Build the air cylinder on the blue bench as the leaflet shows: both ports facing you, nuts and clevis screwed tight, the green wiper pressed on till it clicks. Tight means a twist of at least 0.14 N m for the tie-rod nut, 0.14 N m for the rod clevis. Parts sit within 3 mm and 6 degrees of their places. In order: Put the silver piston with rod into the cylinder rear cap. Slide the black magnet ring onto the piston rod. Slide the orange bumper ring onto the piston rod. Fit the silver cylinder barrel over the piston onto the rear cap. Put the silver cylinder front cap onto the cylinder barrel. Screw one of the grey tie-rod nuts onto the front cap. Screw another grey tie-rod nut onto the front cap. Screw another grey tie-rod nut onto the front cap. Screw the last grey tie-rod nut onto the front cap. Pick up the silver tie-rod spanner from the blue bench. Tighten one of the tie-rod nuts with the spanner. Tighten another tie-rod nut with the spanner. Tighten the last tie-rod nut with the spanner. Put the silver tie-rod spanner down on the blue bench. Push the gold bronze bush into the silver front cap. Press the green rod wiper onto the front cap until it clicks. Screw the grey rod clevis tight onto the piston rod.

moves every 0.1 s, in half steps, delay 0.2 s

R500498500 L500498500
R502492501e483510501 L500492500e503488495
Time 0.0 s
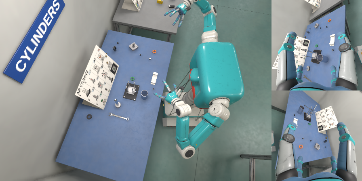C569 R563742482432544442436502577126t500427623i572500623m500572623r428500623e650769523 L542756349463547580591501541126t500573623i573500623m500427623r427500623e571782255

R503476499e458520501 L503478499e507464486
R502460501e442512500 L503460499e509444482
R500452500e441498499 L502450501e508434484
R501450498e446486498 L500450500e507434486
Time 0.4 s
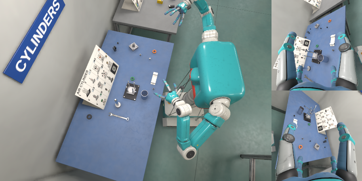C569 R564739482432543441436502576126t500427623i572500623m500572623r428500623e645771523 L542753349463547580591501541126t500573623i573500623m500427623r427500623e572778254

R503452499e452484497 L501454498e508442488
R502464501e460490492 L501464498e509452489
R500480500e466502489 L500480500e512468489
Re478506493 Le509486494
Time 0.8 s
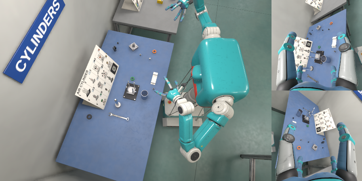C569 R564728482432543441436502576126t500427623i572500623m500572623r428500623e633769523 L542742349463547580591501541126t500573623i573500623m500427623r427500623e573764251

R500498500
hold
hold
R504484483484496499500 L513502506508502484500
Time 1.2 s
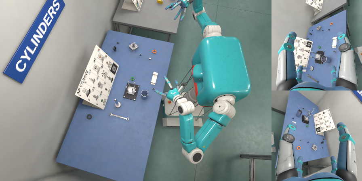C569 R563727482432544441436502576126t500427623i572500623m500572623r428500623e628769521 L542741349463547580591501541126t500573623i573500623m500427623r427500623e575759250

R507468464463490497500 L526512512517502463500
R513452448441486494500 L537520517526502443500
R516440443423482492500 L546522521534504427500
R516428451412480484500 L549518523541504414500
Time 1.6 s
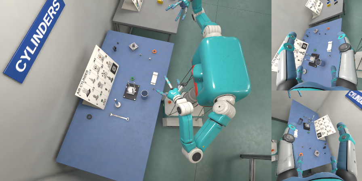C569 R565721475437528428431523569126t500427623i572500623m500572623r428500623e625772520 L547744352476544586588473538126t500573623i573500623m500427623r427500623e576764251

R518422466405480477500 L547514519543502406500
R513422487401480472500 L539506514541502402500
R508426510400480469500e507538476 L532498509539500401500
R498436532404482467500 L519496503538500400500
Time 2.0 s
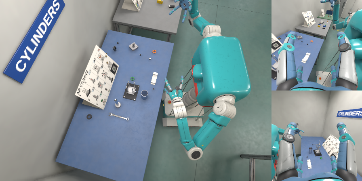C569 R568706467448486416431565532126t500427623i572500623m500572623r428500623e622779516 L556747356500525597555419521126t500573623i573500623m500427623r427500623e581777253

R487446549405484463500 L511496498538500400500
R461456565407494467500 L498496492536498403500
R440466580410508473500 L491498489534498405500
R432482584417516476500 L482504488531498410500
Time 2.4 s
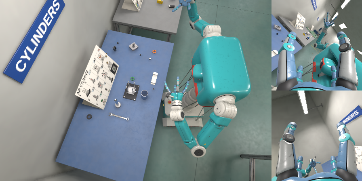C569 R566692475448444436452582468126t500427623i572500623m500572623r428500623e626785512 L560746356506491599482402493126t500573623i573500623m500427623r427500623e593790257

R433496583428520478500 L475508483528498418500
R428512575429518477500e552388544 L456508480532490423500
R416532564418510467500e511394538 L420508476535470422500
R409550543415496462500e476412529 L394512468531454429500
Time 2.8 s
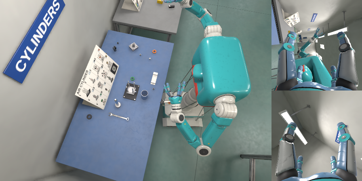C569 R548689497429430488460553425126t500427623i572500623m500572623r428500623e642767521 L552746352486465593423446468126t500573623i573500623m500427623r427500623e607798259

R417556509418480464500 L390518460524448442500
R425556486418470467500 L392518457524446446500e452428453
R428566474415470465500 L394520461527448438500e429428469
R430582468411474460500 L396518472531454425500e409434492
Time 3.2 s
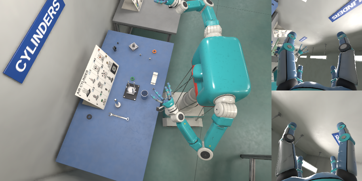C569 R531700501414451514477512403126t500427623i572500623m500572623r428500623e637755525 L530750344443464574424490436126t500573623i573500623m500427623r427500623e606792252

R440598464410484454500 L415504501541474414500e397442518
R455608467412496448500 L442490529547488411500e393444534
R479616474414510445500 L470492538543484406500e394444547
R499620480420524444500 L493500532533478404500
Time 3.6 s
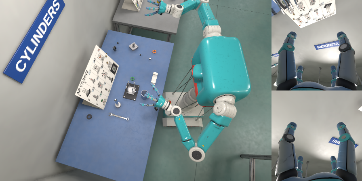C569 R516721494402493520486452414126t500427623i572500623m500572623r428500623e625747527 L509753341413492548454548426126t500573623i573500623m500427623r427500623e587778250

R516610487435532447500 L519504515516472412500
R528590494451534455500 L533506498501468426500
R529562500466528465500 L534502489497472447500e448446538
R521538502478520478500 L525500488495480468500e469458521
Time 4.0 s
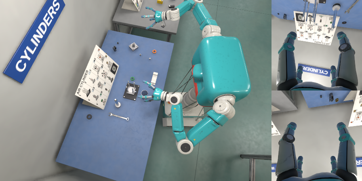C569 R517748490415544527448427456126t500427623i572500623m500572623r428500623e612746525 L509755345416542535511576436126t500573623i573500623m500427623r427500623e566767262

R512518501491510489500 L513498492497488483500
L504498498499496494500
L501498498
hold
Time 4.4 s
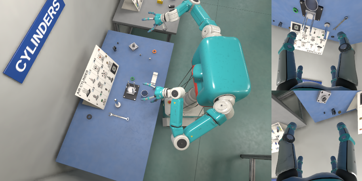C569 R521756491426560530433431473126t500427623i572500623m500572623r428500623e608748524 L514756343423560523536570438126t500573623i573500623m500427623r427500623e558759268

hold
hold
R500494500 L503496499
L503494499
hold
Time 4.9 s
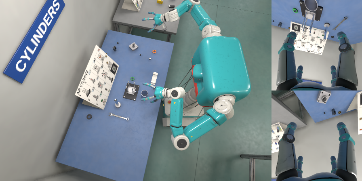C569 R521756491426560530433431473126t500427623i572500623m500572623r428500623e607748524 L513756343423560523536570438126t500573623i573500623m500427623r427500623e559759268

hold
hold
R503496499 B498500505
B492500517
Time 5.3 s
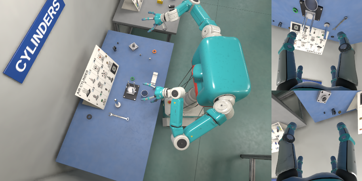C569 R521756491426560530433431473126t500427623i572500623m500572623r428500623e607748524 L514756343423560523535570438126t500573623i573500623m500427623r427500623e558759268

B485500534
R507494497 B478500549
L507496497 B473501561
R498498499 B471502571
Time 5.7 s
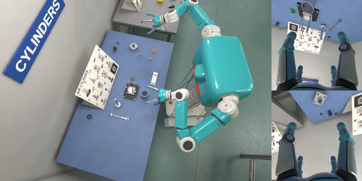C569 R519756484424560525435431468126t500427623i572500623m500572623r428500623e604748523 L521756337422560518539570440126t500573623i573500623m500427623r427500623e567759265

B470503578
L501498498 B471504580
B475505579
L500498500 B480507571
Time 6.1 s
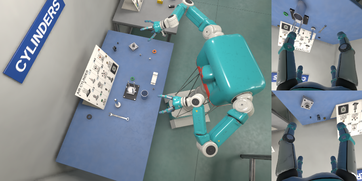C569 R516756465421560512441431458126t500427623i572500623m500572623r428500623e592748518 L544756320420560505549570447126t500573623i573500623m500427623r427500623e605759257

B488508557
hold
R499500502 L496500502 B506509519
B517509506
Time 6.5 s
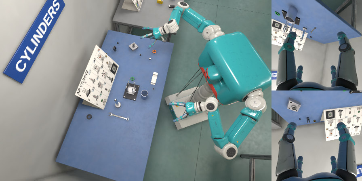C569 R513755451420560503447431451126t500427623i572500623m500572623r428500623e584748512 L558756310420560495555570453126t500573623i573500623m500427623r427500623e623759255

R499498502 L494498501 B527509492
R496500499 L494500498 B536508480
B545507478
B552506478
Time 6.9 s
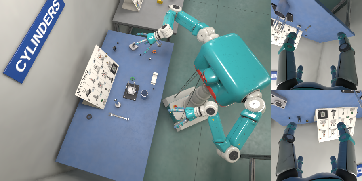C569 R502755439420560498450431448126t500427623i572500623m500572623r428500623e570748505 L553756301420560491557570457126t500573623i573500623m500427623r427500623e626759250

R498498499 B559505477
R500498500 B564504477
B566502477
B568501477
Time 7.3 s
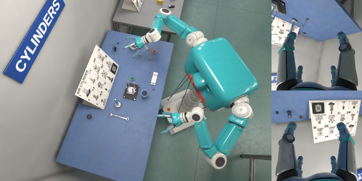C569 R480756431420560498450431448126t500427623i572500623m500572623r428500623e549748497 L532756293420560491557570457126t500573623i573500623m500427623r427500623e606759242

B569500478
B567499480
B562498482
R504496501 B557498485
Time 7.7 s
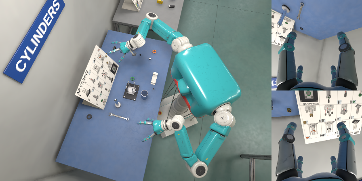C569 R453756422420560499449431449126t500427623i572500623m500572623r428500623e524748487 L503756283420560492557570456126t500573623i573500623m500427623r427500623e578759232

B550497489
B541497491
B531496494
B521496497
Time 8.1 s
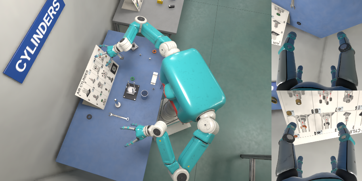C569 R433756416420560501448431450126t500427623i572500623m500572623r428500623e503748480 L480756276420560494556569455126t500573623i573500623m500427623r427500623e552759223

B511496502
B503496501
B500496493
B499496481
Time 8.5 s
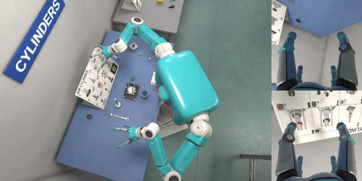C569 R427756416420560502447431451126t500427623i572500623m500572623r428500623e496748477 L472756275420560495555570454126t500573623i573500623m500427623r427500623e541759220

R501498503 L499498502 B499495467
B499494456
R502498504 L501496503 B499493449
B499492441
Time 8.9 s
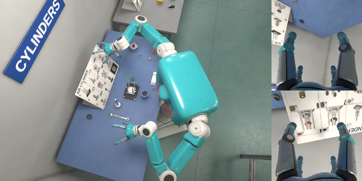C569 R433756427420560509443431455126t500427623i572500623m500572623r428500623e508748482 L466756283420560501551570450126t500573623i573500623m500427623r427500623e530759223

B500490435
R502498501 B499488432
L501498503 B499486432
B498484429
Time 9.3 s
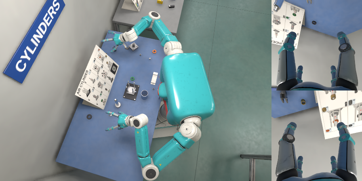C569 R449756449423560522436431466126t500427623i572500623m500572623r428500623e528748489 L456756301421560515541570441126t500573623i573500623m500427623r427500623e511759229

B498481427
B498479427
R502496501 B498476430
B497473437
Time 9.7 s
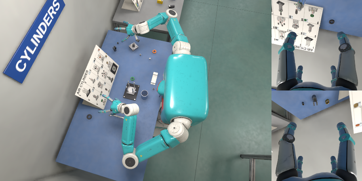C569 R474756472430560540430431482126t500427623i572500623m500572623r428500623e560748493 L447756327427560533527570433126t500573623i573500623m500427623r427500623e484759244

R500498500 B497471440
B497469439
B498466447
B498464453
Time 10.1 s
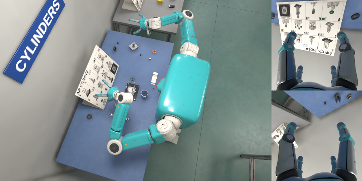C569 R501756487440560553428431496126t500427623i572500623m500572623r428500623e590748490 L444756351435560548512570429126t500573623i573500623m500427623r427500623e463759263

B499463458
R501496498 B500461463
B502460472
B503459483
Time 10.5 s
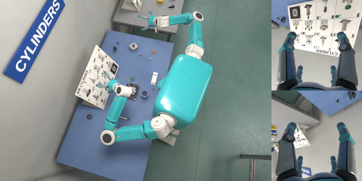C569 R517756493447560560428431505126t500427623i572500623m500572623r428500623e608748485 L445756365441560555504570428126t500573623i573500623m500427623r427500623e452759276

R498498499 L499498497
hold
hold
hold
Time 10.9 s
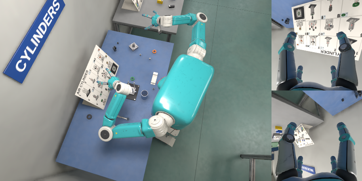C569 R522756495449560562428431508126t500427623i572500623m500572623r428500623e615748482 L446756369444560557501570428126t500573623i573500623m500427623r427500623e449759281

R500498500
hold
hold
hold
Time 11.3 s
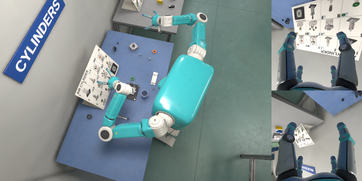C569 R522756495449560562428431508126t500427623i572500623m500572623r428500623e615748482 L446756369444560557501570428126t500573623i573500623m500427623r427500623e449759281

L491504482490502493500t500497500i497500500m500503500r503500500 B500500500
L478510464478506486500t500489500i489500500m500511500r511500500
L479512452472510481500t500488500i488500500m500512500r512500500
R492498497500498500500 L468518440465508477500t500490500i489500500m500511500r511500500
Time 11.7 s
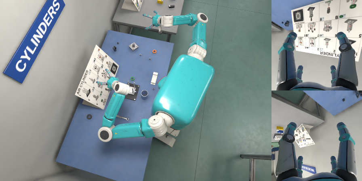C569 R526756495451560563428431509126t500427623i572500623m500572623r428500623e616748481 L445757368448565555501565424126t500571623i571500623m500429623r429500623e449758280

R487500498 L475524437460510473500t500493500i489500500m500511500r511500500e498462460
R501496498 L496522442458514469500t500495500i489500500m500511500r511500500e496448471
R513496499 L521520451458514469500t500495500i489500500m500511500r511500500e494438484
R509498501500502500500 L536522461458514469500t500494500i489500500m500511500r511500500e494436498
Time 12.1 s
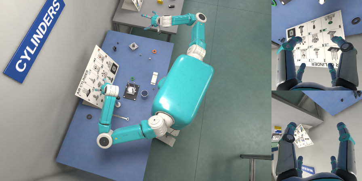C569 R521756495449560561428431507126t500427623i572500623m500572623r428500623e614748482 L439763353465586537506542409100t500557624i556500624m500444624r444500624e449752271

R503498502 L545524472462514470500t500493500i489500500m500511500r511500500e495444504
L552526480470512473500t500492500i488500500m500512500r512500500e496458509
L552534484476510479500t500492500i488500500m500512500r512500500e497478512
L542542487479508484500t500491500i488500500m500512500r512500500e497502512
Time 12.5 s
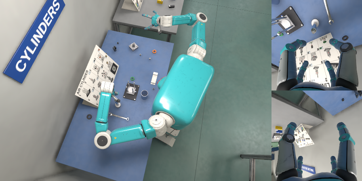C569 R522756495449560562428431508126t500427623i572500623m500572623r428500623e615748482 L448769345489599512502512401079t500550624i543500624m500457624r457500624e447739270

L524540492488504489500t500490500i494500500m500506500r506500500
L509534497t500488500i495500500m500505500r505500500
L503518499i498500499m500502499r502500499
L503506499t500492498i486500496m500514496r514500496
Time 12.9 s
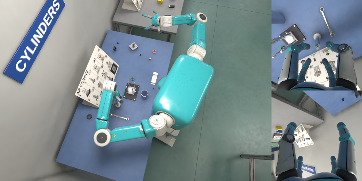C569 R522756495449560562428431508126t500427623i572500623m500572623r428500623e614748482 L455778343500600500499500400057t500538624i531500624m500469624r469500624e447737272

Lt500496500i499500500m500501500r501500500
Lt500493498i492500498m500508498r508500498
Lt500499500i505500501m500495501r495500501
Li504500501m500496501r496500501
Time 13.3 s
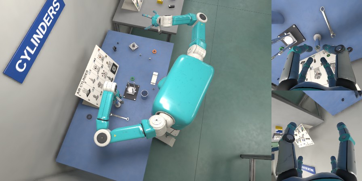C569 R522756495449560562428431508126t500427623i572500623m500572623r428500623e614748482 L456780343500600500499500400041t500529623i525500622m500475622r475500622e447739272

Lt500502501
hold
L499500497
L496514495
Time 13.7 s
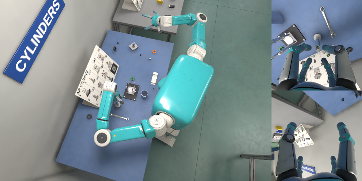C569 R522756495449560562428431508126t500427623i572500623m500572623r428500623e614748482 L456780343500600500499500400043t500529623i528500623m500472623r472500623e447739272

L494530494
L496536495
L499536497
L501532498
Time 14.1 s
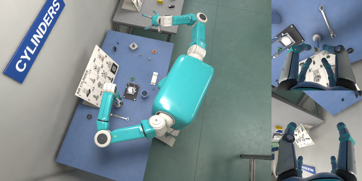C569 R522756495449560562428431508126t500427623i572500623m500572623r428500623e614748482 L455784342500600500499500400044t500529623i528500623m500472623r472500623e447741271

L503524499
L503516499
L501508498
L500502500
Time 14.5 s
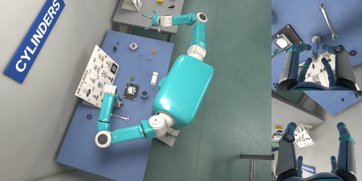C569 R522756495449560562428431508126t500427623i572500623m500572623r428500623e614748482 L455791342500600500499500400044t500529623i528500623m500472623r472500623e448745270

hold
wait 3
Lt500496500i496500500m500504500r504500500
Lt500495500i495500500m500505500r505500500
Lt500495500i495500500m500505500r505500500
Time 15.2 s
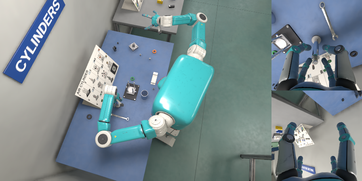C569 R522756495449560562428431508126t500427623i572500623m500572623r428500623e614748482 L454792342500600500499500400044t500529623i528500623m500472623r472500623e448746270

Lt500495500i495500500m500505500r505500500
Lt500495500i495500500m500505500r505500500
Lt500495500i495500500m500505500r505500500
Lt500495500i495500500m500505500r505500500
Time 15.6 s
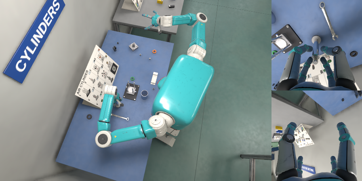C569 R522756495449560562428431508126t500427623i572500623m500572623r428500623e614748482 L454792342500600500499500400031t500522623i523500623m500477623r477500623e448746270

Lt500495500i495500500m500505500r505500500
Lt500495500i495500500m500505500r505500500
Lt500495500i495500500m500501500r505500500
Lt500495500i499500500r506500500
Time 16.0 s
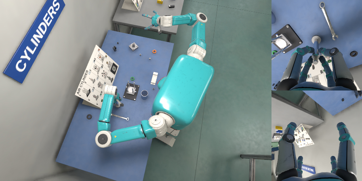C569 R522756495449560562428431508126t500427623i572500623m500572623r428500623e614748482 L454792342500600500499500400020t500516623i517500623m500482624r483500623e448746270

Lt500500499r506500500
Lt500495497i491500496m500509496r507500496
Lt500486492i477500487m500523487r520500487
Lt500481489i470500481m500529482r526500481
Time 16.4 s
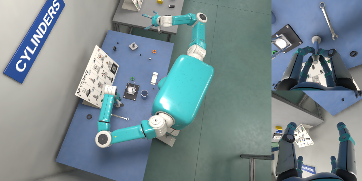C569 R522756495449560562428431508126t500427623i572500623m500572623r428500623e614748482 L454792342500600500499500400018t500513623i517500624m500482624r487500624e448746270

hold
hold
Lr524500483
hold
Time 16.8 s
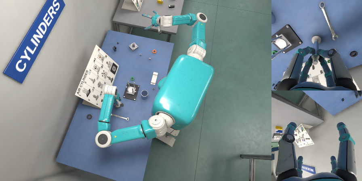C569 R522756495449560562428431508126t500427623i572500623m500572623r428500623e614748482 L454792342500600500499500400014t500511622i515500623m500484623r488500623e448746270

L503496499
hold
hold
L502496501
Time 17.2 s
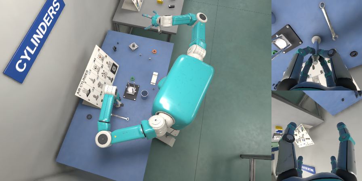C569 R522756495449560562428431508126t500427623i572500623m500572623r428500623e614748482 L454792342500600500499500400014t500511622i515500623m500484623r488500623e448746270

hold
L501492498
L501472498
L502446501t500483489i470499479m501529481r526499482
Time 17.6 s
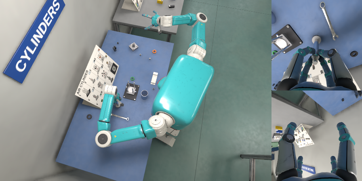C569 R522756495449560562428431508126t500427623i572500623m500572623r428500623e614748482 L455792342500600500499500400014t500511622i515500623m500484623r488500623e448746270

L503424502t500480487i467499476m501532478r528499479
L503410502500502500500t500478485i465499472m501534474r531499475
Re500502500 L507406504t500477483i463499470m501536472r532499473e498432511
L511410509500502500500m501536472r532499473e500426514
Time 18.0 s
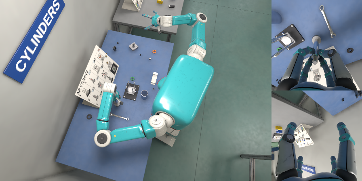C569 R522756495449560562428431508126t500427623i572500623m500572623r428500623e614748482 L455778342500600500498500400013t500511622i515500623m500484623r489500622e447738272

L518412517500504500500t500478484i464499470m501536472e503426521
L527416525500506500500i464499470m501536472r532499474e503434531
L538430537500510500500i463499470m501536472r532499474e506436542
L547444548500514500500i463499470m502536472r532499474e506450557
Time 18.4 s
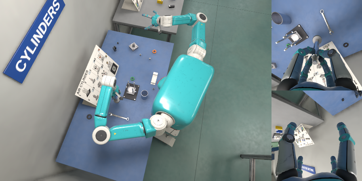C569 R522756495449560562428431508126t500427623i572500623m500572623r428500623e614748482 L458759346500600500495500400013t500510622i515500623m500484623r489500622e447722276

L553452554500514500500i463499470m502536472r532499474e506464567
L556456557500514500500i463499470m502536472r532499474e509466569
L557458555500514500500i463499470m502536472r531499474e517454564
L555460554501514498500i463499470m502536472r531499474e521456562
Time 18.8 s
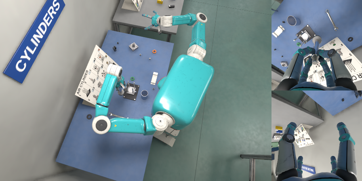C569 R522756495449560562428431508126t500427623i572500623m500572623r428500623e614748482 L469749358500600500484500401013t500510622i515500623m500484623r489500622e449713291

L555472554501514498500t501478485i463499470m502536472r531499474e519474565
L550490551502514501500t501478485i463499470m502536472r531499474e517490562
L533510534t501478485i463499470m502536472r531499474e508504539
L514522512500504500500t501478485i463499470m502536472r531499474e500510514
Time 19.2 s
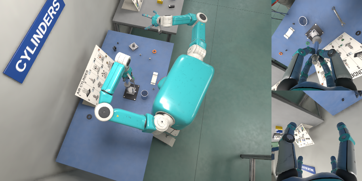C569 R523756495449560562428431508126t500427623i572500623m500572623r428500623e614748482 L479744368500600500475500403013t500510622i515500623m500484623r489500622e452707302

L503518499t501478484i463499469m502536472r531499474
L501506498t501478484i463499469m502536472r531498474
L503498499t501478484i463499469m502536472r531498474
Lt501478484i463498469m502536472r531498474
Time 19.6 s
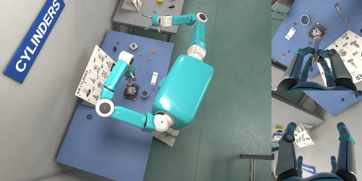C569 R522756495449560562428431508126t500427623i572500623m500572623r428500623e614748482 L482749372500600500472500404013t500510622i515500623m500484623r489500622e453708307

Lt501478485i463498469m503536472r531498474
Lt501478485i463498469m503536472r531498474
Lt501478485i463498469m503536472r531498474
Lt501478485i463498469m503536472r531498474
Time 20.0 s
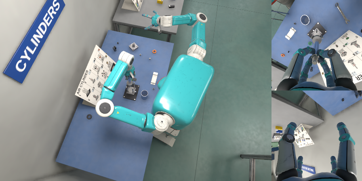C569 R522756495449560562428431508126t500427623i572500623m500572623r428500623e614748482 L482749372500600500472500404013t500510622i515500623m500484623r489500622e453708307

L501496498t501478485i463498469m503536472r531498475
L499506494502500497500t501479485i463498469m503536472r531498475
L498518492503500492500t501479485i463498469m503536472r531498475
L498528492t501479485i463498469m503536472r531498475
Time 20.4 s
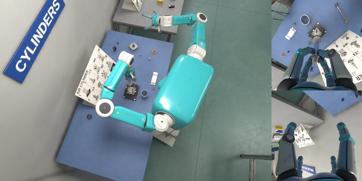C569 R522756495449560562428431508126t500427623i572500623m500572623r428500623e614748482 L482749371500600500472500404013t500510622i515500623m500484623r489500622e453708307

L499540497t501479485i463498469m503536472r531498475
L503556499t501479485i463498468m503536471r531498475
L503572499t501479485i463498468m503536471r531498475
L501576498t501479485i463498468m503536471r531498475
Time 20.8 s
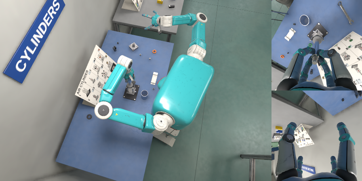C569 R522756495449560562428431508126t500427623i572500623m500572623r428500623e614748482 L482758371504600501472502404013t500510622i515500623m500484623r489500622e451713305

L501574498t501479485i463498469m503536471r531498475
L503558499t501479485i463498468m503536471r531498475
L503536499t501479485i463498468m503536471r531498475
L501516498t501479485i463498468m503536471r531498475
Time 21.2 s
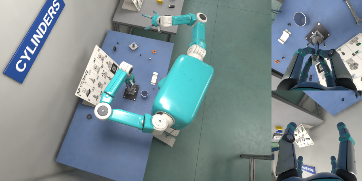C569 R522756495449560562428431508126t500427623i572500623m500572623r428500623e614748482 L482775371504600501472502404013t500510622i515500623m500484623r489500622e448723305

L501504498t501479485i463498468m503536471r531498475
Lt501479486i463498469m503536471r531498476
Lt501479486i463498469m503536471r531498476
Lt501479486i463498469m503536471r530498476
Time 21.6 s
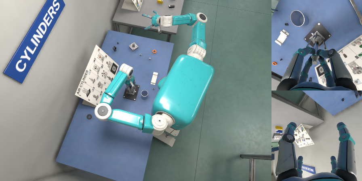C569 R522756495449560562428431508126t500427623i572500623m500572623r428500623e614748482 L481779371504600501472502404013t500510622i515500623m500484623r489500622e448727305

Lt501479486i463498468m503536471r530498476
Lt501479486i463498468m503536471r530498476
Lt501479486i463498468m503536471r530498476
L501496498t501479486i463498469m503536471r530498476
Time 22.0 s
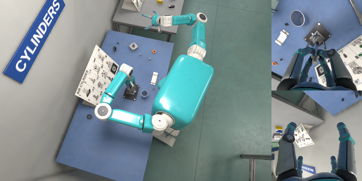C569 R522756495449560562428431508126t500427623i572500623m500572623r428500623e614748482 L482779371504600501472502404013t500510622i515500623m500484623r489500622e448727305

L503500499t501479486i463498468m503536471r530498476
L503502499t501479486i463498468m503536471r530498476
L503504499t501479486i463498468m503537471r530497476
L503504499t501479486i463498468m503537471r530497476
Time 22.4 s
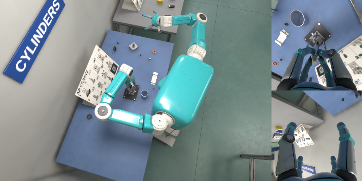C569 R522756495449560562428431508126t500427623i572500623m500572623r428500623e614748482 L482780371504600501472502404013t500510622i515500623m500484623r489500622e448727305

L503504499t501479486i463498468m504536471r530497476
L501504498t501479485i463498468m504536471r530497476
L501504498t501479486i463498468m504536471r530497476
L501494498t501479486i463498469m504535472r530497476
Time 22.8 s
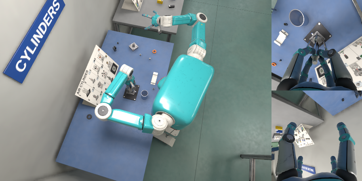C569 R523756495449560562428431508126t500427623i572500623m500572623r428500623e614748482 L482782371504600501472502404013t500510622i515500623m500484623r489500622e448728305

Lt501480486i463498469m504535472r530497476
Lt501480486i463498469m504536471r530497476
Lt501480486i463498469m504536471r530497477
Lt501480486i463498469m504536471r530497477
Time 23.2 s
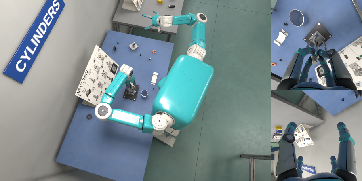C569 R522756495449560562428431508126t500427623i572500623m500572623r428500623e614748482 L482782371504600501472502404013t500510622i515500623m500484623r489500622e448728305

Lt501480486i463498469m504536471r530497477
L501498498t501487493i475498484m502524485r520498488
Lt500498499i495500498m501505498r504500498
Lt500501500i501500500m500499500r499500500
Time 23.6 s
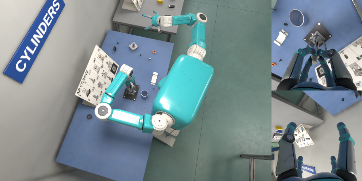C569 R522756495449560562428431508126t500427623i572500623m500572623r428500623e614748482 L482782371504600501472502404013t500510622i515500623m500484623r489500622e448728305

L501498498t500502500i502500500m500498500r498500500
Lt500503499i503500499m500497499r497500499
Lt500507500i505500500m500495500r493500500
Lt500510500i507500499m500492499r490500500
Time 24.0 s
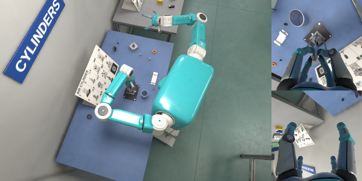C569 R523756495449560562428431508126t500427623i572500623m500572623r428500623e614748482 L482782371504600501472502404018t500513623i518500624m500481623r486500623e448728305

Lt500508501i505500500m500495500
Lm500499500
hold
Lt500501500
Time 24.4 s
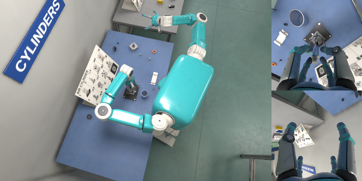C569 R523756495449560562428431508126t500427623i572500623m500572623r428500623e614748482 L482782371504600501472502404034t500523623i524500623m500475623r477500623e448728305

hold
hold
hold
hold
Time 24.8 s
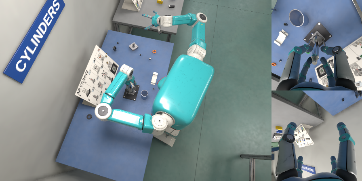C569 R523756495449560562428431508126t500427623i572500623m500572623r428500623e614748482 L482782371504600501472502404034t500523623i524500623m500476623r476500623e448728305

L501498498
hold
hold
L501474498t500503500i503500500m500497500r497500500
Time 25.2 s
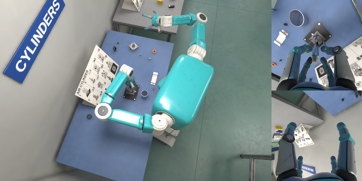C569 R523756495449560562428431508126t500427623i572500623m500572623r428500623e614748482 L482782371504600501472502404034t500524623i524500623m500476623r476500623e448728305

L501444498t500512500i511500500m500488500r489500500
L498412499t500516500i515500500m500484500r485500500
L492396494498496499500t500512500i513500500
L466404479498488499500r492500500
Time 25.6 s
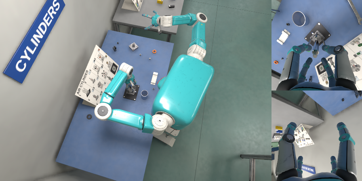C569 R523756495449560562428431508126t500427623i572500623m500572623r428500623e614748482 L482774370504600501472502404047t500531623i529500623m500471623r471500623e448725305

L436428459499478502500
L412464444499468502500
L400496433499464502500
L396510433499462502500e497504414
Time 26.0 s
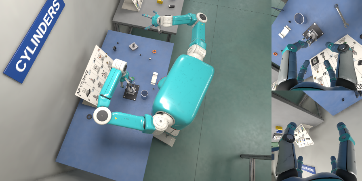C569 R523756495449560562428431508126t500427623i572500623m500572623r428500623e615748482 L469756363503600501488501401066t500539623i539500623m500460623r461500623e448715294

L396510433497462501500
L396508433499462502500
L396510433499462502500
L396510433499462502500
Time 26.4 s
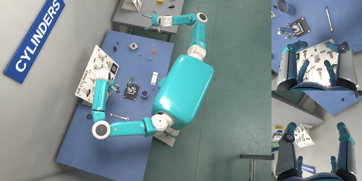C569 R523756495449560562428431508126t500427623i572500623m500572623r428500623e615748482 L448758350503600501513500401066t500539623i540500623m500460623r460500623e448716280

L396510433498462503500
L396508433498462503500
L396508433498462503500
L396512433499462502500e502506489
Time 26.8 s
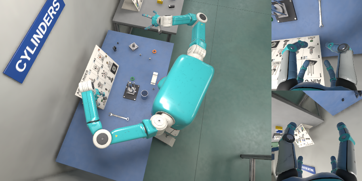C569 R523756495449560562428431508126t500427623i572500623m500572623r428500623e615748482 L425761335502600500541500409066t500539623i540500623m500460623r460500623e449719268

L401518436499464502500e500504500
L420548447498470503500
L443582462498478503500
L470606480
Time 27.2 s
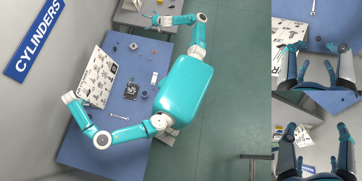C569 R523756495449560562428431508126t500427623i572500623m500572623r428500623e614748482 L403765320501600500565499424066t500539623i540500623m500460623r460500623e450720266

L491618492
L501620498502500501500
L504620501
L503614499e500546507
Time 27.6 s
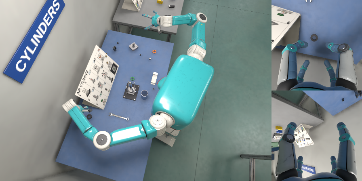C569 R523756495449560562428431508126t500427623i572500623m500572623r428500623e614748482 L397793316501600500570499429066t500539623i540500623m500460623r460500623e448734266

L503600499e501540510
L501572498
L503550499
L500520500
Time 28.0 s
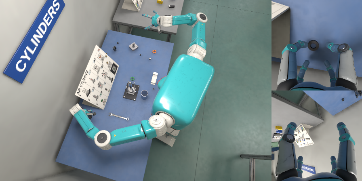C569 R523756495449560562428431508126t500427623i572500623m500572623r428500623e615748482 L397815316501600500570499429066t500539623i540500623m500460623r460500623e448744269

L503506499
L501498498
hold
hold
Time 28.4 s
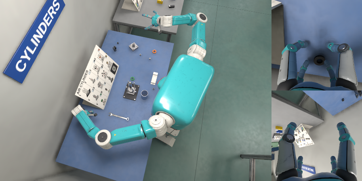C569 R523756495449560562428431508126t500427623i572500623m500572623r428500623e615748482 L397819317500600500570500429066t500539623i540500623m500460623r460500623e448745269

L486482496
L468470493
L456474490
L456490490
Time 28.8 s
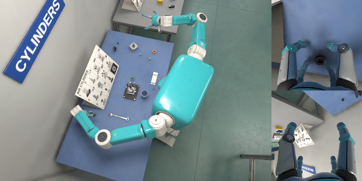C569 R523756495449560562428431508126t500427623i572500623m500572623r428500623e615748482 L394816316500600500570500429066t500539623i540500623m500460623r460500623e448745270

L471508493499500502500
L491522496
L501518498
L501506498
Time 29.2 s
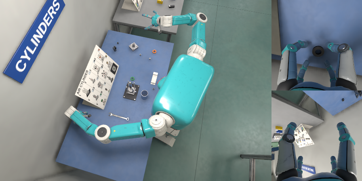C569 R522756495449560562428431508126t500427623i572500623m500572623r428500623e615748482 L387817314500600500570500429066t500539623i540500623m500460623r460500623e447746276

hold
hold
L503498499
hold
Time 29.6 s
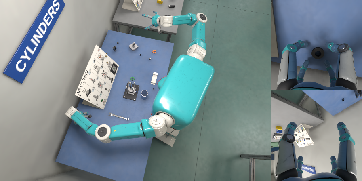C569 R523756495449560562428431508126t500427623i572500623m500572623r428500623e615748482 L387819314500600500570500429066t500539623i540500623m500460623r460500623e447748277

hold
hold
L498498499
L495500497
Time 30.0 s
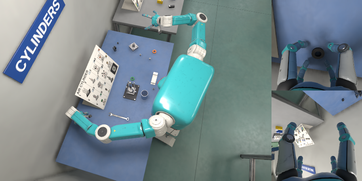C569 R523756495449560562428431508126t500427623i572500623m500572623r428500623e615748482 L387819314500600500570500429066t500539623i540500623m500460623r460500623e447748277

L493502496
L493502496
L492502497
L491502496
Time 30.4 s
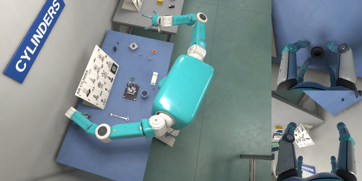C569 R523756495449560562428431508126t500427623i572500623m500572623r428500623e615748482 L385820314500600500570500429066t500539623i540500623m500460623r460500623e447749279

L493504496
L497506498
L501508498
L501508498
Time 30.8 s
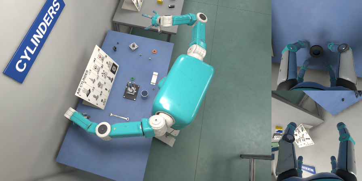C569 R523756495449560562428431508126t500427623i572500623m500572623r428500623e615748482 L384821313500600500570500429066t500539623i540500623m500460623r460500623e447750281

L501506498
L503504499
L503504499
L501502498
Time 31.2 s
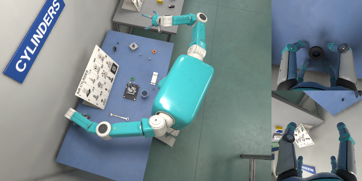C569 R523756495449560562428431508126t500427623i572500623m500572623r428500623e615748482 L384823313500600500570500429066t500539623i540500623m500460623r460500623e447751282

L500502500
hold
L501498498
hold
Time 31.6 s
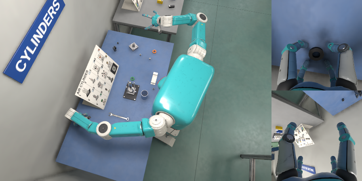C569 R523756495449560562428431508126t500427623i572500623m500572623r428500623e615748482 L384824313500600500570500429066t500539623i540500623m500460623r460500623e447752282

hold
hold
hold
hold
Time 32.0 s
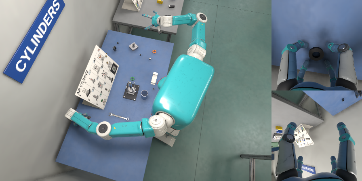C569 R523756495449560562428431508126t500427623i572500623m500572623r428500623e615748482 L384824313500600500570500429066t500539623i540500623m500460623r460500623e447752282

Lt500495500i495500500m500505500r505500500
hold
Lt500495500m500505500
Lt500495500i495500500m500505500r505500500
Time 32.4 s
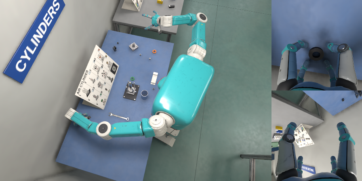C569 R523756495449560562428431508126t500427623i572500623m500572623r428500623e615748482 L384824313500600500570500429062t500537623i539500623m500462623r462500623e447752282

Lt500495500i495500500m500505500
Lt500495500i495500500m500505500r504500500
Lt500495500i495500500m500505500r504500500
Lt500495500i495500500m500505500r504500500
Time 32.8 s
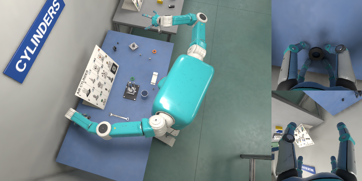C569 R523756495449560562428431508126t500427623i572500623m500572623r428500623e615748482 L384824313500600500570500429050t500531623i534500623m500468623r467500623e447752282

Lt500495500i495500500m500505500r504500500
Lt500495500i495500500m500505500r504500500
Lt500498500i496500500m500505500r504500500
Lt500501500i496500500m500499500r504500500
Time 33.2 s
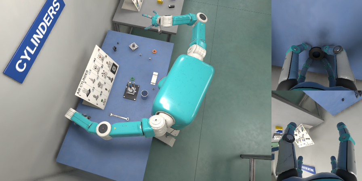C569 R523756495449560562428431508126t500427623i572500623m500572623r428500623e615748482 L384824313500600500570500429039t500525623i529500623m500473623r472500623e447752282

Li495500500r504500500
Lt500496499i496500499m500505499r503500499
Lt500490497i489500496m500513496r510500496
Lt500486495i483500493m500520493r517500493
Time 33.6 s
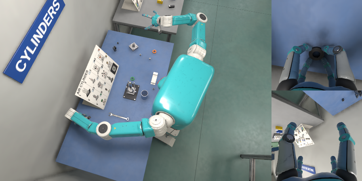C569 R523756495449560562428431508126t500427623i572500623m500572623r428500623e615748482 L384823313500600500570500429040t500525623i526500623m500473623r474500623e447752282

Lt500487494i482500492m500520492r518500492
hold
Lr517500493
hold
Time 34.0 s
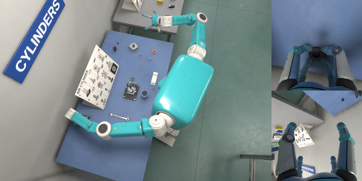C569 R523756495449560562428431508126t500427623i572500623m500572623r428500623e615748482 L384824313500600500570500429036t500523623i525500623m500474623r476500622e447752282

hold
L503474499
L509450501500502500500
L531436508500508500500
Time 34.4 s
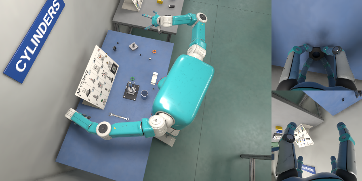C569 R522756495449560562428431508126t500427623i572500623m500572623r428500623e615748482 L384822313500600500570500429036t500523623i524500623m500474623r476500622e447751281

L558434514501516498500
L582438518501522498500
L601444522500526500500
L610448526500528500500
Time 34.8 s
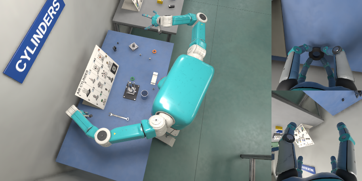C569 R522756495449560562428431508126t500427623i572500623m500572623r428500623e615748482 L395809316500600500562500422035t500523623i524500623m500475623r476500622e448742268

L611450528501528498500e512462460
L609450532501528498500
L608450533501528498500
L604450538499528497500
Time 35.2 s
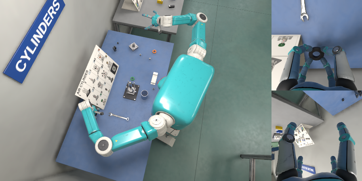C569 R523756495449560562428431508126t500427623i572500623m500572623r428500623e615748482 L416799321499600500546500411035t500523623i524500623m500475623r476500622e451735259

L601448546499530497500
L598448556501530498500
L594448561501528498500
L589448564501528498500e484478559
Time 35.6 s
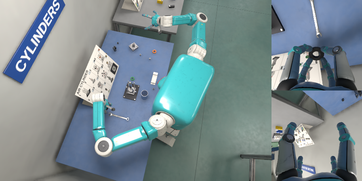C569 R523756495449560562428431508126t500427623i572500623m500572623r428500623e615748482 L439789330500600500525500403035t500523623i524500623m500475623r476500622e451730258

L586450569499530497500
L583450574498530499500
L580450578500528500500
L579450579501528498500
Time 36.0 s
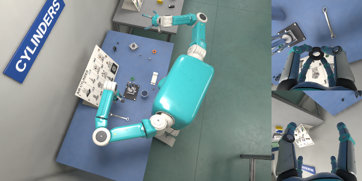C569 R523756495449560562428431508126t500427623i572500623m500572623r428500623e615748482 L460776347500600499500499400035t500523623i524500623m500475623r476500622e447725277

L578452581501528498500
L572466577500526500500
L564486567500522500500
L542508542500514500500
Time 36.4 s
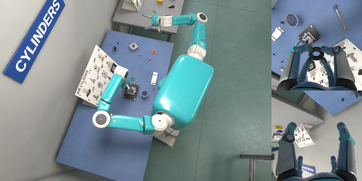C569 R523756495449560562428431508126t500427623i572500623m500572623r428500623e615748482 L475768363500600500482500402035t500523623i524500623m500475623r476500622e447722294

L516524516502506501500e504508519
L504522501503502499500
L501510498
hold
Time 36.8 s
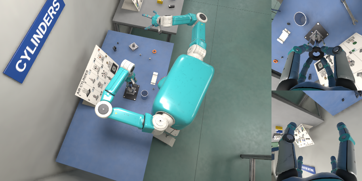C569 R523756495449560562428431508126t500427623i572500623m500572623r428500623e615748482 L482771371500600499473499404035t500523623i524500623m500475623r476500622e449722307

hold
hold
L503512499
L502528501m500520491r516500493
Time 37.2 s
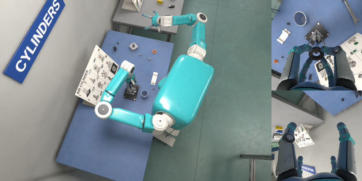C569 R523756495449560562428431508126t500427623i572500623m500572623r428500623e614748482 L482772371500600500473500404035t500523623i524500623m500475623r476500622e449723307

L502534501
L501534498
L501546498
L503560499
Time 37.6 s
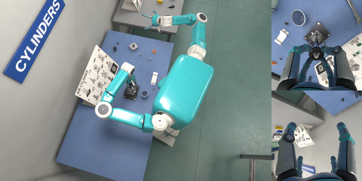C569 R523756495449560562428431508126t500427623i572500623m500572623r428500623e615748482 L482779371500600500473500404035t500523623i524500623m500475623r476500622e448727307

L501558498
L501546498
L503524499
L503506499
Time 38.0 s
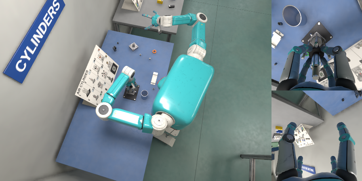C569 R522756495449560562428431508126t500427623i572500623m500572623r428500623e615748482 L482790371501600500473500404035t500523623i524500623m500475623r476500622e448733307

L501498498
hold
hold
hold
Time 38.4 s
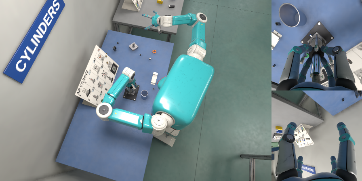C569 R523756495449560562428431508126t500427623i572500623m500572623r428500623e614748482 L482793371500600500473500404035t500523623i524500623m500475623r476500622e448735307

Lt500494498i491500497m500510496r508500497
Lt500499500i499500500m500501500r501500500
Lt500501500i501500500m500499500r499500500
Lt500503500i503500500m500498500r498500500
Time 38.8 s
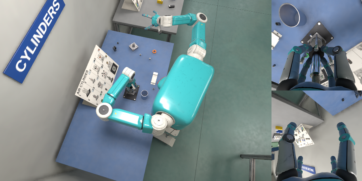C569 R523756495449560562428431508126t500427623i572500623m500572623r428500623e614748482 L482793371500600500473500404036t500524623i525500623m500474623r475500623e448735307

Lt500504500i503500500m500497500r497500500
Lt500508500i508500500m500492500r492500500
Lt500507500m500493500r493500500
Lt500505500
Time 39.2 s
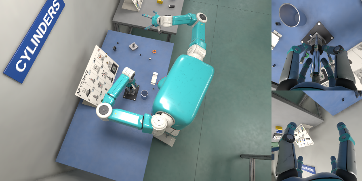C569 R523756495449560562428431508126t500427623i572500623m500572623r428500623e614748482 L482793371500600500473500404043t500528623i528500623m500471623r472500623e448735307

hold
Lt500501500
Lr499500500
hold
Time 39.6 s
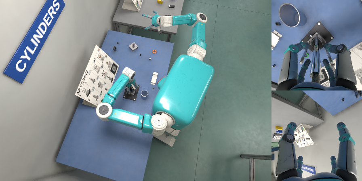C569 R523756495449560562428431508126t500427623i572500623m500572623r428500623e614748482 L482793371500600500473500404056t500534623i534500623m500465623r466500623e448735307

hold
R507516490493500493500t500508500i492500500m500492500r508500500 L500472500
R511538481484498487500t500512500i488500500m500488500r512500500 L500442500
R513558470477498480500t500511500i489500500m500489500r511500500 L500412500
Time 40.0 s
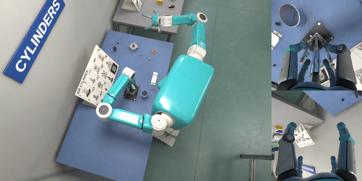C569 R523756495450561562428431508126t500428623i572500623m500572623r428500623e614748482 L482792371500600500473500404056t500534623i534500623m500465623r466500623e448735307

R518578462470498473500t500509499i490500499m500490499r510500499 L494392501501500503500
R520588456465498469500t500506500i489500500m500489500r511500500 L463396502508496513500e505430482
R521594454462498467500t500505500i489500500m500489500r511500500 L431420502516492523500e500448464
R519594453462496467500t500505500i488500500m500488500r512500500 L403466501522488532500e495478453
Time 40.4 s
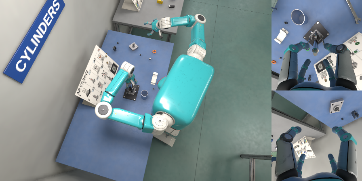C569 R526772487461579547417448519102t500442623i557500623m500557623r443500623e613751482 L480772371498600501473501404056t500534623i535500623m500465623r465500623e449725307

R519596453462496467500t500506500i489500500m500489500r511500500 L387510497526486537500
R518598455462496467500t500508500i489500500m500489500r511500500e480534494 L386534479528488541500
R520598456462496467500t500509500i495500500m500495500r505500500e485522497 L392542457530488542500
R516590465471498476500t500509500i495500500m500495500r505500500 L402542434533486541500
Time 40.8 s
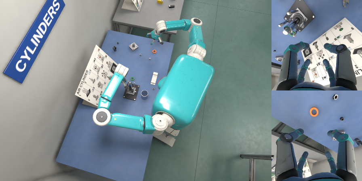C569 R531794476483596520407477528082t500449623i544500623m500544623r456500623e609759481 L458768371473595517481512403056t500534623i535500623m500465623r465500623e448719296

R511580476479498484500t500509500i496500500m500496500r504500500 L414540421534488539500
R507560486489498491500t500502500i493500499m500493499r507500499 L426536417530490537500
R503538495497500498500t500512497i479500494m500479494r521500494 L439532418527490532500
R501520498t500504499i496500499m500496499r504500499 L457522435519492525500
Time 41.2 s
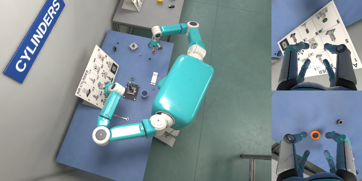C569 R534814469500600500404500528065t500460623i538500623m500538623r462500623e606766480 L436777357444576534484530406056t500534623i535500623m500465623r465500623e447727272

Rt500502500i505500501m500505501r495500501 L474512456513496516500
R502500501 L487506479
L494500494501500503500
hold
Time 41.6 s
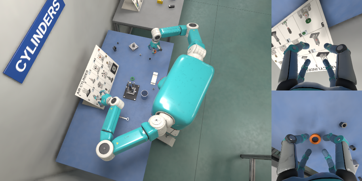C569 R534818469500600500404500528055t500464622i532500622m500532622r468500622e606768479 L427782345432561540482540410056t500534623i535500623m500465623r465500623e453733254

hold
L503498499
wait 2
R503500499
R506506499
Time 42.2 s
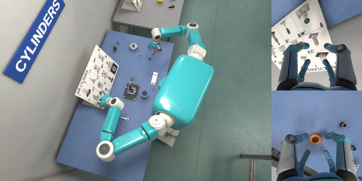C569 R535818469500600500404500528059t500464623i536500623m500536623r464500623e606768479 L427782344431560540482539410056t500534623i535500623m500465623r465500623e453733253

R506508499
R506508499
R504508498
R503508499
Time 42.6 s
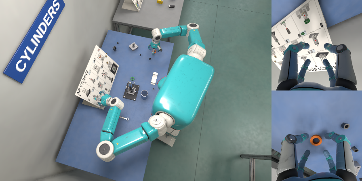C569 R535820469500600500404500528059t500464623i536500623m500536623r464500623e607769478 L427782344431560540482539410056t500534623i535500623m500465623r465500623e453733253

R502508501
R500508500
R501508498
R501506498
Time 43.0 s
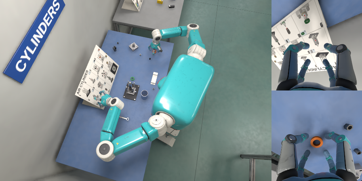C569 R536822469500600500404500528059t500464623i536500623m500536623r464500623e608770478 L427782344431560540482539410056t500534623i535500623m500465623r465500623e453733253

R501504498
R500504500
R500502500
R501502498
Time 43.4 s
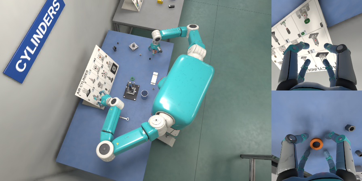C569 R536824469500600500404500528059t500464623i536500623m500536623r464500623e608771477 L427782344431560540482539410056t500534623i535500623m500465623r465500623e453733253

R503502499
R500498500
R502498501
hold
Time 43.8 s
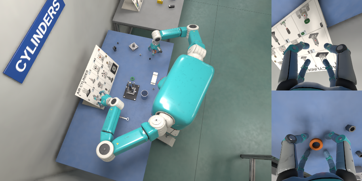C569 R535824469499600500404500528059t500464623i536500623m500536623r464500623e608771477 L427782344431560540482539410056t500534623i535500623m500465623r465500623e453733253

R503498499i501500500
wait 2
Rt500502500i498500500m500498500r502500500
Rt500504500i496500500m500495500r505500500
Rt500504500
Rt500504500i496500500m500495500r505500500
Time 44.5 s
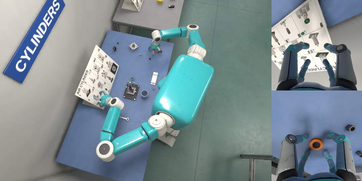C569 R536824469500600500404500528058t500465623i536500623m500536623r464500623e608771477 L427782344431560540482539410056t500534623i535500623m500465623r465500623e453733253

Rt500504500i496500500m500495500r505500500
Rt500504500i496500500m500495500r505500500
Rt500504500i496500500m500495500r505500500
Rt500504500i496500500m500495500r505500500
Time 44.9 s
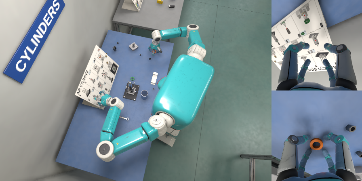C569 R536824469500600500404500528045t500470623i531500623m500529623r471500623e608771477 L427782344431560540482539410056t500534623i535500623m500465623r465500623e453733253

Rt500504500i496500500m500495500r505500500
Rt500504500i496500500m500495500r505500500
Rt500504500i496500500m500495500r505500500
Rt500504500i496500500m500495500r505500500
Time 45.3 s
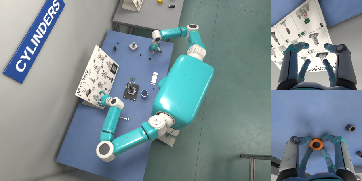C569 R536824469500600500404500528035t500475623i527500623m500524623r477500623e608771477 L427782344431560540482539410056t500534623i535500623m500465623r465500623e453733253

Rt500499500i496500500m500500501r505500500
Rt500501500i499500500m500498499r502500499
Rt500506498i492500497m500490496r509500496
Rt500512495i485500493m500484492r515500492
Rt500513494i482500492m500481491r518500491
Rm500482492
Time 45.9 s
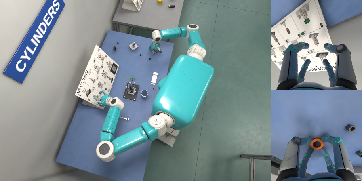C569 R536824469500600500404500528032t500477623i524500623m500522623r479500623e608771477 L427782344431560540482539410056t500534623i535500623m500465623r465500623e453733253

hold
Ri484500493
hold
R501496498
R499478497
R497452493
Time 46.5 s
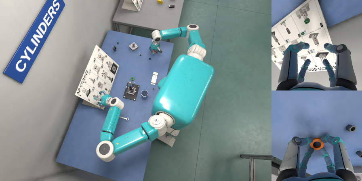C569 R536824469500600500404500528029t500478623i523500622m500521623r480500622e608771477 L427782344431560540482539410056t500534623i535500623m500465623r465500623e453733253

R486434471
R470424444e451484513
R457426423e426466518
R449434411e409446521
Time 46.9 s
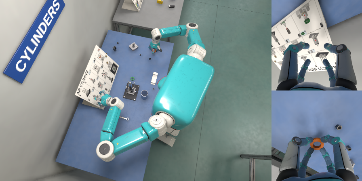C569 R533814464500600500404500528029t500478623i523500622m500521623r480500622e605768479 L427782345431560540482539410056t500534623i535500623m500465623r465500623e453733253

R447438407e397440513
R448438405e392442503
R447438402e387438492
R446438404e388442481
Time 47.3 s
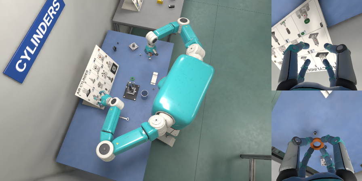C569 R522799445500600500404500528029t500478623i523500622m500521623r480500622e586758482 L427782344431560540482539410056t500534623i535500623m500465623r465500623e453733253

R445438406e388448466
R448438405e395436459
R448438405e399438447
R446438404e404444436
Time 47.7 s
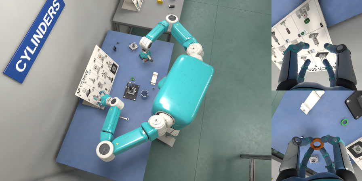C569 R509785421500600500404500528029t500478623i523500622m500521623r480500622e555741475 L427782345431560540482539410056t500534623i535500623m500465623r465500623e453733253

R446438404
R446438404e423440425
R447438402
R447436402
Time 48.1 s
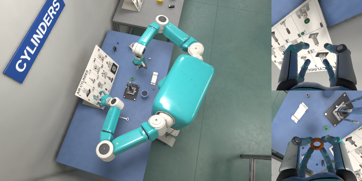C569 R497772399501600500404501528029t500478623i523500622m500521623r480500622e536729459 L427782345431561540482539410056t500534623i535500623m500465623r465500623e453733253

R446440404
R448448405
R458492422
R472544448
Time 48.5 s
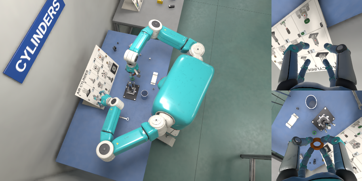C569 R486760381501600500404501528029t500478623i523500622m500521623r480500622e525721444 L427782344431560540482539410056t500534623i535500623m500465623r465500623e453733253

R485560476
R496546492
R501528498
R503512499
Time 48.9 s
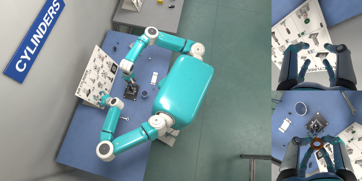C569 R481768371501600500404501528029t500478623i523500622m500521623r480500622e520723431 L427782345431561540482539410056t500534623i535500623m500465623r465500623e453733253

hold
hold
hold
R508506503
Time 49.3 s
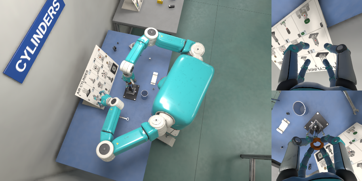C569 R481771371500600500404500528029t500478623i523500622m500521623r480500622e519726432 L427782344431560540482539410056t500534623i535500623m500465623r465500623e453733253

R513514506
R509522504
R504528501
R501532498
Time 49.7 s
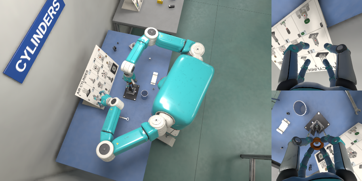C569 R482774372500600500404500527029t500478623i523500622m500521623r480500622e520727433 L427782344431560540482539410056t500534623i535500623m500465623r465500623e453733253

R501534498
R503548499
R503560499
R500554500i483499493r516499493
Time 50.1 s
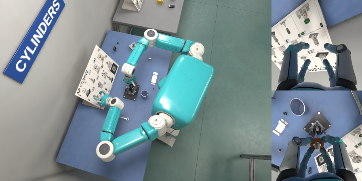C569 R482782371500600500404500528029t500478623i523500622m500521623r480500622e520731434 L427782344431560540482539410056t500534623i535500623m500465623r465500623e453733253

R502540501e500516500
R503520499
hold
hold
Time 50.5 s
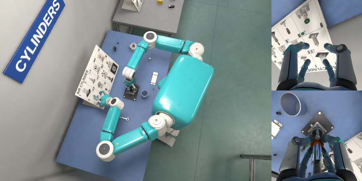C569 R483793372500600500404501528029t500478623i523500622m500521623r480500623e520738434 L427782344431560540482539410056t500534623i535500623m500465623r465500623e453733253

hold
Rt500506498i491500497m500491497r509500497
Rt500501500i499500500m500499500r501500500
Rt500498500i501500500m500501500r499500500
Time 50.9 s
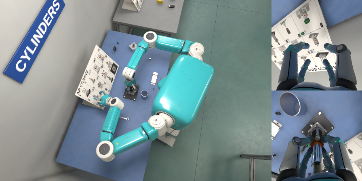C569 R483793371500600500404500528029t500478623i523500622m500521623r480500623e520738434 L427782344431560540482539410056t500534623i535500623m500465623r465500623e453733253

Rt500497500i503500500m500502500r497500500
Rt500496499i503500499m500503499r496500499
Rt500493500i507500500m500509500r490500500
Rm500508500
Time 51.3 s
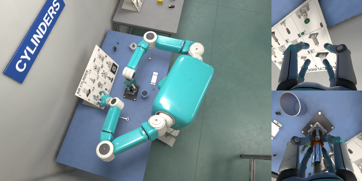C569 R483793371500600500404500528036t500474623i526500623m500523623r477500623e520738434 L427782344431560540482539410056t500534623i535500623m500465623r465500623e453733253

Ri504500500
Ri501500500
Rr499500500
Ri500500501
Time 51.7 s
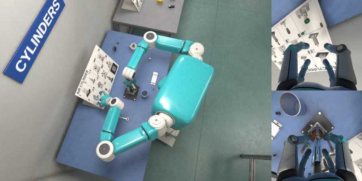C569 R483793372500600500404500528048t500469623i531500623m500531623r469500623e520738434 L427782344431560540482539410056t500534623i535500623m500465623r465500623e453733253

hold
hold
R501476498t500491500i509500500m500509500r492500500
R501448498t500485500i515500500m500515500r485500500
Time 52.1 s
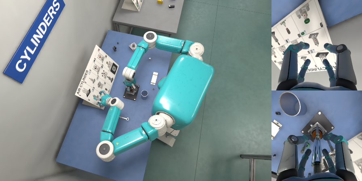C569 R483793372500600500404500528049t500469623i532500623m500531623r468500623e520738434 L427782344431560540482539410056t500534623i535500623m500465623r465500623e453733253

R503420499r487500500
R504402498
R513392492502498501500
R530396484502492501500
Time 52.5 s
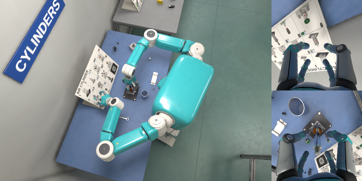C569 R483780372500600500404500527075t500455623i544500624m500544623r456500624e520732434 L427782344431560540482539410056t500534623i535500623m500465623r465500623e453733253

R562440469500482500500
R588494458500476500500
R597530456501474498500
R588552458501476498500
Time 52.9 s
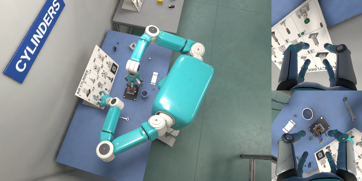C569 R492764367500600500402500518079t500454623i546500623m500546623r454500623e520722433 L427782344431560540482539410056t500534623i535500623m500465623r465500623e453733253

R560580471500484500500e492540490
R533600486500492500500e495552497 Le499500502
R516602494498496499500e498560499
R507592497498498499500e500556500
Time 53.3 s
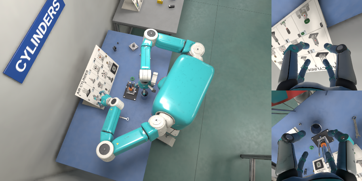C569 R508779360499600501400499503079t500454623i546500623m500546623r454500623e519728431 L427782344431560540482539410056t500534623i535500623m500465623r465500623e453733253

R504568498
R501542498
R500520500
R502506501
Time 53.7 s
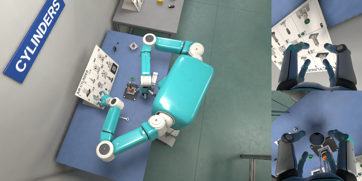C569 R510798359500600500400500502079t500454623i546500623m500546623r454500623e519740431 L427782344431560540482539410056t500534623i535500623m500465623r465500623e453734253

R502500501
hold
hold
R500506500
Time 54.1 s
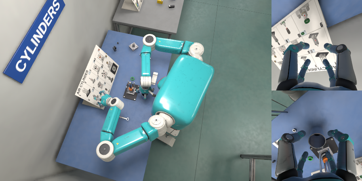C569 R510799359500600500400500502079t500454623i546500623m500546623r454500623e519741431 L427782344431560540482539410056t500534623i535500623m500465623r465500623e453734253

R500514500
R500516500
R500516500
R501514498
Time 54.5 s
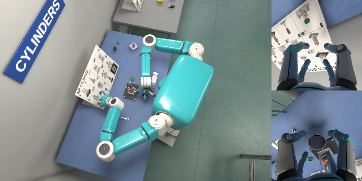C569 R510801359500600500400500502079t500454623i546500623m500546623r454500623e519742431 L427782344431560540482539410056t500534623i535500623m500465623r465500623e453734253

R503510499
R503506499
R501502498
hold
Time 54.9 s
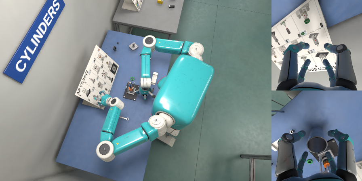C569 R510805359500600500400500502079t500454623i546500623m500546623r454500623e519744431 L427782344431560540482539410056t500534623i535500623m500465623r465500623e453734253

hold
hold
R502498501t500505500i495500500m500495500r505500500
hold
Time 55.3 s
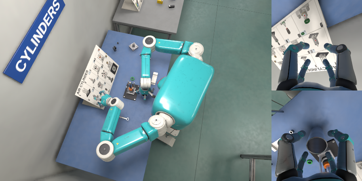C569 R509805359500600500400500502079t500454623i546500623m500546623r454500623e519745431 L427782344431560540482539410056t500534623i535500623m500465623r465500623e453734253

Rt500505500m500495500r505500500
Rt500505500i495500500m500495500r505500500
Rt500505500i495500500m500495500r505500500
Rt500505500i495500500m500495500r505500500
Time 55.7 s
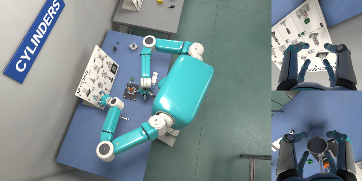C569 R510805359500600500400500502069t500459623i542500623m500541623r459500623e519745431 L427782344431560540482539410056t500534623i535500623m500465623r465500623e453734253

Rt500505500i495500500m500495500r505500500
Rt500505500i494500500m500495500r505500500
Rt500505500i494500500m500495500r506500500
Rt500505500i494500500m500495500r506500500
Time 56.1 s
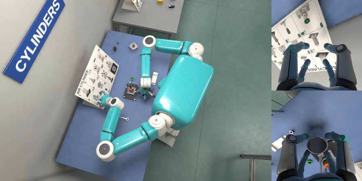C569 R510805359500600500400500502056t500466623i535500624m500535623r465500623e519745431 L427782344431560540482539410056t500534623i535500623m500465623r465500623e453734253

Rt500502500i500500499m500495500r506500500
Rt500504499i493500498m500494498r506500498
R501498498t500511496i482500494m500484494r516500494
Rt500518493i473500489m500475489r525500489
Rt500519492i472500488m500474489r527500488
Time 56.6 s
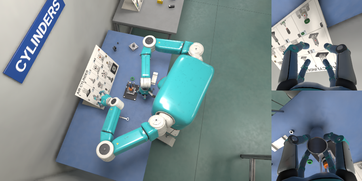C569 R509805359500600500400500502051t500468623i533500623m500532623r469500624e519745431 L427782344431560540482539410056t500534623i535500623m500465623r465500623e453734253

Rt500518493r526500489
Ri473500489
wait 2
R501476498
R501450498
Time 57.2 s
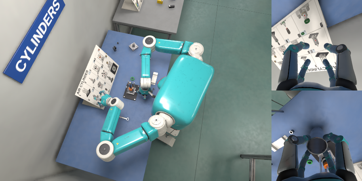C569 R509805359500600500400500502048t500470623i531500623m500531622r470500623e519745431 L427782344431560540482539410056t500534623i535500623m500465623r465500623e453734253

R500424500
R500404500
R500390500
R497386501
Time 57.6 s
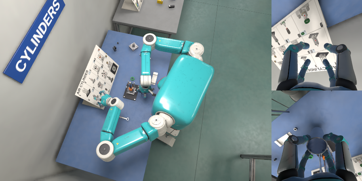C569 R509790359500600500400500502048t500470623i531500623m500531622r470500623e519736431 L427782345431560540482539410056t500534623i535500623m500465623r465500623e453734253

R492386502500502500500
R485388504500506500500
R469396513500510500500e514420500
R451406523500514500500e519420503
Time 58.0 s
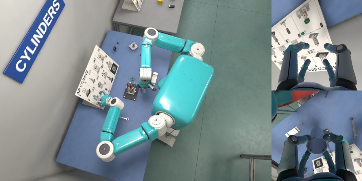C569 R508768360500600500400500503048t500470623i531500623m500531622r470500623e519726431 L427782344431560540482539410056t500534623i535500623m500465623r465500623e453734253

R431424531500520500500e514448500
R417446538500522500500e506474494
R417472538502522501500
R431496531502520501500
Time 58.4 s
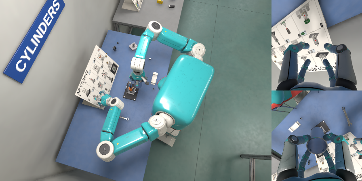C569 R495750365501600500401501516048t500470623i531500623m500531622r470500623e523711431 L427782344431560540482539410056t500534623i535500623m500465623r465500623e453734253

R462516518
R487524506499504502500
R500518500
R503506499
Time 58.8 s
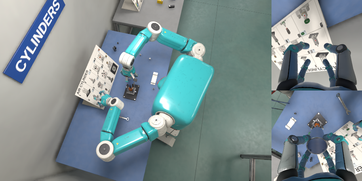C569 R482751371501600500404500527048t500470623i531500623m500531622r470500623e522711430 L427782344431560540482539410056t500534623i535500623m500465623r465500623e453734253

R501500498502500501500
hold
hold
hold
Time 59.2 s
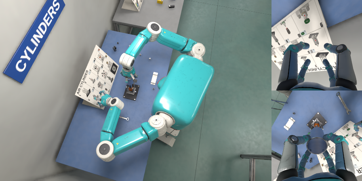C569 R482753371500600500404500527048t500470623i531500623m500531622r470500623e522712430 L427782344431560540482539410056t500534623i535500623m500465623r465500623e453734253

hold
hold
R504498498
hold
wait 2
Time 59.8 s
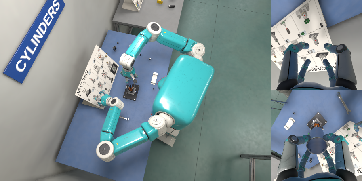C569 R482753371500600500404500527048t500470623i531500623m500531622r470500623e522712430 L427782344431560540482539410056t500534623i535500623m500465623r465500623e453734253

R503512499
R506530499
R506544499
R504546498
R501538498
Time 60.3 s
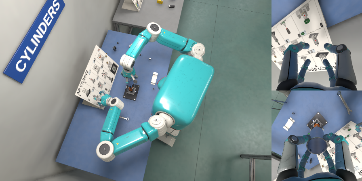C569 R483757371500600500404500527048t500470623i531500623m500531622r470500623e521715431 L427782344431560540482539410056t500534623i535500623m500465623r465500623e453734253

R501524498
R503524499
R503530499
R500544500
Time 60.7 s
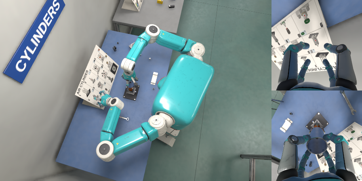C569 R483765371500600500404500527048t500470623i531500623m500531622r470500623e521720432 L427782344431560540482539410056t500534623i535500623m500465623r465500623e453734253

R500560500
R503568499e498534506
R503566499
R503554499
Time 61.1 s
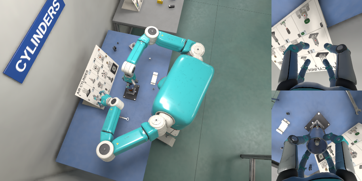C569 R483776371500600500404500527048t500470623i531500623m500531622r470500623e520726433 L427782344431560540482539410056t500534623i535500623m500465623r465500623e453734253

R501538498
R500520500
hold
hold
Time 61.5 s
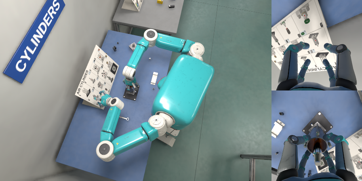C569 R483789371500600500404500527048t500470623i531500623m500531622r470500623e520732433 L427782344431560540482539410056t500534623i535500623m500465623r465500623e453734253

hold
R503498499
R503502499
R501506498
R501508498
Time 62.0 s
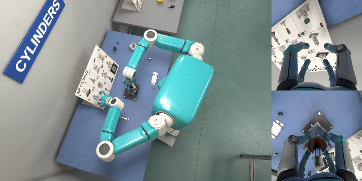C569 R483790371500600500404500527048t500470623i531500623m500531622r470500623e520733433 L427782344431560540482539410056t500534623i535500623m500465623r465500623e453734253

R503508499t500518493i474499490m501475490r526499489
R503506499
R501506498
R500508500
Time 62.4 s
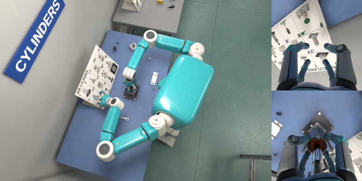C569 R483792371500600500404500527048t500470623i531500623m500531622r470500623e520734433 L427782344431560540482539410056t500534623i535500623m500465623r465500623e453734253

R500508500i474499490m501475490r526499489
R503508499i474499490m501475490r526499489
R503506499i474499490m501475490r526499489
R501506498i474499490m501475490r526499489
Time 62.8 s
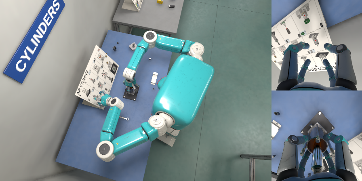C569 R483795371500600500404500527048t500470623i531500623m500531622r470500623e520736433 L427782345431560540482539410056t500534623i535500623m500465623r465500623e453733253

R501506498i474499490m501475490r526499489
Ri474499490m501475490r526499489
R503496499i474499490m501475490r526499489
Ri474499490m501475490r526499489
Ri474499490m501475490r526499489
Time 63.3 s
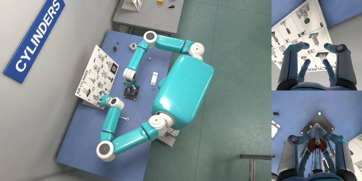C569 R483795371499600500404499527048t500470623i531500623m500531622r470500623e520736433 L427782344431560540482539410056t500534623i535500623m500465623r465500623e453734253

Ri474499490m501475490r526499489
Ri474499489m502475490r526499488
Ri474499489m502475490r526499488
R501500498t500510497i485499496m501485496r515499495
Rt500501500i498500500m500498500r501500500
Rt500499500i501500500m500501500r499500500
Rt500498500i502500500m500502500r498500500
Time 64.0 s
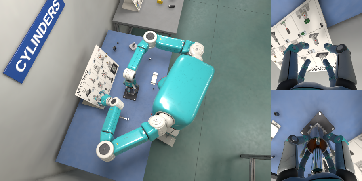C569 R483795371500600500404500527049t500469623i532500623m500532623r470500623e520736433 L427782345431560540482539410056t500534623i535500623m500465623r465500623e453734253

Rt500497500i503500500m500503500r497500500
Rt500493500i507500500m500507500r492500500
Rt500493500m500508500r492500500
Rm500505500
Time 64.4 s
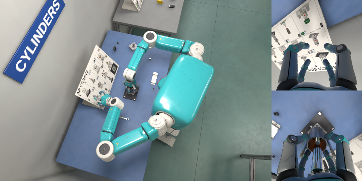C569 R483795371500600500404500527058t500465623i536500623m500536623r465500623e520736433 L427782344431560540482539410056t500534623i535500623m500465623r465500623e453734253

Rt500497500
Rm500501500
Ri501500500
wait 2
R502474501t500507500i492500500m500492500r508500500
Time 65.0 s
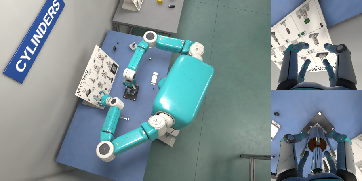C569 R483795371500600500404500527068t500459623i541500623m500541623r459500623e520736433 L427782344431560540482539410056t500534623i535500623m500465623r465500623e453734253

R503446499t500502500i497500500m500497500r503500500
R501416498t500508499i488500498m500488498r512500498
R502394501t500505500i495500500m500495500r505500500
R502388516500502500500i495500500m500496500r505500500
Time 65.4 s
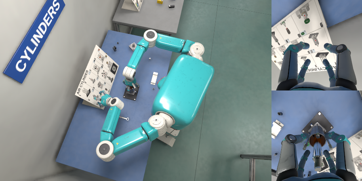C569 R483785371500600500404500527059t500463623i535500623m500536623r465500623e520731433 L427782345431560540482539410056t500534623i535500623m500465623r465500623e453734253

R503398536500506500500t500504501i498500501m500498501r502500501
R506444571500512500500t500506499i491500498m500491498r509500498
R508496604501518498500t500502500i499500500m500498500r501500500
R509524619501520498500e549516588
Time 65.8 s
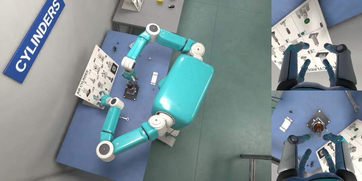C569 R483766377499600500405499530049t500469623i531500623m500531623r470500623e522721436 L427782344431560540482539410056t500534623i535500623m500465623r465500623e453733253

R508532621500520500500r497500501e554518584
R509532616500520500500e555524575
R507532615500520500500e557522567
R507534615500520500500
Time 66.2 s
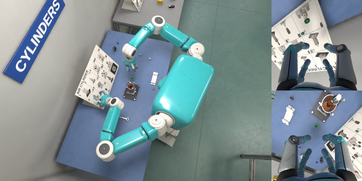C569 R484771403500600500410500545045t500470623i529500623m500529623r471500623e532724454 L427782345431560540482539410056t500534623i535500623m500465623r465500623e453733253

R508534618500520500500
R509532616500520500500
R509532616500520500500
R509532616500520500500
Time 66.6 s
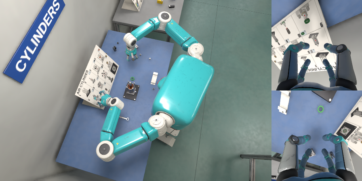C569 R485779429500600500418500558046t500470623i530500623m500529623r470500623e544729468 L427782345431560540482539410056t500534623i535500623m500465623r465500623e453734253

R508532618502520501500
R508532618503520499500
R507534615501520498500e529508514
R506542610500518500500
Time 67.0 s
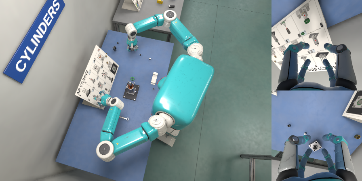C569 R486787455500600500428500570046t500470623i530500623m500529623r470500623e555733475 L427782345431560540482539410056t500534623i535500623m500465623r465500623e453734253

R507552601500518500500
R507570572502512501500
R503582538502506501500
R501570513
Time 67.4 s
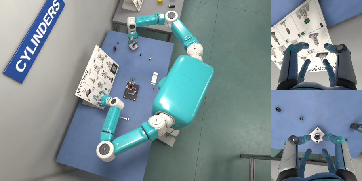C569 R488801480501600500439501579046t500470623i530500623m500529623r470500623e560739478 L427782345431560540482539410056t500534623i535500623m500465623r465500623e453734253

R501546503
R501522498
R501506498
R501498498
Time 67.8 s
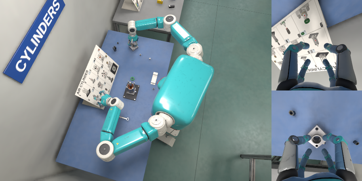C569 R488812482501600500440501580046t500470623i530500623m500529623r470500623e559745477 L427782345431560540482539410056t500534623i535500623m500465623r465500623e453734253

hold
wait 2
R503500499
R503504499
R502508501500502500500
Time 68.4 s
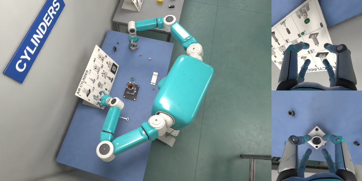C569 R488813482500600500440500580046t500470623i530500623m500529623r470500623e559746477 L427782344431560540482539410056t500534623i535500623m500465623r465500623e453734253

R502508501
R501508498
R501508498
R501508498
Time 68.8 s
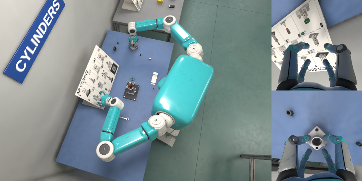C569 R488815482501600500441500580046t500470623i530500623m500529623r470500623e559747476 L427782345431560540482539410056t500534623i535500623m500465623r465500623e453734253

R501508498
R501508498
R501508498
R503506499
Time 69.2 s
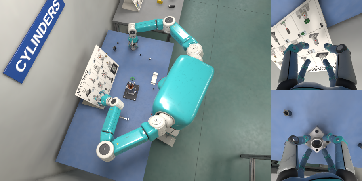C569 R488818482501600500441500580046t500470623i530500623m500529623r470500623e558748476 L427782345431560540482539410056t500534623i535500623m500465623r465500623e453734253

R503504499
R502502501
R500504500
R501498498
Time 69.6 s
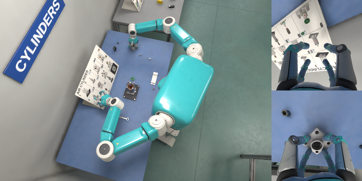C569 R488819482500600500441500580046t500470623i530500623m500529623r470500623e558749476 L427782344431560540482539410056t500534623i535500623m500465623r465500623e453734253

hold
hold
Ri501500501
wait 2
R502498501t500504500i497500500m500497500r504500500
Rt500505500i495500500m500496500r505500500
Rt500505500m500496500r505500500
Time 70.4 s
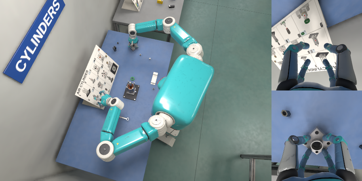C569 R488819482500600500441500580046t500470623i529500623m500529623r470500623e558749476 L427782344431560540482539410056t500534623i535500623m500465623r465500623e453734253

Rt500505500i501500500m500496500r505500500
Rt500505500m500496500r505500500
Rt500505500m500496500r505500500
Rt500500499m500496500r505500500
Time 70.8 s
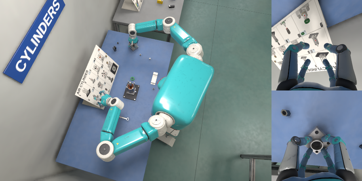C569 R488819482500600500441500580036t500476623i525500623m500525623r475500623e558749476 L427782344431560540482539410056t500534623i535500623m500465623r465500623e453734253

Rt500499500m500501500r503500500
Rt500509496i488500496m500489495r512500495
Rt500518492i476500489m500477488r523500487
Rt500520490i473500487m500474486r525500485
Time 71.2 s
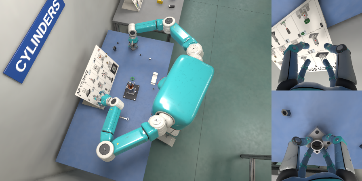C569 R488819482501600500441500581032t500477623i528500623m500523623r479500623e558749476 L427782344431560540482539410056t500534623i535500623m500465623r465500623e453734253

R501496498t500515493i480500491m500479490r519500490
Rr518500490
Ri480500491m500479489
hold
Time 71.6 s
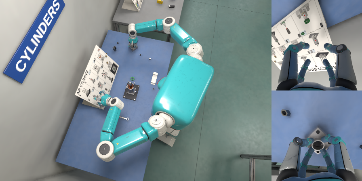C569 R488819482501600500441500580027t500481622i524500622m500521622r483500622e558749476 L427782345431560540482539410056t500534623i535500623m500465623r465500623e453734253

R501492498
R501472496500498500500
R501446488500490500500
R499428461502466501500
R498420431500440500500t500515493i478501490m500477488r519501490
R496428413500420500500t500517491i475501487m500474486r522501487
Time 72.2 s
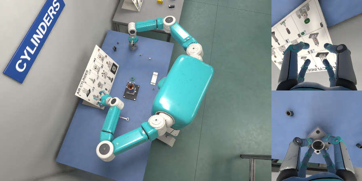C569 R488812480500600500435500576027t500481622i524500622m500521622r483500622e559745477 L427782345431560540482539410056t500534623i535500623m500465623r465500623e453734253

R496440406500408500500t500519489i472501485m500472483r524501485
R496446406498404499500t500520489i471501484m500470482r525501484e479472491
R496446408499404497500i471501484r525501484e473472487
R496446406500402500500i471501484r525501484e468472483
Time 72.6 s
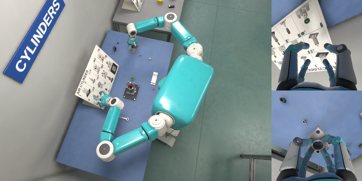C569 R487798461500600500403500523026t500482622i524500622m500521622r483500622e557738476 L427782345431560540482539410056t500534623i535500623m500465623r465500623e453734253

R495444403500402500500i471501484r525501484
R496444401499404497500i471501484r525502484
R494442397498404499500i471502484r525502485
R495442396500404500500i471502484r525502485
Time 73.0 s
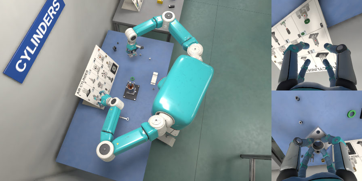C569 R486788443500600501409500459026t500482622i524500622m500521622r483500622e552734473 L427782344431561540482539410056t500534623i535500623m500465623r465500623e453734253

R496442398500404500500i471502484r525502485
R496442398500402500500i471502484m501470482r524502485
R496442398500402500500i471502484m501470482r524502485e451470448
R496444401501402498500i471502484m501470482r524502485e451466441
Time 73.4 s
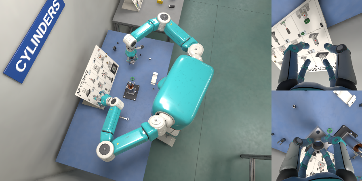C569 R485776420500600500460500408026t500482622i524500622m500521622r483500622e541729465 L427782345431560540482539410056t500534623i535500623m500465623r465500623e453734253

R496446406501404498500i471502484m501470482r524502485
R496448406500404500500i471502484m501470482r524502485
R494448407498404499500i471503484m501470482r524503485e465462433
R497448404500402500500i471503484m501470482r524503485e468454426
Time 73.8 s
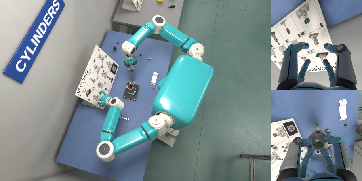C569 R484764399500600501534501406026t500482622i524500622m500521622r483500622e531722452 L427782344431560540482539410056t500534623i535500623m500465623r465500623e453734253

R497460404500406500500i471503484m501470482r524503485e471468425
R498506424500428500500t500519489i471503484m501470482r524503485e472502441
R497552450500454500500i471503484m501470482r524503485e479532467
R498560477500478500500i471503484m501470482r524503485e489534491
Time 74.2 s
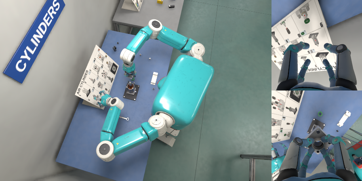C569 R483755378500600500588500453026t500482622i524500622m500521622r483500622e523715436 L427782344431560540482539410056t500534623i535500623m500465623r465500623e453734253

R502540494i471503483m501470482r524503485
R503520499i471503483m501470482r524503485
R503506499i471503483m501470481r524504485
Ri471504483m501470481r524504485
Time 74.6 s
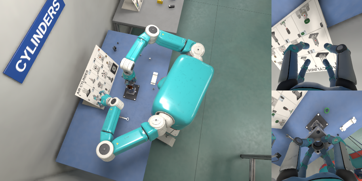C569 R482766371500600500596500472026t500482622i524500622m500521622r483500622e520721432 L427782345431560540482539410056t500534623i535500623m500465623r465500623e453734253

R500498500500500500500i471504483m501470481r524504485
Ri471504483m501470481r524504485
R503496499i471504483m501470481r524504485
Ri470504483m501470481r524504485
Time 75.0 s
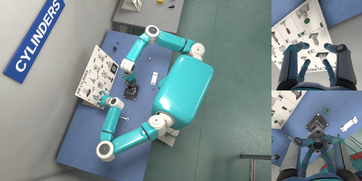C569 R482767371500600500596500472026t500482622i524500622m500521622r483500622e520721432 L427782345431560540482539410056t500534623i535500623m500465623r465500623e453734253

Ri470504483m501470481r524504485
R501498498i470504483m501470481r524504486
R501510496i470504483m501470481r523504486
R500522493i470504483m501469481r523504486
R499526494i470504483m501469481r523504486
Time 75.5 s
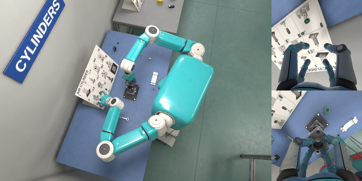C569 R482767371500600500596500472026t500482622i524500622m500521622r483500622e520722432 L427782344431560540482539410056t500534623i535500623m500465623r465500623e453734253

R501526496498500499500i470504482m501469480r523504485
R501528498i470504483m501469481r523504486
R502530501i470504483m501470481r523504486
R503518499i470504483m501470481r523504486
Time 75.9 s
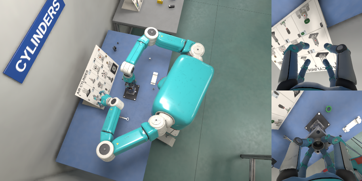C569 R482775370501600500596499472026t500482622i524500622m500521622r483500622e520726432 L427782344431560540482539410056t500534623i535500623m500465623r465500623e453734253

Ri470504483m501469481r523505486
Ri470504482m501469480r523505486
Ri470504482m502469480r523505486
Ri470504482m502470480r523505486
R501500498t500518490i470505482m502470481r523505486
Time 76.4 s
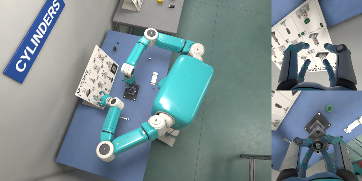C569 R482778370501600499596499472026t500482622i524500622m500521622r483500622e519728432 L427782344431560540482539410056t500534623i535500623m500465623r465500623e453734253

R501506498i470505482m502470481r523505486
R503508499i470505482m502470481r523505486
R502506501i470505482m502470481r523505486
R500506500i470505482m502470481r523505487
R501506498i470505482m502470481r523505487
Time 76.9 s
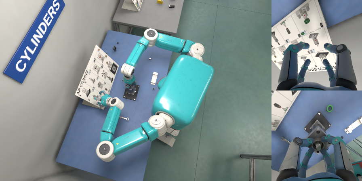C569 R482780370501600499596499472026t500482622i524500622m500521622r483500622e519729432 L427782344431560540482539410056t500534623i535500623m500465623r465500623e453734253

R503508499i470505482m502470482r523505487
R503508499i470505482m502470481r523505486
R501506498i470505482m502470481r523505486
R501506498i470505482m502470481r523505486
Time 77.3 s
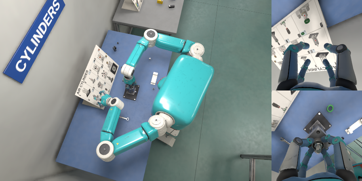C569 R482782370501600500596499472026t500482622i524500622m500521622r483500622e519730432 L427782344431560540482539410056t500534623i535500623m500465623r465500623e453734253

R501506498i470505482m502470481r523505486
R503506499i470505482m502470481r523506486
R503506499i470505482m502470481r523506486
R501506498i470505482m502470481r523506487
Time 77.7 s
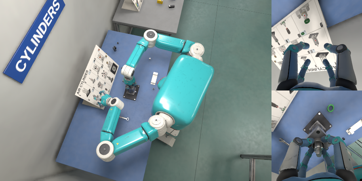C569 R482784370501600499596499472026t500482622i524500622m500521622r483500622e519732432 L427782344431560540482539410056t500534623i535500623m500465623r465500623e453734253

R501506498i470505482m502470481r523506487
R503508499i470505482m502470481r523506487
R503508499i470505481m502470481r523506486
R500506500i470505481m502470481r523506486
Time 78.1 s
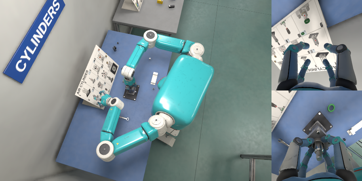C569 R482787370501600500596499472026t500482622i524500622m500521622r483500622e519733432 L427782344431560540482539410056t500534623i535500623m500465623r465500623e453734253

Ri470505481m502470481r522506486
Ri470505482m502471482r522506487
Ri470506482m502471482r522506487
Rt500517490i470506482m502471482r522506487
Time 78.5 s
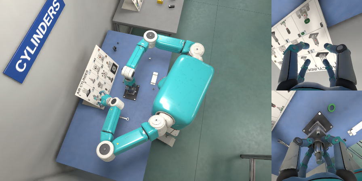C569 R482788370500600499596500472026t500482622i524500621m500521622r483500622e519734432 L427782344431560540482539410056t500534623i535500623m500465623r465500623e453734253

R501496498i470506481m502471482r522506487
Ri470506481m502471482r522506487
Ri470506482m502470481r522506487
Ri470506482m502470481r522506487
R500498500t500515492i473504485m502474485r519505489
Rt500506497i488503495m501488495r508503496
Rt500499500i501500500m500501500r499500500
Rt500498500i502500500m500502500r499500500
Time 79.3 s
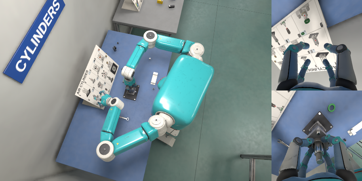C569 R482788370501600499596499472026t500481622i524500622m500521622r483500622e519734432 L427782344431560540482539410056t500534623i535500623m500465623r465500623e453734253

Rt500497500i502500500m500502500r498500500
Rt500497500i503500500m500503500r497500500
Rt500491500i508500500m500508500r487500500
R503498499t500491501i507500501m500510501r487500501
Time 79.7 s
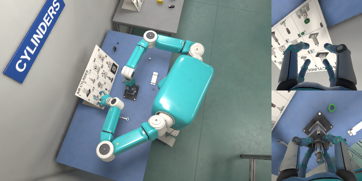C569 R481787370501600499596499472032t500478622i527500622m500524622r481500622e519734432 L427782344431560540482539410056t500534623i535500623m500465623r465500623e453734253

Ri504500501m500510501r488500501
Ri499500501m500508501r492500501
Rm500506501
Rt500499500r500500501
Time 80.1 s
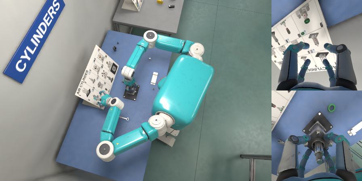C569 R482787370500600499596499472050t500470623i533500623m500532623r469500623e519734432 L427782344431560540482539410056t500534623i535500623m500465623r465500623e453734253

Rm500499500r502500500
Rm500496500
Rm500495500
Ri498500500
R501490498
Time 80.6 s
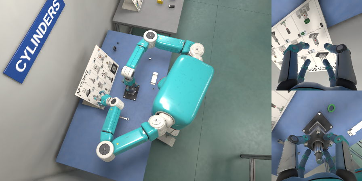C569 R482787370501600500596499472053t500468623i532500623m500535623r468500623e519734432 L427782344431560540482539410056t500534623i535500623m500465623r465500623e453734253

R501476498
R503458499
R503446499i501500500
R501448498
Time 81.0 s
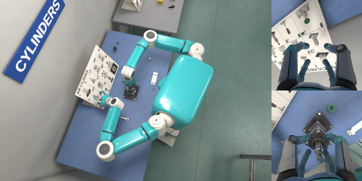C569 R482785370500600500596499472050t500468623i531500623m500532624r468500623e519733432 L427782344431560540482539410056t500534623i535500623m500465623r465500623e453734253

R501462498
R501478498
hold
hold
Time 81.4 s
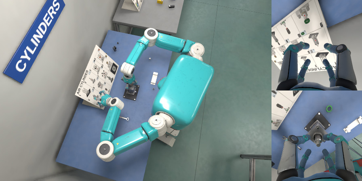C569 R482775370500600500596499472050t500468623i532500623m500532623r468500623e519727432 L427782344431560540482539410056t500534623i535500623m500465623r465500623e453734253

R503498499
hold
Rt500496502i507500502m500504501r493500502
Rt500484504i520500503m500516503r478500504
Rt500470502i545500497m500530502r457500498
Rt500465498i551500489m500535499r450500488
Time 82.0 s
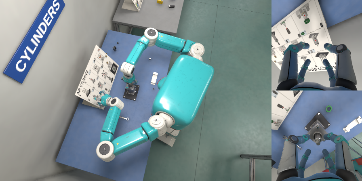C569 R482775370501600500596499472055t500466624i535500624m500534624r465500624e519727432 L427782344431560540482539410056t500534623i535500623m500465623r465500623e453734253

Ri539500487m500526497r458500483
Rt500487497i519500490
Ri509500493
Ri506500495m500502499r495500496
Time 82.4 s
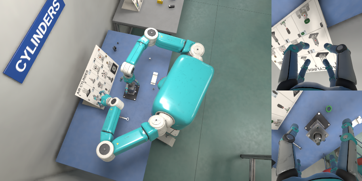C569 R482775370501600500596499472126t500429624i588500615m500571624r409500613e519727432 L427782344431560540482539410056t500534623i535500623m500465623r465500623e453734253

R501496498t500502500i507500494m500499499
R502476501t500512500m500490500
R503452502t500512500m500489500
R517442526502508501500t500510499m500490499
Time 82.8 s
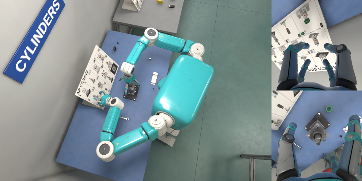C569 R482774370501600500596499472126t500429624i594500610m500570624r404500609e519727432 L427782344431560540482539410056t500534623i535500623m500465623r465500623e453734253

R534448557502518501500t500507499m500490499
R550482584500526500500t500506500m500490500e543490587
R557524598500530500500t500505500m500488500
R558546601501530498500t500506500m500488500
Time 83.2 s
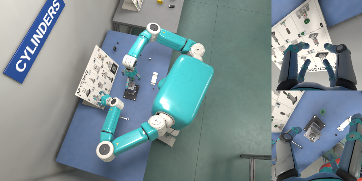C569 R486764379500600500593500464100t500443623i596500608m500556623r404500609e523722438 L427782344431560540482539410056t500534623i535500623m500465623r465500623e453734253

R556552600501530498500t500507500m500489500
R558554601500532500500t500508500m500488500
R559552599500532500500t500508500m500488500
R557552598500530500500t500507500m500488500
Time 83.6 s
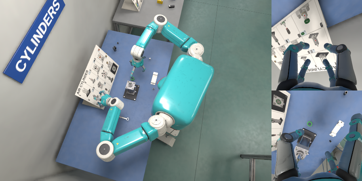C569 R498774401500600500582500443079t500450623i596500608m500543623r404500609e536727459 L427782344431560540482539410056t500534623i535500623m500465623r465500623e453734253

R557552598501530498500t500508500m500488500
R557552598501530498500t500512500m500494500
R557552598500530500500t500512500m500494500e608510543
R554560596500530500500t500512500
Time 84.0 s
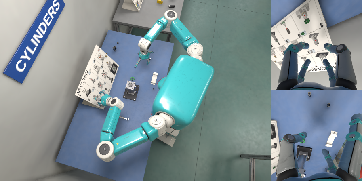C569 R512788427500600500564500423053t500462623i596500608m500528623r404500609e562735479 L427782345431560540482539410056t500534623i535500623m500465623r465500623e453734253

R551568589500526500500t500503499i499500501m500491498
R541582568500520500500t500502500i500500501m500499500
R526590544502514501500t500504499m500495498
R512574522t500511497i496500503m500488495r502500502
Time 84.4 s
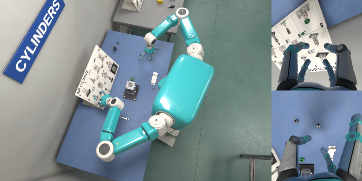C569 R522801444500600500549500413038t500471623i596500608m500523623r404500609e580737484 L427782344431561540482539410056t500534623i535500623m500465623r465500623e453733253

R504550508t500501500i499500500m500502500r500500499
R500528500t500499501i503500497m500506502
R501512498i502500498
R501500498500502500500r497500497
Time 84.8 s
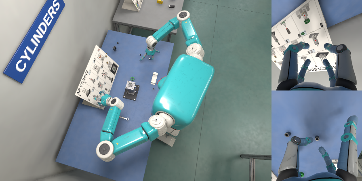C569 R524816449500600500545500411028t500477622i592500612m500519621r405500610e585744485 L427782344431560540482539410056t500534623i535500623m500465623r465500623e453733253

Ri502500498r497500497
Ri505500496
hold
hold
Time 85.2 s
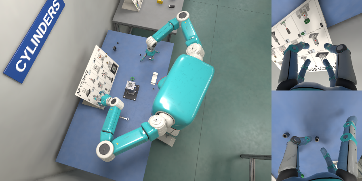C569 R524817449500600500544500410037t500475623i591500613m500525623r407500611e585745484 L427782344431560540482539410056t500534623i535500623m500465623r465500623e453733253

R500500500
R502504501500504500500
R502508501500508500500
R502508501500510500500
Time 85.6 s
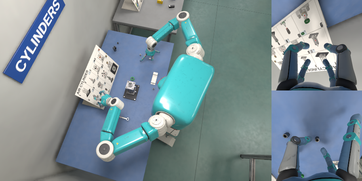C569 R524818449500600500543500410037t500475623i596500609m500525623r407500612e585746484 L427782344431560540482539410056t500534623i535500623m500465623r465500623e453733253

R502508501500508500500
R501510498
R501510498
R501508498
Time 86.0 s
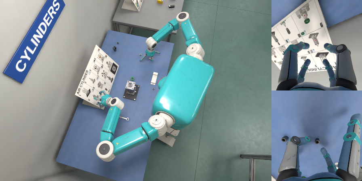C569 R524820449500600500538500407037t500475623i596500609m500525623r407500612e585747484 L427782344431560540482539410056t500534623i535500623m500465623r465500623e453733253

R503508499
R502508501
R500506500
R500506500
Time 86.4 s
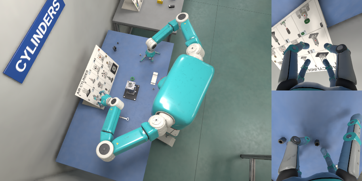C569 R524823449500600500538500408037t500475623i596500609m500525623r407500612e585749484 L427782344431560540482539410056t500534623i535500623m500465623r465500623e453733253

hold
R501502498
R501502498
R503502499
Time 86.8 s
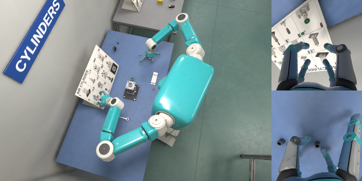C569 R524824449500600500538500408037t500475623i596500609m500525623r407500612e584749484 L427782344431560540482539410056t500534623i535500623m500465623r465500623e453733253

R503504499
hold
R502496501
hold
hold
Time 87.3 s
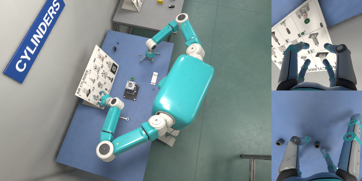C569 R524824449500600500538500408036t500475623i596500609m500525623r407500612e584750484 L427782344431560540482539410056t500534623i535500623m500465623r465500623e453733253

R501498498
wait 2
Rt500505500m500495500
hold
Rt500505500m500495500
Rt500505500m500495500
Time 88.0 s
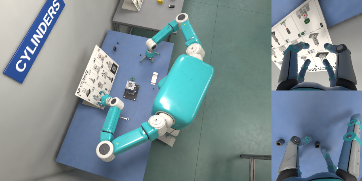C569 R524824449500600500538500408035t500476623i596500609m500525623r407500612e584750484 L427782344431560540482539410056t500534623i535500623m500465623r465500623e453733253

Rt500504500m500495500
Rt500505500m500495500
Rt500505500m500495500
Rt500505500m500495500
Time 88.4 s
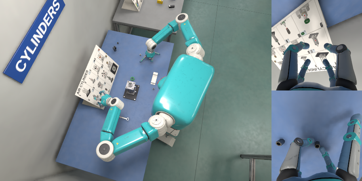C569 R524824449500600500538500408023t500483623i596500609m500519623r407500612e584750484 L427782344431560540482539410056t500534623i535500623m500465623r465500623e453733253

Rt500505500m500495500
Rt500505500m500495500
Rt500501500m500497500
Rt500507495i499500501m500488493r498500498
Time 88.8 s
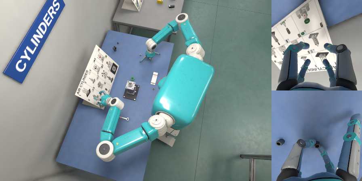C569 R524824449500600500538500408012t500488623i596500609m500513623r407500612e584750484 L427782344431560540482539410056t500534623i535500623m500465623r465500623e453733253

Rt500515489i497500503m500477484r501500500
Rt500521485i494500505m500470477r503500502
Ri493500505m500472479r504500503
Ri494500504r503500502
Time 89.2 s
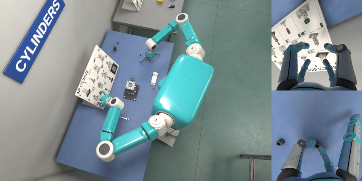C569 R524824449500600500538500408008t500490622i595500610m500511622r408500613e584750484 L427782345431560540482539410056t500534623i535500623m500465623r465500623e453733253

Ri495500504
Rt500519487i494500504r501500500
hold
R501486498
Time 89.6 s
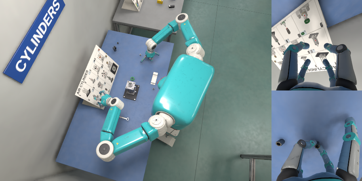C569 R524824449500600500538500408007t500490622i588500615m500511622r416500618e584750484 L427782344431560540482539410056t500534623i535500623m500465623r465500623e453733253

R501464496i496500502
R493442481502506501500i496500502
R481428456500516500500
R469428431500524500500i496500502
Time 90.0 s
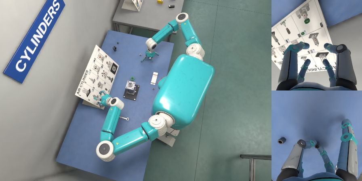C569 R524821449500600500538500408007t500490622i582500619m500511622r419500620e585748484 L427782345431560540482539410056t500534623i535500623m500465623r465500623e453733253

R461434414500528500500
R458442407500532500500
R458444405500534500500
R456442403500534500500i498500501
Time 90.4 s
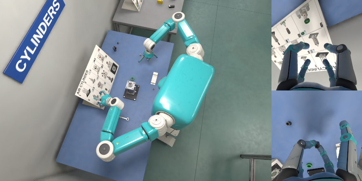C569 R517805432500600500520500402007t500490622i578500621m500511622r419500620e568745480 L427782344431560540482539410056t500534623i535500623m500465623r465500623e453733253

R456442403499532502500
R459442403499532502500
R459442403500534500500e411470436
R458444405500534500500
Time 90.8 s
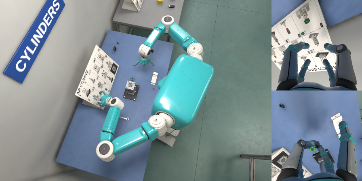C569 R507793411500600500494500400007t500490622i576500622m500510622r419500620e546743469 L427782344431560540482539410056t500534623i535500623m500465623r465500623e453733253

R458444405499532502500
R458442405499532502500
R458442405499534502500
R457446402499534502500
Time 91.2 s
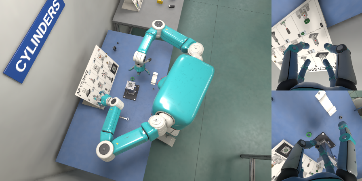C569 R498780390500600500470500405007t500490622i576500622m500510622r419500620e529735451 L427782344431560540482539410056t500534623i535500623m500465623r465500623e453733253

R457452402499534502500
R465486416499528502500
R478538447500518500500
R489562476500508500500
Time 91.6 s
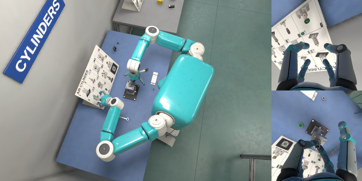C569 R490771371500600500449500414007t500490622i576500622m500510622r419500620e521729435 L427782344431560540482539410056t500534623i535500623m500465623r465500623e453733253

R496550492
R499530497
R504514498
R503502499
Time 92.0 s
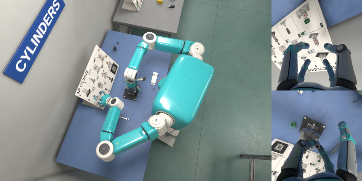C569 R486780363501600500441500419007t500490622i576500622m500510622r419500620e518733428 L427782345431561540482539410056t500534623i535500623m500465623r465500623e453733253

hold
hold
hold
hold
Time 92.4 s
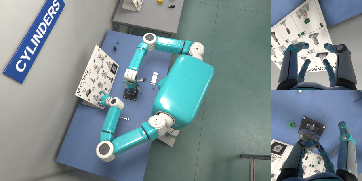C569 R486783363500600500442500419007t500490622i576500622m500510622r419500620e518735428 L427782345431560540482539410056t500534623i535500623m500465623r465500623e453733253

R502502501
R499506504
R499508504
R502506501
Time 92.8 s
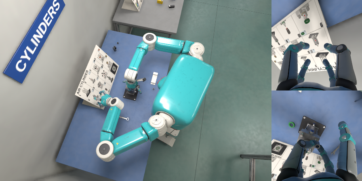C569 R486783363500600500442500419007t500490622i576500622m500510622r419500620e518735429 L427782344431560540482539410056t500534623i535500623m500465623r465500623e453733253

R503506499
R503506499
R503506499
R501504498
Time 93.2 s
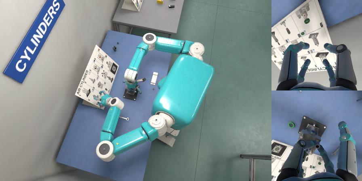C569 R486785364500600500441500419007t500490622i576500622m500510622r419500620e518736429 L427782344431560540482539410056t500534623i535500623m500465623r465500623e453733253

R501504498
R502506501
R501498498
R501496498
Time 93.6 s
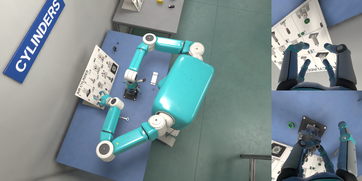C569 R486786364500600500442500419007t500490622i576500622m500510622r419500620e518737429 L427782344431560540482539410056t500534623i535500623m500465623r465500623e453733253

hold
hold
hold
hold
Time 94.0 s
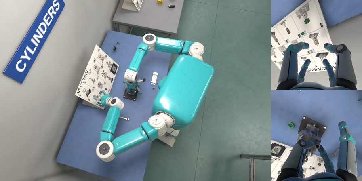C569 R486786364500600500442500419007t500490622i576500622m500510622r419500620e518737429 L427782345431560540482539410056t500534623i535500623m500465623r465500623e453733253

R503498499500504500500
R503498499502524501500
R502498501502548501500
R500500500499560502500
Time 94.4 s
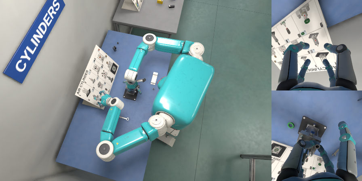C569 R486786364500600500439500421007t500490622i576500622m500511622r419500620e518737429 L427782344431560540482539410056t500534623i535500623m500465623r465500623e453733253

R501500498499558502500
R501500498500538500500
hold
R500500500500502500500
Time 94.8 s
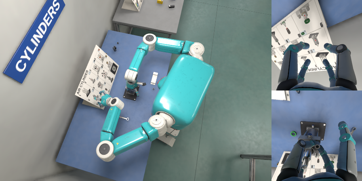C569 R486786364499600500414500449007t500490622i576500622m500510622r419500620e518738429 L427782345431560540482539410056t500534623i535500623m500465623r465500623e453733253

hold
Rt500516490m500477484
Rt500506497m500490495r499500499
Rt500499500m500501500r499500500
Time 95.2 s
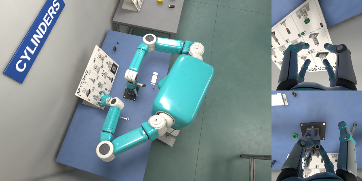C569 R486786364500600500411500455007t500490622i576500622m500510622r419500620e518738429 L427782344431560540482539410056t500534623i535500623m500465623r465500623e453733253

Rt500498500m500502500
Rt500497500m500503500
Rm500503500
Rt500498500i504500498m500503500r497500498
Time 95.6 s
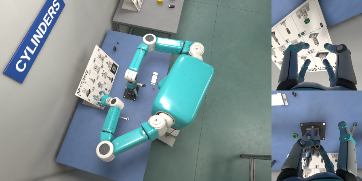C569 R486786364500600500411500455011t500488623i576500622m500512623r420500621e518738429 L427782344431560540482539410056t500534623i535500623m500465623r465500623e453733253

Rt500498500i508500496r494500496
R504498498t500498500i512500493m500502500r491500494
R519498496500496500500i511500493m500502501r491500494
R533498498500492500500t500498501i510500493r493500494
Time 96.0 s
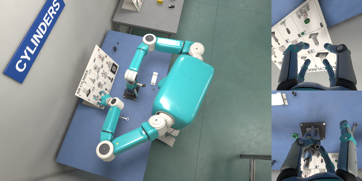C569 R486787364500600500411500455017t500485622i581500620m500515622r415500618e518738429 L427782344431560540482539410056t500534623i535500623m500465623r465500623e453733253

R517496514i509500493
R493498529r497500497
R467498517m500492497r498500498
R453498488m500491497r497500498
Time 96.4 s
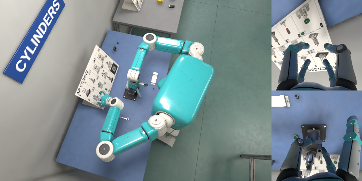C569 R489787365500600500413500451028t500483623i592500612m500524626r410500614e519738431 L427782344431560540482539410056t500534623i535500623m500465623r465500623e453733253

R472498462i501500499m500497499
R506498458i501500499r496500497
R539498481
R557498502t500507497m500501500r497500497
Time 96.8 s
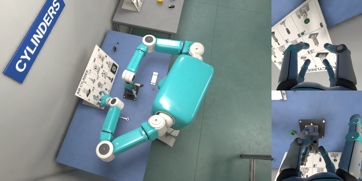C569 R482787363500600501412501452024t500478625i595500609m500516623r409500613e518738427 L427782344431561540482539410056t500534623i535500623m500465623r465500623e453733253

R529498532r496500497
R494498542t500501499
R463498523
R452498489t500499501m500492498r497500497
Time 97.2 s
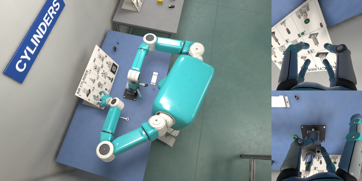C569 R490787365499600500413499451027t500484622i596500609m500524625r407500612e519739431 L427782344431560540482539410056t500534623i535500623m500465623r465500623e453733253

R474496463r497500497
R509498458i501500500m500499500
R538498479r498500498
R552498506t500507498e509500533
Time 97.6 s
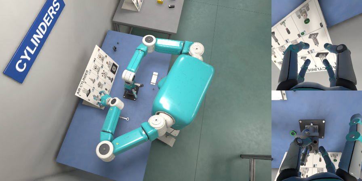C569 R484787362500600501413501452027t500477625i596500609m500517623r406500611e517738426 L427782345431560540482539410056t500534623i535500623m500465623r465500623e453733253

R528498533
R497498541t500501499r498500498
R464500522
R452500489t500499500m500492497
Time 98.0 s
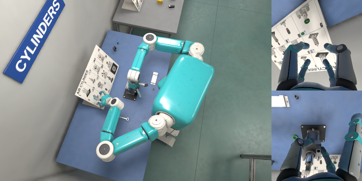C569 R489787366499600500413499451027t500483623i596500608m500524625r407500612e519738432 L427782344431560540482539410056t500534623i535500623m500465623r465500623e453733253

R474498463m500495498r498500498
R509498458m500498499
R539498481t500503499m500500501r498500498
R553498504t500507498m500501501r495500496
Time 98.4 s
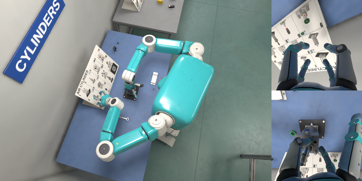C569 R483787363500600501412501452025t500478625i596500608m500516623r408500612e518738427 L427782344431560540482539410056t500534623i535500623m500465623r465500623e453733253

R528498533
R497498541t500501500
R464500522m500496498
R452500489m500492497
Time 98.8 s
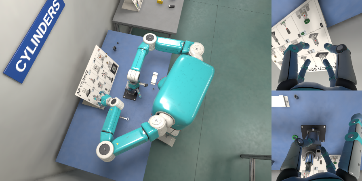C569 R490787365499600499413499451027t500483623i596500608m500524625r406500610e519739431 L427782344431560540482539410056t500534623i535500623m500465623r465500623e453733253

R474498463m500496498
R509498458m500499500
R538498479
R553500504t500506498m500501501
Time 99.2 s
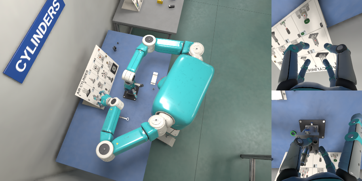C569 R483787363500600501412501452024t500478625i596500608m500516622r404500609e518738427 L427782344431560540482539410056t500534623i535500623m500465623r465500623e453733253

R529498532
R497498541t500501500
R464500522
R451502491t500499500m500492497
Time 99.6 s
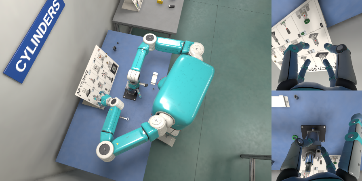C569 R490787365499600499413499451027t500483623i596500608m500524625r404500609e519739431 L427782344431560540482539410056t500534623i535500623m500465623r465500623e453733253

R473498465m500496499
R508498460m500498499
R539500478t500504499m500500501
R553500504m500501500e509500533
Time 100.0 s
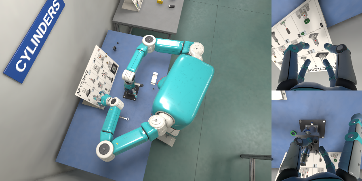C569 R483787363500600501412501452024t500478625i596500608m500516623r404500609e518738427 L427782345431561540482539410056t500534623i535500623m500465623r465500623e453733253

R529498532t500503499
R495496540m500501500
R463500523
R450500493t500499500m500491497
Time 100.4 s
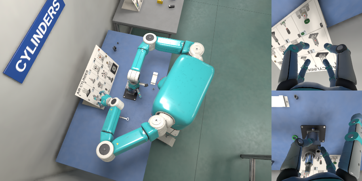C569 R490787364499600499413499451027t500483623i596500608m500523625r404500609e519738431 L427782344431560540482539410056t500534623i535500623m500465623r465500623e453733253

R473498465
R509498458m500498500
R539500481t500503499m500500501
R557500502m500501501
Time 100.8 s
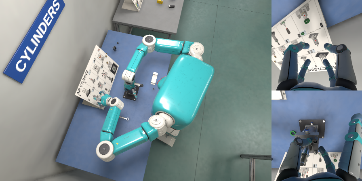C569 R482787363500600501412501452024t500478624i596500608m500516622r404500609e518738427 L427782344431560540482539410056t500534623i535500623m500465623r465500623e453733253

R530498530
R498498539m500501500
R480500523
R479500498m500489496
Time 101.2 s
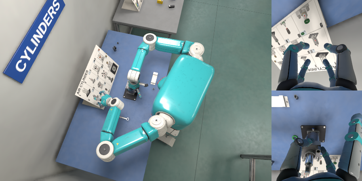C569 R490787364500600499413499451028t500483623i596500608m500524626r404500609e519739431 L427782344431560540482539410056t500534623i535500623m500465623r465500623e453733253

R488500489m500486495
R496498492m500489495
Rm500491496
hold
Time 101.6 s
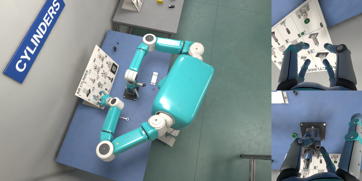C569 R486788364500600500413500451023t500483623i596500608m500519623r404500609e518739429 L427782344431560540482539410056t500534623i535500623m500465623r465500623e453733253

Rm500495498
Rm500502501
Rm500503502
Rm500503502
hold
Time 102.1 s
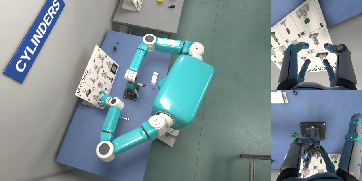C569 R486787364500600500413500452018t500483623i596500608m500514621r404500609e518739429 L427782344431560540482539410056t500534623i535500623m500465623r465500623e453733253

R517498497m500502501
R533498498
R520498513
R494500530
R466502518m500494498
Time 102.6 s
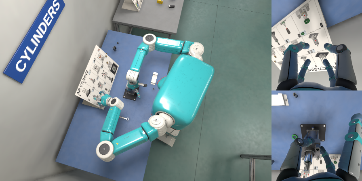C569 R489787364499600500412499452023t500483623i596500608m500520624r404500609e519739430 L427782344431560540482539410056t500534623i535500623m500465623r465500623e453733253

R451502491m500492498
R471498464m500496499
R507498457
R541498479m500501500
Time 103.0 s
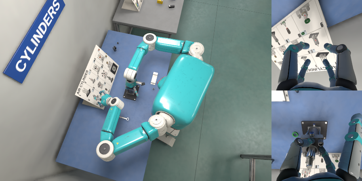C569 R482787365500600500412500452021t500482623i596500608m500517623r404500609e518738427 L427782345431561540482539410056t500534623i535500623m500465623r465500623e453733253

R558500500
R530500530
R495498540
R463500523
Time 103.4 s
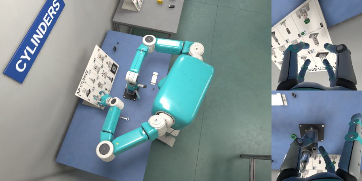C569 R489787362500600501413500451021t500482623i596500608m500516623r404500609e518739429 L427782344431560540482539410056t500534623i535500623m500465623r465500623e453733253

R448500494m500492498
R473498465m500496499
R509498458t500502499m500497499
R538498479t500502500m500500501e501498503
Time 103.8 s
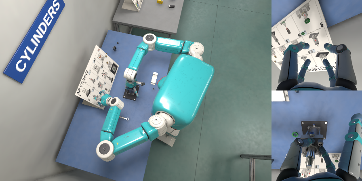C569 R483787366500600500412500452021t500483623i596500608m500517623r404500609e518739429 L427782345431561540482539410056t500534623i535500623m500465623r465500623e453733253

R554500502t500506499m500501501e509498533
R529498532e512502539
R495498540t500501500
R464500522t500499500m500495498
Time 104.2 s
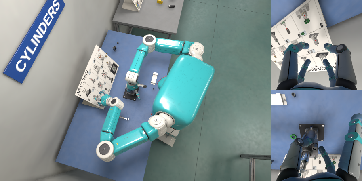C569 R489787362500600501413500451020t500483623i596500608m500516623r404500609e518738429 L427782344431560540482539410056t500534623i535500623m500465623r465500623e453733253

R449500497m500488496
R472498474m500487495
R507498461m500493497
R539500478m500499500
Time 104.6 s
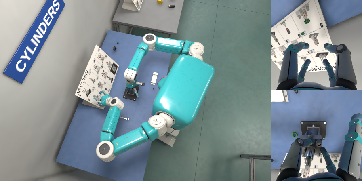C569 R483787365500600500413500451024t500483623i596500608m500521624r404500609e518738429 L427782344431560540482539410056t500534623i535500623m500465623r465500623e453733253

R553500504t500506498m500502501
R529498532t500503499
R495498540
R463500523
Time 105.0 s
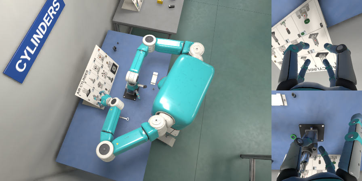C569 R490787363500600500413500451022t500483623i596500608m500518623r404500609e519739431 L427782344431560540482539410056t500534623i535500623m500465623r465500623e453733253

R450500493m500492498
R473498465m500496499
R507498457
R538500479m500500501
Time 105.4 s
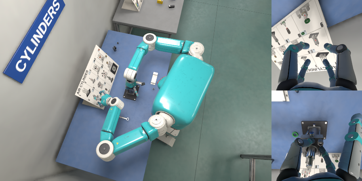C569 R483787366500600500412500452021t500483623i596500608m500517623r404500609e518738429 L427782345431561540482539410056t500534623i535500623m500465623r465500623e453733253

R554500502t500506498m500501500
R529498532m500501500
R495498540
R464498522t500499500
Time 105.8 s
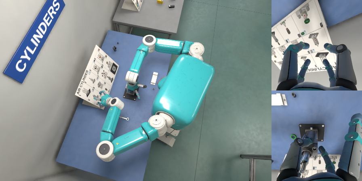C569 R489787362500600501413500451020t500483623i596500608m500516623r404500609e518739429 L427782344431560540482539410056t500534623i535500623m500465623r465500623e453733253

R449498497t500499500m500488496
R472498474m500487496
R507498461
R539498478t500502500m500499500e501498503
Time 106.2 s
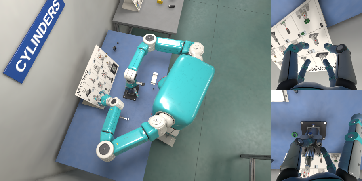C569 R483787365500600500413500451023t500482623i596500608m500519623r404500609e518739427 L427782345431561540482539410056t500534623i535500623m500465623r465500623e453733253

R553500504t500506499
R528498533m500502501
R495498540t500501500
R463500523
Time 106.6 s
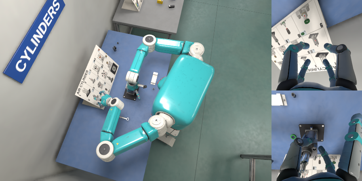C569 R490787363500600500413500451021t500483623i596500608m500518623r404500609e519739431 L427782344431560540482539410056t500534623i535500623m500465623r465500623e453733253

R448502494m500492498
R472498467m500496499
R509498458
R540500476m500501500
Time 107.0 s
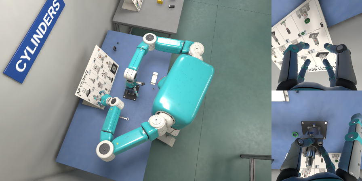C569 R482787365500600500412500452021t500482624i596500608m500516623r404500609e518738427 L427782345431561540482539410056t500534623i535500623m500465623r465500623e453733253

R554500502t500506497
R529498532
R495498540t500501500
R463500523t500499501
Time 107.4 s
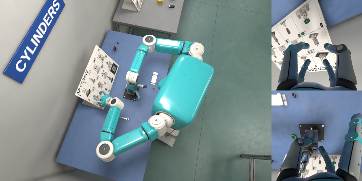C569 R490787363500600500413500451022t500483623i596500608m500518623r404500609e519739431 L427782344431560540482539410056t500534623i535500623m500465623r465500623e453733253

R450500493m500491498
R473498465
R506498458m500499500
R521500480t500502499
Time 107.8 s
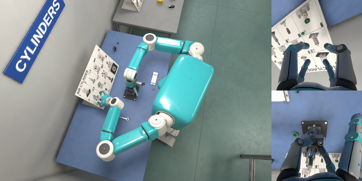C569 R483787366500600500412500452021t500483623i596500608m500518623r404500609e518739429 L427782345431561540482539410056t500534623i535500623m500465623r465500623e453733253

R523500501t500506498m500501500
R513500513t500505498
R507498512
Rt500500501
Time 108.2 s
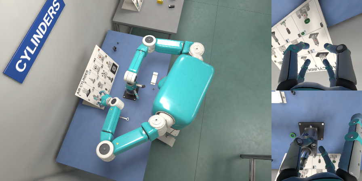C569 R486787363500600501413500451021t500482623i596500608m500517623r404500609e518739428 L427782344431560540482539410056t500534623i535500623m500465623r465500623e453733253

Rt500499501
Rt500499500
hold
R502494501t500497500m500501500
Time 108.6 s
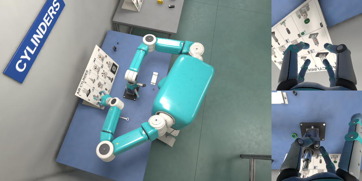C569 R486787364500600500413500451022t500483623i596500608m500518623r404500609e518739429 L427782344431560540482539410056t500534623i535500623m500465623r465500623e453733253

R502474501t500492500m500507499
R502448501m500508499
R503418507m500506500e501450506
R506402521500502500500e507426514
R513436557500506500500e522444550
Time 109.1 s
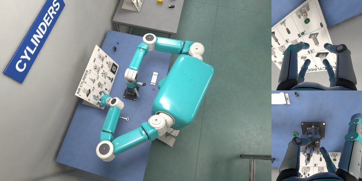C569 R486780365500600500413500452035t500476623i596500608m500524623r404500609e518733429 L427782345431560540482539410056t500534623i535500623m500465623r465500623e453733253

R519488597500512500500e539482589
R524524619500514500500e549518603
R524538619498514499500e555534597
R523540616500514500500e563530593
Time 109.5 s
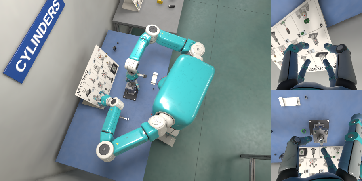C569 R489770380499600500410499457037t500475623i596500608m500526623r404500609e526727446 L427782344431560540482539410056t500534623i535500623m500465623r465500623e453733253

R524542615501514498500
R523540616501514498500
R523542616500514500500
R523542616500514500500
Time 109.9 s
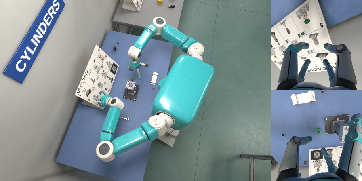C569 R493779403500600500406500466037t500475623i596500608m500526623r404500609e537732461 L427782344431560540482539410056t500534623i535500623m500465623r465500623e453733253

R523540616500514500500
R523540616500514500500
R522542615502514501500
R521546613502514501500
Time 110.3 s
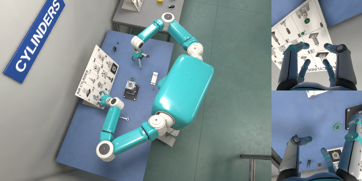C569 R497789430500600499403500476037t500475623i596500608m500526623r404500609e554738475 L427782345431560540482539410056t500534623i535500623m500465623r465500623e453733253

R520554607500514500500
R515572578501510498500
R509588544
R503576517502502501500
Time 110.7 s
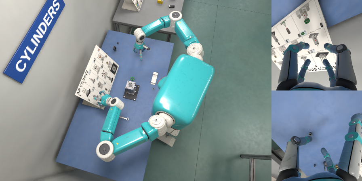C569 R501800455500600499401499487037t500475623i596500608m500526623r404500609e569742481 L427782344431560540482539410056t500534623i535500623m500465623r465500623e453733253

R502550504
R501524498
R501508498500500500500
R501502498
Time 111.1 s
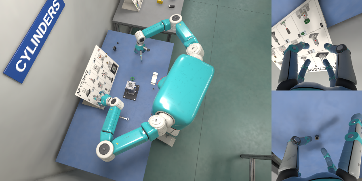C569 R502816461500600500401500489037t500475623i596500608m500526623r404500609e571749481 L427782345431561540482539410056t500534623i535500623m500465623r465500623e453733253

hold
hold
hold
R501498498500498500500
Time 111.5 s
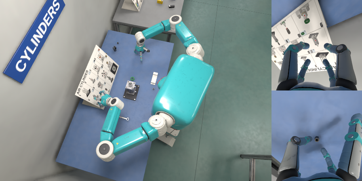C569 R502818461500600500401500489037t500475623i596500608m500526623r404500609e571750481 L427782344431560540482539410056t500534623i535500623m500465623r465500623e453733253

R504502498500496500500
R504506498500494500500
R506508499500492500500
R504508498500494500500
R503508499
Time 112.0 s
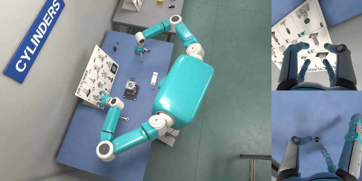C569 R503819461500600500401500487037t500475623i596500608m500526623r404500609e571751481 L427782344431560540482539410056t500534623i535500623m500465623r465500623e453733253

R501508498
R501510498
R501510498
R501508498
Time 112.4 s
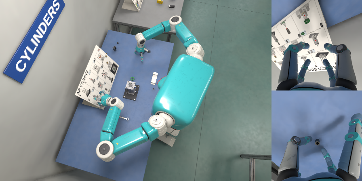C569 R503821460500600500401500484037t500475623i596500608m500526623r404500609e571752480 L427782344431560540482539410056t500534623i535500623m500465623r465500623e453733253

R500506500
R502504501
R503504499
R503502499
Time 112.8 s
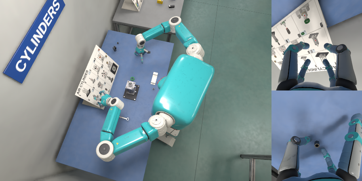C569 R503824460500600500401500484037t500475623i596500608m500526623r404500609e571753480 L427782344431560540482539410056t500534623i535500623m500465623r465500623e453733253

R500502500
R500504500
R503498499
hold
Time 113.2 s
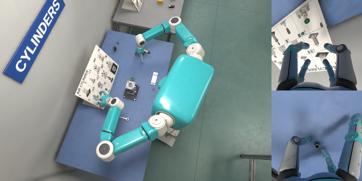C569 R503824460500600500401500484037t500475623i596500608m500525623r404500609e571754480 L427782344431560540482539410056t500534623i535500623m500465623r465500623e453733253

hold
hold
hold
R500498500m500500501
Rt500504500m500496500
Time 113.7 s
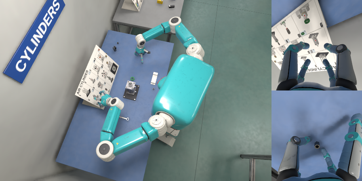C569 R503824460500600500401500484037t500475623i596500608m500525623r404500609e571754480 L427782344431560540482539410056t500534623i535500623m500465623r465500623e453733253

Rt500505500
Rt500505500m500495500
Rt500505500m500495500
Rt500505500
Rt500505500m500495500
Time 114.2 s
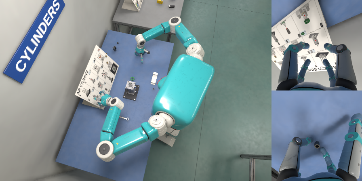C569 R503824460500600500401500484028t500480623i596500608m500521623r404500609e571754480 L427782344431560540482539410056t500534623i535500623m500465623r465500623e453733253

Rt500505500m500495500
Rt500505500m500495500
Rt500505500m500495500
Rt500505500m500495500
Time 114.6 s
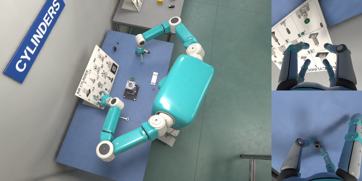C569 R503824460500600500401500484018t500485623i596500608m500517623r404500609e571754480 L427782344431560540482539410056t500534623i535500623m500465623r465500623e453733253

Rt500505500m500495500
Rt500504498m500493497
Rt500512492i496500503m500482489r502500502
Rt500519486i495500504m500472479r505500504
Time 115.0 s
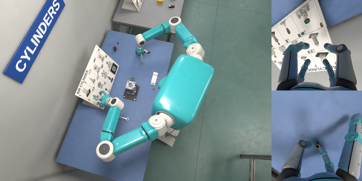C569 R503824460500600500401500484010t500490624i596500608m500513624r404500609e571754480 L427782344431560540482539410056t500534623i535500623m500465623r465500623e453733253

Rt500520485i495500504m500471478r507500506
Rt500521486i495500504m500471478
Rt500520486i495500504r505500504
Ri494500504r505500503
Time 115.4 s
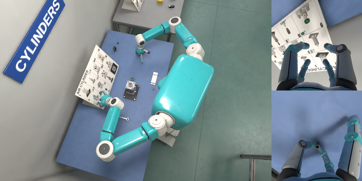C569 R503825460500600500401500484007t500491622i592500612m500511622r408500613e571754480 L427782344431560540482539410056t500534623i535500623m500465623r465500623e453733253

Ri494500504
R501492498i494500504r502500502
R502472497i494500503r505500503
R499448490500496500500i494500503r506500503
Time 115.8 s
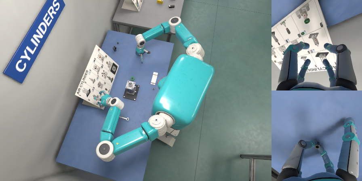C569 R503825460500600500401500484007t500491622i586500616m500511622r415500617e571754480 L427782344431560540482539410056t500534623i535500623m500465623r465500623e453733253

R489432462500488500500r504500502
R477426430500482500500i495500502r503500502
R470432405500476500500r504500502
R467440394500470500500r503500501
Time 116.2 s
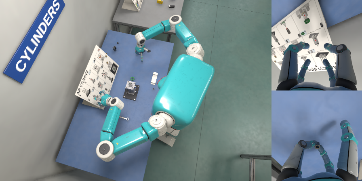C569 R502815457500600500402500480007t500491622i579500620m500511622r420500620e570750480 L427782345431560540482539410056t500534623i535500623m500465623r465500623e453733253

R468442390500470500500
R468442390500470500500r501500500
R468444390500470500500e420474451
R468444390500470500500
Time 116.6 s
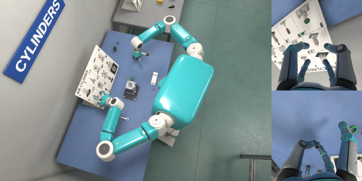C569 R495802434500600500408500460007t500491622i576500621m500511622r423500621e556746475 L427782345431560540482539410056t500534623i535500623m500465623r465500623e453733253

R465442390500470500500
R465444390500470500500
R466444388500470500500
R470446391500470500500
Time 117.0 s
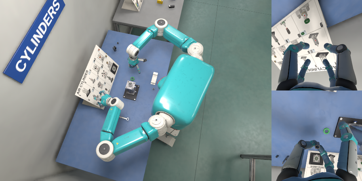C569 R488789410500600500420500440007t500491622i575500621m500511622r424500621e538740462 L427782344431560540482539410056t500534623i535500623m500465623r465500623e453733253

R471458396500472500500
R473478407499476502500
R484506444499484502500
R494526479
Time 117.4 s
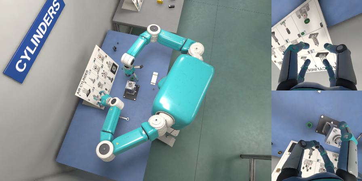C569 R481779386500600500436501423007t500491622i575500621m500511622r424500621e524734443 L427782344431560540482539410056t500534623i535500623m500465623r465500623e453733253

R499522497
R500508500
R501500498
hold
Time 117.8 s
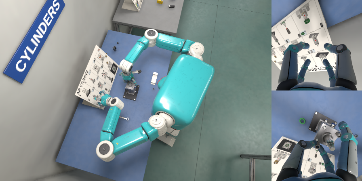C569 R478782379500600500441500419007t500491622i575500621m500511622r424500621e521736437 L427782345431560540482539410056t500534623i535500623m500465623r465500623e453733253

hold
hold
R503498499
hold
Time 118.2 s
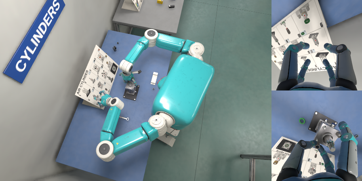C569 R478783378500600500441500419007t500491622i575500621m500511622r424500621e521736437 L427782345431560540482539410056t500534623i535500623m500465623r465500623e453733253

hold
R500502500
R500506500
R500508500
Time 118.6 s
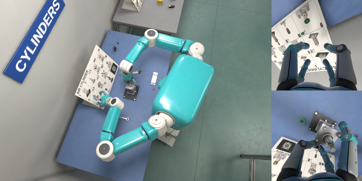C569 R479783378500600500441500419007t500491622i575500621m500511622r424500621e521736437 L427782344431560540482539410056t500534623i535500623m500465623r465500623e453733253

R501508498
R501506498
R501504498
R501504498
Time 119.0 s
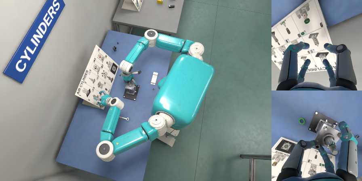C569 R478785379500600500441500419007t500491622i575500621m500511622r424500621e521737437 L427782344431560540482539410056t500534623i535500623m500465623r465500623e453733253

R503506499
R503506499
R501498498
hold
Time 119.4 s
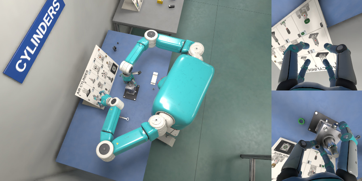C569 R478786378500600500441500419007t500491622i575500621m500511622r424500621e521738437 L427782344431560540482539410056t500534623i535500623m500465623r465500623e453733253

hold
hold
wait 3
R501498498500520500500
R500498500500546500500
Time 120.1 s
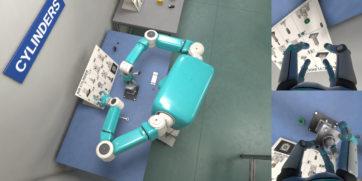C569 R478786378500600500441500419007t500491622i575500621m500511622r424500621e521738437 L427782345431560540482539410056t500534623i535500623m500465623r465500623e453733253

R500500500500560500500
R501500498500560500500
R500498500500540500500
R500500500500516500500
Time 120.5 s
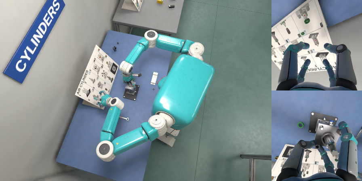C569 R478786378500600500417500444007t500491622i576500621m500511622r424500621e521739437 L427782344431560540482539410056t500534623i535500623m500465623r465500623e453733253

hold
hold
R501498498
hold
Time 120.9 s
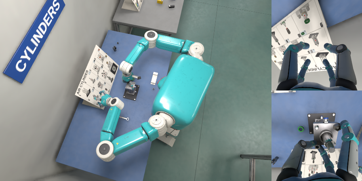C569 R478786378500600500411500454007t500491622i579500620m500511622r424500621e521739437 L427782344431560540482539410056t500534623i535500623m500465623r465500623e453733253

hold
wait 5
Rt500516490i498500501m500475483r501500500
Rt500506497i499500501m500490495
Rt500499500i499500500m500501500r499500500
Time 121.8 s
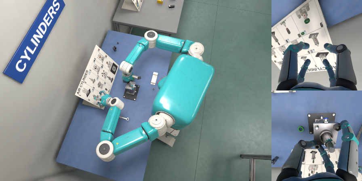C569 R478786378500600500411500454008t500490623i580500620m500512623r425500622e521739437 L427782345431560540482539410056t500534623i535500623m500465623r465500623e453733253

Rt500498500i499500500m500502500r499500500
Rt500497500m500503500
Rt500497500m500503500
Rm500503500
Rm500501500
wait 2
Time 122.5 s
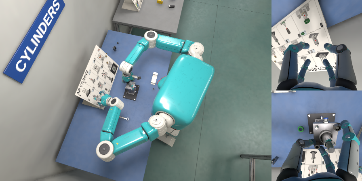C569 R478787378500600500411500454016t500486623i579500619m500516623r424500621e521739437 L427782344431560540482539410056t500534623i535500623m500465623r465500623e453733253

R503496499i499500501
R517498499500498500500
R532498499502494501500
R517498514t500499499i501500500r499500499
R494500530m500494498
R467500517t500499500i501500499m500491497
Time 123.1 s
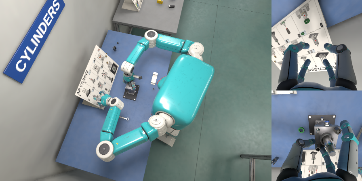C569 R481786378500600500412500452021t500486623i579500620m500521624r424500621e522739438 L427782344431560540482539410056t500534623i535500623m500465623r465500623e453733253

R454500486m500489496r499500500
R468496462m500496498
R496498459i495500503m500500499
R535500480t500504498i497500502m500502501
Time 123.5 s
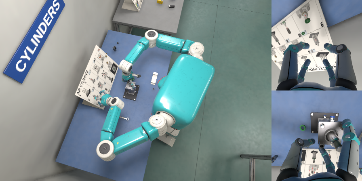C569 R475786379500600500413500451017t500484623i585500617m500514622r422500621e520739434 L427781345431560540482539410056t500534623i535500623m500465623r465500623e453733253

R553498507t500510496
R532496531t500504498i502500499r497500498
R495496540t500499500i508500496m500501500r491500495
R463500523t500498501m500495498r491500495
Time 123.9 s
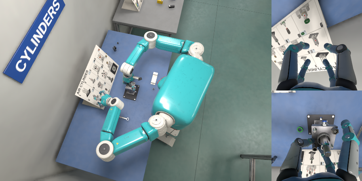C569 R481787377500600501413500452018t500484622i580500619m500516622r422500621e521740437 L427782344431560540482539410056t500534623i535500623m500465623r465500623e453733253

R450500493i505500497m500490497
R474498463i501500499m500496499r495500497
R509498458500500500500i501500499m500499500r496500497
R541498479i503500497m500501500r497500497
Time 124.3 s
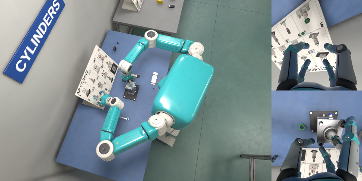C569 R475787380500600500412500452020t500484623i589500614m500517623r414500616e521739436 L427782345431561540482539410056t500534623i535500623m500465623r465500623e453733253

R552496506t500507497
R529496532t500503499i503500498r497500498
R496498538i504500498r496500497
R464500522t500499501i503500498
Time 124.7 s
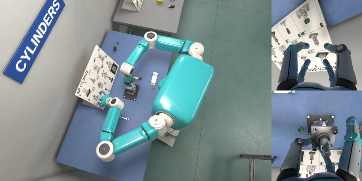C569 R481787377500600500413500452020t500483623i590500613m500516623r410500614e521740437 L427782344431560540482539410056t500534623i535500623m500465623r465500623e453733253

R451500491t500499500m500491497
R474496463i502500498m500496499r498500498
R509496458m500499500r498500498e491492477
R539498481t500503499
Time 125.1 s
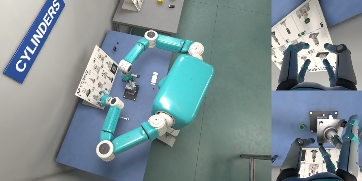C569 R475787380500600500412500452021t500483623i593500611m500518623r407500611e521740436 L427782345431561540482539410056t500534623i535500623m500465623r465500623e453733253

R553498507t500507498
R530498534i503500497r499500499
R495496540t500501500
R464500522i502500498
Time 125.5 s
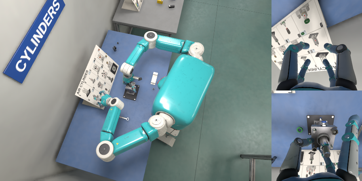C569 R482787378500600500413500451023t500483623i594500611m500519624r405500609e522740439 L427782344431560540482539410056t500534623i535500623m500465623r465500623e453733253

R451500491m500490497
R473498465i502500498m500496499
R507496457m500499500
R538496479i502500498
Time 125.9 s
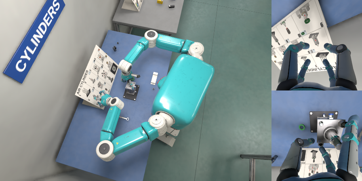C569 R475787379501600500412500452021t500483623i593500611m500517623r405500609e520739434 L427782345431561540482539410056t500534623i535500623m500465623r465500623e453733253

R554498505i502500498
R531498533i502500498
R495498540i504500496
R464500522
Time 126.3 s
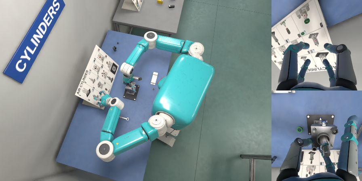C569 R481787377500600500413500452021t500482623i592500612m500517623r405500609e521740437 L427782344431560540482539410056t500534623i535500623m500465623r465500623e453733253

R451500491m500491497
R473496465m500496499
R509496458m500499500
R541498479
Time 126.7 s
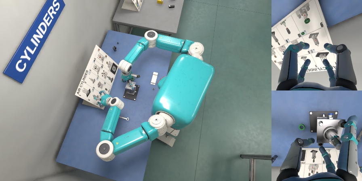C569 R474787379501600500412500452021t500483623i592500612m500517623r404500609e520739434 L427782345431561540482539410056t500534623i535500623m500465623r465500623e453733253

R554498505
R528498533
R495498540
R466498523m500496498
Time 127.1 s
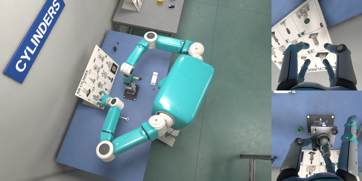C569 R481787377500600500413500452021t500483623i592500612m500517624r405500609e521740437 L427782344431560540482539410056t500534623i535500623m500465623r465500623e453733253

R451500491m500491497
R472498462m500496498
R509498458m500499500e491492477
R539496481
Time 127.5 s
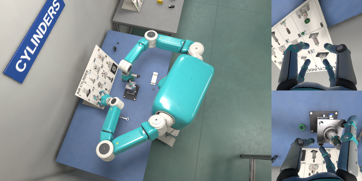C569 R474787379500600500412500452021t500483623i592500612m500517623r404500609e520740434 L427782345431561540482539410056t500534623i535500623m500465623r465500623e453733253

R553498504
R529498532
R498498539
R481500521m500496498
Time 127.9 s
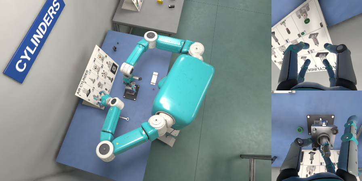C569 R481787377500600500413500452021t500483623i592500612m500517623r404500609e521740437 L427782344431560540482539410056t500534623i535500623m500465623r465500623e453733253

R483500493m500491497
R489498481m500493497
R496496488m500498499
R501496496
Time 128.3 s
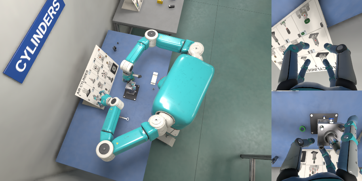C569 R479787380500600500412500452022t500483623i592500612m500519623r404500609e522740438 L427782345431561540482539410056t500534623i535500623m500465623r465500623e453733253

Rm500501501
Rm500501501
hold
hold
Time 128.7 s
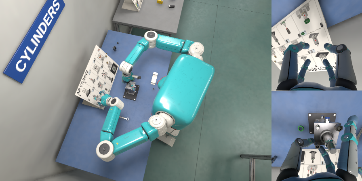C569 R478787379500600500412500452020t500483623i592500612m500516623r404500609e521739437 L427782345431560540482539410056t500534623i535500623m500465623r465500623e453733253

hold
R519498496
R534498499
R518498517
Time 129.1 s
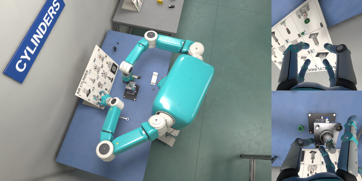C569 R479787378500600500412500452020t500483623i592500612m500517623r404500609e521739437 L427782345431560540482539410056t500534623i535500623m500465623r465500623e453733253

R490498529
R463500516m500492497
R453500488m500490497
R477498463m500496499
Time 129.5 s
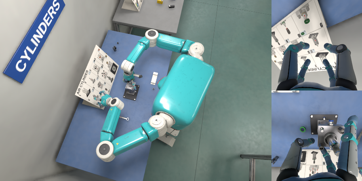C569 R479787381500600500412500452025t500483623i592500612m500522625r404500609e523740440 L427782344431560540482539410056t500534623i535500623m500465623r465500623e453733253

R511498459m500499500
R541498482m500501500
R554498505
R527498532m500501500
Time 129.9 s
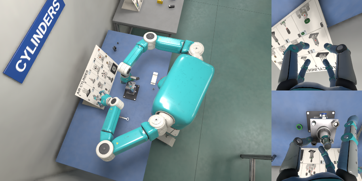C569 R477787376500600500413500451023t500479624i592500612m500516623r404500609e520739433 L427782345431561540482539410056t500534623i535500623m500465623r465500623e453733253

R492498540
R462498521
R452500489m500491498
R477498463m500496499
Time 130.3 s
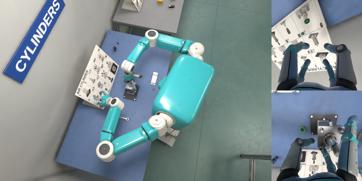C569 R480787381500600500412500452025t500483623i592500612m500522624r404500609e523740440 L427782344431560540482539410056t500534623i535500623m500465623r465500623e453733253

R512496460m500499500
R541496482
R550498507t500507497
R527498528t500507497
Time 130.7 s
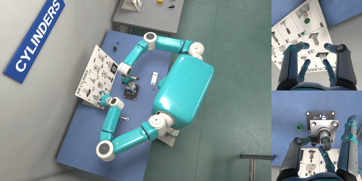C569 R478787376500600500413500451025t500478625i592500612m500517623r404500609e520740435 L427782345431560540482539410056t500534623i535500623m500465623r465500623e453733253

R493498539t500502499
R464500522t500499500m500495498
R453500491m500492497
R477496463t500499501
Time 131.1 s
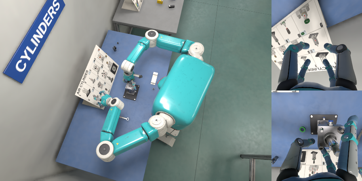C569 R478787381500600500412500452022t500484622i592500612m500520624r404500609e522741439 L427782345431560540482539410056t500534623i535500623m500465623r465500623e453733253

R511496459i502500498m500499500e489492476
R543498483
R553498507t500507498i504500496
R529498529t500506497
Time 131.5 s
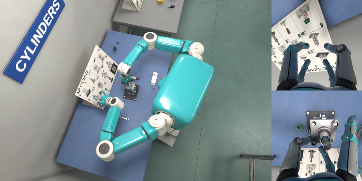C569 R477787377500600501413501451027t500477625i592500612m500517623r404500609e520739433 L427782345431561540482539410056t500534623i535500623m500465623r465500623e453733253

R493498539t500502499
R462500521t500499500
R451500491m500491497
R477498463m500496499
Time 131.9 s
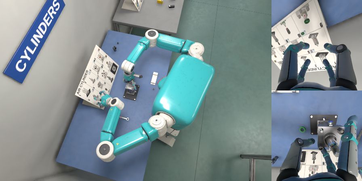C569 R478787381500600500413500452023t500484623i592500612m500520624r404500609e522740439 L427782345431560540482539410056t500534623i535500623m500465623r465500623e453733253

R512496460i502500498m500499499
R543496483t500504499m500501500
R552498508t500508497i504500496
R528498531t500507498
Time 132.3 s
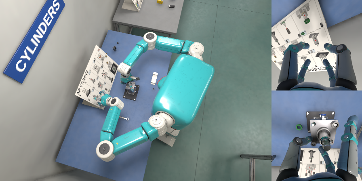C569 R479787376500600500413500451025t500478625i592500613m500517623r404500609e520740435 L427782345431560540482539410056t500534623i535500623m500465623r465500623e453733253

R493496539t500502499
R462500521m500494498
R453500488t500499501m500491498
R478496461m500496499
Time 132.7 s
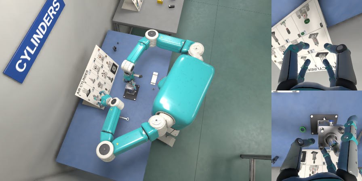C569 R479787382500600500412500452025t500484623i592500612m500522624r404500609e523740440 L427782344431560540482539410056t500534623i535500623m500465623r465500623e453733253

R512496460i502500498m500499500
R544498481t500502499
R553498507t500506497
R527498528t500506497i502500498
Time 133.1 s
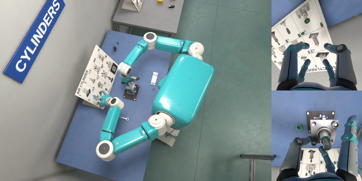C569 R479787376500600500413500451024t500479625i592500612m500517623r404500609e520740435 L427782345431561540482539410056t500534623i535500623m500465623r465500623e453733253

R493498539t500502499
R461500522
R451500494t500499501m500492498
R476498464
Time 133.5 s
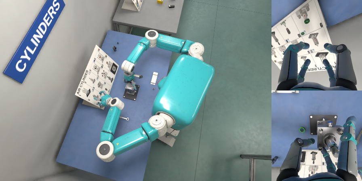C569 R480787381500600500413500451025t500484622i590500614m500522625r404500609e522741440 L427782344431560540482539410056t500534623i535500623m500465623r465500623e453733253

R512498460i504500497m500499499e492492480
R541496482e506498513
R552496508t500507497m500501500
R529498529t500507497i503500497
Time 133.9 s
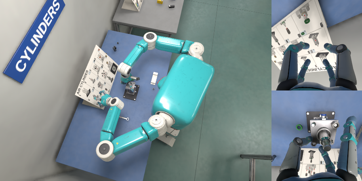C569 R479787376500600500413500451025t500478625i592500612m500517623r404500609e520739435 L427782345431560540482539410056t500534623i535500623m500465623r465500623e453733253

R494498537t500502499i503500497
R462500521m500495498
R451500491t500499501i502500498m500491498
R476498464m500496499
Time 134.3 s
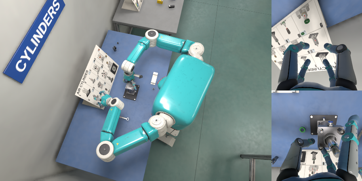C569 R478787381500600500413500452023t500484622i593500611m500521624r404500609e522740439 L427782345431560540482539410056t500534623i535500623m500465623r465500623e453733253

R509496461i503500497
R524496482
R520498506t500507497
R512498511t500507497
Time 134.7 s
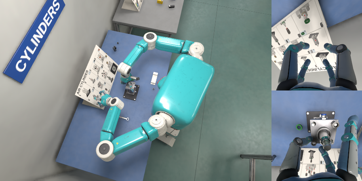C569 R476787377500600501413501452027t500477625i593500612m500517623r404500609e520740433 L427782345431560540482539410056t500534623i535500623m500465623r465500623e453733253

R507496507
Rt500501500
R502498501t500499500
Rt500498501
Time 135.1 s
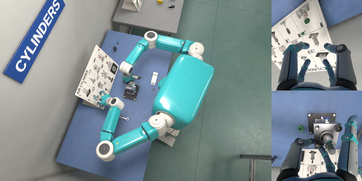C569 R478787378500600500412500452019t500484622i593500612m500517623r404500609e521740436 L427782345431560540482539410056t500534623i535500623m500465623r465500623e453733253

hold
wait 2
R503472499
R503442499
R504412505502502501500e499444502
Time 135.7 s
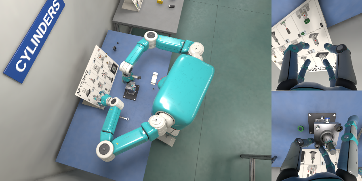C569 R478787378500600500412500452021t500482623i593500612m500517623r404500609e521740437 L427782344431560540482539410056t500534623i535500623m500465623r465500623e453733253

R508398520504504505500e509418516
R520414557508510510500e530422549
R532444593513518516500e550440577
R537472614516522520500e563454585
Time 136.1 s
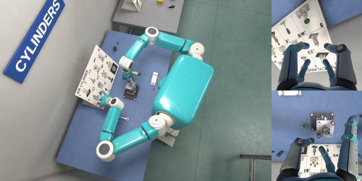C569 R479770381499600501412499453021t500482623i593500612m500517623r404500609e522728438 L427782344431561540482539410056t500534623i535500623m500465623r465500623e453733253

R537484618516524520500e572466587
R539490618516524520500
R541492619517522521500
R540492620516522523500
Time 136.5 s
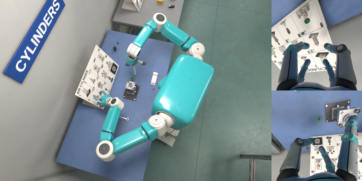C569 R485763404485598513406490467021t500482623i593500612m500517623r404500609e535717456 L427782345431560540482539410056t500534623i535500623m500465623r465500623e453733253

R538492619516522523500
R538490619515522524500
R538490619513522523500
R538492619512520525500
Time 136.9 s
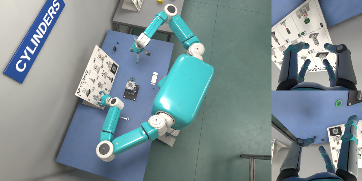C569 R494761435471591530405475483021t500482623i593500612m500517623r404500609e560717476 L427782345431560540482539410056t500534623i535500623m500465623r465500623e453733253

R538492619511520527500
R539492618511520527500
R538490619513520528500
R537490618513518528500
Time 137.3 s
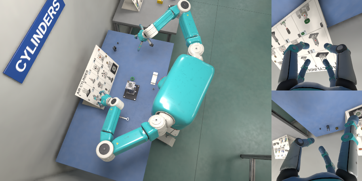C569 R501760459461582541409459494021t500482623i593500612m500517623r404500609e579718482 L427782345431560540482539410056t500534623i535500623m500465623r465500623e453733253

R537492618513518528500
R537492611511518527500
R533492602508516524500
R525494577507512519500
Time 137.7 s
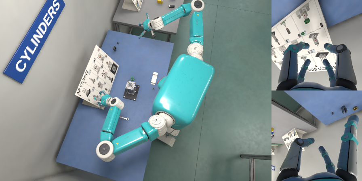C569 R508758486452568555419441502021t500482623i593500612m500517623r404500609e602719483 L427782344431560540482539410056t500534623i535500623m500465623r465500623e453733253

R516494549506508513500
R508496524
hold
hold
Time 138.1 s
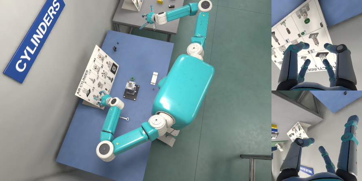C569 R513757504448558563429430506021t500482623i593500612m500517623r404500609e613718481 L427782344431560540482539410056t500534623i535500623m500465623r465500623e453733253

hold
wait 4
B500500501
B499500506
B498500514
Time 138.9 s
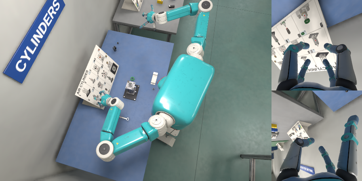C569 R513757505448557563429429506021t500482623i593500612m500517623r404500609e613718481 L427782344431560540482539410056t500534623i535500623m500465623r465500623e453733253

R501496498 B498500521
R499496497 B497501528
L501498498 B496502534
L499498497 B496503540
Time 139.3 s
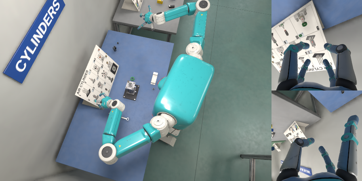C569 R507757502445557561429429503021t500482623i593500612m500517623r404500609e609718483 L428782339429560537486539409056t500534623i535500623m500465623r465500623e457733250

B495503546
R501498498 L501498498 B494505552
B494506558
R498498499 B494507565
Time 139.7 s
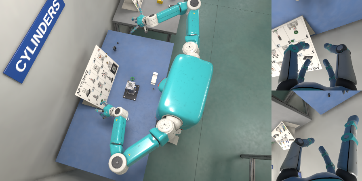C569 R488757492437557552430429493021t500482623i593500612m500517623r404500609e590719487 L432782319425560527499539408056t500534623i535500623m500465623r465500623e475733234

B493509571
L501498498 B492510577
L503496499 B491512583
R501496498 B491514587
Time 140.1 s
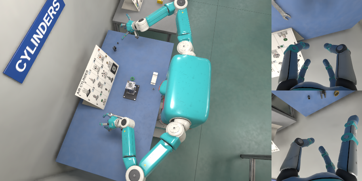C569 R464757475429557540432429480021t500482623i593500612m500517623r404500609e566719490 L442782295421560513516539409056t500534623i535500623m500465623r465500623e500733219

B492516592
L499498497 B492518597
B492520597
B492522602
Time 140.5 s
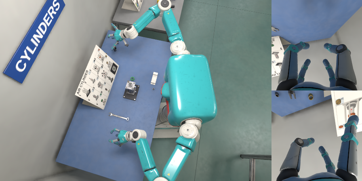C569 R444757453422557525437429467021t500482623i593500612m500517623r404500609e544719487 L457782271420560497533539414056t500534623i535500623m500465623r465500623e524733210

R501498498 L503498499500498500500 B494524605
B495526608
R498498496500498500500 B495527603
B495530595
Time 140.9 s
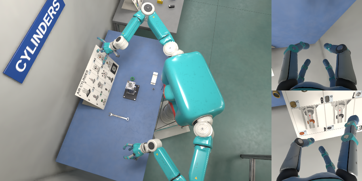C569 R422757414418557503449429451021t500482623i593500612m500517623r404500609e506719474 L486782244425561475556539427056t500534623i535500623m500465623r465500623e571733203

B495532592
B496535588
R501498498 B496536585
B495538577
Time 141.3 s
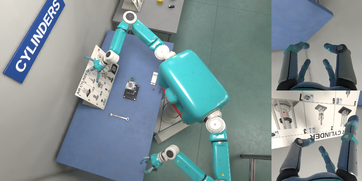C569 R412757383419557485461429441021t500482623i593500612m500517623r404500609e485719460 L510782229431560459570539440056t500534623i535500623m500465623r465500623e598733206

B494541569
L499496502 B494543568
B495544567
B496546559
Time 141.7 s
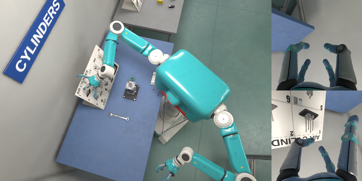C569 R409757347425557467475429434021t500482623i593500612m500517623r404500609e459719435 L538782218442560445581539457056t500534623i535500623m500465623r465500623e633733217

B497547545
R499498504500502500500 L499498502500502500500 B496550526
L498496503 B495551522
B495551529
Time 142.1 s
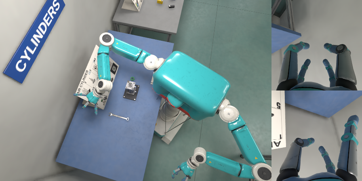C569 R410757323430558458484429431021t500482623i593500612m500517623r404500609e448719418 L556782213450561438587540469056t500534623i535500623m500465623r465500623e650733226

B496552528
L499500497 B497553514
R497500501 B496553497
B486554491
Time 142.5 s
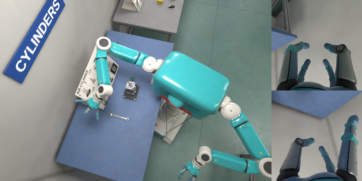C569 R413757311433557452489429430021t500482623i593500612m500517623r404500609e443719410 L566782213455561434589539475056t500534623i535500623m500465623r465500623e658733232

B470552507
B457548525
R508492503 B448547525
B442546525
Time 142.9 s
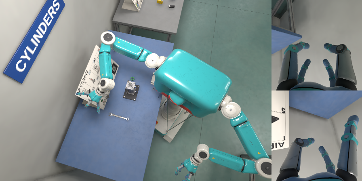C569 R416757327431558457485429431021t500482623i593500612m500517623r404500609e451719421 L563782220451561437587539470056t500534623i535500623m500465623r465500623e656733232

B440545525
B442544525
B449543525
B460542525
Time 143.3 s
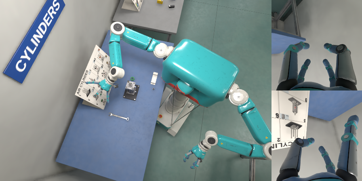C569 R430757346431557456485429431021t500482623i593500612m500517623r404500609e465719439 L578782239451560437587539470056t500534623i535500623m500465623r465500623e670733251

B472542525
B485542523
B493542515
B496542492
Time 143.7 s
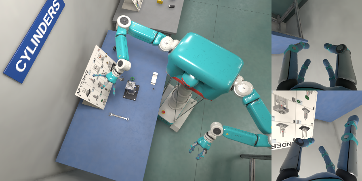C569 R439757356431557456485429431021t500482623i593500612m500517623r404500609e474719451 L586781249451560437587539470056t500534623i535500623m500465623r465500623e680733263

R498498503 L496498502 B496542464
R499496512 B495542446
R501496510 B495539447
B495536449
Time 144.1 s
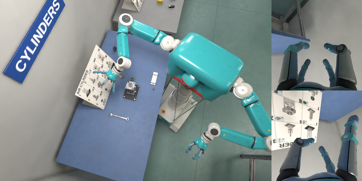C569 R438757367428557462480429432021t500482623i593500612m500517623r404500609e478719456 L577782251447561441585540464056t500534623i535500623m500465623r465500623e676733260

L498500496 B496535437
B496534436
B496531444
B497528459
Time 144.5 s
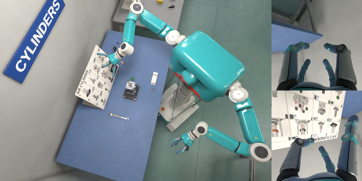C569 R439757400422557475468429437021t500482623i593500612m500517623r404500609e496718480 L554782259437561452577539449056t500534623i535500623m500465623r465500623e652733250

L502500497 B497526467
B498526475
hold
R501498496 L504498498
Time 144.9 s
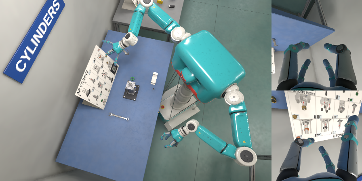C569 R444757422419557486460429442021t500482623i593500612m500517623r404500609e513718496 L540782267431561460569539440056t500534623i535500623m500465623r465500623e634733245

hold
hold
hold
R502496501
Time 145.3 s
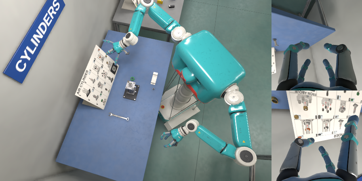C569 R444757422419557486460429442021t500482623i593500612m500517623r404500609e514719497 L541782267431561460569539440056t500534623i535500623m500465623r465500623e633733245

hold
hold
hold
hold
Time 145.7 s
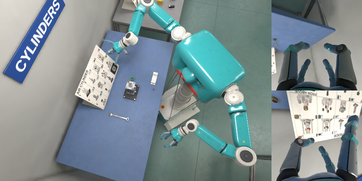C569 R444757422419557486460429442021t500482623i593500612m500517623r404500609e514719497 L541782267431561460569539440056t500534623i535500623m500465623r465500623e633733245

B500500500
Re497514501
Re496524502
Re496526502
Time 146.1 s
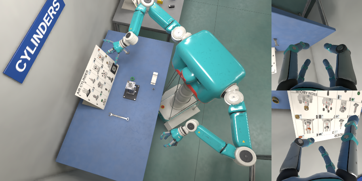C569 R444757422419557486460429442021t500482623i593500612m500517623r404500609e514720497 L540782267431561460569539440056t500534623i535500623m500465623r465500623e633733245

Re496526502
R501496498e494530501
Re493538500
R501498498e493542500
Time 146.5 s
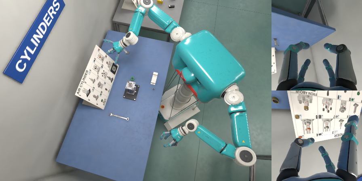C569 R444757422419557486460429442021t500482623i593500612m500517623r404500609e514724497 L540782267431561460569539440056t500534623i535500623m500465623r465500623e633733245

Re494540498 L503498499
Re492548497
Re495550497
hold
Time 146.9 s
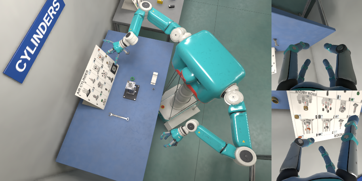C569 R444757422419558486460429442021t500482623i593500612m500517623r404500609e512732497 L541782267431561460569539440056t500534623i535500623m500465623r465500623e633733245

hold
hold
hold
R502500504503498499500m500501500
R502510518508492496500t500492500m500508500
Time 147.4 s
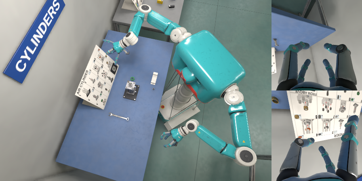C569 R444757422419557486460429442021t500482623i593500612m500517623r404500609e512738497 L541782267431561460569539440056t500534623i535500623m500465623r465500623e633733245

R503524538513486487500
R505540561521480480500m500507500
R506550578528474476500
R506556588531468472500
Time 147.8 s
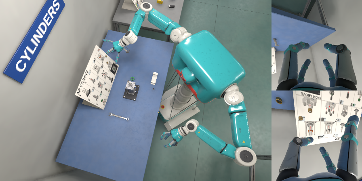C569 R445760426423562485460435436031t500477623i593500612m500522623r404500609e515735500 L540782267431561460569539440056t500534623i535500623m500465623r465500623e633733245

R506560593532464471500
R506562595532462471500
R506562595530462470500
R506564595528462468500
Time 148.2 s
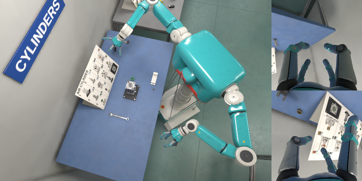C569 R446775447443581485469463413037t500475623i593500612m500525623r404500609e527719507 L541782267431561460569539439056t500534623i535500623m500465623r465500623e633733245

R506564595526460469500
R506564593523458470500
R504564594521456468500
R504564594519456467500
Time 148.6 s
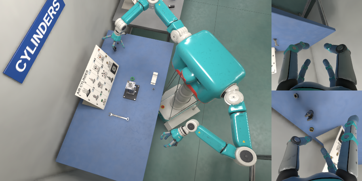C569 R447788466464593489488484402037t500475623i593500612m500525623r404500609e527720508 L541782267431561460569539439056t500534623i535500623m500465623r465500623e633733245

R507566591518456469500
R505568575515464474500
R502568554511474481500
R502556530507484490500
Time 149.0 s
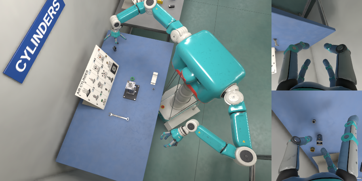C569 R449803487490599496519497402037t500475623i593500612m500525623r404500609e522734507 L540782267431561460569539439056t500534623i535500623m500465623r465500623e633733245

R502538511
R501518503
R502506501
R500500500500500500500
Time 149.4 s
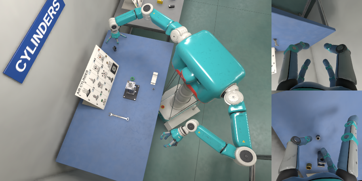C569 R449816495500600500531500405037t500475623i593500612m500525623r404500609e519744504 L540782267431561460569539440056t500534623i535500623m500465623r465500623e633733245

hold
hold
hold
R502500501500498500500
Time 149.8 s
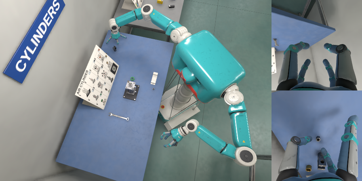C569 R449817495500600500531500405037t500475623i593500612m500525623r404500609e519744503 L540782267431561460569539440056t500534623i535500623m500465623r465500623e633733245

R504504501500496500500
R506508502500494500500
R503508502500492500500
R504508501500492500500
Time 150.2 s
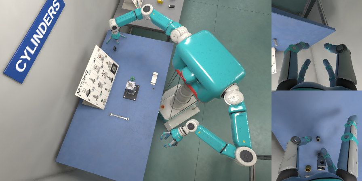C569 R449818495500600500533500406037t500475623i593500612m500525623r404500609e519745503 L541782267431561460569539440056t500534623i535500623m500465623r465500623e633733245

R503508499
R502508501
R502510501
R502510501
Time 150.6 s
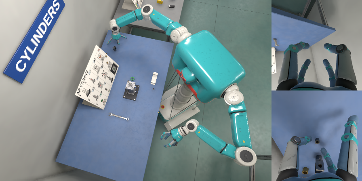C569 R450821495500600500537500407037t500475623i593500612m500525623r404500609e519746503 L541782267431561460569539440056t500534623i535500623m500465623r465500623e633733245

R502510501
R500508500
R500506500
R500504500
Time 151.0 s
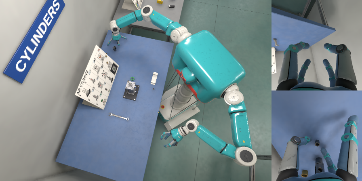C569 R450823495500600500537500407037t500475623i593500612m500525623r404500609e519748503 L541782267431561460569539440056t500534623i535500623m500465623r465500623e633733245

R502504501
R502502501
R502502501 L499498502
R502504501
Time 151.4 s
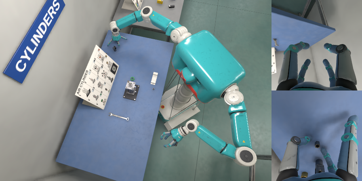C569 R450825495500600500537500407037t500475623i593500612m500525623r404500609e519748503 L541782267431561460569539440056t500534623i535500623m500465623r465500623e633733245

R502498501 L502496501
Rm500500501
hold
R500498500
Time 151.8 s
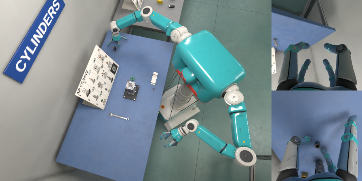C569 R450825495500600500537500407037t500475623i593500612m500525623r404500609e519748503 L541782267431561460569539440056t500534623i535500623m500465623r465500623e633733245

L500498500
hold
Rt500505500m500496500r499500500
Rm500495500 L502498501
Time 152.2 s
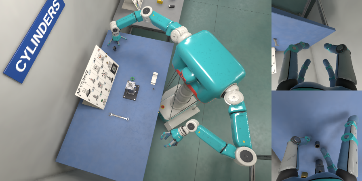C569 R450825495500600500537500407037t500474623i593500612m500525623r404500609e519748503 L541782267431561460569539440056t500534623i535500623m500465623r465500623e633733245

Rt500506500m500495500
Rt500505500m500495500
Rt500505500m500495500
Rt500505500m500495500
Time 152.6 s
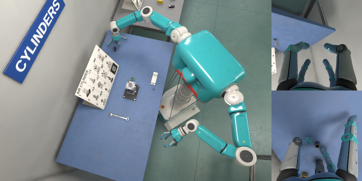C569 R450825495500600500537500407027t500480623i593500612m500521623r403500608e519748503 L541782267431561460569539440056t500534623i535500623m500465623r465500623e633733245

Rt500505500m500495500
Rt500505500m500495500
Rt500505500m500495500
Rt500505500m500495500
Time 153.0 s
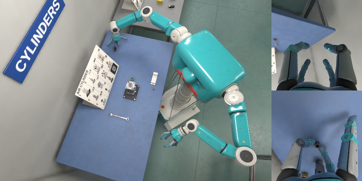C569 R450825495500600500537500407015t500486623i593500612m500515623r403500608e519748503 L541782267431561460569539440056t500534623i535500623m500465623r465500623e633733245

Rt500503500m500498500
Rt500509495i502500498m500487493r501500501
Rt500516489i500500499m500476484r504500503
Rt500521484i497500502m500469476r507500505
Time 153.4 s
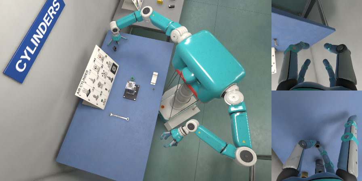C569 R450824495500600500537500407010t500489624i593500612m500513624r403500608e519748503 L541782267431561460569539440056t500534623i535500623m500465623r465500623e633733245

Ri496500503m500471477r505500504
Rt500520486i497500502m500470477r505500504
Ri498500501r506500504
Rm500470478
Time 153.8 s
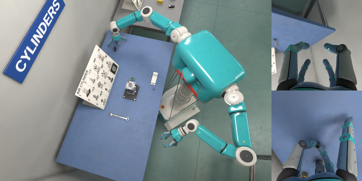C569 R450825495500600500537500407007t500492622i587500616m500512623r409500613e518749503 L541782267431561460569539440056t500534623i535500623m500465623r465500623e633733245

Ri501500499r506500504
R502494501r506500503
R502472501
R501446498m500470477r506500503
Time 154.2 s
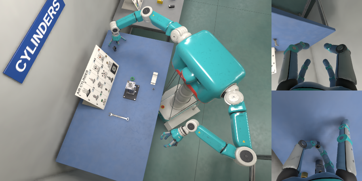C569 R450825495500600500537500407007t500492622i581500620m500512623r416500617e519748503 L541782267431561460569539440056t500534623i535500623m500465623r465500623e633733245

R505418489500498500500
R511402473500496500500r504500502
R522412442500492500500
R531432410500488500500
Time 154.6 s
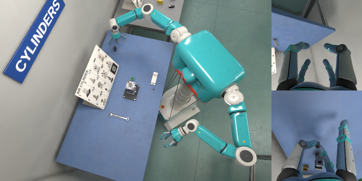C569 R450814494500600500538500407007t500492622i581500620m500512623r422500620e520742505 L541782267431561460569539440056t500534623i535500623m500465623r465500623e633733245

R535448394498486499500
R538456389498486499500
R538460389500486500500
R538460389500484500500
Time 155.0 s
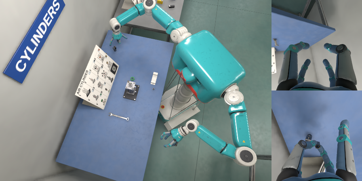C569 R456799476500600500545500411007t500492622i581500620m500512623r424500621e521733506 L541782267431561460569539440056t500534623i535500623m500465623r465500623e633733245

R537460387498484499500
R537460387498484499500
R537462387498486499500e453522454
R537460387500486500500
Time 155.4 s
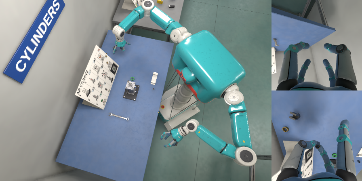C569 R465790451499600500556501417007t500492622i581500620m500511623r424500621e517735502 L541782267431561460569539440056t500534623i535500623m500465623r465500623e633733245

R537460387500484500500
R537460387498484499500e446510423
R537460387498486499500e449480418
R539458387500484500500e455464417
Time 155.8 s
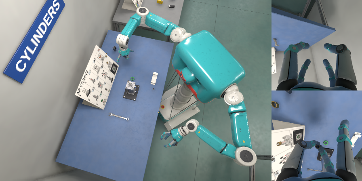C569 R474781423500600500566500425007t500492622i581500620m500512623r424500621e503740485 L541782267431561460569539440056t500534623i535500623m500465623r465500623e633733245

R538460389500484500500e459468410
R538462389498486499500
R538464386498486499500e473464400 Le498502499
R536476392500484500500e482454404
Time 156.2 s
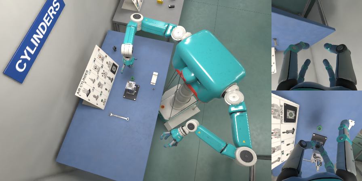C569 R481773401500600501574501432007t500492622i581500620m500512623r424500621e496734470 L541782267431560460569539440056t500534623i535500623m500465623r465500623e633733245

R527518420499488502500e489490426
R518560452498494499500e493530460
R506564480498498499500e497532486
R503546495e499524497
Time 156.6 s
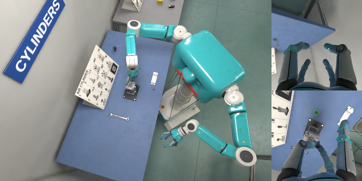C569 R490773377500600501581501441007t500492622i581500620m500512623r424500621e491731448 L541782267431561460569539440056t500534623i535500623m500465623r465500623e633733245

R504522501
R503506502
hold
R500498500
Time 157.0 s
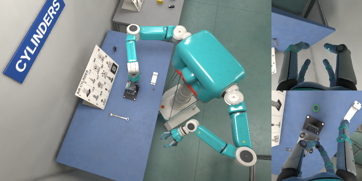C569 R490782376500600500581500441007t500492622i581500620m500512623r424500621e491735448 L541782267431561460569539440056t500534623i535500623m500465623r465500623e633733245

Rt500519487m500469476
hold
hold
hold
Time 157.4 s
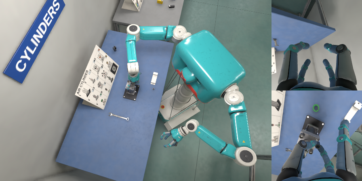C569 R490782375500600500581500441007t500492622i581500620m500511623r424500621e491735448 L541782267431561460569539440056t500534623i535500623m500465623r465500623e633733245

hold
R501496503
hold
hold
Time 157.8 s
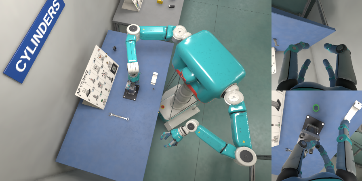C569 R490782375500600500581500441007t500491622i581500620m500511623r424500621e491735448 L541782267431561460569539440056t500534623i535500623m500465623r465500623e633733245

hold
R502500501
R501504498
R498506496
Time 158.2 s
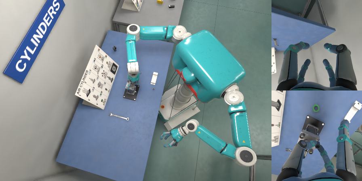C569 R490782376500600500581500441007t500491622i581500620m500511623r424500621e491735448 L541782267431561460569539440056t500534623i535500623m500465623r465500623e633733245

R498508496
R498508499
R500506500
R502504501
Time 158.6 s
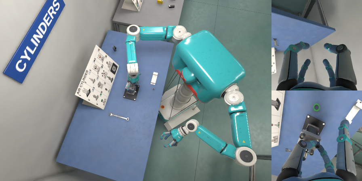C569 R489784375500600500581500441007t500491622i581500620m500511623r424500621e491736447 L541782267431561460569539440056t500534623i535500623m500465623r465500623e633733245

R502506501
R502506501
R502506501
R502504501
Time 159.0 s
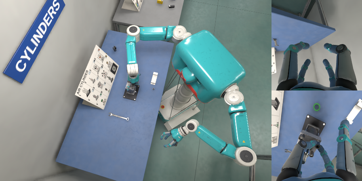C569 R489786375500600500581500441007t500491622i581500620m500511623r424500621e491737447 L541782267431561460569539440056t500534623i535500623m500465623r465500623e633733245

R502496501
hold
hold
R502498501
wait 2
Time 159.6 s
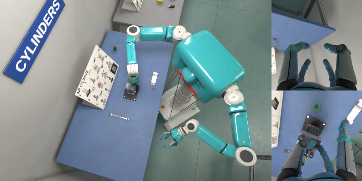C569 R489786375500600500581500441007t500491622i581500620m500511622r424500621e491737447 L541782267431561460569539440056t500534623i535500623m500465623r465500623e633733245

R502498501500502500500
R502498501500520500500
R502498501499546502500
R502500501499558502500
R502500501500560500500
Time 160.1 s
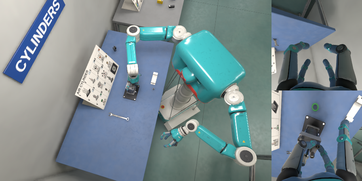C569 R489786375500600500574500432007t500491622i581500620m500511622r424500621e491737447 L541782267431561460569539440056t500534623i535500623m500465623r465500623e633733245

R500500500500540500500
hold
R502498501500502500500
hold
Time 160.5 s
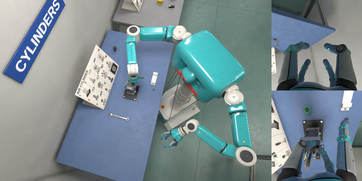C569 R489787375500600500546500411006t500491622i581500620m500511622r424500621e491738448 L541782267431561460569539440056t500534623i535500623m500465623r465500623e633733245

R500500500t500517490m500473481
Rt500507496i501500499m500488493
Rt500499500i501500500m500501500
Rt500498500m500502500
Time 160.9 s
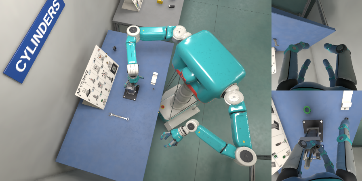C569 R489786375500600500545500411007t500491623i581500620m500511622r424500621e491738448 L541782267431561460569539440056t500534623i535500623m500465623r465500623e633733245

Rt500497500m500503500
Rt500497500m500503500
Rt500496500i503500498m500503500r496500498
Ri505500497m500502500r492500496
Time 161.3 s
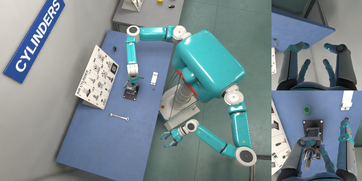C569 R489787375500600500545500411013t500488623i581500620m500514623r424500621e491738448 L541782267431561460569539440056t500534623i535500623m500465623r465500623e633733245

Rt500497500i509500494r487500493
Rm500501500r487500492
Ri505500496r490500493
R504496515500498500500i504500497r492500494
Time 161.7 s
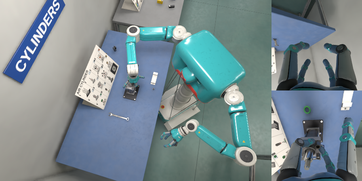C569 R489787375500600500546500411019t500483623i589500615m500516623r412500615e491738448 L541782267431561460569539440056t500534623i535500623m500465623r465500623e633733245

R505496532500494500500i503500497
R491498521500494500500i504500497r497500497
R472498496m500496499
R481498468m500492498r499500499
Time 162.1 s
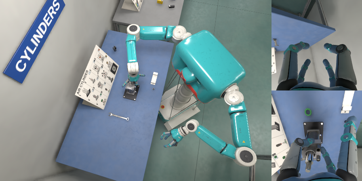C569 R489787378500600500548500412026t500483623i591500613m500523624r405500609e491738451 L541782267431561460569539440056t500534623i535500623m500465623r465500623e633733245

R508500452i503500497m500490497r497500497
R534498470i503500497m500496499r497500497
R543496504i503500497m500499500r497500497
R522498536m500501500r498500498
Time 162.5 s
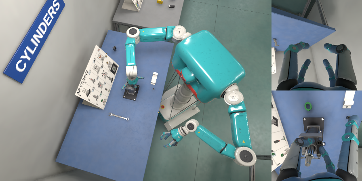C569 R488787371500600500548500413020t500483623i593500611m500516623r406500611e491738445 L540782267431561460569539440056t500534623i535500623m500465623r465500623e633733245

R497498551t500506498r498500498
R472496532t500503499m500501500
R462498499r498500498
R476500467r498500498
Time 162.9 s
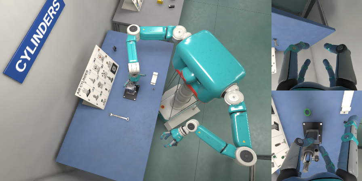C569 R490787379500600500549500413025t500483623i593500612m500521624r407500612e491738451 L541782267431560460569539440056t500534623i535500623m500465623r465500623e633733245

R506500451m500491498r498500498
R534498470m500496499r498500498
R543496504t500499500r496500496e500494507
R523498534
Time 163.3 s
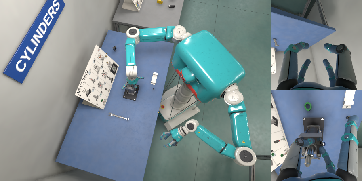C569 R489787371500600500548500412022t500481624i593500612m500517623r409500613e491739444 L540782267431561460569539440056t500534623i535500623m500465623r465500623e633733245

R496496550t500506498
R472496532m500501500
R462498499t500501500
R476500467m500496499
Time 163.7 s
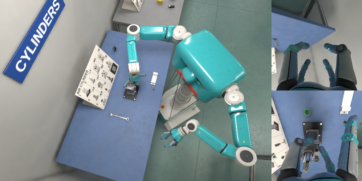C569 R490787378500600500549500413023t500482623i593500612m500519624r408500612e491738450 L541782267431560460569539440056t500534623i535500623m500465623r465500623e633733245

R506500451m500491497
R534498470m500496499
R543496504
R522498536
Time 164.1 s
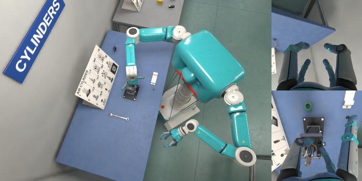C569 R488787371500600500548500413022t500482623i593500611m500517623r408500612e491738445 L540782267431561460569539440056t500534623i535500623m500465623r465500623e633733245

R496498550t500506498
R472496532
R462498499
R476498467
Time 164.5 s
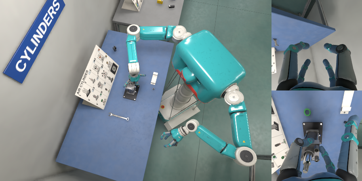C569 R490787378500600500549500413023t500483623i593500611m500519624r408500612e491738450 L541782267431561460569539440056t500534623i535500623m500465623r465500623e633733245

R506500451m500491497
R534498470m500496499
R543496504m500499500
R523496534t500502499
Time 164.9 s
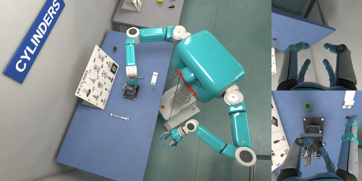C569 R489787371500600500548500412022t500481624i593500611m500517623r408500612e491739444 L540782267431561460569539440056t500534623i535500623m500465623r465500623e633733245

R496498550t500506498
R470496530
R462498499
R475498469m500496498
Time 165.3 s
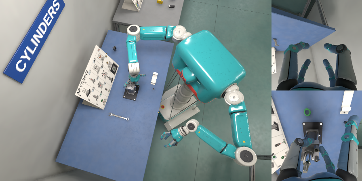C569 R490787378500600500549500413023t500483623i593500611m500519624r408500612e491739450 L541782267431560460569539440056t500534623i535500623m500465623r465500623e633733245

R506500451m500492497e497498450
R536498468t500499500e498496470
R544496503m500499500
R522498536t500502499
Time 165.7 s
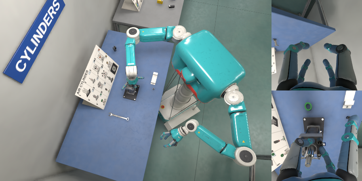C569 R488787371500600500548500413021t500483623i593500611m500517623r408500612e491738445 L540782267431561460569539440056t500534623i535500623m500465623r465500623e633733245

R496498553t500507498
R471496533
R462498499t500501500
R476498467
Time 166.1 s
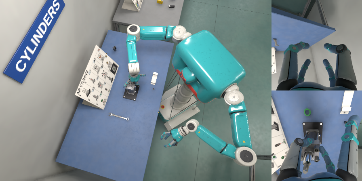C569 R490787379500600500549500413023t500483623i593500611m500519624r408500612e491738450 L541782267431561460569539440056t500534623i535500623m500465623r465500623e633733245

R506500451m500491497
R534498470m500496498
R544496503m500499500
R523498534i503500497
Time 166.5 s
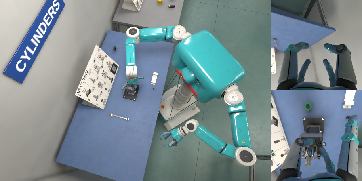C569 R489787371500600500548500412022t500481624i593500611m500517623r408500612e491739444 L540782267431561460569539440056t500534623i535500623m500465623r465500623e633733245

R496498550
R470496530
R462498499
R477498484m500496498
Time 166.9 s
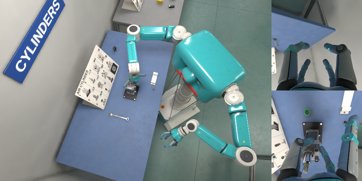C569 R490787378500600500549500413023t500483623i593500611m500519624r408500612e491738450 L541782267431561460569539440056t500534623i535500623m500465623r465500623e633733245

R506500484m500492497
R521498490m500494498
R516496494m500497499
Rm500499500
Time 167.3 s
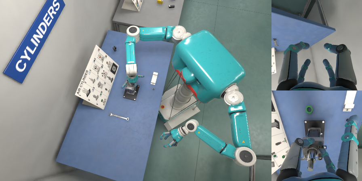C569 R488787375500600500549500413021t500483623i593500611m500518623r408500612e491739448 L540782267431561460569539440056t500534623i535500623m500465623r465500623e633733245

Rm500501501
R502498501
Rm500501500
hold
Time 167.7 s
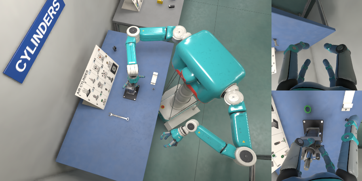C569 R489787375500600500548500412020t500483623i593500611m500517623r408500612e491739447 L540782267431561460569539440056t500534623i535500623m500465623r465500623e633733245

hold
R504498519
R502498533
R485496519
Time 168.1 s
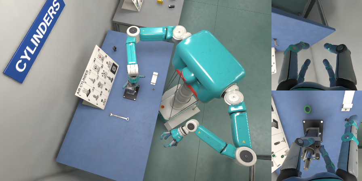C569 R489787375500600500548500413020t500483623i593500611m500517623r408500612e491739447 L540782267431561460569539440056t500534623i535500623m500465623r465500623e633733245

R471498493
R486500464m500492498
R513500451m500490497e497496450
R536496476
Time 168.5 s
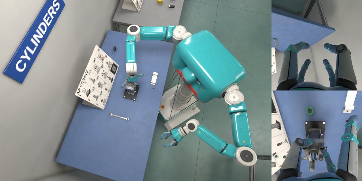C569 R486787376500600500548500412025t500483623i593500611m500522624r408500612e491739450 L541782267431560460569539440056t500534623i535500623m500465623r465500623e633733245

R541496511m500498500
R518498541m500501501
R491498549t500506498m500502501
R467498524t500502499
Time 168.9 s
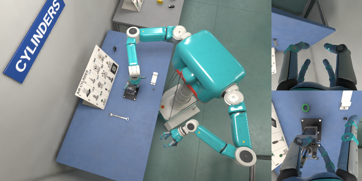C569 R492787374500600500549500413022t500479625i593500611m500515623r408500612e491738445 L540782267431561460569539440056t500534623i535500623m500465623r465500623e633733245

R462498492
R480498465m500495498
R512500453m500492497
R538498475r498500498
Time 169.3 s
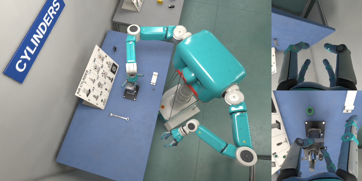C569 R486787376500600500548500413025t500483623i593500611m500521625r408500612e491738450 L541782267431561460569539440056t500534623i535500623m500465623r465500623e633733245

R541496511m500499500
R517498540m500501500r496500496
R489498548t500506498
R469496525
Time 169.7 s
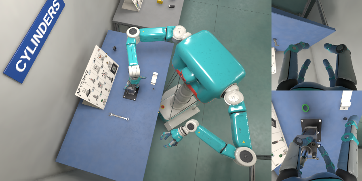C569 R492787374500600500549500413023t500479624i593500611m500516623r409500613e491739445 L540782267431561460569539440056t500534623i535500623m500465623r465500623e633733245

R464496493t500501500
R481498463t500499500m500494499
R513500451t500499500m500491498
R537498477m500496499
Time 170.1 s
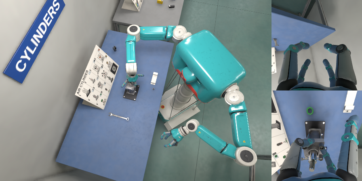C569 R486787375500600500548500413023t500483623i593500611m500520624r408500612e491739447 L540782267431561460569539440056t500534623i535500623m500465623r465500623e633733245

R540496512m500499500
R517496540t500503499m500501500
R489496548t500506498
R468498527
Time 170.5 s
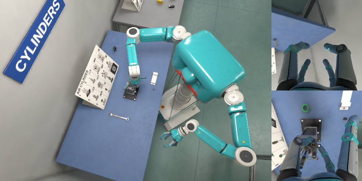C569 R492787374500600500549500413023t500479624i593500611m500516623r408500612e491739445 L540782267431561460569539440056t500534623i535500623m500465623r465500623e633733245

R464498493t500501500e498490492
R481500463e497496462
R513500451m500491497r498500498e498504453
R538496475
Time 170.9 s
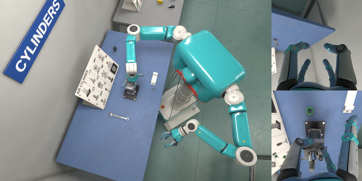C569 R486787376500600500548500413025t500483623i593500611m500522624r408500612e491738450 L541782267431561460569539440056t500534623i535500623m500465623r465500623e633733245

R540496512m500499500r496500496
R517498540
R491498549t500506498m500501501
R468496527t500502499
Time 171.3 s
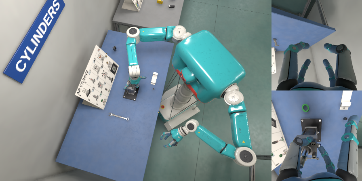C569 R492787375500600500548500413022t500481624i593500611m500516623r408500612e491738448 L540782267431561460569539440056t500534623i535500623m500465623r465500623e633733245

R462498492
R481500463
R512500453m500491497
R537498477m500496498
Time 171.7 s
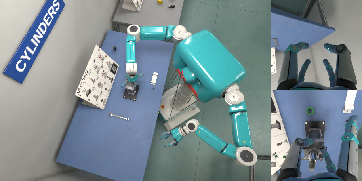C569 R486787375500600500548500413022t500483623i593500611m500519624r408500612e491738447 L540782267431561460569539440056t500534623i535500623m500465623r465500623e633733245

R541496511
R518498538m500501500
R489496548
R466496526m500502501
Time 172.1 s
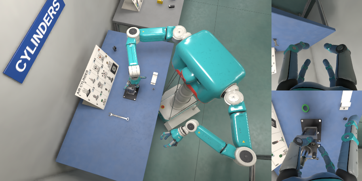C569 R492787374500600500549500413022t500480624i593500611m500515622r408500612e491739445 L540782267431561460569539440056t500534623i535500623m500465623r465500623e633733245

R464498493
R481500463
R512500453m500491497
R537496477
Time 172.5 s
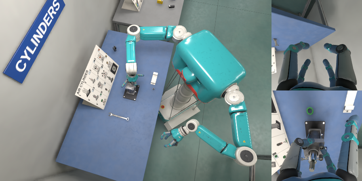C569 R486787376500600500548500412025t500483623i593500611m500522624r408500612e491739450 L541782267431560460569539440056t500534623i535500623m500465623r465500623e633733245

R541496511e500494514
R517498540m500501500r498500498
R491498549m500501501
R469496525
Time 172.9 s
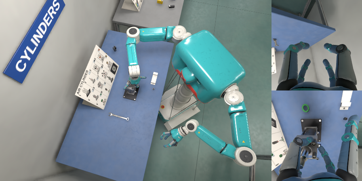C569 R492787375500600500548500413021t500481624i593500611m500516622r408500612e491738448 L540782267431561460569539440056t500534623i535500623m500465623r465500623e633733245

R462498492r498500498
R477498463
R511500452m500492497
R537498477m500495498r496500497
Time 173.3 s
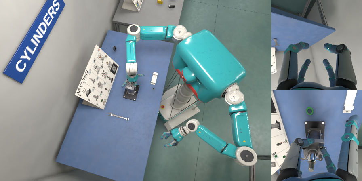C569 R486787375500600500549500413023t500483623i593500611m500520624r410500614e491738447 L541782267431561460569539440056t500534623i535500623m500465623r465500623e633733245

R540496508m500498499
R517498521m500501500
R493498517t500506498r497500497
R483496511t500504499r497500497
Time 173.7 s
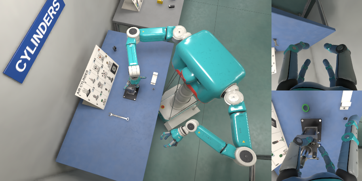C569 R492787373500600500549500413023t500479624i593500611m500516623r407500612e491739445 L540782267431561460569539440056t500534623i535500623m500465623r465500623e633733245

R489498505t500501500r497500497
hold
Rt500499500
hold
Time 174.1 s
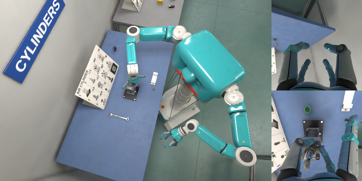C569 R489787375500600500548500412020t500484623i594500611m500517623r407500611e491739448 L540782267431561460569539440056t500534623i535500623m500465623r465500623e633733245

hold
R502472501t500497500m500502500
R503442502i503500497
R512412501
R526404501
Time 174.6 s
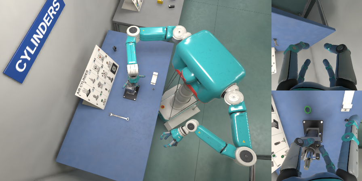C569 R489783375500600500548500412023t500481623i594500611m500518623r407500611e491736447 L540782267431561460569539440056t500534623i535500623m500465623r465500623e633733245

R565448500500496500500
R603502501500494500500e500496493
R619534502500494500500
R617548501500494500500
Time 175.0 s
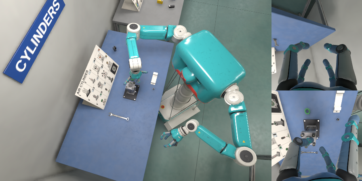C569 R496769375500600500549500413026t500480623i593500611m500519623r407500611e491730446 L541782267431561460569539440056t500534623i535500623m500465623r465500623e633733245

R608566500
R591580501501496498500
R558598500
R528614502498498499500
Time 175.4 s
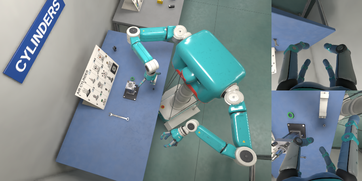C569 R521780376499600500553501415026t500480623i593500611m500519623r407500611e491735441 L541782267431561460569539440056t500534623i535500623m500465623r465500623e633733245

R509614501
R502604501
R502578501
R502548501
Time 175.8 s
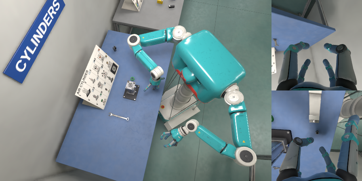C569 R529804376500600500554500416026t500480623i593500611m500519623r407500611e493750438 L540782267431561460569539440056t500534623i535500623m500465623r465500623e633733245

R500524500
R502508501
R502500501
hold
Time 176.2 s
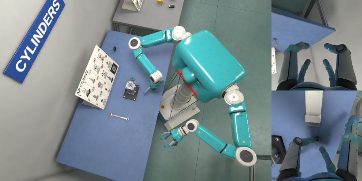C569 R529817376500600500554500416026t500480623i593500611m500519623r407500611e494758439 L541782267431561460569539440056t500534623i535500623m500465623r465500623e633733245

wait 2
R500500500500502500500
R502504501500506500500
R502508501500508500500
R501508503502508501500
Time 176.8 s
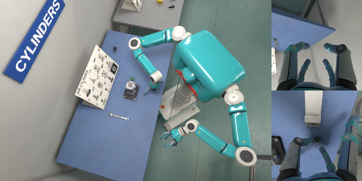C569 R529818376500600500554500416026t500480623i593500611m500519623r407500611e494758439 L541782267431561460569539440056t500534623i535500623m500465623r465500623e633733245

R501508503
R502508501500502500500
R502510501
R502510501
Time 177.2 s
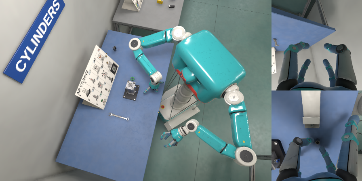C569 R529820376500600500549501413026t500480623i593500611m500519623r407500611e495760439 L541782267431561460569539440056t500534623i535500623m500465623r465500623e633733245

R502508501
R500508500
R500506500
R502504501
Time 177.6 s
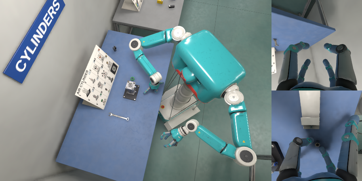C569 R529823376500600500549500413026t500480623i593500611m500519623r407500611e496762440 L541782267431561460569539440056t500534623i535500623m500465623r465500623e633733245

R502502501
R502502501
R502502501
R502498501
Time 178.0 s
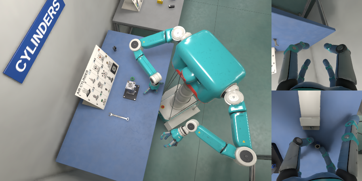C569 R529824376500600500549500413026t500480623i593500611m500519623r407500611e496762440 L541782267431561460569539440056t500534623i535500623m500465623r465500623e633733245

Rm500501501
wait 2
Rm500502501
hold
Ri503500497m500501501
Rt500505500m500496500
hold
Rt500505500m500495500
Rt500505500m500495500
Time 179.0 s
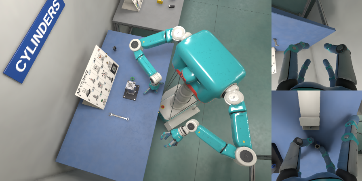C569 R529824376500600500549500413022t500482623i593500611m500517623r407500611e496762440 L541782267431561460569539440056t500534623i535500623m500465623r465500623e633733245

Rt500505500m500495500
Rt500505500m500495500
Rt500501500m500497500
Rt500508495i502500498m500488493r499500499
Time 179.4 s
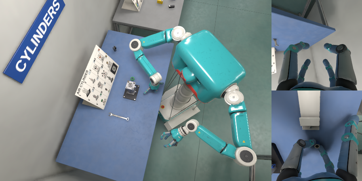C569 R529824376500600500549500413011t500488624i593500611m500512623r406500611e496762440 L541782267431561460569539440056t500534623i535500623m500465623r465500623e633733245

Rt500516489i499500500m500477484r501500501
Rt500521485i497500502m500471477r504500503
Ri496500503r505500504
Ri497500502m500472479r505500504
Ri498500501r506500504
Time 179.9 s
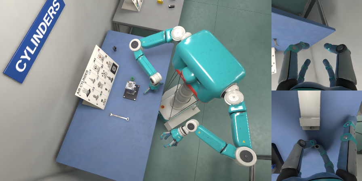C569 R529824376500600500549500413007t500490622i589500614m500510622r408500613e496762440 L541782267431561460569539440056t500534623i535500623m500465623r465500623e633733245

Rt500519487r504500502
hold
R500482500i502500498r504500502
R500456500r506500503
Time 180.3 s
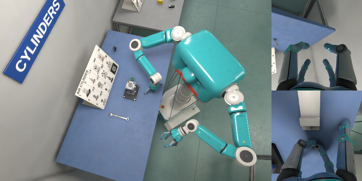C569 R529824376500600500549500413007t500490622i582500619m500510622r416500618e496762440 L541782267431561460569539440056t500534623i535500623m500465623r465500623e633733245

R502426501
R503400499r506500503
R500384500
R493378500500498500500
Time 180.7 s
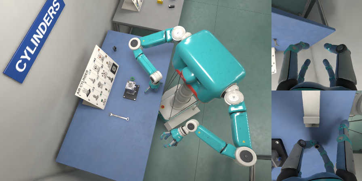C569 R529815376500600500549500413007t500490622i581500620m500510622r420500620e494757439 L540782267431561460569539440056t500534623i535500623m500465623r465500623e633733245

R469386496500492500500
R438404492500486500500
R411424486501480498500
R395442485501476498500
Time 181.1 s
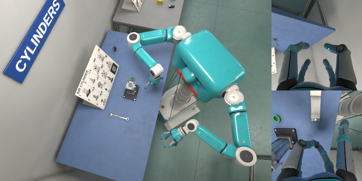C569 R526790375500600500551500414007t500490622i580500620m500510622r424500621e491742439 L541782267431560460569539440056t500534623i535500623m500465623r465500623e633733245

R386448484500474500500
R386450484499474502500
R386454484499472502500
R386460484501472503500
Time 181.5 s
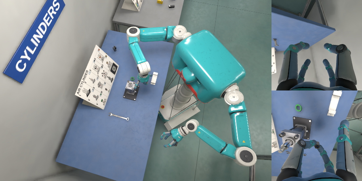C569 R500775371501600500567499426007t500490622i580500620m500510622r424500622e491732442 L541782267431561460569539440056t500534623i535500623m500465623r465500623e633733245

R403494486501478503500
R435544490501484503500
R467564495
R488554499500498500500
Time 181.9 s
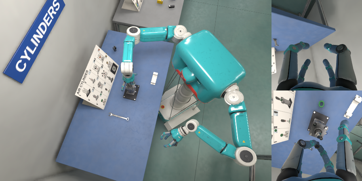C569 R478772368501600500579500439007t500490622i580500620m500510622r424500622e491732437 L541782267431561460569539440056t500534623i535500623m500465623r465500623e633733245

R500532500
R504514501499500502500
R503502499
hold
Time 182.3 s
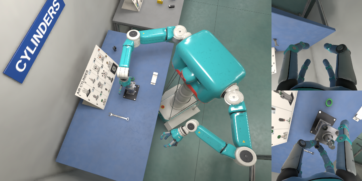C569 R475782367501600500581500441007t500490622i580500620m500510622r424500622e491736437 L541782267431561460569539440056t500534623i535500623m500465623r465500623e633733245

hold
hold
R503500502
R503504502
R503508499
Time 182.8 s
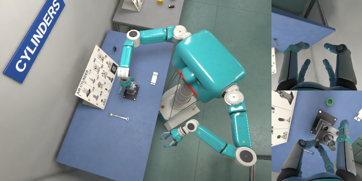C569 R475782367500600500581500441007t500490622i580500620m500510622r424500622e491737437 L540782267431561460569539440056t500534623i535500623m500465623r465500623e633733245

R503508499
R503508499
R502506501
R502504501
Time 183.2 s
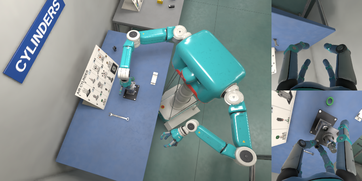C569 R475784367500600500581500441007t500490622i580500620m500510622r424500622e491738438 L540782267431561460569539440056t500534623i535500623m500465623r465500623e633733245

R502504501
R502506501
R502506501
R502496501
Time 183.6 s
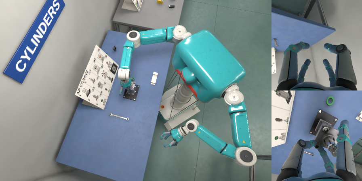C569 R475786367500600500581500441007t500490622i580500620m500510622r424500622e491739438 L541782267431561460569539440056t500534623i535500623m500465623r465500623e633733245

hold
hold
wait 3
R500498500500502500500
R500498500500522500500
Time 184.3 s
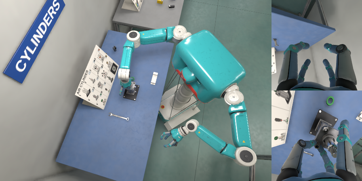C569 R475787367500600500581500441007t500490622i580500620m500510622r424500622e491739438 L541782267431561460569539440056t500534623i535500623m500465623r465500623e633733245

R502500501500548500500
R502500501500560500500
R502500501500558500500
R501500498500538500500
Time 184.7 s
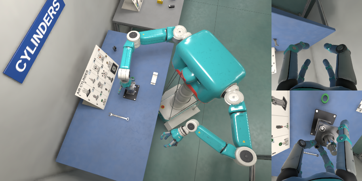C569 R475787367500600500564500423007t500490622i580500620m500510622r424500622e491739438 L541782267431561460569539440056t500534623i535500623m500465623r465500623e633733245

hold
hold
R500498500500500500500
hold
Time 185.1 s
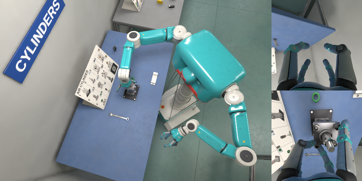C569 R475787367500600500545500411007t500490622i581500620m500510622r424500622e491740437 L541782267431561460569539440056t500534623i535500623m500465623r465500623e633733245

hold
hold
R502498501500500500500
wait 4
Rt500510495i502500499m500484491
Rt500499500i501500500m500499500
Rt500499500m500501500
Rt500498500m500503500
Rt500497499i499500500m500503499
Ri501500500m500503500r499500499
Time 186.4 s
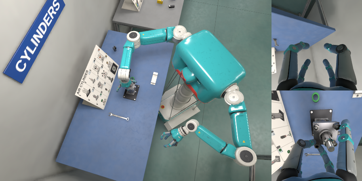C569 R475787367500600500545500411010t500488623i582500620m500512623r424500622e491740437 L541782267431561460569539440056t500534623i535500623m500465623r465500623e633733245

Rt500498500r497500499
Ri500500501
R503498509500498500500t500499501i507500495m500502500r490500495
R506498528500492500500t500499501i510500493r489500493
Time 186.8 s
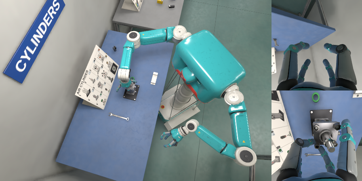C569 R475787367500600500545500411017t500485622i583500619m500515623r421500621e491740437 L541782267431561460569539440056t500534623i535500623m500465623r465500623e633733245

R495498526t500498500i508500494m500502500r487500491
R474498502t500499500r492500494
R475498476i505500496m500495499r495500496
R501498455i504500496m500491498
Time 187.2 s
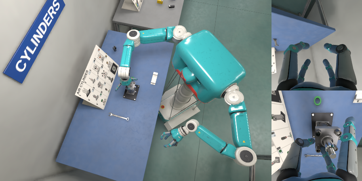C569 R474787370501600500548500412027t500483623i590500614m500524625r409500613e491740440 L541782267431560460569539440056t500534623i535500623m500465623r465500623e633733245

R528498461i504500497r498500498
R543496493i502500498m500498499r498500498
R530496527499498502500i503500497m500501500r498500498
R510500550
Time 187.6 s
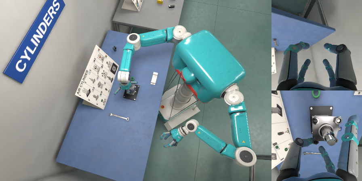C569 R475787363500600500548500412022t500480624i593500612m500516623r407500611e492740433 L540782267431561460569539440056t500534623i535500623m500465623r465500623e633733245

R478496540t500505498i503500497
R460498507t500501500r499500499
R471500476
R498498456m500493498
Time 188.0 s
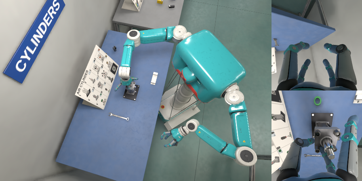C569 R474787370500600500549500413027t500483623i593500612m500523625r405500609e491741440 L541782267431560460569539440056t500534623i535500623m500465623r465500623e633733245

R530496462
R543496493i503500497
R528498526
R507500548m500501500
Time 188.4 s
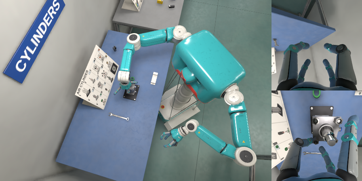C569 R475787363499600500549501413025t500479625i593500612m500517623r404500608e492741434 L540782267431561460569539440056t500534623i535500623m500465623r465500623e633733245

R479498539t500505498m500501500
R460496509t500502499
R472498477t500500499m500498500
R499500454t500499500m500493498e502492453
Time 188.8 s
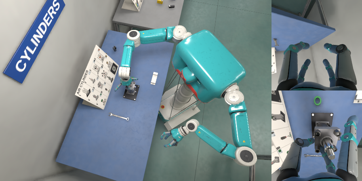C569 R475787370500600500549500413025t500483623i592500612m500521624r404500608e491741441 L541782267431560460569539440056t500534623i535500623m500465623r465500623e633733245

R528498461
R542496494i503500497
R530496527t500501500
R507498548t500507498
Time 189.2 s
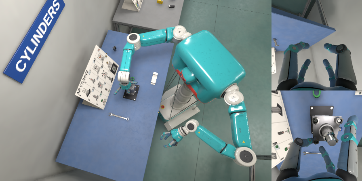C569 R476787364499600500548501413027t500477625i592500612m500517623r404500608e491740435 L540782267431561460569539440056t500534623i535500623m500465623r465500623e633733245

R478498540t500506498
R460498509t500501500
R472498477
R497500455
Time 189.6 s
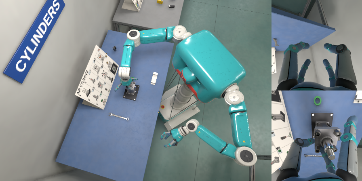C569 R475787370500600500549500413024t500484623i592500613m500521624r404500608e491741441 L541782267431560460569539440056t500534623i535500623m500465623r465500623e633733245

R528498461m500496499
R543496493m500499500
R530496527
R507498548t500507498
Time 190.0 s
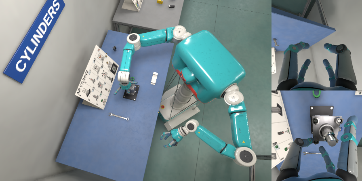C569 R476787364499600500548501413027t500477625i592500613m500517623r404500608e492741435 L540782267431561460569539440056t500534623i535500623m500465623r465500623e633733245

R483498539t500508497
R465498513
R473498479t500500499
R498502456t500499500m500493497
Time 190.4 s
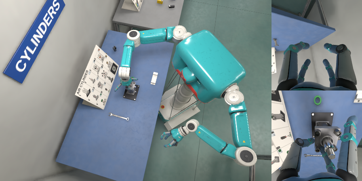C569 R474787370500600499549499413026t500484623i592500613m500523625r404500608e491741440 L541782267431560460569539440056t500534623i535500623m500465623r465500623e633733245

R528500461m500495498
R543496493m500498500
R530496527
R508498549t500506498m500501500
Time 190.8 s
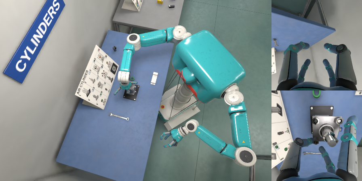C569 R475788363499600500549501413024t500479624i592500612m500517623r404500608e492741434 L540782267431561460569539440056t500534623i535500623m500465623r465500623e633733245

R483496539t500508498e498492532
R467500514m500495498
R474500485t500501500m500488496
R504498457t500499500m500488496
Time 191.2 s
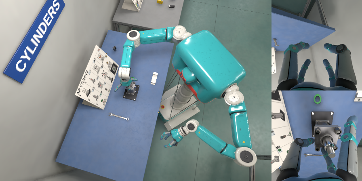C569 R473787369500600500549500413028t500484623i592500612m500525625r404500608e491740440 L541782267431560460569539440056t500534623i535500623m500465623r465500623e633733245

R531496461m500495498
R543498493m500500501
R529498529m500502501
R511500553
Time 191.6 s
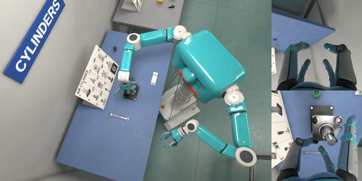C569 R476787363498600500548501413024t500478624i592500612m500515622r404500608e492740434 L540782267431561460569539440056t500534623i535500623m500465623r465500623e633733245

R487496542t500507498
R466500516
R473502497t500501500m500488496
R506500487m500489496
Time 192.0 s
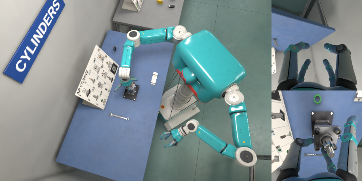C569 R475787369499600499549500413030t500483623i592500612m500527626r404500608e491741440 L541782267431561460569540440056t500534623i535500623m500465623r465500623e633733245

R522496488t500499500m500491497
R517494492
Rm500498499
R502498501m500502501
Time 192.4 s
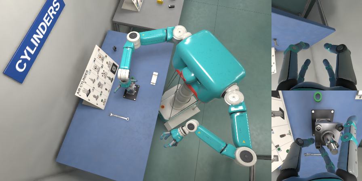C569 R475788367500600500549500413018t500483623i592500612m500515622r404500608e491741438 L541782267431561460569539440056t500534623i535500623m500465623r465500623e633733245

Rm500504501
hold
Rm500502501
hold
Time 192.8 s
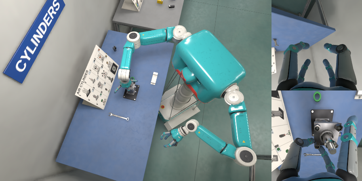C569 R475788367500600500549500413019t500483623i592500612m500516622r404500608e491741437 L541782267431561460569539440056t500534623i535500623m500465623r465500623e633733245

hold
R505498518
R505498532
R488498521
R478500497m500491497
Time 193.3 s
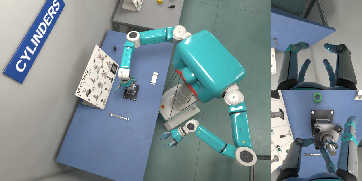C569 R475787369499600499548499412029t500483623i592500612m500525626r404500608e491741441 L540782267431561460569539440056t500534623i535500623m500465623r465500623e633733245

R492500468503500499500m500488496
R519498453m500490496
R537496474m500497499
R538496511m500501500
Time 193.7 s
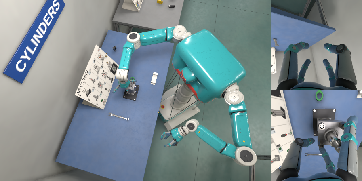C569 R473788365500600500548500412021t500483623i592500612m500517623r404500608e491741436 L540782267431561460569539440056t500534623i535500623m500465623r465500623e633733245

R520500542t500503499m500502501
R497498551t500507498m500502501e497494548
R473496526t500507498
R462498492t500503499
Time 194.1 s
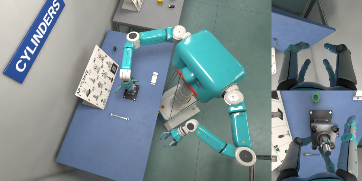C569 R477788369500600500549501413023t500480624i592500612m500516623r404500608e491742438 L540782267431561460569539440056t500534623i535500623m500465623r465500623e633733245

R481500463t500500499
R512502453t500499500m500494498
R537496477i503500497m500498499
R541494511i504500497
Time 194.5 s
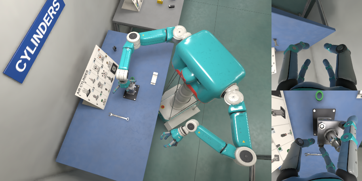C569 R473788365501600500549500413021t500484622i592500612m500519624r404500608e491740436 L540782267431561460569539440056t500534623i535500623m500465623r465500623e633733245

R521498541
R496498550t500508497
R474498528t500508498i503500497
R467502502t500504498m500489496
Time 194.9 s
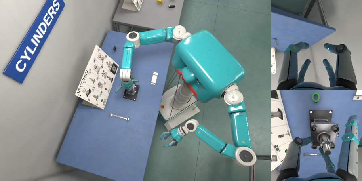C569 R477787368499600500549500413028t500480624i594500611m500522624r404500608e491741438 L540782267431561460569539440056t500534623i535500623m500465623r465500623e633733245

R488500471t500505498i500500499m500482493r501500501
R519496453t500498501i503500497m500494499r499500500
R538496475i503500497
R537498513m500504502
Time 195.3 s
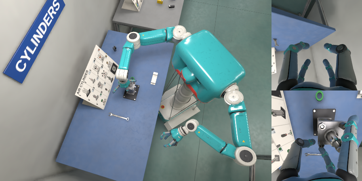C569 R473788365500600500548500413014t500487621i592500612m500514621r404500609e491741436 L540782267431561460569539440056t500534623i535500623m500465623r465500623e633733245

R522500543
R501498553
R477498528t500505498i505500495
R466502501m500490497
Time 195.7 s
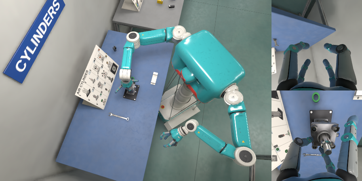C569 R476787369499600499549500413031t500481624i592500612m500526626r403500608e491741440 L541782267431561460569539440056t500534623i535500623m500465623r465500623e633733245

R486500471m500487496
R518496455t500499500i503500497m500490496
R541494475t500499500i502500499m500498499e501496484
R540498512i504500497
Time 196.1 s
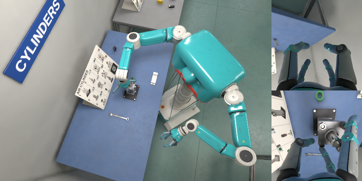C569 R473788365500600500548500413020t500483623i593500611m500517623r403500608e491741436 L540782267431561460569539440056t500534623i535500623m500465623r465500623e633733245

R520500542t500503499i503500497m500503501
R496496550t500508498m500502501
R473496526t500508498i502500498
R464498493t500503499
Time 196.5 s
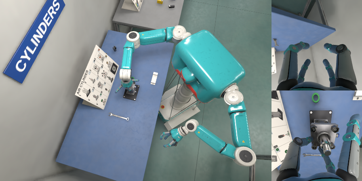C569 R477788368500600500549501413023t500480624i595500610m500516622r403500608e491741438 L540782267431561460569539440056t500534623i535500623m500465623r465500623e633733245

R480500465t500499500m500496499
R512500453m500494498
R538496475
R541496511m500499500
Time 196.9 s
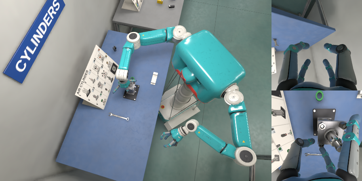C569 R473788365500600500549500413021t500484623i595500610m500518624r403500608e491741436 L540782267431561460569539440056t500534623i535500623m500465623r465500623e633733245

R522498543t500503499
R496496550t500508497
R474498528t500508497
R466502501t500502500m500491497
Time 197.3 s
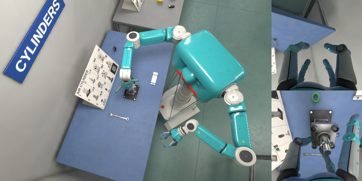C569 R477787368499600500549500413029t500480624i595500609m500522625r403500608e491741438 L540782267431561460569539440056t500534623i535500623m500465623r465500623e633733245

R488500471m500487495
R518496455t500498501m500490496
R538496475t500499500m500498499
R540498512m500501501e498500521
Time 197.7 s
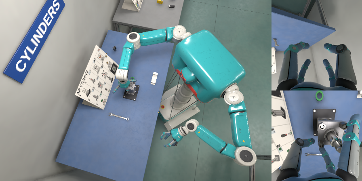C569 R474787364500600500548500413019t500483623i595500609m500516622r403500608e492741434 L540782267431561460569539440056t500534623i535500623m500465623r465500623e633733245

R522500543e497500544
R497496551t500507498m500502501e498500547
R473496526t500507497e499500519
R462498492t500503499e499494483
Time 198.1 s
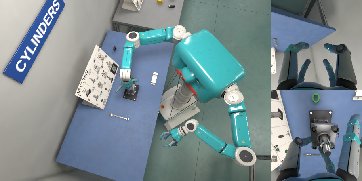C569 R477787369500600500549501413023t500480624i595500609m500516623r403500608e491741438 L540782267431561460569539439056t500534623i535500623m500465623r465500623e633733245

R481500463t500500501
R514500454t500499501m500494498
R537496477
R540494508m500499500
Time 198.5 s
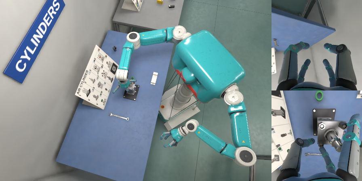C569 R474788364500600501548500413021t500483624i596500609m500518623r403500608e492740434 L540782267431561460569539440056t500534623i535500623m500465623r465500623e633733245

R520498521t500504498
R496498517t500509497i501500499
R491498511t500509496
R493496507t500507497
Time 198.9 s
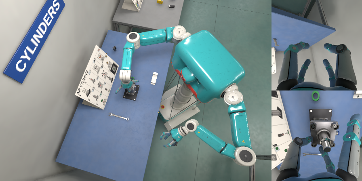C569 R477788366499600500549501413026t500478625i596500609m500517623r403500608e491741436 L540782267431561460569539440056t500534623i535500623m500465623r465500623e633733245

Rt500501500
Rt500498501
hold
hold
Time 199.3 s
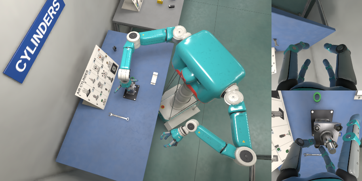C569 R475787367500600500548500413019t500484623i595500609m500517623r403500608e491741437 L540782267431561460569539440056t500534623i535500623m500465623r465500623e633733245

R504498519
R502498533
R486498517
R472500491m500497499
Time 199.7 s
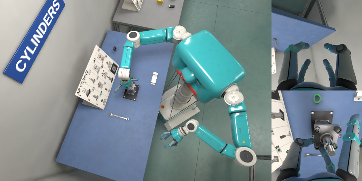C569 R475787370500600500548500413023t500483623i595500609m500520624r403500608e491741441 L541782267431561460569539440056t500534623i535500623m500465623r465500623e633733245

R484500466m500494498
R512500453m500492497
R538498475m500497499
R541496511
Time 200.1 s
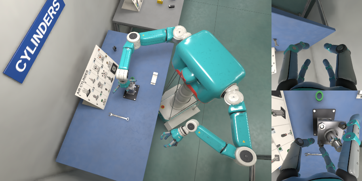C569 R473788365501600500549500413022t500483623i595500609m500518624r403500608e491741436 L540782267431561460569539440056t500534623i535500623m500465623r465500623e633733245

R521498541m500501500
R496496550t500508497
R473496526t500507497
R464498493t500503499
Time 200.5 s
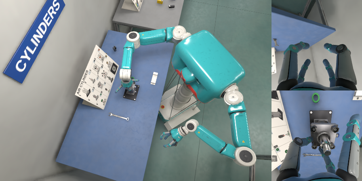C569 R477787369500600500549500413023t500480624i595500610m500517623r403500608e491741438 L540782267431561460569539440056t500534623i535500623m500465623r465500623e633733245

R481500463t500500501
R512500453500502500500t500499501m500493498
R537496477m500497500
R541496511m500499500
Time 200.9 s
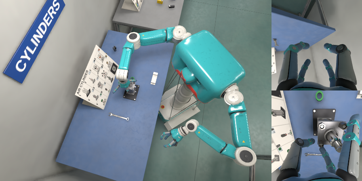C569 R473788365501600500549500413021t500484623i595500610m500519623r403500608e491741436 L540782267431561460569539440056t500534623i535500623m500465623r465500623e633733245

R519498539e497494541
R494498549t500508497e498494547
R474498528t500507497
R466498494t500502499
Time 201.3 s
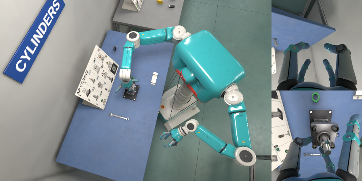C569 R476787370500600500548500412023t500482624i595500610m500518623r403500608e491741441 L541782267431561460569539440056t500534623i535500623m500465623r465500623e633733245

R484500466t500499500
R514500454m500492498
R537496477m500497499
R541494511m500499500
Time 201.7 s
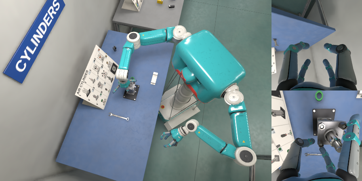C569 R473788365501600500548500412022t500483623i595500610m500519624r403500608e491741437 L540782267431561460569539440056t500534623i535500623m500465623r465500623e633733245

R521498541
R496498550t500508498m500501500
R474498528t500508498
R463498494t500502499
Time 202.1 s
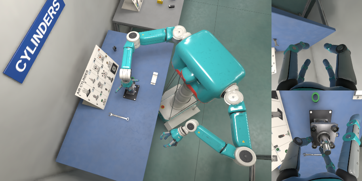C569 R477787368500600500548500412026t500480624i595500610m500520624r403500608e491741438 L540782267431561460569539440056t500534623i535500623m500465623r465500623e633733245

R481500463t500499500m500495499
R512500453m500492498
R537496477m500497499
R540494508
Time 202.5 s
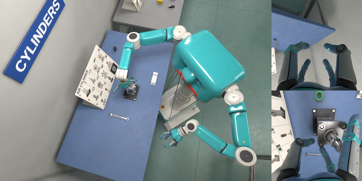C569 R473788365501600500548500412022t500483623i595500610m500518624r403500608e491741436 L540782267431561460569539440056t500534623i535500623m500465623r465500623e633733245

R521498523
R499498519t500507498
R491496511t500509497m500501500
R492496504t500507498
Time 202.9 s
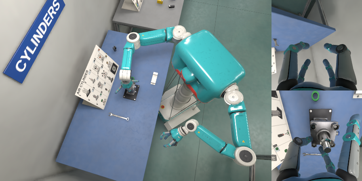C569 R477788366500600500548500412025t500478625i595500610m500517623r403500608e491742436 L540782267431561460569539440056t500534623i535500623m500465623r465500623e633733245

R495498504t500502499
Rt500499500
Rt500498501
Rt500498501
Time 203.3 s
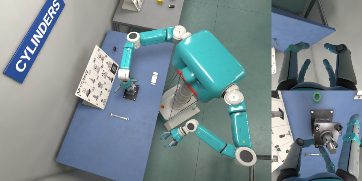C569 R475788367500600500548500412019t500485622i595500610m500517623r403500608e491742437 L540782267431561460569539440056t500534623i535500623m500465623r465500623e633733245

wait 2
R503476499
R502450501
R499424502498500503500e498454503
R492410504493500510500e498446511
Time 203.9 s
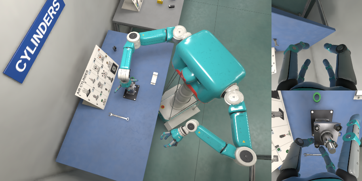C569 R475786367500600500548500412021t500483623i595500610m500517623r403500608e491741437 L540782267431561460569539440056t500534623i535500623m500465623r465500623e633733245

R474408509486500529500e499456533
R454418515474498550500
R438446521464498565500
R430470523459498572500
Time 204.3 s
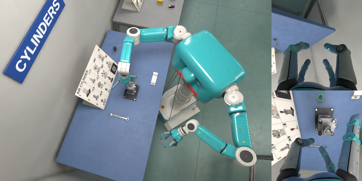C569 R472768367489599494548500412021t500483623i595500610m500517623r403500608e491731440 L541782267431561460569539440056t500534623i535500623m500465623r465500623e633733245

R433480520462498568500
R444482516467498560500
R459486511476498547500
R473490508483500532500
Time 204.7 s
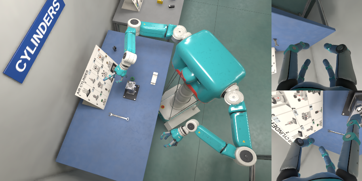C569 R456759371444576468549499413021t500483623i595500610m500517623r403500608e493732459 L540782267431561460569539440056t500534623i535500623m500465623r465500623e633733245

R485494504492500516500
R496496502497500505500
hold
hold
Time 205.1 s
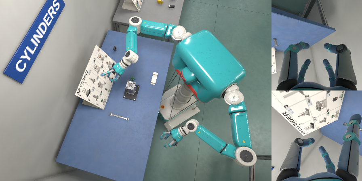C569 R449757372428555458550500413021t500483623i595500610m500517623r403500608e494736466 L541782267431561460569539440056t500534623i535500623m500465623r465500623e633733245

B500500497
B500500486
B500500471
R502496504 L501496503 B500499457
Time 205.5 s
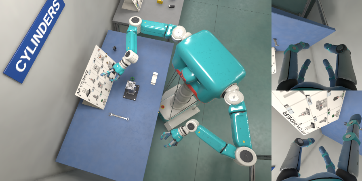C569 R448757373427554458550500413021t500483623i595500610m500517623r403500608e496736468 L540782267431561461569539439056t500534623i535500623m500465623r465500623e631733244

R501498506 B500498446
L499498502 B500496437
L499498502 B500495431
R502496501 L499498502 B500493430
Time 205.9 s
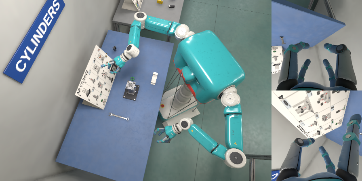C569 R448757391423554467539500408021t500483623i595500610m500517623r403500608e505736479 L527782275427560469562539432056t500534623i535500623m500465623r465500623e616733242

B500490434
L500498500 B500488438
B499486448
B499484460
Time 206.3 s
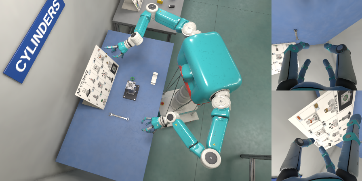C569 R453757424418554484519500402021t500483623i595500610m500517623r403500608e528736498 L505782294422561485546539420056t500534623i535500623m500465623r465500623e585733243

B498482472
R498498499 B497480486
L504498498 B501480493
B514479497
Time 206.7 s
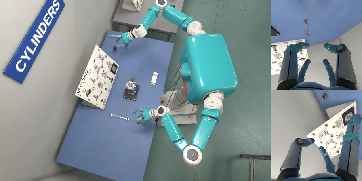C569 R458757443416554495506500400021t500483623i595500610m500517623r403500608e542736507 L493782308421561495535539415056t500534623i535500623m500465623r465500623e566733246

R498500503 L499498502 B529479512
R485508497 B539480519
L491504496 B542481521
B537482522
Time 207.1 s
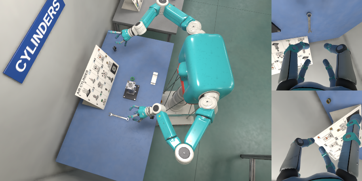C569 R455756451416554499501500400021t500483623i595500610m500517623r403500608e540736510 L483781313420560499530539413056t500534623i535500623m500465623r465500623e551733248

R511490502 L512492501 B525482524
B511482523
B501482514
B497483488
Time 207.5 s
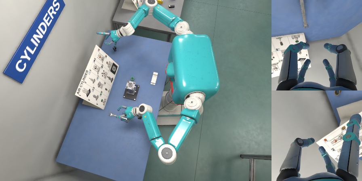C569 R436757450416555499501500400021t500483623i595500610m500517623r403500608e521736509 L464782313421561500531539413056t500534623i535500623m500465623r465500623e535733247

R505496503 L502496504 B497484460
R502500508 B497483446
B497482447
B497480459
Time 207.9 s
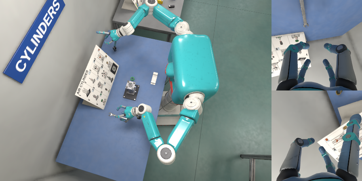C569 R438757454416554502498500400021t500483623i595500610m500517623r403500608e526736511 L463782316420560502528540413056t500534623i535500623m500465623r465500623e529733249

B496478479
hold
R502496497
hold
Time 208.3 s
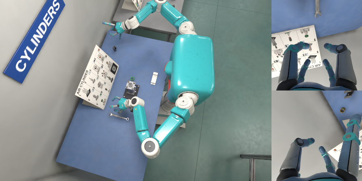C569 R446757471417555511486500401021t500483623i595500610m500517623r403500608e541736516 L454782331421561511518539410056t500534623i535500623m500465623r465500623e513733256

hold
hold
hold
hold
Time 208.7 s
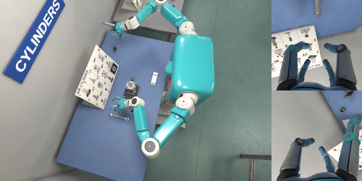C569 R447757471417555512486500401021t500483623i595500610m500517623r403500608e541736516 L454782331421561511517539410056t500534623i535500623m500465623r465500623e513733256

hold
hold
hold
L503512492498498484500t500495500i495500500m500506500r504500500 B500500500
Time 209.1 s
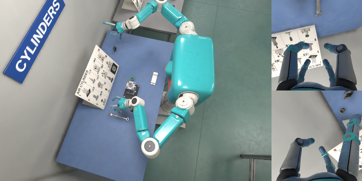C569 R447757471417554512485500401021t500483623i595500610m500517623r403500608e542736516 L454782331421561512517539410056t500534623i535500623m500465623r465500623e512733256

L505532482497496464500
L503554471495494446500t500495500i495500500r504500500
L507566461494492433500i498500500r502500500
L508576460493492423500t500494498i492500498m500508497r508500498
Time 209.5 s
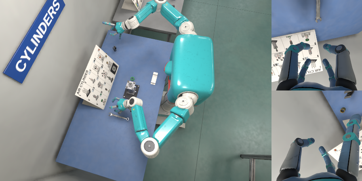C569 R446757471417555512485500401021t500483623i595500610m500517623r403500608e541736516 L453786330430570510523536410049t500531623i532500623m500469623r468500623e512732257

L503586459492490418500t500500499i499500500m500501500r502500500
L501584469494492433500t500501500
L504576479495496453500
L509558487497498476500
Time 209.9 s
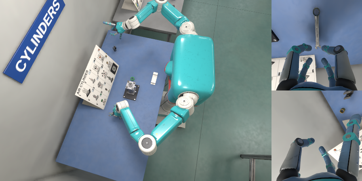C569 R447757471417554512485500401021t500483623i595500610m500517623r403500608e542736516 L456804320478597502543512411039t500526622i526500622m500474622r473500622e507733261

L505536496498498492500
L501520498
L501508498
hold
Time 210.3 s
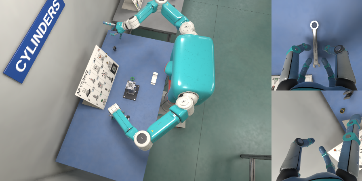C569 R447757471417555512485500401021t500483623i595500610m500517623r403500608e542736516 L457818318500600500546500411043t500528623i528500623m500472623r472500623e503741267

hold
hold
hold
L502498501
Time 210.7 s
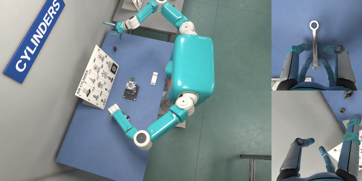C569 R447757471417555512485500401021t500483623i595500610m500517623r403500608e542736516 L457819318500600500547500412043t500528623i528500623m500472623r472500623e503741267

L502502504
L506506506500498500500
L506508506
L503508502
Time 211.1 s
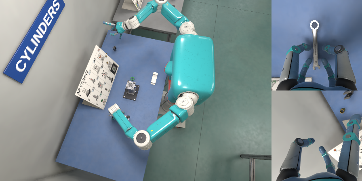C569 R447757471417555512485500401021t500483623i595500610m500517623r403500608e542736516 L457819318500600500547500412043t500528623i528500623m500472623r472500623e503742267

L502508501
L503508499
L501506498
L501504498
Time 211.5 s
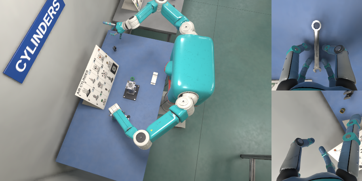C569 R447757471417555512485500401021t500483623i595500610m500517623r403500608e542736516 L458822319500600500547500412043t500528623i528500623m500472623r472500623e503743268

L500502500
L502502501
L502502501
L503504499m500499500
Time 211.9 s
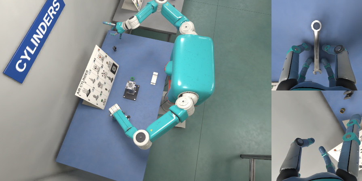C569 R447757471417555512485500401021t500483623i595500610m500517623r403500608e542736516 L458823319500600500547500412043t500528623i528500623m500472623r472500623e503744268

L501498498
hold
Lm500498500
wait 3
L503498499t500494500i494500500m500506500r506500500
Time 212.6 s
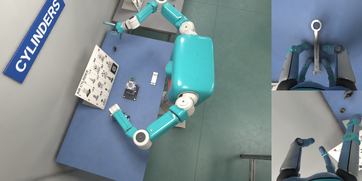C569 R447757471417555512485500401021t500483623i595500610m500517623r403500608e542736516 L458824319500600500547500412044t500528623i528500623m500471623r472500623e503744268

Lt500489500i489500500m500511500r511500500
Lt500489500i488500500m500511500r511500500
Lt500490500i488500500m500511500r511500500
Lt500495500i495500500m500505500r505500500
Lt500499500m500505500r505500500
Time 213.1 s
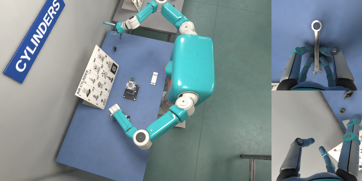C569 R447757471417555512485500401021t500483623i595500610m500517623r403500608e542736516 L458824319500600500547500412025t500518623i519500623m500480623r481500623e503744268

Lt500498498i496500498m500503498r504500498
Lt500493497i490500495m500508496r509500496
Lr508500496
Lt500495498
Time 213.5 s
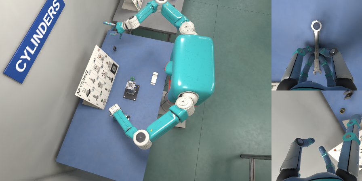C569 R447757471417555512485500401021t500483623i595500610m500517623r403500608e542736516 L458823319500600500547500412018t500515623i516500623m500484623r485500623e503744268

Li492500496m500507496r508500496
Lt500496498i490500496m500509496r509500496
Lt500495497i489500495m500510495r510500495
L502490501500498500500t500494497i488500494m500511495r512500494
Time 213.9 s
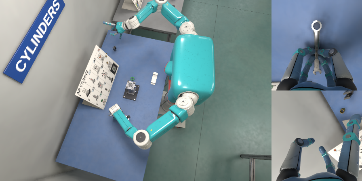C569 R447757471417555512485500401021t500483623i595500610m500517623r403500608e542736516 L458823319500600500547500412014t500512622i514500622m500485622r486500622e503744268

L502470501t500493496i487500493m500513493r513500493
L496446514501490503500t500492496i485500493m500514493r514500493
L487432542502470501500t500491495i484500491m500515492r515500491
L477434571500450500500t500490495i483500491m500516491r516500491
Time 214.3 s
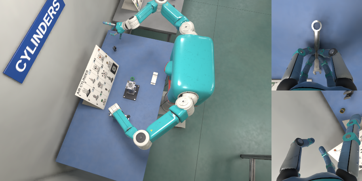C569 R447757471417555512485500401021t500483623i595500610m500517623r403500608e542736516 L458819319500600500549500413013t500512622i514500622m500486622r486500622e503743268

L469444593500436500500t500489494i482500490m500517490r518500490
L467450603500426500500i481500489m500518490r519500489
L469452604500422500500t500488493i480500488m500519488r520500488e461486592
L475452606502420501500e467482593
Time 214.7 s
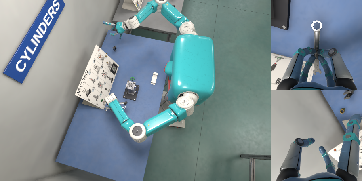C569 R447757471417555512485500401021t500483623i595500610m500517623r403500608e542736516 L452807336500600500580500440013t500512622i513500622m500486622r486500622e497739277

L483452609501420503500e473484598
L492450610499418502500e481484600
L504450609502418501500e486478597
L517452608502418501500
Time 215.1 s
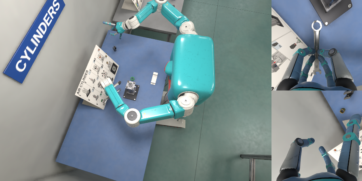C569 R447757471417554512485500401021t500483623i595500610m500517623r403500608e542736516 L446797359500600500600500496013t500512622i513500622m500486622r486500622e489736298

L527452604502418501500
L535450605502418501500
L543452601502418501500
L548456594502422501500
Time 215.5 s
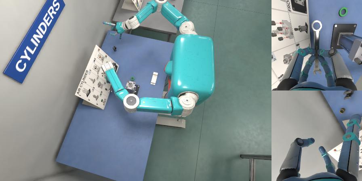C569 R447757471417555512485500401021t500483623i595500610m500517623r403500608e542736516 L450787383500600500583500556013t500512622i513500622m500486622r486500622e487731319

L552470580500428500500
L549488557500442500500e514486540
L535506519502468501500
L523514494
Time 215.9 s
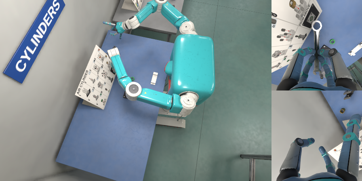C569 R447757471417555512485500401021t500483623i595500610m500517623r403500608e542736516 L460779403500600500540500591013t500512622i513500622m500486622r486500622e490728336

L512510489
L506504494
hold
hold
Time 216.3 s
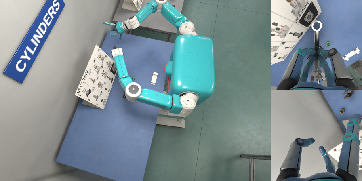C569 R447757471417555512485500401021t500483623i595500610m500517623r403500608e542736516 L464782403499600501532500595013t500512622i513500622m500486622r486500622e490727335

hold
L503496499498500499500
L507496497497500501500
L510498492498500503500
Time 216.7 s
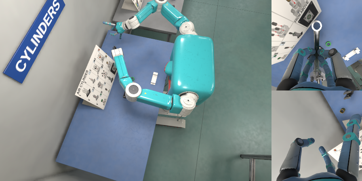C569 R447757471417555512485500401021t500483623i595500610m500517623r403500608e542736516 L464782403499600500532500595013t500512622i513500622m500486622r486500622e490728335

L509498489498500503500
L510498492498500503500
L512498493497500505500
L512498493495500504500
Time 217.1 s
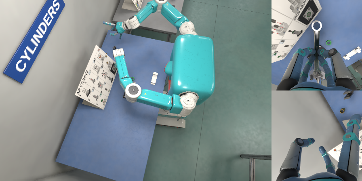C569 R447757471417555512485500401021t500483623i595500610m500517623r403500608e542736516 L466782401498600499532502595013t500512622i513500622m500486622r486500622e490727333

L510498492496500502500
L510498492498500503500
L510498492498500503500
L512498493496500502500
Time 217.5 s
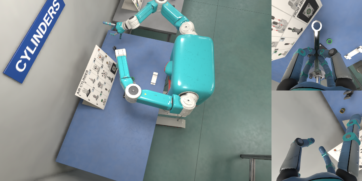C569 R447757471417555512485500401021t500483623i595500610m500517623r403500608e542736516 L468783399494600496532506595013t500512622i513500622m500486622r486500622e489726332

L512498493496500502500
L510498492498500503500
L506500494
L504502498
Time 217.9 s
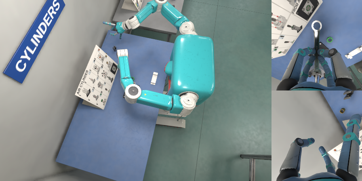C569 R447757471417555512485500401021t500483623i595500610m500517623r403500608e542736516 L470783398493600494532509594013t500512622i513500622m500486622r486500622e489726331

L503502499
L501500498
L499500497
L498500496
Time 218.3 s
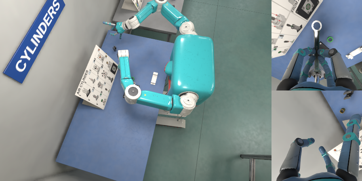C569 R447757471417555512485500401021t500483623i595500610m500517623r403500608e542736516 L470784398492599493532509594013t500512622i513500622m500486622r486500622e489726330

L498500496501500498500
L498498496506500494500
L498496496509500489500
L498496496509500489500
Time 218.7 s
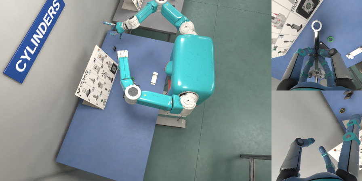C569 R447757471417555512485500401021t500483623i595500610m500517623r403500608e542736516 L469784397493600494532508594013t500512622i513500622m500486622r487500622e489726330

L498500499507500493500
L500502500505500496500
L503502499
L504500501501502498500
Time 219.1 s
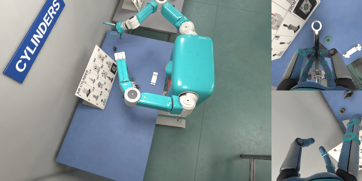C569 R447757471417555512485500401021t500483623i595500610m500517623r403500608e542736516 L469785397500600500532499595013t500512622i513500622m500486622r487500622e488729327

hold
hold
hold
L512498503500514500500
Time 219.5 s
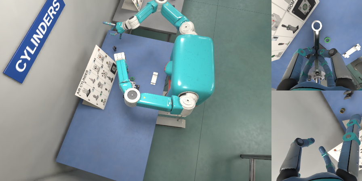C569 R447757471417555512485500401021t500483623i595500610m500517623r403500608e542736516 L469785397501600501532499595013t500512622i513500622m500486622r487500622e488729327

L522498507500530500500
L526496508500534500500
L526496508500534500500
L527498506500534500500
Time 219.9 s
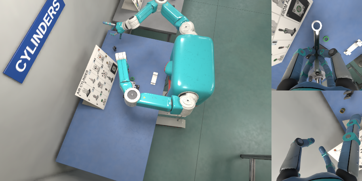C569 R447757471417555512485500401021t500483623i595500610m500517623r403500608e542736516 L472785398502600501546499589013t500512622i513500622m500486622r487500622e488730327

L527498503500534500500
L527496503500536500500e501492498
L528496502500536500500
L527496499500534500500
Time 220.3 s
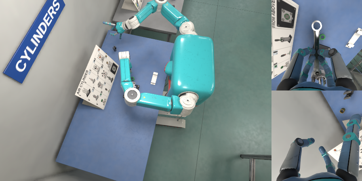C569 R447757471417555512485500401021t500483623i595500610m500517623r403500608e542736516 L477786399502600500568499574013t500512622i513500622m500486622r487500622e488730328

L526496498500534500500
L527496496500534500500
L526496493500534500500
L524498492500534500500
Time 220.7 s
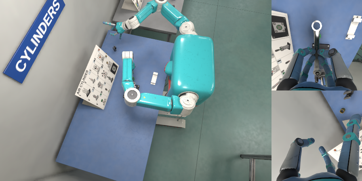C569 R447757471417555512485500401021t500483623i595500610m500517623r403500608e542736516 L483785399501600500585499553013t500512622i513500622m500486622r487500622e488729327

L524498492500534500500
L524496489500534500500
L522496488500534500500
L522496486500534500500
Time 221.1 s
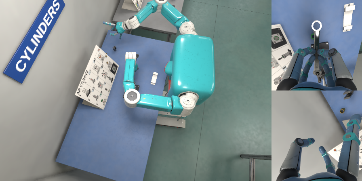C569 R447757471417555512485500401021t500483623i595500610m500517623r403500608e542736516 L488786397501600500596499529013t500512622i513500622m500486622r487500622e488729325

L522496486500534500500
L520498484500536500500
L518498483500536500500
L519496482500534500500
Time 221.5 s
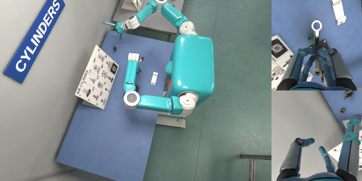C569 R447757471417555512485500401021t500483623i595500610m500517623r403500608e542736516 L493786394501600499600499499013t500512622i513500622m500486622r486500622e488730322

L518496481500534500500
L516498479498536499500
L514496478498536499500
L512496479500536500500e499496483
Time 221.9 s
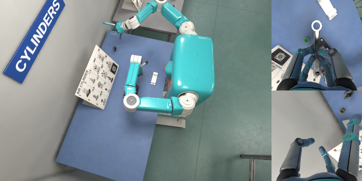C569 R447757471417555512485500401021t500483623i595500610m500517623r403500608e542736516 L496786390501600499597499476013t500512622i513500622m500486622r486500622e487730319

L511498481500534500500e499496483
L506498487500520500500e500496486
L503498495500508500500
L503496499
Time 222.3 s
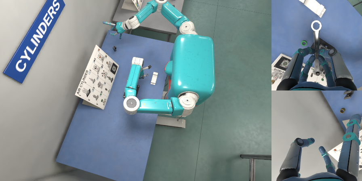C569 R447757471417554512485500401021t500483623i595500610m500517623r403500608e542736516 L498786386501600499588499453012t500512622i513500622m500486622r486500622e487730315

hold
hold
hold
hold
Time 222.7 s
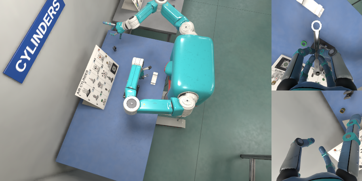C569 R447757471417555512485500401021t500483623i595500610m500517623r403500608e542736516 L498785385501600499588498452012t500512622i513500622m500486622r486500622e487729314

L499498504500496500500
L499498509500490500500
hold
hold
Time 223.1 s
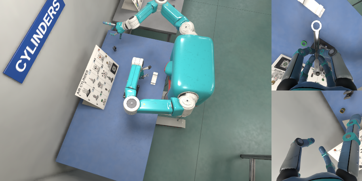C569 R447757471417555512485500401021t500483623i595500610m500517623r403500608e542736516 L498786386501600499589498455012t500512622i513500622m500486622r486500622e487729315

hold
L502492501
L502486501500500500500
L500480500
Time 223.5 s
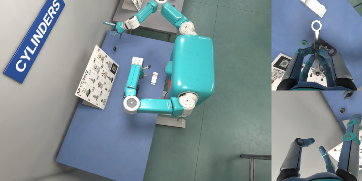C569 R447757471417555512485500401021t500483623i595500610m500517623r403500608e542736516 L498785386501600499590498457012t500512622i513500622m500486622r486500622e487729315

L500476500
L500478500
L501482503499498502500
L493488522500480500500
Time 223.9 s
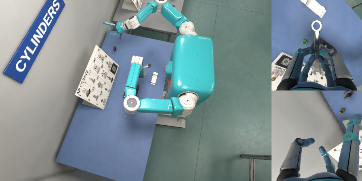C569 R447757471417555512485500401021t500483623i595500610m500517623r403500608e542736516 L498781386501600499590498457013t500512622i513500622m500486622r487500622e487727315

L482494545502458501500
L466496566502432501500
L454496575500414500500
L452500562500408500500
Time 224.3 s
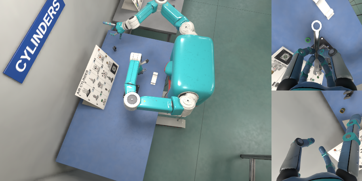C569 R447757471417555512485500401021t500483623i595500610m500517623r403500608e542736516 L494780393501600499598499478013t500512622i513500622m500486622r487500622e488726320

L455506542499412502500
L466506523501432503500
L479506510502454501500e502500511
L489502502502476501500e501494503
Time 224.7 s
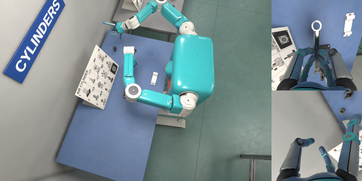C569 R447757471417555512485500401021t500483623i595500610m500517623r403500608e542736516 L484781405502600499590499543013t500512622i513500622m500486622r487500622e490727333

L494500501e500500500
Le500502500
L503498499
hold
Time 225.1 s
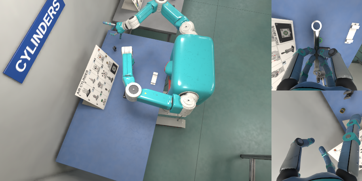C569 R447757471417555512485500401021t500483623i595500610m500517623r403500608e542736516 L481782406501600501582499557013t500512622i513500622m500486622r487500622e490727334

hold
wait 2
L503496495499500502500
L505496489499500504500
L506498487501500506500
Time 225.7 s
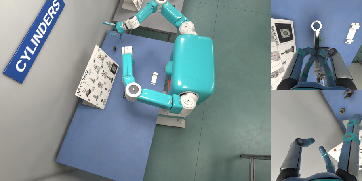C569 R447757471417555512485500401021t500483623i595500610m500517623r403500608e542736516 L481782406501600500583499556013t500512622i513500622m500486622r487500622e490727334

L505498489501500506500
L505498489
L505496489499500504500
L505496489501500506500
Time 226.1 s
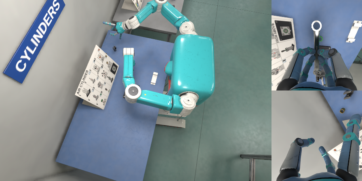C569 R447757471417555512485500401021t500483623i595500610m500517623r403500608e542736516 L482782403497600501583502556013t500512622i513500622m500486622r487500622e489726331

L505496489501500506500
L505498489499500504500
L503498488499500504500
L503498488501500506500
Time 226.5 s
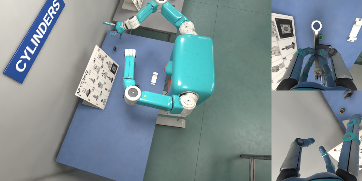C569 R447757471417555512485500401021t500483623i595500610m500517623r403500608e542736516 L482782401493600501582505556013t500512622i513500622m500486622r487500622e489725329

L504498491499498504500
L503500495
L503502499
L501502498
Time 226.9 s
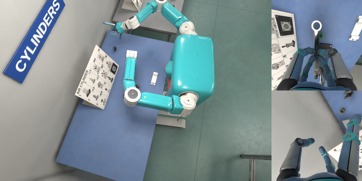C569 R447757471417555512485500401021t500483623i595500610m500517623r403500608e542736516 L483783399490600501582508557013t500512622i513500622m500486622r487500622e489725326

L501500498
L498500499
hold
L497498501502500497500
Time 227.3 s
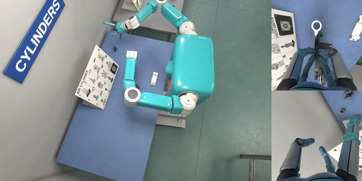C569 R447757471417555512485500401021t500483623i595500610m500517623r403500608e542736516 L482784399490600501582508557013t500512622i513500622m500486622r487500622e488725326

L496496499503500492500
L497496498502500487500
L498498499500502486500
L500500500501502488500
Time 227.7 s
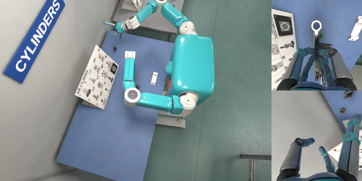C569 R447757471417555512485500401021t500483623i595500610m500517623r403500608e542736516 L482784399496600502582502557012t500512622i513500622m500486622r487500622e488727326

L500502500
L503502499501500498500
L503502499
L503500499
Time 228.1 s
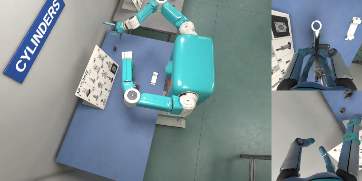C569 R447757471417555512485500401021t500483623i595500610m500517623r403500608e542736516 L482784399502600502582497557012t500512622i513500622m500486622r487500622e488728326

hold
hold
L506496499500502500500
L514496497500514500500
L521496494500526500500
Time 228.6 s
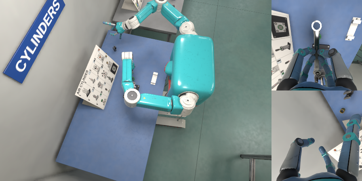C569 R447757471417555512485500401021t500483623i595500610m500517623r403500608e542736516 L482785399502600502582497557013t500512622i513500622m500486622r487500622e488729326

L523496494500532500500
L524496492500532500500
L524496492500532500500
L524496489500532500500
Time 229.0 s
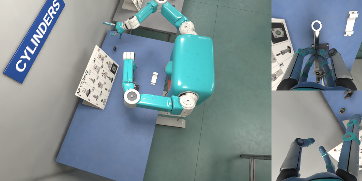C569 R447757471417555512485500401021t500483623i595500610m500517623r403500608e542736516 L485785398502600502591497542012t500512622i513500622m500486622r487500622e488729325

L524496489500534500500
L523496487500534500500e499494490
L523496487500532500500
L522496486498532499500
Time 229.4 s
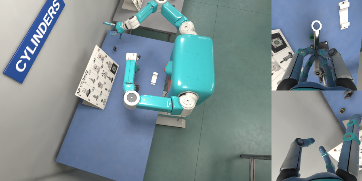C569 R447757471417555512485500401021t500483623i595500610m500517623r403500608e542736516 L489785396503600502598497518012t500512622i513500622m500486622r486500622e488729323

L520496484498534499500
L521496483500534500500
L519496482500534500500
L517496482500532500500
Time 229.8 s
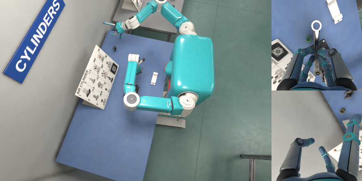C569 R447757471417555512485500401021t500483623i595500610m500517623r403500608e542736516 L493785393503600501600497494012t500512622i513500622m500486622r486500622e488729320

L514496486500524500500
L511496491500518500500
L510496492497514501500
L509496494499512502500
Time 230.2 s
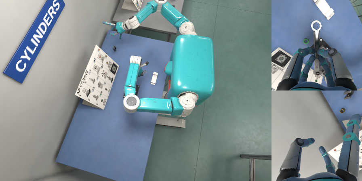C569 R447757471417555512485500401021t500483623i595500610m500517623r403500608e542736516 L496785389503600500596497472012t500512622i513500622m500486622r486500622e487729317

L509496494500512500500
L508496491500512500500
L508496491500514500500
L508496491500514500500
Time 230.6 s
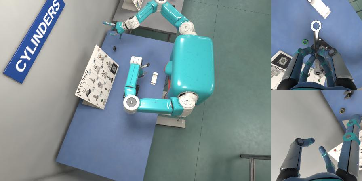C569 R447757471417555512485500401021t500483623i595500610m500517623r403500608e542737516 L497785388503600500593497464012t500512622i513500622m500486622r486500622e487729316

L508496491500512500500
L508498491498512499500
L508498491497514501500
L508496491499514502500
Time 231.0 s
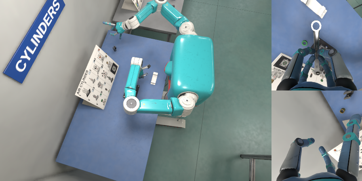C569 R447757471417555512485500401021t500483623i595500610m500517623r403500608e542737516 L497785386503600500590498457012t500512622i513500622m500486622r486500622e487729314

hold
hold
hold
hold
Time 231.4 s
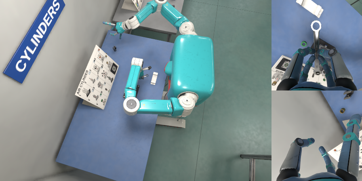C569 R447757471417555512485500401021t500483623i595500610m500517623r403500608e542737516 L498785385502600499587498450012t500512622i513500622m500486622r486500622e487729314

hold
hold
hold
L502496504500494500500
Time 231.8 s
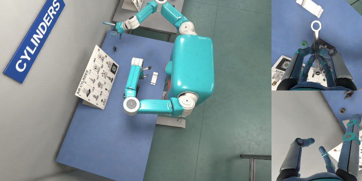C569 R447757471417555512485500401021t500483623i595500610m500517623r403500608e542737516 L498785385502600499587497450012t500512622i513500622m500486622r486500622e487729314

L500496507500488500500
L498496506500490500500
hold
hold
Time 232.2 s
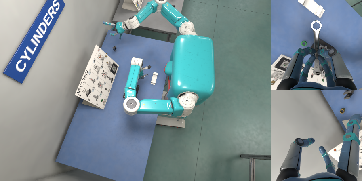C569 R447757471417555512485500401021t500483623i595500610m500517623r403500608e542737516 L498785386503600499589497454012t500512622i513500622m500486622r486500622e487729314

hold
L503492499
L503488499
L501482498
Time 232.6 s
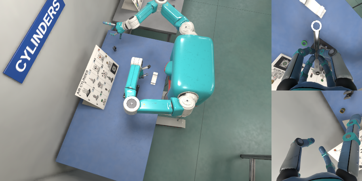C569 R447757471417555512485500401021t500483623i595500610m500517623r403500608e542737516 L498784386503600499590497456012t500512622i513500622m500486622r486500622e487729315

L500476500
L502478501
L502482504500498500500
L506488523500486500500
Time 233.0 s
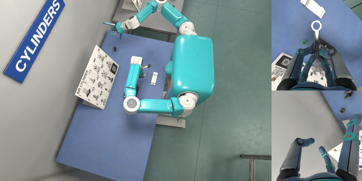C569 R447757471417555512485500401021t500483623i595500610m500517623r403500608e542737516 L497781386503600499590497456012t500512622i513500622m500486622r486500622e487728314

L512494547500468500500
L525500560500446500500e506488559
L533504558499432502500e508488556
L528506533500440500500
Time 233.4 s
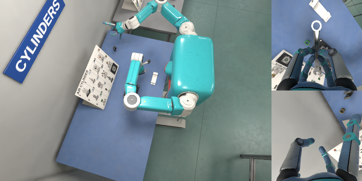C569 R447757471417555512485500401021t500483623i595500610m500517623r403500608e542737516 L499780393503600500596497472012t500512622i513500622m500486622r486500622e488726320

L519506508500456500500
L511502498502476501500
L507502497
hold
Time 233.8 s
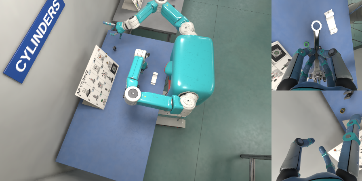C569 R447757471417555512485500401021t500483623i595500610m500517623r403500608e542737516 L504782399503600501599497512012t500512622i513500622m500486622r486500622e489725328

hold
hold
L501496498
L502498494501500503500
L501498488
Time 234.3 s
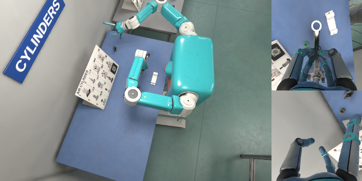C569 R447757471417555512485500401021t500483623i595500610m500517623r403500608e542737516 L504782399502600501599497513012t500512622i513500622m500486622r486500622e489725327

L499498487501498506500
L498498489501498506500
L499500490501498506500
L499500490501498506500
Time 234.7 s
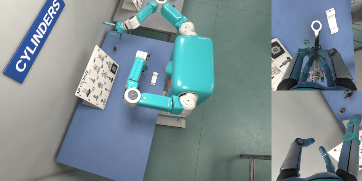C569 R447757471417555512485500401021t500483623i595500610m500517623r403500608e542737516 L504782397499600502599500514012t500512622i513500622m500486622r486500622e488725325

L498498489501498506500
L499498487502498504500
L501498488502500504500
L499498490501500506500
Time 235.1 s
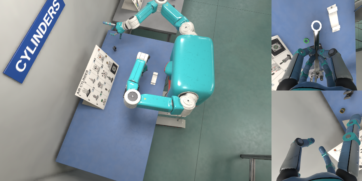C569 R447757471417555512485500401021t500483623i595500610m500517623r403500608e542737516 L503783394495600503599504515012t500512622i513500622m500486622r486500622e488724323

L499500490501498506500
L500502493
L501502498
L500502500
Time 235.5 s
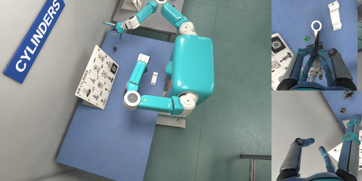C569 R447757471417555512485500401021t500483623i595500610m500517623r403500608e542737516 L502783392492600504598507516012t500512622i513500622m500486622r486500622e488724320

hold
L499500502
L496500502
L496500502498500496500
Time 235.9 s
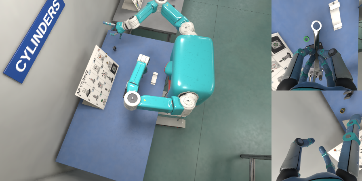C569 R447757471417555512485500401021t500483623i595500610m500517623r403500608e542737516 L502784392492600504598507516012t500512622i513500622m500486622r486500622e488725321

L497498501497500491500
L497498501497500486500
L497500501496500485500
L500502500498500489500
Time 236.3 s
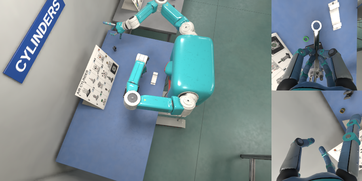C569 R447757471417555512485500401021t500483623i595500610m500517623r403500608e542737516 L501784392498600501599502516012t500512622i513500622m500486621r486500622e488726321

L503504499500500493500
L504502498
L506502499
hold
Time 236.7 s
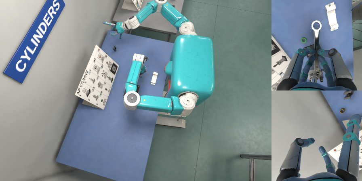C569 R447757471417555512485500401021t500483623i595500610m500517623r403500608e542737516 L501785392504600500599496516012t500512622i513500622m500486621r487500622e488727321

L506498499500500500500
hold
hold
L512496493500514500500
L521496487500528500500
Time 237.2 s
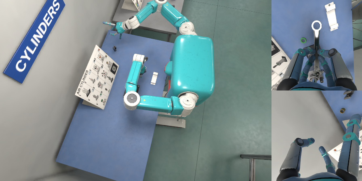C569 R447757471417555512485500401021t500483623i595500610m500517623r403500608e542737516 L501785392504600500599496516012t500512622i513500622m500486621r487500622e488727321

L523496484500532500500
L521498483500534500500
L519498482500534500500
L521496480500534500500
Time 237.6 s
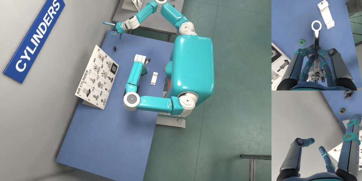C569 R447757471417555512485500401021t500483623i595500610m500517623r403500608e542737516 L504785390503600499600496495012t500512622i513500622m500486622r487500622e488728319

L519498479500534500500
L517498478500534500500
L517496478500534500500
L516496477501534498500
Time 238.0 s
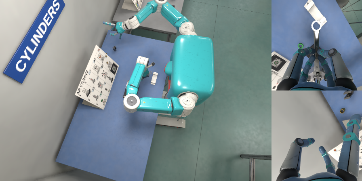C569 R447757471417555512485500401021t500483623i595500610m500517623r403500608e542737516 L507785386503600498596497473012t500512622i513500622m500486622r487500622e487728317

L514498476501536498500e501494484
L511498476500536500500e501492484
L511498476500536500500e501498484
L509498475498534499500e501502481
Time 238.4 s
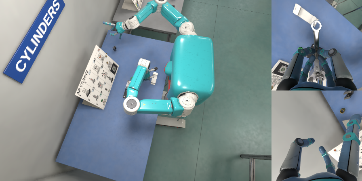C569 R447757471417555512485500401021t500483623i595500610m500517623r403500608e542736516 L509785381503600498586497449012t500512622i513500622m500486622r487500622e487728313

L508496481498526499500e500502486
L506496487500518500500
L505498489500514500500
L505498489500514500500
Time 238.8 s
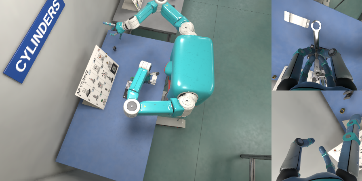C569 R447757471417555512485500401021t500483623i595500610m500517623r403500608e542736516 L510785377502600497572496431012t500512622i513500622m500486622r486500622e488727309

R503496499 L503496502500496500500
hold
hold
hold
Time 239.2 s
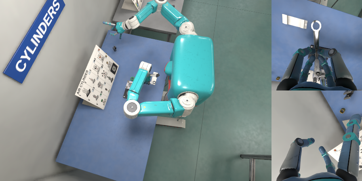C569 R447757471417555512485500401021t500483623i595500610m500517623r403500608e542737516 L510785376502600497570497429012t500512622i513500622m500486622r486500622e488727309

hold
L502496494500508500500
R503496499 L502498489500514500500
L501498491500512500500
hold
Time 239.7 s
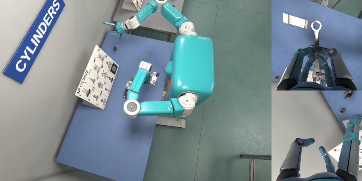C569 R447757471417555512485500401021t500483623i595500610m500517623r403500608e542737516 L510785376502600497570496428012t500512622i513500622m500486622r486500622e488727309

hold
hold
L501498503500494500500
L500498507500488500500
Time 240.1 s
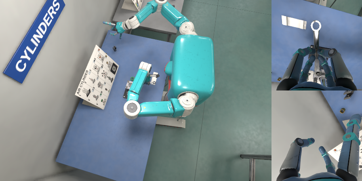C569 R447757471417555512485500401021t500483623i595500610m500517623r403500608e542736516 L510785375502600497567496425012t500512622i514500622m500486622r486500622e488728308

L500496507499492502500
hold
hold
L502492501
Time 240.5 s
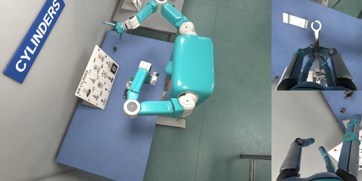C569 R447757471417555512485500401021t500483623i595500610m500517623r403500608e542736516 L510785376502600496571496430012t500512622i513500622m500486622r486500622e488727309

L502486501
L502480501
L502476501
L501478498
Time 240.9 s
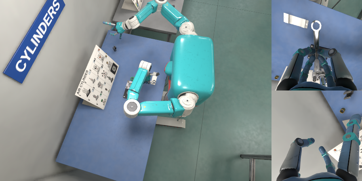C569 R447757471417555512485500401021t500483623i595500610m500517623r403500608e542736516 L510783376502600497571496430012t500512622i513500622m500486622r486500622e488726309

L503484495501502498500
L514490486501512498500
L524494471500524500500
L530498448499538502500
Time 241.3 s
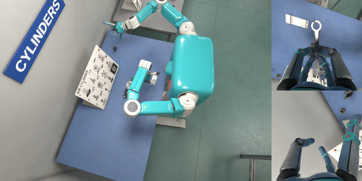C569 R447757471417555512485500401021t500483623i595500610m500517623r403500608e542736516 L511780376502600497570496428012t500512622i513500622m500486622r486500622e488725309

L526500428500548500500
L508502423500548500500
L489506430500542500500
L483508450500532500500
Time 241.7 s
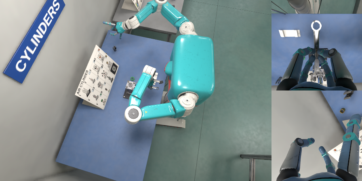C569 R447757471417555512485500401021t500483623i595500610m500517623r403500608e542736516 L516780363501600497545497411012t500512622i513500622m500486622r486500622e489725300

L485506468500520500500
L494502484500510500500
L497498493
L499496497499500502500
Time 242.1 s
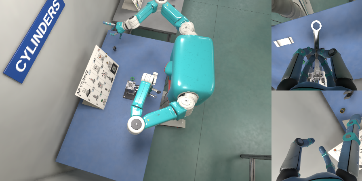C569 R447757471417555512485500401021t500483623i595500610m500517623r403500608e542736516 L512782353500600497525497403012t500512622i513500622m500486622r486500622e493727285

hold
L502498501
hold
hold
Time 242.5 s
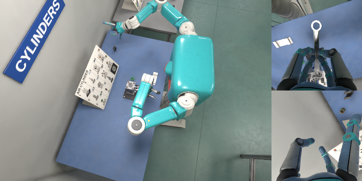C569 R447757471417555512485500401021t500483623i595500610m500517623r403500608e542736516 L512782353500600497524497403012t500512622i513500622m500486622r486500622e493727285

hold
L503490499498500499500
L503484499
L502480501498500499500
L502476501
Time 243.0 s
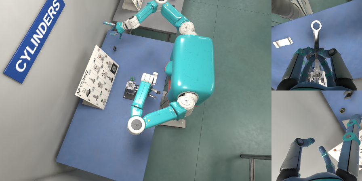C569 R447757471417555512485500401021t500483623i595500610m500517623r403500608e542736516 L512781353500600496525496403012t500512622i513500622m500486622r486500622e493726285

L503478499
L504486501500498500500
L511502512500480500500
L517518526500464500500
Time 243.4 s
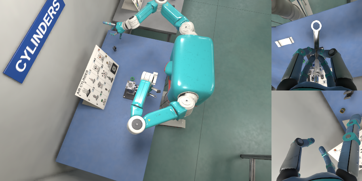C569 R447757471417555512485500401021t500483623i595500610m500517623r403500608e542736516 L512777353501600495525495403012t500512622i513500622m500486622r486500622e493724286

L511520531500462500500
L501514532500468500500
L498508521500480500500
L499502509
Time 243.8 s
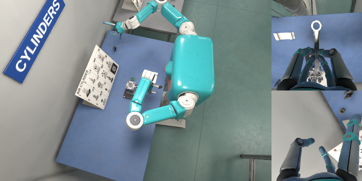C569 R447757471417555512485500401021t500483623i595500610m500517623r403500608e542736516 L514781359502600495549495413012t500512622i513500622m500486622r486500622e491726293

hold
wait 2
L499498497502500501500
L495498497504500501500
L492498497504500501500
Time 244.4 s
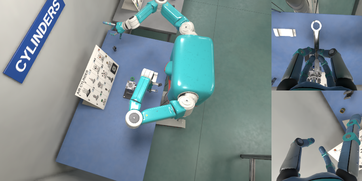C569 R447757471417555512485500401021t500483623i595500610m500517623r403500608e542736516 L513782360502600496552495415012t500512622i513500622m500486622r486500622e490726294

L491498499506498502500
L491498499506498502500
L489498498506500502500
L489498498506500502500
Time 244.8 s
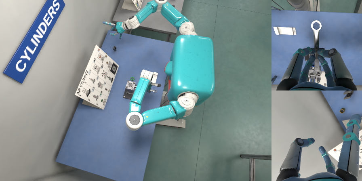C569 R447757471417555512485500401021t500483623i595500610m500517623r403500608e542736516 L511782360501600500553499415012t500512622i513500622m500486622r486500622e491727290

L491498499507498500500
L491498499
L489500498504498501500
L491500496506498502500
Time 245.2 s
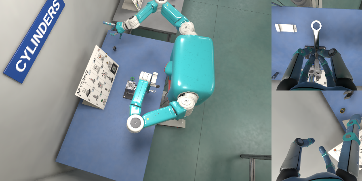C569 R447757471417555512485500401021t500483623i595500610m500517623r403500608e542736516 L509783360501600505553503415012t500512622i513500622m500486622r486500622e492728287

L494498498506500502500
L498500499
L500502500
L502502501
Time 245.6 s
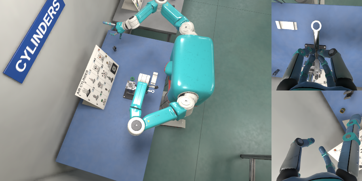C569 R447757471417555512485500401021t500483623i595500610m500517623r403500608e542736516 L507783360501600508554506416012t500512622i513500622m500486622r486500622e493729284

L503502502
L502500504
L502498504
L501498506496500499500
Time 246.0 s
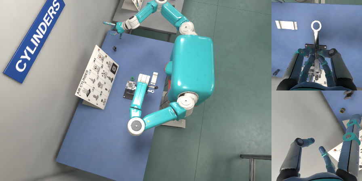C569 R447757471417555512485500401021t500483623i595500610m500517623r403500608e542736516 L507784360501600508554507416012t500512622i513500622m500486622r486500622e493730284

L501498506490500501500
L501498506486500500500
L501498506484502499500
L501498503489502498500
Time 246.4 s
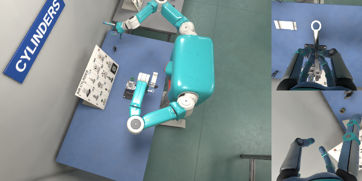C569 R447757471417555512485500401021t500483623i595500610m500517623r403500608e542736516 L507784361500600505554504416012t500512622i513500622m500486622r486500622e492729287

L502502501496502499500
L503504499
hold
hold
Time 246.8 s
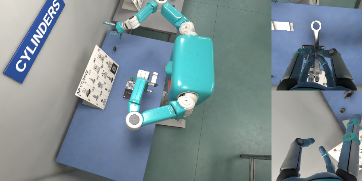C569 R447757471417555512485500401021t500483623i595500610m500517623r403500608e542736516 L506785361501600496554496416012t500512622i513500622m500486622r486500622e491728292

L503498499500500500500
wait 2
L498496489500516500500
L494496479500530500500
L494496477500534500500
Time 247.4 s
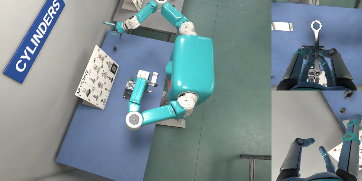C569 R447757471417555512485500401021t500483623i595500610m500517623r403500608e542736516 L507785361501600496554496416012t500512622i513500622m500486622r486500622e491729292

L494498477500534500500e509494472
L491498477500534500500
L491496477499534502500
L490496479499534502500
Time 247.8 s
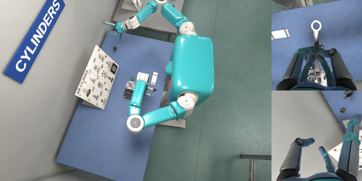C569 R447757471417555512485500401021t500483623i595500610m500517623r403500608e542736516 L505785356501600496532496405012t500512622i513500622m500486622r486500622e492728287

L487498479500534500500
L487498479500534500500
L486496481500534500500
L485496483500534500500
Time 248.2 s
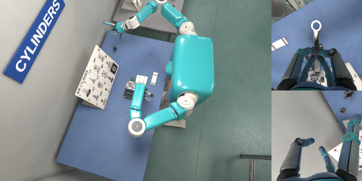C569 R447757471417555512485500401021t500483623i595500610m500517623r403500608e542736516 L502785351499600496507496400012t500512622i513500622m500486622r486500622e494728282

L483498482500534500500
L482498483499534502500
L482496483499534502500
L481496485500534500500
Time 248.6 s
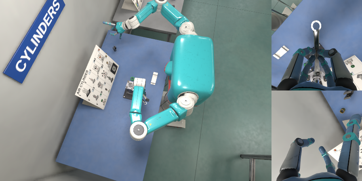C569 R447757471417555512485500401021t500483623i595500610m500517623r403500608e542736516 L499785348499600496481496402012t500512622i513500622m500486622r486500622e497728277

L480498487500536500500
L479498488499536502500
L479496488499534502500
L484496492500526500500
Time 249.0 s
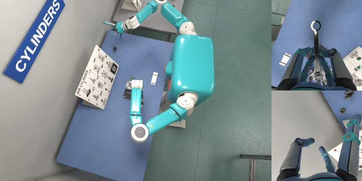C569 R447757471417555512485500401021t500483623i595500610m500517623r403500608e542736516 L494785345498600497456496410012t500512622i513500622m500486622r486500622e498728275

L490498493500518500500
L492498494500514500500
L494498494499512502500
L494498494499512502500
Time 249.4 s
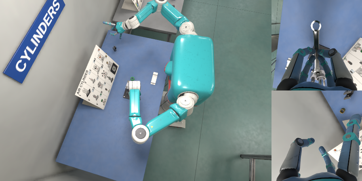C569 R447757471417555512485500401021t500483623i595500610m500517623r403500608e542736516 L490785344497600497440496420012t500512622i513500622m500486622r486500622e499729273

L492498494500514500500
L504498498500498500500
hold
hold
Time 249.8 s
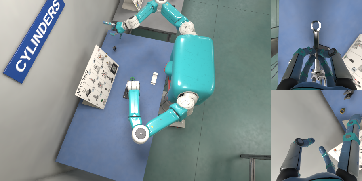C569 R447757471417555512485500401021t500483623i595500610m500517623r403500608e542736516 L489785344497600498434496425012t500512622i513500622m500486622r486500622e499729273

hold
hold
L498498499500508500500
L493498500500514500500
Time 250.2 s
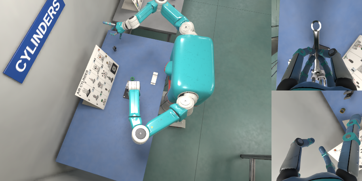C569 R447757471417555512485500401021t500483623i595500610m500517623r403500608e542736516 L489785344497600497436496423012t500512622i513500622m500486622r486500622e499729273

L494496501500510500500
hold
hold
L506498502499494502500
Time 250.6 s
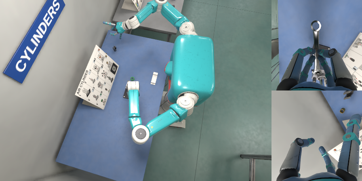C569 R447757471417554512485500401021t500483623i595500610m500517623r403500608e542736516 L488785344497600498432496427012t500512622i514500622m500486622r486500622e499729273

L511498502500488500500
L509498501500492500500
hold
L502496501
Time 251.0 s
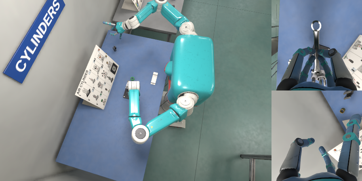C569 R447757471417555512485500401021t500483623i595500610m500517623r403500608e542736516 L489786344497600497437496423012t500512622i513500622m500486622r486500622e499729274

hold
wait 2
L503492499
L503488499
L503480499
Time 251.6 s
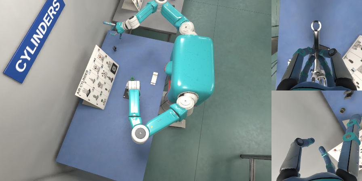C569 R447757471417555512485500401021t500483623i595500610m500517623r403500608e542736516 L489785344497600497437495423012t500512622i513500622m500486622r486500622e498729274

L503476499
L503478499
L503482499502496501500
L504490491502478501500
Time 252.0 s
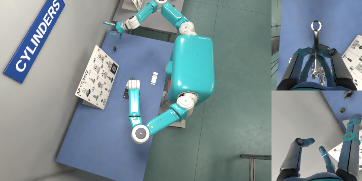C569 R447757471417555512485500401021t500483623i595500610m500517623r403500608e542736516 L490782344497600497437495423012t500512622i513500622m500486622r486500622e499727274

L507498486500458500500
L506504494501452498500
L502508508501458498500
L499506512500476500500
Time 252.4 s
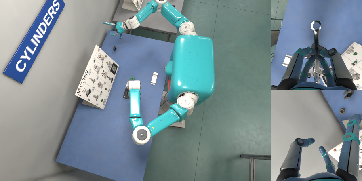C569 R447757471417555512485500401021t500483623i595500610m500517623r403500608e542736516 L490781342497600497459496409012t500512622i513500622m500486622r486500622e500726272

hold
L502498501
hold
hold
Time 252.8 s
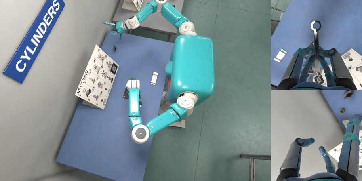C569 R447757471417555512485500401021t500483623i595500610m500517623r403500608e542736516 L490782344498600497469496405012t500512622i513500622m500486622r486500622e499727274

hold
L501496503
L497496505502500497500
L494498506
L493500507504498498500
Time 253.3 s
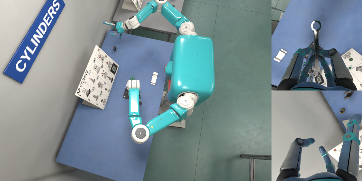C569 R447757471417555512485500401021t500483623i595500610m500517623r403500608e542736516 L490782344498600497468496405012t500512622i513500622m500486622r486500622e499727274

L494498508505498496500
L493498507503500495500
L494498506502500497500
L494498506504500498500
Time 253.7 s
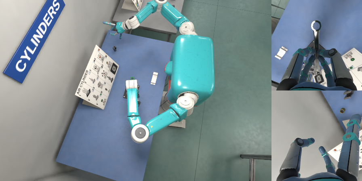C569 R447757471417555512485500401021t500483623i595500610m500517623r403500608e542736516 L488782346501600500469500405012t500512622i513500622m500486622r486500622e498728275

L493498507505500496500
L494498508505500496500
L494498508504500498500
L493498507502500497500
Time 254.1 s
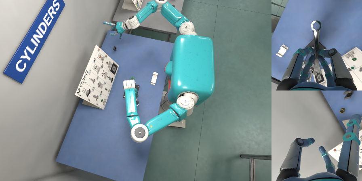C569 R447757471417555512485500401021t500483623i595500610m500517623r403500608e542736516 L486783348505600503469504405012t500512622i513500622m500486622r486500622e498730275

L495500504502500497500
L499502502
L503502499
L504502501
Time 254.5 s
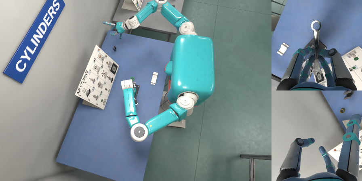C569 R447757471417555512485500401021t500483623i595500610m500517623r403500608e542736516 L485783349507600505469507405012t500512622i513500622m500486622r486500622e497730276

hold
L505500503
L505498503499500502500
L505498503497500505500
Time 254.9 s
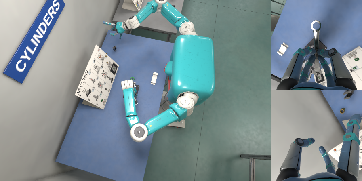C569 R447757471417555512485500401021t500483623i595500610m500517623r403500608e542736516 L485784350506600505469507405012t500512622i513500622m500486622r486500622e497731276

L507498504493500507500
L507498504489500509500
L507498504491502511500
L504500501493502507500
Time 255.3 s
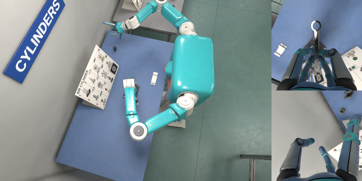C569 R447757471417555512485500401021t500483623i595500610m500517623r403500608e542736516 L485784350502600501470502405012t500512622i513500622m500486622r486500622e496730278

L503502499e497496508
L502502501e499498502
L502500501e500496500
Le500496500
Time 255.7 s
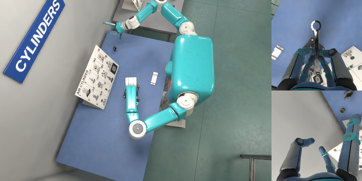C569 R447757471417555512485500401021t500483623i595500610m500517623r403500608e542736516 L486785350498600496470496405012t500512622i513500622m500486622r486500622e495729280

hold
hold
hold
L493498496500516500500
L485498490499530502500
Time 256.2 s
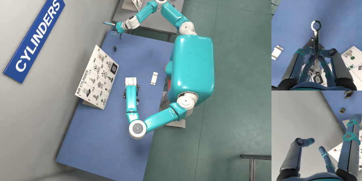C569 R447757471417555512485500401021t500483623i595500610m500517623r403500608e542736516 L486785350498600497470496405012t500512622i513500622m500486622r486500622e495729280

L481496489500534500500
L479496491500534500500
L478496493500536500500
L478496493502536501500
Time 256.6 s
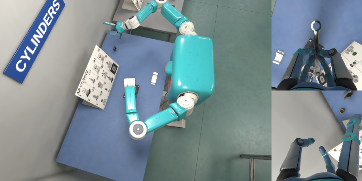C569 R447757471417555512485500401021t500483623i595500610m500517623r403500608e542736516 L482785348497600497454496411012t500512622i513500622m500486622r486500622e496729279

L479498496502534501500
L481496497499534502500
L479496498499536502500
L478496500500536500500
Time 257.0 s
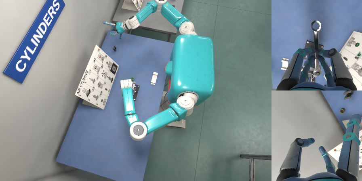C569 R447757471417555512485500401021t500483623i595500610m500517623r403500608e542736516 L477786347497600498433496426012t500512622i513500622m500486622r486500622e496729278

L478496500500536500500
L480496501500534500500
L484496502501526503500
L490498501501518503500
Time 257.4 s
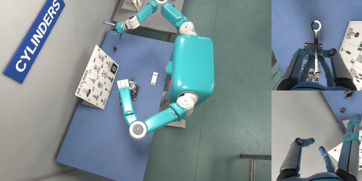C569 R447757471417555512485500401021t500483623i595500610m500517623r403500608e542736516 L471785348496600499414496448012t500512622i513500622m500486622r486500622e495730279

L493496500500514500500
L493496500500514500500
L493496500500514500500
L493496500500514500500
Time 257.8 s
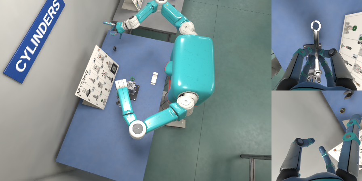C569 R447757471417555512485500401021t500483623i595500610m500517623r403500608e542736516 L469785348496600499409496459012t500512622i513500622m500486622r486500622e495731280

L494496501499514502500
L494496501501514503500
L494496501502514501500
L503496499500500500500
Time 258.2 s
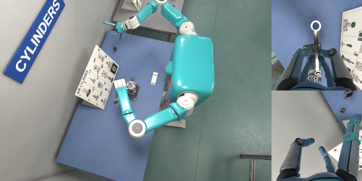C569 R447757471417555512485500401021t500483623i595500610m500517623r403500608e542736516 L468785349496600499406496466012t500512622i513500622m500486622r486500622e495731281

hold
hold
hold
hold
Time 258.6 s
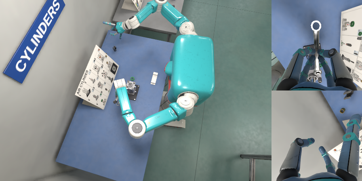C569 R447757471417555512485500401021t500483623i595500610m500517623r403500608e542736516 L467785349496600500405496468012t500512622i513500622m500486622r486500622e495731281

L507498497500496500500
L509498497500490500500
L508496498500492500500
L506496499
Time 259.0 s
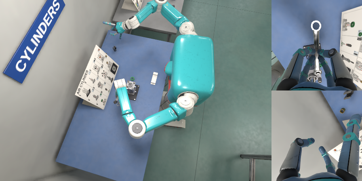C569 R447757471417555512485500401021t500483623i595500610m500517623r403500608e542736516 L468785349496600500406496465012t500512622i513500622m500486622r486500622e495731281

hold
hold
L503492499
L503486499
L503480499
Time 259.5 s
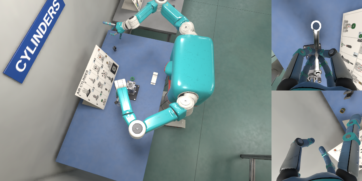C569 R447757471417555512485500401021t500483623i595500610m500517623r403500608e542736516 L468785348496600499407496463012t500512622i513500622m500486622r486500622e495731280

L503476499
L503478499
L499482497
L492490483
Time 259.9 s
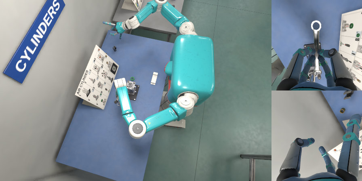C569 R447757471417555512485500401021t500483623i595500610m500517623r403500608e542736516 L468782348496600499407496463012t500512622i513500622m500486622r486500622e495729280

L488496468
L496504466
L508508474
L508506484
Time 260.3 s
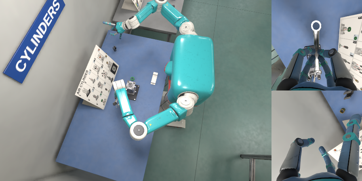C569 R447757471417555512485500401021t500483623i595500610m500517623r403500608e542736516 L467781343496600500407496463012t500512622i513500622m500486622r486500622e497729277

L504502493
hold
hold
L503496499
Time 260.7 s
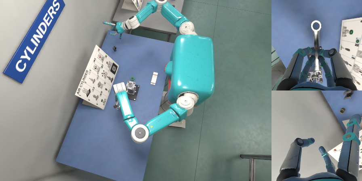C569 R447757471417555512485500401021t500483623i595500610m500517623r403500608e542736516 L468782341496600499407496463012t500512622i513500622m500486622r486500622e498729275

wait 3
L502496504499498497500
L502498508501498496500
L501498513501500496500
L501498513499500494500
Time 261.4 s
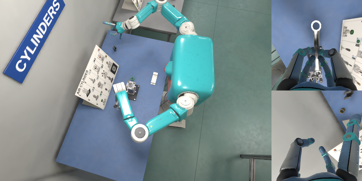C569 R447757471417555512485500401021t500483623i595500610m500517623r403500608e542736516 L468782342498600499407498462012t500512622i513500622m500486622r486500622e497729276

L502496511499500494500
L501496510501498496500
L502498511501498496500
L502498511499500494500
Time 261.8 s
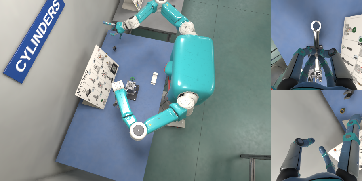C569 R447757471417555512485500401021t500483623i595500610m500517623r403500608e542736516 L468782344501600499407501462012t500512622i513500622m500486622r486500622e496730278

L501498510499500494500
L501498513499498494500
L502498511499498494500
L502498508501500496500
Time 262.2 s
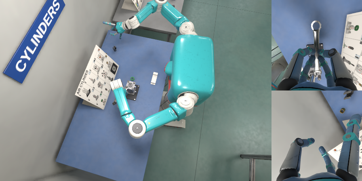C569 R447757471417555512485500401021t500483623i595500610m500517623r403500608e542736516 L468783347506600499408505461012t500512622i513500622m500486622r486500622e495730281

L502500504
L503502499
L503502499
L504502501
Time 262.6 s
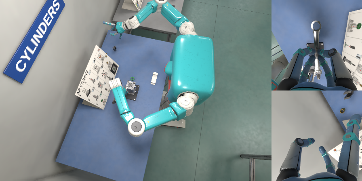C569 R447757471417555512485500401021t500483623i595500610m500517623r403500608e542736516 L468783348508600499408507461012t500512622i513500622m500486622r486500622e494731283

L506500499
L507498497501500503500
L508496498501500506500
L507496500501500510500
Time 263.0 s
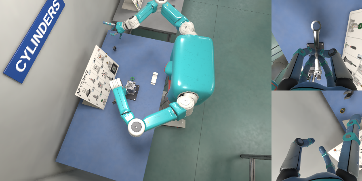C569 R447757471417555512485500401021t500483623i595500610m500517623r403500608e542736516 L468784348508600499408507461012t500512622i513500622m500486622r486500622e494732282

L507496500500500514500
L507498500500502514500
L504500501502502508500
L503502499502502504500
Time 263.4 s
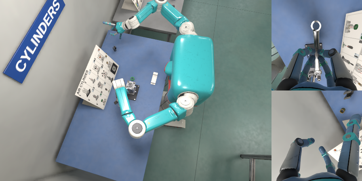C569 R447757471417555512485500401021t500483623i595500610m500517623r403500608e542736516 L469784348499600499408499460012t500512622i513500622m500486622r486500622e495731281

L503502499
L503502499499500502500
L502500501
hold
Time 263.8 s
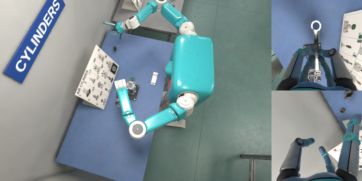C569 R447757471417555512485500401021t500483623i595500610m500517623r403500608e542736516 L469785348496600500408496461012t500512622i513500622m500486622r486500622e495731280

hold
L493496503500514500500
L484496506500528500500e496496509
L482496509500532500500e495496511
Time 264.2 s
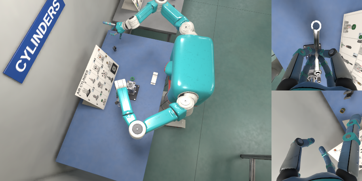C569 R447757471417555512485500401021t500483623i595500610m500517623r403500608e542736516 L468785348496600500408496462012t500512622i513500622m500486622r486500622e495731280

L482496509500532500500e495502511
L481496511502532501500e495504511
L482496512502532501500e495502511
L508498496500490500500
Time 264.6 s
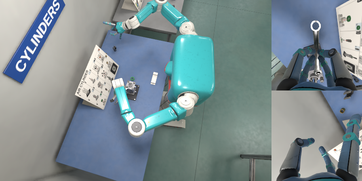C569 R447757471417555512485500401021t500483623i595500610m500517623r403500608e542736516 L464785350497600501401497484012t500512622i514500622m500486622r486500622e494731283

hold
hold
hold
hold
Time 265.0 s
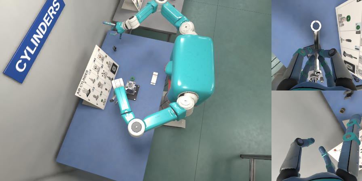C569 R447757471417555512485500401021t500483623i595500610m500517623r403500608e542736516 L465785350496600501402497482012t500512622i513500622m500486622r486500622e494731283

L498496503500508500500
L494496506500516500500
hold
L500496500
hold
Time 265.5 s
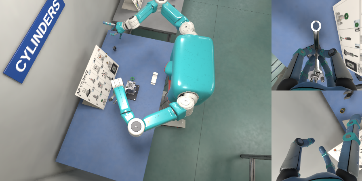C569 R447757471417555512485500401021t500483623i595500610m500517623r403500608e542736516 L463785351497600501401497489012t500512622i513500622m500486622r486500622e493732284

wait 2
L494496506500516500500
L487496513500530500500
L484496516500534500500
L483496518500534500500
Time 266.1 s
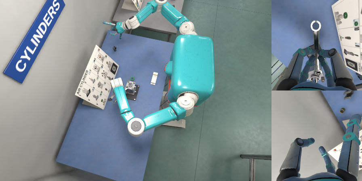C569 R447757471417555512485500401021t500483623i595500610m500517623r403500608e542736516 L463785351497600501400497493012t500512622i514500622m500487622r486500622e493732284

L487496516500528500500
L492498512502520501500
L494498508502516501500
L494496508500514500500
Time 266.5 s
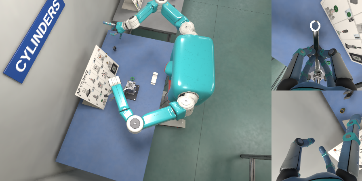C569 R447757471417554512485500401021t500483623i595500610m500517623r403500608e542736516 L460785354498600501401497516012t500512622i514500622m500487622r487500622e492732288

L503498499500498500500
L504498498
hold
hold
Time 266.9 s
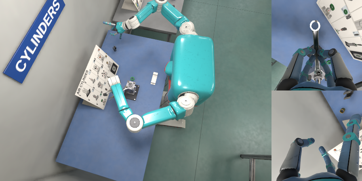C569 R447757471417555512485500401021t500483623i595500610m500517623r403500608e542736516 L459785355497600502402497517012t500512622i514500622m500487622r487500622e492733288

hold
L505498496500494500500
L506498494500490500500
L506496494500492500500
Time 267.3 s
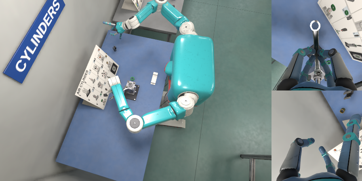C569 R447757471417555512485500401021t500483623i595500610m500517623r403500608e542736516 L459785355497600502401497517012t500512622i514500622m500487622r487500622e492733288

L504496498
hold
hold
L501470498
L501450496500492500500
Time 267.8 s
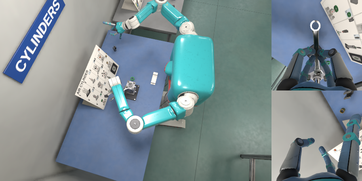C569 R447757471417555512485500401021t500483623i595500610m500517623r403500608e542736516 L460785354497600502401497512012t500512622i514500622m500487622r487500622e492733287

L500462478500462500500
L499490458500430500500
L497524447498412499500
L496550445499404497500e517518461
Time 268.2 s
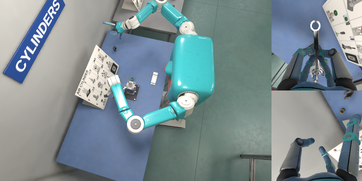C569 R447757471417555512485500401021t500483623i595500610m500517623r403500608e542736516 L460779352497600501400497499012t500512622i514500622m500487622r487500622e493729286

L496560445500402500500e517520463
L496560442499400502500e518520462
L496560442500400500500
L497558443500400500500
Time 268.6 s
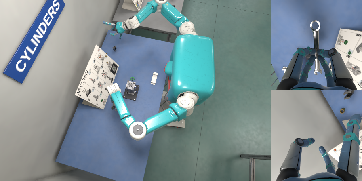C569 R447757471417555512485500401021t500483623i595500610m500517623r403500608e542736516 L459788340498600499424498435012t500512622i514500622m500487622r487500622e496733278

L494556443499400502500
L496562445497402501500
L497570450497410501500
L498574456499426502500
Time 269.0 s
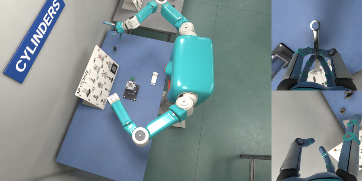C569 R447757471417554512485500401021t500483623i595500610m500517623r403500608e542737516 L458802327499600497491497400012t500512622i514500622m500487622r487500622e500738271

L500564471499454502500
L501546488499482502500
L501522498
L502504501
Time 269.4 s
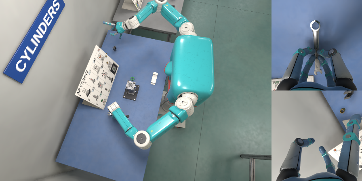C569 R447757471417555512485500401021t500483623i595500610m500517623r403500608e542737516 L457818318501600496544496410012t500512622i514500622m500487622r487500622e503746268

L502496501500500500500
hold
L502496501
hold
L503498499
L503502499
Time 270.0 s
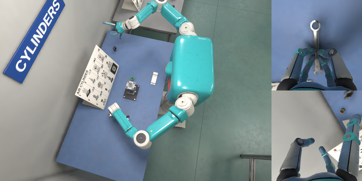C569 R447757471417555512485500401021t500483623i595500610m500517623r403500608e542737516 L457821318501600496546496411012t500512622i514500622m500487622r487500622e503748268

L501506498
L500508500
L502508501
L503508499
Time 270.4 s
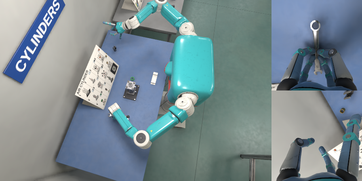C569 R447757471417555512485500401021t500483623i595500610m500517623r403500608e542737516 L457823318501600496546496411012t500512622i514500622m500487622r487500622e503748268

L503496499
hold
hold
hold
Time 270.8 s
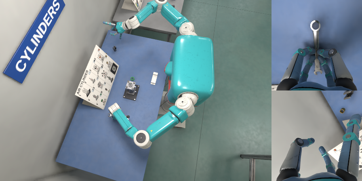C569 R447757471417555512485500401021t500483623i595500610m500517623r403500608e542737516 L457823318501600496546496411012t500512622i514500622m500487622r487500622e503749269

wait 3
Lt500494496i487500492m500511493r512500493
Lt500506500i501500499m500498499r498500499
Lt500514501i512500501m500488501r488500501
Lt500515502i514500502m500486502r486500502
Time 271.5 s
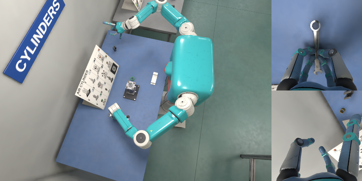C569 R447757471417555512485500401021t500483623i595500610m500517623r403500608e542737516 L457823318501600496546496411012t500512622i514500622m500487622r487500622e503749268

Lt500512502i513500502m500487502r487500502
Lt500504501i506500501m500494501r494500501
Li502500500m500498500r498500500
Lt500499500
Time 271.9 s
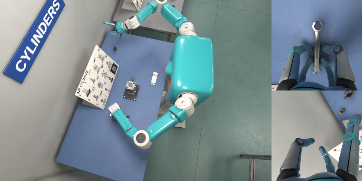C569 R447757471417555512485500401021t500483623i595500610m500517623r403500608e542737516 L457823318500600496546496411040t500527623i526500623m500474623r473500623e503749268

Lr501500500
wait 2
L503476499
L501450498501502506500
L500428493499512526500
L497418486494524549500
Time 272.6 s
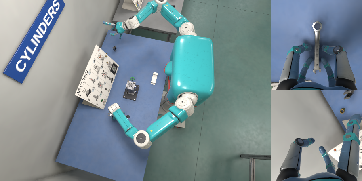C569 R447757471417555512485500401021t500483623i595500610m500517623r403500608e542737516 L457820318500600496545496411040t500527624i527500623m500473623r474500623e503748268

L497426479489532567500
L496440478488536576500
L496452481484536574500
L497456483483530568500
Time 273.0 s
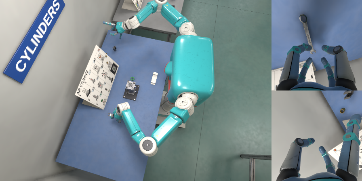C569 R447757471417554512485500401021t500483623i595500610m500517623r403500608e542737516 L455804314459591494527505404040t500527624i527500623m500473623r474500623e510739258

L498466489487522552500
L497476493489514534500
L498486496495506518500
L499494497498502506500
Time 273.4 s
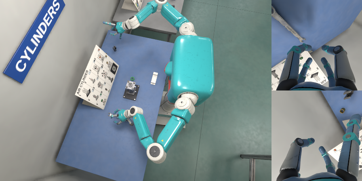C569 R447757471417555512485500401021t500483623i595500610m500517623r403500608e542737516 L453796311423564497505502400040t500527624i527500623m500473623r474500623e520738250

hold
hold
B500500501
B500500507
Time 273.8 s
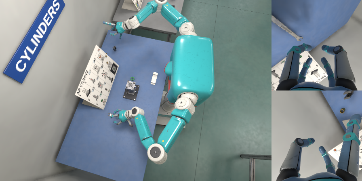C569 R447757471417555512485500401021t500483623i595500610m500517623r403500608e542737516 L453795311420560498503500400040t500527624i527500623m500473623r474500623e522738249

B500500520
B500500535
R502496497 L504498498 B500501547
R499498497 L502498497 B500503557
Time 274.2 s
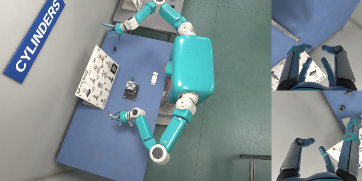C569 R444757466417555509489500401021t500483623i595500610m500517623r403500608e539737516 L456795306420560495507500400040t500527624i527500623m500473623r474500623e525738248

B500504565
R499498497 L501498498 B500506570
B501508571
B501510569
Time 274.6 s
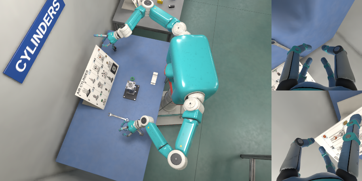C569 R431757441416555494507500400021t500483623i595500610m500517623r403500608e517737507 L471795286423560481524500403040t500527624i527500623m500473623r474500623e548738241

B500513564
R502496501 B501515558
B502517552
B502519539
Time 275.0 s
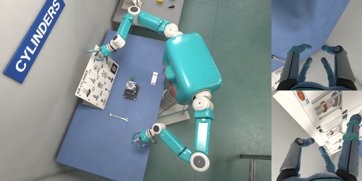C569 R422757408420554476529500404021t500483623i595500610m500517623r403500608e487737489 L495795265429560464545500411040t500527624i527500623m500473623r474500623e584738239

B503520523
R501498506 L501496503 B503521510
R502498504 L499496502
hold
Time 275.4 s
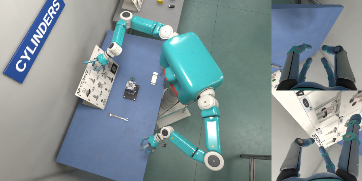C569 R419757393422555469538500407021t500483623i595500610m500517623r403500608e478737480 L505795258432560458553500415040t500527624i527500623m500473623r474500623e596738240

R503496502
hold
hold
hold
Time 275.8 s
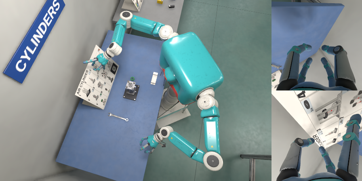C569 R419757395422554469537500407021t500483623i595500610m500517623r403500608e478737481 L504795259432560458552500415040t500527624i527500623m500473623r474500623e595738240

hold
R502478501 B500500500
R502460501
R504468501
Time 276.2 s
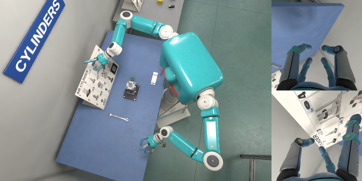C569 R419756395422555469537500407021t500483623i595500610m500517623r403500608e479736481 L504795259432560458552500415040t500527624i527500623m500473623r474500623e595738240

R502488501
hold
L503498499
R503496499
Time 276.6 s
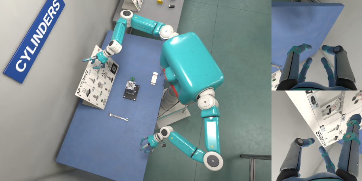C569 R419752395422555469537500407021t500483623i595500610m500517623r403500608e478735481 L504795259432560458552500415040t500527624i527500623m500473623r474500623e595738240

Rt500492503i498500501m500508503r504500503
Rt500474506i491500507m500526506r511500509
Rt500460503i483500511m500543503r518500512
Rt500456497i482500510m500546497r520500511 L502496501
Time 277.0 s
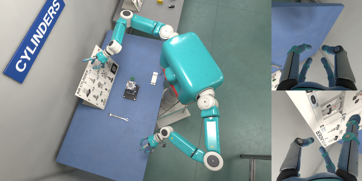C569 R419752395422555469537500407030t500478625i593500611m500521625r406500610e478735481 L504795259432560458552500415040t500527624i527500623m500473623r474500623e595738240

Rt500470495i488500506m500533495r515500508
Rt500482495i495500501m500518495
hold
Ri503500498
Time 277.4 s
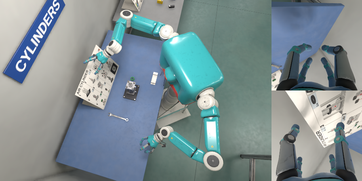C569 R419752395422555469537500407126t500430624i570500626m500570624r426500623e478735481 L504795259432560458552500415040t500527624i527500623m500473623r474500623e595738240

R505498503t500505500i499500497m500497499r505500500
R516508516502500494500t500513500i492500497m500488500r512500500
R531520533503502488500t500513500m500488500
R548532551505502482500t500510499i495500497m500489499r510500499
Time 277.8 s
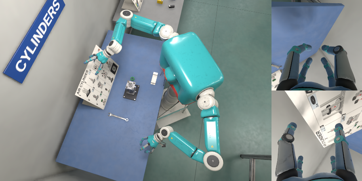C569 R420752395422555469537500407126t500430623i567500626m500570623r430500624e478735481 L504795259432560458552500415040t500527624i527500623m500473623r474500623e595738240

R562542565508502474500t500506500i492500499m500489500r510500500
R567548576508504469500t500505500i489500500m500489500r511500500
R568550579508504469500t500505500i488500500m500488500r511500500
R565554582509504468500t500506500i488500500m500488500r511500500
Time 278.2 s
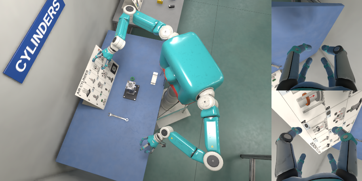C569 R431761408432568473535499406098t500443623i557500623m500555623r444500623e483733490 L504795259432560458552500415040t500527624i527500623m500473623r474500623e595738240

R562556584511504466500t500507500i488500500m500488500r511500500
R554558589511504466500t500508500i488500500m500488500r512500500
R549560593510504463500t500508500i488500500m500490500r512500500 L500498500
R538560595511504462500t500508500i495500500m500495500r505500500
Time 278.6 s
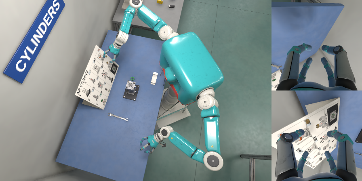C569 R446776429452586482531497405074t500452623i541500623m500539623r459500624e498728506 L504795259432560458552500415040t500527624i527500623m500473623r474500623e595738240

R525560596512504465500t500512500i495500500m500496500r505500500
R509564598512506465500t500503500r503500499
R492566598513506463500t500506499i487500497m500488497r513500497
R467564589513504466500t500503500i499500500m500499500r502500500
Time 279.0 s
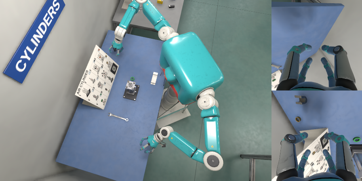C569 R452790450478597491527498404056t500463623i534500623m500533623r466500623e507724512 L504795258432560458552500415040t500527624i527500623m500473623r474500623e595738240

R442562572510504471500t500506499i493500498m500493498r507500498
R416550540508502481500t500513497i486500495m500487495r514500495e438558459
R397538510504500493500t500502501i504500501m500504501r496500501e428554442
R401538494503500499500t500498501i508500502e432556436
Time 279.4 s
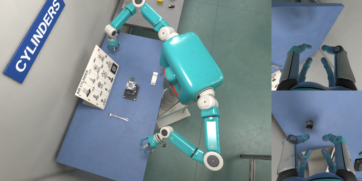C569 R443803465498600498524499403046t500467623i527500622m500527622r473500622e502731510 L504795259432560458552500415040t500527624i527500623m500473623r474500623e595738240

R420544490e445552439
R452542492
R482534495
R498520499
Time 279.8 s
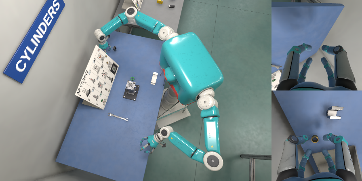C569 R424813464501600500524499403049t500468623i531500623m500531623r469500623e488743497 L504795258432560458552500415040t500527624i527500623m500473623r474500623e595739240

R500506500
hold
hold
hold
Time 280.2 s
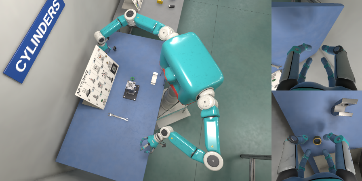C569 R423817464500600500524500403050t500468623i532500623m500532623r468500623e487746494 L504795258432560458552500415040t500527624i527500623m500473623r474500623e595738240

hold
R499506497
R496514495
R498518496
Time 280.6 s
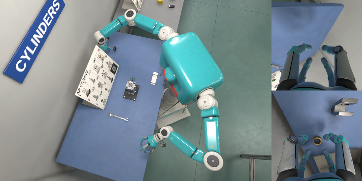C569 R423817464500600500524500403051t500468623i532500623m500532623r468500623e487746494 L504795258432560458552500415040t500527624i527500623m500473623r474500623e595738240

R500516500
R502514501
R502510501
R502506501
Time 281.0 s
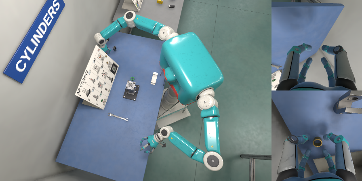C569 R422822463500600500524500403051t500468623i532500623m500532623r468500623e486749493 L504795258432560458552500415040t500527624i527500623m500473623r474500623e595739240

R502504501
hold
hold
hold
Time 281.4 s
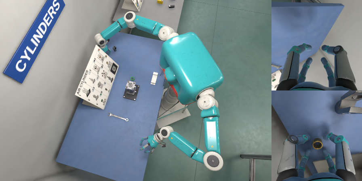C569 R422824463500600500524500403051t500468623i532500623m500532623r468500623e486750492 L504795258432560458552500415040t500527624i527500623m500473623r474500623e595738240

Rt500505500i495500500m500495500r505500500
hold
Rt500505500m500495500r505500500
Rt500505500i495500500m500495500r505500500
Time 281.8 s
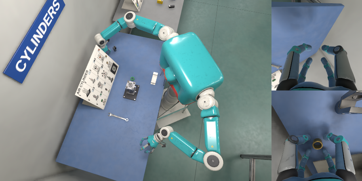C569 R422824463500600500524500403046t500470623i530500623m500530623r470500623e486750492 L504795258432560458552500415040t500527624i527500623m500473623r474500623e595738240

Rt500505500i495500500m500495500r505500500
Rt500505500i495500500m500495500r505500500
Rt500505500i495500500m500494500r506500500
Rt500505500i495500500m500494500r506500500
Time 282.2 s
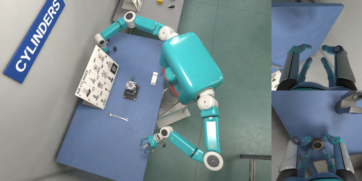C569 R422824463500600500524500403034t500477623i525500623m500524623r476500623e486750492 L504795258432560458552500415040t500527624i527500623m500473623r474500623e595738240

Rt500505500i495500500m500494500r506500500
Rt500505500i495500500m500494500r506500500
Rt500499500i499500500m500499500r506500500
Rt500504498i494500497m500493497r506500497
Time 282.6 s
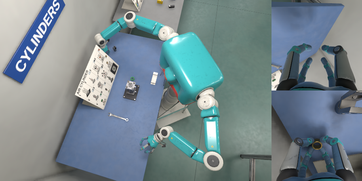C569 R422824463500600500524500403024t500482624i520500624m500519624r482500624e486750492 L504795258432560458552500415040t500527624i527500623m500473623r474500623e595738240

Rt500511494i484500492m500483491r515500491
Rt500517491i476500487m500476486r522500486
hold
hold
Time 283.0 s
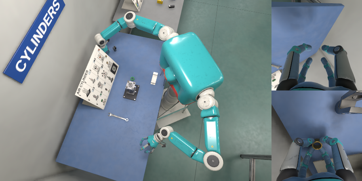C569 R422824463500600500524500403021t500483623i519500623m500518623r484500623e486750492 L504795258432560458552500415040t500527624i527500623m500473623r474500623e595738240

R503472499i477500487m500476486r522500487
R513448502t500516492
R546438507t500516491 L502496501
R583444509i476500486m500475485r523500486
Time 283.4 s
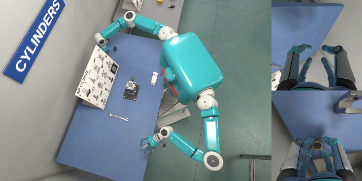C569 R422820463500600500524500403020t500483622i518500623m500517623r484500623e486749493 L504795258432560458552500415040t500527624i527500623m500473623r474500623e595739240

R606452506498498499500t500517490i475500485m500474484r524500485
R614458492498494499500
R602456460501484498500
R584450428501476498500
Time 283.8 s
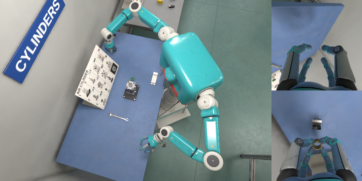C569 R441809465499600500525500403020t500484622i518500623m500517623r484500623e496738505 L504794259432560458552500415040t500527624i527500623m500473623r474500623e595738240

R559446407498470499500e486488488
R544444395498466499500e462498467
R536446389501466498500
R534446388501466498500
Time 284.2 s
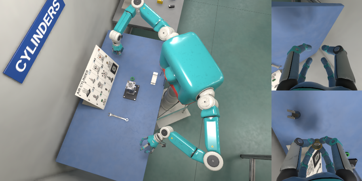C569 R457798448499600500543500410020t500484622i518500623m500517623r484500623e500732508 L504794259432560458552500415040t500527624i527500623m500473623r474500623e595738240

R534444388498466499500
R534446391498466499500
R533446392500466500500
R534446391500466500500
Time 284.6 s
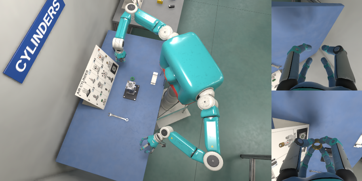C569 R465786424500600500565500424020t500484622i518500623m500517623r484500623e487734496 L504795259432560458552500415040t500527624i527500623m500473623r474500623e595738240

R534446391500466500500
R534446391500466500500
R534446391498466499500e472464387
R534448391498466499500e483448395
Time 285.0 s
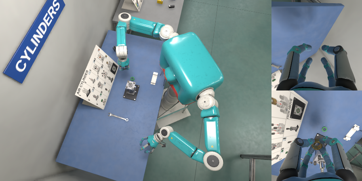C569 R473775399500600500583500444020t500484622i518500623m500517623r484500623e475734474 L504795259432560458553500415040t500527624i527500623m500473623r474500623e595738240

R533460397499468502500e492458396
R528482411500472500500
R517508446500482500500
R505526482
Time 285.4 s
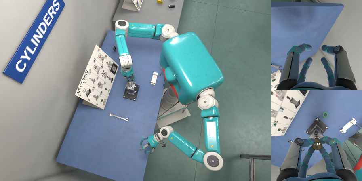C569 R480766376500600500594500467020t500484622i518500623m500517623r484500623e471725450 L504795258432560458553500415040t500527624i527500623m500473623r474500623e595738240

R503520499
R504508501497500501500
R503500499
hold
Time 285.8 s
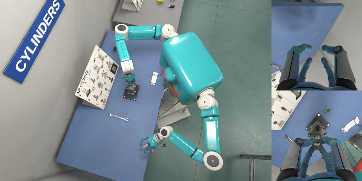C569 R482770371500600500596500472020t500484622i518500623m500517623r484500623e471727442 L504795259432560458552500415040t500527624i527500623m500473623r474500623e595738240

hold
hold
hold
R506508499
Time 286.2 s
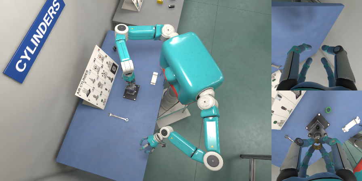C569 R482770371500600500596500472020t500484622i518500623m500517623r484500623e471728442 L504795259432560458552500415040t500527624i527500623m500473623r474500623e595738240

R507520497
R504526498
R503526499
R503526499
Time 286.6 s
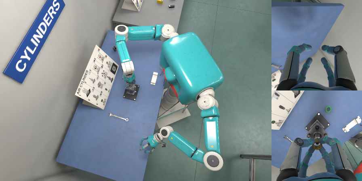C569 R482774371500600500596500472020t500484622i518500623m500517623r484500623e471730442 L504795259432560458552500415040t500527624i527500623m500473623r474500623e595738240

R502526501t500516491m501474484
R502528501m501474484
R502528501m501474484
R502516501m501474484
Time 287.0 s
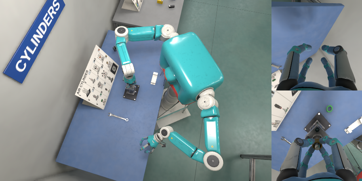C569 R482780371500600500596500472020t500484622i518500623m500517623r484500623e471733442 L504795259432560458552500415040t500527624i527500623m500473623r474500623e595738240

Rm501474484
Rm501474484
Rm501474484
Rm502474484
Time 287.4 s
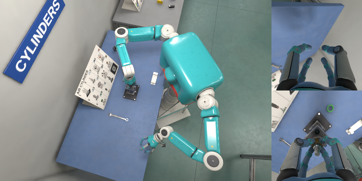C569 R482783371500600500596500472020t500484622i518500623m500517623r484500623e471735442 L504795259432560458552500415040t500527624i527500623m500473623r474500623e595738240

R500500500m502474484
R500504500m502474484
R502506501m502474484
R502506501m502474484
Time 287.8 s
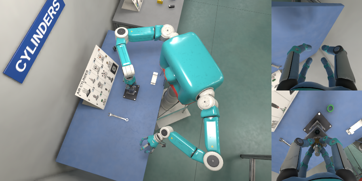C569 R482784371500600500596500472020t500484622i518500623m500517623r484500623e471735442 L504795259432560458552500415040t500527624i527500623m500473623r474500623e595738240

R500496500m502474484r523500486
R500496500m502474484
Rm502474484
R502498501m502474484
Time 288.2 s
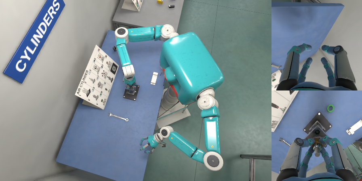C569 R482784371500600500596500472020t500484622i518500623m500517623r485500622e471735442 L504795259432560458552500415040t500527624i527500623m500473623r474500623e595738240

Rm502474484
Rm502474484
R502498501m502474484
R504500505m502474484
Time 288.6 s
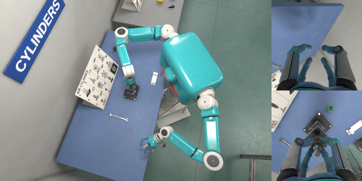C569 R482784371500600500596500472020t500484622i518500623m500517623r485500622e471736442 L504795259432560458552500415040t500527624i527500623m500473623r474500623e595738240

R506502506m502474484
Rm502474484
R501500503m502474484
R499500497m502474484
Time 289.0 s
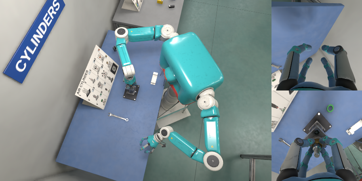C569 R483784371500600499596500471020t500484622i518500622m500517623r484500622e471736443 L504795258432560458552500415040t500527624i527500623m500473623r474500623e595738240

R497498493m502474484
R496498495m502474484
R497498498m502474484
R498498503m502474484
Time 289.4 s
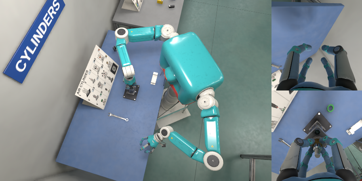C569 R482784371500600500596500472020t500484622i518500623m500517623r485500622e471736442 L504794259432560458552500415040t500527624i527500623m500473623r474500623e595738240

R498498506m502474484
R498498506m502474484
R499498504m502474484
R501498498m502474484
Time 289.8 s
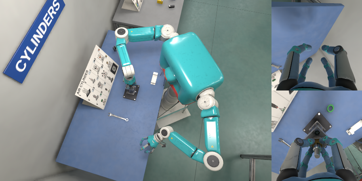C569 R482784371500600499596500472020t500484622i518500623m500517623r484500622e471736443 L504795258432560458552500415040t500527624i527500623m500473623r474500623e595738240

R504498493m502474484
Rm502474484
R502496497m502474484
R497496501m503474484
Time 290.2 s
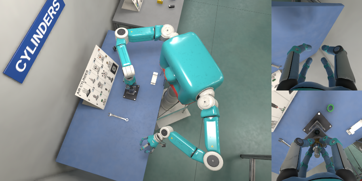C569 R483784371500600500596500471020t500483622i518500623m500517623r485500622e471736442 L504795259432560458552500415040t500527624i527500623m500473623r474500623e595738240

R493498503m503474484
Rm503474484
R497496501m503474484
R503498499m503474484
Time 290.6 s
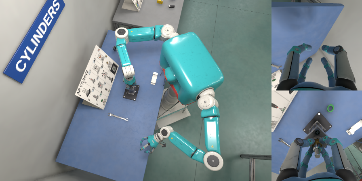C569 R482784371500600500596500472020t500484622i518500623m500517623r484500622e471736443 L504795259432560458552500415040t500527624i527500623m500473623r474500623e595738240

R507498500m503474484
Rm503474484
Rm503474484
R502496501m503474484
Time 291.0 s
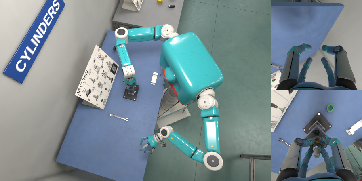C569 R483784371500600500596500471020t500483622i518500623m500517623r484500622e471736442 L504795259432560458552500415040t500527624i527500623m500473623r474500623e595738240

R499496502m503474484
Rm503474484
R500498500m503474484
Rm503474484
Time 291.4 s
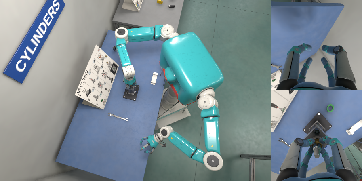C569 R482784371500600500596500472020t500483622i518500623m500517623r484500622e471736443 L504795259432560458552500415040t500527624i527500623m500473623r474500623e595738240

Rm503474484
Rm503474484
R500500500m503474484
R500504500m503474484
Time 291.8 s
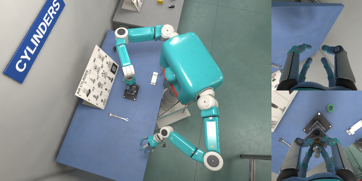C569 R482784371500600500596500472020t500483622i518500623m500517623r484500622e471736442 L504795259432560458552500415040t500527624i527500623m500473623r474500623e595738240

R502506501m503474484
R500496500m503475485
Rt501517491m503475485
R502498501m503475485
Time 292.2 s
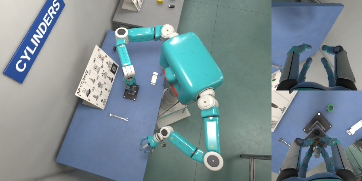C569 R482784371500600499596500472020t500483622i518500622m500517623r484500622e471736443 L504794259432560458552500415040t500527624i527500623m500473623r474500623e595738240

R502498501m503474484
Rt501517491m503475485
Rt501517491m503475485
Rt500509496i486500493m502486493r512500494
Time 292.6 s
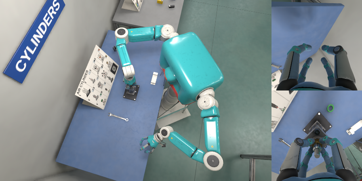C569 R482784371500600500596500472020t500483622i518500622m500517623r484500622e471736443 L504795259432560458552500415040t500527624i527500623m500473623r474500623e595738240

Rt500500499i499500500m500499500r501500500
Rt500499500i501500500m500501500r499500500
Rt500498500i502500500m500502500r498500500
Rt500497500i503500500m500503500r497500500
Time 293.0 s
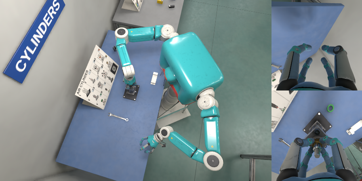C569 R482784371500600500596500472023t500482623i519500623m500518623r483500623e471736443 L504795259432560458552500415040t500527624i527500623m500473623r474500623e595738240

Rt500492500i507500500m500508500r491500500
Ri507500500m500508500
Ri504500500m500506500
Ri502500500
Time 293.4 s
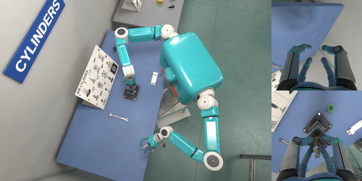C569 R482784371500600500596500471033t500476623i524500623m500523623r478500623e471736443 L504795259432560458552500415040t500527624i527500623m500473623r474500623e595738240

hold
Rr499500500
hold
hold
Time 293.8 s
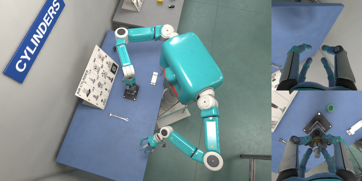C569 R482784371500600500596500472041t500473623i527500623m500527623r473500623e471736443 L504795259432560458552500415040t500527624i527500623m500473623r474500623e595738240

R502472501t500491500i509500500m500508500r491500500
R502442501
R502412501i507500500m500507500r493500500
R502400508500506500500
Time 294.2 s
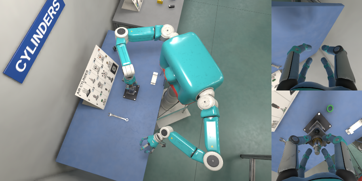C569 R482779371500600499596500472052t500467623i533500623m500532623r467500623e471733442 L504795259432560458552500415040t500527624i527500623m500473623r474500623e595738240

R505436539500530500500
R509490576500556500500
R509540595501568498500
R509572595501570498500
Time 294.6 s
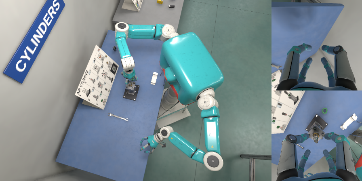C569 R483766377500600500590500457058t500464623i535500623m500535623r465500623e471726445 L504795258432560458552500415040t500527624i527500623m500473623r474500623e595738240

R509592583500564500500
R509600569500554500500e518542574
R506612545500534500500e514550548
R503618521502514501500
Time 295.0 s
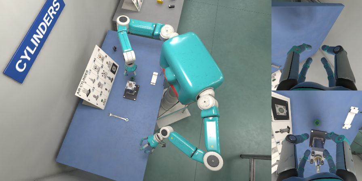C569 R484786398500600500554500416058t500464623i535500623m500535623r465500623e474735470 L504795259432560458552500415040t500527624i527500623m500473623r474500623e595739240

R501616506500504500500
R502604501
R502578501500500500500
R502548501
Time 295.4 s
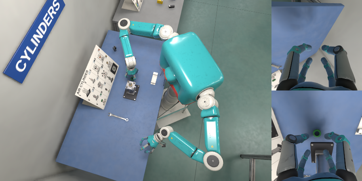C569 R485809400500600500548500413058t500464623i535500623m500535623r465500623e475745472 L504795258432560458552500415040t500527624i527500623m500473623r474500623e595738240

R503522499
R503508499
R500500500
hold
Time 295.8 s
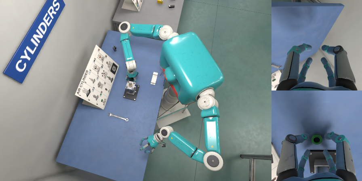C569 R485819400500600500549500413058t500464623i535500623m500535623r465500623e476753471 L504795259432560458552500415040t500527624i527500623m500473623r474500623e595738240

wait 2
R499502502
R499506502
R501508503
R501508503
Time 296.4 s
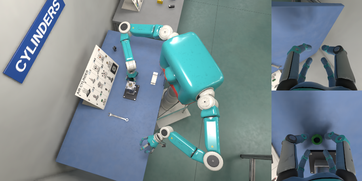C569 R484819400500600500549500413058t500464623i535500623m500535623r465500623e476754472 L504795259432560458552500415040t500527624i527500623m500473623r474500623e595738240

R501510503
R502510501
R500508500
R500508500
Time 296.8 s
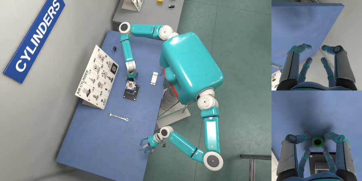C569 R484822401500600500549500413058t500464623i535500623m500535623r465500623e477755472 L504795259432560458552500415040t500527624i527500623m500473623r474500623e595738240

R502508501
R502506501
hold
R502502501
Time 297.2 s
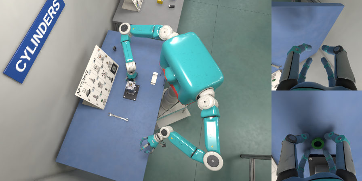C569 R484824401500600500548500413058t500464623i535500623m500535623r465500623e477756472 L504795259432560458552500415040t500527624i527500623m500473623r474500623e595738240

R502504501
R502498501
hold
R500498500m500501500
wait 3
Rt500504500i495500500m500496500r505500500
hold
Rt500504500i495500500m500495500r505500500
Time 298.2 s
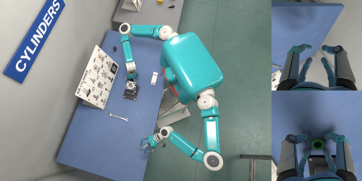C569 R484824401500600500549500413058t500464623i536500623m500536623r465500623e477756472 L504795259432560458552500415040t500527624i527500623m500473623r474500623e595738240

Rt500504500i495500500m500496500r505500500
Rt500504500i495500500m500496500r505500500
Rt500504500i495500500m500496500r505500500
Rt500504500i495500500m500496500r505500500
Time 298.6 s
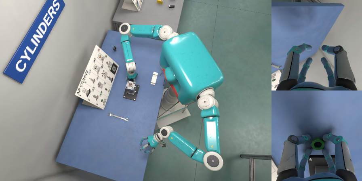C569 R484824401500600500549500413047t500470623i530500623m500531623r471500623e477756472 L504795259432560458552500415040t500527624i527500623m500473623r474500623e595738240

Rt500504500i495500500m500496500r505500500
Rt500504500i495500500m500496500r505500500
Rt500504500i495500500m500496500r505500500
Rt500504500i495500500m500496500r505500500
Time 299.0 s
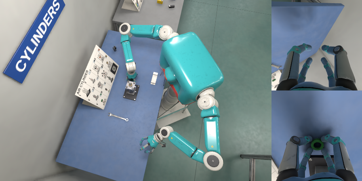C569 R484824401500600500549500413038t500475623i524500623m500526623r476500623e477756472 L504795259432560458552500415040t500527624i527500623m500473623r474500623e595738240

Rt500504500i500500499m500495500r500500499
Rt500504500i500500499m500501500r500500499
Rt500501500i496500499m500498499r504500499
Rt500509495i483500493m500485493r517500493
Rt500517491i472500486m500473486r528500486
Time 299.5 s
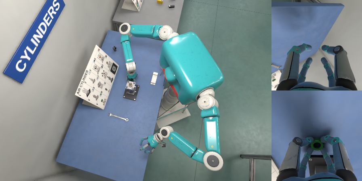C569 R484824401500600500549500413031t500479623i523500623m500524623r477500623e477756472 L504795259432560458552500415040t500527624i527500623m500473623r474500623e595738240

Rt500520488i468500480m500468481r532500480
hold
hold
R503472499t500517490
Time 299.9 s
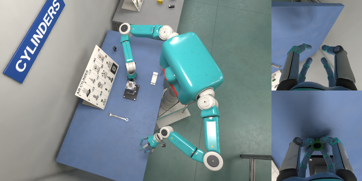C569 R484824401500600500548500413027t500482621i520500623m500523622r480500623e477756472 L504795259432560458552500415040t500527624i527500623m500473623r474500623e595738240

R503446499
R501418498r531501481
R501396496500496500500
R501384488500490500500
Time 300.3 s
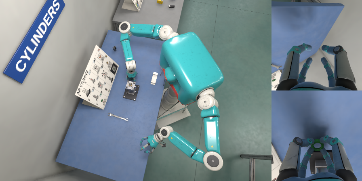C569 R484814400500600500549500413027t500482621i520500623m500523623r480500623e476750472 L504795259432560458552500415040t500527624i527500623m500473623r474500623e595738240

R500380478500484500500
R499388458500468500500i469501481r530501481
R497398436500452500500i469501480r530501480
R496406420503442499500i469501480r530501480
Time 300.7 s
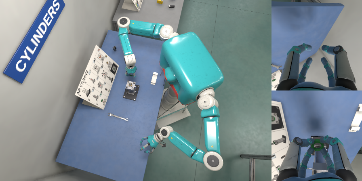C569 R484791397500600500557500418027t500482621i520500623m500523623r480500623e474740470 L504795259432560458552500415040t500527624i527500623m500473623r474500623e595738240

R494414415502436501500t500517491i469502481r530502481
R496432416500436500500i469502480r530502481
R498454424500444500500i469502480r530502481
R498490453500464500500i469502480r530502481
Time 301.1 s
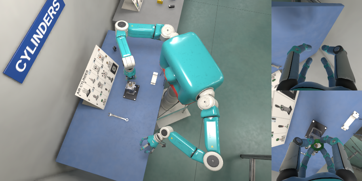C569 R483772379500600500588500452027t500482621i520500623m500523623r480500622e471730452 L504795258432560458552500415040t500527624i527500623m500473623r474500623e595738240

R499518483499486502500i469502480r530502481
R500522500i469502480r530502481
Ri469502480r530502481
R501500498i469503480r530503481
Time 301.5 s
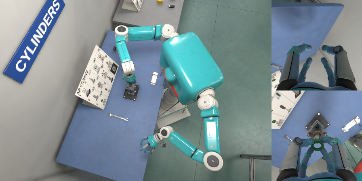C569 R483772371500600500596500472027t500482621i520500623m500523623r480500622e471729441 L504795259432560458552500415040t500527624i527500623m500473623r474500623e595738240

R501498498500500500500i469503480r530503481
R502498501i469503480r530503481
Ri469503480r530503481
Ri469503480r530503481
Ri469503480r530503481
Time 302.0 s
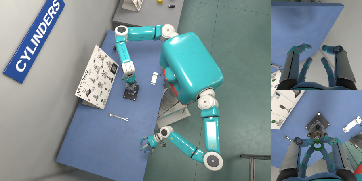C569 R482772370500600500596500472027t500482621i520500623m500523622r480500622e471730441 L504795259432560458552500415040t500527624i527500623m500473623r474500623e595738240

R502500501i469503480r530503481
R499510504499500497500i469503480r530503481
R497522508499500494500i469504480m501468481r530504481
R498526506499500494500i469504480r530504481
R501526503i469504480r530504481
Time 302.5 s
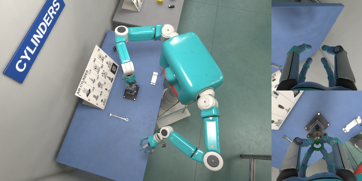C569 R482775371502600500596498472027t500482621i520500623m500523622r480500622e471732442 L504795259432560458552500415040t500527624i527500623m500473623r474500623e595738240

R502530501i469504480m501468481r530504481
R502530501i469504480m501468481r530504481
R502518501t500516491i469504480m501468481r530504481
Ri469504480m501468481r530504481
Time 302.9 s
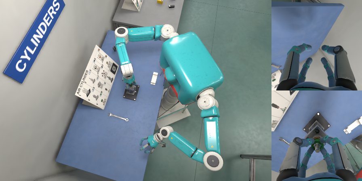C569 R482782371503600500596497472027t500482621i520500623m500523622r480500622e471736443 L504795259432560458552500415040t500527624i527500623m500473623r474500623e595738240

Ri469504480m501468481r530504481
R502498501i469504480m501468480r530504481
Rt500519488i465504475m501463474r534504476
R502502501t500522486i462504471m501460470r537504473e500494500
R502506501i461504470m501460469r537504472
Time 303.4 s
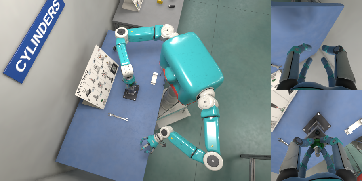C569 R482783371503600500596497472027t500482621i520500623m500523622r480500622e471737443 L504795259432560458552500415040t500527624i527500623m500473623r474500623e595738240

R502508501i461504470r537504472
R502508501i462504471m501460470r537504472
R502510501i462504471m501461471r537504472
R502514501i462504470m501461471r537504472
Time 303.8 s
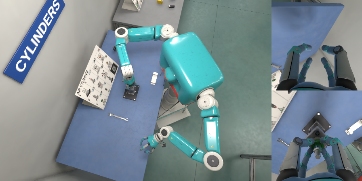C569 R482784371503600499596497472027t500483621i520500622m500523622r480500622e471736443 L504795259432560458552500415040t500527624i527500623m500473623r474500623e595738240

R502518501t500521487i462504471m501461471r537504472
R502522501i462504471m501461471r537504472
R502524501t500523485i462500472m500461473
R500498500500500500500
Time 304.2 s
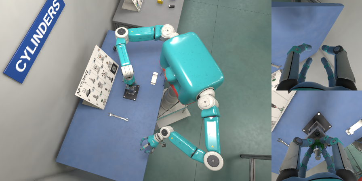C569 R482785371502600499596497472027t500483621i520500622m500523622r481500622e471737444 L504794259432560458552500415040t500527624i527500623m500473623r474500623e595738240

hold
hold
hold
hold
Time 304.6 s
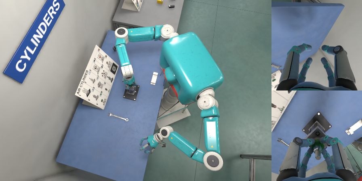C569 R482785371503600499596497472027t500483621i520500622m500523622r481500622e471737444 L504795259432560458552500415040t500527624i527500623m500473623r474500623e595739240

hold
R500498500
hold
hold
hold
R502498501
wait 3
Rt500522486i463500473m500462474r536500474
Rt500511494i480500490m500479490r520500490
Rt500499500i499500500m500499500r501500500
R500498500t500498500i501500500m500501500r499500500
Rt500498500i502500500m500502500r498500500
Rt500497500i503500500m500503500r497500500
Rt500492501i508500500m500507500r492500500
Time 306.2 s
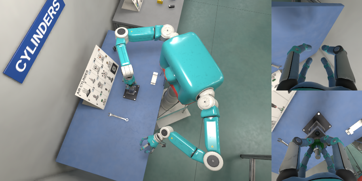C569 R482784371503600499596497472031t500481621i522500623m500525623r479500623e471737444 L504795259432560458552500415040t500527624i527500623m500473623r474500623e595738240

Rt500492501i508500500m500507500r492500500
Rt500493501i506500500m500503500
Rt500496501
Rm500499500
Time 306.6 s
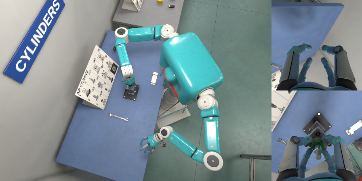C569 R482785371503600499596497472043t500474622i528500623m500531623r473500623e471737444 L504795259432560458552500415040t500527624i527500623m500473623r474500623e595738240

Rt500498501
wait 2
R503476502t500499500i501500500m500501500r499500500
R503450502
R502422501502500501500r499500500
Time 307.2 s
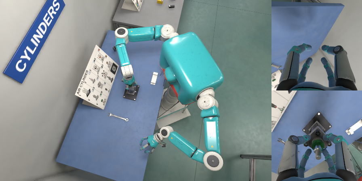C569 R482784371503600499596497472048t500469623i531500623m500531623r470500623e471737444 L504795259432560458552500415040t500527624i527500623m500473623r474500623e595738240

R498404506
R489412534501502498500
R478434565501506498500e508448568
R471476591500508500500e512464594
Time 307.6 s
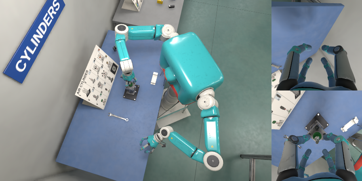C569 R481767373502600499596498472050t500469623i532500623m500532623r469500623e471728443 L504795258432560458552500415040t500527624i527500623m500473623r474500623e595738240

R468512606500510500500e516496609
R466530609502510501500
R464532608502510501500
R466532609502510501500
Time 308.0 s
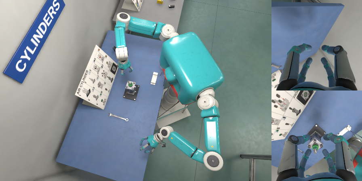C569 R473765396502600500594498465050t500469623i532500623m500532623r469500623e474723468 L504795259432560458552500415040t500527624i527500623m500473623r474500623e595738240

R466532609500510500500
R466530609500510500500
R466530609502510501500
R466530609502510501500
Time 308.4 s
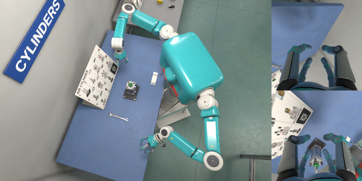C569 R464773420502600499591498458050t500469623i532500623m500532623r469500623e484726490 L504795259432560458552500415040t500527624i527500623m500473623r474500623e595738240

R464530608502510501500
R464530608502510501500
R466530609502508501500
R466530609501510503500
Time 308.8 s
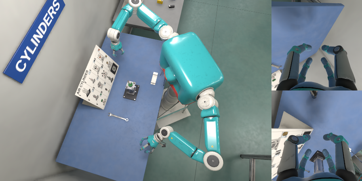C569 R457779441501600500587499452050t500469623i532500623m500532623r469500623e493725501 L504795259432560458552500415040t500527624i527500623m500473623r474500623e595738240

R465532606499510502500
R467542603500510500500
R469554593502508501500
R479570563502506501500
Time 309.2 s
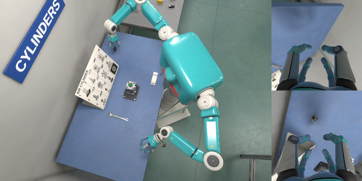C569 R449787465501600500584499445050t500469623i532500623m500532623r469500623e504723510 L504794259432560458552500415040t500527624i527500623m500473623r474500623e595738240

R489580534
R497566512
R499542504
R502520501
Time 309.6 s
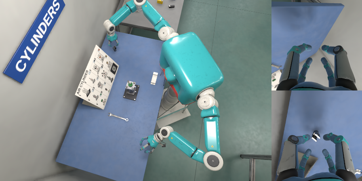C569 R444803477501600501582500442050t500469623i532500623m500532623r469500623e505727511 L504795259432560458552500415040t500527624i527500623m500473623r474500623e595738240

R503506499
R501500498
hold
hold
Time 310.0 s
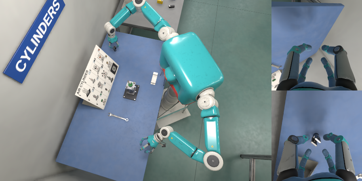C569 R444808477501600501582500442050t500469623i532500623m500532623r469500623e504730511 L504795259432560458552500415040t500527624i527500623m500473623r474500623e595738240

hold
R499510497
R498522492499498502500
R497526491
R498528492500498500500
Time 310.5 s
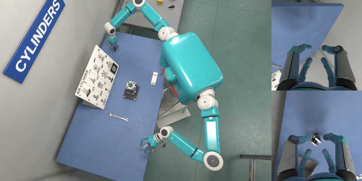C569 R444809477500600501582500442050t500469623i532500623m500532623r469500623e503730511 L504795259432560458552500415040t500527624i527500623m500473623r474500623e595738240

R501534496e488514492
R501540498e488514492
R500538500
R502534501
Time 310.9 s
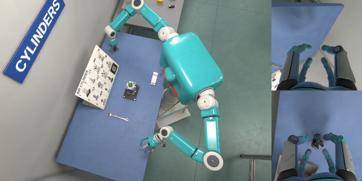C569 R444817475500600500582500443050t500469623i532500623m500532623r469500623e500735509 L504795259432560458552500415040t500527624i527500623m500473623r474500623e595738240

R502524501
R502510501
R500502500
hold
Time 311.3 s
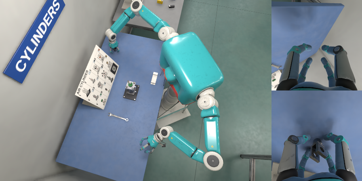C569 R444824475500600500582500443050t500469623i532500623m500532623r469500623e500737508 L504795259432560458552500415040t500527624i527500623m500473623r474500623e595738240

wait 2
Rm500499500
Rt500505500i495500500m500495500r505500500
hold
Rt500505500i495500500m500495500
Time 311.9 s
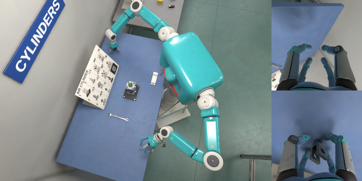C569 R444824475500600500582500443050t500469623i532500623m500532623r469500623e499738508 L504795259432560458552500415040t500527624i527500623m500473623r474500623e595738240

Rt500505500i495500500m500495500r505500500
R502498501t500505500i495500500m500495500r505500500
Rt500505500i495500500m500495500r505500500
Rt500505500i495500500m500495500r505500500
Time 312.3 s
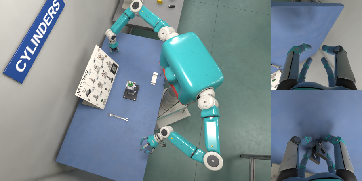C569 R444824475500600500582500443037t500476623i526500623m500526623r474500623e499738508 L504795259432560458552500415040t500527624i527500623m500473623r474500623e595738240

Rt500505500i495500500m500495500r505500500
Rt500505500i495500500m500495500r505500500
Rt500505500i500500499m500495500r505500500
Rt500501500i501500500m500495500r505500500
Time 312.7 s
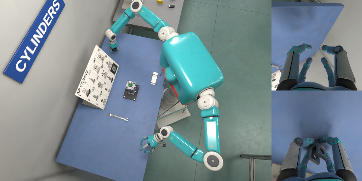C569 R444824475500600500582500443024t500482623i520500624m500520623r481500623e499738508 L504795259432560458552500415040t500527624i527500623m500473623r474500623e595738240

Rm500500499r505500500
Rt500502499i499500500m500498499r501500500
Rt500511495i487500495m500486494r512500494
Rt500518490i477500487m500476487r521500487
Rt500521488i472500483m500472482r526500482
Ri472500483m500472482
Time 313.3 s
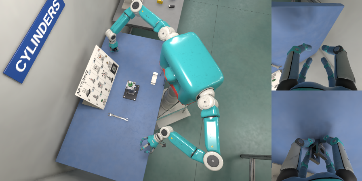C569 R444824475500600500582500443021t500484623i521500623m500518623r485500623e499738508 L504795259432560458552500415040t500527624i527500623m500473623r474500623e595738240

Rr523500485
Rt500517490m500471482
hold
hold
R502474497
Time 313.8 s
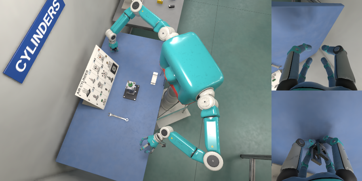C569 R444825475500600500582500443017t500487622i520500623m500517623r487500621e499738508 L504795259432560458552500415040t500527624i527500623m500473623r474500623e595738240

R505448489500496500500
R514428464500484500500
R525420437500472500500t500518489i471501481m501470480r524501484
R532426416500462500500t500520488i469501480m501468478r525501483
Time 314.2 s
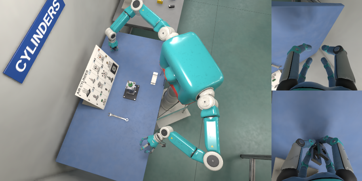C569 R444818473500600500584500446017t500487622i520500623m500517623r487500621e500735509 L504795259432560458552500415040t500527624i527500623m500473623r474500623e595738240

R536434403500456500500i469501480m501468478r525501483
R537438397500454500500t500519488i469501480m501468478r525501483
R537438397500454500500i469501480m501468478r525501483
R537440397501454498500i469501479m502468478r525501483e457498459
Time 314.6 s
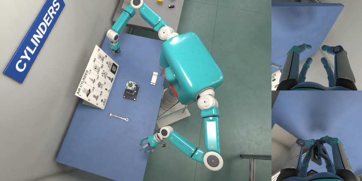C569 R451802454499600500596501473017t500487622i520500623m500517623r488500621e499731507 L504795259432560458552500415040t500527624i527500623m500473623r474500623e595738240

R537440397499454497500i469501479m502468478r525501483
R537438397498454499500i469501479m502468478r525501483
R537438397500454500500i469502479m502468477r525502483
R539438399500454500500i469502479m502468477r524502483
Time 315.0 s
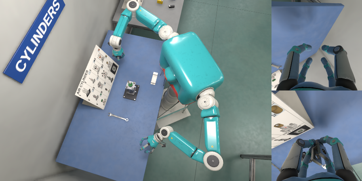C569 R461788428500600500599500513017t500487622i520500623m500517623r488500621e488731496 L504795259432560458552500415040t500527624i527500623m500473623r474500623e595738240

R537438397500456500500t501519488i469502479m502468477r524502483
R537440397501456498500t501519488i469502479m502468478r524502483e454484407
R537438397501454498500t501519488i469502479m502469478r524502483e461474400
R539438399500454500500t501519488i469502479m503468478r524502483
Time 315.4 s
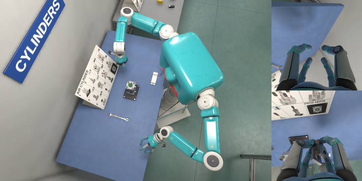C569 R468776408499600501591500542017t500487622i520500623m500517623r488500621e479730482 L504795259432560458552500415040t500527624i527500623m500473623r474500623e595738240

R539438399498454499500t501519488i469502479m503468478r524502484
R538442396498454499500t501519488i469502479m503468478r524502484e489458394
R538454400500456500500i469502479m503468478r524502484e498454398
R529502423500466500500t501519489i468502479m503468478r524502484e498492427
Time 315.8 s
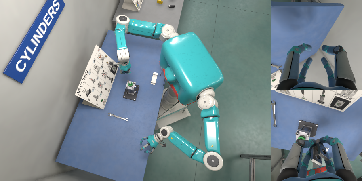C569 R477763386500600501570499572017t500487622i520500623m500517623r488500621e472725459 L504795259432560458552500415040t500527624i527500623m500473623r474500623e595739240

R519550453500478500500t501519489i468502479m503468478r524502484e496526456
R509560479497490501500t501519489i468502479m503468478r524503484
R503542495t501519488i468503478m503468477r524503484
R502522501500500500500t501519488i468503478m503468477r524503484
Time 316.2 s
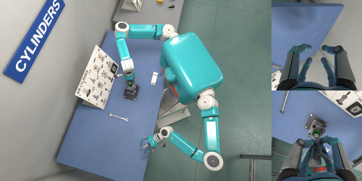C569 R482767371500600501552499585017t500487622i520500623m500517623r488500621e472722442 L504795259432560458552500415040t500527624i527500623m500473623r474500623e595738240

R502506501t501519488i468503478m503468477r524503484
Rt501518488i468503478m503468478r524503484
R502498501t501518489i468503478m503468478r523503485
Rt501518489i468503478m503468478r523503485
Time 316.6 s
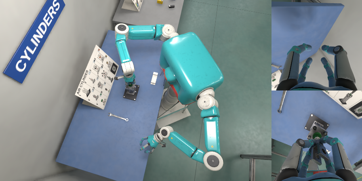C569 R482772370500600501552499586017t500487622i520500623m500517623r488500621e471726442 L504795259432560458552500415040t500527624i527500623m500473623r474500623e595738240

Rt501518489i468503478m503468478r523503485
Rt501518489i468503478m503468478r523503485
Rt501518489i468503478m503468478r523503485
Rt501518489i468503478m504468478r523503485
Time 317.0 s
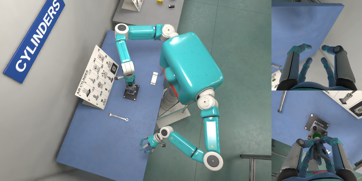C569 R482772371500600501552499586017t500487622i520500623m500517623r488500621e471726442 L504795259432560458552500415040t500527624i527500623m500473623r474500623e595738240

R504500501t501518489i467503477m504468477r523503485
R506504499t501518489i467503477m504468477r523503485
R506506499t501518489i467503477m504468477r523503485
R503506499t501518489i467503477m504468477r523503485
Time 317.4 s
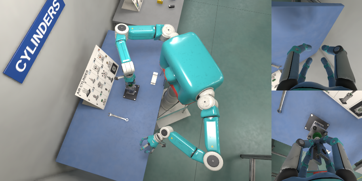C569 R483773370500600501552499586017t500487622i520500623m500517623r488500622e471726441 L504795259432560458552500415040t500527624i527500623m500473623r474500623e595738240

R502506501t501518489i467503477m504468477r523504485
R502506501t501518489i467503477m504468477r522504486
R502506501t501518489i467503477m504468477r522504486
R502506501t501518489i467503477m504468477r522504486
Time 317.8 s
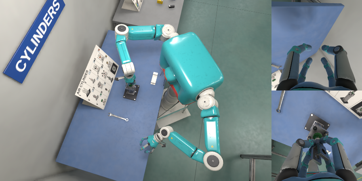C569 R483774370500600501552499586017t500487622i520500622m500517623r487500622e471727441 L504795259432560458552500415040t500527624i527500623m500473623r474500623e595738240

R502506501t501517489i468503477m504468477r522504485
R502496501t501517489i469504478m504468477r522504485
Rt501517489i469504479m504468477r522504486
Rt501518489i469504479m504468477r522504486
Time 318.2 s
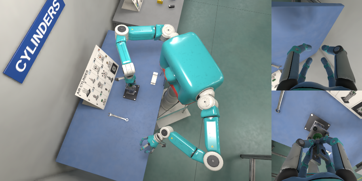C569 R483776370500600501552500586017t500487622i519500622m500517623r487500622e471728441 L504795259432560458552500415040t500527624i527500623m500473623r474500623e595738240

Rt501518490i469504479m504468477r522504486
Rt501517490i469504479m504468477r522504486
Rt501517490i469504479m504468477r522504486
R502496501500502500500t501518489i469504479m504468477r522504486
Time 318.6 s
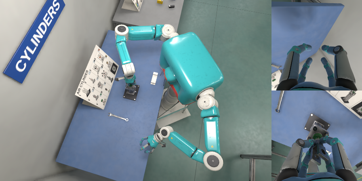C569 R483776370500600501552499586017t500487622i519500622m500517623r487500622e471728441 L504795259432560458552500415040t500527624i527500623m500473623r474500623e595738240

R501500503499538502500t501518490i469504479m504468477r522504486
R501502503499582502500t501517490i469504479m504468477r522504486
R501504503499606502500t501517490i469504479m504468477r522504486
R501506503500610500500t501518490i469504479m504468478r522504487
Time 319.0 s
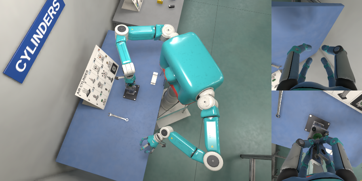C569 R483776370500600500575500566017t500486623i519500622m500517622r487500622e471728442 L504795259432560458552500415040t500527624i527500623m500473623r474500623e595738240

R502506504498612499500t501517490i469504479m504468478r522504487e501496503
R502506504500612500500t501517490i469504479m504468478r522504487
R505506503500610500500t501517490i469504479m504468477r522504486
R506506502500610500500t501517490i469504479m504468477r522504486e501492503
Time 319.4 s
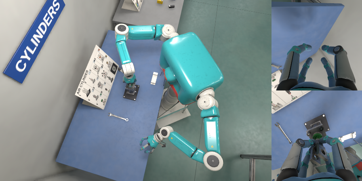C569 R482776370500600500600500499017t500486623i519500622m500517622r487500622e471727442 L504795259432560458552500415040t500527624i527500623m500473623r474500623e595739240

R506506502498612499500t501518490i469504479m504468478r522504487
R507506500498612499500t501518490i469504479m505468478r522504487
R507506500500612500500t501517490i469504479m505468478r522504487
R508506498500610500500t501518489i469504479m505469477r522505486
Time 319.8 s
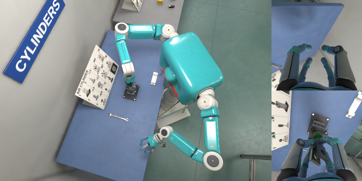C569 R482776371500600500557500418017t500486623i519500622m500517622r487500622e471724443 L504795259432560458552500415040t500527624i527500623m500473623r474500623e595738240

R508506498498610499500t501518489i469504479m505468477r522505486e502488497
R508506496498612499500t501518489i469504479m505469477r522505486
R508506496498612499500t501518490i469504479m505469478r522505486
R506506494497610501500t501518490i469504479m505469478r522505486
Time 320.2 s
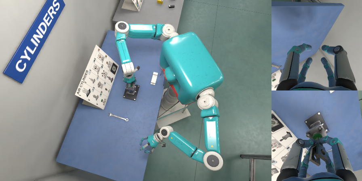C569 R482776371500600500487500401017t500486623i519500622m500517622r487500622e472722443 L504794259432560458552500415040t500527624i527500623m500473623r474500623e595738240

R504506493499610502500t501518490i469504479m505469478r522505486
R504506493498612499500t501518490i469504479m505469478r522505486e503490492
R503506492498612499500t501518490i469504479m505469478r522505486e503486495
R501506491497612501500t501518489i470504479m505468477r522505486
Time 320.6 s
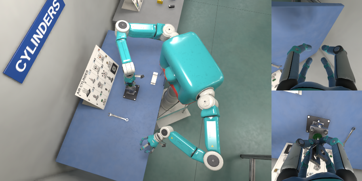C569 R483776372500600501412500453018t500486623i519500622m500517622r487500622e472719443 L504794259432560458552500415040t500527624i527500623m500473623r474500623e595738240

R500506493499612502500t501517490i470504480m505468478r522505487
R500506493499612502500t501517490i470504480m505468478r522505486
R497506493497612501500t501517490i470504480m505468478r522505486
R497506493497608501500t501517490i470504480m505468478r522505486
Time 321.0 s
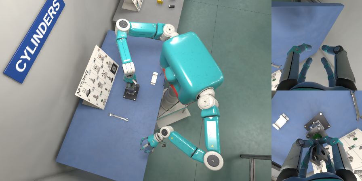C569 R483776371500600501406499535018t500486623i519500622m500517622r487500622e473717442 L504794259432560458552500415040t500527624i527500623m500473623r474500623e595738240

R496506495500574500500t501517490i470504480m505468478r522505486e502490497
R497506498500530500500t501517490i470505479m505468477r522505486
R497506498t501517490i470505479m505468477r522505486
Rt501517490i470505479m505468477r522505486
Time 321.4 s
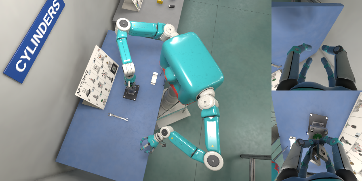C569 R483776371500600501437499577017t500486622i519500622m500517622r487500622e473715442 L504794259432560458552500415040t500527624i527500623m500473623r474500623e595738240

Rt501514492i473504484m504471482r519504489
R498502499t500506497i488502495m502487494r508502496
R500498500t500499500i501500500m500500501r499500500
R498498499500492500500t500498500i501500500m500501500r498500500
R497498498500478500500t500497500i502500500m500502500r497500500
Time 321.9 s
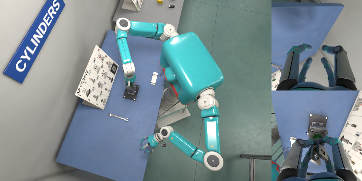C569 R483776371500600500437500578019t500486623i520500622m500518623r486500622e474714442 L504795259432560458552500415040t500527624i527500623m500473623r474500623e595738240

R497498498500444500500t500497500i503500500m500503499r497500500
R498498499500406500500t500489500i509500500m500509499r490500500
R500498500500388500500i506500500r489500499
R503498499501386498500t500493500i503500500m500505500r490500500
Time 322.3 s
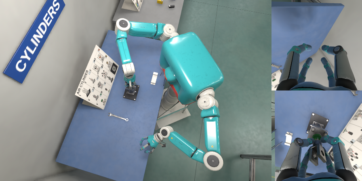C569 R483776371500600500417500555026t500482623i523500623m500521623r481500623e473715442 L504795259432560458552500415040t500527624i527500623m500473623r474500623e595738240

R503498499501386498500r496500500e498508499
R502498501500386500500
R502496501500384500500
R502498501503386499500
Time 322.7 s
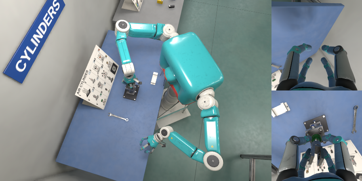C569 R483776371500600500408500461041t500473623i527500623m500528623r472500622e472719443 L504795259432560458552500415040t500527624i527500623m500473623r474500623e595738240

R502498501503386499500i500500501r501500501
R503498499500386500500
R502498501500384500500e499506502
R502498501501384498500
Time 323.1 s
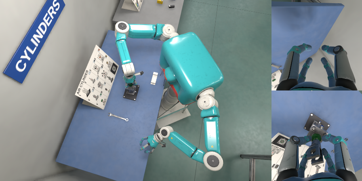C569 R483776371500600500459500409041t500473623i527500623m500528623r472500623e472722442 L504795259432560458552500415040t500527624i527500623m500473623r474500623e595738240

R502496501501386498500
R503498499500386500500
R502498501502386501500
R502498501502384501500
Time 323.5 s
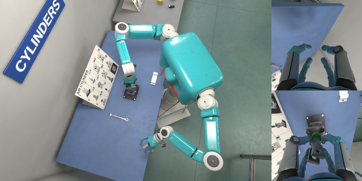C569 R483776371500600500553500415041t500473623i527500623m500528623r473500623e471725442 L504795259432560458552500415040t500527624i527500623m500473623r474500623e595738240

R500498500500384500500e499508502
R502498501501386498500
R502496501501386498500
R503498499500386500500
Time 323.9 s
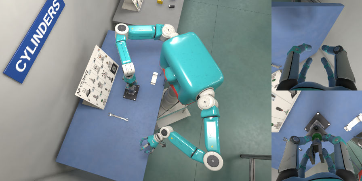C569 R483776371500600500599500487041t500473623i527500623m500528623r473500623e471727442 L504795259432560458552500415040t500527624i527500623m500473623r474500623e595738240

R503498499500386500500e500502500
R502498501502386501500
R502496501502386501500
R502496501501388498500
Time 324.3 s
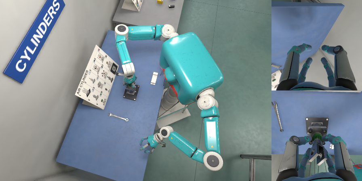C569 R483776371500600500580500559041t500473623i527500623m500528623r473500623e471728442 L504795259432560458552500415040t500527624i527500623m500473623r474500623e595739240

R502498501501424498500
R502498501500470500500
hold
hold
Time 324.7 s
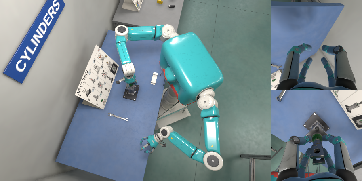C569 R483776371500600501527499596041t500473623i527500623m500528623r473500623e471730442 L504795259432560458552500415040t500527624i527500623m500473623r474500623e595739240

Rt500502501i497500500m500499501r503500500
Rt500510501i488500500m500490501r512500500
Rt500512500m500489500
Rt500507499i494500499m500492499r506500499
Rt500504499i498500499m500494499r504500499
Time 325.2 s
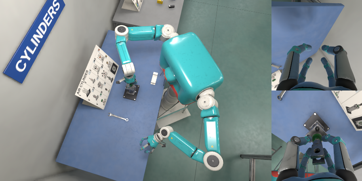C569 R483776371500600500526500596037t500476624i524500624m500526624r476500624e471730442 L504795259432560458552500415040t500527624i527500623m500473623r474500623e595739240

Rt500504498i493500497m500495498r506500497
Rt500507496i487500494m500490495r510500495
Rt500510495i484500492m500487493r513500493
Rr513500494
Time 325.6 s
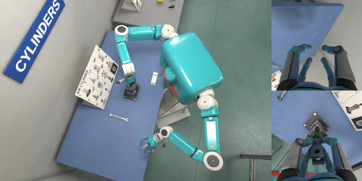C569 R483776371500600500526500596022t500483623i519500623m500519623r483500623e471730442 L504795259432560458552500415040t500527624i527500623m500473623r474500623e595739240

Rt500510495i483500492m500485493r515500493
R502496501500504500500t500511494i483500491m500485492r516500492
R502498501500538500500
R502498501499580502500t500510495r515500492
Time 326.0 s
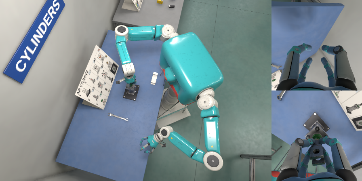C569 R483776371500600500527500596020t500484622i517500623m500517622r484500622e471730442 L504795259432560458552500415040t500527624i527500623m500473623r474500623e595739240

R503500499499602502500e501488503
R503502499499606502500
R502502501500608500500t500511495i482500491m500484492r516500492
R502504501500608500500t500513493i480500489m500482490r518500490
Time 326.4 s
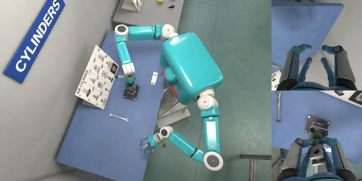C569 R483776371500600500577500564019t500485622i517500623m500517622r485500622e471729442 L504794259432560458552500415040t500527624i527500623m500473623r474500623e595738240

R503504499499608502500t500515492i477500487m500480489r520500488
R504504501499608502500t500516491i475500486m500478487r522500487
R504504501498608499500e501494503
R503504499498608499500
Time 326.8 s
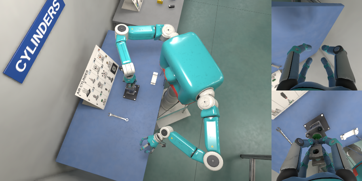C569 R483777371499600500597501477019t500485622i517500622m500517622r485500622e471727442 L504795259432560458552500415040t500527624i527500623m500473623r474500623e595738240

R504504498500608500500m500479488
R504504498500608500500
R504504498499608502500e501492503
R504504498497608501500
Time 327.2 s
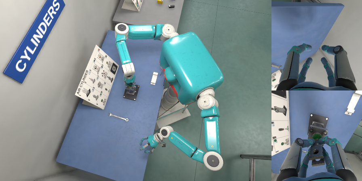C569 R483777371500600501549501413019t500485622i517500622m500517622r485500622e471726442 L504795259432560458552500415040t500527624i527500623m500473623r474500623e595738240

R504504498498608499500
R504504498498608499500
R502504497499606502500e502488497
R502504497499608502500
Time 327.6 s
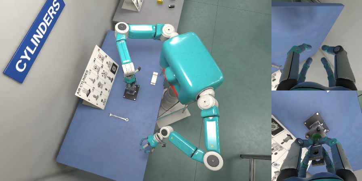C569 R483777371500600500480500402019t500485622i516500622m500517622r485500622e471724443 L504795259432560458552500415040t500527624i527500623m500473623r474500623e595738240

R502502497498608499500
R502504497498608499500
R502504497499608502500
R501504498499608502500e503486499
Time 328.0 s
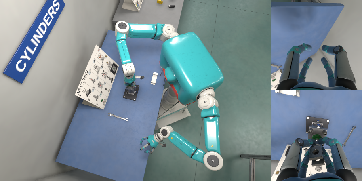C569 R483777371500600500415500448018t500485622i516500622m500517622r485500622e472721443 L504795259432560458552500415040t500527624i527500623m500473623r474500623e595738240

R501504498499608502500
R501504498500608500500
R501504498498608499500
R501504498499606502500
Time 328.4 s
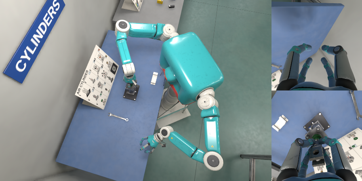C569 R483777371500600500404499527018t500485622i516500622m500517622r485500622e472719442 L504794259432560458552500415040t500527624i527500623m500473623r474500623e595738240

R500504500499572502500
R500504500500528500500
Ri477499487r522499487
hold
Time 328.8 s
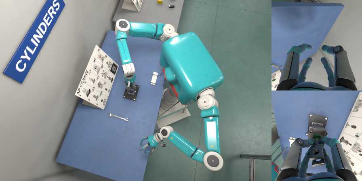C569 R483777371500600500438500578018t500485622i516500622m500517622r485500622e473717442 L504794259432560458552500415040t500527624i527500623m500473623r474500623e595738240

Rt500513493i480499489m500481490r519499489
R500500500t500506497i491500496m500492496r509500496
R502498501t500499500i501500500m500501500r499500500
R502496501500490500500t500498500i502500500m500502500r498500500
R500496500500476500500t500497500i502500500m500502500r497500500e501496498
R500496500500442500500t500496500i503500500m500503500r497500500
R502496501500406500500t500492500i508500500m500508500r491500500
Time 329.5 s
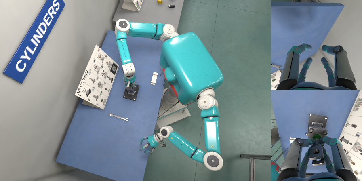C569 R483777371500600500436500577023t500483622i519500623m500519622r483500623e473717443 L504795259432560458552500415040t500527624i527500623m500473623r474500623e595738240

R502496501502390501500t500492500m500509500r490500500
R500498500503386499500m500505500r493500500
R501498498501386498500t500497501m500501501r497500501e498508499
R503498499501384498500
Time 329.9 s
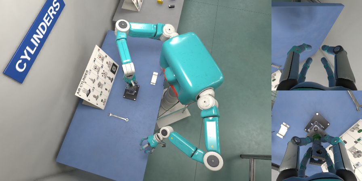C569 R483776371500600500403500526036t500476622i524500623m500526622r475500623e472719443 L504795259432560458552500415040t500527624i527500623m500473623r474500623e595738240

R503496502500384500500
R502498501500386500500r501500500
R500498500500386500500
R502498501503386499500
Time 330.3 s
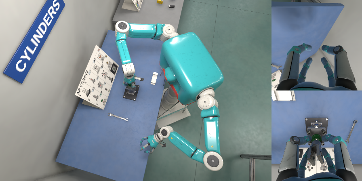C569 R483776371500600500425500434041t500473623i527500623m500527623r472500624e472722443 L504795259432560458552500415040t500527624i527500623m500473623r474500623e595738240

R502496501503384499500
R503498499501384498500e499504497
R502498501500384500500
R502498501500386500500
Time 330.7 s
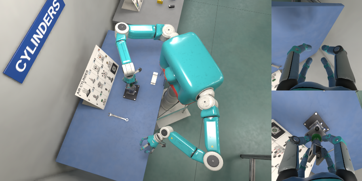C569 R483776371500600501492501400041t500473623i527500623m500527623r473500623e471724442 L504795259432560458552500415040t500527624i527500623m500473623r474500623e595738240

R502498501500386500500
R500498500500384500500
R502498501503384499500
R502496501503386499500e499506497
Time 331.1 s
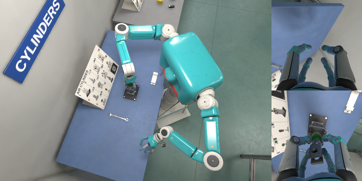C569 R483776371500600500571500430041t500473623i527500623m500527623r473500623e471726442 L504795259432560458552500415040t500527624i527500623m500473623r474500623e595738240

R503496499500386500500
R503498499500386500500
R502498501500384500500
R502498501501384498500e500502500
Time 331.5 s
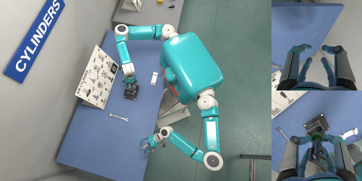C569 R483776371500600500598500520041t500473623i527500623m500527623r473500623e471729442 L504795259432560458552500415040t500527624i527500623m500473623r474500623e595738240

R502498501501386498500
R502496501500388500500
R502498501500424500500
R502498501500470500500
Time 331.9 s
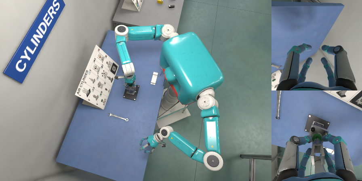C569 R483776371500600500556499583041t500473623i527500623m500527623r473500623e471729442 L504794259432560458552500415040t500527624i527500623m500473623r474500623e595738240

hold
hold
Rt500507500i494500500m500493500r507500500
Rt500512500i488500500m500488500r512500500
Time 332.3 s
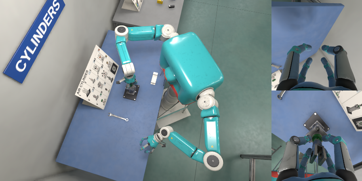C569 R483777371500600500525500597041t500473623i527500623m500527623r473500623e471730442 L504795259432560458552500415040t500527624i527500623m500473623r474500623e595738240

Rt500506499i494500499m500495499r506500499
Rt500509496i488500495m500487494r513500494
Rt500503500i496500500m500496500r504500500
Rt500507498i491500497m500489496r510500497
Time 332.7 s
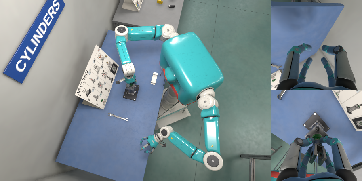C569 R483777371500600500526500597024t500482623i519500623m500519623r481500623e471730442 L504795259432560458552500415040t500527624i527500623m500473623r474500623e595738240

Rt500513494i481500491m500480490r518500491
Rt500514492i479500488m500478487r520500488
Rt500511494i483500491m500482490r517500491
Rt500510495i484500492m500483491r515500492
R503498499500516500500i485500492m500484491r514500492
R503498499499558502500t500509495
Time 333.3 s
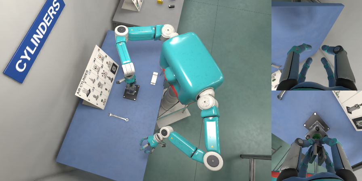C569 R483777371500600500526500597018t500485622i517500622m500517623r485500622e471730442 L504795259432560458552500415040t500527624i527500623m500473623r474500623e595738240

R503500499499594502500
R503502499500606500500e501490498
R503504499500608500500t500512494i482500490m500482490r516500491
R503504499499608502500t500515492i478500487m500478487r520500488
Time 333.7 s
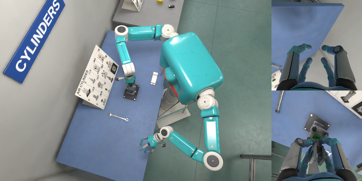C569 R483777371500600500561500579019t500484622i517500622m500516622r485500622e471730442 L504795259432560458552500415040t500527624i527500623m500473623r474500623e595738240

R503504499499608502500t500517490i475500484m500474484r524500485
R503504499498608499500
R503504499498608499500i475500484
R503504499500608500500t500517490
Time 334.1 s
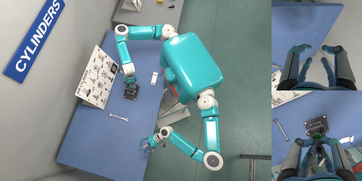C569 R483777371499600500600501509018t500485622i517500622m500516622r485500622e471728442 L504795259432560458552500415040t500527624i527500623m500473623r474500623e595739240

R503504499500608500500t500518489i474500483m500474483r525500484e501490498
R503504499500608500500
R503504499499608502500
R504504498499608502500r525500483
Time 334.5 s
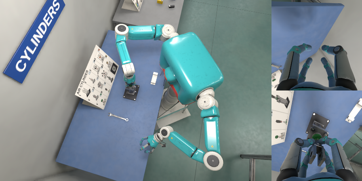C569 R483777371500600500574500433018t500485622i516500622m500516622r485500622e471727442 L504794259432560458552500415040t500527624i527500623m500473623r474500623e595738240

R504504498498608499500
R504504498498608499500i474500483m501473483r526500483e501492503
R504504498500608500500
R504504498499608502500
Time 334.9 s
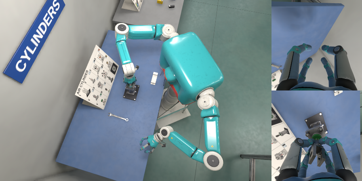C569 R483777371500600500491500400018t500485622i516500621m500516622r485500622e471725442 L504795259432560458552500415040t500527624i527500623m500473623r474500623e595738240

R504504498497608501500
R504504498498608499500
R502504497500608500500e502488497
R502504497499608502500t500519489i473500483m501472482
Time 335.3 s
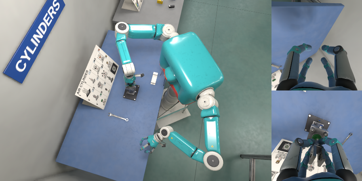C569 R483777371499600500427500431018t500485622i516500621m500516622r485500622e472723443 L504795259432560458552500415040t500527624i527500623m500473623r474500623e595738240

R502504497499608502500
R501504498498608499500
R501504498497608501500
R501504498499608502500e503486499
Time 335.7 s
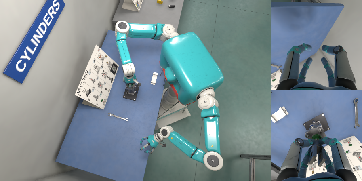C569 R483777371500600501400499506018t500485622i516500621m500516622r485500622e472721442 L504794259432560458552500415040t500527624i527500623m500473623r474500623e595738240

R501504498500592500500
R501504498500550500500
hold
hold
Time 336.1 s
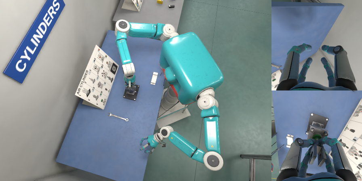C569 R483777371500600500433500574018t500485622i516500621m500516622r485500622e473718442 L504794259432560458552500415040t500527624i527500623m500473623r474500623e595738240

R502500501t500515491i477500486m501476485r522500486
R502498501500498500500t500507497i490500495m500489495r510500495
R501496498500488500500t500499500i501500500m500501500r499500500
R501494498500470500500t500498500i501500500m500502500r498500500
R501494498500436500500t500497500i502500500m500502500r498500500
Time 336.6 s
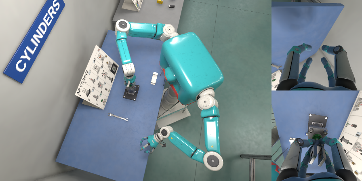C569 R483777371500600500438500578018t500485622i517500622m500516622r485500622e473718443 L504795259432560458552500415040t500527624i527500623m500473623r474500623e595738240

R501496498500402500500t500496500i503500500m500503500r497500500
R502498501501388498500t500493500i508500500m500507500r492500500
R502498501501386498500t500493501i507500501m500508500r491500500
R502498501502384501500t500494501m500506500e499504497
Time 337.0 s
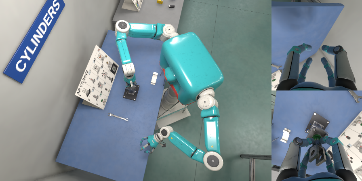C569 R483777371500600500409500542026t500481622i519500622m500521623r481500622e472720442 L504795259432560458552500415040t500527624i527500623m500473623r474500623e595738240

R502498501500386500500i503500501r497500501
R502496501501386498500
R500498500501386498500
R501498498500384500500
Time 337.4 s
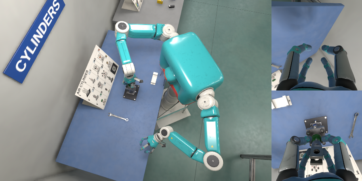C569 R483777371500600500415500448040t500474623i526500623m500527623r473500623e472723443 L504795258432560458552500415040t500527624i527500623m500473623r474500623e595738240

R503498499500384500500
R503498502502384501500e499506497
R502496501502386501500
R502496501501386498500
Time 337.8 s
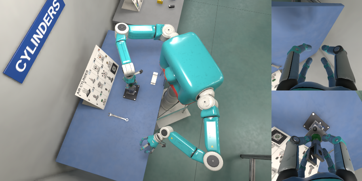C569 R483777370500600500475500403041t500473623i527500623m500528623r473500623e471725442 L504795259432560458552500415040t500527624i527500623m500473623r474500623e595738240

R502498501501384498500
R502498501500386500500
R502498501502386501500e499506502
R502498501502384501500
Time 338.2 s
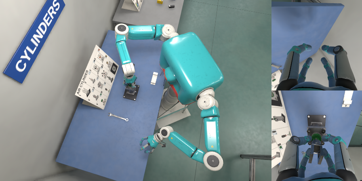C569 R483777371500600500558500419041t500473623i527500623m500528623r473500623e471727442 L504795259432560458552500415040t500527624i527500623m500473623r474500623e595738240

R503498499501384498500
R503498499501386498500
R502498501500386500500e500502500
R502496501500386500500
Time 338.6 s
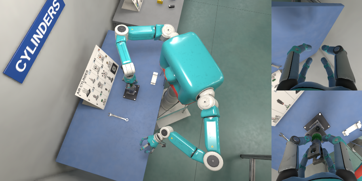C569 R483777371500600500600500493041t500473623i527500623m500528623r473500623e471729442 L504795259432560458552500415040t500527624i527500623m500473623r474500623e595738240

R502496501500384500500
R502498501503384499500
R500498500503392499500
R500498500500434500500
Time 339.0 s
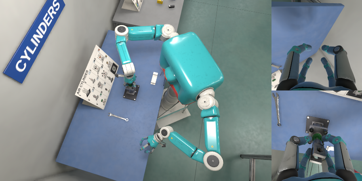C569 R483777371500600500570500572041t500473623i527500623m500528623r473500623e471730442 L504795259432560458552500415040t500527624i527500623m500473623r474500623e595738240

R502498501500478500500
R502496501500496500500
hold
R502498501
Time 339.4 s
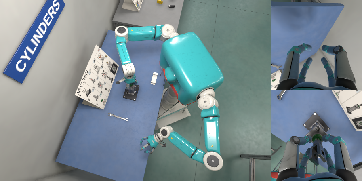C569 R483777371500600501525499597041t500473623i527500623m500528623r473500623e471731441 L504795259432560458552500415040t500527624i527500623m500473623r474500623e595738240

Rt500504500i496500500m500497500r504500500
Rt500512500i489500500m500489500r512500500
Rt500511500i489500500m500489500
Rt500505500i494500500m500493500r506500500
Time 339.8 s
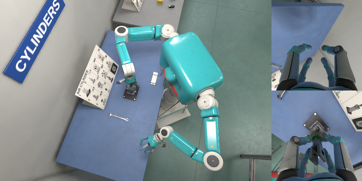C569 R483777371500600501525499597038t500475623i525500623m500526623r475500623e471731441 L504795259432560458552500415040t500527624i527500623m500473623r474500623e595738240

Rt500502500m500495500r504500500
Rt500504498i493500497m500495498r506500497
Rt500509496i487500494m500490495r512500494
Rt500510495i485500492m500488493r513500493
Rt500508496i487500494m500490495r511500495
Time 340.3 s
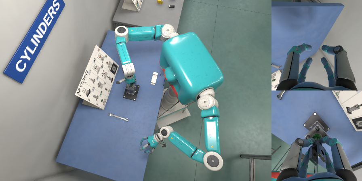C569 R483777371500600501525499597021t500484623i518500624m500518623r484500623e471731441 L504795259432560458552500415040t500527624i527500623m500473623r474500623e595738240

Ri488500494r510500495
R502496501500508500500m500489495r511500495
R502498501499546502500t500508496i487500494
R502500501499586502500e501490503
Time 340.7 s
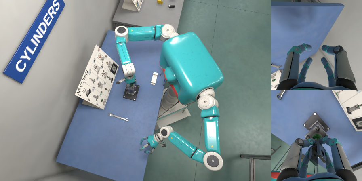C569 R483777371500600501526499597020t500485623i517500623m500518623r484500623e471731441 L504795259432560458552500415040t500527624i527500623m500473623r474500623e595738240

R502500501499604502500
R502502501500608500500
R502504501498608499500t500509495i485500492m500487493r513500493
R504504501497608501500t500511494i483500491m500485492r515500492
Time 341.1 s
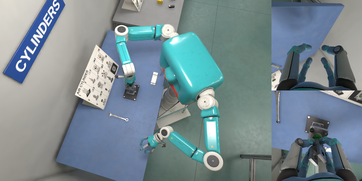C569 R483777371500600501584500554020t500485623i517500623m500518622r484500623e471730442 L504795259432560458552500415040t500527624i527500623m500473623r474500623e595738240

R504504501499610502500t500512494i481500490m500483492r517500491
R504504501500608500500t500514492i479500488m500481490r519500489e501490498
R504504501500608500500t500515492i478500487m500480489r521500488
R504504501498608499500
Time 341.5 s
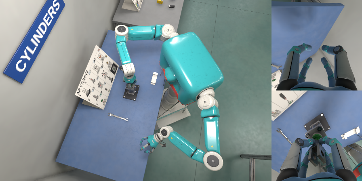C569 R483777371499600500599501484019t500485622i517500623m500517622r485500622e471729442 L504795259432560458552500415040t500527624i527500623m500473623r474500623e595738240

R504504501498608499500
R506504499500608500500r521499488
R504502498500608500500i478499488r521499488
R504502498498608499500t500516491i478499487r521499487
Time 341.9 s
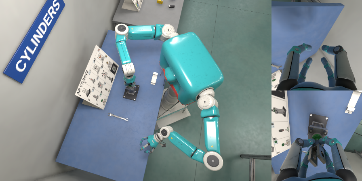C569 R483777371500600500556500417019t500485622i517500622m500517622r485500622e471728443 L504795259432560458552500415040t500527624i527500623m500473623r474500623e595738240

R504504498497608501500i477499487r521499487e502488501
R504502498499608502500
R504502498500608500500
R504502498498608499500i477499487m501479488r522499487
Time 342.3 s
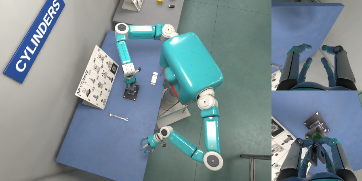C569 R483777371499600500477500403018t500485622i517500622m500517622r485500622e471726443 L504795259432560458552500415040t500527624i527500623m500473623r474500623e595738240

R504502498497608501500
R502502497499608502500
R502502497499608502500
R502502497497608501500e502488501
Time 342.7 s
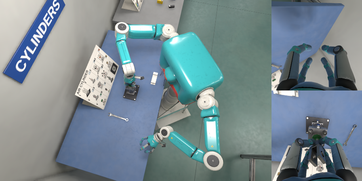C569 R483778371500600501408500460018t500485622i516500622m500517622r485500622e472724442 L504794259432560458552500415040t500527624i527500623m500473623r474500623e595738240

R501502498497608501500
R501502498500608500500i477499487m501479488r522499487
R501502498500608500500i477499487m501479488r522499487
R501502498499602502500i477499487m501479488r522499487
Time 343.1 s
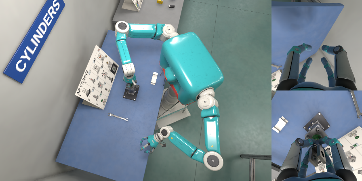C569 R483778371500600500405500530018t500485622i516500622m500517622r485500622e472721443 L504794259432560458552500415040t500527624i527500623m500473623r474500623e595738240

R501502498499562502500t500516491i477499487m501479488r522499487
R501502498500522500500i477499487m501479488r522499487
Ri477499487m501479488r522499487
Ri477498487m501479488r522498487
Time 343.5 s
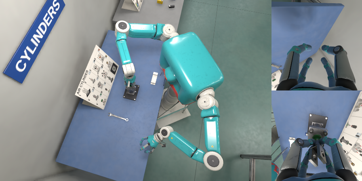C569 R483778371500600500437500578018t500485622i517500622m500517622r485500622e472720442 L504795259432560458552500415040t500527624i527500623m500473623r474500623e595738240

Rt500512494i482499491m501484492r517499491
R502500501t500504498i494500497m500494497r506500497
R502498501500496500500t500499500i501500500m500501500r499500500
R500496500500488500500t500498500i502500500m500502500r498500500
R501496498500472500500t500497500i503500500m500503500r497500500
R503496499500436500500t500496500i504500500m500504500r496500500
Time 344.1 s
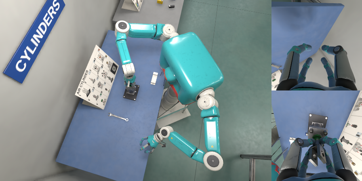C569 R483777371500600501437500577022t500483622i518500623m500519622r483500623e472720443 L504795259432560458552500415040t500527624i527500623m500473623r474500623e595738240

R503496499500402500500t500491500i507500500m500508500r491500500e500502500
R502498501500386500500m500506501
R502496501500384500500i505500501
R502498501503386499500t500498501
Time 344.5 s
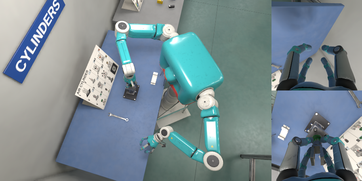C569 R483777371500600500405500532034t500477623i523500623m500524622r477500623e472721442 L504795259432560458552500415040t500527624i527500623m500473623r474500623e595738240

R500498500503386499500
R500498500501384498500i501500500m500501500
R502498501500384500500
R502498501500386500500e499506502
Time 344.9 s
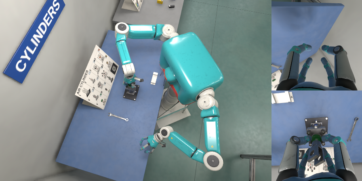C569 R483777371500600501415500448040t500473623i527500623m500526623r473500623e472724442 L504795259432560458552500415040t500527624i527500623m500473623r474500623e595738240

R503496499501386498500
R502496501503384499500
R502498501502384501500
R502498501500386500500
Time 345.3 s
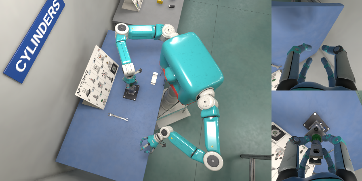C569 R483777371500600500486500401041t500473623i527500623m500527623r473500623e471726442 L504795259432560458552500415040t500527624i527500623m500473623r474500623e595738240

R502498501501386498500e500502500
R503498499501384498500
R503496499500384500500
R502498501500386500500
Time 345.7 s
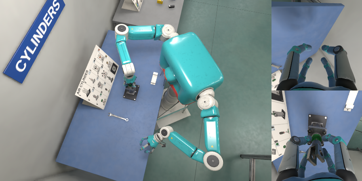C569 R483777371500600500567500426041t500473623i527500623m500527623r473500623e471728442 L504795259432560458552500415040t500527624i527500623m500473623r474500623e595739240

R502498501502386501500
R502498501502386501500
R502498501501386498500
R502498501501384498500e500500500
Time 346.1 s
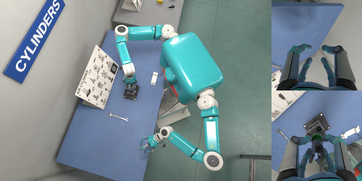C569 R483777371500600500599500514041t500473623i527500623m500527623r473500623e471730442 L504795259432560458552500415040t500527624i527500623m500473623r474500623e595739240

R500496500500384500500
R502496501500384500500
R502498501501394498500
R502498501500434500500
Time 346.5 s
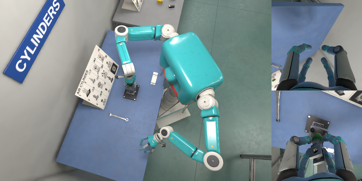C569 R483777371500600500561500579041t500473623i527500623m500527623r473500623e471730442 L504795259432560458552500415040t500527624i527500623m500473623r474500623e595738240

R502498501500476500500
hold
hold
Rt500505500i496500500m500496500r503500501
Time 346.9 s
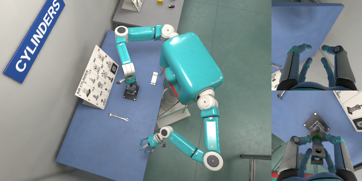C569 R483777371500600500524500597041t500473623i527500623m500527623r473500623e471732442 L504795259432560458552500415040t500527624i527500623m500473623r474500623e595738240

Rt500506500i495500500m500495500r504500501
Rt500506500i495500500r504500500
Rt500506500i495500500m500495500r506500500
Rt500506500i495500500m500495500r506500500
Rt500506500i495500500m500495500r505500500
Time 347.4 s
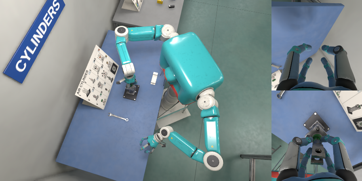C569 R483777371500600500525500597031t500479623i523500623m500523623r476500624e471732442 L504795259432560458552500415040t500527624i527500623m500473623r474500623e595738240

Ri494500500m500495500r506500500
Rt500500499i499500500m500499500r506500500
Rr506500500
Rt500509496i489500495m500490496r509500496
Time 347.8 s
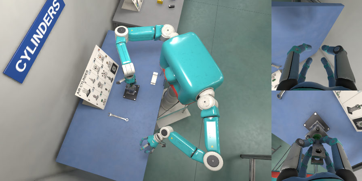C569 R483777371500600500525500597022t500484624i519500624m500519624r482500624e471732442 L504795259432560458552500415040t500527624i527500623m500473623r474500623e595738240

Rt500520490i473500485m500474486r523500485
Rt500524487i467500479m500469480r529500479
Rt500522487
hold
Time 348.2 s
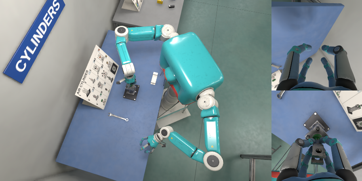C569 R483777371500600500525500597020t500485623i518500624m500518623r485500623e471732442 L504795259432560458552500415040t500527624i527500623m500473623r474500623e595738240

R503496499500508500500t500522486i469500478m500470479r528500479
R503498499499546502500t500523486i468500478m500469479r529500479
R501500498499586502500t500523485i467500477m500469478r529500478
R500502500500604500500m501468478r530500478
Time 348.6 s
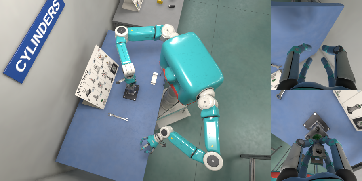C569 R483777371500600500527500596018t500486623i517500623m500517623r485500623e471732442 L504795259432560458552500415040t500527624i527500623m500473623r474500623e595738240

R502502501500608500500t500524485i466500476m501467477r531500477e501490498
R502504501499610502500t500526482i464500472m501465473r533500473
R502506501499610502500t500528480i461500468m501462470r536500470
R503506499500608500500m501463470
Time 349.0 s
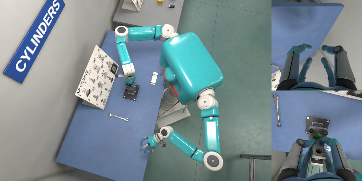C569 R483778371500600500584500554018t500486623i517500623m500517623r486500623e471731442 L504795259432560458552500415040t500527624i527500623m500473623r474500623e595739240

R504506501498608499500m501463470r535500470
R504504501498608499500m501463470
R506504499500608500500
R506506499500610500500e501490498
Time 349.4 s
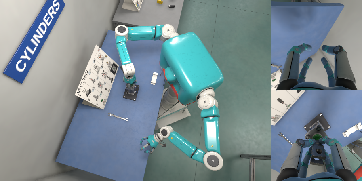C569 R483778371499600500597501474018t500486623i517500623m500517622r486500622e471730442 L504795259432560458552500415040t500527624i527500623m500473623r474500623e595739240

R506506499498610499500
R506504499497608501500
R505504496497608501500
R505506496498608499500
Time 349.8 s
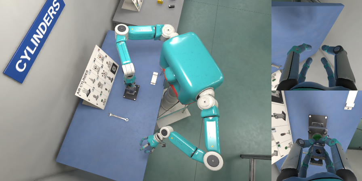C569 R482778371500600500537501407017t500486623i517500623m500517622r486500622e471727442 L504794259432560458552500415040t500527624i527500623m500473623r474500623e595739240

R505506496498608499500i462500469m501463471
R505504496499610502500
R505504496499610502500m501463471
R503506495497608501500m501463471e501492498
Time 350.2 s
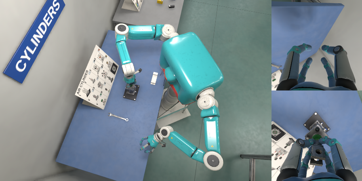C569 R483778371500600501457500410017t500486623i517500623m500517622r486500622e471727442 L504794259432560458552500415040t500527624i527500623m500473623r474500623e595739240

R503506495497600501500m501463471r536500469
R503504495498564499500m501463471
Rm501463471
R501506496500504500500m501463471
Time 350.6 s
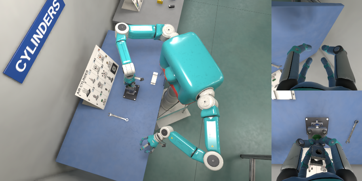C569 R483778371500600501409500459018t500486623i516500623m500517622r485500623e471725442 L504794259432560458552500415040t500527624i527500623m500473623r474500623e595738240

Rm501463471
R502506494499502502500m501463471
R501510496499514502500m501463471
R501516496500532500500m501463471
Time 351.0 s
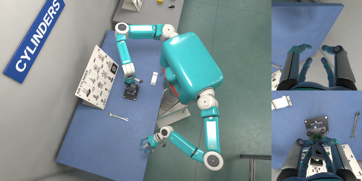C569 R483778371500600501405500469018t500486623i516500623m500517622r485500623e471725442 L504794259432560458552500415040t500527624i527500623m500473623r474500623e595739240

R501520496500554500500m501463471
R501522496498574499500
R501522496498586499500
R501524496500588500500
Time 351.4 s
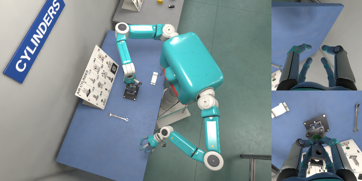C569 R483778371499600500400499492018t500486623i516500622m500517622r485500622e471725442 L504794259432560458552500415040t500527624i527500623m500473623r474500623e595738240

R499524497500582500500
R499524497500570500500
R499524497501552498500
R499524497501538498500
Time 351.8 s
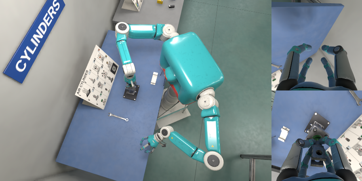C569 R483778371499600500415500552017t500486622i516500622m500517622r485500622e471724443 L504794259432560458552500415040t500527624i527500623m500473623r474500623e595739240

R499524497501526498500
R498524499501516498500
R498524499501508498500
hold
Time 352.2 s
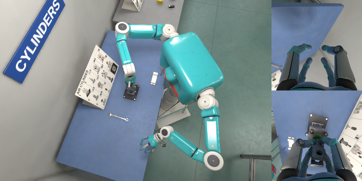C569 R483778371499600500435500576017t500486622i516500622m500517622r485500622e472724442 L504794259432560458552500415040t500527624i527500623m500473623r474500623e595739240

R498526499501502498500
hold
hold
R498516499
R500508500
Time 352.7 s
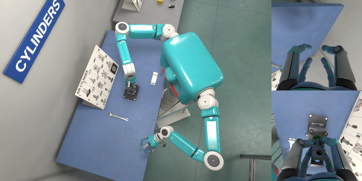C569 R483778371499600500437500578017t500486622i516500622m500517622r485500622e472724442 L504794259432560458552500415040t500527624i527500623m500473623r474500623e595739240

R500502500500498500500
R501498498500494500500
R501496498
hold
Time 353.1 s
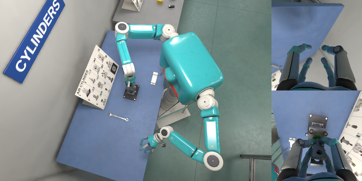C569 R483778371500600500436500577017t500486623i516500622m500517622r485500622e472724443 L504795259432560458552500415040t500527624i527500623m500473623r474500623e595739240

hold
R501496498500454500500
R501496498500408500500
R501498498500390500500
R499498497500390500500
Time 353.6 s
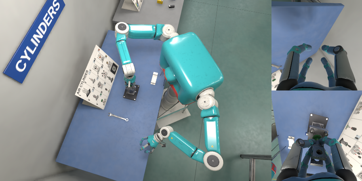C569 R483778371500600500420500560017t500486623i516500622m500517622r485500622e471725442 L504794259432560458552500415040t500527624i527500623m500473623r474500623e595738240

R501496496503390499500e499502497
R501496496501388498500
R501498496500388500500
R501498496500398500500
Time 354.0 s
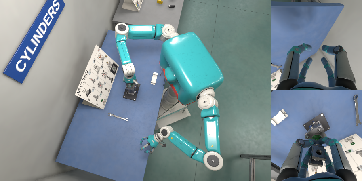C569 R483778371500600501402500482017t500486623i516500622m500517622r485500622e471726442 L504794259432560458552500415040t500527624i527500623m500473623r474500623e595738240

R503498495500434500500
hold
hold
hold
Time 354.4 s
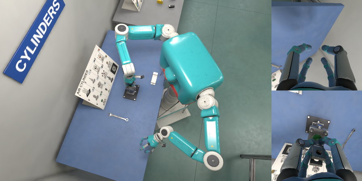C569 R483778371500600501428500430017t500486623i516500622m500517622r485500622e471727442 L504794259432560458552500415040t500527624i527500623m500473623r474500623e595738240

R503498499500500500500
hold
hold
hold
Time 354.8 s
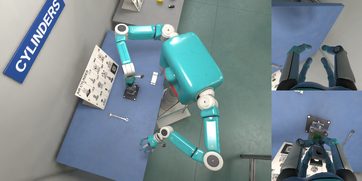C569 R483778371500600501428500431017t500486623i516500622m500517622r485500622e471727443 L504795259432560458552500415040t500527624i527500623m500473623r474500623e595738240

R502498501500500500500
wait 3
Rt500521487i471500481m500471481r528500481
Rt500506497i490500496m500490496r509500496
Rt500499500i501500500m500501500r499500500
Rt500498500i502500500m500502500r498500500
Rt500497500i503500500m500503500r498500500
Rt500495500i503500500m500503500r497500500
Rt500489500i510500500m500510500r489500500
Rt500491500i508500500m500508500r491500500
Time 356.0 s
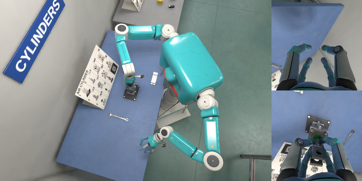C569 R483778371500600501428500431024t500482623i520500623m500520623r482500623e471728443 L504795259432560458552500415040t500527624i527500623m500473623r474500623e595738240

Rm500505500
Ri502500500
hold
Rr499500500
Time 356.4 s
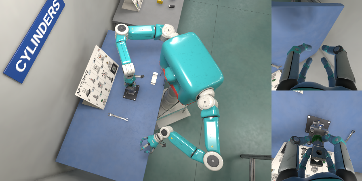C569 R483778371500600501428500431041t500473623i527500623m500528623r474500623e471728443 L504795259432560458552500415040t500527624i527500623m500473623r474500623e595738240

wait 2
R502474497500496500500
R503448495
R503424495
R499408502499500502500
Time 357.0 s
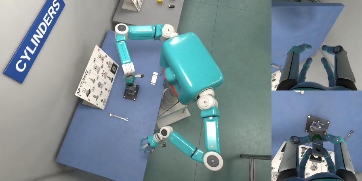C569 R483774371500600501429500429042t500473623i528500623m500528623r472500623e471727442 L504795259432560458552500415040t500527624i527500623m500473623r474500623e595738240

R483412518494498513500
R466436537491496525500
R449486555487496537500
R436536563484494545500
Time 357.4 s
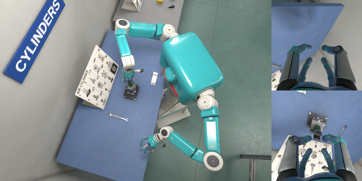C569 R480757373493600497430493429042t500473623i528500623m500528623r472500623e473717444 L504795258432560458552500415040t500527624i527500623m500473623r474500623e595738240

R432560565485492548500
R432562565485494548500
R432560565484494549500
R432560565485494548500
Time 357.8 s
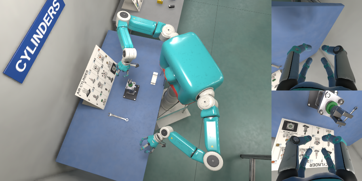C569 R465765386461591485441463428042t500473623i528500623m500528623r472500623e474720463 L504795259432560458552500415040t500527624i527500623m500473623r474500623e595738240

R438554560487494544500e533540580
R447548551488496540500e532536564
R463534538490496529500
R476520525494496520500
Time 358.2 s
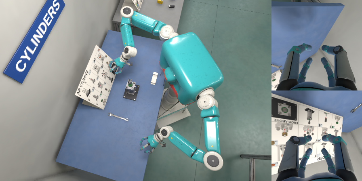C569 R449778399434570474461438432042t500473623i528500623m500528623r472500623e480729483 L504795259432560458552500415040t500527624i527500623m500473623r474500623e595739240

R488510514498500511500
hold
R500498500
R500498500
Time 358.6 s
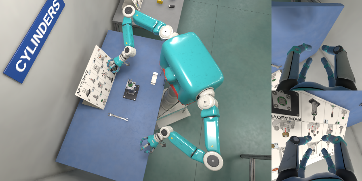C569 R444782404426560470470431434042t500473623i528500623m500528623r472500623e484734491 L504795259432560458552500415040t500527624i527500623m500473623r474500623e595738240

hold
hold
hold
hold
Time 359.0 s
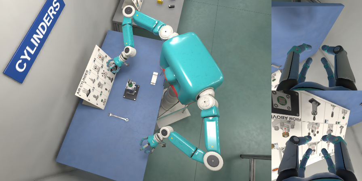C569 R444782404426560470470431434042t500473623i528500623m500528623r472500623e484734491 L504795259432560458552500415040t500527624i527500623m500473623r474500623e595738240

hold
hold
hold
hold
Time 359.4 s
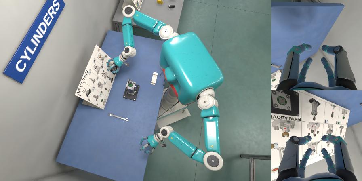C569 R444782404426560470470431434042t500473623i528500623m500528623r472500623e484734491 L504795259432560458552500415040t500527624i527500623m500473623r474500623e595738240

done
